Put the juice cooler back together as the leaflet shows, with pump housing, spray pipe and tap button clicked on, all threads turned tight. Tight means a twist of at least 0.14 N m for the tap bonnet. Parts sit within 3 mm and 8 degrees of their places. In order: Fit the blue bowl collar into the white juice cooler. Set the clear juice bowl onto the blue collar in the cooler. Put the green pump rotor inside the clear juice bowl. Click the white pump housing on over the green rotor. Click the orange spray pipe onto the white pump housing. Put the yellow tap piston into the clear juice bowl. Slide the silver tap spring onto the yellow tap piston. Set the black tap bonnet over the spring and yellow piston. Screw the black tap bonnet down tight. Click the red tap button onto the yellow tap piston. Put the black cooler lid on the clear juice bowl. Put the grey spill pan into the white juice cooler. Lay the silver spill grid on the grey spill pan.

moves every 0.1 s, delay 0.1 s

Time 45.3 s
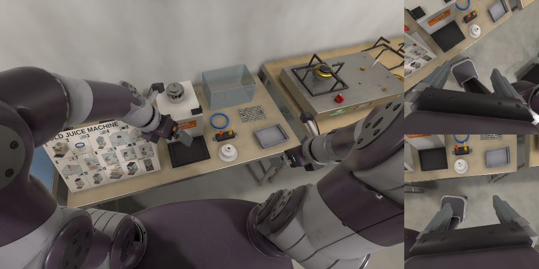C558 R568643316490594534593496537094e546535264 L482631327536591520585476454094e454534263

hold
L499500500
L497500501501502501500
L494501502504506504500
L490503504506510506500
R499499499 L486504505508514509500
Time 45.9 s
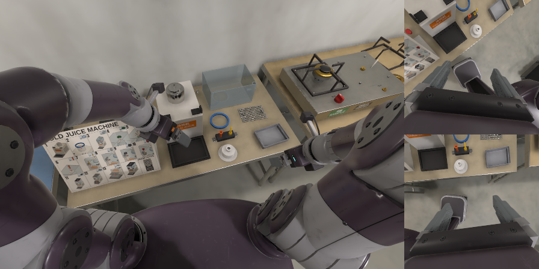C558 R568643316490594534593496537094e546535264 L480632328533592521582483446094e454534263

L483504507510519512500
L480504509512523514500
L477504511513527517500
L474503513515531520500
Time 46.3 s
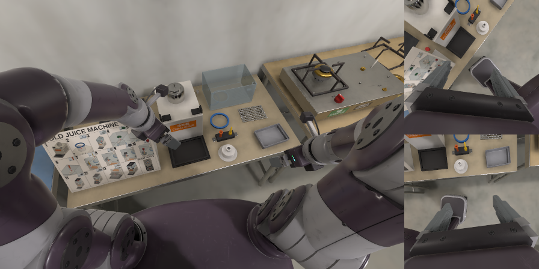C558 R568643316490594534593496537094e546535264 L472634331522594527561508421094e454535264

L472502515515535523500
L471501516515539525500
L472499518515543528500
L472497519515547531500
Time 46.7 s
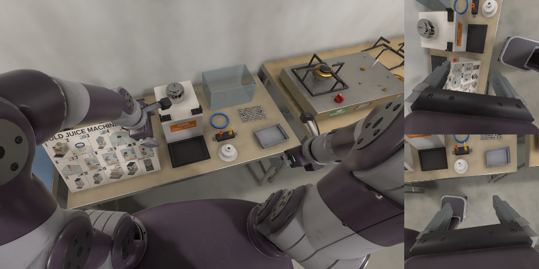C558 R568643316490594534593496537094e546535264 L460634338508592540502540408094e453535264

L474495520514550534500
L477493521514552536500
L481491521513554538500
L484490520513555540500
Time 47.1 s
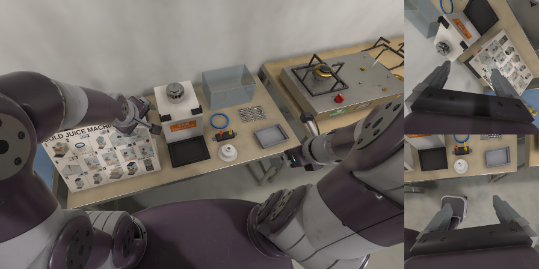C558 R568643316490594534593496537094e546535264 L451632347498583555422533447094e453535266

L489488518512556541500e498500503
L494487516512557543500e497500502
L498487515513557545500e497501501
L502488512514555545500e497502501
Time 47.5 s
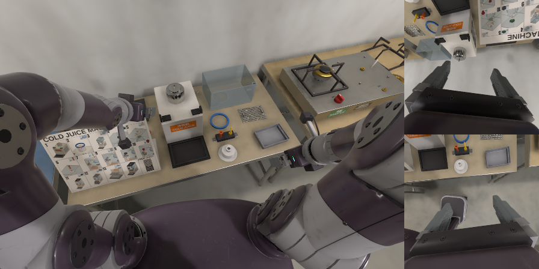C558 R568644316490594534593496537094e547535264 L449628354502572570407476527094e452536267

L505488509514554545500e497502501
L508489507514553544500e497501502
L509491504515552544500e496502502
L509493501516549542500e496502502
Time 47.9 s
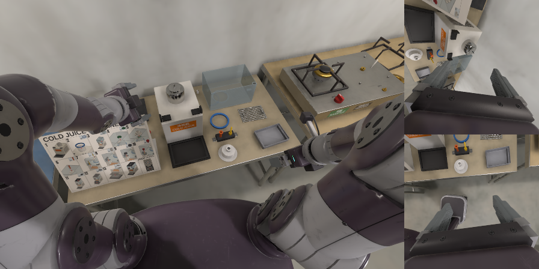C558 R568643316490594534593496537094e546535264 L452624358516562576483426565094e450536268

L508495498516547541500e496501502
L507496495517546540500e496501503
L507497493517544537500e495501503
L506499491516541534500e496501503
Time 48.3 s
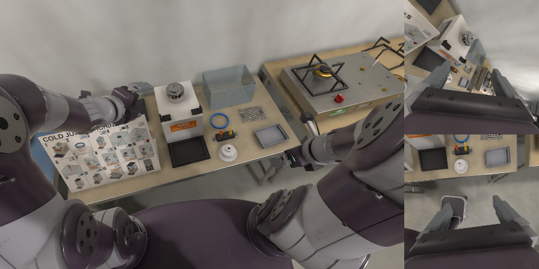C558 R568643316490594534593496537094e546535264 L455622356532559574564429529094e449536269

L505501490516538531500e496500503
L504501488516536528500e496500503
L504502487515534525500
L503502487513530522500
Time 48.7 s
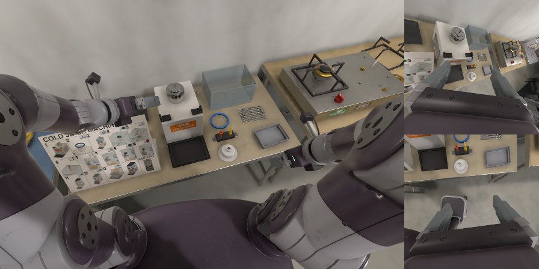C558 R568643316490594534593496537094e546535264 L457622351545560567589463474094e447537269

L502503488512527518500
L502502489510523515500
L501502489509520513500
L501502491507516510500
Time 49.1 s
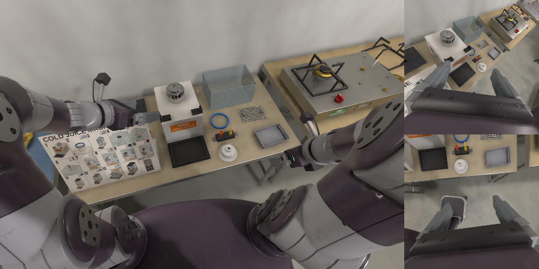C558 R568643316490594534593496537094e547535264 L458624346552562559579491440094e446537269

L501501493505512507500
L500501496503507504500
L500500498501503502500
hold
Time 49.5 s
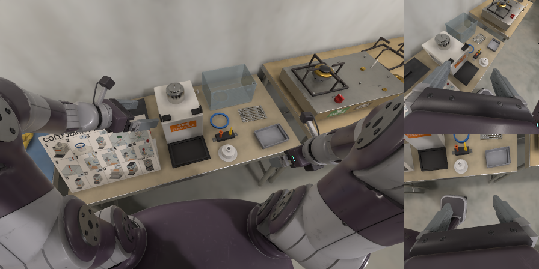C558 R568643316490594534593496537094e546535264 L458624344554563556572500430094e446537269

hold
hold
R501500500500499499500
R502501499500495497500
R503502498499490495500
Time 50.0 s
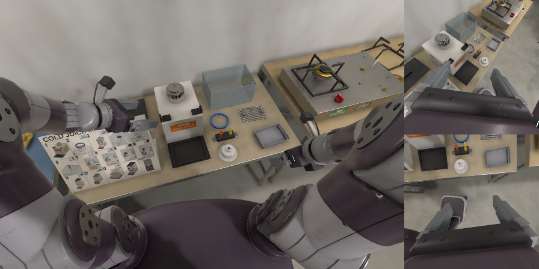C558 R568644316491594534592495538094e547535264 L458624344554563556572500430094e446537269

R505504498499485492500
R507506498498479489500
R510507498498472486500
R512508499497467484500
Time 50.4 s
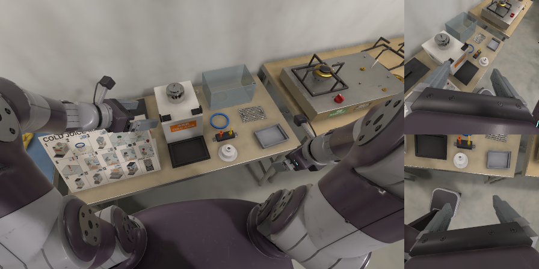C558 R571646315495595530578485561094e548535266 L458624344554563556572500430094e446537269

R514508500496462482500
R515508503496456480500
R515509505496450478500
R515509508495445477500
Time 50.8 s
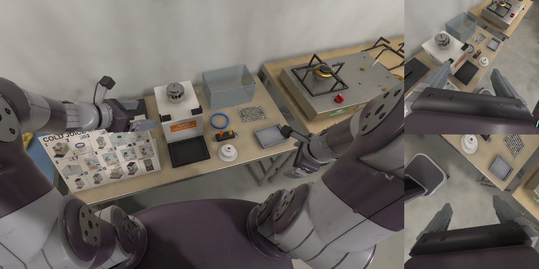C558 R577649316505597525523475594094e551537271 L458624344554563556572500430094e446537269

R515508512495441476500
R513507516495438475500
R510507521494433474500
R506507525494429473500
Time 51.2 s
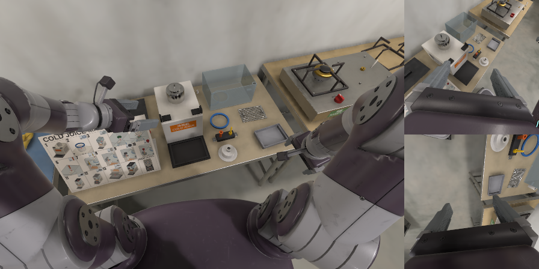C558 R582653322516595528435489575094e554539277 L458624344554563556572500430094e446537269

R501508529495426472500e509507521
R494508531496426472500e507508520
R486508532497424471500e505509520
R478508532499424471500 Le499499502
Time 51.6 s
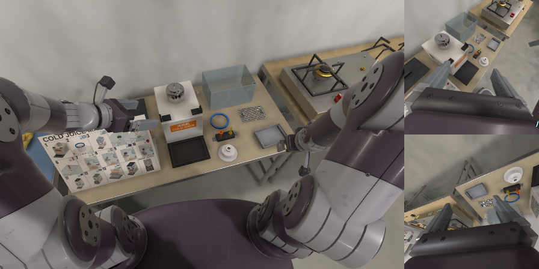C558 R581656335517590540407528477094e557543286 L458624344554563556572500430094e446537269

R470508530501424471500
R464508527503425471500
R459509522506426472500e501513517
R455509517509427474500e502513519
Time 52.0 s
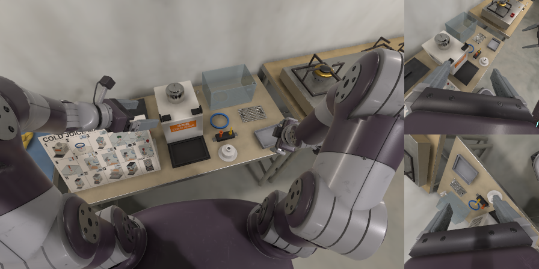C558 R568660347501585553495553415094e558548293 L458624344554563556572500431094e446537269

R453508512511430476500e502512519
R454507508514436479500e501512517
R457505504516441481500e501513514 Le499498502
R459504501518445483500e501512514
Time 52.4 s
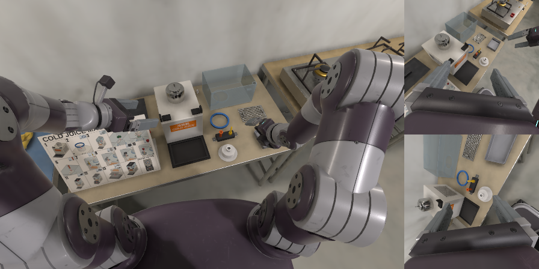C558 R548663352474579555580550467094e557553300 L458623344554563556572500430094e446536269

R465502499519451486500e502510514
R470501498519457488500e502510512
R474499499520462490500
R478498499518467492500
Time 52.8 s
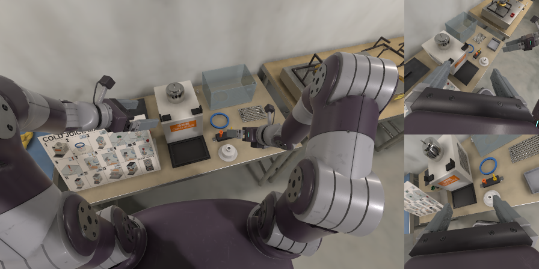C558 R534665352452572550587530539094e557557305 L458624344554563556572500431094e446537269

R482498498517472493500e502508509
R486498498515477495500e502506509
R488498499513482496500e502505508
R491498499510486497500
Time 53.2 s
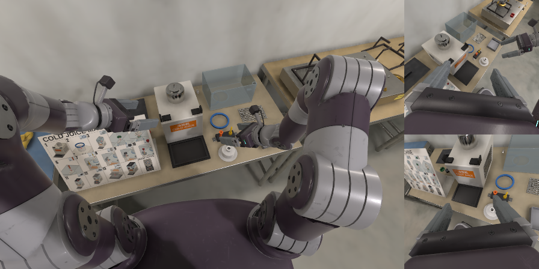C558 R527664351440565546566509575094e558560308 L458624344554563556572500430094e446537270

R494498499507490498500
R497499498504495499500
R499499498502498500500
hold
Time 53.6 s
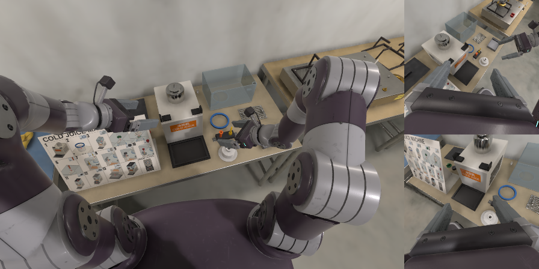C558 R524664351436563544556500583094e558561308 L458624344554563556572500430094e446537270

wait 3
R500499499
hold
hold
B502498501
R500499499 B508493504
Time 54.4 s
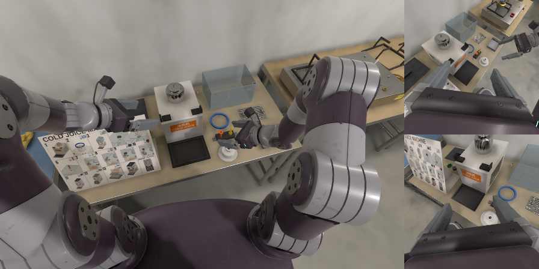C558 R525664351435563544556500583094e558561309 L458624344554563556572500430094e446537270

B517486509
B527478514
B535470518
B541464521
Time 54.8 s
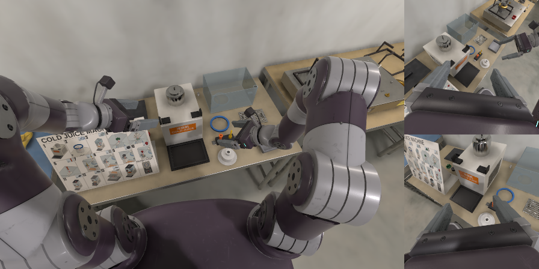C558 R525663352436562544556499583094e560561313 L458624345554563556572500431094e448537273

B547460524
B550459526
B551458526
B549459526
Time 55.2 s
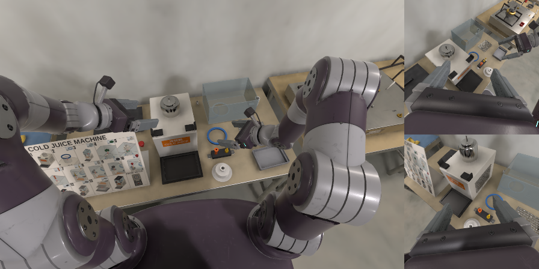C558 R524664351435562544556500583094e559561312 L458624344554563556572500431094e447537272

B546462524
B540467520
B533472517
R498498497 B523480512
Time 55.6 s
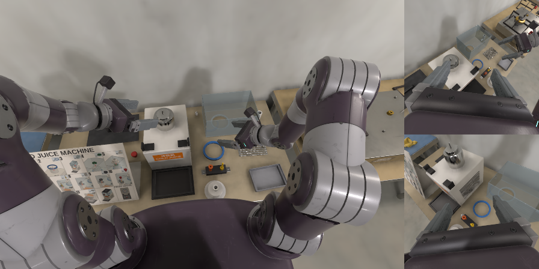C558 R524664350435562544556500583094e558561309 L458624344554563556572500430094e446537269

B514488507
hold
hold
hold
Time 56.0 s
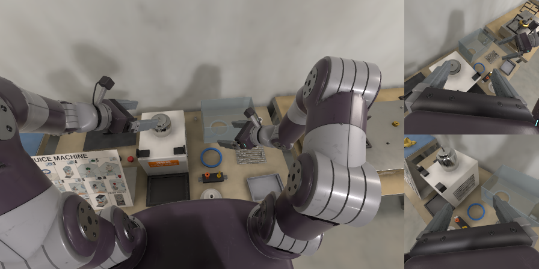C558 R524664350435562544556500583094e557561307 L457624343554563556572500430094e445537268

hold
hold
hold
hold
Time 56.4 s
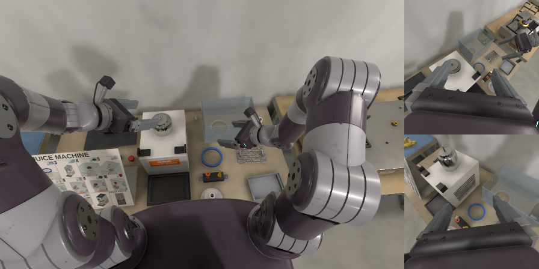C558 R524664351435563544556500583094e558561308 L458624344554563556572500430094e446537270

hold
R499512502500499500460e501513505 Le500499500
R499526508500498500460e502528511 Le500498500
R498540513501496501460e502542516 Le500498501
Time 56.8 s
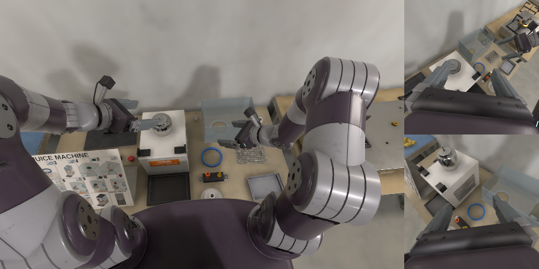C558 R524667352435563543555500583070e559567311 L458624344554563556572500430094e446536270

R498548516501495501483e502551517 Le499498501
R498553516501495500500e502555519 Le499498501
R498553515501496500500
R498553515501496500500
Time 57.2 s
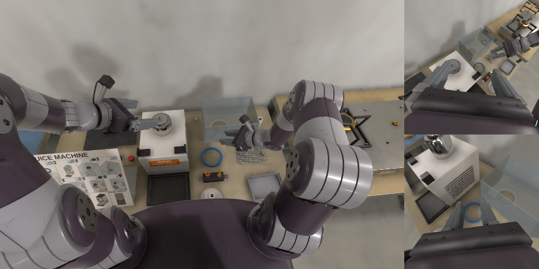C558 R523687359431561538549500587038e560589319 L458623344554563556572500431094e446535270

R498553516501496500500
R499551516501496500500
R499548514501496500500
R499537511
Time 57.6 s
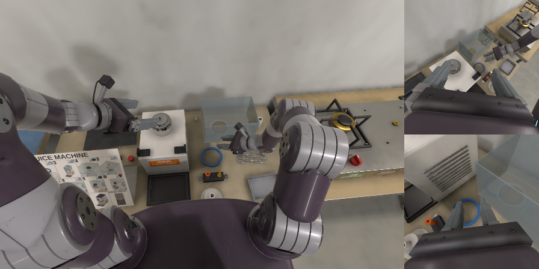C558 R522710366427560534542501591038e560612327 L458623344554563556572500431094e446535270

R499526507501499500500
R500513504
R501504501
hold
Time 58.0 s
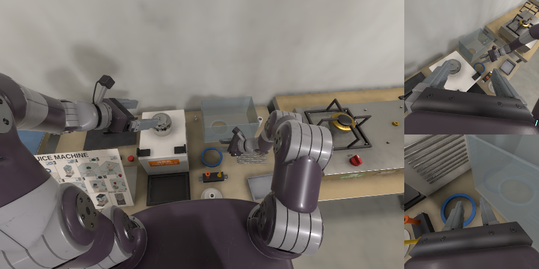C558 R522719368426560532540500592038e560620328 L458623344554563556572500431094e446535270

R500499500500500499500
hold
hold
R500499499
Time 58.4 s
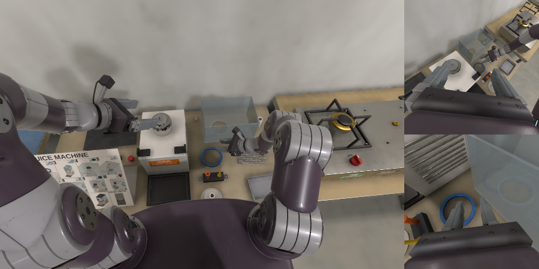C558 R522719369427560532540500592038e560619328 L458623344554563556572500430094e446535270

hold
hold
R492507503
R484516506
R485522505
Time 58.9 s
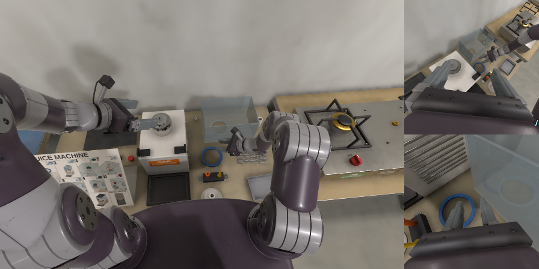C558 R518723370427560532540500592038e557623329 L458623344554563556572500431094e445535270

R491522502
R496516500
R499509500
R500505499
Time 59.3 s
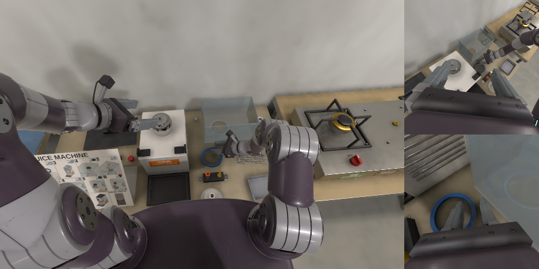C558 R516730371427560532540500592038e556630329 L458623344554563556572500431094e446535270

R500503499
R500501499
hold
hold
R500500499500501500462
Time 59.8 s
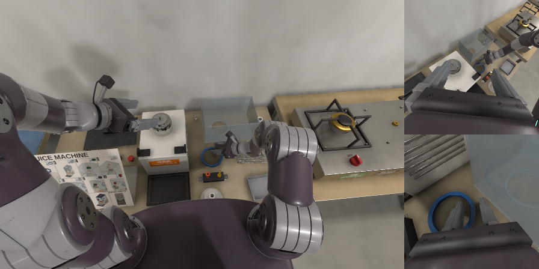C558 R516731371427560532540500592038e556631329 L458623344554563556572500430094e446535270

hold
hold
hold
hold
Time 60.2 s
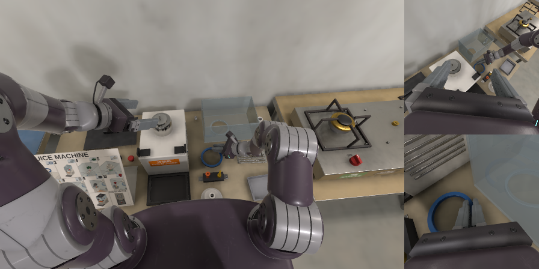C558 R516731371427560533541500591009e556631329 L458623344554563556572500430094e446535270

R500500500
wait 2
R500488500 L498503502499499496460
R501474500 L495507504497498492460
R502460500500499500500 L492511507496497487460
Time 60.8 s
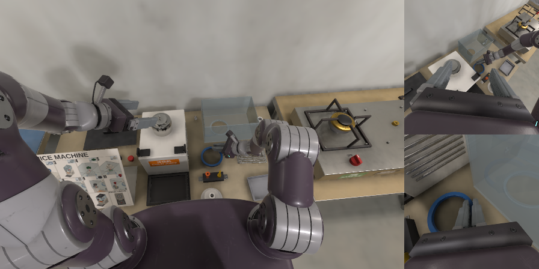C558 R516726371428560533542500591009e555626329 L457625345557561555573494431055e443537274

R503451499 L490513508495496485477
R504447499 L490514509494496484500
R505446500 L491514508493496483500
R505445500 L490514509492497483500
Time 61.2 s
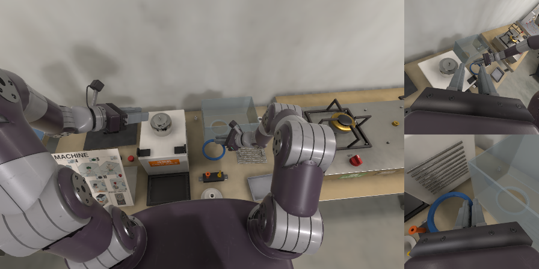C558 R519705371428561533541499591009e557606327 L453631349567551553572471437032e433544286

R505444500 L490514509491498484500
R505445500 L491514509491498484500
R505445500 L491514509491498484500
R503444501 L490514509491499485500
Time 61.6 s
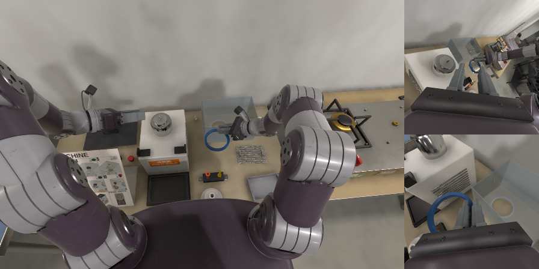C558 R521682371428561533541499591009e558586322 L449638353578540549563446444032e423554297

R498445502 L490513508490499485500
R488448503 L491513508489500485500
R478451505 L491513508489501486500
R466461508 L491513508488501486500
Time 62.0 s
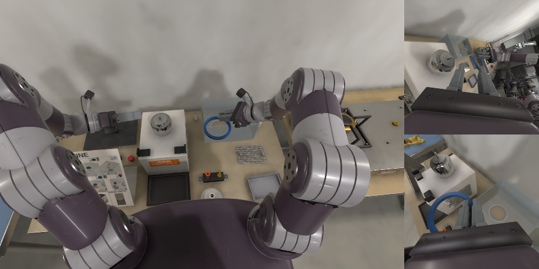C558 R517661373428561533541500591009e554570315 L445643357586529542549426454032e414566305

R457472509 L490513508488501486500
R451484509 L491513508488502487500
R448493509501500501500 L491513507488502487500
R448500509 L491512507487502488500
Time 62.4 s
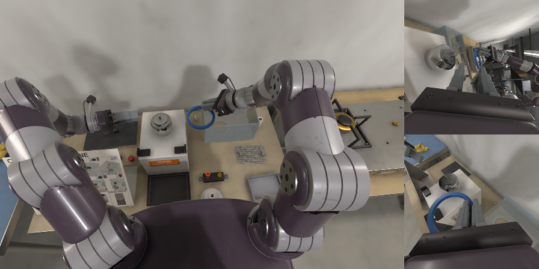C558 R497654377428561532541500591009e543566314 L441649361592518535531411467032e409580311

R449502509 L491512507487503488500
R448502509500500501500 L492512507487504488500
R448503509 L492512507486504488500
R451503508 L493511507487504490500
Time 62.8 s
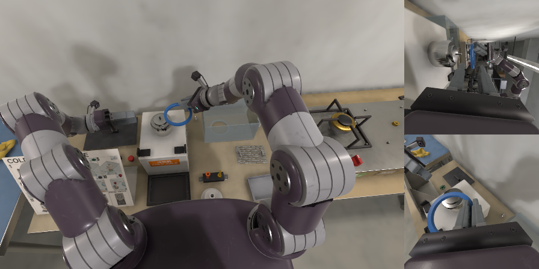C558 R475656381427561532540500591009e531571317 L436655364596508527512402485032e406595315

R455502507 L494510506488504491500
R465501505 L495508505490503493500
R476501503 L497505503494502495500
R489500501 L500502501497501497500
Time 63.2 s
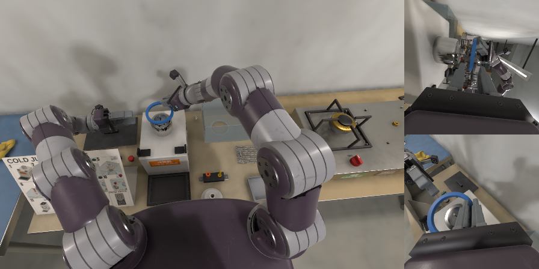C558 R459657384427561532540500591009e523575318 L434659366598501521501400499032e405607317

R498499500
hold
R501499499
hold
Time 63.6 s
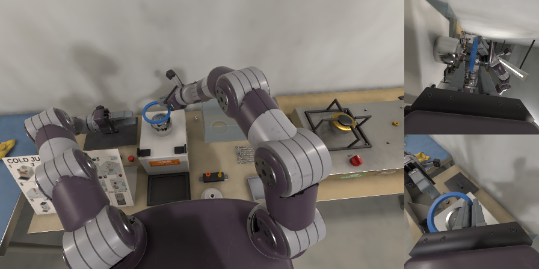C558 R458657384427560532541500591009e522576319 L434659367598500521500400500032e405608317

hold
hold
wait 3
R502499499 L502498498
R503499499 L502497497
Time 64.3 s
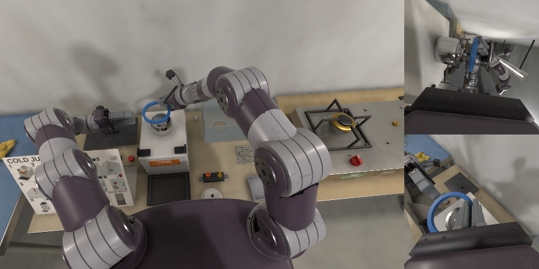C558 R458657384427561532541500591009e522576319 L434659367598500521500400500032e405608317

hold
hold
hold
L513498505
L524498509500499501500
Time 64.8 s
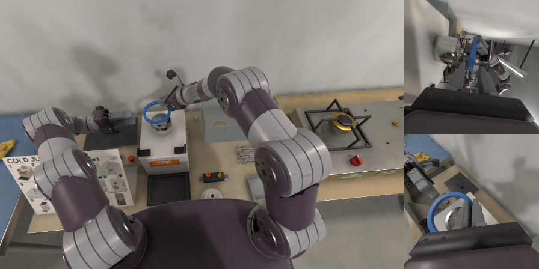C558 R459657384427561532541500591009e523576319 L434658366598500521500400500032e406607318

L527498509
L521499505
L513498502
hold
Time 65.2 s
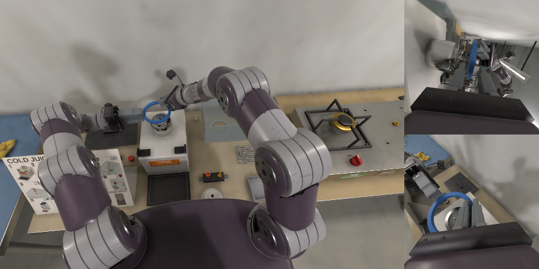C558 R459657384427560532541500591009e522576319 L444658370598500521500400500032e410605321

hold
L501499498500500500468
L501499499
L501499499
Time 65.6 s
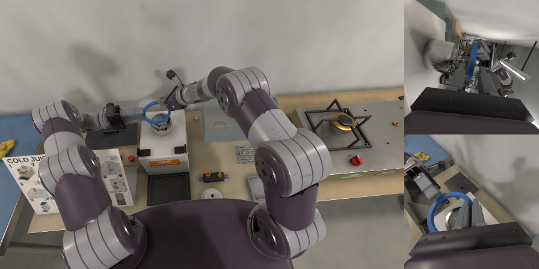C558 R459657384427561532541500591009e523576319 L444658370598500522500400500017e410604321

hold
hold
hold
R501498499500500501515
hold
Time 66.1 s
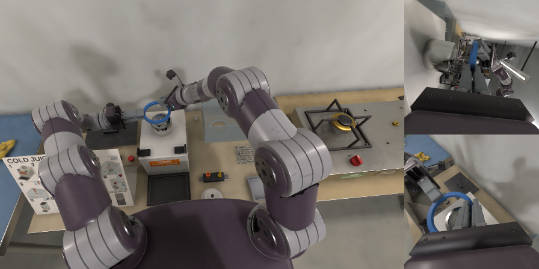C558 R459657384427560532541500591025e523576319 L444658370598500522500400500009e410605321

hold
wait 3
L503504498
L507514496
L508522496
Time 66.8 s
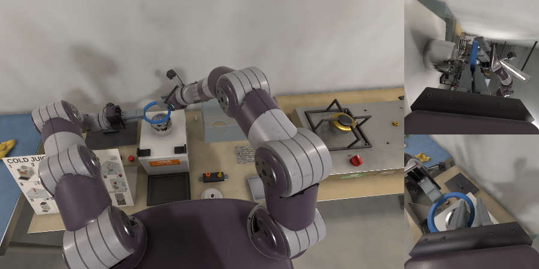C558 R459657384427560532541500591024e523576319 L445660370598500521500400500009e411607321

L505523498
L502518499
L501511499
L501506498
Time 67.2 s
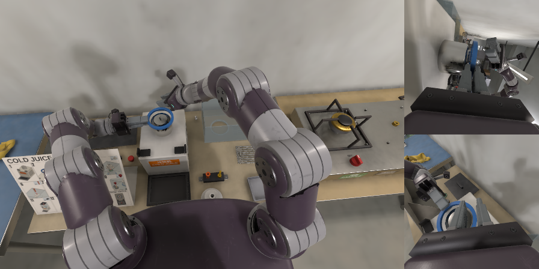C558 R459657384427560532541500591024e523576319 L446669369598500521500400500009e411614321

L501504498
L501504499
L501504499
L501503499
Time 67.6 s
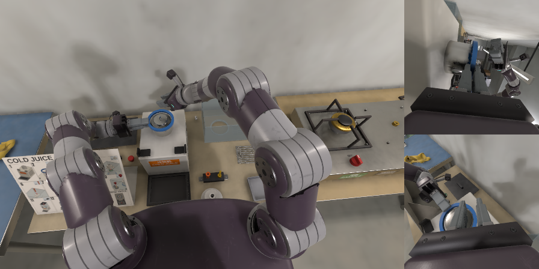C558 R459657384427560532541500591024e523576319 L446671369598500521500400500009e411616321

hold
hold
hold
L502506499
L502513499
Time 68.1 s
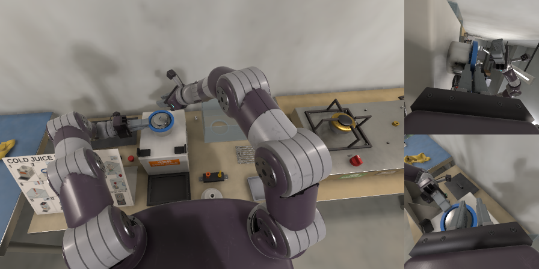C558 R459657384427560532541500591024e523576319 L446672369598500522500400500009e411618321

L502515499500500501500
L502514500500500503500
L502512499500500504500
L501510499499500505500
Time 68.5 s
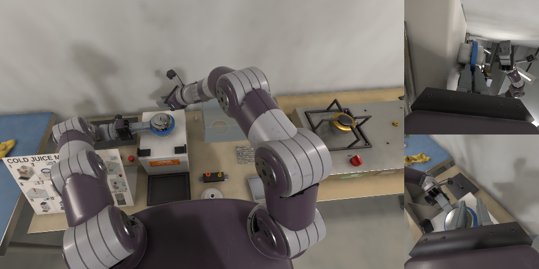C558 R459657384427560532541500591024e523576319 L446679369598503521503400500009e411623321

L501509499499500506500
L501508499499500505500
L501504499500500503500
hold
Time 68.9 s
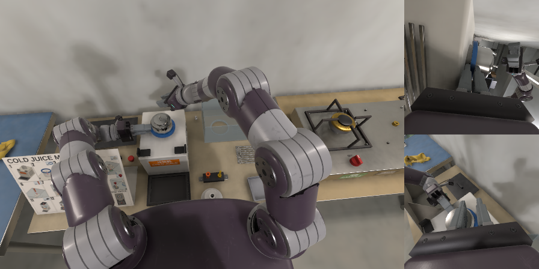C558 R459657384427560532541500591024e522576319 L446682369597509521509400501009e411623321

R501500499
hold
hold
L501500499
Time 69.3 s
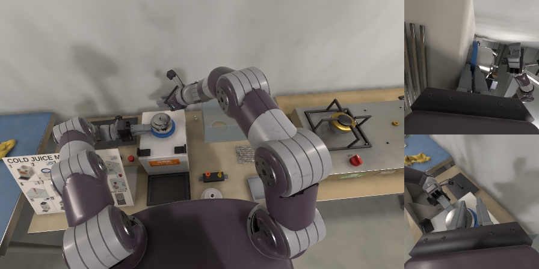C558 R459657384427560532541500591024e522576319 L446682370597510521510400501009e411622321

L501498499500500500510
L501498499500500500506
hold
hold
hold
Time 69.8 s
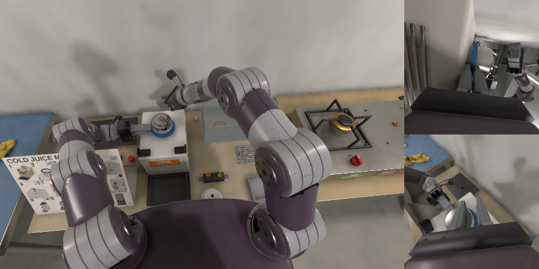C558 R459657384427560532541500591024e523576319 L446682369597510521510400502012e411621321

hold
L500500499
L493500497
L486499496
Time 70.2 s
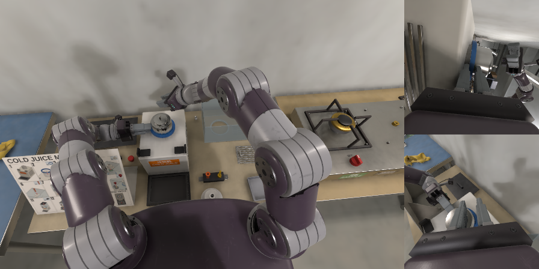C558 R458657384427560532541500591024e522576319 L445682369597510521510400502014e410622321

L483498495
L485498495
L491498497
hold
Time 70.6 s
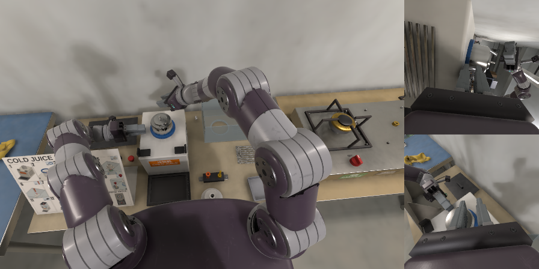C558 R459657384427560532541500591024e523576319 L439681368597510521510400502015e408623318

hold
hold
hold
hold
R505489499500499499500 L497487498
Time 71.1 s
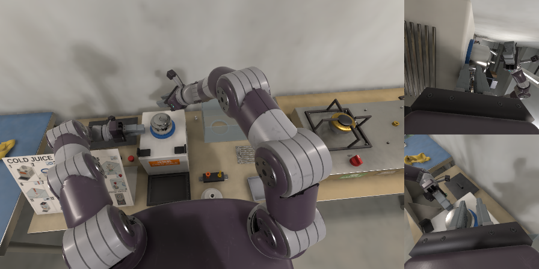C558 R459657384427560532541500591024e523576319 L439681368597510521510400502015e408623318

R511482499500498498500 L494476497501499502500
R527493499499495497500 L497475497507498505500
R543512499498492496500 L503481497512497508500
R553523501498491494500 L506485498515497510500
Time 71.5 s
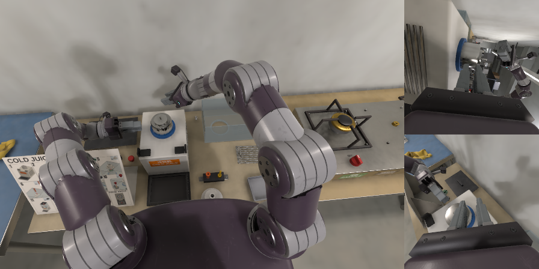C558 R469656384427563527534500594024e528573321 L438673367596514526516402493015e406610318

R554525501498491494500 L507486499515497510500
R553525499498490494500 L507487498515497511500
R552524499498490493518 L507487497515498511500
R553524499499491493500 L507487496514498512500
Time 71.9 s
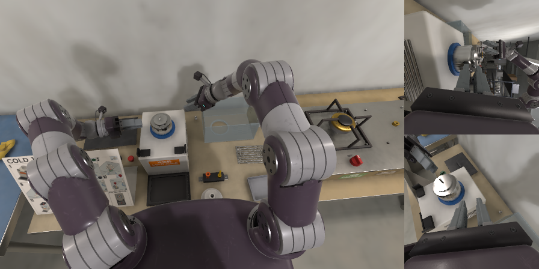C558 R491666385430570515521500598041e539577327 L440668367591522534532409473015e408596316

R553524499499491493500 L506487497513498512500
R553524500499491493500 L506486497513499513500
R553525500499491493500 L506486498513499513500
R553525500500490493500 L507486497513500513500
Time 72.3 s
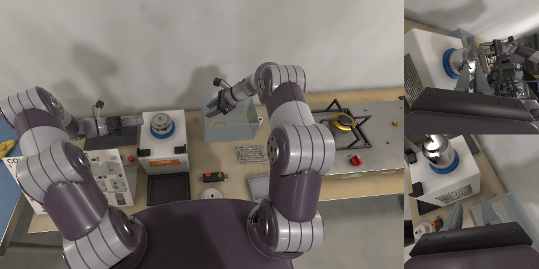C558 R513676385436577505508500600042e549584332 L442662366585532542549424458015e411584313

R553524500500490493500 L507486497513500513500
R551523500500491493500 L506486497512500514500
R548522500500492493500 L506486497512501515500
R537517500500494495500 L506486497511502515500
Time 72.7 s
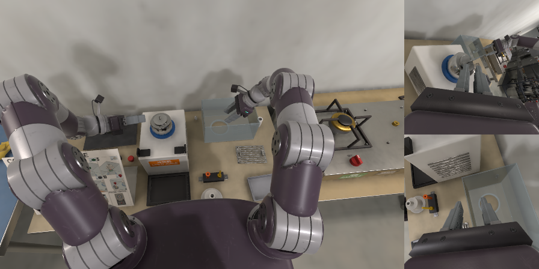C558 R534686386443582496494500600042e559594336 L444657365577541549563444446015e416572309

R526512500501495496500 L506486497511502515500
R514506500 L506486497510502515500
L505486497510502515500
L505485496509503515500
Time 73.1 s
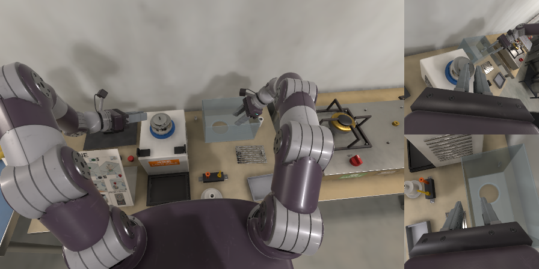C558 R541690386446584494489500599042e562598337 L447651364568549554572469438015e423562304

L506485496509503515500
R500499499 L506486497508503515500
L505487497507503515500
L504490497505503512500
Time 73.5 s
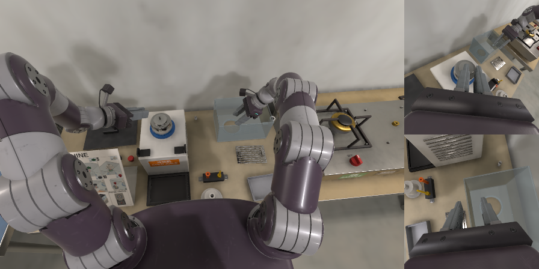C558 R541690386446584495490500599042e562598337 L449646363558557558573493433015e431553298

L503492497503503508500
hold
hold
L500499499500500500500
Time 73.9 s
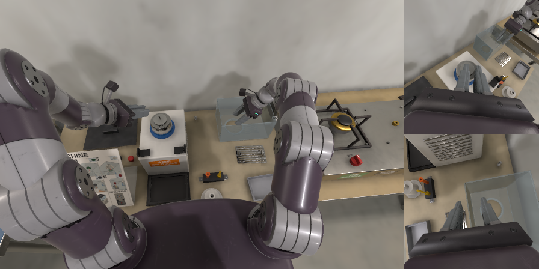C558 R541690386446584495490500599042e562598337 L450644363556560558572500431015e433551295

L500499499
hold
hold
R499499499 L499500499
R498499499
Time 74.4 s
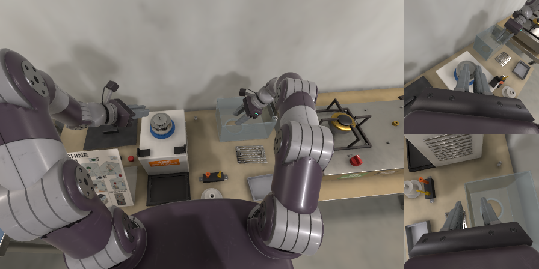C558 R541690386446584495490500599042e562598337 L450644363556560558572500431015e433551295

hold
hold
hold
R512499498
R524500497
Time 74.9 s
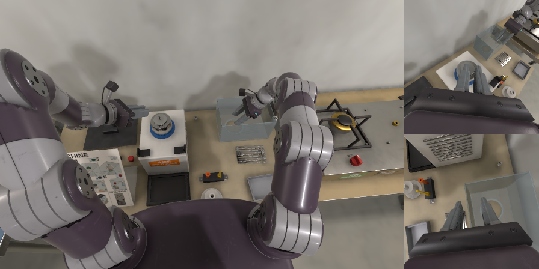C558 R541689386446584495490500599042e562598337 L449644363556560558572500431015e433551295

R535500495
R538500495
R533500495
R524500497
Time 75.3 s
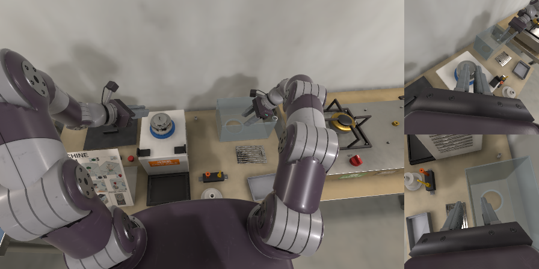C558 R555690385446584495490499599042e571600335 L449644363556560558572500431015e433551295

R512500498
R504499499
hold
hold
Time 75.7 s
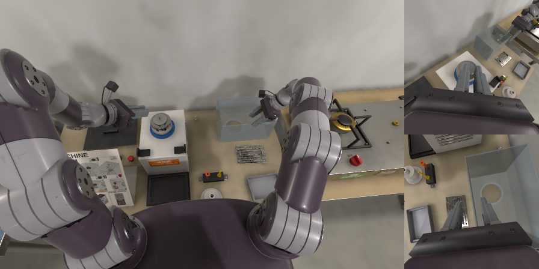C558 R560690385446584495490500599042e573601335 L449644363556560558572500431015e433551295

hold
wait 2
R495507499
R492516499
R493523498499499499500
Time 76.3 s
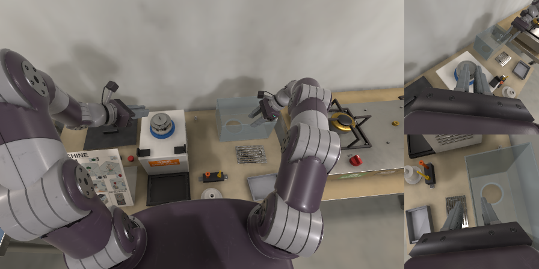C558 R558693385446584494490500599042e572604336 L449644363556560558572500431015e433551295

R496525499
R498524499
R499522499
R500519499
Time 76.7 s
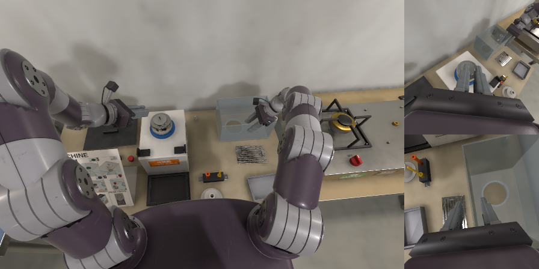C558 R557704384446584493489501599042e571613337 L449644363556560558572500431015e433551295

R500515499
R500509499
hold
hold
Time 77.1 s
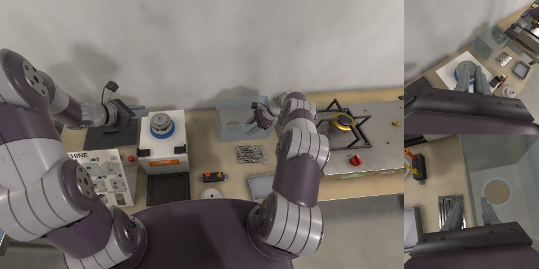C558 R557708384446584493489501599042e571617337 L449644363556560558572500431015e433551295

R500498499501500500460
R500499499501500500460
R500499499500500500466
hold
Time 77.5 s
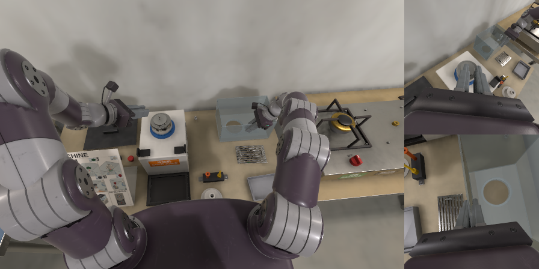C558 R557708384447584493489501599008e571617337 L449644363556560558572500431015e433551295

hold
hold
R499488499
R498475499502500500500
R494461499504502500500
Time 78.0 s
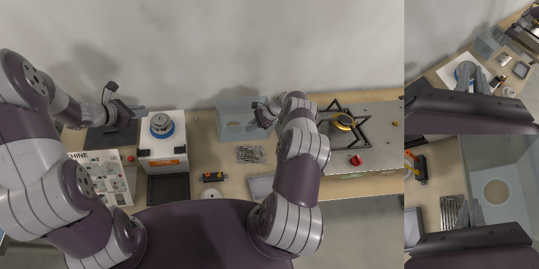C558 R557705383447584492489502599008e571613336 L449644363556560558572500431015e432551295

R489452496504504501500
R480450492503507501500
R473453489502510501500
R470454487501512501500
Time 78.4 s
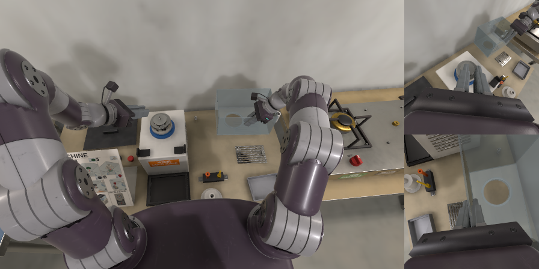C558 R549687381447585501501500600008e566590332 L449644363556560558572500431015e433551295

R470454487501511501500
R470454488502511501500
R470455488502511501500
R470454487502512501500
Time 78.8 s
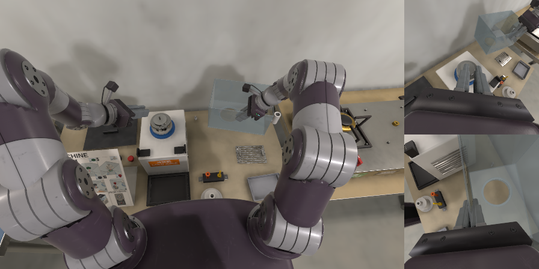C558 R537670375448585511521500598008e558571322 L449644363556560557572500431015e433551295

R470454487502511501500
R470454487502511501500
R470455487502511501500
R470455488502511501500
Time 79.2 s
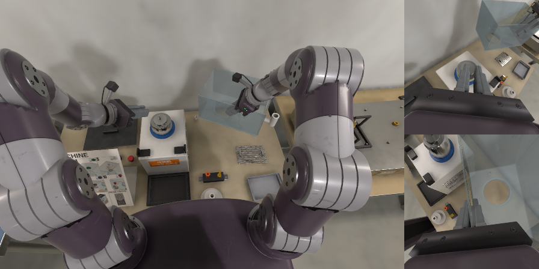C558 R525653369451585521539500592008e550555308 L450644363556560558572500431015e433551295

R470454488502511501500
R471456488502510501500
R473459488503509501500
R479467491503507501500
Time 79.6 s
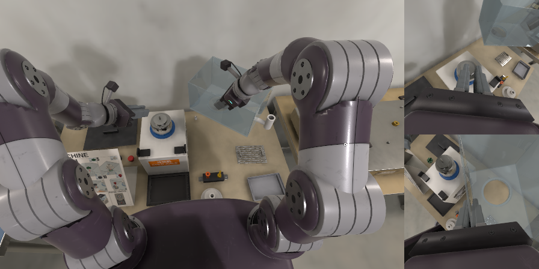C558 R513637364456585529555500583008e544545294 L450644363556560558572500431015e433551295

R485475494503504501500 L500499499
R493485497502501500500
hold
hold
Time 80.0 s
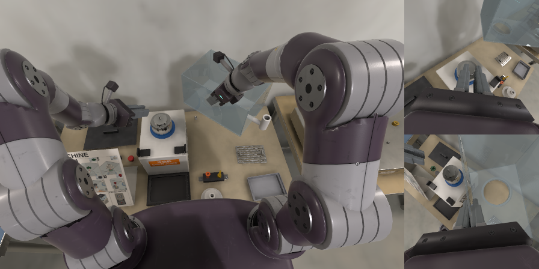C558 R509631363456584531558501581008e543542289 L449644363556560558572500431015e433551296

R501496500503501499500
R501496499503501498500
hold
R501497499503499498500
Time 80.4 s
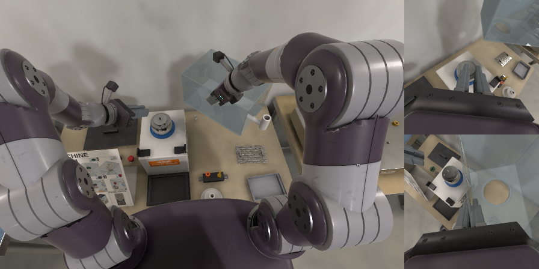C558 R509631363456584532559500581008e543542289 L449644363556560558572500431015e433551296

hold
R501497499
hold
B499504497
B497511493
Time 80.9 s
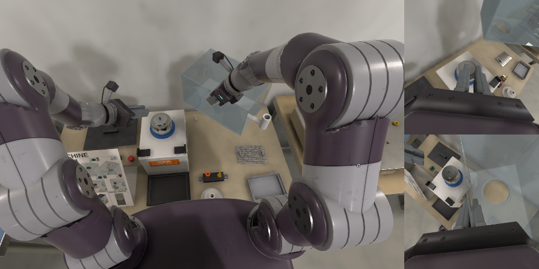C558 R509631363457584532558499581008e543542288 L449644363556560558572500431015e433551295

B494519487
B492527482
B490535477
B488542473
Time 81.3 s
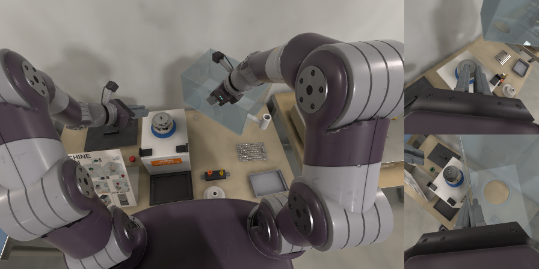C558 R509631362457584532558499581008e540542287 L449644363555560558572500431015e430551295

B487548469
B485554464
B484559461
B483563458
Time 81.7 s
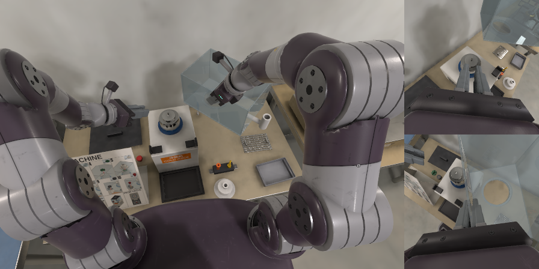C558 R509631363457584532558499581008e540542287 L449644363556560558572500431015e430551295

B482567455
B482570454
B482571454
B482570454
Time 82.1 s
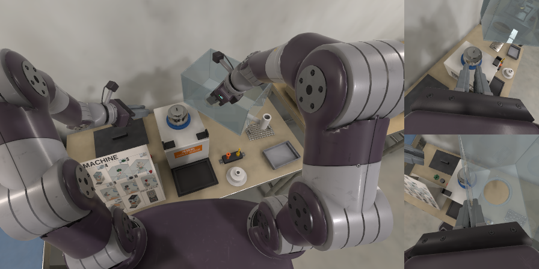C558 R509631363457584532558499581008e540542287 L449644363556560558572500431015e430551296

B481570453
B482568455
B483566457
B483563459
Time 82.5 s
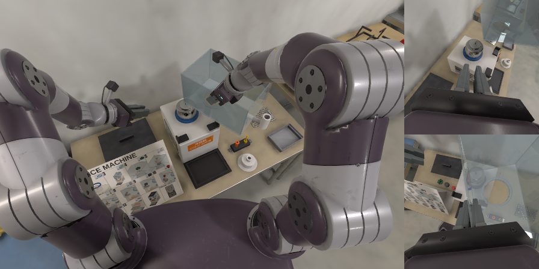C558 R509631363457584532558499581008e540542287 L449644363556560558572500431015e430551296

B484558462
B486552466
B488546469
B489539473
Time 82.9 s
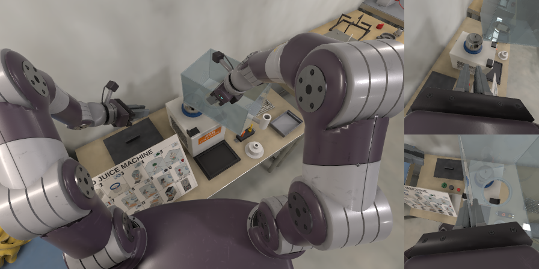C558 R509631363457584532558499581008e542542288 L450644364556560558572500431015e432551296

B491532478
B493525484
B495517489
B497509494
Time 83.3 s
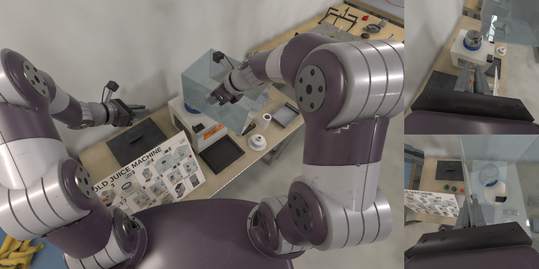C558 R510631363457584532558499581008e543542289 L450644363556560558572500431015e433551296

hold
hold
hold
hold
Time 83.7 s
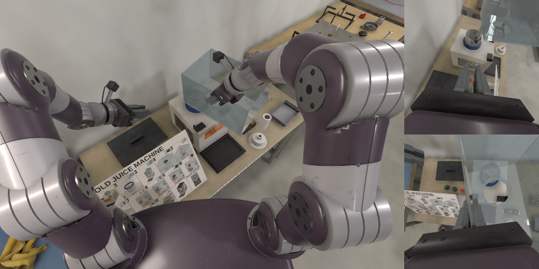C558 R509631363457584532558499581008e543542289 L449644363556560558572500431015e433551295

hold
R493497504502502499500
R485498513502504499500
R477499522502506499500
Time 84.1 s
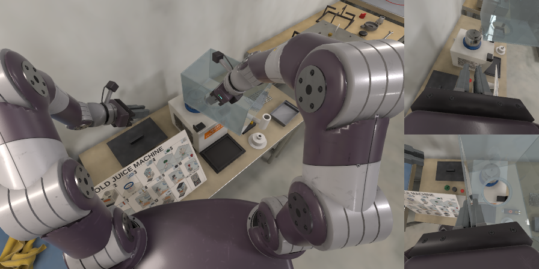C558 R507631365458584533560499580008e542542291 L449644363556560558572500431015e433551296

R472499527502507500500
R468498529502507500500
R467497529503507500500
R468497528503508500500
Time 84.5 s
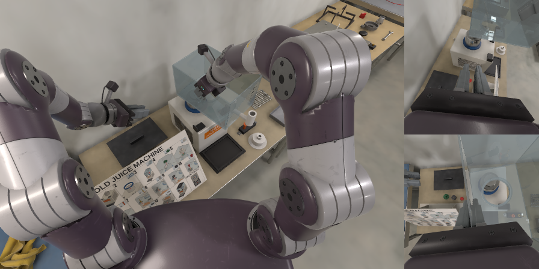C558 R495632376462585537569500573008e534546301 L449644363556560558572500431015e433551295

R472497524503507500500
R479497519503505500500
R486497513503503500500
R494497506
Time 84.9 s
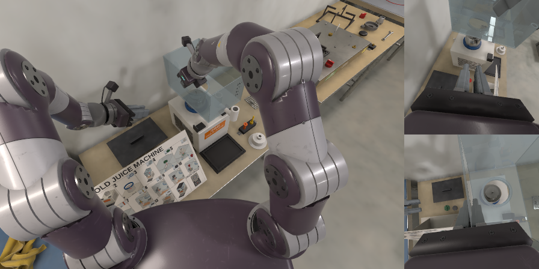C558 R484633386465584541575500566008e528550307 L450644363556560558572500431015e433551295

hold
hold
hold
hold
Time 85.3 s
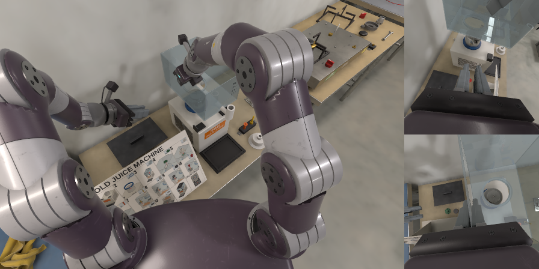C558 R483633387465584542576499565008e528550307 L449644363556560558572500431015e433551295

hold
R502497499501500498500
hold
hold
hold
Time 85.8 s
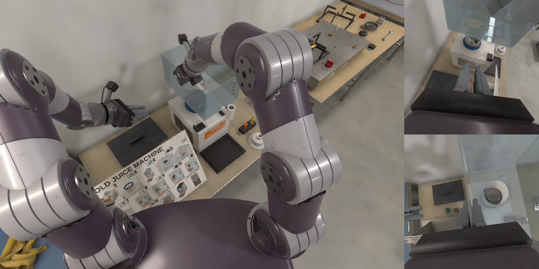C558 R483632387465584541576500565008e528551307 L450644363556560558572500431015e433551295

hold
hold
R503497499
R504498499
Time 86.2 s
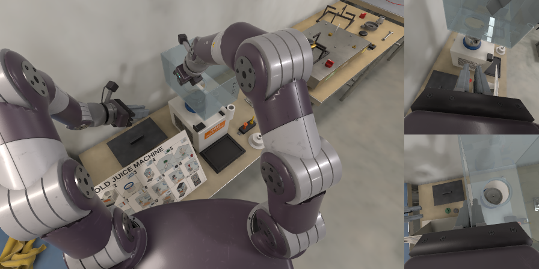C558 R483633387465584541576500565008e528551307 L450644363556560558572500431015e433551295

hold
hold
hold
hold
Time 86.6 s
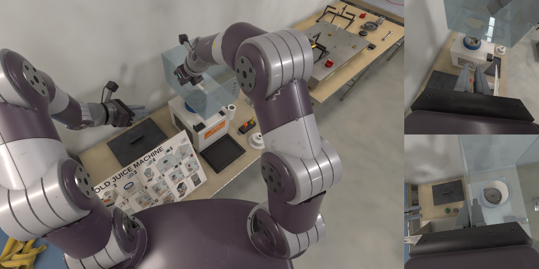C558 R483633387465584541576500565008e528551307 L449644363556560558572500431015e433551295

R503503495
R504510491502501498500
R504517491
R503520495
R503519498
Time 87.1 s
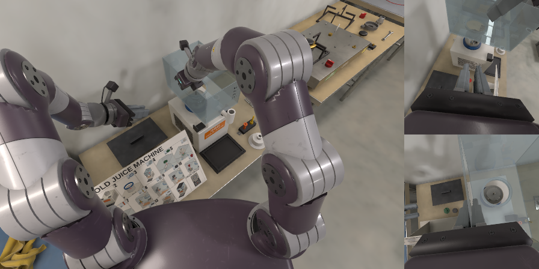C558 R484639385465584542577499564008e527552308 L449644363556560558572500431015e433551295

R504515499
R504509499
R503506498501500498500
R503503498
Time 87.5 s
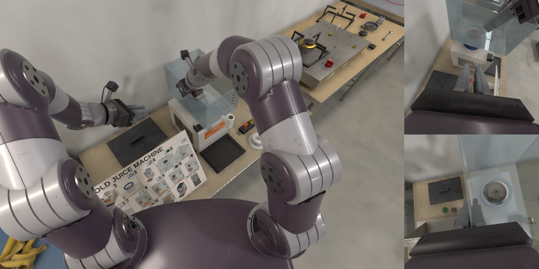C558 R484645385466584542577499564008e526555310 L450644363556560558572500431015e433551295

R502504498
R503503499
R503504498
hold
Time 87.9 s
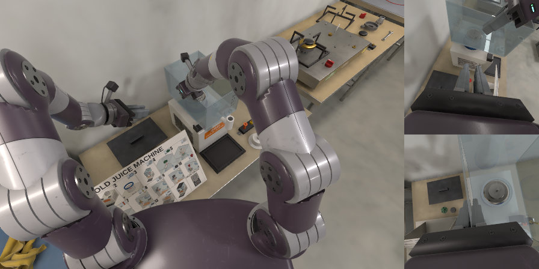C558 R484648385466584541576499565008e526556311 L450644363556560558572500431015e433551295

hold
hold
hold
hold
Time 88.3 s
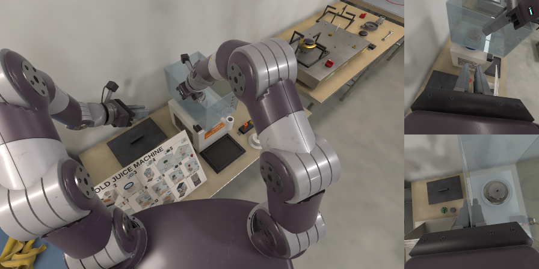C558 R484648385465584542576499565008e526556311 L450644363556560558572500431015e433551295

hold
R505499497
hold
hold
hold
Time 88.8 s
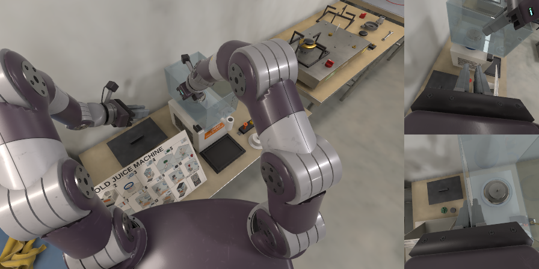C558 R484648385465584542576499565008e526556311 L450644363556560558572500431015e433551295

R504504497
R504509497
R504512497
R504513497
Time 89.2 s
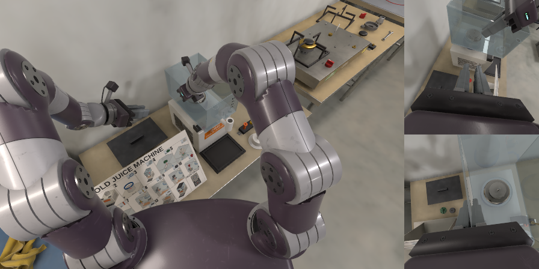C558 R484652385465584542576499565008e526559312 L449644363556560558572500431015e433551295

R504513497
R505512497
R504511497
R504510497
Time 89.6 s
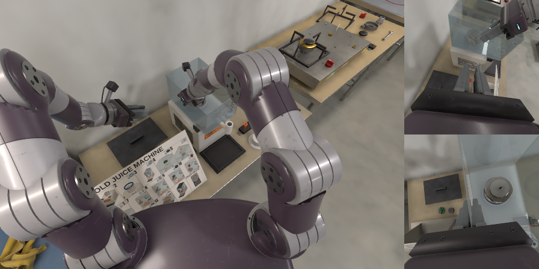C558 R484657385465584542576500565008e525563313 L450644363556560558572500431015e433551295

R504506497
hold
hold
hold
R504504497500501500522
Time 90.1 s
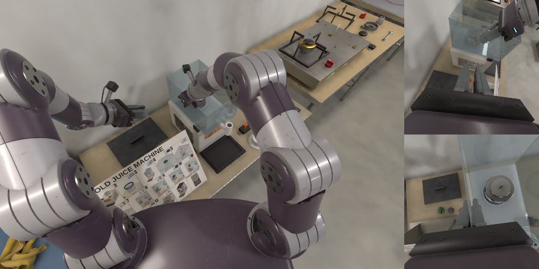C558 R484658385465584542576499565008e525563314 L450644363556560558572500431015e433551295

hold
hold
hold
hold
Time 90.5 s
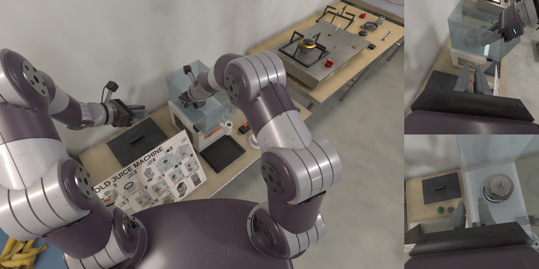C558 R484659385465584542577500564030e525564314 L449644363556560558572500431015e433551296

hold
R501488499 L496511505497500503500
R500475499 L491524511493500507500
R500464500 L486536517490500510500
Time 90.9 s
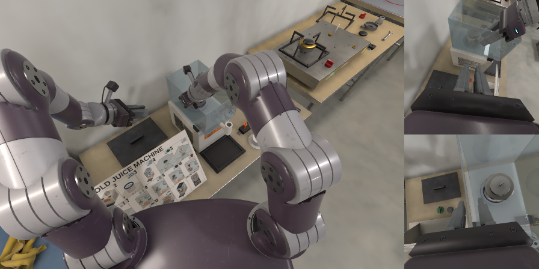C558 R484656385466584542577499564030e525560313 L448647365554563556572500431015e432554299

R502460498500499500500 L482543521488500512500
R510462490503495503500 L481549523488500513500
R520469480506491505500 L483550522488498513500
R531482471507490506500 L490550519490495511500
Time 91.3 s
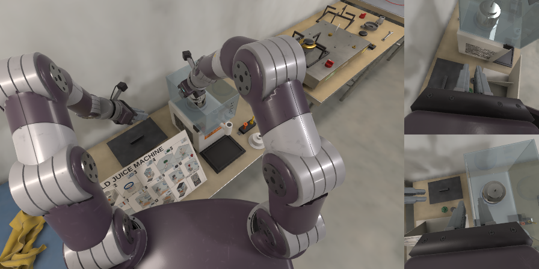C558 R487641382461582543574499568030e532552304 L441667373543580542571499430015e431566312

R538493467507491507500 L497550516494491509500
R540501466506492506500 L508543509500487503500
R540505466505493505500e522500476 L517534501505485498500e506515505
R540508466504494505500e519496486 L521524492509485495500
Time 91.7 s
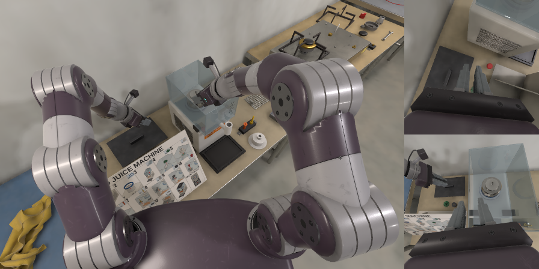C558 R501639369448573545565499576030e543552290 L441687379532585542580499441015e433579321

R540510467504494505500 L521521486512487493540
R539510468503495505500e517495499 L516524477513493493540e503531487
R535507471503496505500e517491507 L508529470513500494540e492538487
R527507478502497504500e515495509 L497534466510508495519e478543487
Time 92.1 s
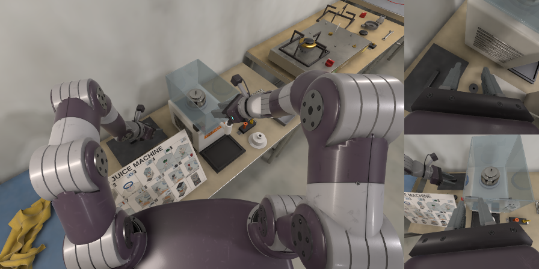C558 R518642356439566545559499581030e550549288 L449697373533574559588500452069e434591317

R518506485502497502500e512499507 L488534466506515496500e469542486
R509503491e506499505 L483531467503519497500e464537487
Re503501502 L481527470501519498500
L481526471501519499500
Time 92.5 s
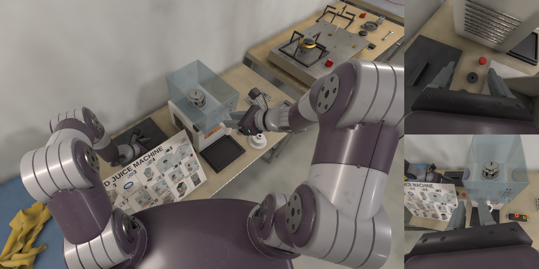C558 R524644351436563544556499583030e553549290 L444711359549567555575500434074e421606312

L483523474501517500500
L487518479500514500500
L490513485499510500500
L495507492
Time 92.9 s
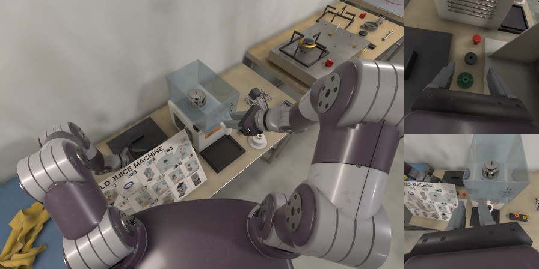C558 R524643351436563544556499583030e554549290 L438720349561566543558500418074e412615310

L499501497500501501500
hold
L501499500500500500500
hold
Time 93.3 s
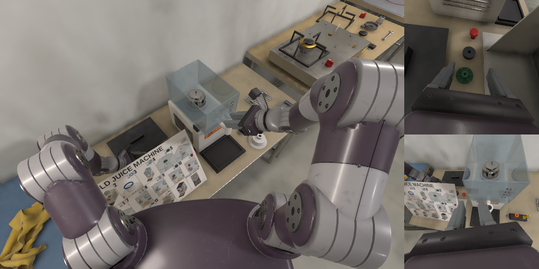C558 R524643351436563544556499583030e553549290 L437721348562567541556500417074e411616309

hold
hold
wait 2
R499499500 L501498500
hold
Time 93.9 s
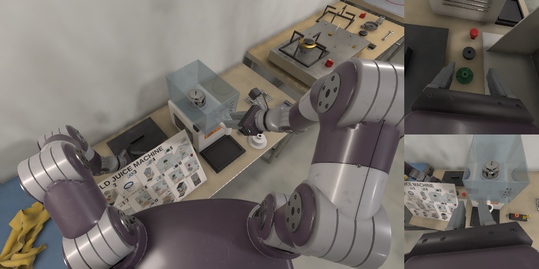C558 R524643351436563544556499583030e553549290 L437721348562567541556500417074e411616309

hold
hold
L500501500501504501486
L500502501501509501500
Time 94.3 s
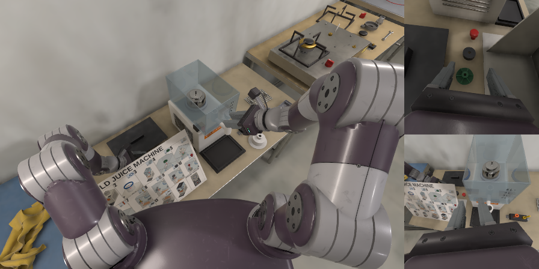C558 R524643351436563544556499583030e553549290 L437721349562567540554500416072e411616310

L500504503502513501500
L500505504502516501500
L500506504503517501500
L500507503503515501500
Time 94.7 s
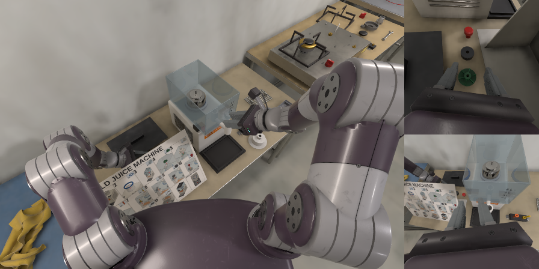C558 R524643351436563544556499583030e553549290 L437723350569567528534504406060e411621312

L500512501502511501500
L500517500501506500500
L500514500500503500500
L500508500
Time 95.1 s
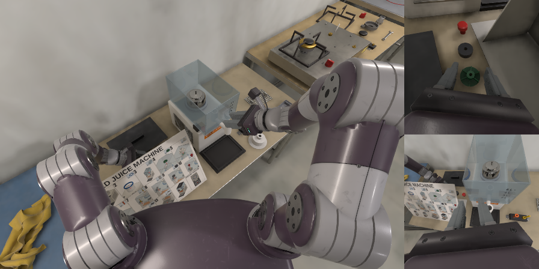C558 R524643351436563544556499583030e553549290 L437729351572566521523505403060e412629313

L500504500
L501503499
L500502499
hold
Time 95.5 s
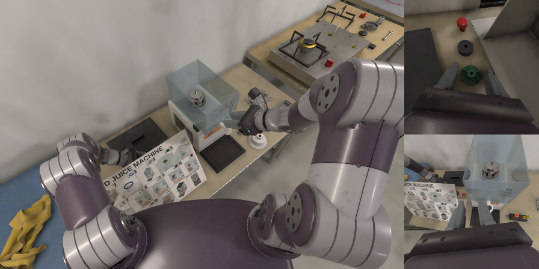C558 R524643351436563544556499583030e553549290 L436731351572566520523505403060e412631314

hold
L501501499
L501500499501500501460
L501500499501500501460
L500499500501499501460
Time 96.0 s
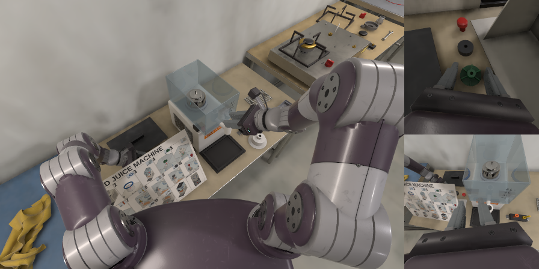C558 R524643351436563544556499583030e553549290 L437731351572566520523505403049e412630314

L500499500501500500490
L500499500501500500490
L501499499500500500490
hold
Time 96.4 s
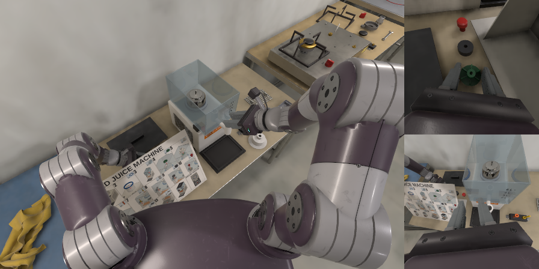C558 R524643351436563544556499583030e553549290 L436730351572567521523505403049e412630313

hold
L500499500
hold
hold
hold
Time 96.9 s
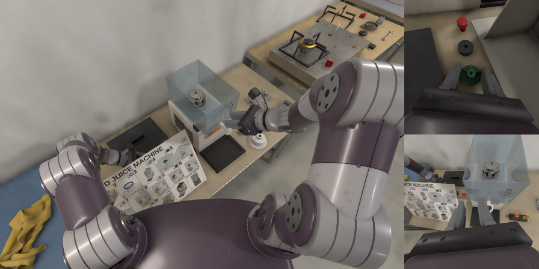C558 R524643351436563544556499583030e553549290 L436730351572567521523505403049e412630313

L501487499
L500474499500499500500
L498460500500496500500
L496452501500493500500
L494446503500491500500
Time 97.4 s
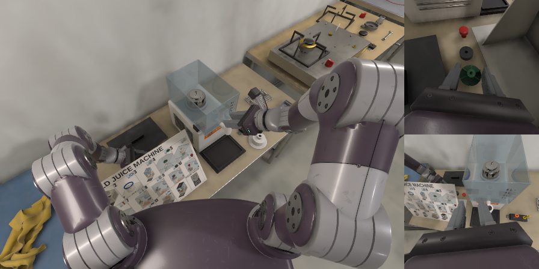C558 R524643351436563544556499583030e553549290 L436719351570567524528506404049e411614313

L493444503500489499500
L492445503500488499500
L492445503500488499500
L493446503499489499500
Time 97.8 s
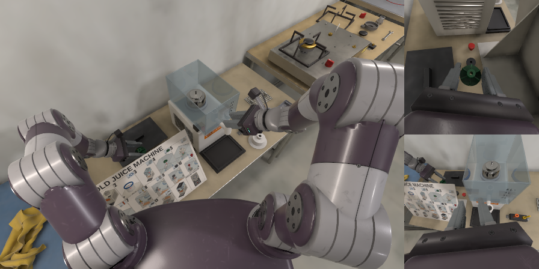C558 R524643351436563544556499583030e553549290 L432696353565567536544506410049e412592308

L493446503499489499500
L492445503500488499500
L492446503500488499500
L491445503500488500500
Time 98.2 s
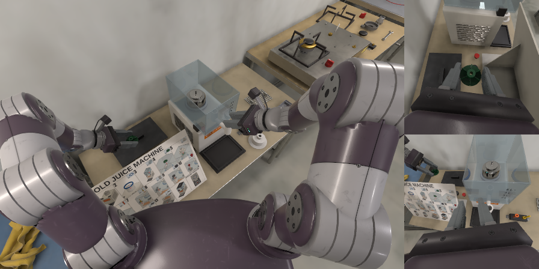C558 R524643351436563544556499583030e553549290 L429674354558567547559506419049e417572299

L491446503500489500500
L492446503500488499500
L492446503500488499500
L492449502500489500500
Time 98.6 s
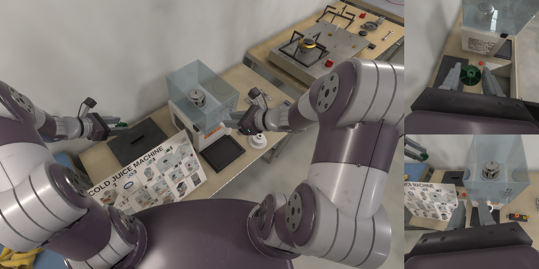C558 R524643351436563544556499583030e553549290 L425651356549567556572505431049e424556289

L492453502500490500500
L494462501500492500500
L496473501500494500500
L498485500
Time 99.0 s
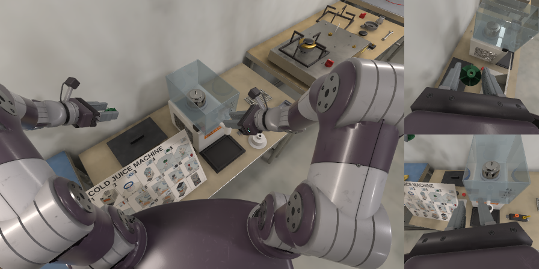C558 R524643351436563544556499583030e553549290 L422633357540567562581506441049e431548281

hold
hold
hold
hold
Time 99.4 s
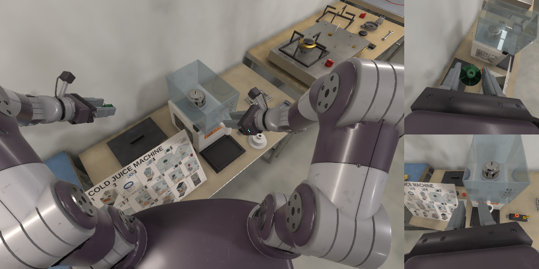C558 R524643351436563544556499583030e553549290 L421631357540567563582506443049e431547280

hold
B500497501
B500492503
B500486506
L503498500500500500500 B501479509
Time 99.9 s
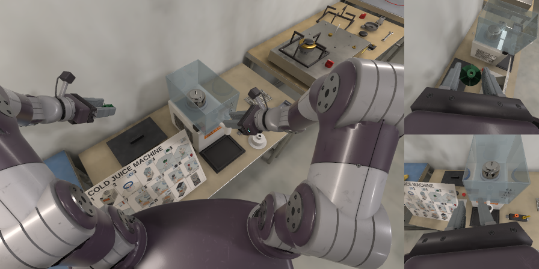C558 R524643351436563544556499583030e555549291 L422631357540567563582505443049e433547280

B501473512
B501468514
L502499499 B501463516
B502457519
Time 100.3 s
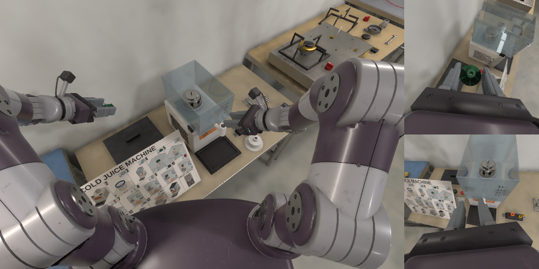C558 R524643351436563544556499583030e556549291 L422631357540567563582505443049e434547280

B502452521
B502447523
B503443525
B503439527
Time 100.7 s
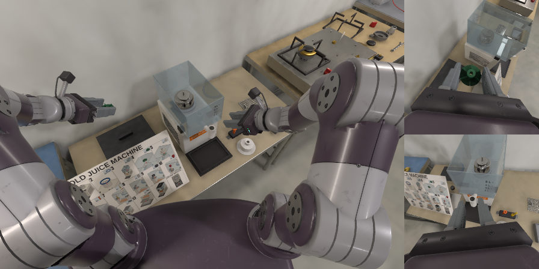C558 R524643351436563544556499583030e557549292 L422631357540567563582505443049e435547281

B503436528
B503432530
B504429531
B504428531
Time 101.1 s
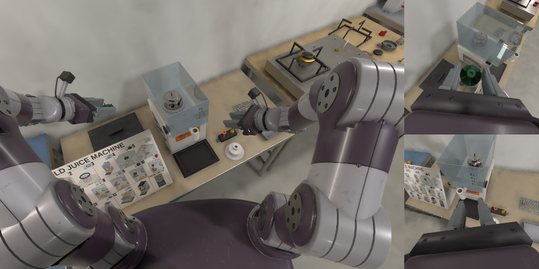C558 R524643351436563544556499583030e557549292 L422631357540567563582505443049e435547281

B504426532
B504424533
B504424533
B504425533
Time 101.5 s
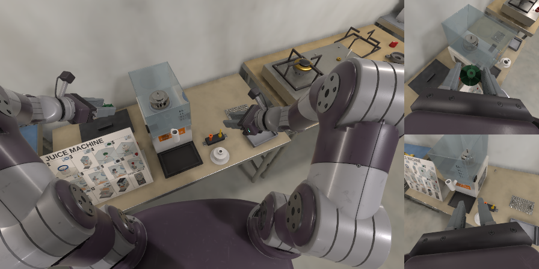C558 R524643351436563544556499583030e557549292 L421631357540567563582505443049e435547280

B504424533
B504426532
B503427532
B503429531
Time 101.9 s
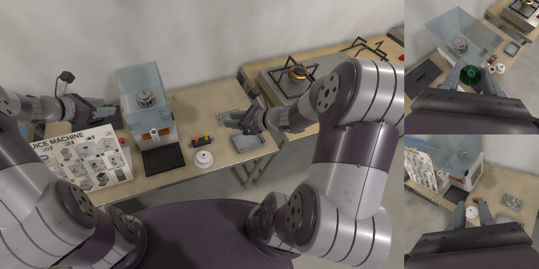C558 R524643351436563544556499583030e556549292 L421631357540567563582505443049e434547280

B504431530
B504433529
R500500500 B503437528
B502440526
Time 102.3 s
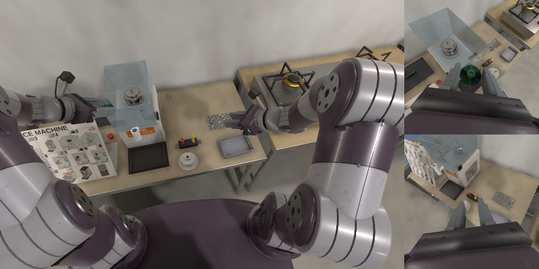C558 R524643351436563544556499583030e556549291 L421631357540567563582505443049e434547280

B502445524
B502449522
B502453521
B502458518
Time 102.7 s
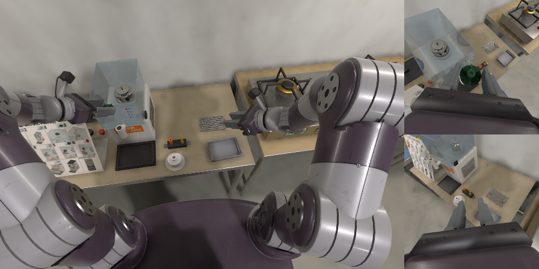C558 R524644351436563544556499583030e555549291 L421631357540567563582505443049e433547281

B502464516
B501469513
B501475511
B501481508
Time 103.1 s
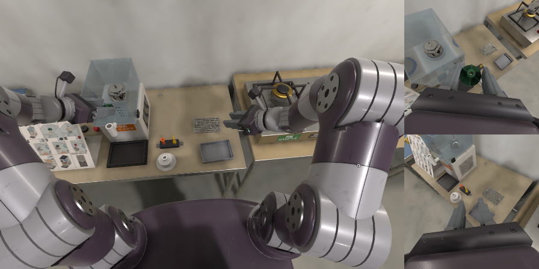C558 R524644351436563544556499583030e553549290 L421631357540567563582505443049e431547280

B500487506
hold
hold
hold
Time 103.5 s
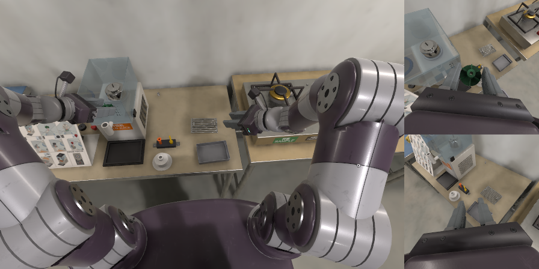C558 R524644351436563544556499583030e552549290 L421631357540567563582506443049e430547280

hold
hold
hold
R501500499 L501500499
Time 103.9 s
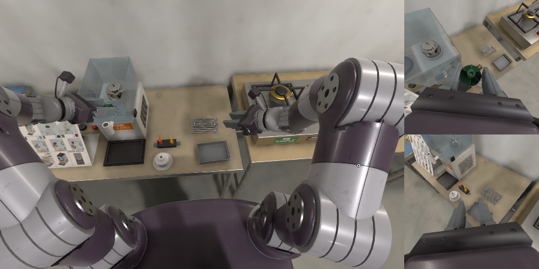C558 R524644351436563544556499583030e553549290 L421631357540567563582505443049e431547281

R500505499e500506500 L500505499e500506500
R500513499e500514500 L500513499e500514500
R500521499e500521501 L501520499e500520500
R501525499e501524502 L501524499e499523501
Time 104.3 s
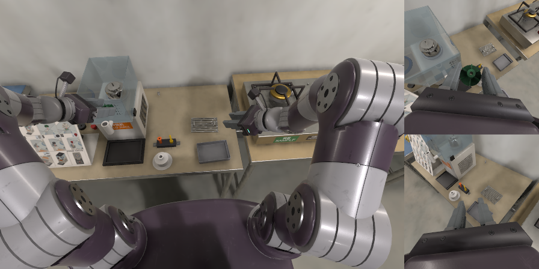C558 R524644351436563544556499583030e553550291 L421632357540567563582505443049e431549281

R501525499e501524503 L500525499e499524502
R500522499e500523501 L500523499e499523501
R500517499e499520497 L500517499e502520498
R500508499e499512495 L501507499e503513497
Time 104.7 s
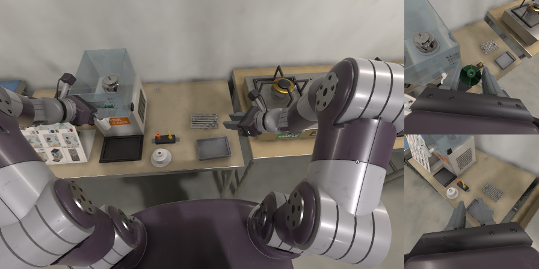C558 R524645351436563544556499583030e553550291 L421633357540567563582505443049e431549281

L501501498
hold
hold
hold
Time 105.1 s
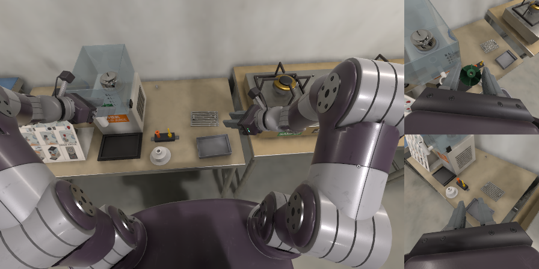C558 R524643351436563544556499583030e553549290 L421631357540567563582505443049e431547281

L497495508500496500500
L494490518500491500500
L492485528500486500500
L489481534500483500500
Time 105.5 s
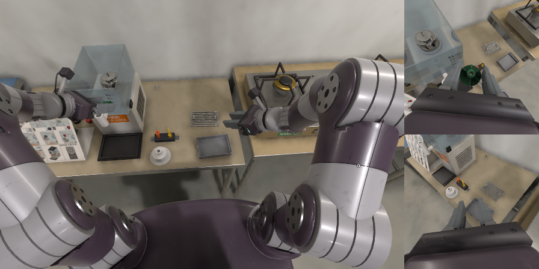C558 R524643351436563544556499583030e553549290 L420629362535567566586505450049e433547282

L486479539501481501500
L484479541501481501500
L480480544501482501500
L476483545501484501500
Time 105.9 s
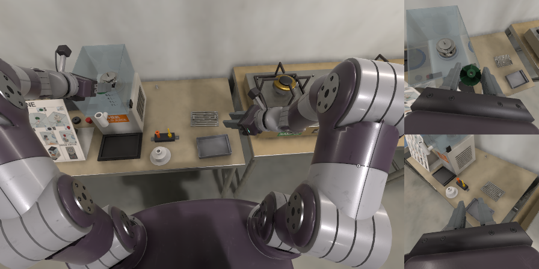C558 R524643351436563544556499583030e553549290 L414621379517567572596505473049e434546288

L472494544501489500500
L470508540501493500500
L470523535501492500500
L473533531501490501500
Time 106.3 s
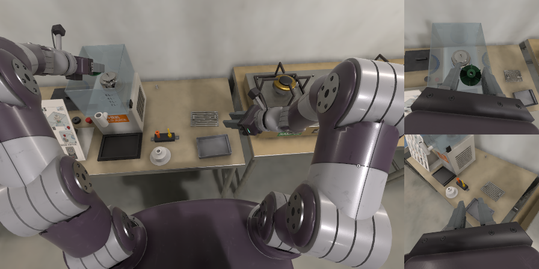C558 R524644351436563544556499583030e553549290 L402621397506568573599504487049e427555301

L478536526502488501500
L482535522502487501500
L486529516501489501500
R501499499 L490522511500492501500
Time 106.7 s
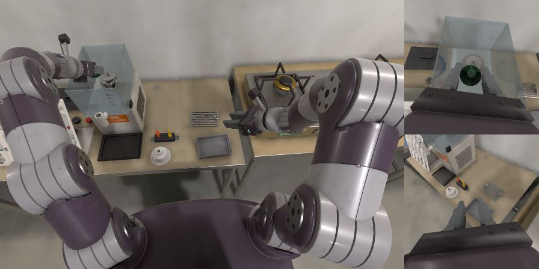C558 R524644351436563544556499583030e553549290 L393637408494567574600504504049e424567311

L495511505
L499502501501498500500
L500499498
hold
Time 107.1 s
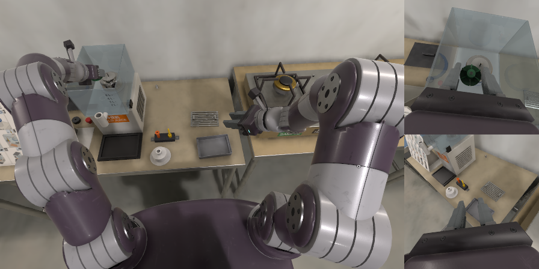C558 R524643351436563544556499583030e553549290 L391641410490567574599505510049e424569312

hold
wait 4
L501499499
L503499503
L506499510
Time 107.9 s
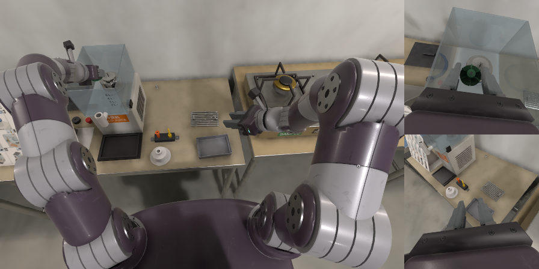C558 R524643351436563544556499583030e553549290 L391641410490567574599504510049e424570313

L510500517500500501500
L513500522
L513501522
L510502517
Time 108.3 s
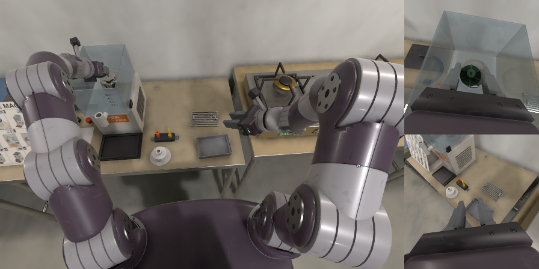C558 R524643351436563544556499583030e553549290 L395642418489567574599505510049e426574318

L506504509
L503504503
L501503500500500500500
L500504499
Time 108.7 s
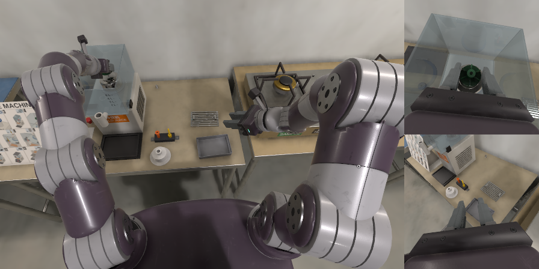C558 R524643351436563544556499583030e553549290 L397644422489567574599505510049e426576320

L500504499
L500504499
L501504499
hold
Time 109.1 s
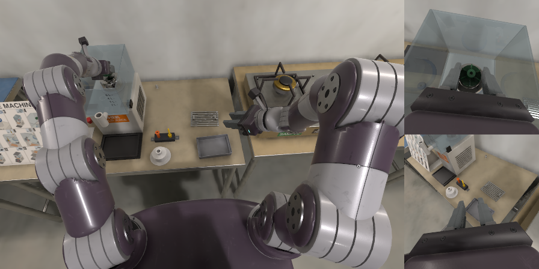C558 R524643351436563544556499583030e553549290 L397646422489567573599505510049e426578321

hold
hold
L501503499
L501507499
L501509499
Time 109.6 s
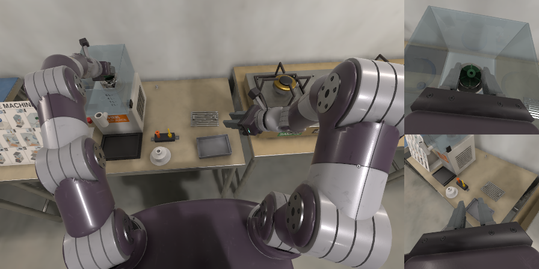C558 R524643351436563544556499583030e553549290 L397648422489567574599505510049e426579321

L501508499
L501505499
hold
hold
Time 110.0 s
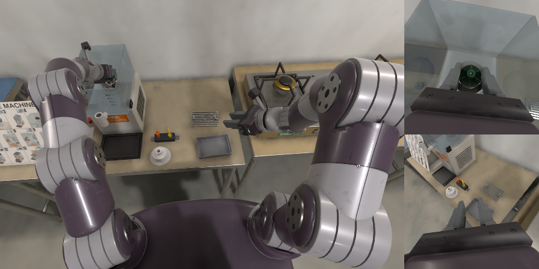C558 R524643351436563544556499583030e553549290 L397650422489566574599505510049e426580322

L501503499499500500511
hold
hold
hold
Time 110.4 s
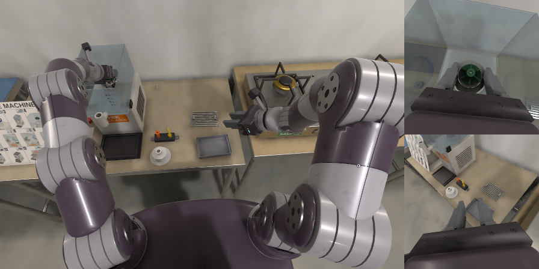C558 R524644351436563544556499583030e553549290 L397651422489567573599505510060e426580322

hold
hold
hold
hold
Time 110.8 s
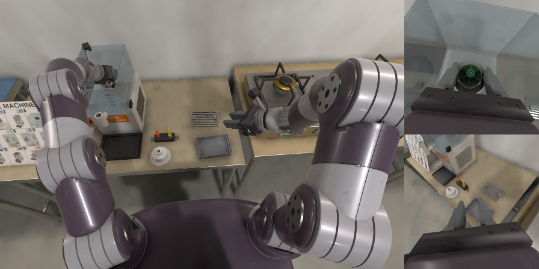C558 R524643351436563544556499583030e553549290 L397651422489567573599505510060e426580322

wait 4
L501486497
L502472495501501500500
L507462483501504499500
L512460470500508499500
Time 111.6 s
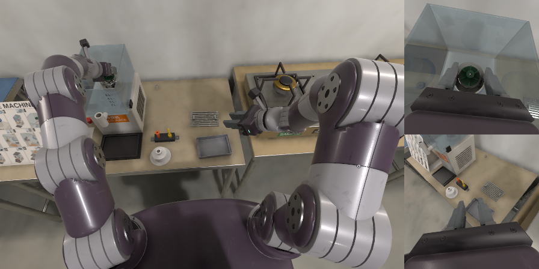C558 R524644351436563544556499583030e553549289 L398644420490567574600505509060e427573318

L516458463500510499500
L518461461499511499500
L522465460499513498500
L525467458499515498500
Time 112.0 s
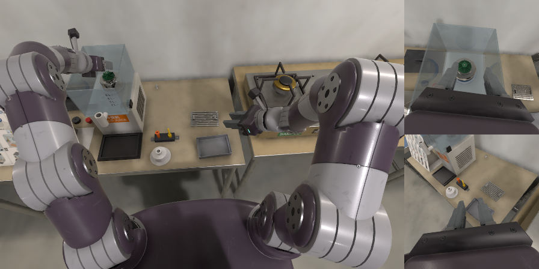C558 R524643351436563544556499583030e553549290 L404627406502566575600504494060e430556304

L528472457499517499500
L531477457499519499500
L534485458499520499500
L536493461499520499500
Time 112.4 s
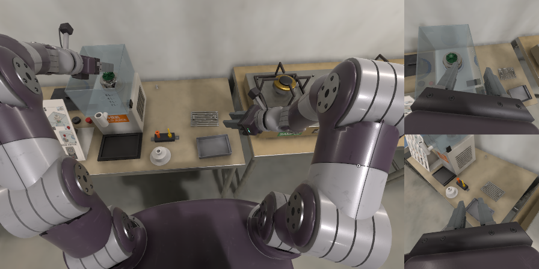C558 R524643351436563544556499583030e553549290 L416616388520566572595503470060e434546290

L536502463499520499500
L535510464499521499500
L533522466499520499500
L530534467499518498500
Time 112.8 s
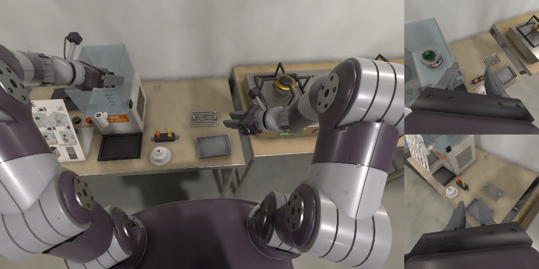C558 R524643351436563544556499583030e553549290 L431618374539566564583503445060e436544285

L524543471499515499500
L518548476499512499500
L514552480499509499500
L509553484499506499532
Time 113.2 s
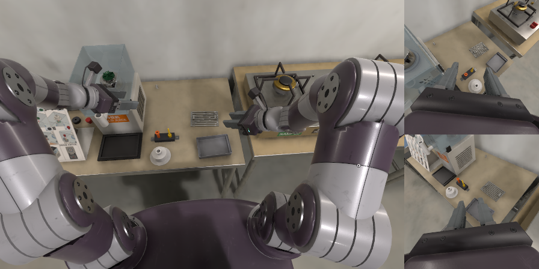C558 R524643351436563544556499583030e553549290 L440637363552566554571501430060e433550290

L507554486499505500500
L506554487500504500500
L506553487500504500500
L506554487500504500500
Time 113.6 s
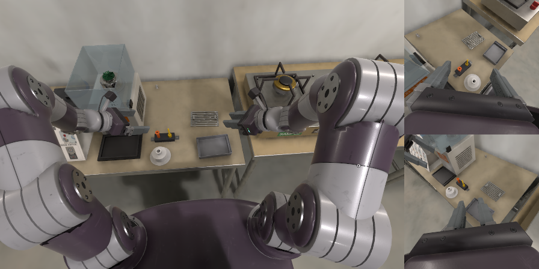C558 R524643351436563544556499583030e553549290 L444660358556566549566501424092e427564299

L505554487500504500500
L505554487500503500500
L505551488500503500500
L504546489500503501500
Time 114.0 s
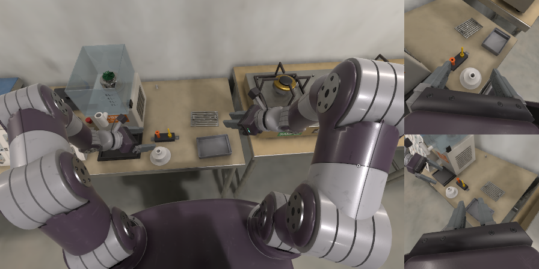C558 R524643351436563544556499583030e553549290 L446683353560566546561500421092e422582307

L504538490500503501500
L503526493
L501513497
Le499502503
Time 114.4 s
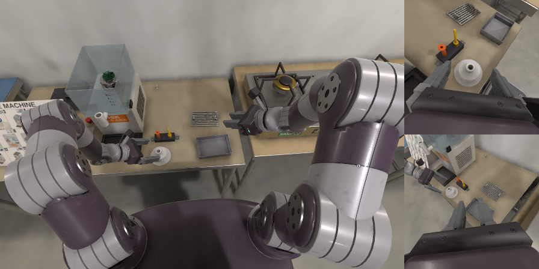C558 R524643351436563544556499583030e553549290 L448698350561566543558500418092e420593309

hold
L500499499
hold
hold
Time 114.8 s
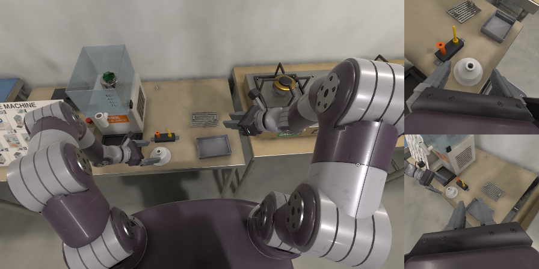C558 R524644351436563544556499583030e553549291 L447699350561567543558500419092e420593310

hold
hold
hold
L500499500
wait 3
L508506506499500500500
L515513512
L514521510
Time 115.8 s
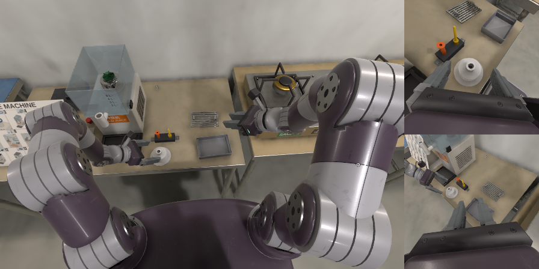C558 R524644351436563544556499583030e553549291 L449701352561567543558499418092e422596313

L508525506
L503524501
L501520499
L500512499
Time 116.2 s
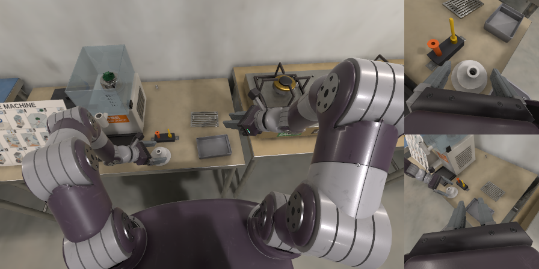C558 R524644351436563544556499583030e553549290 L452711354561567542558499418092e423606315

hold
hold
L500499499500500500460
L500499499500500500460
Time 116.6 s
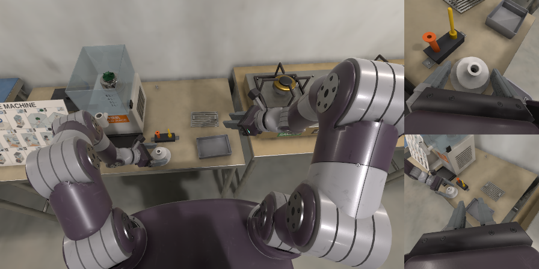C558 R524644351436563544556499583030e553549290 L452713354561567543558499418092e423607315

L500499499500500500460
L501499499500500500490
L501499499500500500490
L500499499500500500490
hold
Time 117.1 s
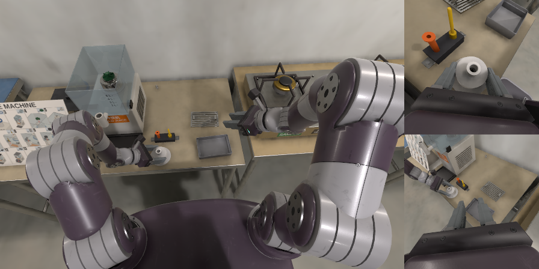C558 R524644351436563544556499583030e553549290 L452713354561567543558499418066e423607315

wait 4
L500486500
L500472500
L498458498500499500500
L495450497500498500500
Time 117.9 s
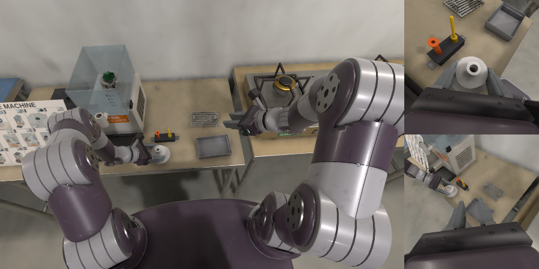C558 R524644351436563544556499583030e553549290 L452705354560567543558499419066e424597313

L493444497500497500500
L492444497500496499500
L492444497500496499500
L492444497500496499500
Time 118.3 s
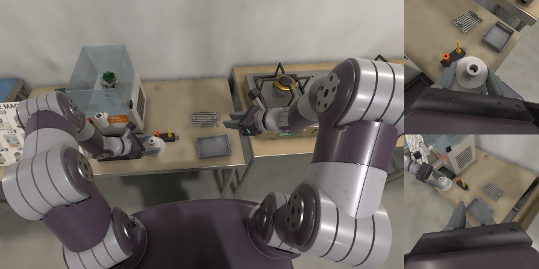C558 R524644351436563544556499583030e553549291 L449683353558567547563500422066e425576305

L492444497500496499500
L491444497500496500500
L491444497500496500500
L491444498500495500500
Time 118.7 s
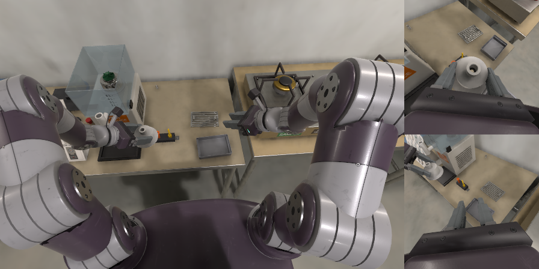C558 R524644351436563544556499583030e553549291 L445659352554567551568500427066e430557293

L490445499500495499500
L488445502500494499500
L484447508500491500500
L479450515500488500500
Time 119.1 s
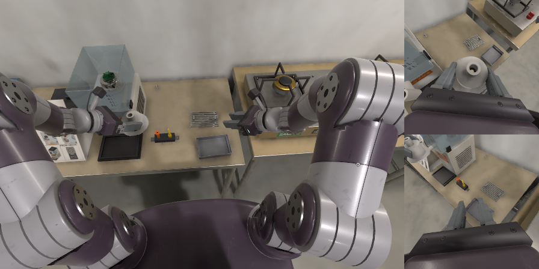C558 R524644351436563544556499583030e553549291 L440636352550567555575500433066e436545280

L474457523500485500500
L471465530500483500500
L469474536500481500500
L468482538501480500500
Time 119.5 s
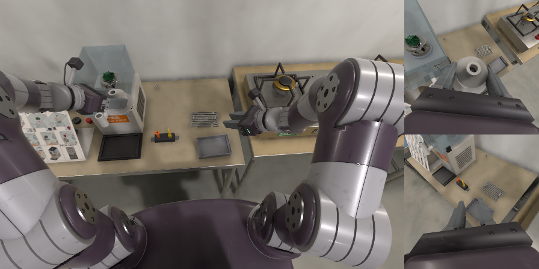C558 R524644351436563544556499583030e553549291 L429620363536567564588499452066e438541279

L469488538501480501500
L469492538501480501500
L469496539501480501500
L468500539501480501500
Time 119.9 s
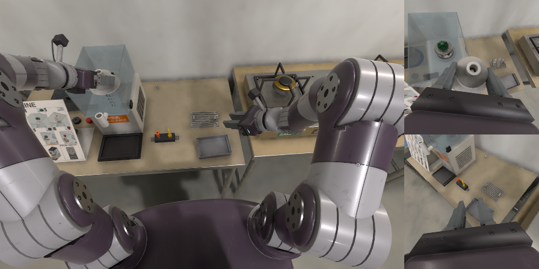C558 R524644351436563544556499583030e553549291 L416616379517567572597499478066e435544286

L470507539501480501500
L474516537501481501500
L482528530501485501500
L491537520501491501500
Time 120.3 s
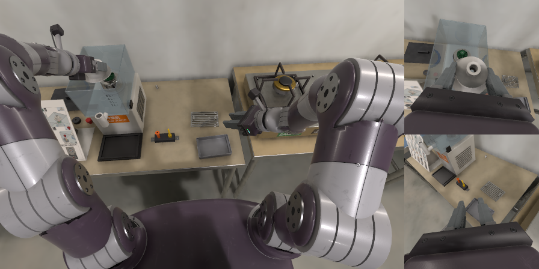C558 R524644351436563544556499583030e553549290 L403621395497567574600499505066e432551298

L498534510
L502525502
L503514499
hold
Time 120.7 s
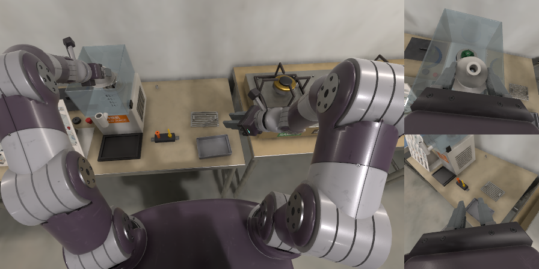C558 R524644351436563544556499583030e553549290 L402634399493567574600500510066e431558303

hold
hold
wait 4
L498499509
L494499521500500499500
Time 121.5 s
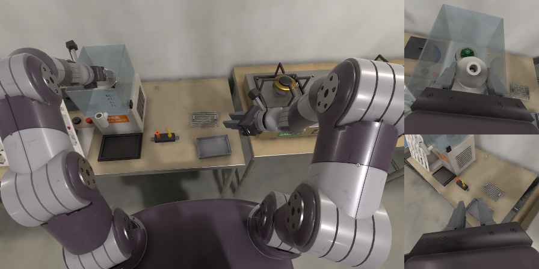C558 R524644351436563544556499583030e553549290 L402634400493567574600500510066e430559305

L491502533
L489505541
L490513538501499500500
L492521530
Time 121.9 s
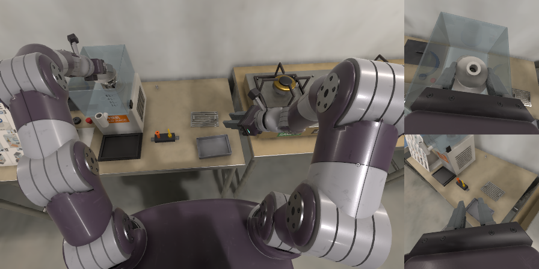C558 R524644351436563544556499583030e553549290 L398637414494568573600499510066e426569315

L495522517
L498518506
L500511500
L501507499
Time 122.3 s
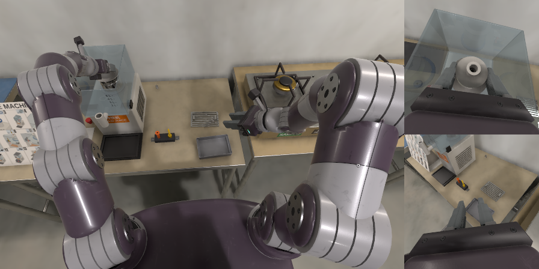C558 R524644351436563544556499583030e553549290 L396646421493567574599499510066e425577320

L501504499
L501504499
L500503499
L500503498
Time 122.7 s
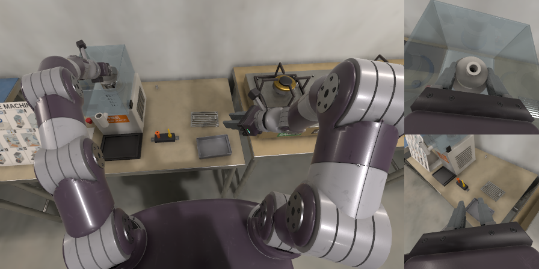C558 R524644351436563544556499583030e553549290 L396648421493567574599499510066e425578321

hold
hold
hold
hold
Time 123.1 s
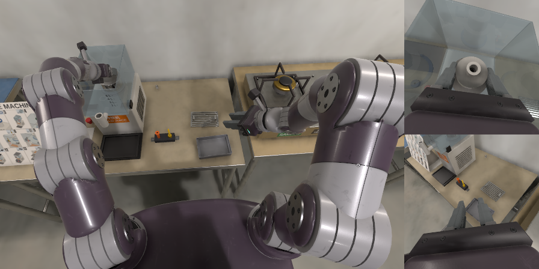C558 R524644351436563544556499583030e553549290 L396649421493567574599499510066e424579321

hold
hold
L500498498
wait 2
L500503498
L500508498
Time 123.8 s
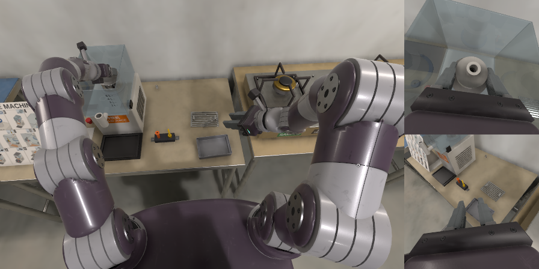C558 R524644351436563544556499583030e553549290 L396649420493567574599499510066e424579321

L500511498
L500514498
L500515498
hold
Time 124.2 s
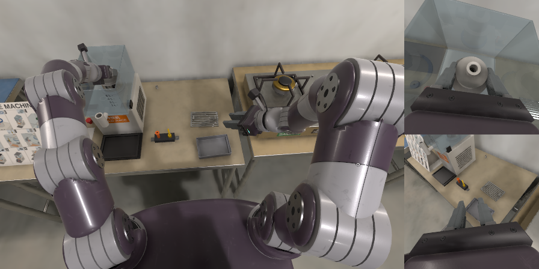C558 R524644352436563544556499583030e553549292 L396650422493565575599499510066e423581322

hold
L500511498498500499500
L500507498
L500504498
L500500498
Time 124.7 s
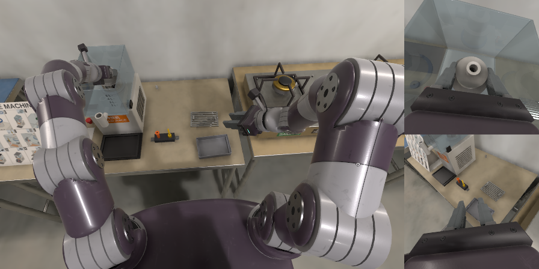C558 R524644351436563544556499583030e553549291 L396650421493566575599499510066e424580321

L500499498
L500497498
L500496498
L500495498
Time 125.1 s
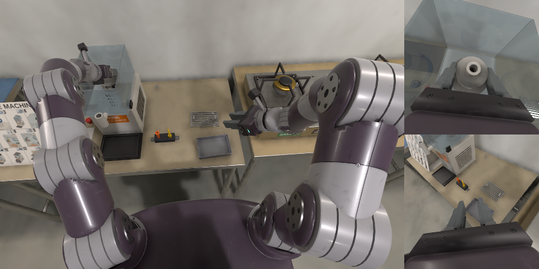C558 R524644351436563544556499583030e553549290 L397650420493567574599499510066e425579320

hold
hold
L500496498
L500498498500500499516
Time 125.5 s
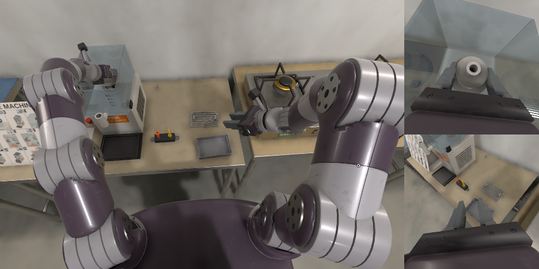C558 R524644351436563544556499583030e553549290 L397650420493567574599499510066e425579320

hold
hold
L500501499500500500500
hold
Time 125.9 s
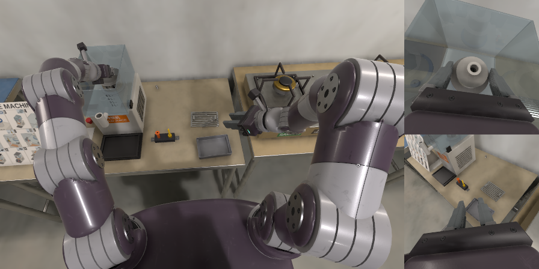C558 R524644351436563544556499583030e553549290 L396649420493567574599498510082e424579321

hold
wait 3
L501499499
L502499499
hold
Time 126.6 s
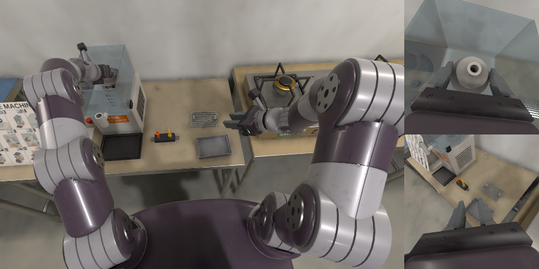C558 R524644351436563544556499583030e553549290 L396650420493567574599499510082e424579321

hold
hold
L500487498
L500474498
L500462493501502500500
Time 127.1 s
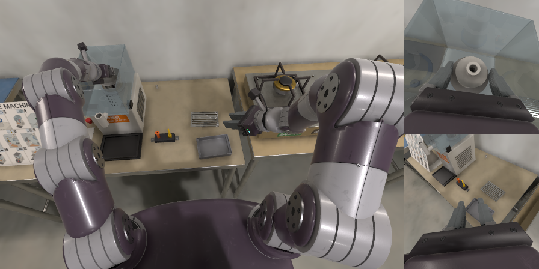C558 R524644351436563544556499583030e553549290 L397646420493567574599499510082e425576319

L501458486501505500500
L509457477502510500500
L519463468503513500460
L531471466503514500500
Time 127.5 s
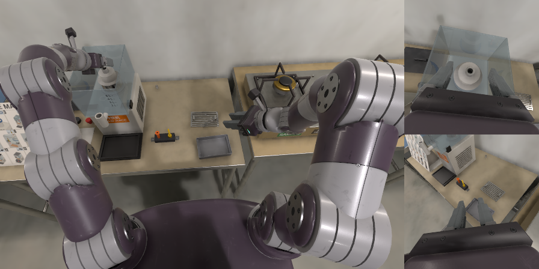C558 R524644351436563544556499583030e553549290 L399630414500565576600499501082e426563310

L542479468503513500500
L548486472503512500500
L551491474502511499500
L552495475501511499500
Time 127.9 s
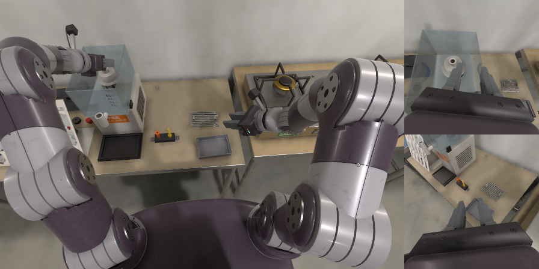C558 R524644351436563544556499583030e553549291 L416622402513561578599500483042e434552299

L552500475501510499500
L551509474502510499500
L547519474502511499500
L539530476502511499500
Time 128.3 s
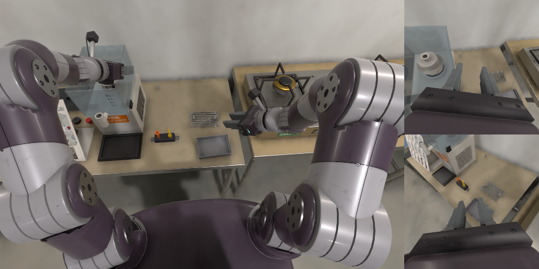C558 R524644351436563544556499583030e553549291 L437623392524559577595500470042e440549293

L530540479502510499500
L518547482501508499500
L509550485501507499500e491526519
L502552487501506499500e488529524
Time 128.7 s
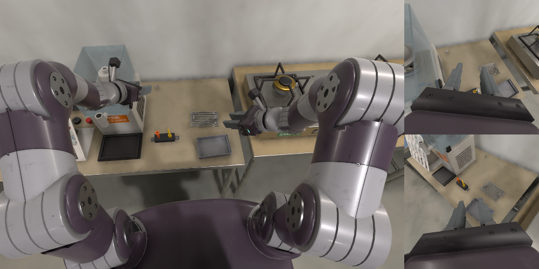C558 R524644351436563544556499583030e553549291 L447641384534557575591500458042e439558298

L499553488501505499500
L497552489501505500500
L497553489501505500500
L497553489500504500500
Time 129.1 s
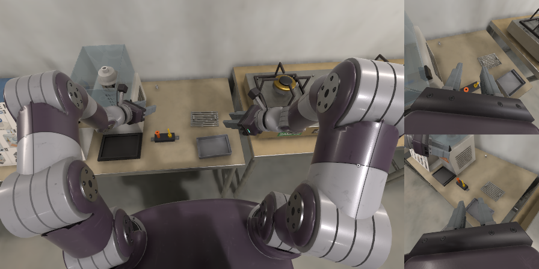C558 R524644351436563544556499583030e553549290 L447663380541556572587500451042e433573307

L497551489500504500500
L497549490501504500500
L497545491501504499500
L498535493
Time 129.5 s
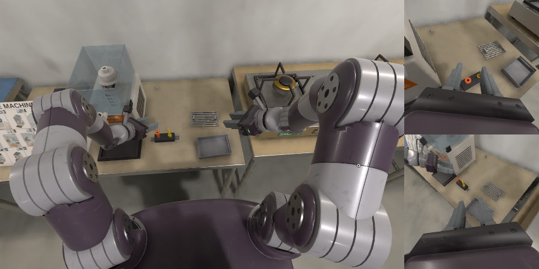C558 R524644351436563544556499583030e553549290 L446685376546555570584500445042e428591313

L499525494500502500500
L500513496
hold
hold
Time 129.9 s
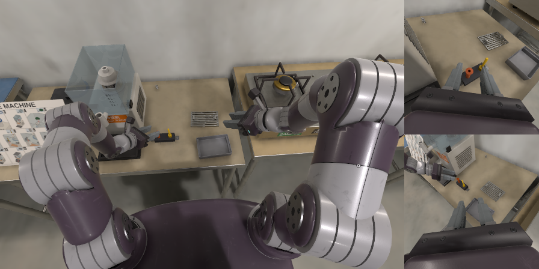C558 R524644351436563544556499583030e553549290 L446694374548554569582500443042e426598314

hold
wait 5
L499499500
hold
hold
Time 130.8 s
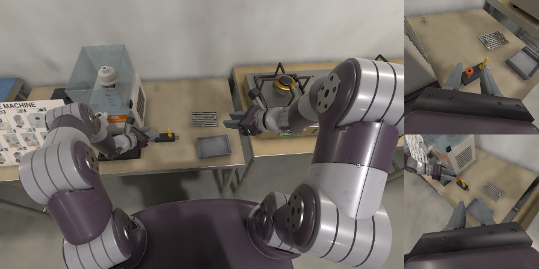C558 R524644351436563544556499583030e553549290 L445694374548554569582500443042e426597314

hold
L502508503
L504517506
L503523505
L501523502
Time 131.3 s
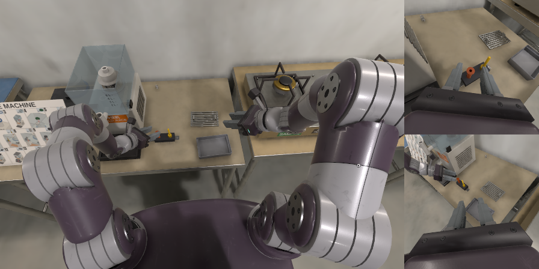C558 R524644351436563544556499583030e553549290 L446699376548554569582500443042e426604316

L500521500
L500517499
L500509498
hold
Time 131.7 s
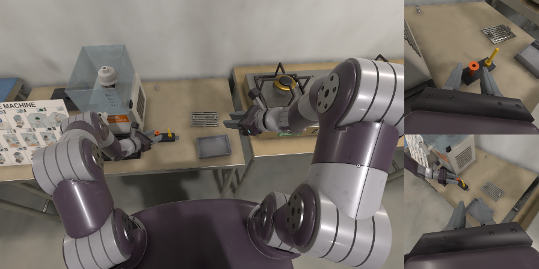C558 R524644351436563544556499583030e553549290 L446708377548554569582499443042e426611317

L500499499
L500500500501499500460
L500499500501499500460
L501499499500500500460
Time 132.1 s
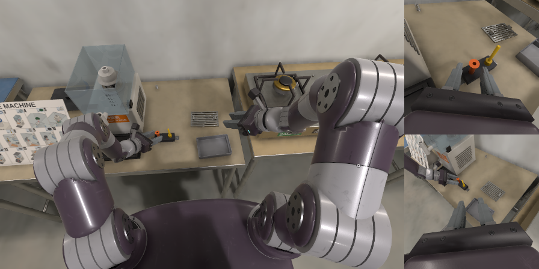C558 R524644351436563544556499583030e553549290 L446708377548554570583500444042e426611317

hold
L500499499
L500499499500500500463
hold
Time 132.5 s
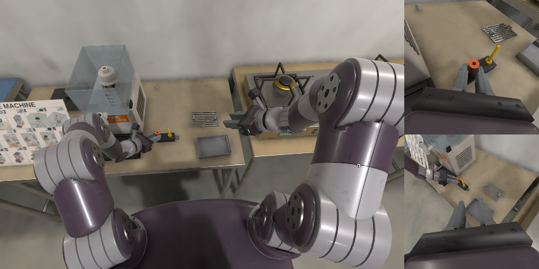C558 R524644351436563544556499583030e553549290 L446708377548554569582500443013e426611317

hold
L500499500
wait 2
L500499499
hold
L500497499
L500487499
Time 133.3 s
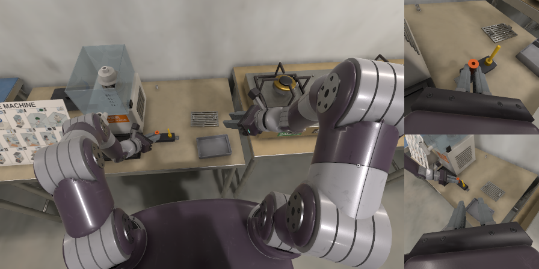C558 R524644351436563544556499583030e553549290 L446708377548554569582500443012e426611317

L500474499
L501461500
L502451502500499500500
L503446503
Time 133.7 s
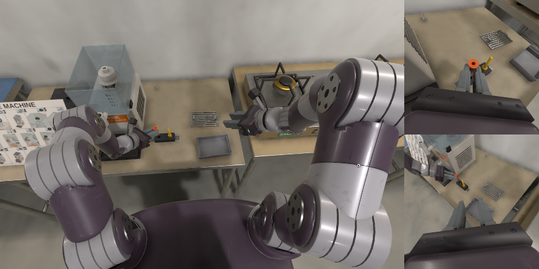C558 R524644351436563544556499583030e553549290 L446693377547554570583500444012e428597314

L503445503
L503446504500500500500
L503446503500499500500
L503445503
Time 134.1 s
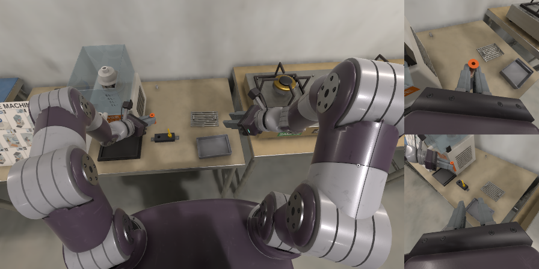C558 R524644351436563544556499583030e553549290 L447671378545555571584500446012e432577308

L503444503500499499500
L501446504500499499500
L499446506500499500500
L495445509500497500500
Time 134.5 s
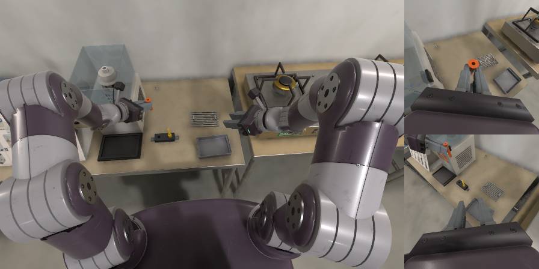C558 R524644351436563544556499583030e553549290 L447648380544554572585500448012e436561300

L491447511500496500500
L484451515500494500500
L477455519500493500500
L469461524501491500500
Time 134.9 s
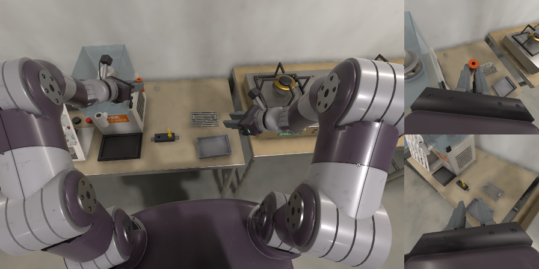C558 R524644351436563544556499583030e553549290 L441627387538555575589500455012e437552294

L463469527501489500500
L459477528500488500500
L457483529500487500500
L455492531501486501500
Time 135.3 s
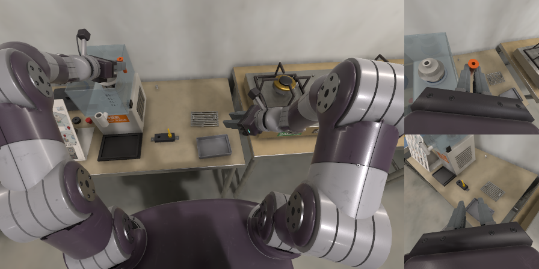C558 R524644351436563544556499583030e553549290 L424617399526555579595499470013e433552297

L456501531501486501500
L463515526501486501500
L473526520501488500500
L485528512501492500500
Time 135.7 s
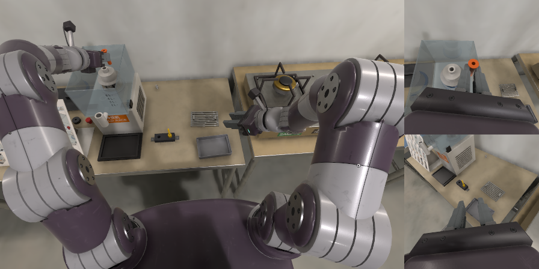C558 R524644351436563544556499583030e553549290 L408623410511555583599499488013e429560306

L494522505501495501500
L500514500
hold
hold
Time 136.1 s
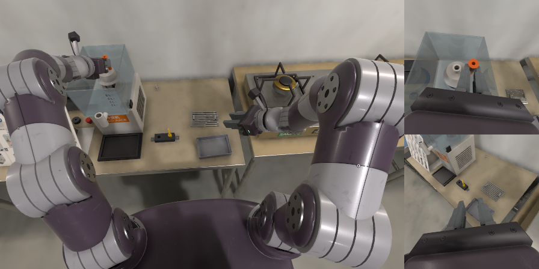C558 R524644351436563544556499583030e553549290 L406629411506554584600500492013e428564308

hold
hold
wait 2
L494499503
L487499509
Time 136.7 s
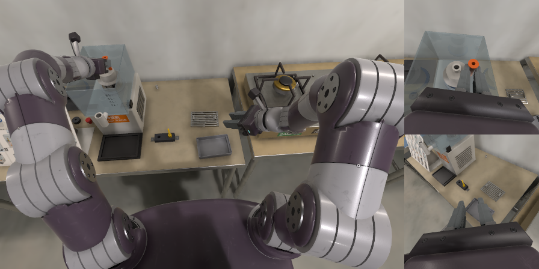C558 R524644351436563544556499583030e553549290 L406629412506554584600500492013e427564309

L481500513500500499500
L480502514
L484503511
L489504507
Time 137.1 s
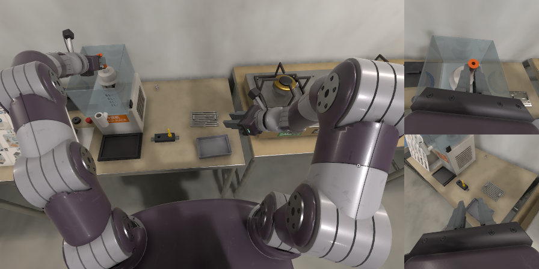C558 R524644351436563544556499583030e554549290 L398631417507555583600499492013e423570313

L495504502
L499503500
L501503499
L501504499
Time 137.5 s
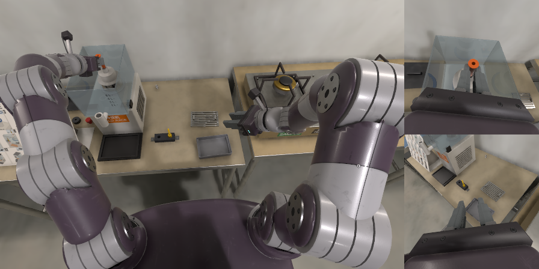C558 R524644351436563544556499583030e553549290 L397633419507554584600499492013e422572314

L501505499
L501505499
hold
hold
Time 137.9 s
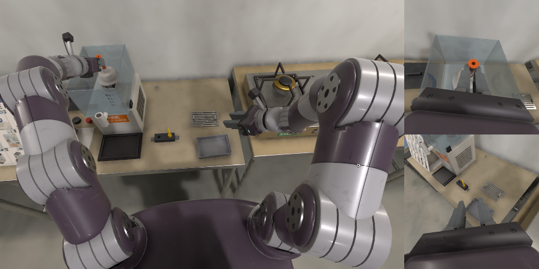C558 R524644351436563544556499583030e553549291 L397634419507554584600499492013e421573315

L500500500
hold
hold
L501503499
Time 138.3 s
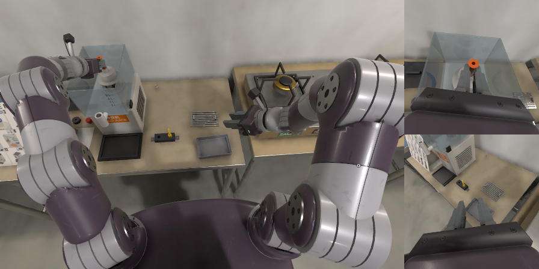C558 R524644351436563544556499583030e553549290 L397635419507554584600499492013e421573314

L501508499
L500510499
L500509499
L501512499
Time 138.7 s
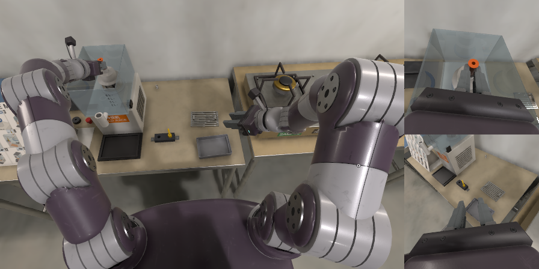C558 R524644351436563544556499583030e553549291 L396637419507553584600500492013e421575315

L501515499
L500515499
L500515499
hold
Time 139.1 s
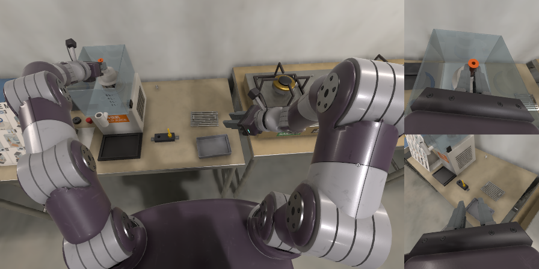C558 R524644352436563544556499583030e553549292 L396637420507551586600500492013e420576316

hold
L500511499
L501506499
L501503499
L500500500
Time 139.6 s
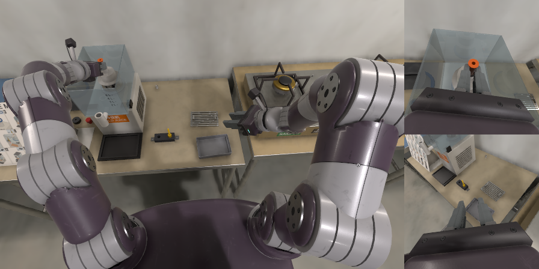C558 R524644351436563544556499583030e553549291 L396637419507553585600500492013e421575315

L500498500
L500497500
hold
hold
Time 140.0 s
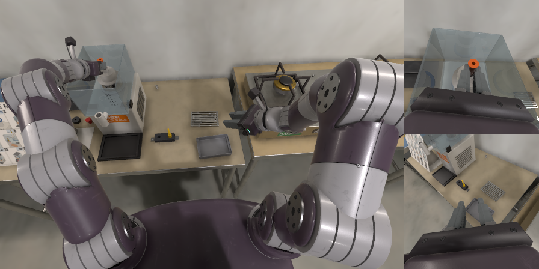C558 R524644351436563544556499583030e553549290 L397637419507554584600499492013e421575315

L500498500
L500499500500500500521
hold
hold
hold
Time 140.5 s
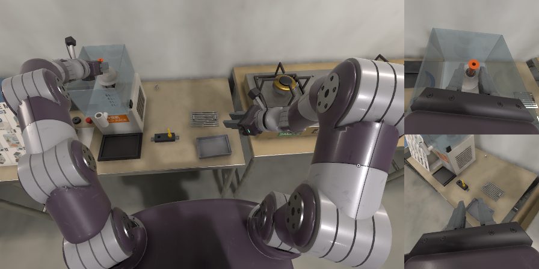C558 R524644351436563544556499583030e553549290 L396637419507555583600499492034e421575315

L501498498
hold
hold
hold
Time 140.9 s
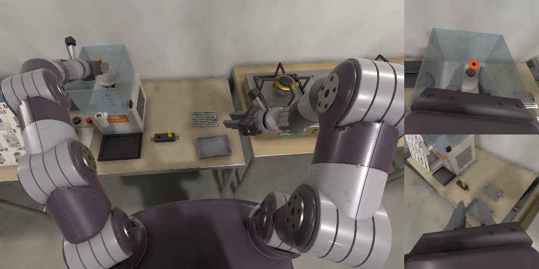C558 R524644351436563544556499583030e553549290 L397637419507555584600499492034e421575315

L501486499
L503473498
L516467495500504500500
L531470492499509500500
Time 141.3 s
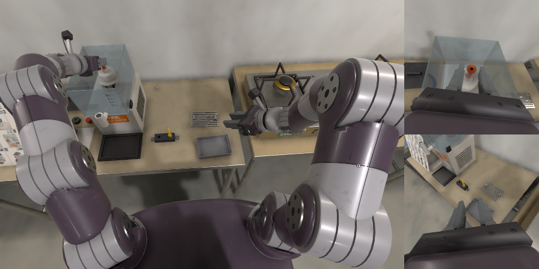C558 R524644351436563544556499583030e553549290 L399629418509554583599499490034e423569313

L543477486499512501500
L550486479499512501500
L552492471499510500500
L550495466499508500500
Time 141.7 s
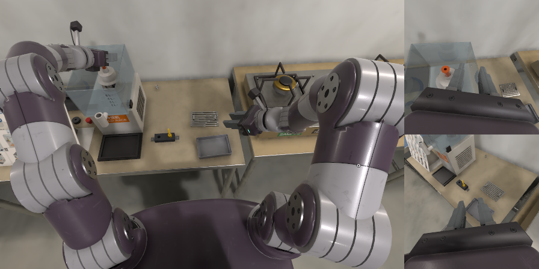C558 R524644351436563544556499583030e553549290 L418622410521555581597500475034e430559306

L547499462498505500500
L543505460498503500500
L539515461499503500500
L536525464499504500500e513496485
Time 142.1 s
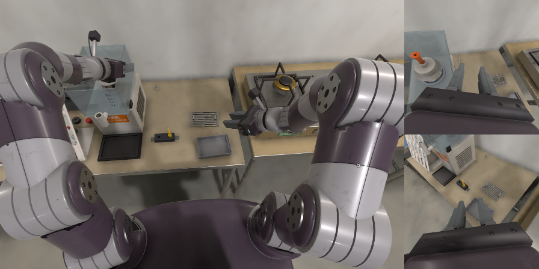C558 R524644351436563544556499583030e553549290 L436624395524556579596500470034e439551296

L532536469498505500500e508503497
Re500500501 L527544475498506500500e504513505
L523550480499507500500
L519552484500508500500
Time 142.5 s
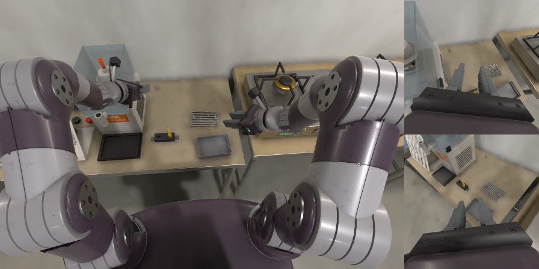C558 R524643351436563544556499583030e553548290 L448641385530558576593500463034e442555296

L517553487500508500500
L515555489499507500500
L513555490499507500500
L513554490500508500500
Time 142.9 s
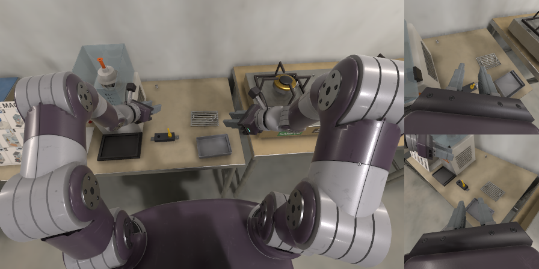C558 R524643351436563544556499583030e553548290 L455664381538558572588500453034e440570306

L512551490500507500500
L511548490500506500500
L509538492500505500500
L507527494500504500500
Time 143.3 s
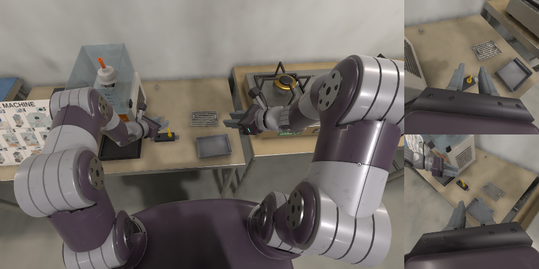C558 R524643351436563544556499583030e553548290 L459684377545558568583500445034e439586313

L504514496
L501504498
hold
hold
hold
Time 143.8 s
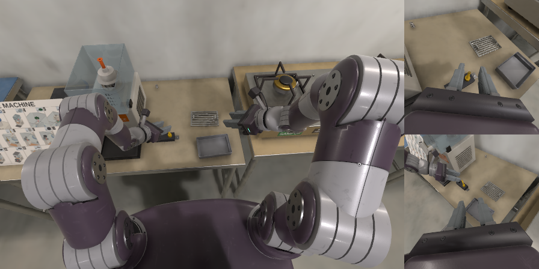C558 R524643351436563544556499583030e553548290 L460687377546558567582500443034e439589314

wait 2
L502510504
L504522509
L504526507
L502523502
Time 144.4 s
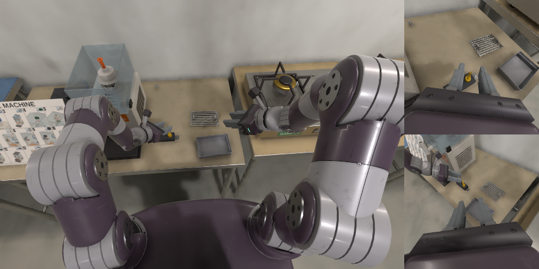C558 R524643351436563544556499583030e553548290 L461694380546558567582500443034e439596317

L500513499
hold
hold
L500499499500500500466
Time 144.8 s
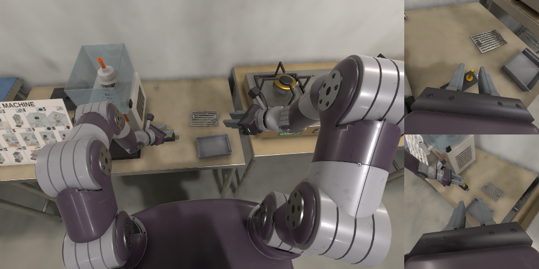C558 R524643351436563544556499583030e553548290 L462698380546558567582500443034e439600318

hold
hold
hold
hold
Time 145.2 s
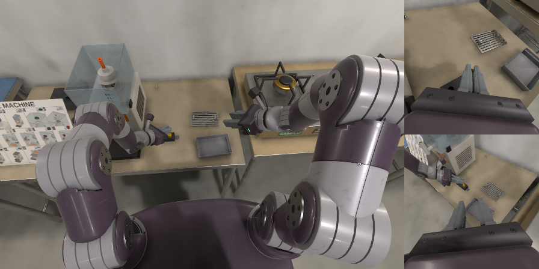C558 R524643351436563544556499583030e553548290 L462699380546558567582500443006e439600318

hold
L500486499
L497471499
L487460496500498500500
L476455493500495500500
L468452491500493500500
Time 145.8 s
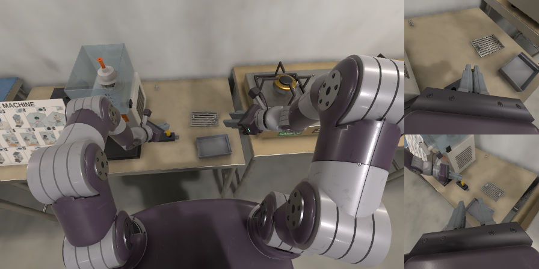C558 R524643351436563544556499583030e553548290 L458686378544558568584500445006e437586312

L465453491499493500500
L464454491499493500500
L464454491500493500500
L464454491500492500500
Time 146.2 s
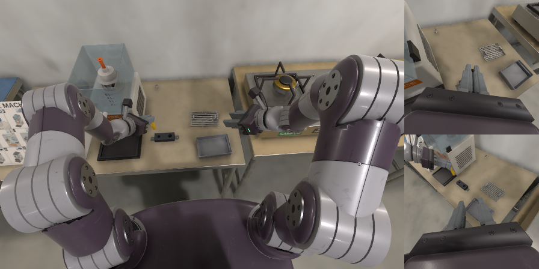C558 R524643351436563544556499583030e553548290 L443667375537559572589500455006e433569302

L464454491500492500500
L464454491500493500500
L464455491500493500500
L465456491500493500500
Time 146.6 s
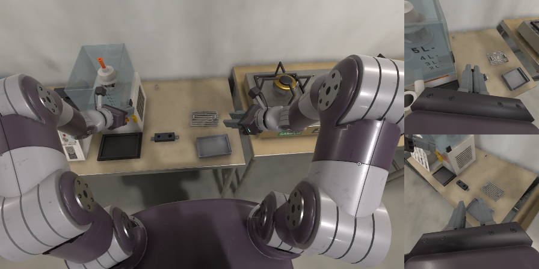C558 R524643351436563544556499583030e553548291 L428648371529558576594500465006e431556291

L468458492500493500500
L475467493499494500500
L482476495499496500500
L490487497
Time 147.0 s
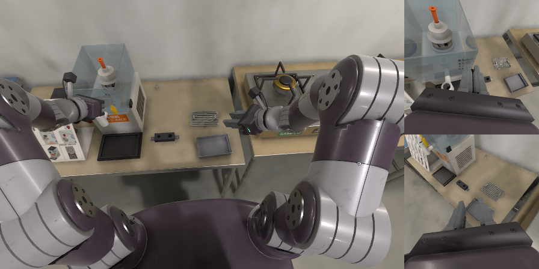C558 R524643351436563544556499583030e553548291 L416633368522559578596500473006e432549283

L497495499
hold
L500499499
hold
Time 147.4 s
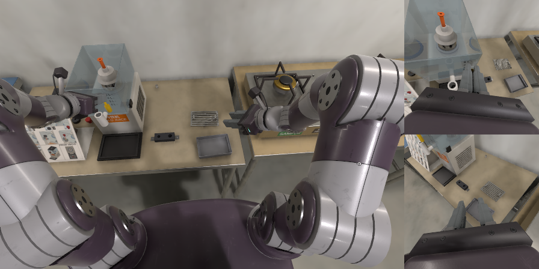C558 R524643351436563544556499583030e553548291 L414631367521559578597500474006e432548282

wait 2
L493499498
L484499497501499500500
L477500497
L475502496
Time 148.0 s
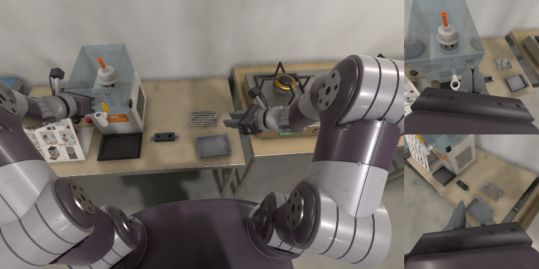C558 R524643351436563544556499583030e553548291 L410630367521559578597500475006e429549283

L479504497
L487505498
L494505499
L499504499
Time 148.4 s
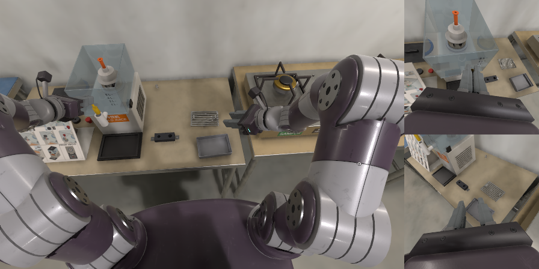C558 R524643351436563544556499583030e554548291 L402633366521559578597500475006e425551284

L500504499
L501504498
L501504498
L501504499
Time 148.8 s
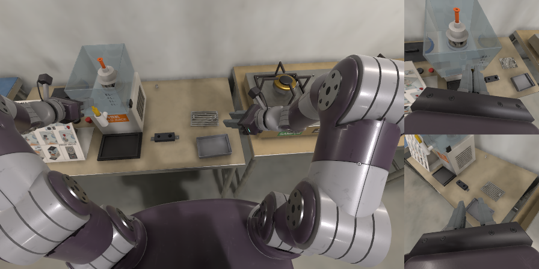C558 R524643351436563544556499583030e553548291 L402635366520559579597500475006e424552285

hold
hold
hold
L500506499
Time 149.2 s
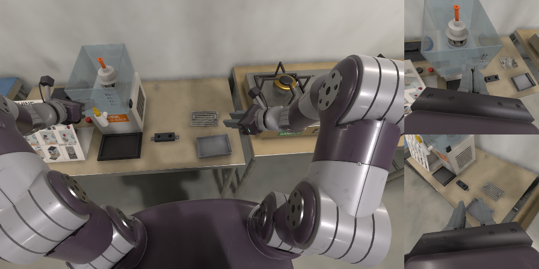C558 R524643351436563544556499583030e553548291 L402636366520559578597500475006e424553285

L500514499
L500518499
L501518499
L501518499
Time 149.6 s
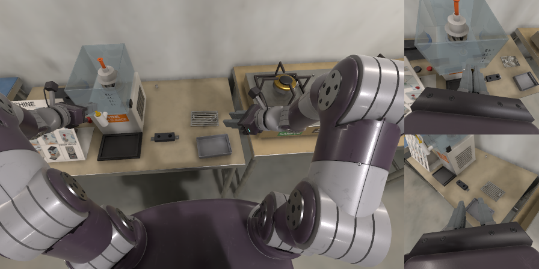C558 R524643351436563544556499583030e553548291 L402643366521559578597500475006e421557288

L501515499
L500508498
hold
hold
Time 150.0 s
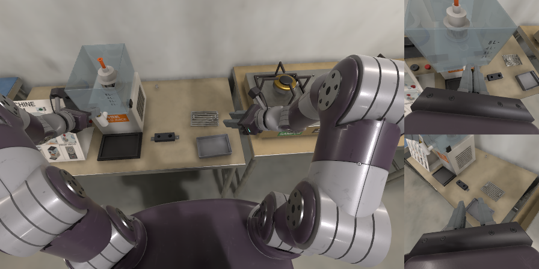C558 R524643351436563544556499583030e553548291 L402647366520558579597500475006e420559289

L501499499
hold
hold
L501499499501500500517
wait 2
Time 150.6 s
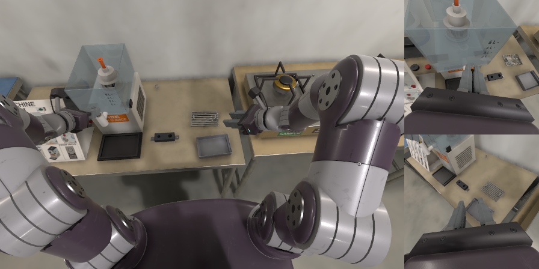C558 R524643351436563544556499583030e553548291 L402647366520558579597500475023e420560289

hold
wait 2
R504503510500503500500 L499490495
R508508522501507501512 L497479489
R512512534501511502500 L495470481499500500500
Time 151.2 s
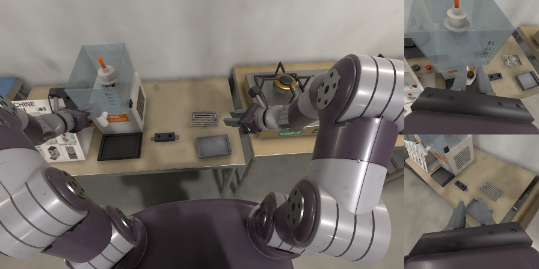C558 R525644356438562547560499580042e554550294 L401644364520558579597500475023e421557286

R516515542501513502500 L494467475
R517516546501515501500 L492468470499500500500
R517516547502516501500 L491473469498500500500e507480478
R517516547502516501500 L492480473
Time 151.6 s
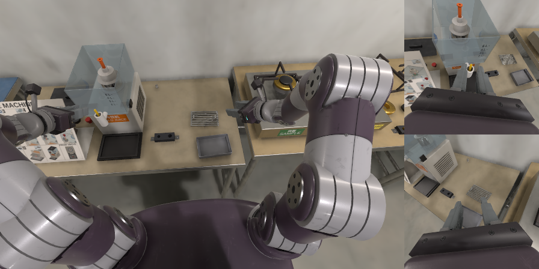C558 R531652375446560559574500567042e555558305 L398631352519559578597500476023e425548276

R518517547502516501500 L494486481
R517516544502515501500 L497493490
R516513541503514501500
R513510532502512500500
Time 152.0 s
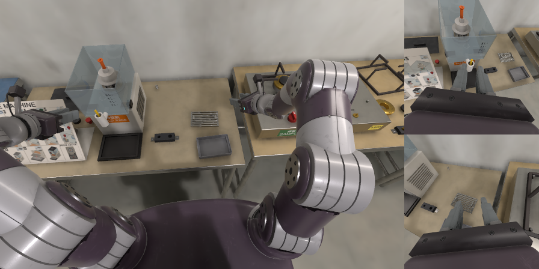C558 R538659394458558570586501551042e556568315 L396628347520560578597500476023e426546273

R509507522502509500500
R505502510
hold
R501499500
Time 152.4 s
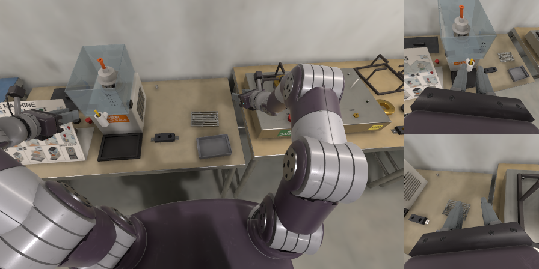C558 R540661400464557574590500544042e555572318 L396628347520560578597500476023e426546273

hold
hold
B502504500
B506511500
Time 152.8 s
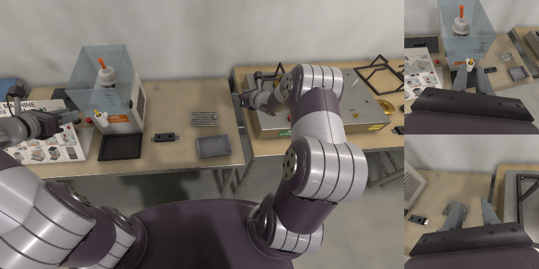C558 R540661401464557574590500544042e555572318 L396628347520560578597500475023e425546273

R499499499 B510520500
B514528500
L496501500500500500500 B517535500
B521542500
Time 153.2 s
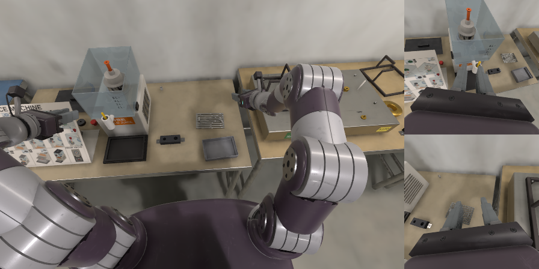C558 R539661401464557574590500544042e554572318 L396628347520560578597500476023e425546273

B524548500
B527554499
B528557499
B530561500
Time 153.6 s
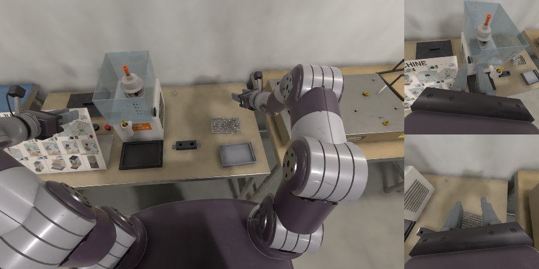C558 R540661400464557574590500544042e555572318 L396628347519560578597500476023e426546273

B532564500
B532565500
B532564500
B532563500
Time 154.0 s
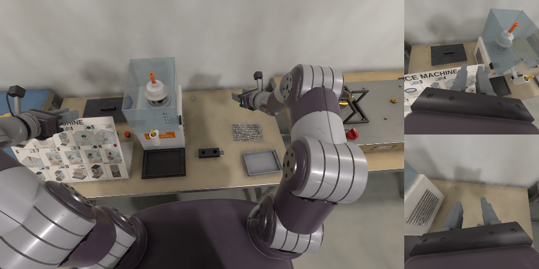C558 R540661400464557574590500544042e556572318 L396628347520560578597500476023e426546273

B531561500
B529558500
B526553500
B524548499
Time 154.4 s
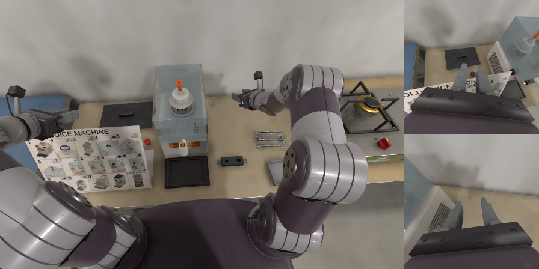C558 R540661400464557574590500544042e556572318 L397629347520560578597500475023e427546273

B521542499
B518536500
B514529500
B510521500
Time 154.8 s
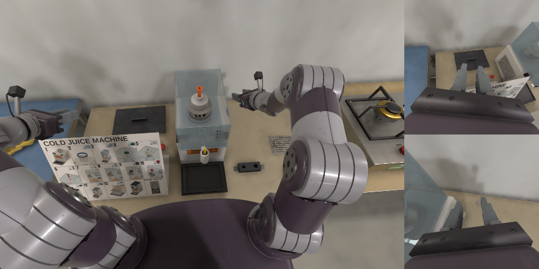C558 R540661400464557574590500544042e556572318 L397628347520560578597500475023e427546273

B506512500
hold
hold
hold
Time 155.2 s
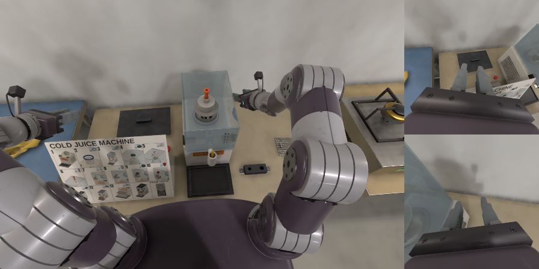C558 R540661400464557574590500544042e556572318 L397628347520560578597500475023e427546273

hold
hold
R500508505
R501518510
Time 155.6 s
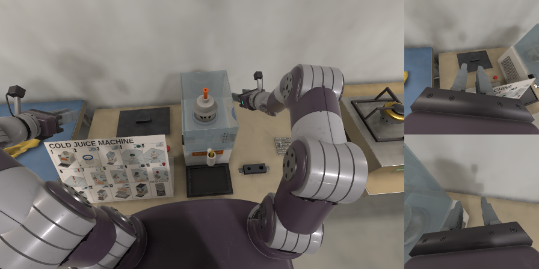C558 R540662401464557574590500544042e556573319 L396628347520560578597500476023e426546273

R501529517
R501536521
R501540523
R501540524
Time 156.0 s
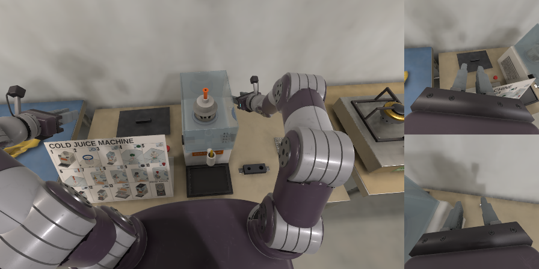C558 R540677410464557573590500544042e556588328 L396628347519560578597500476023e426546273

R501540524
R501540523500501500500
R500538522
R500533519
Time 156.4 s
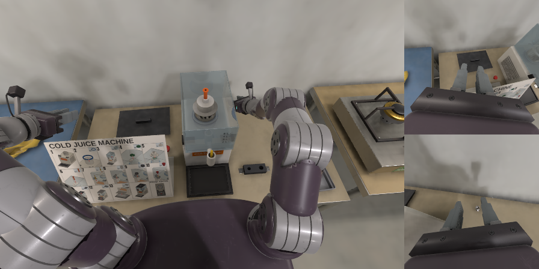C558 R540694420464558573590501544042e556607335 L396628347519560578597500476023e426546273

R501525515
R501517510
R501508505
hold
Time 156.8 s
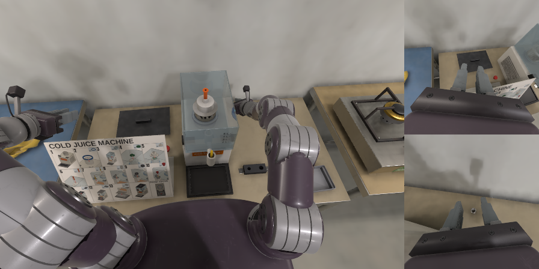C558 R540702425464558573590500544042e555617337 L396628347520560578597500476023e426546273

hold
hold
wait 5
R500499500
hold
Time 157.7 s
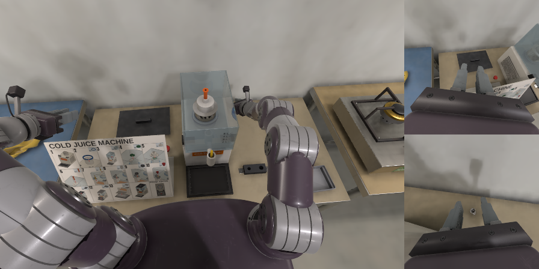C558 R540702425464557574590500543042e555617337 L396628347520560578597500476023e426546273

hold
hold
R496509502
R494519505
R495523504501501499500
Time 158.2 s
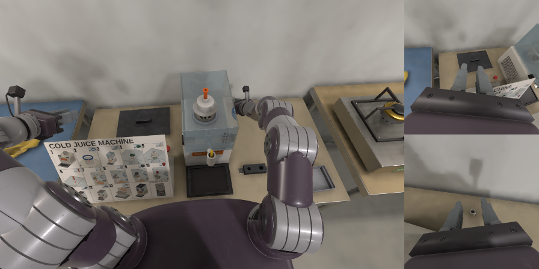C558 R538705427464558573590500544042e555622338 L396628347520560578597500476023e426546273

R498520501
R500512499
R500504499500500500500
hold
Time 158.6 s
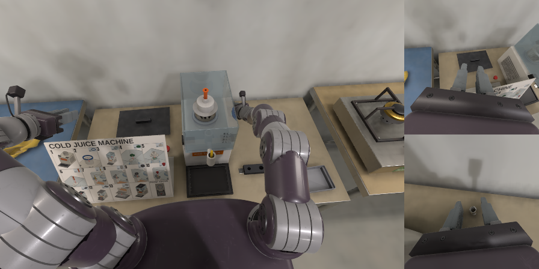C558 R538712428465557574590499543042e554629337 L396628347520560578597500476023e426546273

R500499499500500500460
R500499499500500500460
R500499499500500500460
hold
R501498499
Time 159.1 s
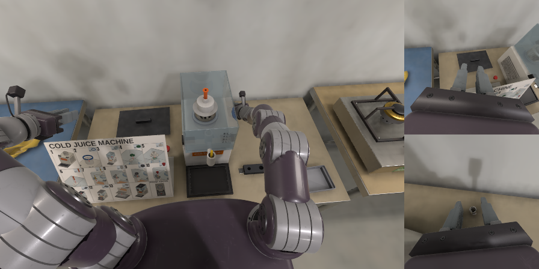C558 R538712428465558574590499543040e554629337 L396628347520560578597500476023e426546273

R501498499500500500475
hold
hold
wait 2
R500489499
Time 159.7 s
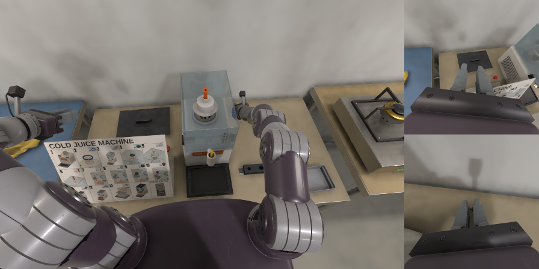C558 R538712428465558574590499543015e554629337 L396628347520560578597500476023e426546273

R500476499
R500463500
R500455500
R500451500
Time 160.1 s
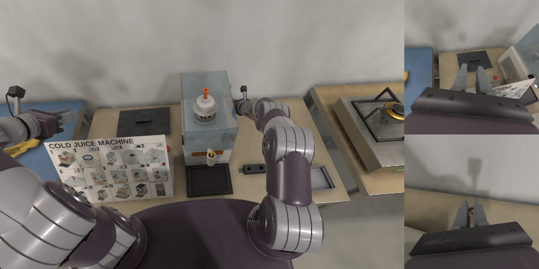C558 R538699428466557574590499543015e554615337 L396628347520560578597500476023e426546273

R500450499
R500452499
R500457499
R500466499500500501500
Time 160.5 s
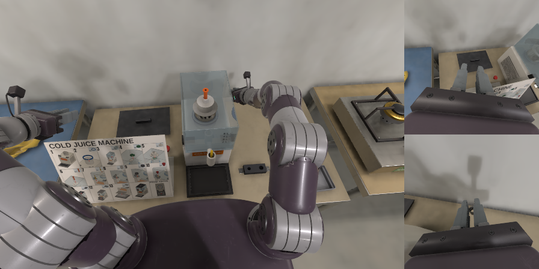C558 R538679428466557574590499543015e554598336 L396628347520560578597500475023e426546273

R500477499
R500487500
hold
hold
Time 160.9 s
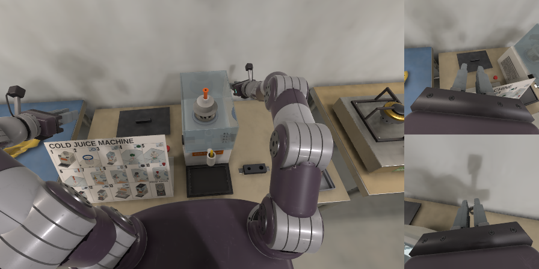C558 R538673428465557574590500543015e554593335 L396628347520560578597500476023e426546273

hold
B500501499
B498505493
B495514482
B492524469
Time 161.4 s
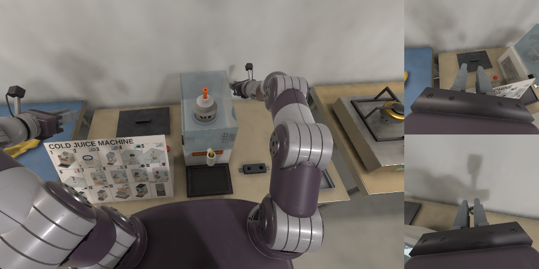C558 R537674427465557574590500543015e553593333 L396628347519560578597500476023e425546272

B489534456
B487543445
B485550436
B484555429
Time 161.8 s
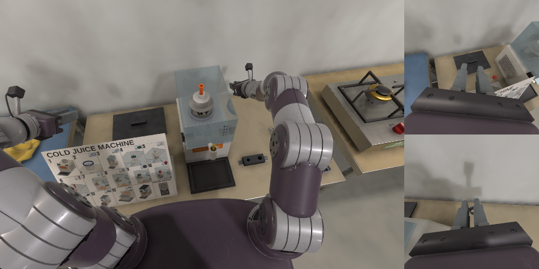C558 R537673428465557574590500543015e552593332 L396628347519560578597500476023e423546273

B483559424
B483561422
B483560423
B484558425
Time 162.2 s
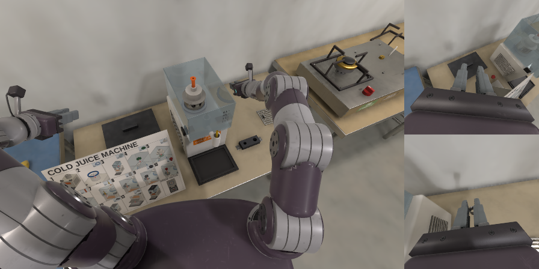C558 R538673428465557574590500543015e553593332 L396628347520560578597500476023e424546274

B484555430
B485549437
B488541446
B490534456
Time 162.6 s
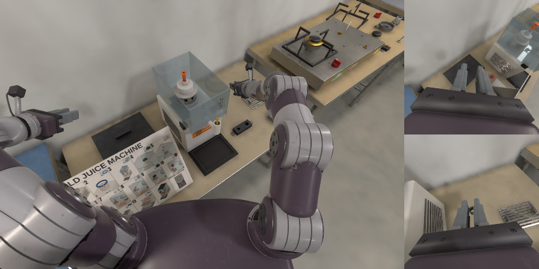C558 R538673428465557574590499543015e554593334 L397628347520560578597500476023e425546274

B492524469
B495513483
hold
hold
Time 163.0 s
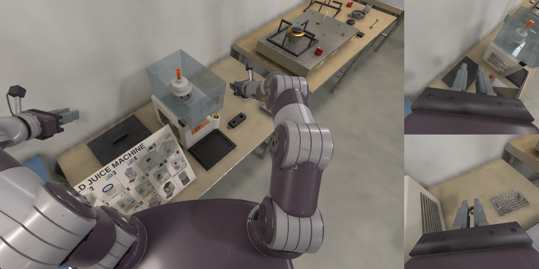C558 R538673428465557574590499543015e555593335 L397628347520560578597500475023e427546273

hold
hold
hold
R497488491500497500500
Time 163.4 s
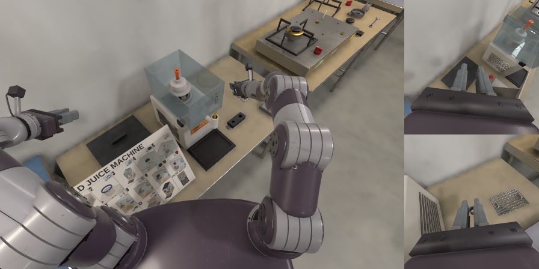C558 R538674428465557574590500543015e553593335 L396628347520560578597500476023e426546273

R495477483500493500500
R492465476500489500500
R489459470500487500500
R487456467500486500500
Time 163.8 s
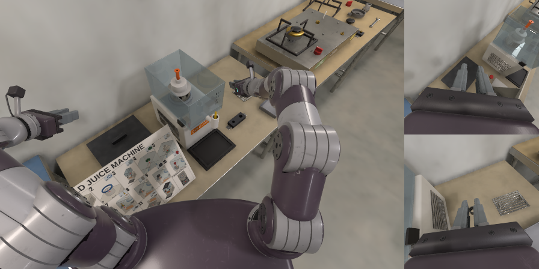C558 R535663420458557570585499552015e555580329 L396628347520560578597500475023e426546273

R487454466499486500500
R489454466499487500500
R491454466499489501500
R493454466500492501500
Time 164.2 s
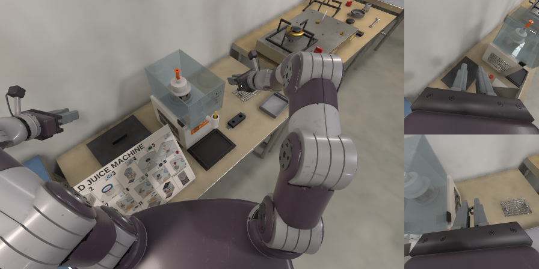C558 R530645406446557562575499566015e555563318 L396628347520560578597500475023e426546273

R495454466
R499455466499503500500
R502459466499509500500
R497469462499510500500
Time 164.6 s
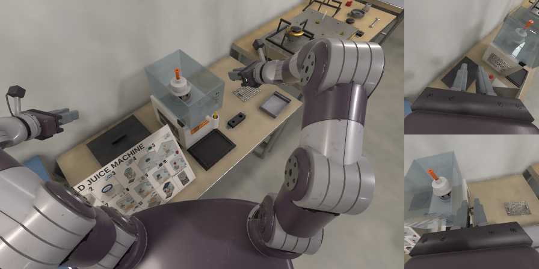C558 R529626392446557562575499566015e553548301 L396628347520560578597500475023e426546273

R488482458499508500500
R477498457499501500500e489485466
R467511459499494500500
R463520462499489500500
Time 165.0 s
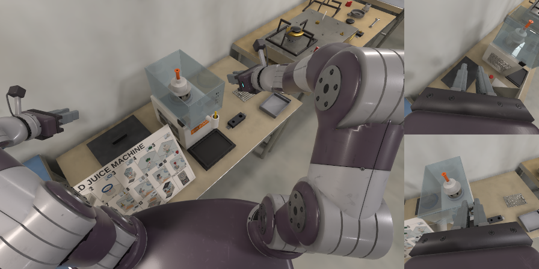C558 R523622376451557566580499560015e548543286 L396629347520560578597500475023e426547274

R462524464499486500500
R463523466500485500500
R464523468500486500500
R472518474500489500500
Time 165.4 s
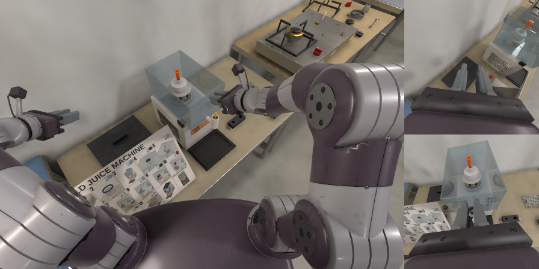C558 R507632361440558555567499574015e545546285 L396629347520560578597500476023e426547274

R481513482500492500500
R490506490500495501500
R497502496
R501500499499499500500
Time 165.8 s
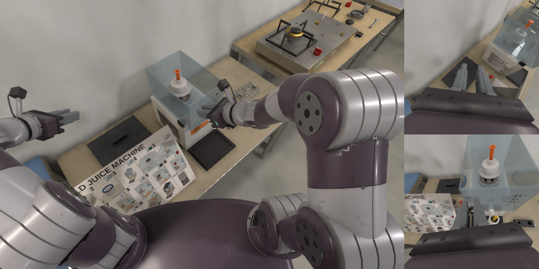C558 R500636355434557549560499580015e544548286 L396629347520560578597500476023e426547274

hold
hold
hold
hold
R508499504
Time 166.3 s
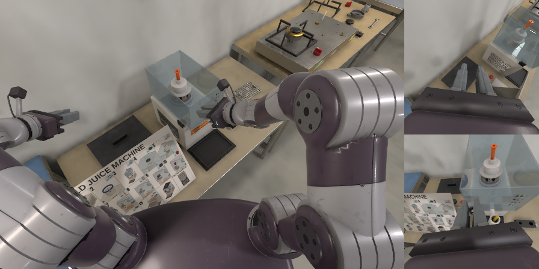C558 R500636355434558548559500581015e544548286 L396629347520560578597500476023e426547274

R517500510501500500500e505498513 Le500501500
R524501516
R526502518
R522504515
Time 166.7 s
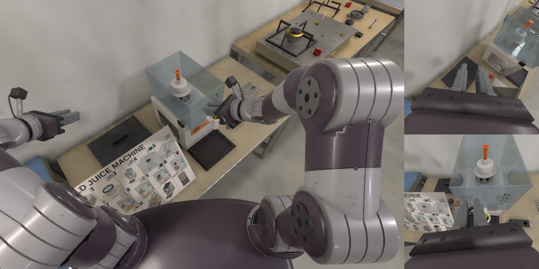C558 R508637361434558548559499581015e547548292 L396630347520560578597500475023e426547274

R515505510
R507505504501501500500
R503505500
R501504499
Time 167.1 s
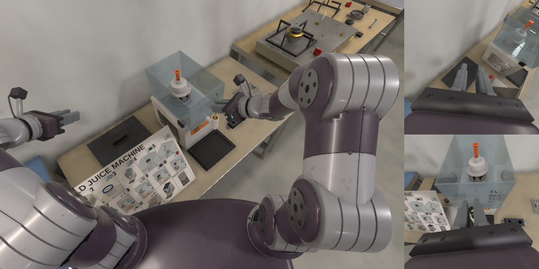C558 R512640363434557549559499580015e549550296 L396630347520560578597500476023e426547273

R501504499
R500504499
R500504499
hold
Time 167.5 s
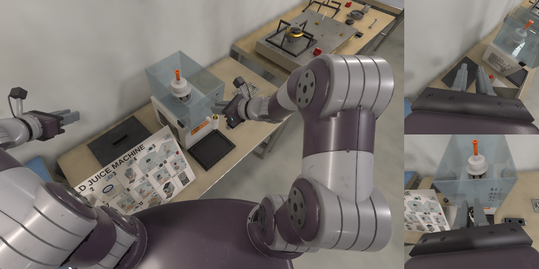C558 R512642363434557549559499580015e549551297 L396630347520560578597500476023e426547274

R501501499
hold
hold
R501507499e500506500 Le503503498
R501513499
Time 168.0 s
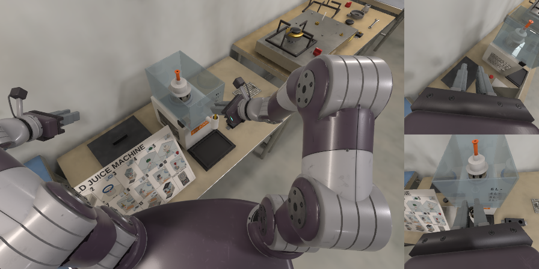C558 R512642364434557550559499580015e549552297 L396630347520560578597500476023e426548274

R501516499
R501515499
R501514499
R500511499
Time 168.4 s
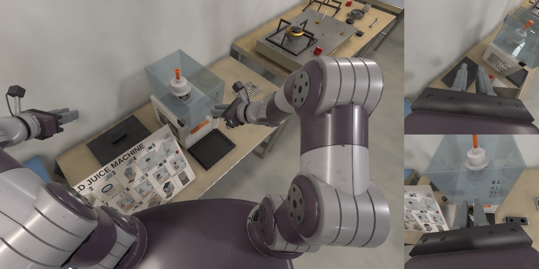C558 R512647363434557549559499580015e549555301 L396628347520560578597500476023e426547273

R501507498
hold
hold
hold
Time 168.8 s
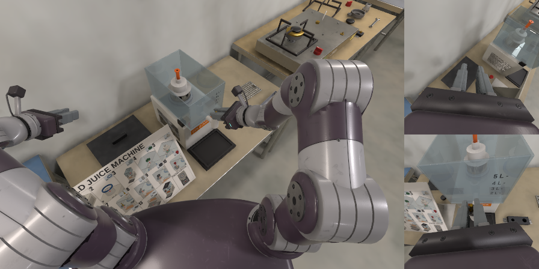C558 R512650363434557549560499580015e549557302 L396628347520560578597500476023e426547273

R501500499500500499513
hold
R501499499500500500500
hold
hold
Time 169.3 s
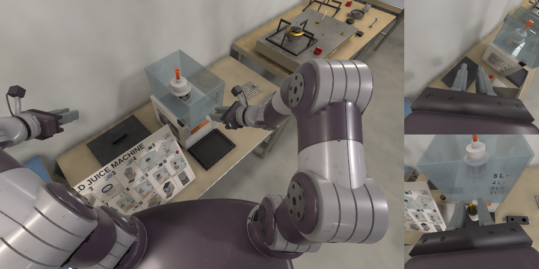C558 R512650363435557549560499580028e549556302 L396628347520560578597500476023e426547273

hold
R505489496 L507511500500503500500
R511479492 L514524501500507500500
R522477489499502500500 L520537502501511500500
R534484487499505499500 L524545502501514500500
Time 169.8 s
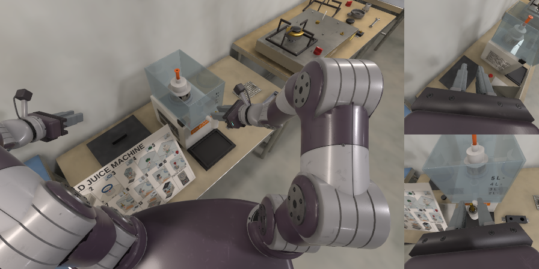C558 R515645361435557550560499580028e551552296 L400635348525560576595500469023e422551277

R545496487498508498500 L527550503501515500500
R550506488497509498500 L528551503501515499540
R550511489497510498500 L527550503501515499500
R546511490498509498500 L526551502501514500500
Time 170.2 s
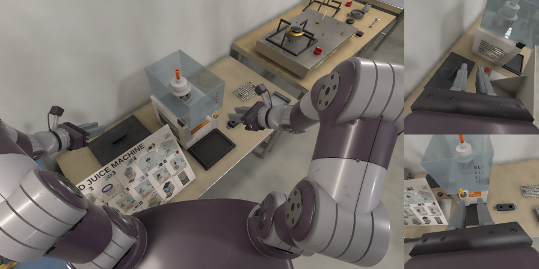C558 R534644357442560555569500573028e557550291 L411657350542559570586500449050e413566288

R538509491498507499500 L527552502500515500500
R526506493498505499500 L526550502500515500500
R514503496 L526551502501514500500
R505501498499502499500 L525551502501514500500
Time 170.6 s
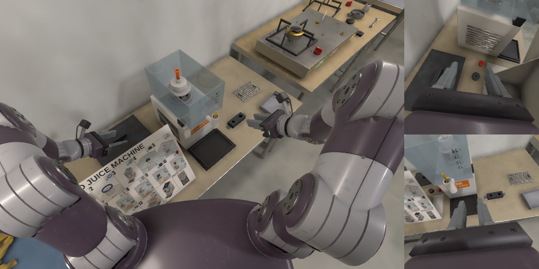C558 R547647354448562559575500566028e562551291 L422679351556558559572500431063e408585299

L524548502501514500500
L522545501500513500500
L518536500500510500500
L513525500500507501500
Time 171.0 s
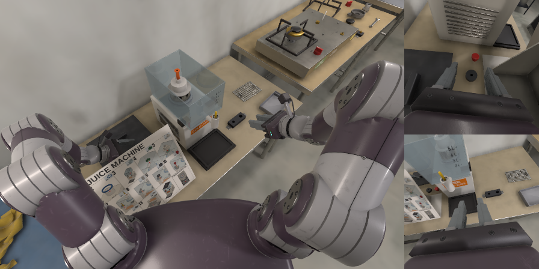C558 R548647354449563559576500565028e562551290 L432699352567557547557499418063e408603307

L506512500501503501500
L502503500
L500500499500500500500
hold
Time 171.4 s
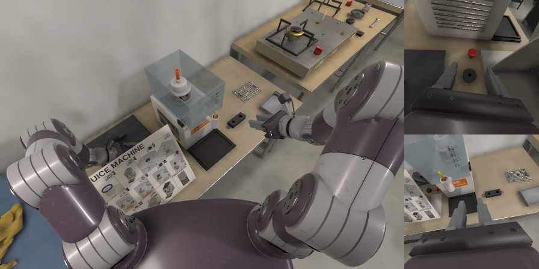C558 R548647354449563559576500565028e562551290 L434704353569557544553500416063e409606308

L500499500
hold
hold
hold
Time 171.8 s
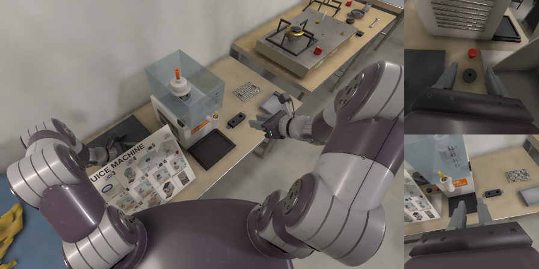C558 R548647354449563559576500565028e562551290 L434704353569557544553500415063e409606308

hold
L505509502500500500487
L509519504
L508524503
L504521501501499501500
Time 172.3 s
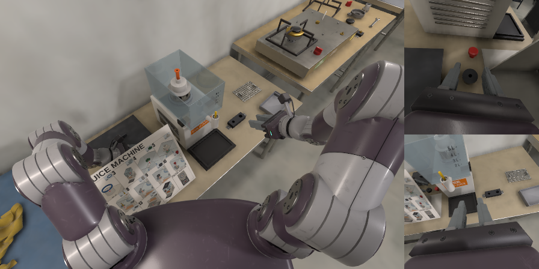C558 R548647354449563559576500565028e562551290 L436710354570557543553499415050e410613309

L501512499
hold
L500499499500500500500
L501499499500500500460
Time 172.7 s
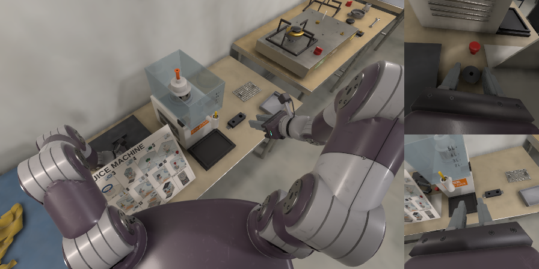C558 R548647354449563559576500565028e562551290 L437714354569557544554500416050e410616310

L501499500500500500460
L500499500500500500460
L500499499500500500490
L500499499500500500490
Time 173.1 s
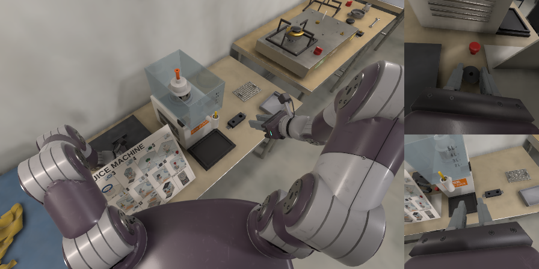C558 R548647354449563559576500565028e562551290 L437714354569557544554500416039e410616310

L500499499500500500490
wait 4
L501487500
L501474500
L505461502500501500500
L509452504500503500500
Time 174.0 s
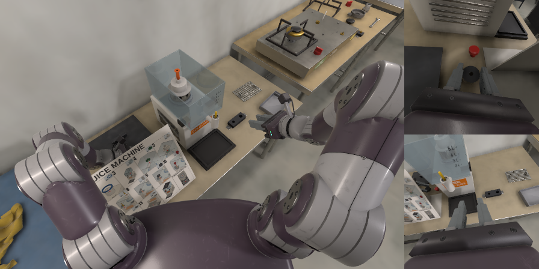C558 R548647354449563559576500565028e562551290 L437707354569558544554500416039e411607309

L512448506500504499500
L514447508500504499500
L514448508500504499500
L514447508500504499500
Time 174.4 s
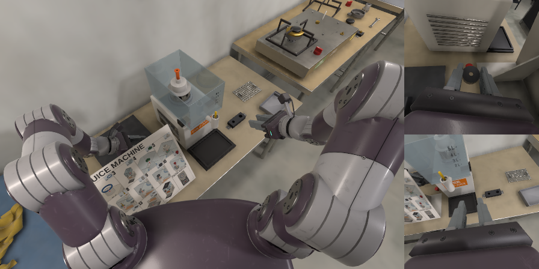C558 R548647354449563559576500565028e562551290 L442686358570558542551501414039e417588308

L514447508500504499500
L515447507
L517448505500503499500
L519449503
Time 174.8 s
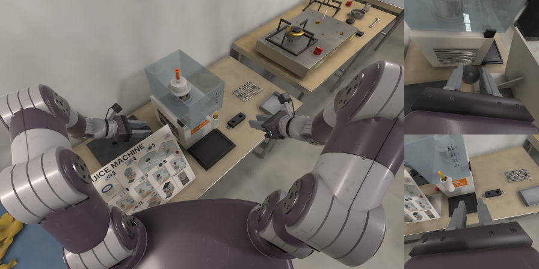C558 R548647354449563559576500565028e561551290 L447664361572558539547500412039e425571304

L523450499
L526452495500499500500
L531457489500497500500
L535462484500496499500
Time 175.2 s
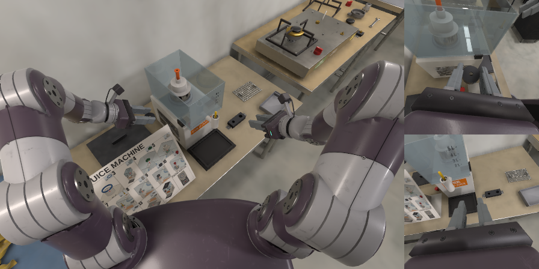C558 R548647354449563559576500565028e561551290 L457644360571558539548501412039e435556295

L538468479500494499500
L539475476500492499500
L542481475500491500500
L544487477500490500500
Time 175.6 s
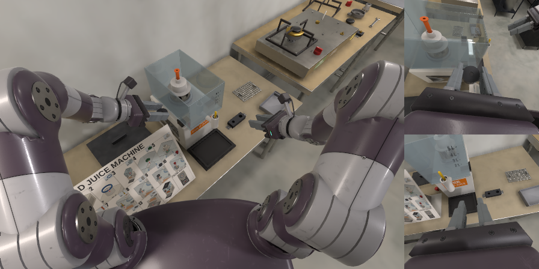C558 R547647354449563559576500565028e561551291 L473632352567557547557501418039e447546278

L547495486500488499500
L547502496500486499500
L542511508500486500500
L534517516500488500500
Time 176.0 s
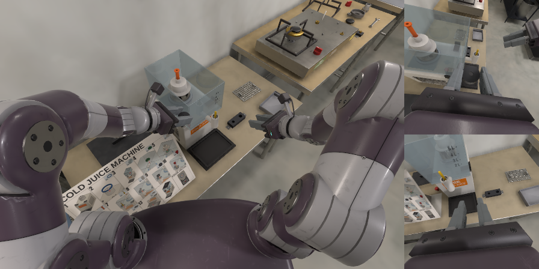C558 R547647354449563559576500565028e561551291 L493631349557557559571501430039e455546271

L524517517500491500500
L515512513500494500500
L507506507
hold
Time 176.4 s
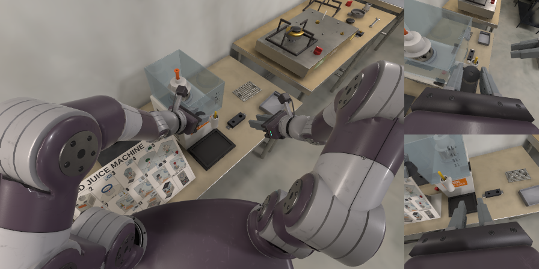C558 R547647354449563559576500565028e561551290 L502638355550558564579501438039e459552275

hold
hold
hold
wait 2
L508499506500499499500
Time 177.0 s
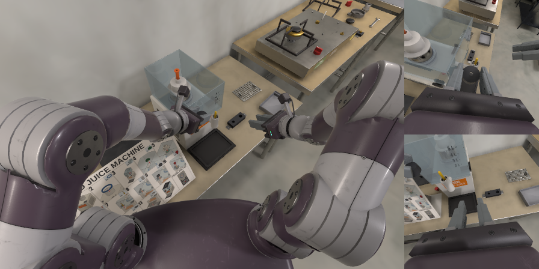C558 R547647354449563559576500565028e561551291 L503638356550558565579501438039e459552276

Re500500499 L517499513e510501515
L524500518
L527501521
L522505517
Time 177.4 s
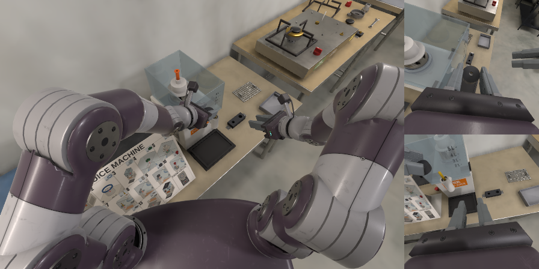C558 R547648354449563559576500565028e561551290 L512639363550558565579500439039e464554283

L513508509
L505508503
L501508500
L499509499
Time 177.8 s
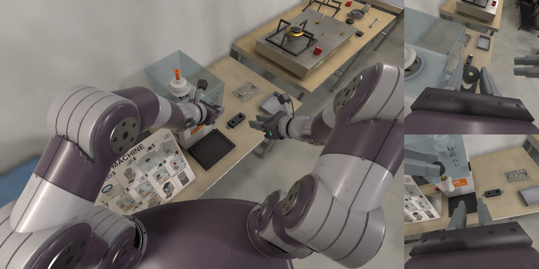C558 R547648354449563559576500565028e561551290 L515642366550557565579500439039e467558286

L499509499
L500508499
L500508498
L499505498
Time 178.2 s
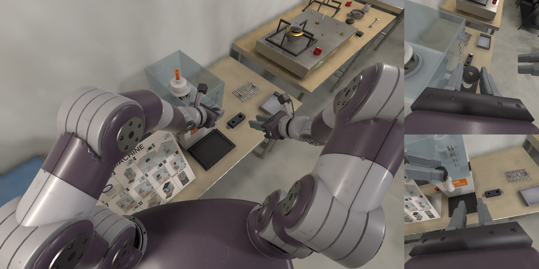C558 R547648354449563559576500565028e561551290 L515646366550557565579500439039e468560288

L499501499
hold
hold
L499506499
L499512499
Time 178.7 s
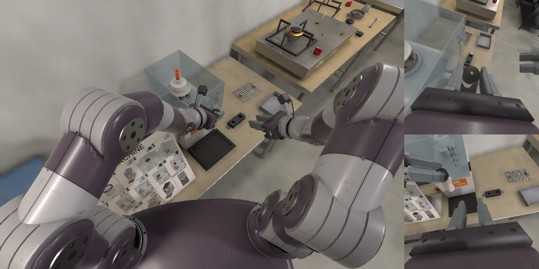C558 R547648354449563559576500565028e561551290 L515647366550557565579500439039e468561289

L499510499
hold
hold
L500501499499500500513
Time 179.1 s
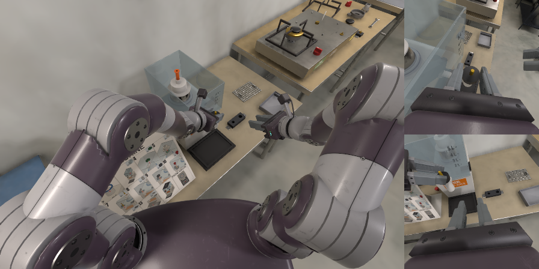C558 R547648354449563559576500565028e561551291 L515650366550557565579500439039e468562290

hold
L500500500500500500500
hold
L499499499
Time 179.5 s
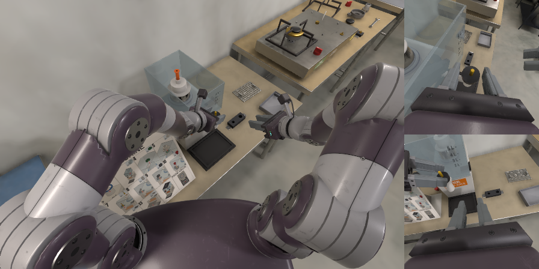C558 R547648354449563559576500565028e561551290 L516651366550557565579500439052e469563290

hold
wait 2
R492498502499504501500 L496488495
R484495505498509503528 L491478489
R476493507498513504500 L484472480500502500500
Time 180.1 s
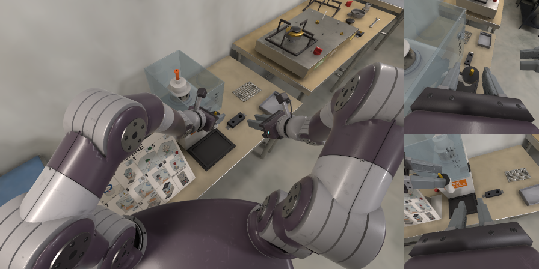C558 R544647355452563561580503561045e558551289 L514646364550557565579500439052e466559286

R470492508497516505500 L478471472500505500500
R468491509497517506500 L472475467499508500500
R468491509497518507500 L468481463499510501500
R468492509497518507500e489500490 L464485464499510501500e483468491
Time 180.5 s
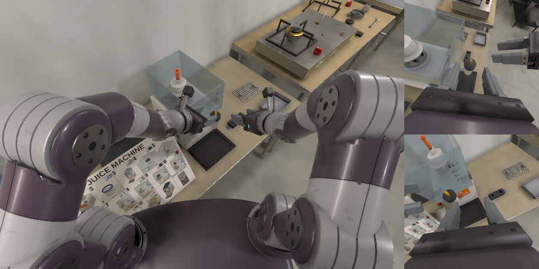C558 R532645360462563568591512539056e550549284 L503636351556557560573500432052e459549275

R468492510497518507500e490499494 L461486466498509501500e484468496
R469493510495518506500 L458489475498507501500e484479492
R471494508493516504500 L454490482498505501500
R479496502489511501500 L449490490498502501500
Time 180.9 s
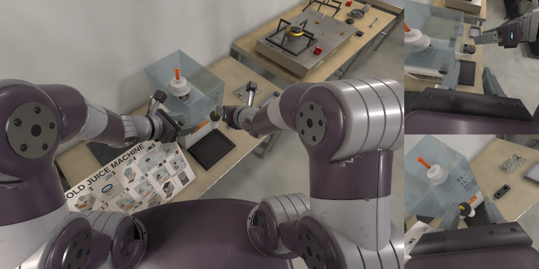C558 R520642364476565572597521513056e543548282 L485630340561559553566500424052e452539270

R489500498484506498500 L447493498498499501500
R496501496482502497500 L451496507498496502500
R499502496482500496500 L456499513498494502500
R501502496482500495500 L465499513498494502500
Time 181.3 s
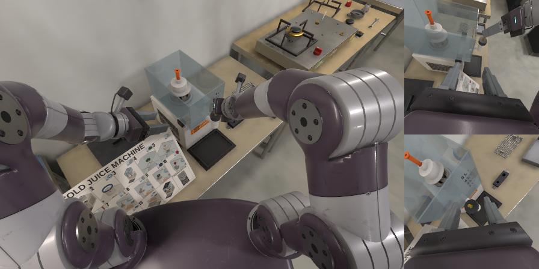C558 R518642363484582555598518503056e541546284 L465628341558561554569500427052e446538271

R501503496481500495500 L475500510499496501500
R500504496481500495500 L486500506500497501500
R498507497481501495500
R498509499482501497500
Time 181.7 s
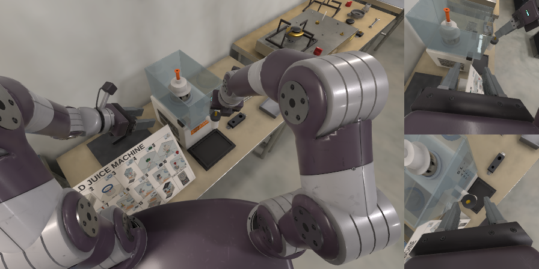C558 R517644362491595530600510499056e539547292 L458628344555562556572500430052e444538273

R497509499483501499500 L501499499
R497507499487501501500
R497505499491501502500
Re497494516
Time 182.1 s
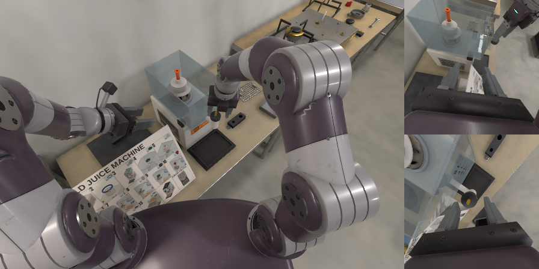C558 R516648362492599511599509495056e536550301 L458628344554562556572500431052e444538272

R500500499
R501499499500500500500
hold
hold
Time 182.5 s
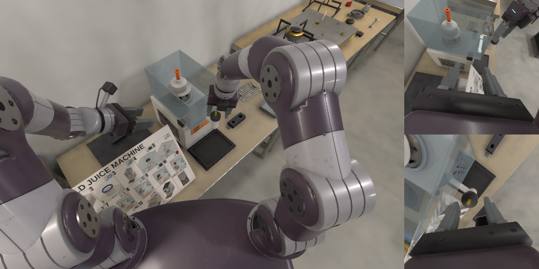C558 R516648362491599510599509495056e536551302 L458628344554562556572500431052e444538273

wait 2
R497505502500498500500
R495511504500496500500
R496514503
R499513501
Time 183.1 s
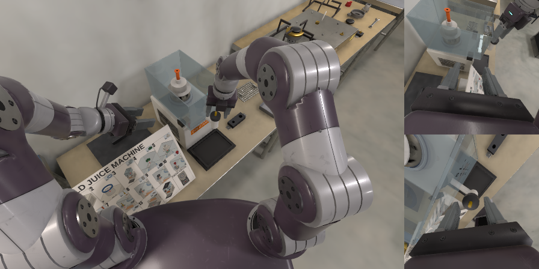C558 R515651363491599509600509498056e535553305 L458628344554562556572500431052e444538273

R500507500501499500500
hold
hold
R500499499500500500481
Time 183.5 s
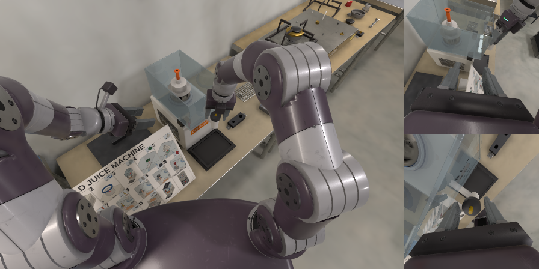C558 R515654363491599510600509499056e535554306 L458628344554562556572500431052e444538272

hold
hold
hold
R501499499500504500500
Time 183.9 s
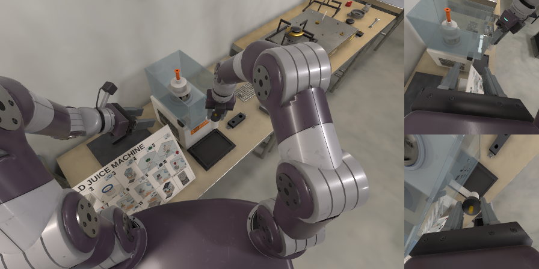C558 R515654363491599510600509499040e535554306 L458628344554562556572500431052e444538273

R501500499498523502500
R501500499496544504500
R500500499495555506500
R500500499495556507500
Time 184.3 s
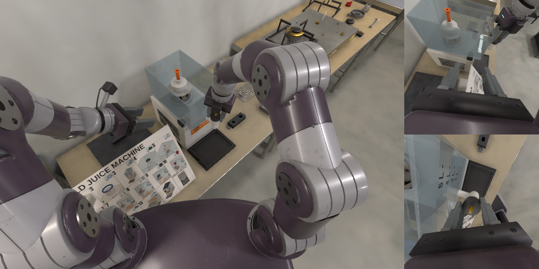C558 R515654363492599509585511448040e535554306 L458628344554562556572500431052e445538273

R500500499496555506500
R500500499496556506500
R500499499495557506500
R500499499494557506500
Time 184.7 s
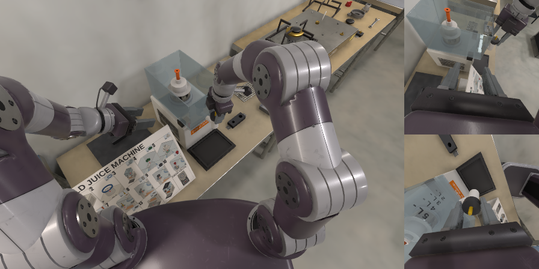C558 R515654363491599510518512402040e535553306 L458628344554562556572500431052e444538273

R500500499494555505500
R500500499495556505500
R500500499495557506500
R500499499495556506500
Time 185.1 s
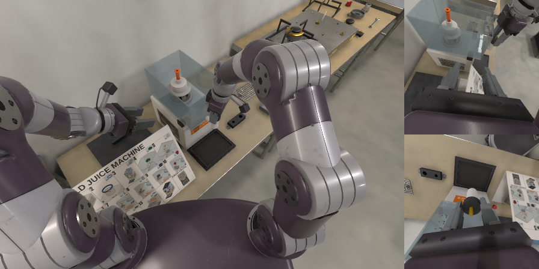C558 R515654363491599510440503420039e535553307 L458628344554562556572500431052e444538273

R500499499495556506500
R500499499494556506500
R500499499494556506500
R500499499494557506500
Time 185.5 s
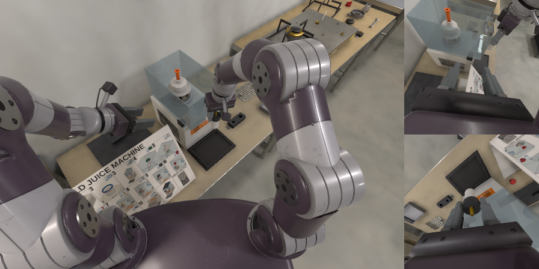C558 R515654363492599509401493489040e534553307 L458628344554562556572500431052e444538273

R500500499495557506500
R500500499495557507500
R500500499496556507500
R500500499496556506500
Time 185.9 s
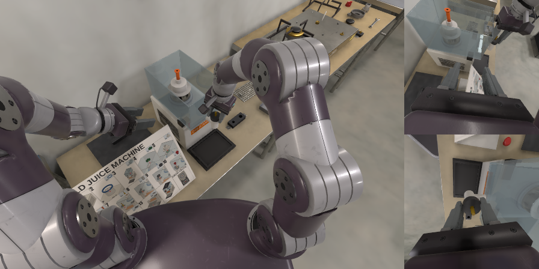C558 R515654363492599509427488567040e534553307 L458628344554562556572500431052e444538273

R500500499495556506500
R500500499495556506500
R500500500495556506500
R500500500495555505500
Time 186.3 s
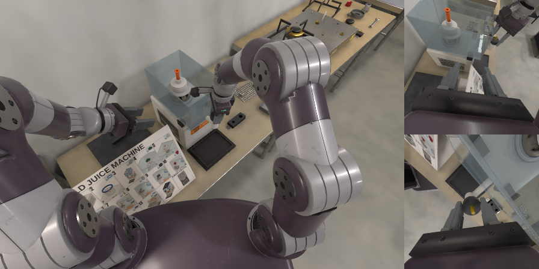C558 R515655363491599509501491600040e534553308 L458628344554562556572500431052e444538273

R501500499495556505500
R500500499495556505500
R500500499495557506500
R500499499496552505500
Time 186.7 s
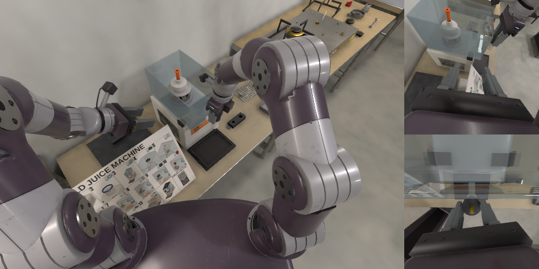C558 R515655363491599509574500567039e534552308 L458628344554562556572500431052e444538273

R501499500497533503500
R500499499499513501500
hold
hold
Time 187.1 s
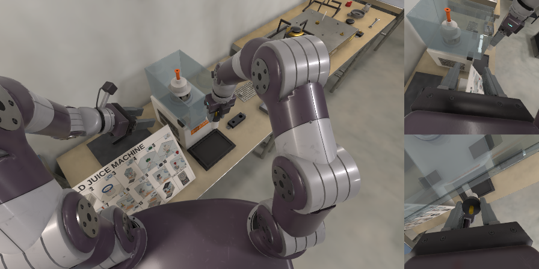C558 R515655363492599510590503542039e534552308 L458628344554562556572500431052e444538273

R501499500500500501511
hold
hold
hold
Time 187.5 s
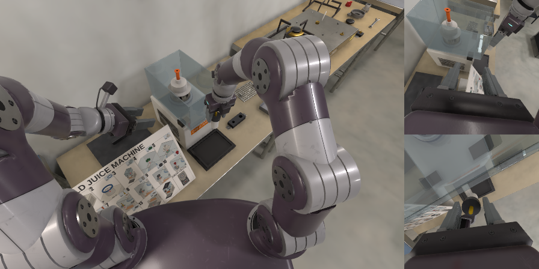C558 R515655364491599510591504542050e534552308 L458628344554562556572500431052e444538273

R500499498500496499500
R500499498502477498500
R500499499504456496500
R501499499505445495500
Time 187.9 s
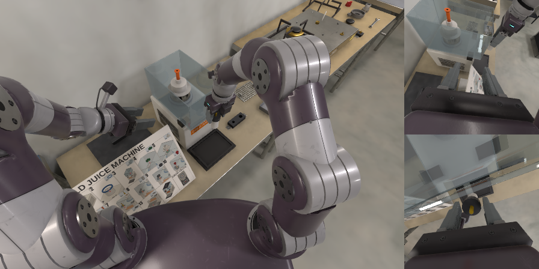C558 R515655363491599510572500569050e534552308 L458628344554562556572500431052e445538273

R500499499506444495500
R500499499506444495500
R500499499505444495500
R501499499505444494500
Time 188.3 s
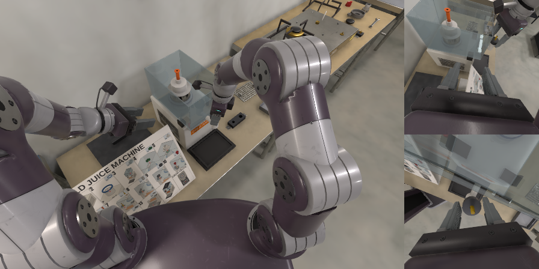C558 R514655363491599510498490599050e534553308 L458628344554562556572500431052e444538273

R501499499505444495500
R500499499505443495500
R500499499505444495500
R501500499506444495500
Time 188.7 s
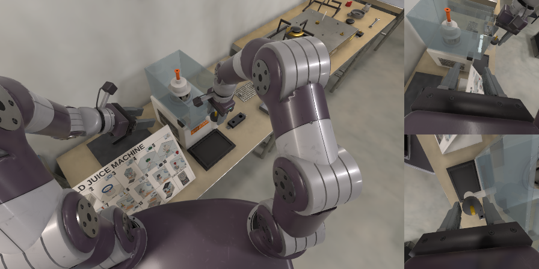C558 R514655363491599509425487565050e534553307 L458628344554562556572500431052e444538272

R501500499506444495500
R501499499506444494500
R500498499505444494500
R500499499505444494500
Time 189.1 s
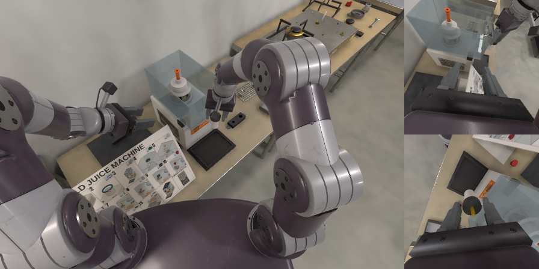C558 R515655363491599509401492488050e534553307 L458628344554562556572500431052e444538273

R500499499505443495500
R500499499505444495500
R501499499506443495500
R501499499506444495500
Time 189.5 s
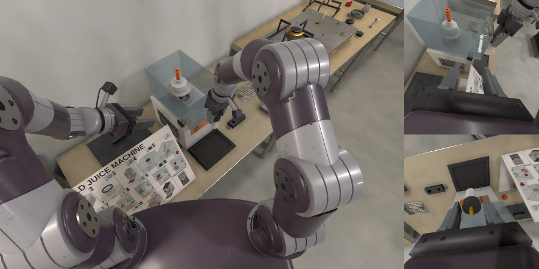C558 R515655363491599509442502418050e535553307 L458628344554562556572500431052e444538272

R501499499506444494500
R500499499505445494500
R500500499505444494500
R500500499505444495500
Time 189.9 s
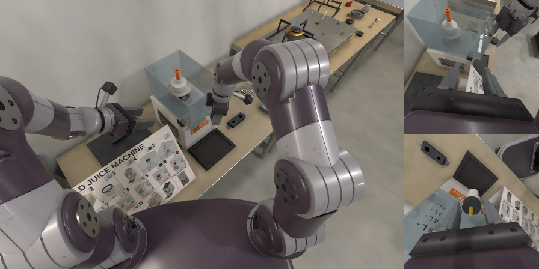C558 R515655363492599509521511403050e534554307 L458628344554562556572500431052e444538273

R501499499506444495500
R501499499506443495500
R501499499506444495500
R500499499505444495500
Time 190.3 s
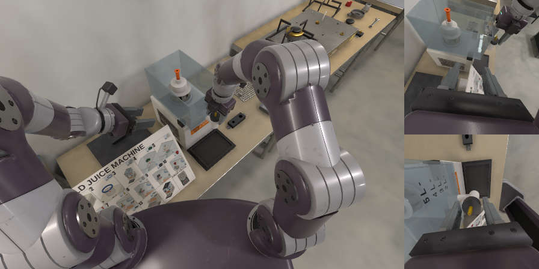C558 R515655363491599510586512451050e535554307 L458628344554562556572500431052e444538273

R500499499505448495500
R500499499504466497500
hold
hold
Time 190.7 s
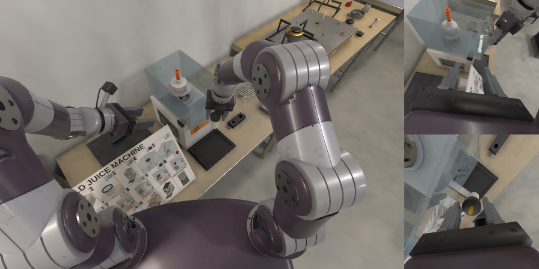C558 R515655363491599510600509499050e535554307 L458628344554562556572500431052e445538272

hold
R501499499500500500487
hold
hold
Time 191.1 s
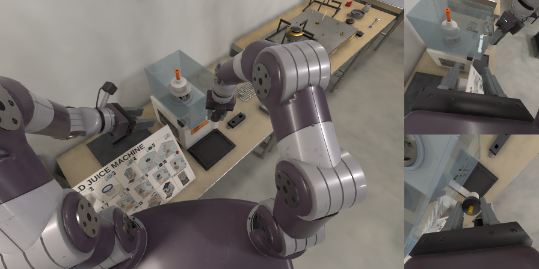C558 R515655363491599510600509499040e535554307 L458628344554562556572500431052e445538273

hold
R500499499500504500500
R500499499498523502500
R500499499496544504500
R501499499495554506500
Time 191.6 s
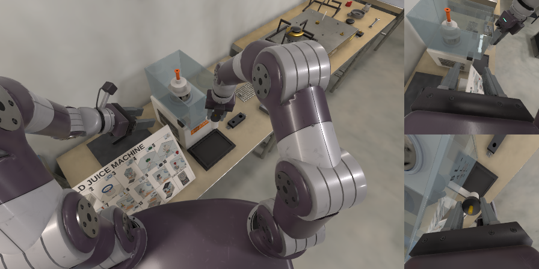C558 R515655363492599510597510477040e534554307 L458628344554562556572500431052e444538272

R501499499495556506500
R500499499495557506500
R500499499495556506500
R500499499495556506500
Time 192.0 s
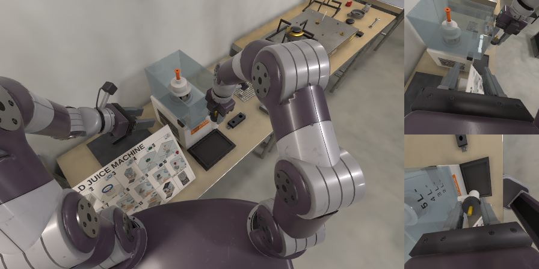C558 R515655363492599510547513413040e534553307 L458628344554562556572500431052e444538272

R500499499495556506500
R500499499495557506500
R501500499494556506500
R501500499494556506500
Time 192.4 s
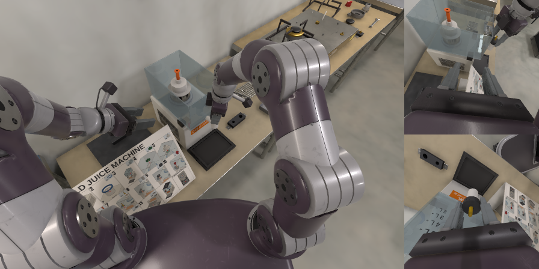C558 R515655363491599510467507406040e534553307 L458628344554562556572500431052e444538273

R501500499494556505500
R500499499495557505500
R500499499495556506500
R500499499495555506500
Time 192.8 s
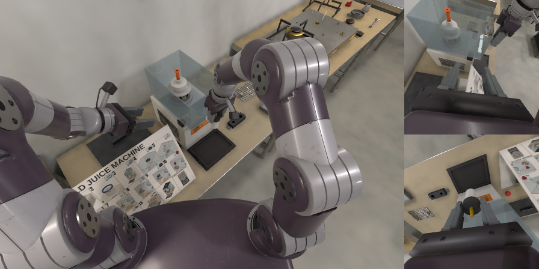C558 R515655363492599510408496460039e534553307 L458628344554562556572500431052e445538272

R500499499495556506500
R500499499495556506500
R500499499495557507500
R500500499495556507500
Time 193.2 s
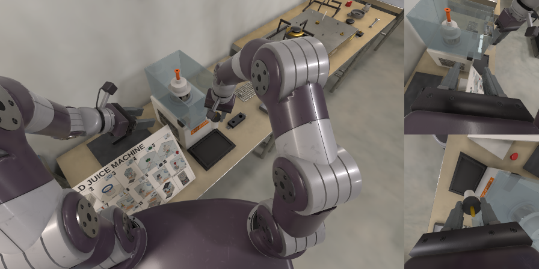C558 R515655363492599510409489540040e534553308 L458628344554562556572500431052e444538273

R500500499495556506500
R500499499495556506500
R500499499495556506500
R500499499495556506500
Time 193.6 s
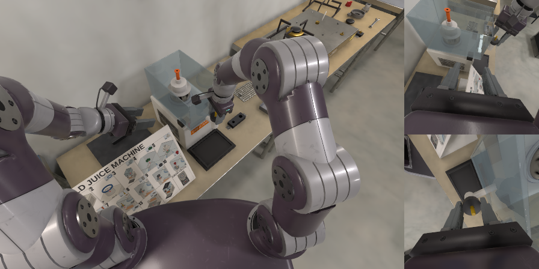C558 R515655363491599509470489595040e534553308 L458628344554562556572500431052e444538272

R500499499495556506500
R500500499495556505500
R501500499495556505500
R500500499495556505500
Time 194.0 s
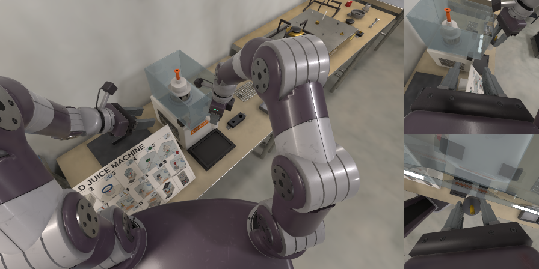C558 R515655363491599509550496587039e534552308 L458628344554562556572500431052e444538273

R500499499496553505500
R500499499497533503500
R501499499499513502500
hold
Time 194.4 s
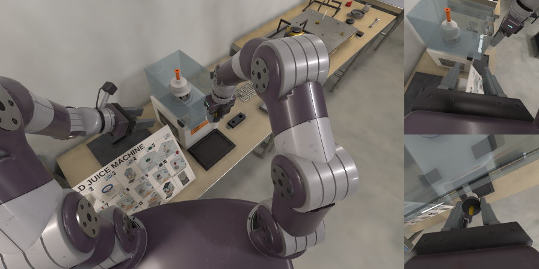C558 R515656363492599510590503543039e534552308 L458628344554562556572500431052e444538272

hold
R500499499
hold
R500499499500499500511
hold
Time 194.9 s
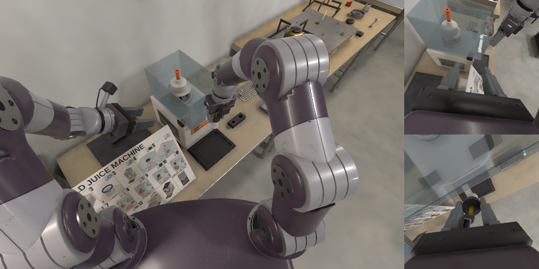C558 R515656363492599510590503543051e534552308 L458628344554562556572500431052e444538272

hold
hold
R501499499501488499500
R501499499503466497500
R500499499505450495500
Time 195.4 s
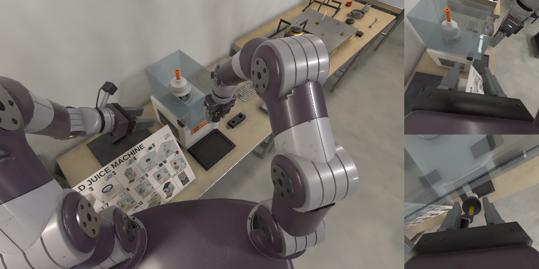C558 R515655363491599510584502554050e534552308 L458628344554562556572500431052e444538272

R500499499505444495500e501504498 Le500499500
R500499499505443495500
R501499499505444495500
R501499499505443495500
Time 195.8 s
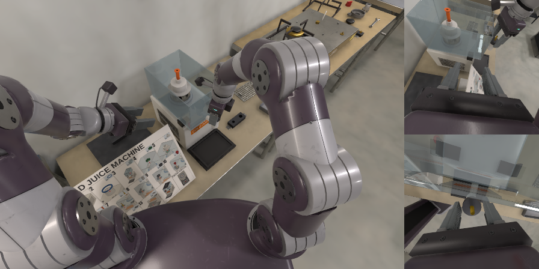C558 R515655363491599510519492598050e534553308 L458628344554562556572500431052e444538273

R501499499505443495500
R500499499506444495500
R500499499506444495500
R500499499505444494500
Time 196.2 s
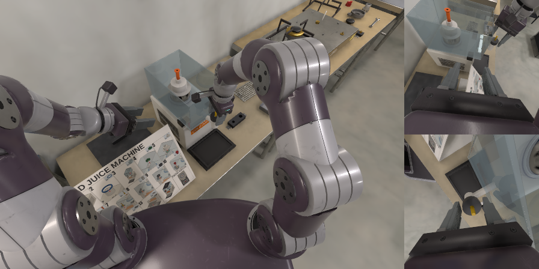C558 R515655363491599510440487579050e535553307 L458628344554562556572500431052e444538273

R501499499505444494500
R501500499505444495500
R500499499505444495500
R500499499506445495500
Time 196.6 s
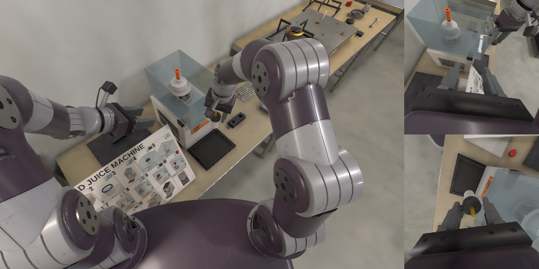C558 R515655363491599509401490509050e534553307 L458628344554562556572500431052e444538273

R500499499506444495500
R501499499505444494500
R501499499505443494500
R501500499505443495500
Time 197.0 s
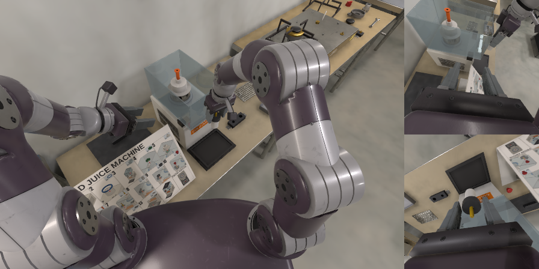C558 R515655363492599509426500432050e534554307 L458628344554562556572500431052e444538273

R500499499506444495500
R500499499506445495500
R501499498505445494500
R501499499505445494500
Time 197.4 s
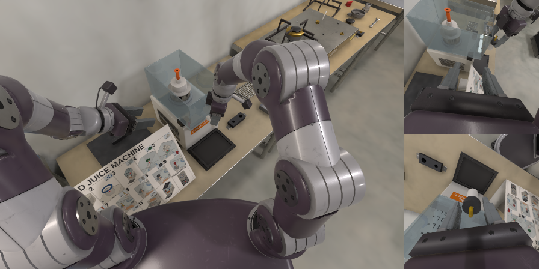C558 R515655363491599509500509400050e534554307 L458628344554562556572500431052e444538273

R500499499506444495500
R500499499505456496500
R501499499502478498500
hold
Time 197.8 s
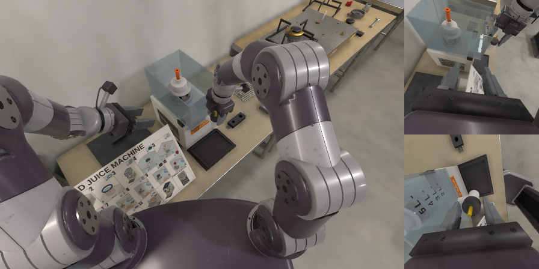C558 R515655363492599510565513425050e535554307 L458628344554562556572500431052e444538273

hold
hold
R500499499500500500487
hold
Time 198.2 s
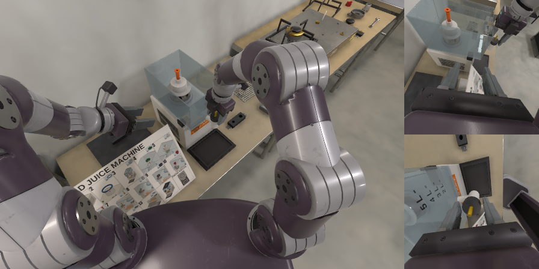C558 R515655363491599509565513425048e535554307 L458628344554562556572500431052e444538273

hold
hold
R500499499499513501500
R500499499497535503500
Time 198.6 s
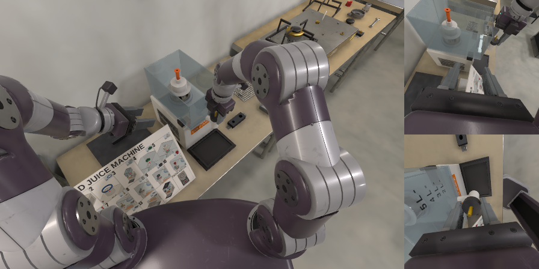C558 R515655363492599509560512421040e534554307 L458628344554562556572500431052e444538273

R500499499496550505500
R500499499495555506500
R500499499495556506500
R500500499495557505500
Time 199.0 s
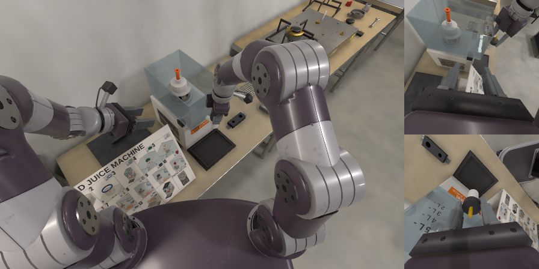C558 R515655363491599510487508401040e534554307 L458628344554562556572500431052e444538273

R500500499495556505500
R500500499494556506500
R500500499494557506500
R500499499495556506500
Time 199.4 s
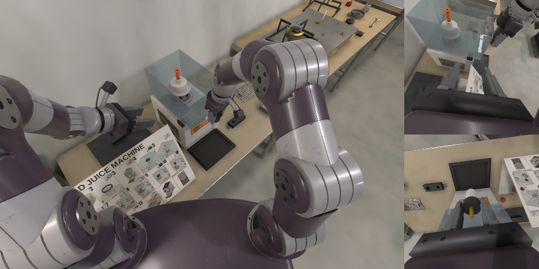C558 R515655363492599509418498443040e534554308 L458628344554562556572500431052e444538273

R500499499495556506500
R501499499495556506500
R500499499495556506500
R500500499495556506500
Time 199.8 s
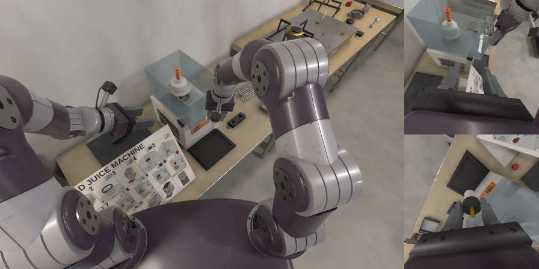C558 R515655363492599510403490521040e534553308 L458628344554562556572500431052e444538273

R500500499495557507500
R500500499495556507500
R500500499495556506500
R500500499495556505500
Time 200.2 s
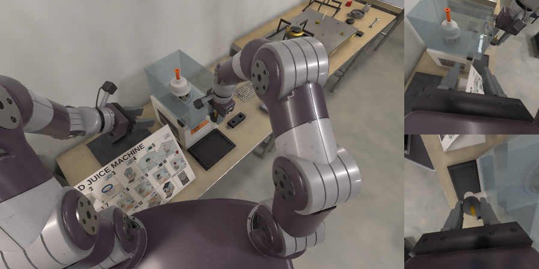C558 R515655363491599509451488586040e534553308 L458628344554562556572500431052e444538273

R501499499495556505504
R501499500496556506500
R501499500496556506500
R501499501496556505500
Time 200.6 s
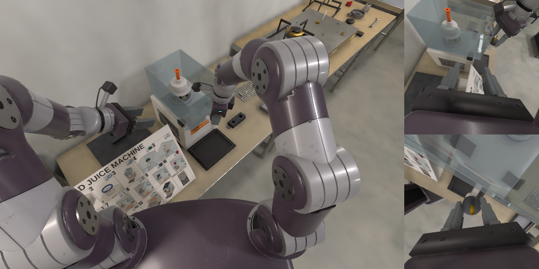C558 R515656363491599509530494595040e534553309 L458628344554562556572500431052e444538273

R501499501496556505500
R501499502496556505500
R502499502497544504500
R502499501498523502500
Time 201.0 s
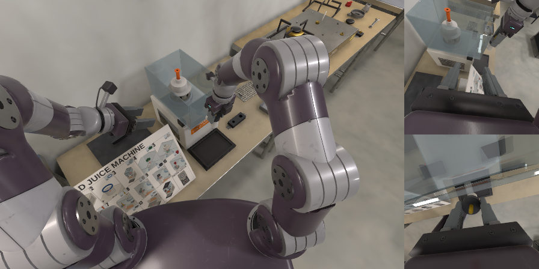C558 R515656364491599510587503550040e535553309 L458628344554562556572500431052e445538273

R502499501
hold
R502499500500501500504
hold
hold
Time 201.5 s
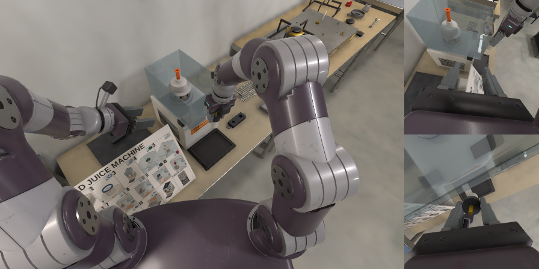C558 R515656364491599510589503545039e534553309 L458628344554562556572500431052e445538273

R502499500500500500511
hold
hold
hold
R501495498500496500500
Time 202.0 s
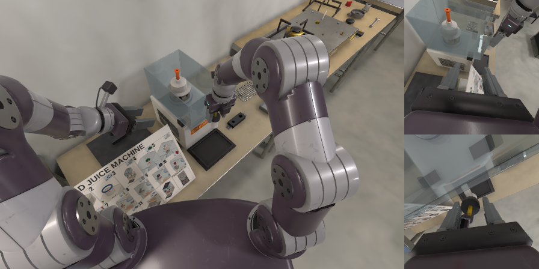C558 R515655364491599510589503545050e534553308 L458628344554562556572500431052e444538273

R502488497501488499500
R503481496502482498500
R503478496502480498500
R503482496502472498500
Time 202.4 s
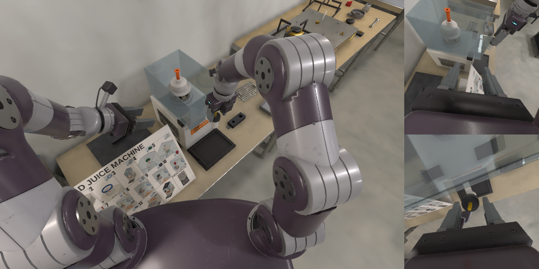C558 R516650363491599510580501560050e536549305 L458628344554562556572500431052e444538273

R502491498504460496500
R501497499505451495500
R500499499505448495500
R500499499505447495500
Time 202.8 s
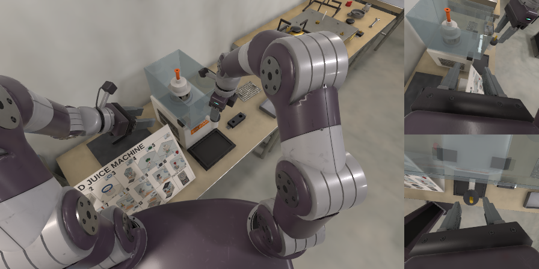C558 R516647362491599510531493595050e536548303 L458628344554562556572500431052e444538273

R500499499505447495500
R500499499505447495500
R501500499505447495500
R501500499505447495500
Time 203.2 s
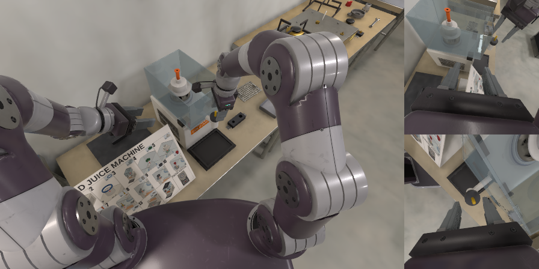C558 R516647362491599510456487589050e536549303 L458628344554562556572500431052e444538273

R501499499505447495500
R500499499505448495500
R500499499505447495500
R500499499505447495500
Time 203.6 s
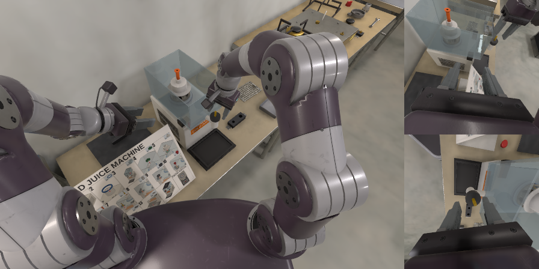C558 R516647362491599510406488531050e536549303 L458628344554562556572500431052e444538273

R501499499505448495500
R501499498505447494500
R501499498505447494500
R500499499504458496500
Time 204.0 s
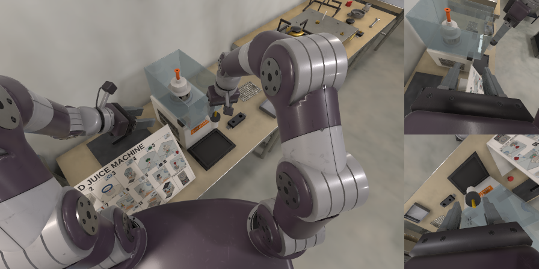C558 R516647362491599509411497455050e536549303 L458628344554562556572500431052e444538273

R500499499502480498500
hold
R501499499500500500500
hold
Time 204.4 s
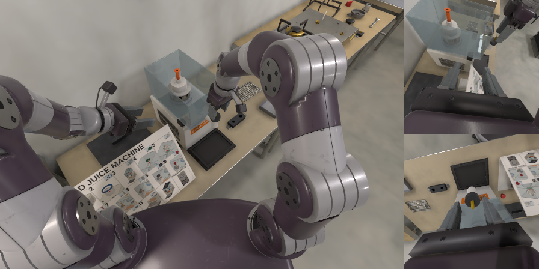C558 R516647362492599509426500432050e536549303 L458628344554562556572500431052e444538273

hold
R500500499
hold
hold
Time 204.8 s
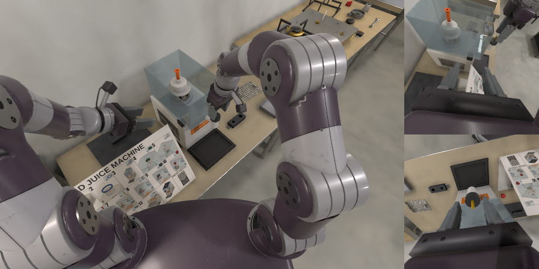C558 R516647362491599509426500432050e536549303 L458628344554562556572500431052e444538273

hold
hold
hold
R501499498
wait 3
R500499499502480498500
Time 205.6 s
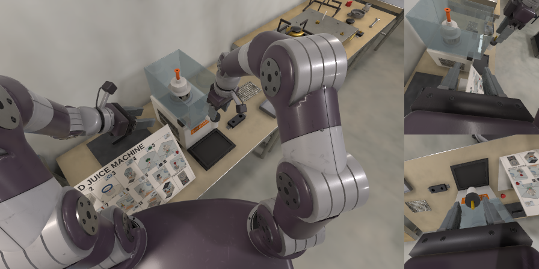C558 R516647362491599509426500432050e536549303 L458628344554562556572500431052e444538273

R500499499504460496500
R501499499505451496500
R501499499505451496500
R501499499505452495500
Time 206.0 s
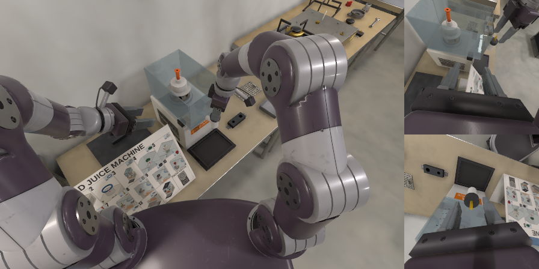C558 R516647362491599509481508402050e536549303 L458628344554562556572500431052e444538273

R500499499505451495500
R500499499505451495500
R500499499505451495500
R500499499505452496500
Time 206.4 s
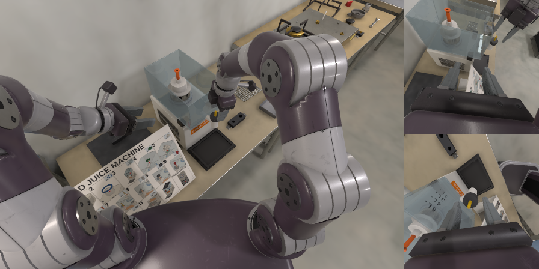C558 R516647362492599510551513415050e536549303 L458628344554562556572500431052e444538273

R501499499504452496500
R501499499505451495500
R501499498505454495500
R502498498506468495500
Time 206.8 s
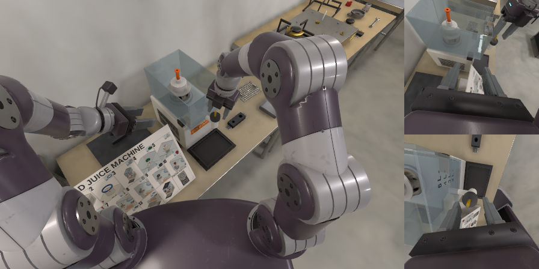C558 R516647362492599510594511469050e536549303 L458628344554562556572500431052e444538273

R503496497508484496500
R504493497512491497500
R505492496515492498500
R505492497517491499500
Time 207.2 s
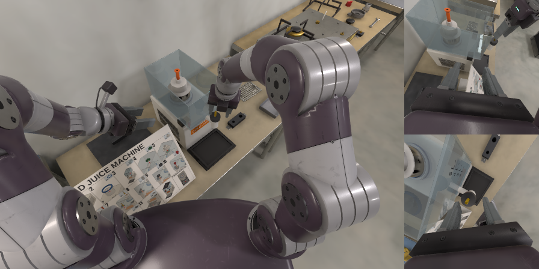C558 R518645361493597524599510490050e538546295 L458628344554562556572500430052e444538273

R504492498518492501500
R502493500518495504500
R501495502519498505500e505495485
R500496504519500505500
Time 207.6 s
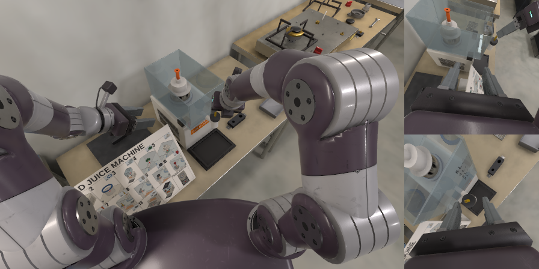C558 R518643362486586548599515501050e540544287 L458628344554562556572500430052e444538273

R499497504519500505500e501500494
R500497503519500505500e500500500 Le501503497
R502496503519498504500e499500506
R503496502516493501500e501500512 Le500501499
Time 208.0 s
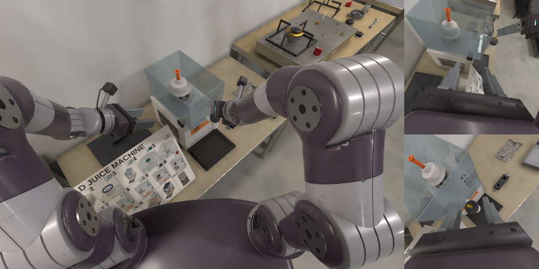C558 R518642363479569569597521508050e541544287 L458629344554562556572500431052e444538273

R504497502512487498500e504500513 Le500500500
R504499501508483496500
R505500500506482495500
R505499499506482494500
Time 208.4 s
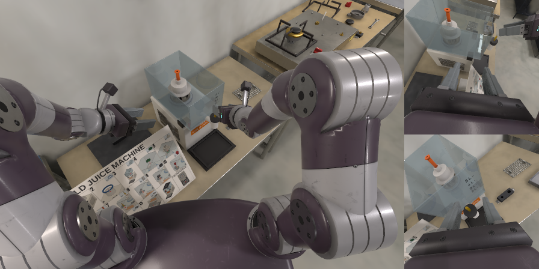C558 R519642364466561572594515532050e543545291 L458629344554562556572500431052e444539273

R505499499506482494500
R505498500506483494500
R505499500506484495500
R504499500505488496500
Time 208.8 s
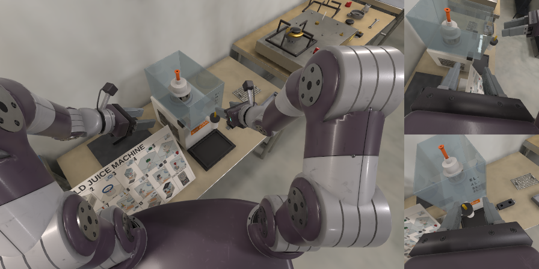C558 R521641364453558567583504555050e548546294 L458629344554562556572500431052e444539273

R503499499503491497500
hold
hold
hold
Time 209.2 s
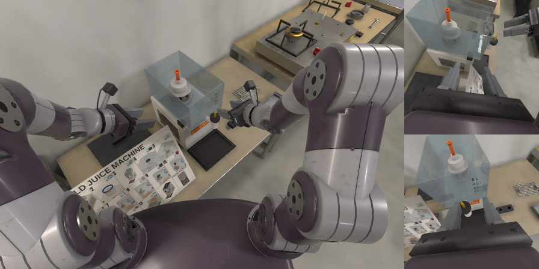C558 R522641364449558564579500562050e549546296 L458629344554562556572500431052e444539273

R510501501500499500500 L497506510500503500500
R521503504 L494514521500507500500
R532506509 L492525530500510499500
R540508511499499499500 L491535533501510499500
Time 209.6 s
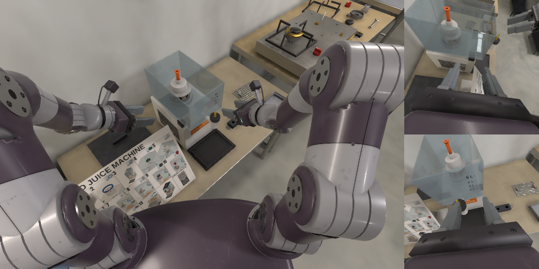C558 R529643366449557564578500563050e554548299 L456635352560562551565499424052e439544285

R544509510 L490544530502509499500
R544508509499499499500 L491547522502508500503
R542508508500499499500 L493552514501507500500
R538506507500499499500 L495554508501505500500
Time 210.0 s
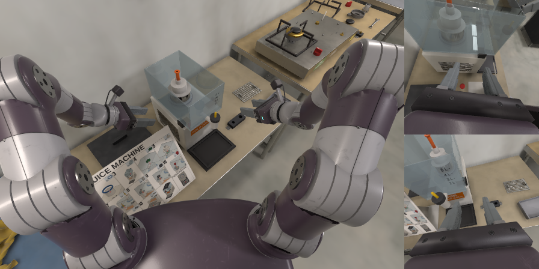C558 R547646370448559562576500565050e565552304 L452655362567561543555499416055e429561304

R530505506500499499500 L495556503501503500500
R521503505 L495556499501502500500
R510501502 L496556496501502500500
L497556495
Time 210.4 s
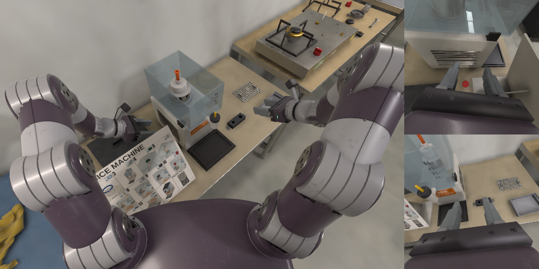C558 R556648372447559561576500566050e570555306 L450678363569560540550499414055e422581314

L497555495500501501500
R500499499e499500499 L497550496500501501500e491544513
L497540496500501501500
L498528497
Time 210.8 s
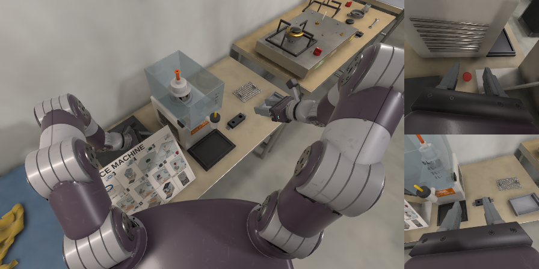C558 R557648372448559561576500565050e570555305 L450699361570560538548499412055e418599319

L499515498501500501500
hold
hold
hold
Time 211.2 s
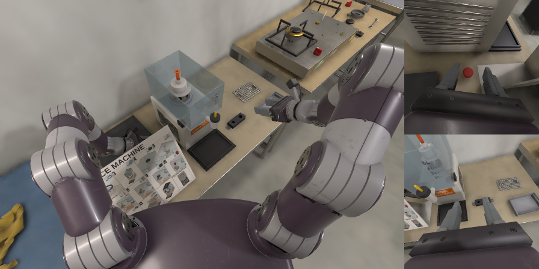C558 R557648372448559561576500565050e570555306 L449703361570560539548500412055e418603319

hold
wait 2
L504509504
L507519508500500499500
L506524507
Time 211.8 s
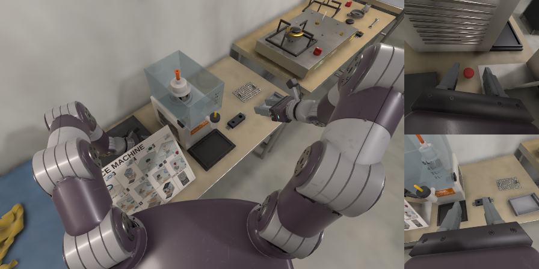C558 R557648372448559561576500565050e570555306 L451707363570560538548500412055e419607321

L502521503
L500513500
hold
hold
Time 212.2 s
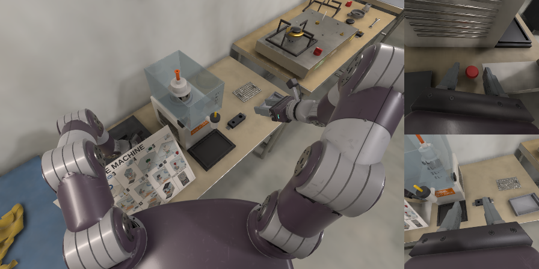C558 R557648372448559561576500565050e570555305 L451713364570560538548500412055e419613321

L500499499500500501460
L500499500500500500460
L500499500500500500463
hold
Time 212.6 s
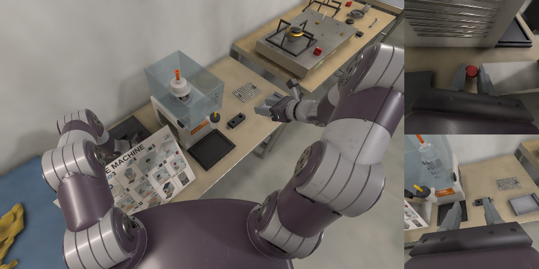C558 R557648372448559561576500565050e570555305 L451713364570560538548500412028e419613321

hold
hold
L500486499
L501471499
L504458500500499500500
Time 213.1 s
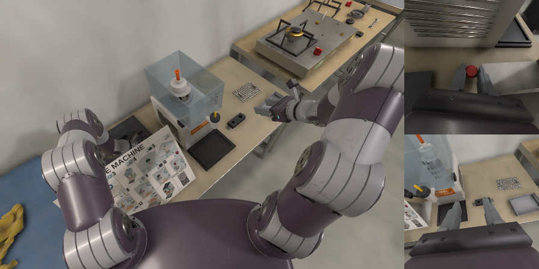C558 R557648372448559561576500565050e571555305 L451710364570560539549500413028e420607321

L508449501
L510445502500499499500
L511444502500499499500
L511443503500499499500
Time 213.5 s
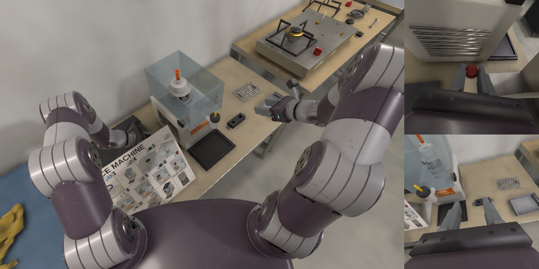C558 R557648372447559561576500565050e570555306 L454689365569560541551500414028e424587318

L511443503500499499500
L511443502500499499500
L511443502500498499500
L511444503500498500500
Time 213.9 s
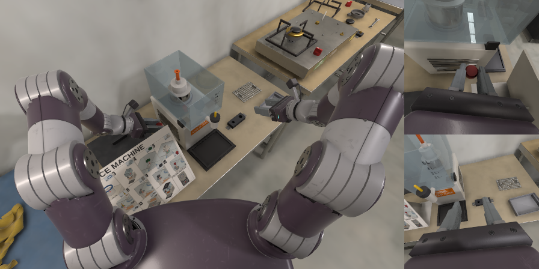C558 R557648372447559561576500565050e570555306 L459665366568560542553500415028e431567310

L511443503
L511443503500499499500
L511443502500498499500
L511444501500498500500
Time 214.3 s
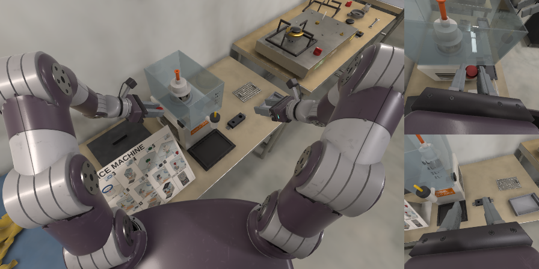C558 R557648372447559561576500565050e570555306 L463642368566560545556500417028e438552299

L513443500500498500500
L516445498500497499500
L520448493500495499500
L527458485500492500500
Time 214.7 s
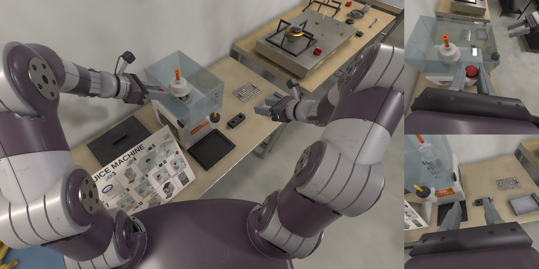C558 R557648372447559561576500565050e570555306 L469619368564560548560500420028e446541284

L534472477500490500500
L538492472500490500500
L537511471500490499500
L534528476500490499500e510501490
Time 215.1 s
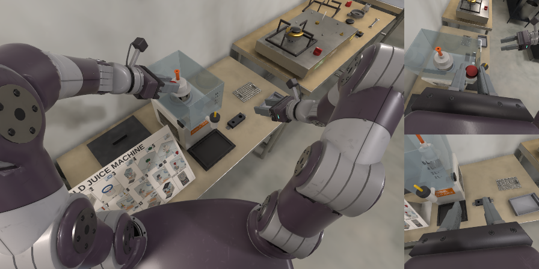C558 R557648372447559561576500565050e570555306 L484611359556560557571500429028e453536268

L530539482500492500500e510505507
L525544489500494500500e512511520
L521545494500495500500
L514537498500496500500
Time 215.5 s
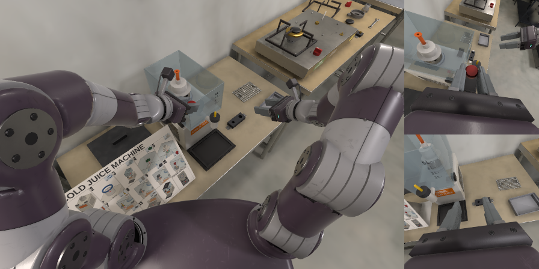C558 R557648372448559561576500565050e570554306 L496626352550560563578500438028e458540274

L509527499
L504514499
hold
hold
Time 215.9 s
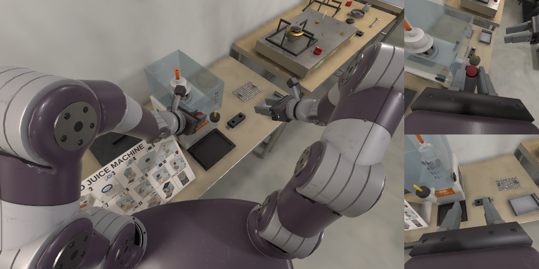C558 R557647372448559561576500565050e570554305 L500636352548560564580500440028e460544279

hold
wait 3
L508499507
L518499515
L526501523
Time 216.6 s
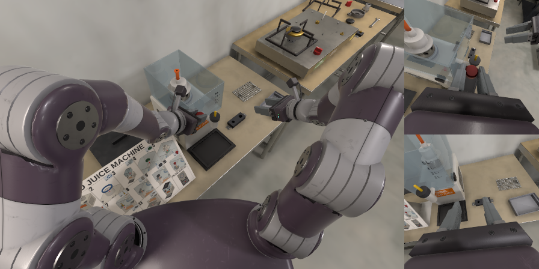C558 R557647372448559561576500565050e570554306 L503636355548560564580500440028e462545281

L529502526
L525504521500499500500
L516505513
L507505505
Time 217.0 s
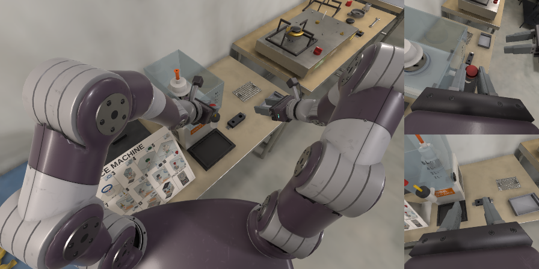C558 R556648372448559561576500565050e570554305 L513638364548561564580499441028e468549288

L501504501
L499504499
L499505499
L499505499
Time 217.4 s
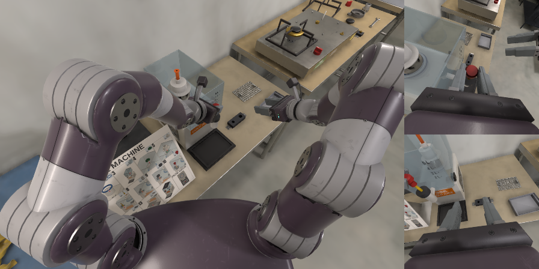C558 R557647372448559561576500565050e570554305 L515640365548560564580499441028e469550290

L499504499
hold
hold
hold
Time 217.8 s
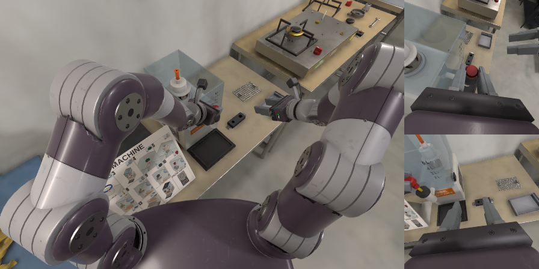C558 R557647372447559561576500565050e570554305 L514642365548560564580500441028e469551291

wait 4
L498499499
hold
hold
L499499498
hold
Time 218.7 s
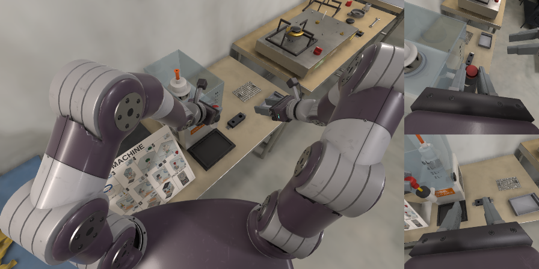C558 R557647372447559561576500565050e570554305 L514642365548560564580500441028e469551291

L499500499
L499504499
L499508499
L499506499
hold
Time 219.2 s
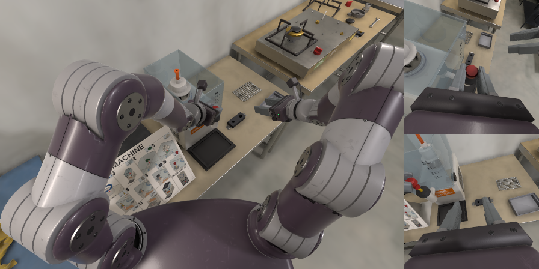C558 R557647372447559561576500565050e570554306 L514643365548559564580499441028e469552292

hold
hold
L497501498
L496498497
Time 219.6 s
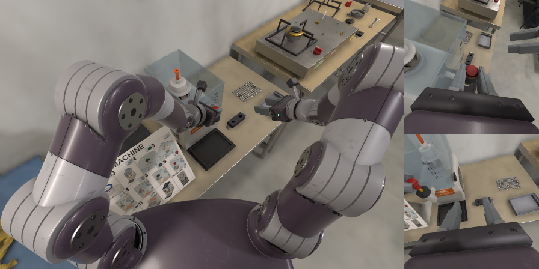C558 R556647372447559561576500565050e570554306 L514643365548559564580499441028e469552292

L496495497
L497493498
L498493498
hold
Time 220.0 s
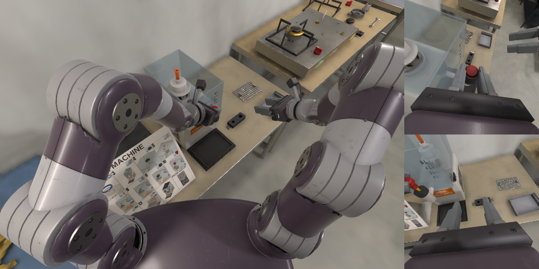C558 R556647372447559561576500565050e570554305 L513641364548560564580499441028e468551290

hold
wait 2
L499501499
L499504499500500500516
hold
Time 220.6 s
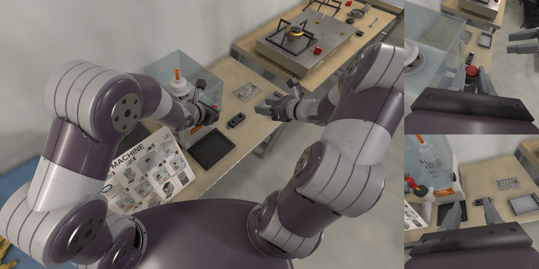C558 R557647372447559561576500565050e570554305 L514642364548560564580499441033e469551290

hold
hold
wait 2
L496489494
L491478489
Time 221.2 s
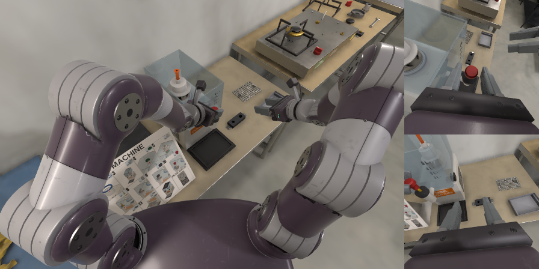C558 R556647372447559561576500565050e570554305 L513641364548560564580499441044e468550289

L484473479501499500500
L476474472501497500500
L467481468501495500500
Re500500499 L458489469500492500500e482484468
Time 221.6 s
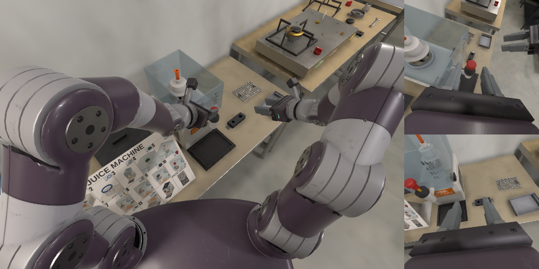C558 R557647372447559561576500565050e570554306 L504631354545559567583500444044e461543275

L451497480501490500500
L446501492501489500500
R499500500499500500500 L446505506500488500500
L447508517500488500500
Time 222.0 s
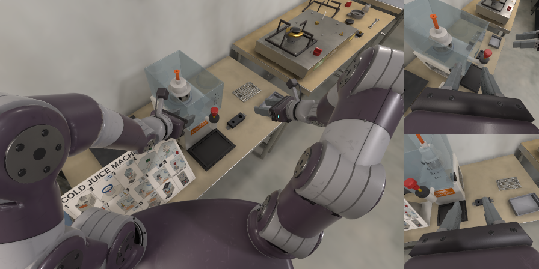C558 R557648372447559561576500565050e570555306 L483632349535558573590500457044e455541269

L448512522501490500500
L450516521501492500500
L451520519
L452523516501498501500
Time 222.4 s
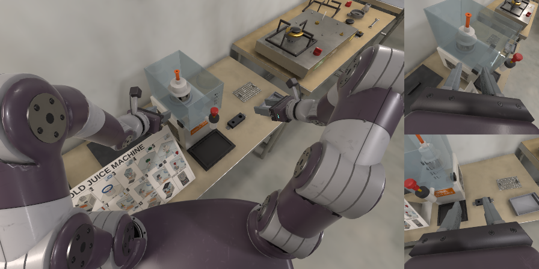C558 R556648372447560561576500565050e570555306 L462639358528558577594499466044e449545281

L454527513501500501500
L456530511501503500500
L458533509501505500500
L459535507501506500500
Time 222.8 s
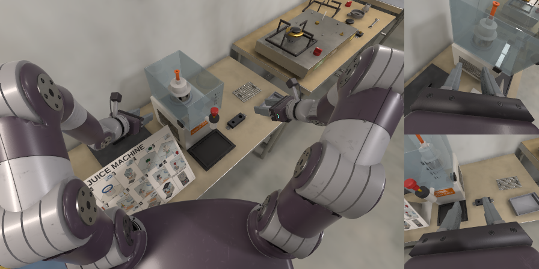C558 R557648372447560561576500565050e570555305 L444651363532557576592500462044e435555294

L461536505501507500500
R500499498 L462537504501508500500
L461538504500509501500
L461537504500509501500
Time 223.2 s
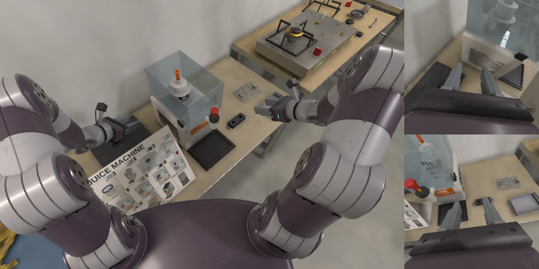C558 R557648372447560561576500565050e570555305 L428667366541556572587500451044e418570303

Re500500499 L462537504500509500500e461541513
L463537504500508500500e464543511
L463537504500508500500
L463537504501508501500
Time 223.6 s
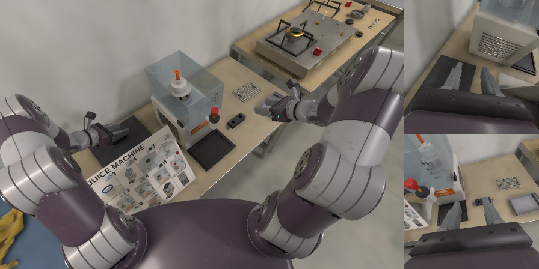C558 R557648372447560561576500565050e570555305 L412683368551556566579500439044e403589306

L463535504501508501500
L466533504500507501500
L473526503500506501500
L482518502500504500500
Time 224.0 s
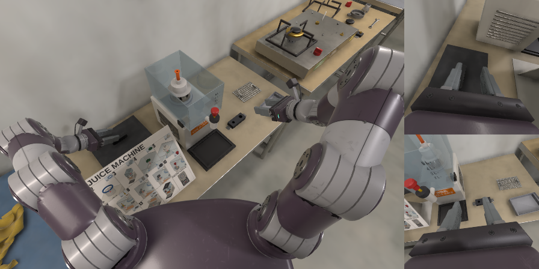C558 R557648372447560561576500565050e570555305 L399697369558556559571500430044e395609306

L491508501
L497502500501500501500
hold
hold
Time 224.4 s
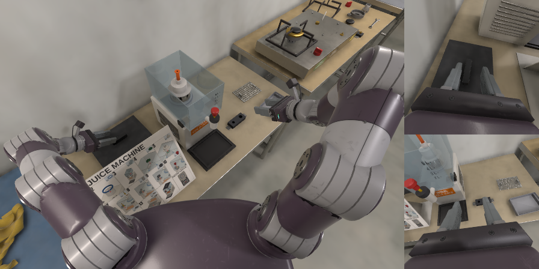C558 R557648372447560561576500565050e570555305 L396699369559556559570501429044e394614306

hold
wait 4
L502498500
hold
hold
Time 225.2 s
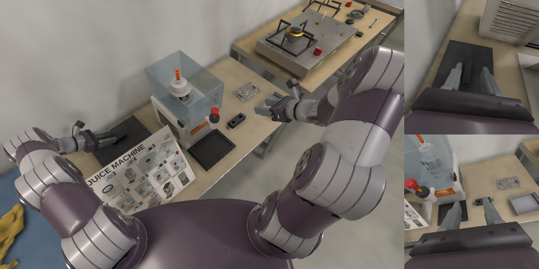C558 R557648372447560561576500565050e570555305 L396699370559556559570501429044e394613306

L501499499
hold
L501500500
L504504505
L508509511499500500500
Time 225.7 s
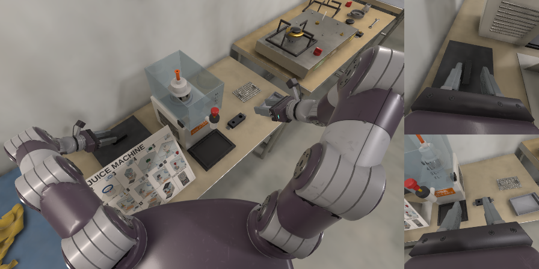C558 R557648372447560561576500565050e570555305 L397700371559556559570501429044e395614307

L509517514
Re502498504 L509521513500501500500e504515504
L505521508
L502517503
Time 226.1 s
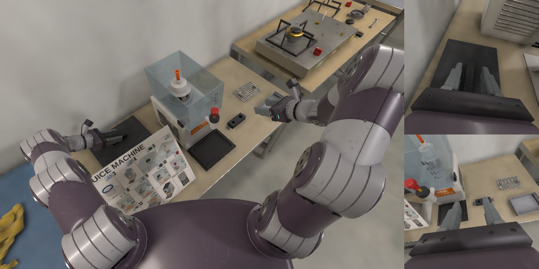C558 R557648372447560561576500565050e571555306 L400708376560556557569500428044e397623310

L500509500
L501502498500499500500
hold
L500499499500500500460
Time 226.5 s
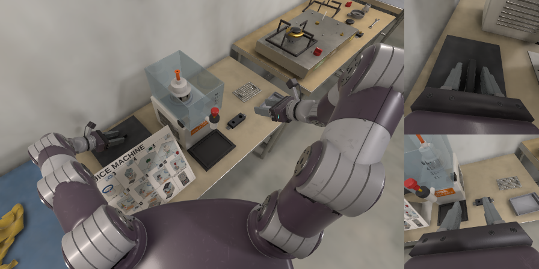C558 R557648372447560561576500565050e571555306 L400711376560556558570500428044e397626310

L500499500500500500460
L500499500500500500464
hold
L501499499
hold
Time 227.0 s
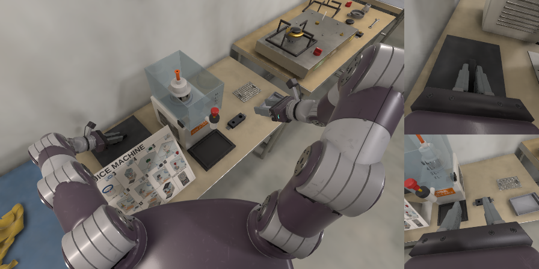C558 R557648372447560561576500565050e571555306 L400711376560556558570500428018e397627310

hold
L501486499
L501471498
L500454497501499500500
L501445493501498500500
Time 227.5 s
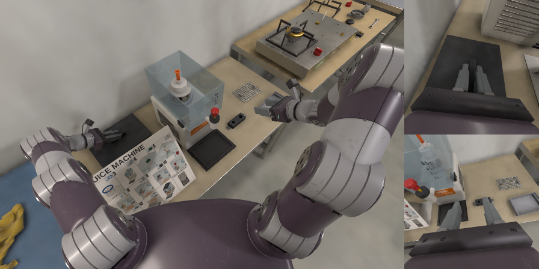C558 R557648372447560561576500565050e571555305 L400701375559556559571500429018e396615310

L501440490500497500500
L502440489500497500500
L502440490500498499500
L502441490500498499500
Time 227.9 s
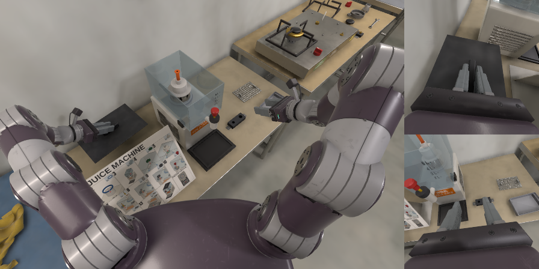C558 R557648372447560561576500565050e571555306 L401677371555556562574500433018e398589307

L501441490500497500500
L502441490501497500500
L502441489501497499500
L502440489500497499500
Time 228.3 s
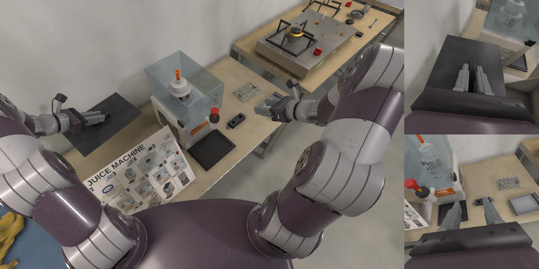C558 R557648372447560561576500565050e571555306 L401653367552556565578500438018e404569299

L501441490500497500500
L501442490501497500500
L501441490501497500500
L502442489500497500500
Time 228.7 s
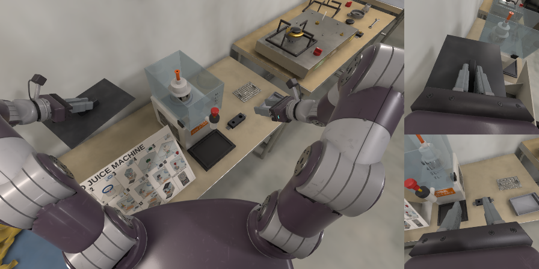C558 R557648372447560561576500565050e571555306 L401630363548556567581500442018e413553289

L502443489500497500500
L501446490501497500500
L501457492501498499500
L500469495
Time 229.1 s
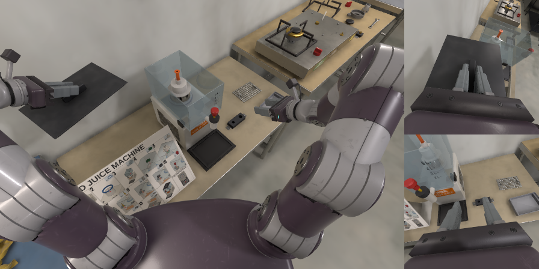C558 R557648372447560561576500565050e570555306 L402609360545556569584500446018e422543280

L500483497
hold
hold
hold
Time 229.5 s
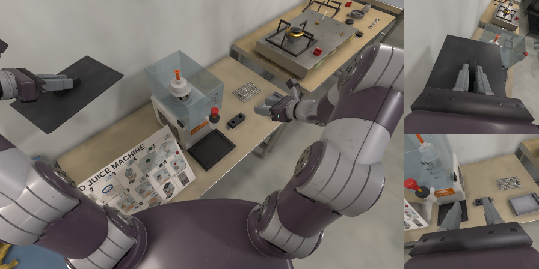C558 R557648372447560561576500565050e571555306 L402605359546556569584499445018e423542279

B500499500
B501494503
B502487507
B502481511
L504497500500499501500 B503474514
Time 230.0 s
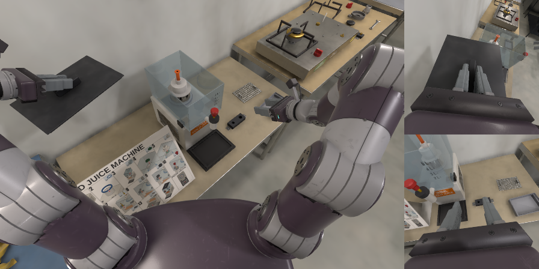C558 R557648372448560561576500565050e573555307 L402605359546555569584499445018e425542279

B504467518
B505461521
L502499499 B506455524
B507450527
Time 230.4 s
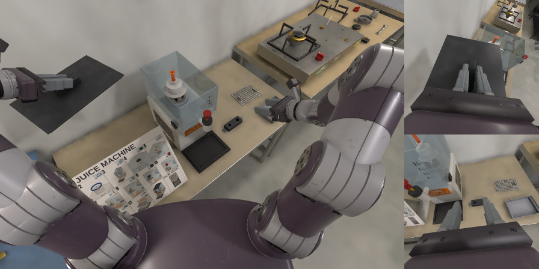C558 R557648372448560561576500565050e573555307 L402605359545556570584500446018e426542279

B508446530
B509441533
B509437535
B510433537
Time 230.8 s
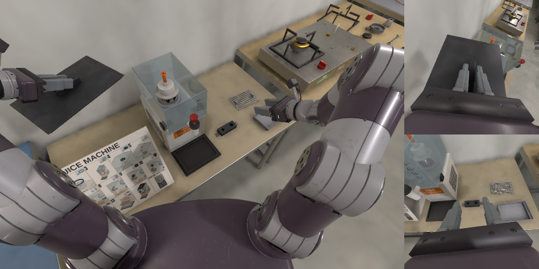C558 R557648372447560561576500565050e574555308 L402605359545556570584500446018e427542279

B510430538
B511428539
B511426541
B511426541
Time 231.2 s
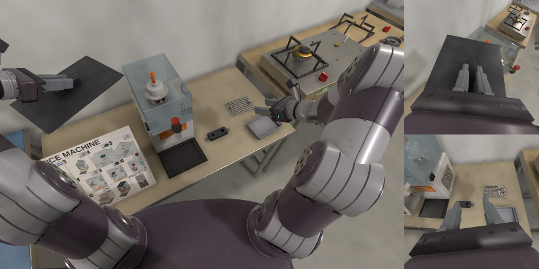C558 R557648372447560561576500565050e574555308 L402605359545556570584500446018e427542279

B511427541
B511427540
B511428540
B511429539
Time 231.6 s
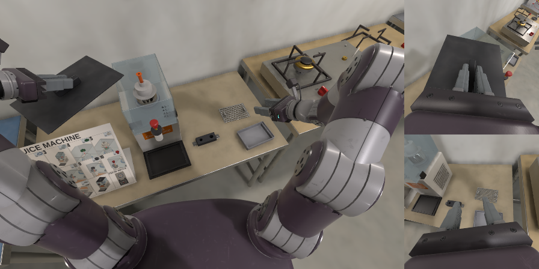C558 R557648372447560561576500565050e573555308 L402605359545556570584500446018e426542279

B510431538
B509434536
B509436535
B509441533
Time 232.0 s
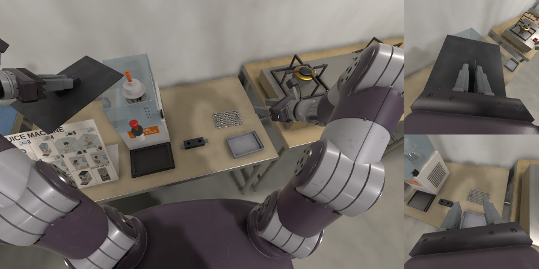C558 R557648372447560560576500565050e573555308 L402605359545556570584500446018e426542279

B508446530
B507451527
B506455524
B505461521
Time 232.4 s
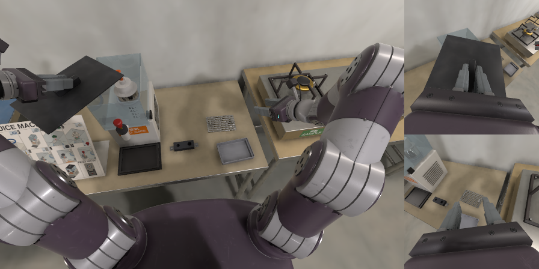C558 R557648372447560560576500565050e572555307 L402605359545556570584500446018e425542279

B504468518
B503474515
B502481511
B502488507
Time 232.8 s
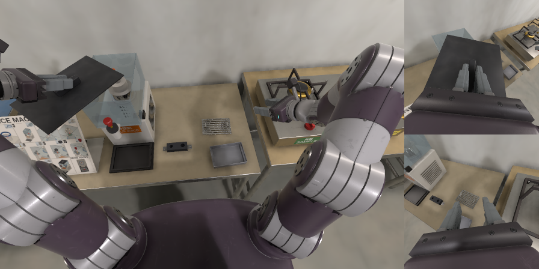C558 R556648372447560560576501565050e570555306 L402605359545556570584500446018e423542279

B501494503
hold
hold
hold
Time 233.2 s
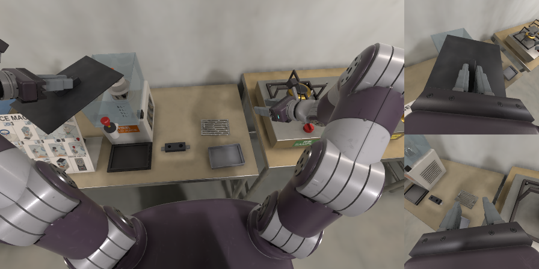C558 R557648372447560560576500565050e570555306 L402605359545556570584500446018e423542279

hold
L501498499
hold
hold
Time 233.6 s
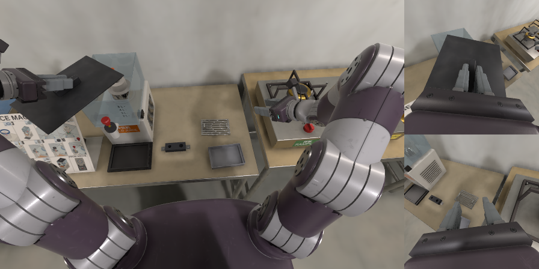C558 R557648372447560561576500565050e571555306 L402605359545556570584500446018e423542279

L491501507500496500500
L481504516500491500500
L472507525500487500500
L465509530500483500500
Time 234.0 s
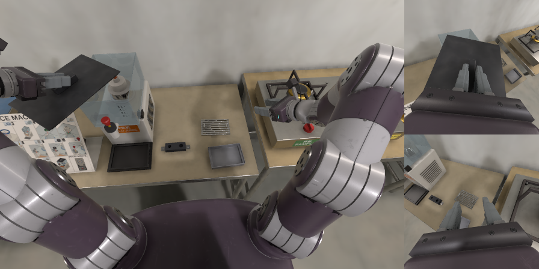C558 R557648372447560561576500565050e571555306 L395607366537556574589499455018e420545282

L461509534501481500500
L460509534501481501500
L460509533500481501500
L460508533500481501500
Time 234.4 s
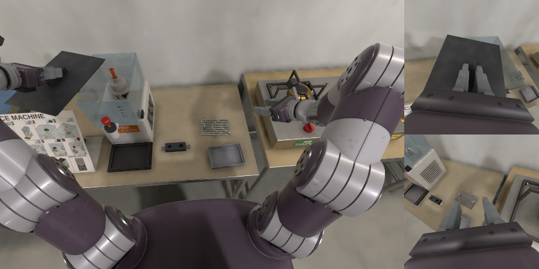C558 R557648372447560561576500565050e571555306 L378612380516557581598499481018e415552290

L462508531501481501500
L465507528501483500500
L473504522501486500500
L481502515501490501500
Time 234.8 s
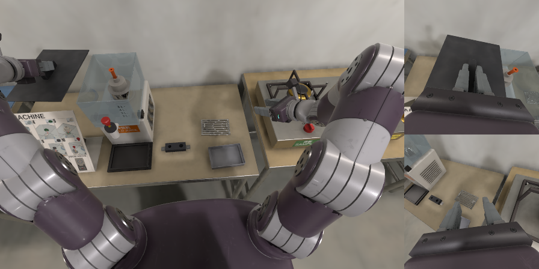C558 R557648372447560561576500565050e571555305 L364616392498557582600499504018e411560297

L490499507
hold
hold
hold
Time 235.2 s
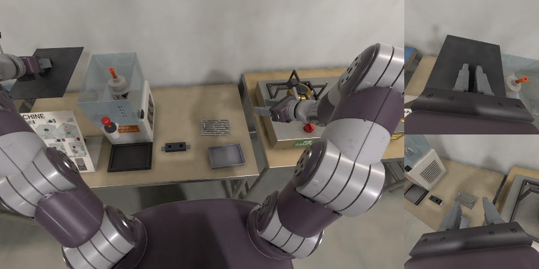C558 R557648372447560561576500565050e571555306 L361617394493556582600499508018e410561299

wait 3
L514498499
L528498500500499501500
L543498501
L552498501499500501500
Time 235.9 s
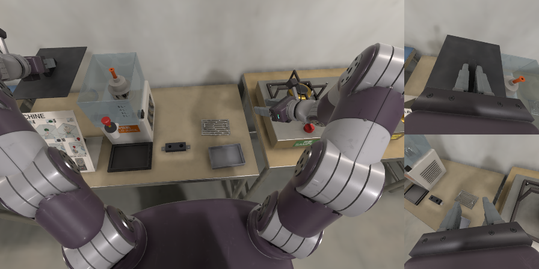C558 R557648372447560561576500565050e571555306 L368617395492556582600500510018e417556298

L557498502498501501500
L557498502498501501500
L557499502499501501500
L556500502499501501500
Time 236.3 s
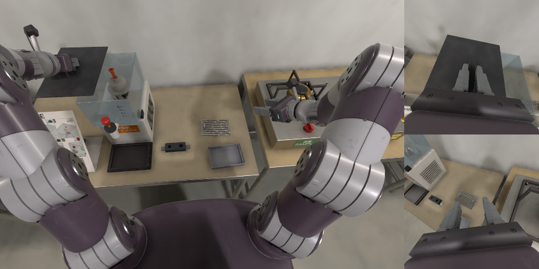C558 R557648372447560561576500565050e571555306 L391617396491558581599502510018e429549297

L550503501499501501500
L539507501499501501500
L522512500
L509514499
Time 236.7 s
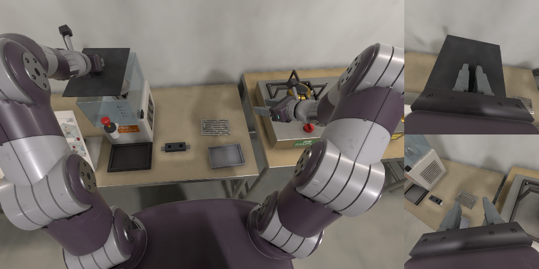C558 R557648372447560561576500565050e570555306 L410619398490559580599504509018e437549297

L503510501
L503504503
L504500503501500499500
L503500501502500499500
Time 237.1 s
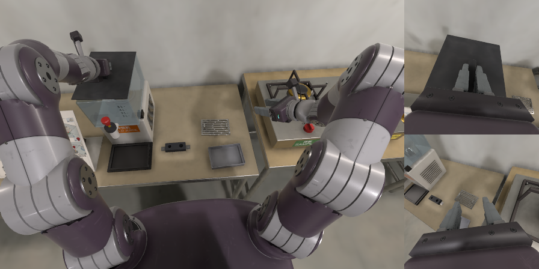C558 R557648372447560561576500565050e571555306 L412623399491558581600503509018e437551298

L502500500502500498500
L500499499503500497500
L499499497502500497500
L498499496502500498500
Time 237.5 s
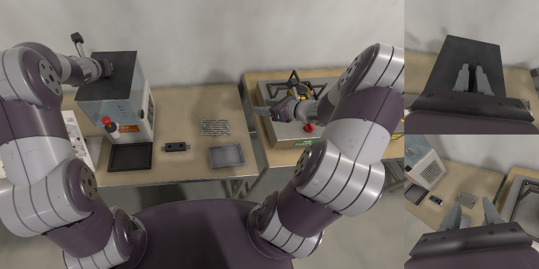C558 R557648372447560561576500565050e571555306 L412624400492556582600500509018e436552298

L498501496
L498501497
L499501498
hold
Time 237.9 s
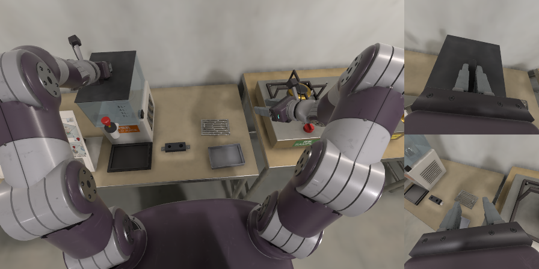C558 R557648372447560561576500565050e570555306 L411625399493555583600499509018e436553297

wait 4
L500498498
hold
L499499498
L499499498
hold
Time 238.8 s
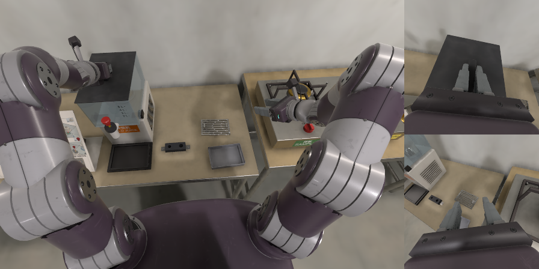C558 R557648372447560561576500565050e570555306 L411625398493556583600499509018e436553297

hold
L500499498500500500516
hold
hold
hold
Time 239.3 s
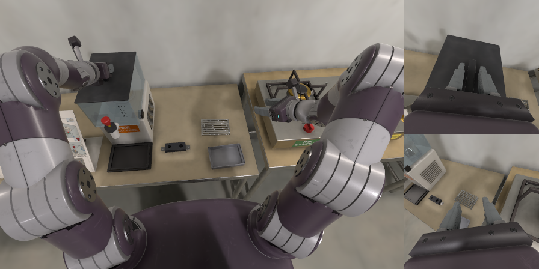C558 R557648372447560561576500565050e570555306 L411625398493556583600499509034e436553297

hold
hold
L501487498
L505477496500502500500
L522482487500507500500
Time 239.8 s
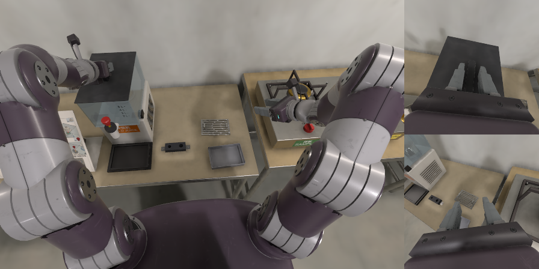C558 R557648372447560561576500565050e570555306 L412620398494556583600499508034e437550296

L540495478499513500500
L549502474499516500500e511488485
L551505473499517500500e511490486
L551507472499517500500e511492486
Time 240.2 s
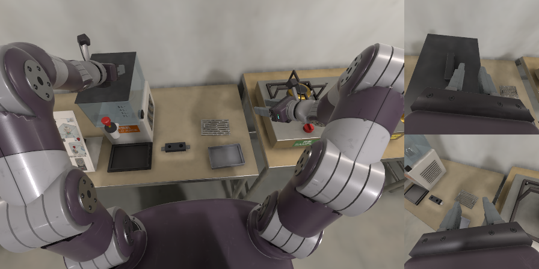C558 R557649372447560561576500565050e570555306 L430620389510556582599500488034e441545289

L551507472499517500500e511494487
L551506471499517499500e510495488
L552506470499517499500e510496489
L552506470499517500500e510496490
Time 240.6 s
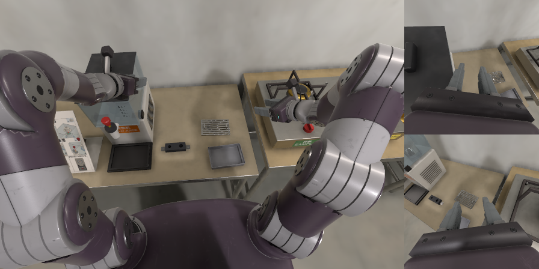C558 R557648372447560560576500565050e570555306 L452623377529557577594500465034e446542283

L551506471499517500500e510497492
L551508471499517500500e509499494
L550510471499517500500e509500497
L550513471499518500500e509501502
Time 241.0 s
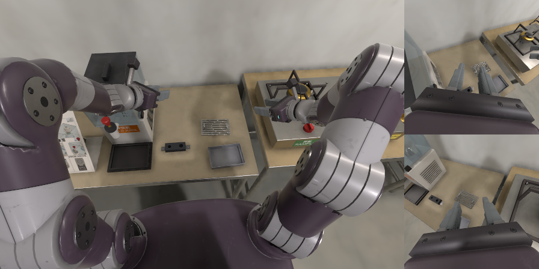C558 R557648372447560561576500565050e570555306 L473626366545558568583500445034e451541280

L548516472499517500500
L546522474500516499500
L544528477500515499500
L539535481500514500500
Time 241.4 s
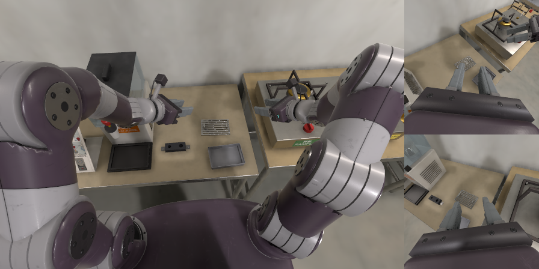C558 R557648372447560561576500565050e570555306 L493635356559559556569500428034e455545284

L533540484500512500500
L528544487500510500500
L525547488500510500500
L523549488500511500500
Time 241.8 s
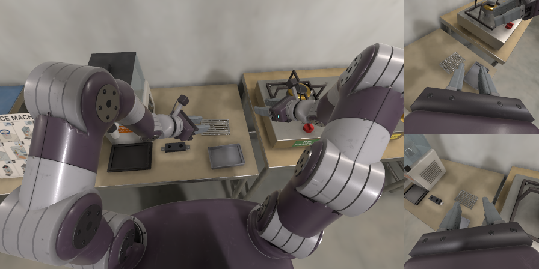C558 R557648372447560561576500565050e570555306 L506654351566560546557500418034e461556297

L522549488500511500500
L521549487500512500500
L521549485500512500500
L521548484500513500500
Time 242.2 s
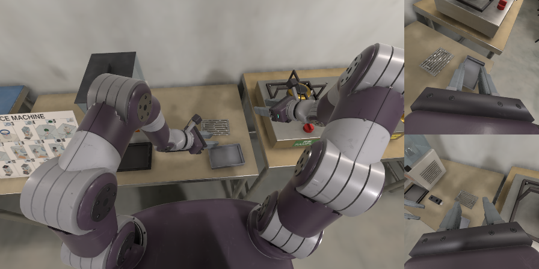C558 R557648372447560561576500565050e570555306 L516675346573560533542500409034e467574308

Re500500501 L521548484500514500500e514547515
Re500500502 L520546484500514500500e512547510
Re501500502 L518543485500513500500e512544508
L513533488501510500500
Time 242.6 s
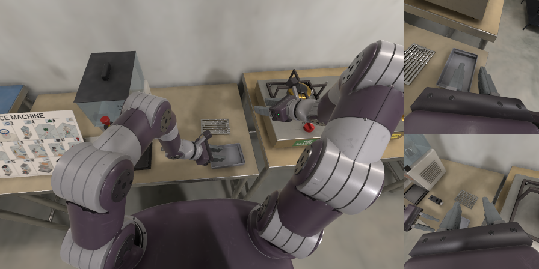C558 R557647372447560561576500565050e570554306 L525693341578560518523499403034e473591314

L509523491501507500500
L504512494
L501504497500501500500
hold
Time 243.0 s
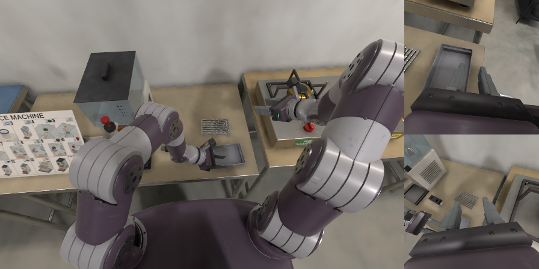C558 R556647372447560561576500565050e570554306 L527700338579560513516500401034e475598315

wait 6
L499499500
hold
hold
hold
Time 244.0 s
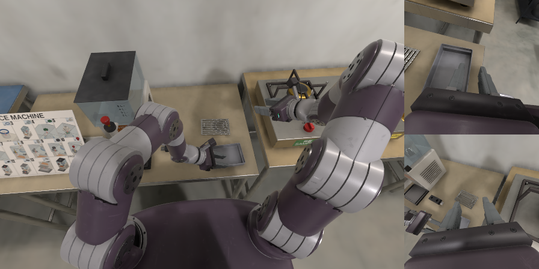C558 R556647372447560561576500565050e570554306 L527700339579560513517500401034e475598315

L506504500
L513510502
L516517503500501500500
L515521502
L509520501
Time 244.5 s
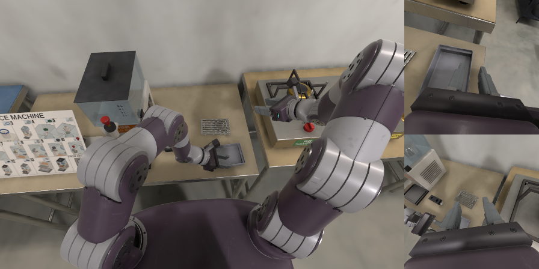C558 R556647372447560561576500565050e570554306 L533705340579560512515500401034e479605316

L502516500
L499508499
L499502499
hold
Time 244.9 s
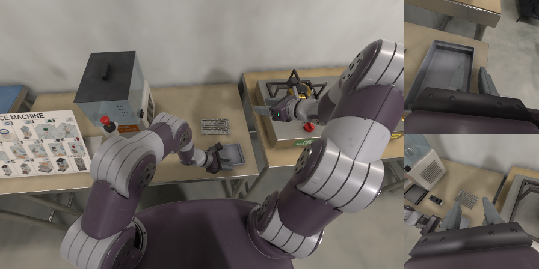C558 R556647372447560561576500565050e570554306 L534711340579560512515500401034e480610316

L500499499501500500466
hold
hold
hold
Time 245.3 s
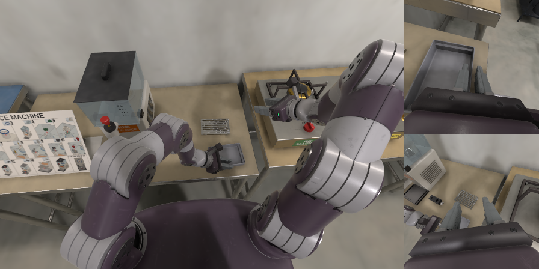C558 R556647372447560561576500565050e570554306 L534711340579560513515501401002e480610316

hold
hold
L499486499
L496472498
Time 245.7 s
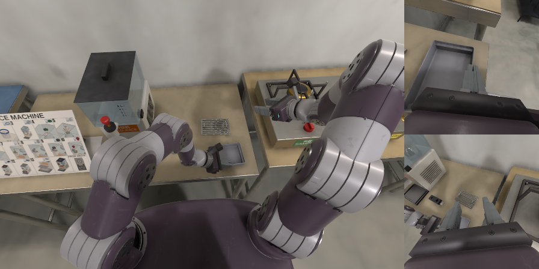C558 R556648372447560561576501565050e570554306 L534709340579560513516501401002e480608315

L484466495500501499500
L472467491500502499500
L471474490499503499500
L477482492
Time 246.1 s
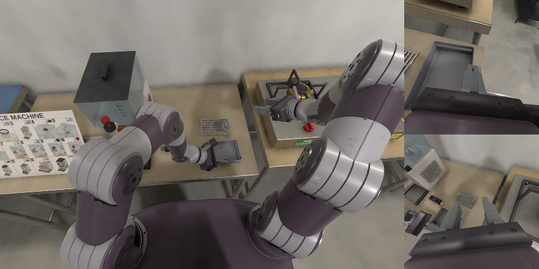C558 R556647372447560560576501565050e570554306 L525696337579560511514500401002e473595315

L488491495
L496496498
hold
hold
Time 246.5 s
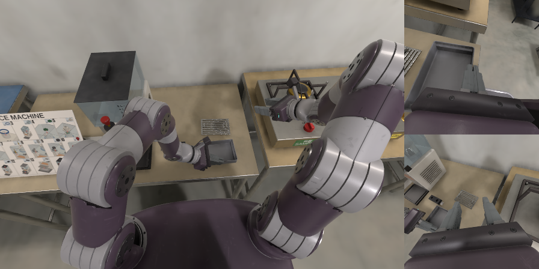C558 R556647372447560561576501565050e570554306 L522694336579560510513499401002e471593314

L499499499501500500500
B500505500
B500515500
B500526499
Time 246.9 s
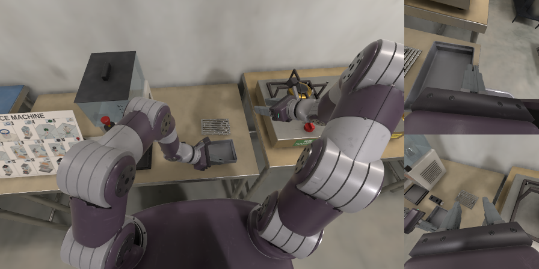C558 R556648372447559560576501565050e568553306 L521694336579560510513500401002e469593314

B500536499
B500545499
B500553499
B500560498
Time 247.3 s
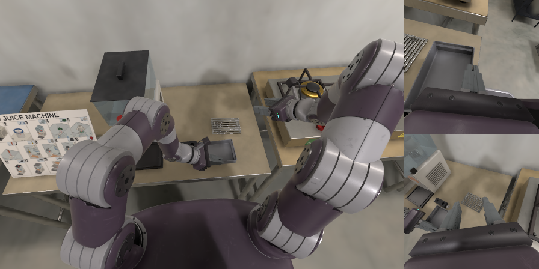C558 R556647372447560560576501565050e569553306 L522694336579560510513500401002e470593314

B500565498
B500568499
B500569499
B500569498
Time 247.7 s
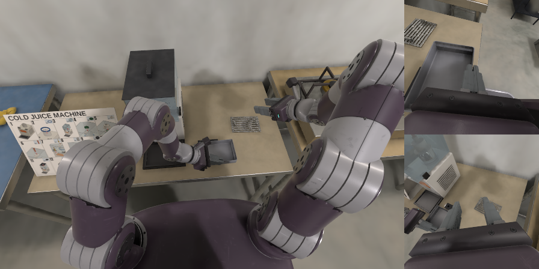C558 R556647372447560561576500565050e570553306 L522694336579560510513500401002e471593314

B500567498
B500564499
B500559499
B500552499
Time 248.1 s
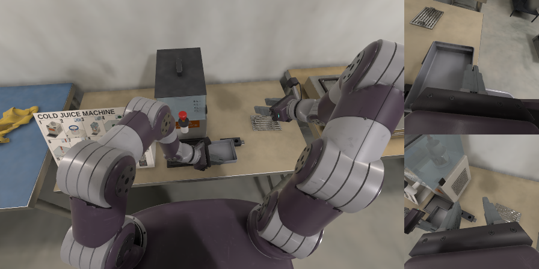C558 R557647372447560561576500565050e571554306 L523694336580560510513500401002e471593314

B500543499
B500533499
B500524499
B500513500
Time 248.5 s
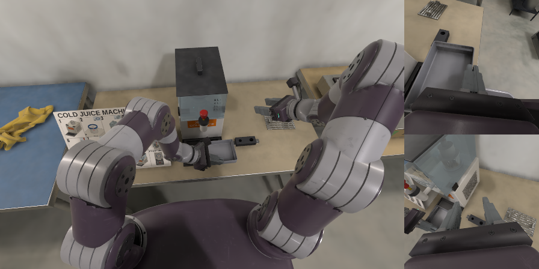C558 R557647372448560561576500565050e571554306 L523694336580560510513500401002e472593314

hold
hold
hold
hold
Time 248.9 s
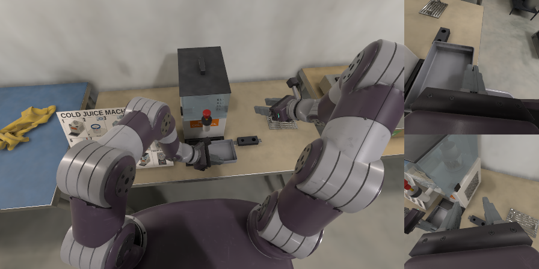C558 R556648372447560561576501565050e570554306 L522694336579560510513500401002e470593314

hold
hold
hold
hold
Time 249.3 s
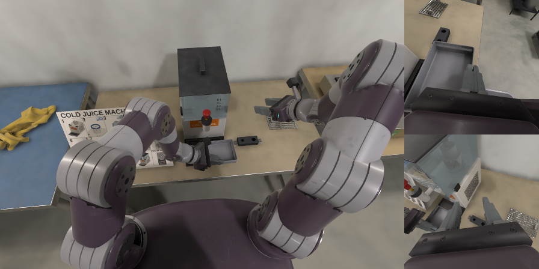C558 R557647372447560561576500565050e570554306 L522694336579560510513500401002e471593314

Re500500501 L493503497e494504497
Re500500502 L485507494501501500500e488508494
Re500500502 L479510492e484511493
Re500500502 L477511491500501501500e483512492
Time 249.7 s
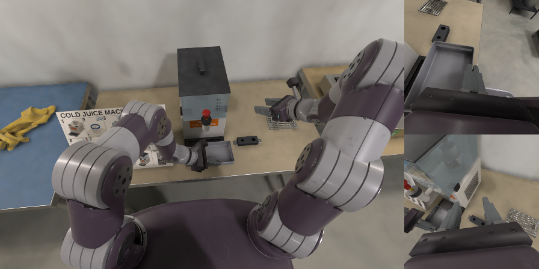C558 R556647372447560561576500565050e570553306 L517697334580560510512501401002e466595312

L480510492500501501500e485509494
Re500501500 L486507494e489507495
L492503496
hold
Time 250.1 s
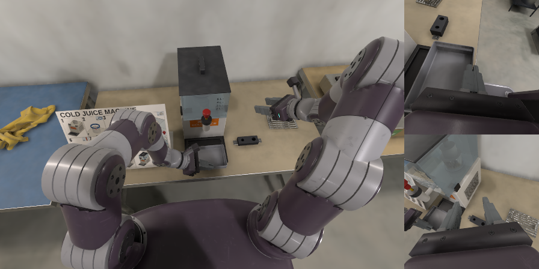C558 R557647372447560561576500565050e571553306 L511700332579560509511501401002e462598310

hold
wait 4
L496500511
L493500522499501501500
L492500529498501502500
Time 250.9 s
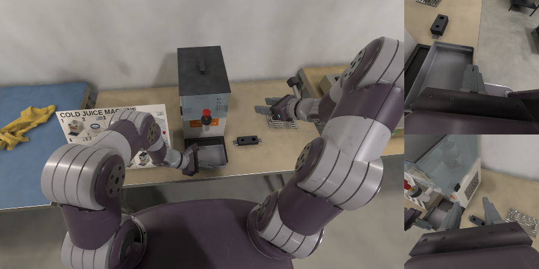C558 R557647372447560561576500565050e570553307 L510700335579561509511500401002e460599313

L492500529498500503500
L494504520
L498507508
L502506503
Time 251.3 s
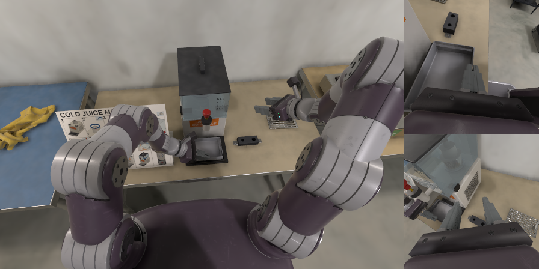C558 R557647372447560561576500565050e571553306 L508702345577563506510498401002e459601316

L503502504
L502501503502500499500
L501502500503500498500
L500502499504500498500
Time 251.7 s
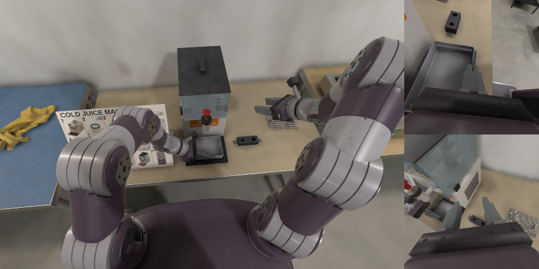C558 R557647372447560561576500565050e570553306 L509703346578562507510499401002e460603316

L498502498504500498500
L497502497503500499500
L497501496
L498501497
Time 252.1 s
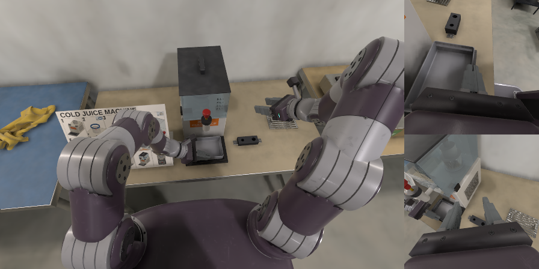C558 R557647372447560561576500565050e571553306 L509705346579560510510503401002e459605316

L499502498
L499502499
hold
L499500499500500500500
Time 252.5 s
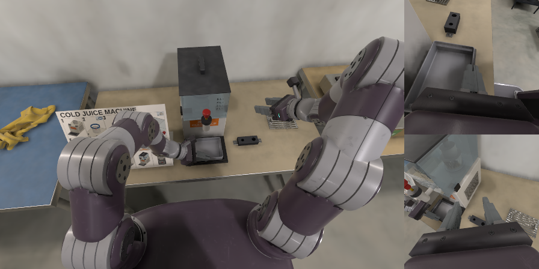C558 R557647372447560561576500565050e570553307 L508705345579560510510504401002e459606316

hold
hold
L499500499500500500514
hold
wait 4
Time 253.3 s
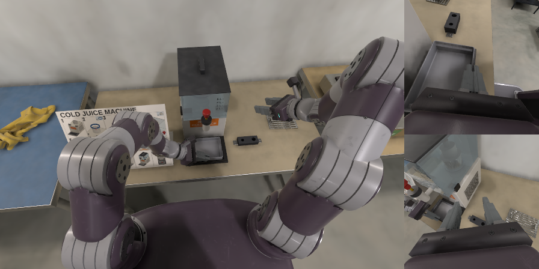C558 R557647372447560561576500565050e570553306 L508705345579560510510504401016e459606316

hold
L500499499
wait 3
R508507503500503500480 L499488499
R518515507500505500500 L496475499500499500500
R528524511501508500500 L485465499499494500500
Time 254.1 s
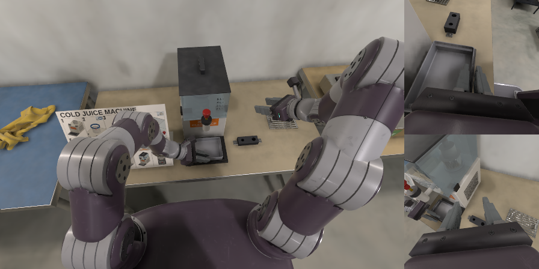C558 R559649373449560562577501563036e573555308 L508702345579560511510504401016e459601315

R534529513501510500500 L473462499499489500500
R537532515501512500500 L466460499499486500500
R538533515501513500500 L463460499499485500500
R538533515501512500500 L462461499499486500500
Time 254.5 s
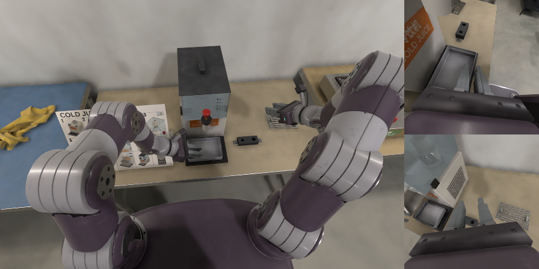C558 R573661380457559569585501552030e582568315 L496686345576561523527503404016e451584307

R539533516501512500500 L461461499498486500500
R539533516501513499500 L462461499498485500500
R539533515501513499500 L462461499499485500500
R539533515501513499500 L462461499499485500500
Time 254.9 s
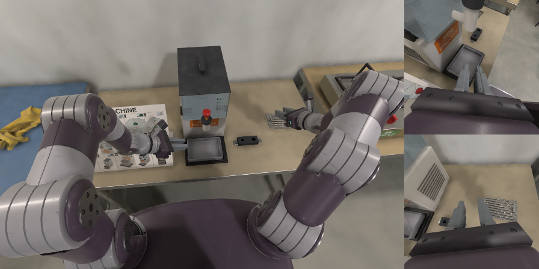C558 R589676387469558576593501537030e590583319 L480670345569561538547502412016e444569295

R539533515501513500500 L461461499498485500500
R539532515501513500500 L463464499498486500500
R539532515501513499500 L466467499499487500500
R537531514501512499500 L473473499499490500500
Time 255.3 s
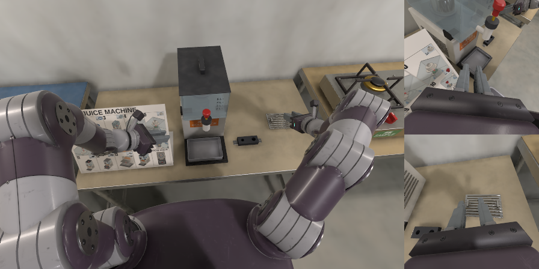C558 R606690395482557580598501521030e595600322 L464654345559562551565500424016e441557282

R534528512501511499500 L481481499499493500500
R527522510501509499500 L489490499
R519515507501507499500 L495496499
R510506503
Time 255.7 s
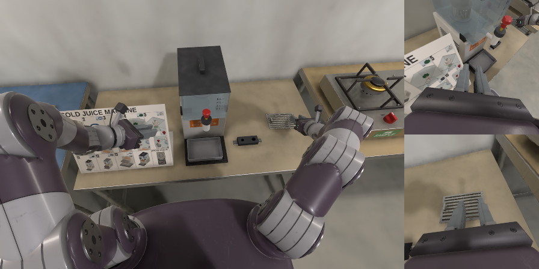C558 R619702400493556582600501508030e597613323 L458648344555562556572500430016e441553278

hold
hold
hold
hold
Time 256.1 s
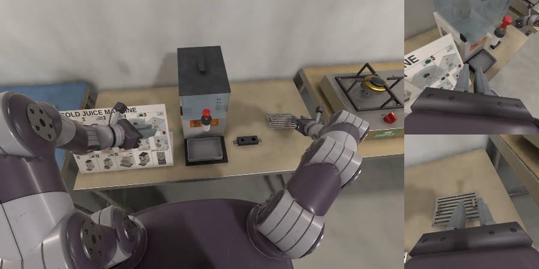C558 R620703401495556583600500506030e597614323 L458647344555563556571500430016e441553278

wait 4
R498498500
hold
hold
hold
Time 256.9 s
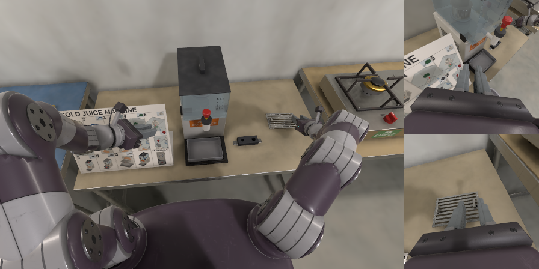C558 R620703401495556583600500506030e597614323 L458647344555563556571500430016e441553278

R499502507
R499506515
R498513520500501500500e497511505 Le494492513
R498517519
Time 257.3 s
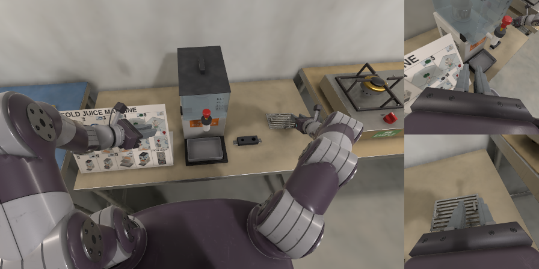C558 R620706407496556583600500505030e596619326 L458648345555563556571500430016e440553280

R498519511
R500515503
R500507499
hold
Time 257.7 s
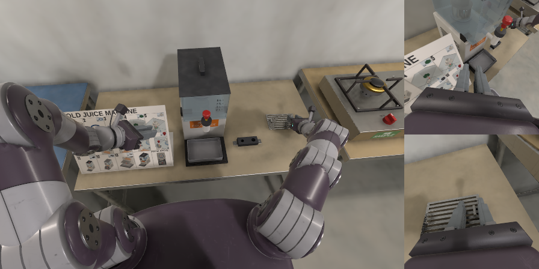C558 R620714410496556583600500505030e595629326 L458649344555563556571500430016e440552281

hold
R499499500501500500470
hold
R499498499500500500500
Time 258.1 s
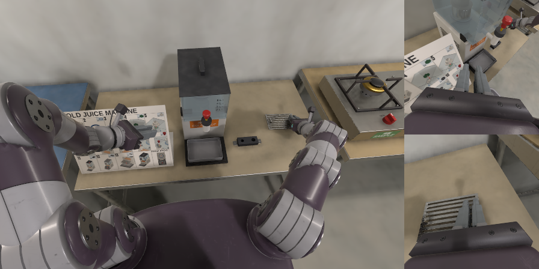C558 R620714410496556583600500505005e595630326 L458649344555563556571500430016e440553281

hold
hold
hold
R499485499
R497471498501499500500
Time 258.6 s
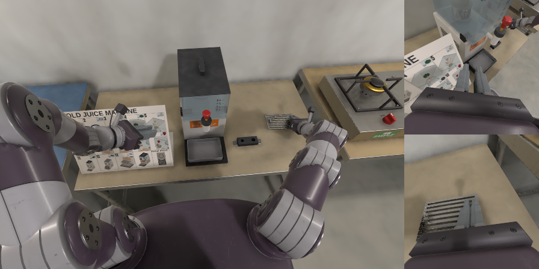C558 R620714409496556583600500505005e595627326 L458649344555563556571500430016e440553281

R487460492505495500500
R475456484509490501500
R467454480512486502500
R464454478513485503500
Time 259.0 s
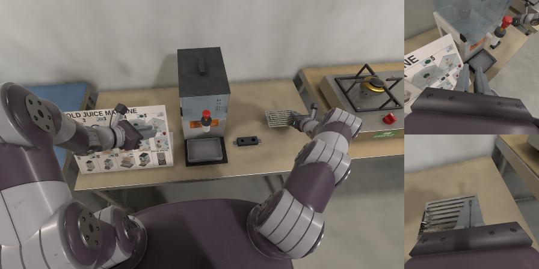C558 R613698405488549587599499514005e597610325 L458649344555563556571500430016e440553281

R463455477513484503500
R463456477513484503500
R464455476512486504500
R466453474510487504500
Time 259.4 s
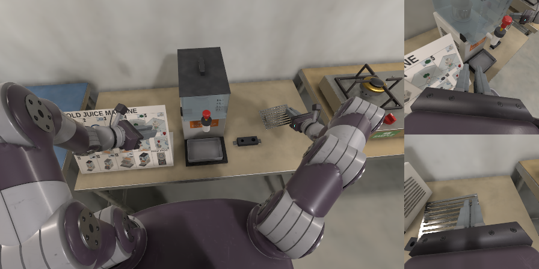C558 R598680395468532589594499534005e598597321 L458649344555563556571500430016e440553281

R471452474507490503500
R476451473504493502500
R482451472500496501500
R487450472497499499500
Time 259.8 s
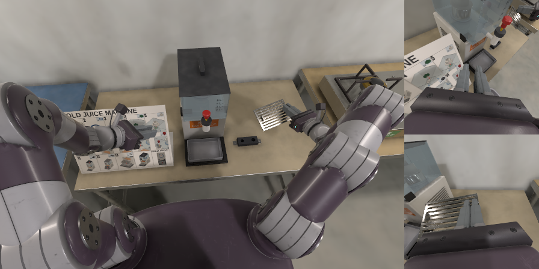C558 R587660384457524587590500544005e595579315 L458649344555563556571500430016e440553281

R494450473494503497500
R499449473490506496500
R503451473487509496500
R506453473486510496500
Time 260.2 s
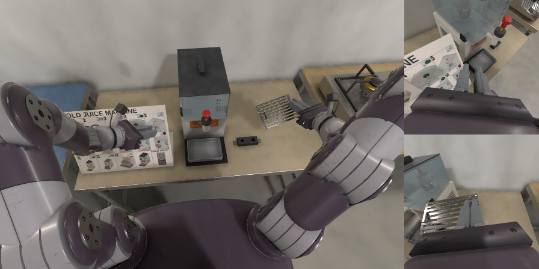C558 R586640373464536586592499538005e584554300 L458649344555563556571500430016e440553281

R508454474485511496500
R509454473484512496500
R509454474484512497500
R508454474484511497500
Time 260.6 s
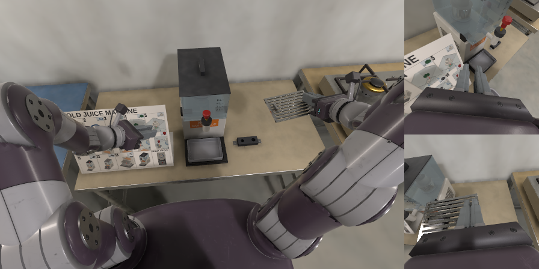C558 R589622362481556581597500523005e565537282 L458649345555563556571500430016e440553282

R508454474484511498500
R508455474485512499500
R509458474485513499500
R509466475485513499500
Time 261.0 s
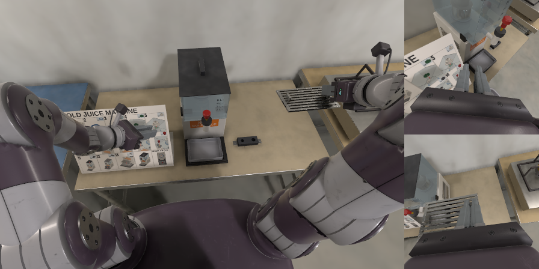C558 R593604351495574568600501507005e550532268 L458649345555563556571500430016e440553282

R509490480487511500500
R509515488491509500500
R507537499498505500500
R504548508504501500500
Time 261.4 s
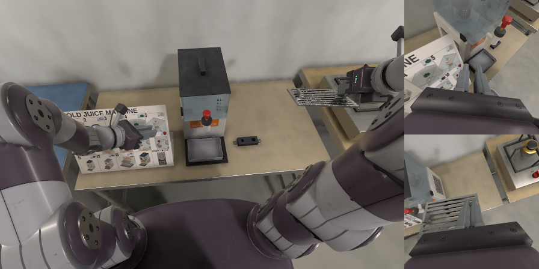C558 R597604345505583555600499493005e550532268 L458649345555562556571500430016e440553282

R502554512506499500500
R500554512507498500500
R500555511507498500500
R500555510507498499500e536520535
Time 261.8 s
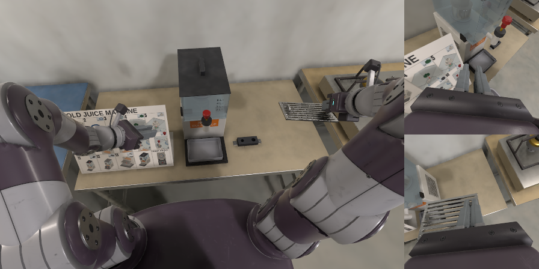C558 R597626350503578563600501495005e562536279 L458649344555563556571500430016e440553282

R500555510507497499500e539525538
R501555511508497499500
R501554512508498499500
R500554512508498499500
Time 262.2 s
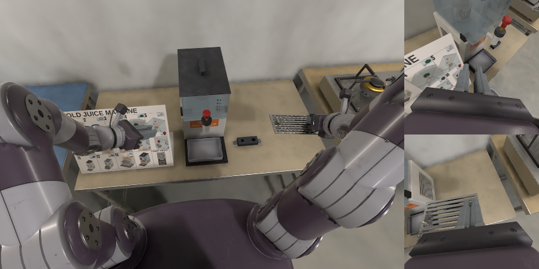C558 R597650356501570571600500499005e578549296 L458649344555563556571500430016e440552281

R499554512508498500500
R500554512508497500500
R500550511507497500500
R498547509507498500500
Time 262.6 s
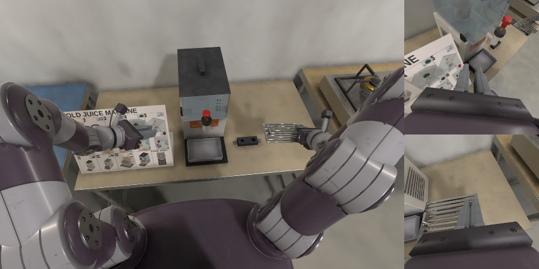C558 R597673362498562579600500503005e586573304 L458649344555563556571500430016e440552281

R498536506505499500500
R498525503504499500500
R499512501
hold
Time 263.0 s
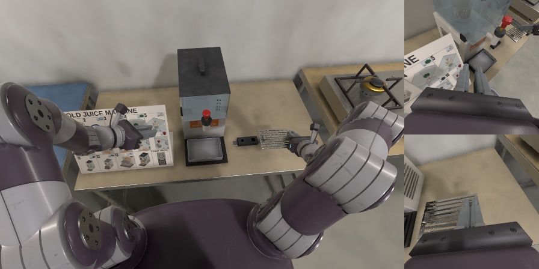C558 R596687365496556583600500505005e587588305 L458649344555563556571500430016e440552281

hold
hold
hold
B499506500
B497516500
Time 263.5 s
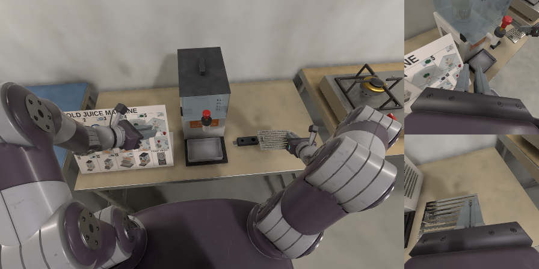C558 R597687365496556583600500505005e586588304 L458649344555563556571500430016e439552281

B494528500
B492539501
B491549501
B489556501
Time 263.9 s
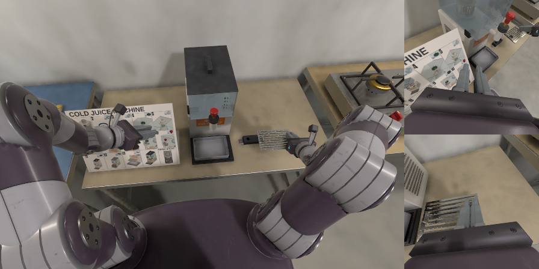C558 R596687365496556583600500505005e583588304 L457649344555563556571500430016e436553281

B488562500
B488564501
B487567501
B487566501
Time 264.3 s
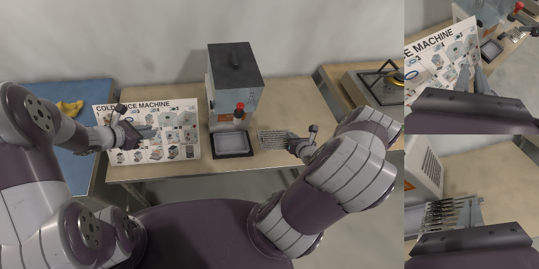C558 R596687365496556583600500505005e583588303 L457649344555563556571500430016e436552280

B488562500
R500499499500500501500 B489557500
B490548501
B492539501
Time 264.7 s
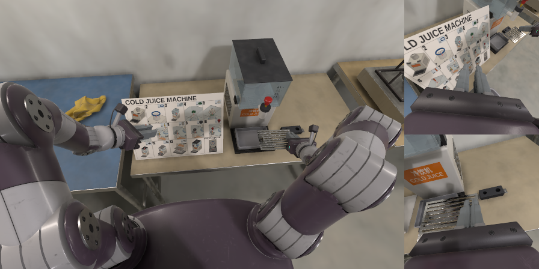C558 R597687366496556583600500505005e585589304 L458649345555562556571500430016e438552281

B495528500
B497517500
hold
hold
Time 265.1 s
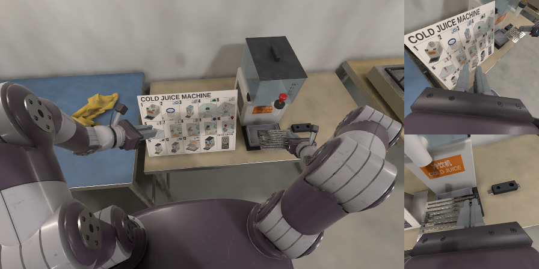C558 R597687366496556583600500505005e588589305 L458649345555562556571500430016e441552282

hold
hold
hold
R493504502500499500500
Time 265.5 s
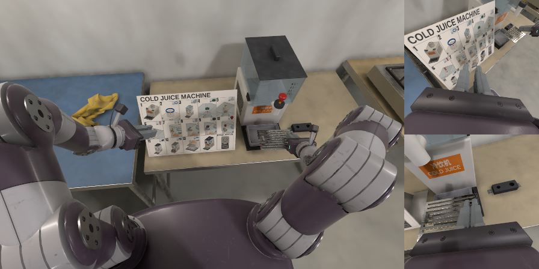C558 R596688365496556583600500505005e586589305 L458649344555563556571500430016e439552281

R489511505
R485518508500498500500
R483520509500497500500e488523503 Le500500501
R485517507500497501500e490520502 Le500500502
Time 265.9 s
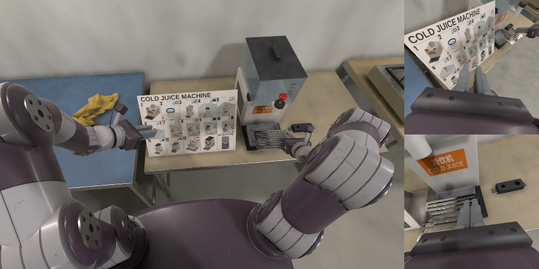C558 R592693368494556582600500507005e583596307 L458649344555563556571500430016e440552282

R489511504
R494504502
R497500500501500500500
hold
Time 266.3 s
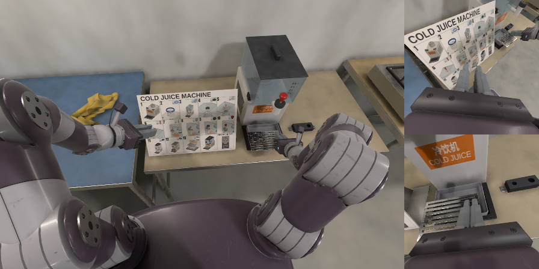C558 R588697370492556582600500509005e581598308 L458648344555563556571500430016e440551282

hold
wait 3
R511495500 L512504501500502500500
R524491501 L525510503500505500500
R538488502 L539516505500507501500
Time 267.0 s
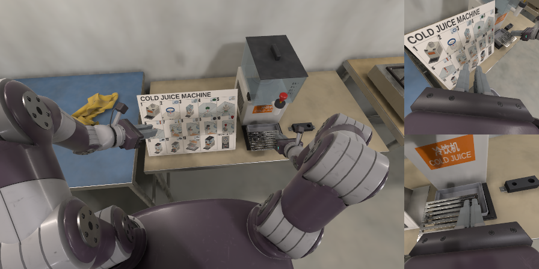C558 R592696371492556583600500509005e584598307 L461649345556563554570500429016e441553284

R546486503 L547520507500508501500
R547484504 L551521508500509500500
R544485503 L552521507500510500500
R535487502 L552521507500510500500
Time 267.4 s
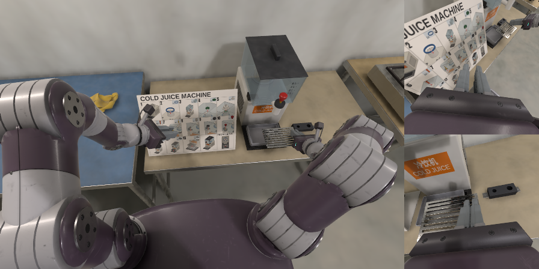C558 R609691373492556582600501510005e593596304 L481658349561564547561500420016e449560293

R524491501 L551521507500509500500
R512494500 L551522507500509500500
L550521508500509501500
R499497499 L550521508500510501500
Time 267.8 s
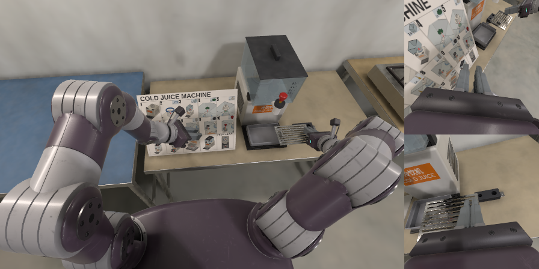C558 R618688373492556582600500509005e596596303 L503668353567565537549500413016e460569302

L551521508500510500516
L552521508500509500500
L551521507501509500500
L550520507501509500500
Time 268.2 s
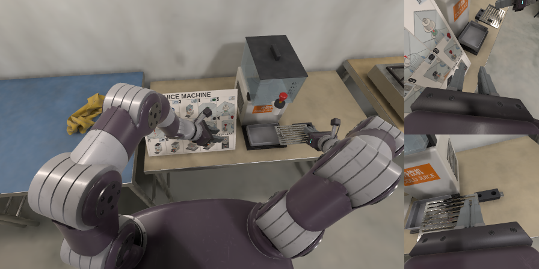C558 R618688373492556582600500509005e596596303 L525677357570566527536499407032e473581310

L550520508501509500500
L551521508500510500500
L550521508500509500500
L548520508501509501500
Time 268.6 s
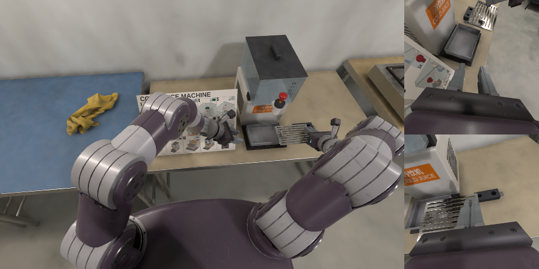C558 R618688373492556582600500509005e596596303 L547687361573566516522499402032e486595316

L545518507501508500500
L536514506501506500500
L524509504501504500500
L512504502
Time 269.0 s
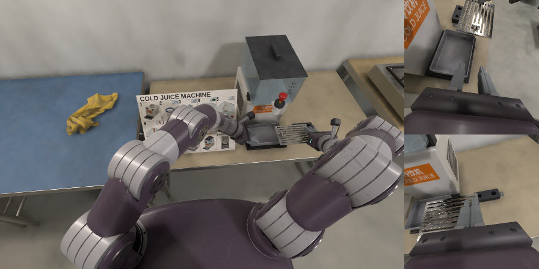C558 R618688373492556582600500509005e595596303 L564694364573567508512500401032e494608318

L504501500
hold
hold
hold
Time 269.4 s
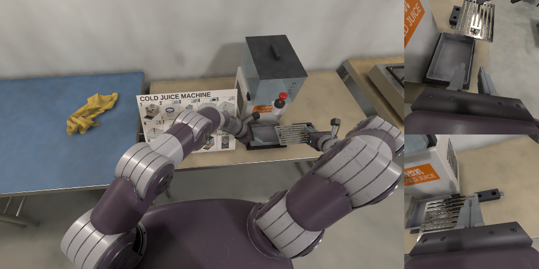C558 R618688373492556582600500509005e595596303 L566695364574567508511500401032e494609318

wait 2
L506503500
L513509502500501499500
L517515503
L516519502
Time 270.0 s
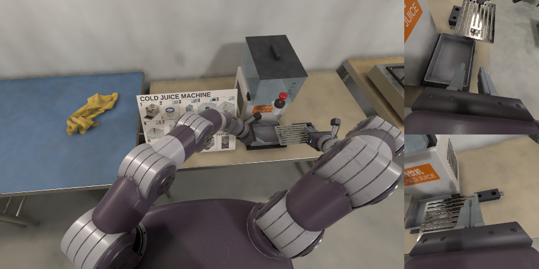C558 R618688373492556582600500509005e595596303 L570698365574567507510500400032e497616318

L510518501
L503514500
L499507499501500500500
L499502499
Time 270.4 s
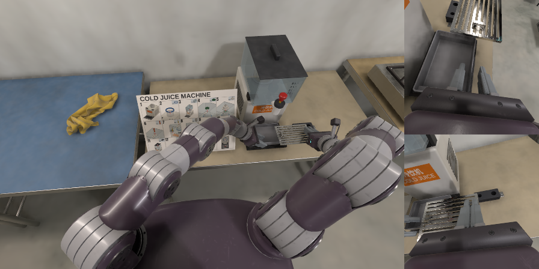C558 R618688373492556582600500509005e595596303 L574705366574567507510500400032e497625317

hold
L499499499500500499468
hold
hold
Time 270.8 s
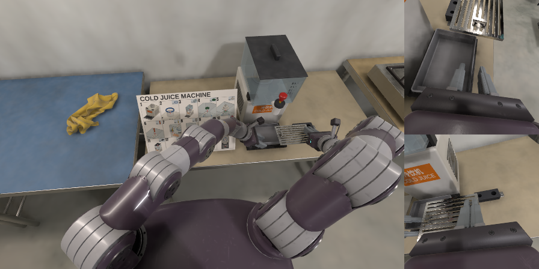C558 R618688373492556582600500509005e595596303 L574705366574566507509500400008e497625317

hold
hold
L500499500
L501499502
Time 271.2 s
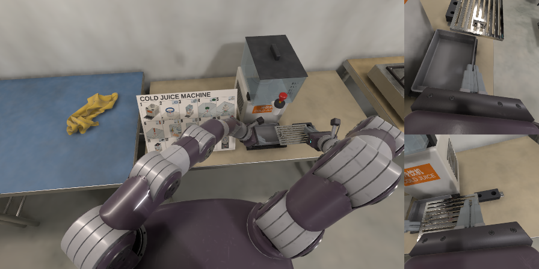C558 R618688373492556582600500509005e595596303 L574705366574567507509500400002e497626317

L502499502
L502500502500499500500
L501501501
L500502500
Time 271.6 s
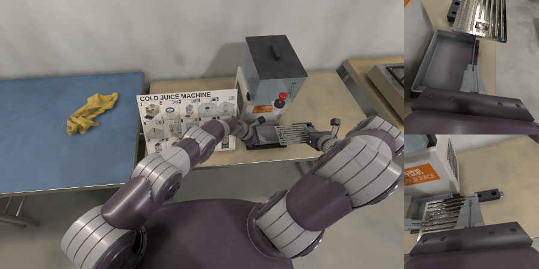C558 R618688373492556582600500509005e595596303 L575706367574567508510500401002e498628317

L499503499
L499502499
L498501498
L498500498
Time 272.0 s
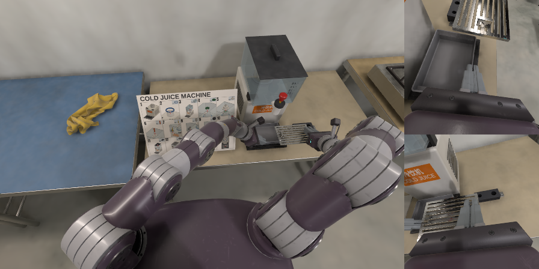C558 R618688373492556582600500509005e595596303 L575707368574566508510501401002e497630317

hold
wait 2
L499499498499500500514
hold
hold
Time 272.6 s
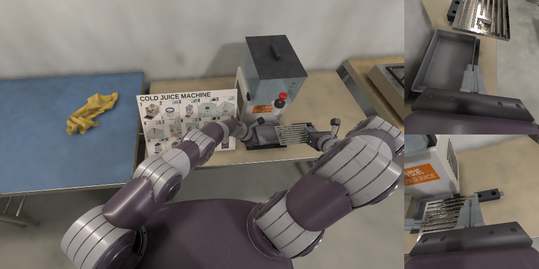C558 R618688373492556582600500509005e595596303 L575708368574566508510500401016e497631317

hold
hold
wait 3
L498498498
hold
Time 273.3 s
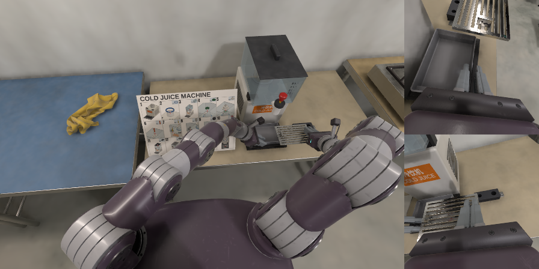C558 R618688373492556582600500509005e595596303 L575708368574566508510500401016e497630317

hold
hold
R498500506500504500500 L498486498
R495501514500508500500 L494474497
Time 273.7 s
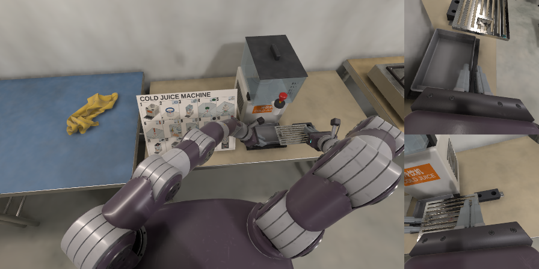C558 R618688373493556583600500509005e595596304 L575707367574567507510500401016e497627317

R483505517500510500500 L478472494500498500500
R470509515500510501500 L459478488500495500500
R458511503500504501500 L448481484500494500500
R453511489500497500500 L445484483500494500500
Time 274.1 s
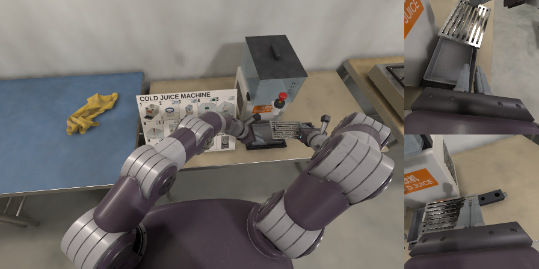C558 R610692380504556583600501495005e585598308 L563697364574566512515501401016e491607317

R454510480500493500500 L447486483499494500500
R458510478500491501500 L447486484499494500500
R468507482500491501500 L447486484499495500500
R478504487500493500500 L448487485500495500500
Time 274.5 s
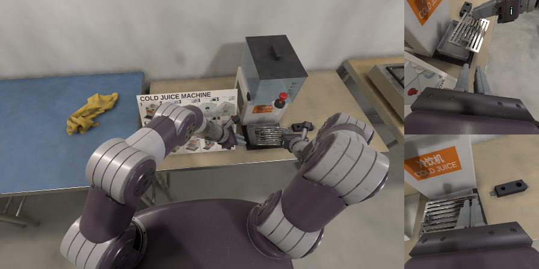C558 R592696373495556583600500505005e581599307 L541691358573566519525500403016e480593313

R488501493 L448487486500494499500
L446487486500493499500
L446487486499492499500
L446487487499491500500
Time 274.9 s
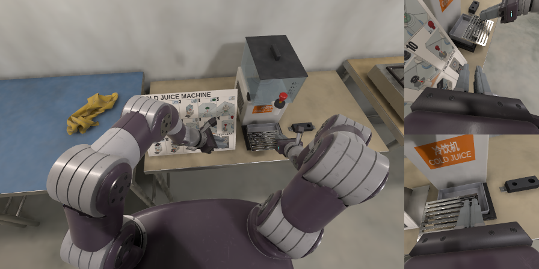C558 R588697370492556582600500510005e581599307 L519686352572565526534501406016e467584309

L446487490500491500500
L445487491500490500500
L445487491500489499500
L445487492500489499500
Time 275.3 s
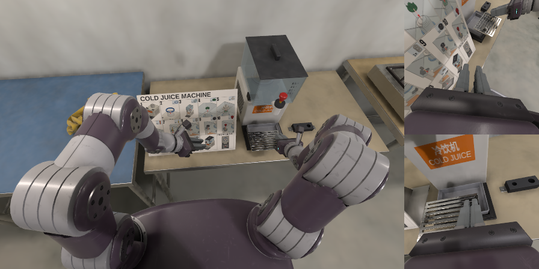C558 R588697370492556582600500510005e581599307 L497680348568564536547500412016e453577303

L444487493500488500500
L444487494500487500500
L446488495500487500500
L450490495500488500500
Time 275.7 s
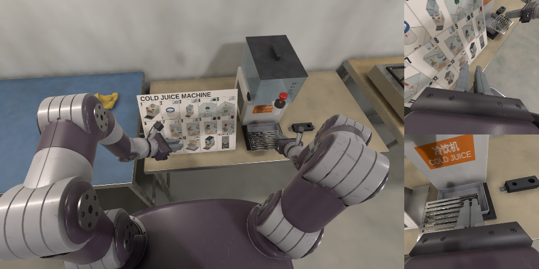C558 R589697370492556582600500510005e581599307 L473675345561563548562500422016e441572296

L460492496500491500500
R499499499 L472494497500493500500
L485496499500496500500
hold
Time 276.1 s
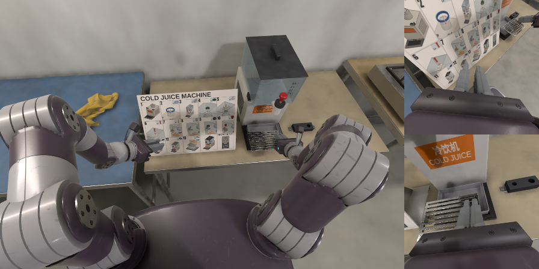C558 R589697371492556582600500510005e581599307 L459672344555563555571500430016e435570293

hold
hold
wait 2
L499500499
hold
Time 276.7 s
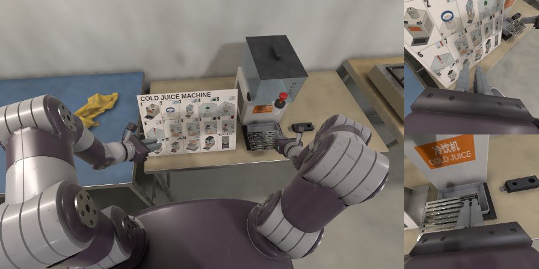C558 R588697370492556582600500510005e581599307 L458672344554563556572500430016e435570293

L500500499
hold
hold
R503498510500500500500
R507499523498500499500
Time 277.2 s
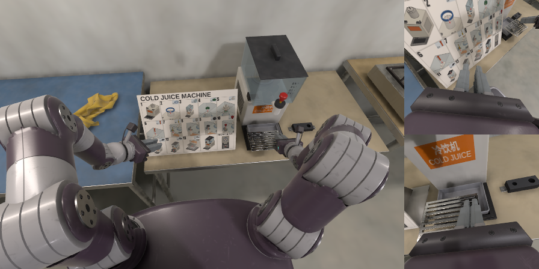C558 R589697371492556582600500510005e581599308 L458672344554563556572500430016e435570293

R509500531497500498500
R510501532497500497500
R506506521498500498500
R502510508
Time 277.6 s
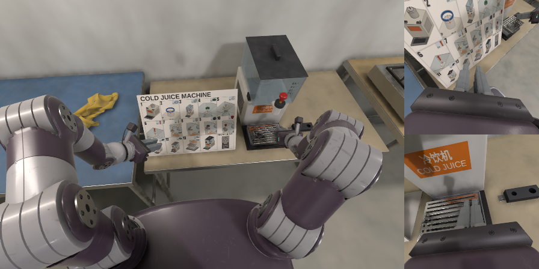C558 R593699384494560580599497510005e580602314 L458672344554563556572500430016e435570292

R497507502
R494502503
R495500502501500501500
R497501500503500502500
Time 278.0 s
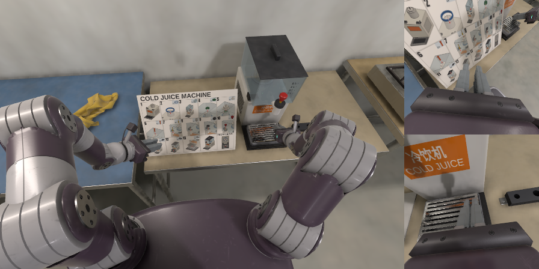C558 R591702386494560580599497510005e580605315 L458672344554563556572500430016e435570293

R499502499504500503500
R499503498504500503500
R498502499
R496502500501500501500
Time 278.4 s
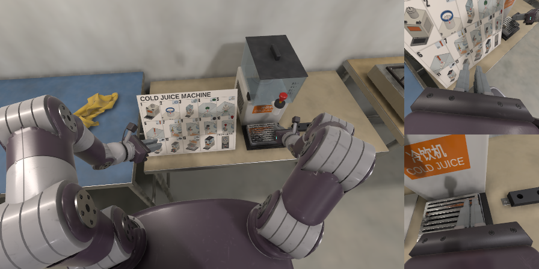C558 R591703386492556583599500510005e581608315 L458672344554563556572500430016e435570293

R496501501501500501500
hold
hold
hold
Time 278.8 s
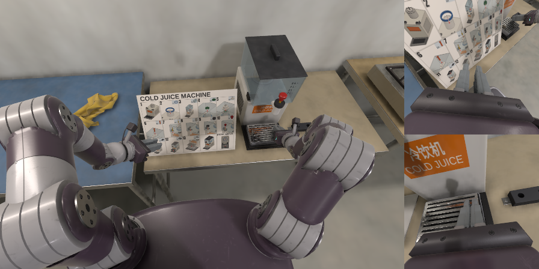C558 R591704386491555583599500510005e581609315 L458672344554563556572500430016e434570293

hold
R498499499
R500500498
R502500496
R503499495
R503498496
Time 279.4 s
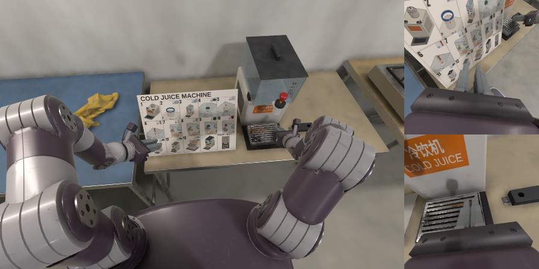C558 R592704385491555583599500510005e582609314 L458672344554563555571500430016e435570292

R502499498500500500510
R500499499500500500509
hold
hold
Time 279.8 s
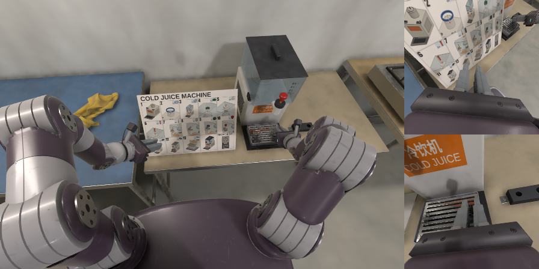C558 R593704385491555583599500510014e582609314 L458672344554563556572500430016e435570293

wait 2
R499486499
R498471497500501500500
R493459490500504500500
R488454481500507500500e491475494 Le504503491
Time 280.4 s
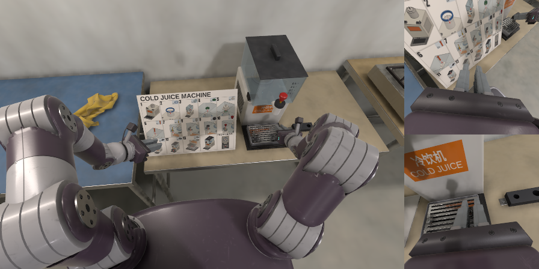C558 R592697383493555583600500509014e580599311 L458672344554563556571500430016e435570292

R485451477501507500500e478451480
R484449476500507500536
R483449477500505500500
R483451478
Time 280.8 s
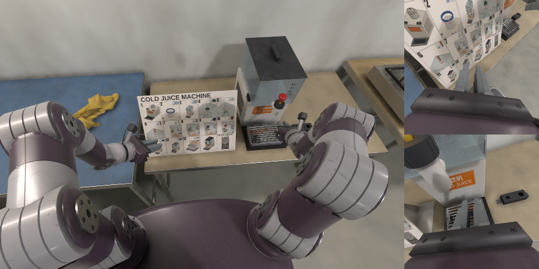C558 R587678374502555584600500498041e570580302 L458674344554563555571500430016e435572292

R484452481500497500500
R486455485501492500500
R490468491501490501500
R495480496500491501500
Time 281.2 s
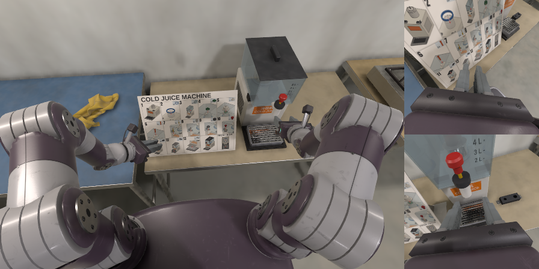C558 R581659367498554584600499503050e565565292 L458673345554563556571500430016e436572292

R498491499500494500500
hold
hold
hold
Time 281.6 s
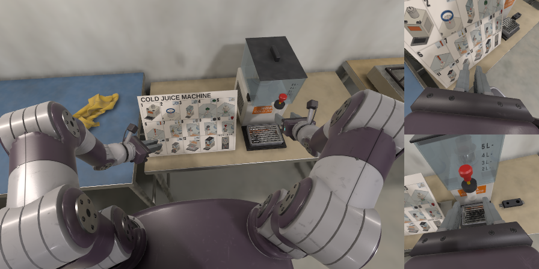C558 R580656366492554584599500510050e566564291 L458673344554563556572500430016e436572291

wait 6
R500500499
hold
hold
hold
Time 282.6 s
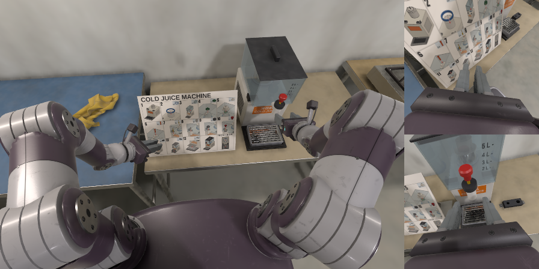C558 R580656366492554584599500510050e566564291 L458673344554563556572500430016e436572291

hold
hold
hold
hold
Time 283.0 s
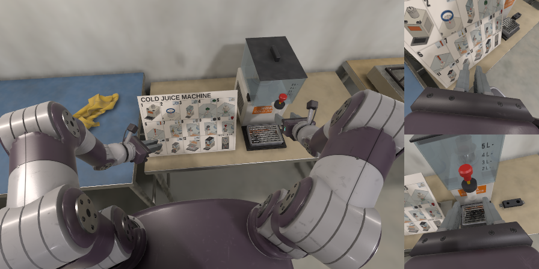C558 R580656366492554584599500510050e566564291 L458673344554563556572500430016e436572291

hold
hold
hold
hold
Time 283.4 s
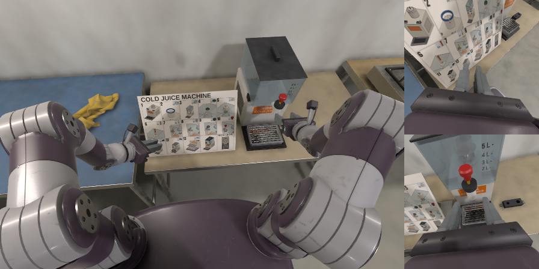C558 R580656366492554584599500510050e566564291 L458673344554563556572500430016e436572291

done
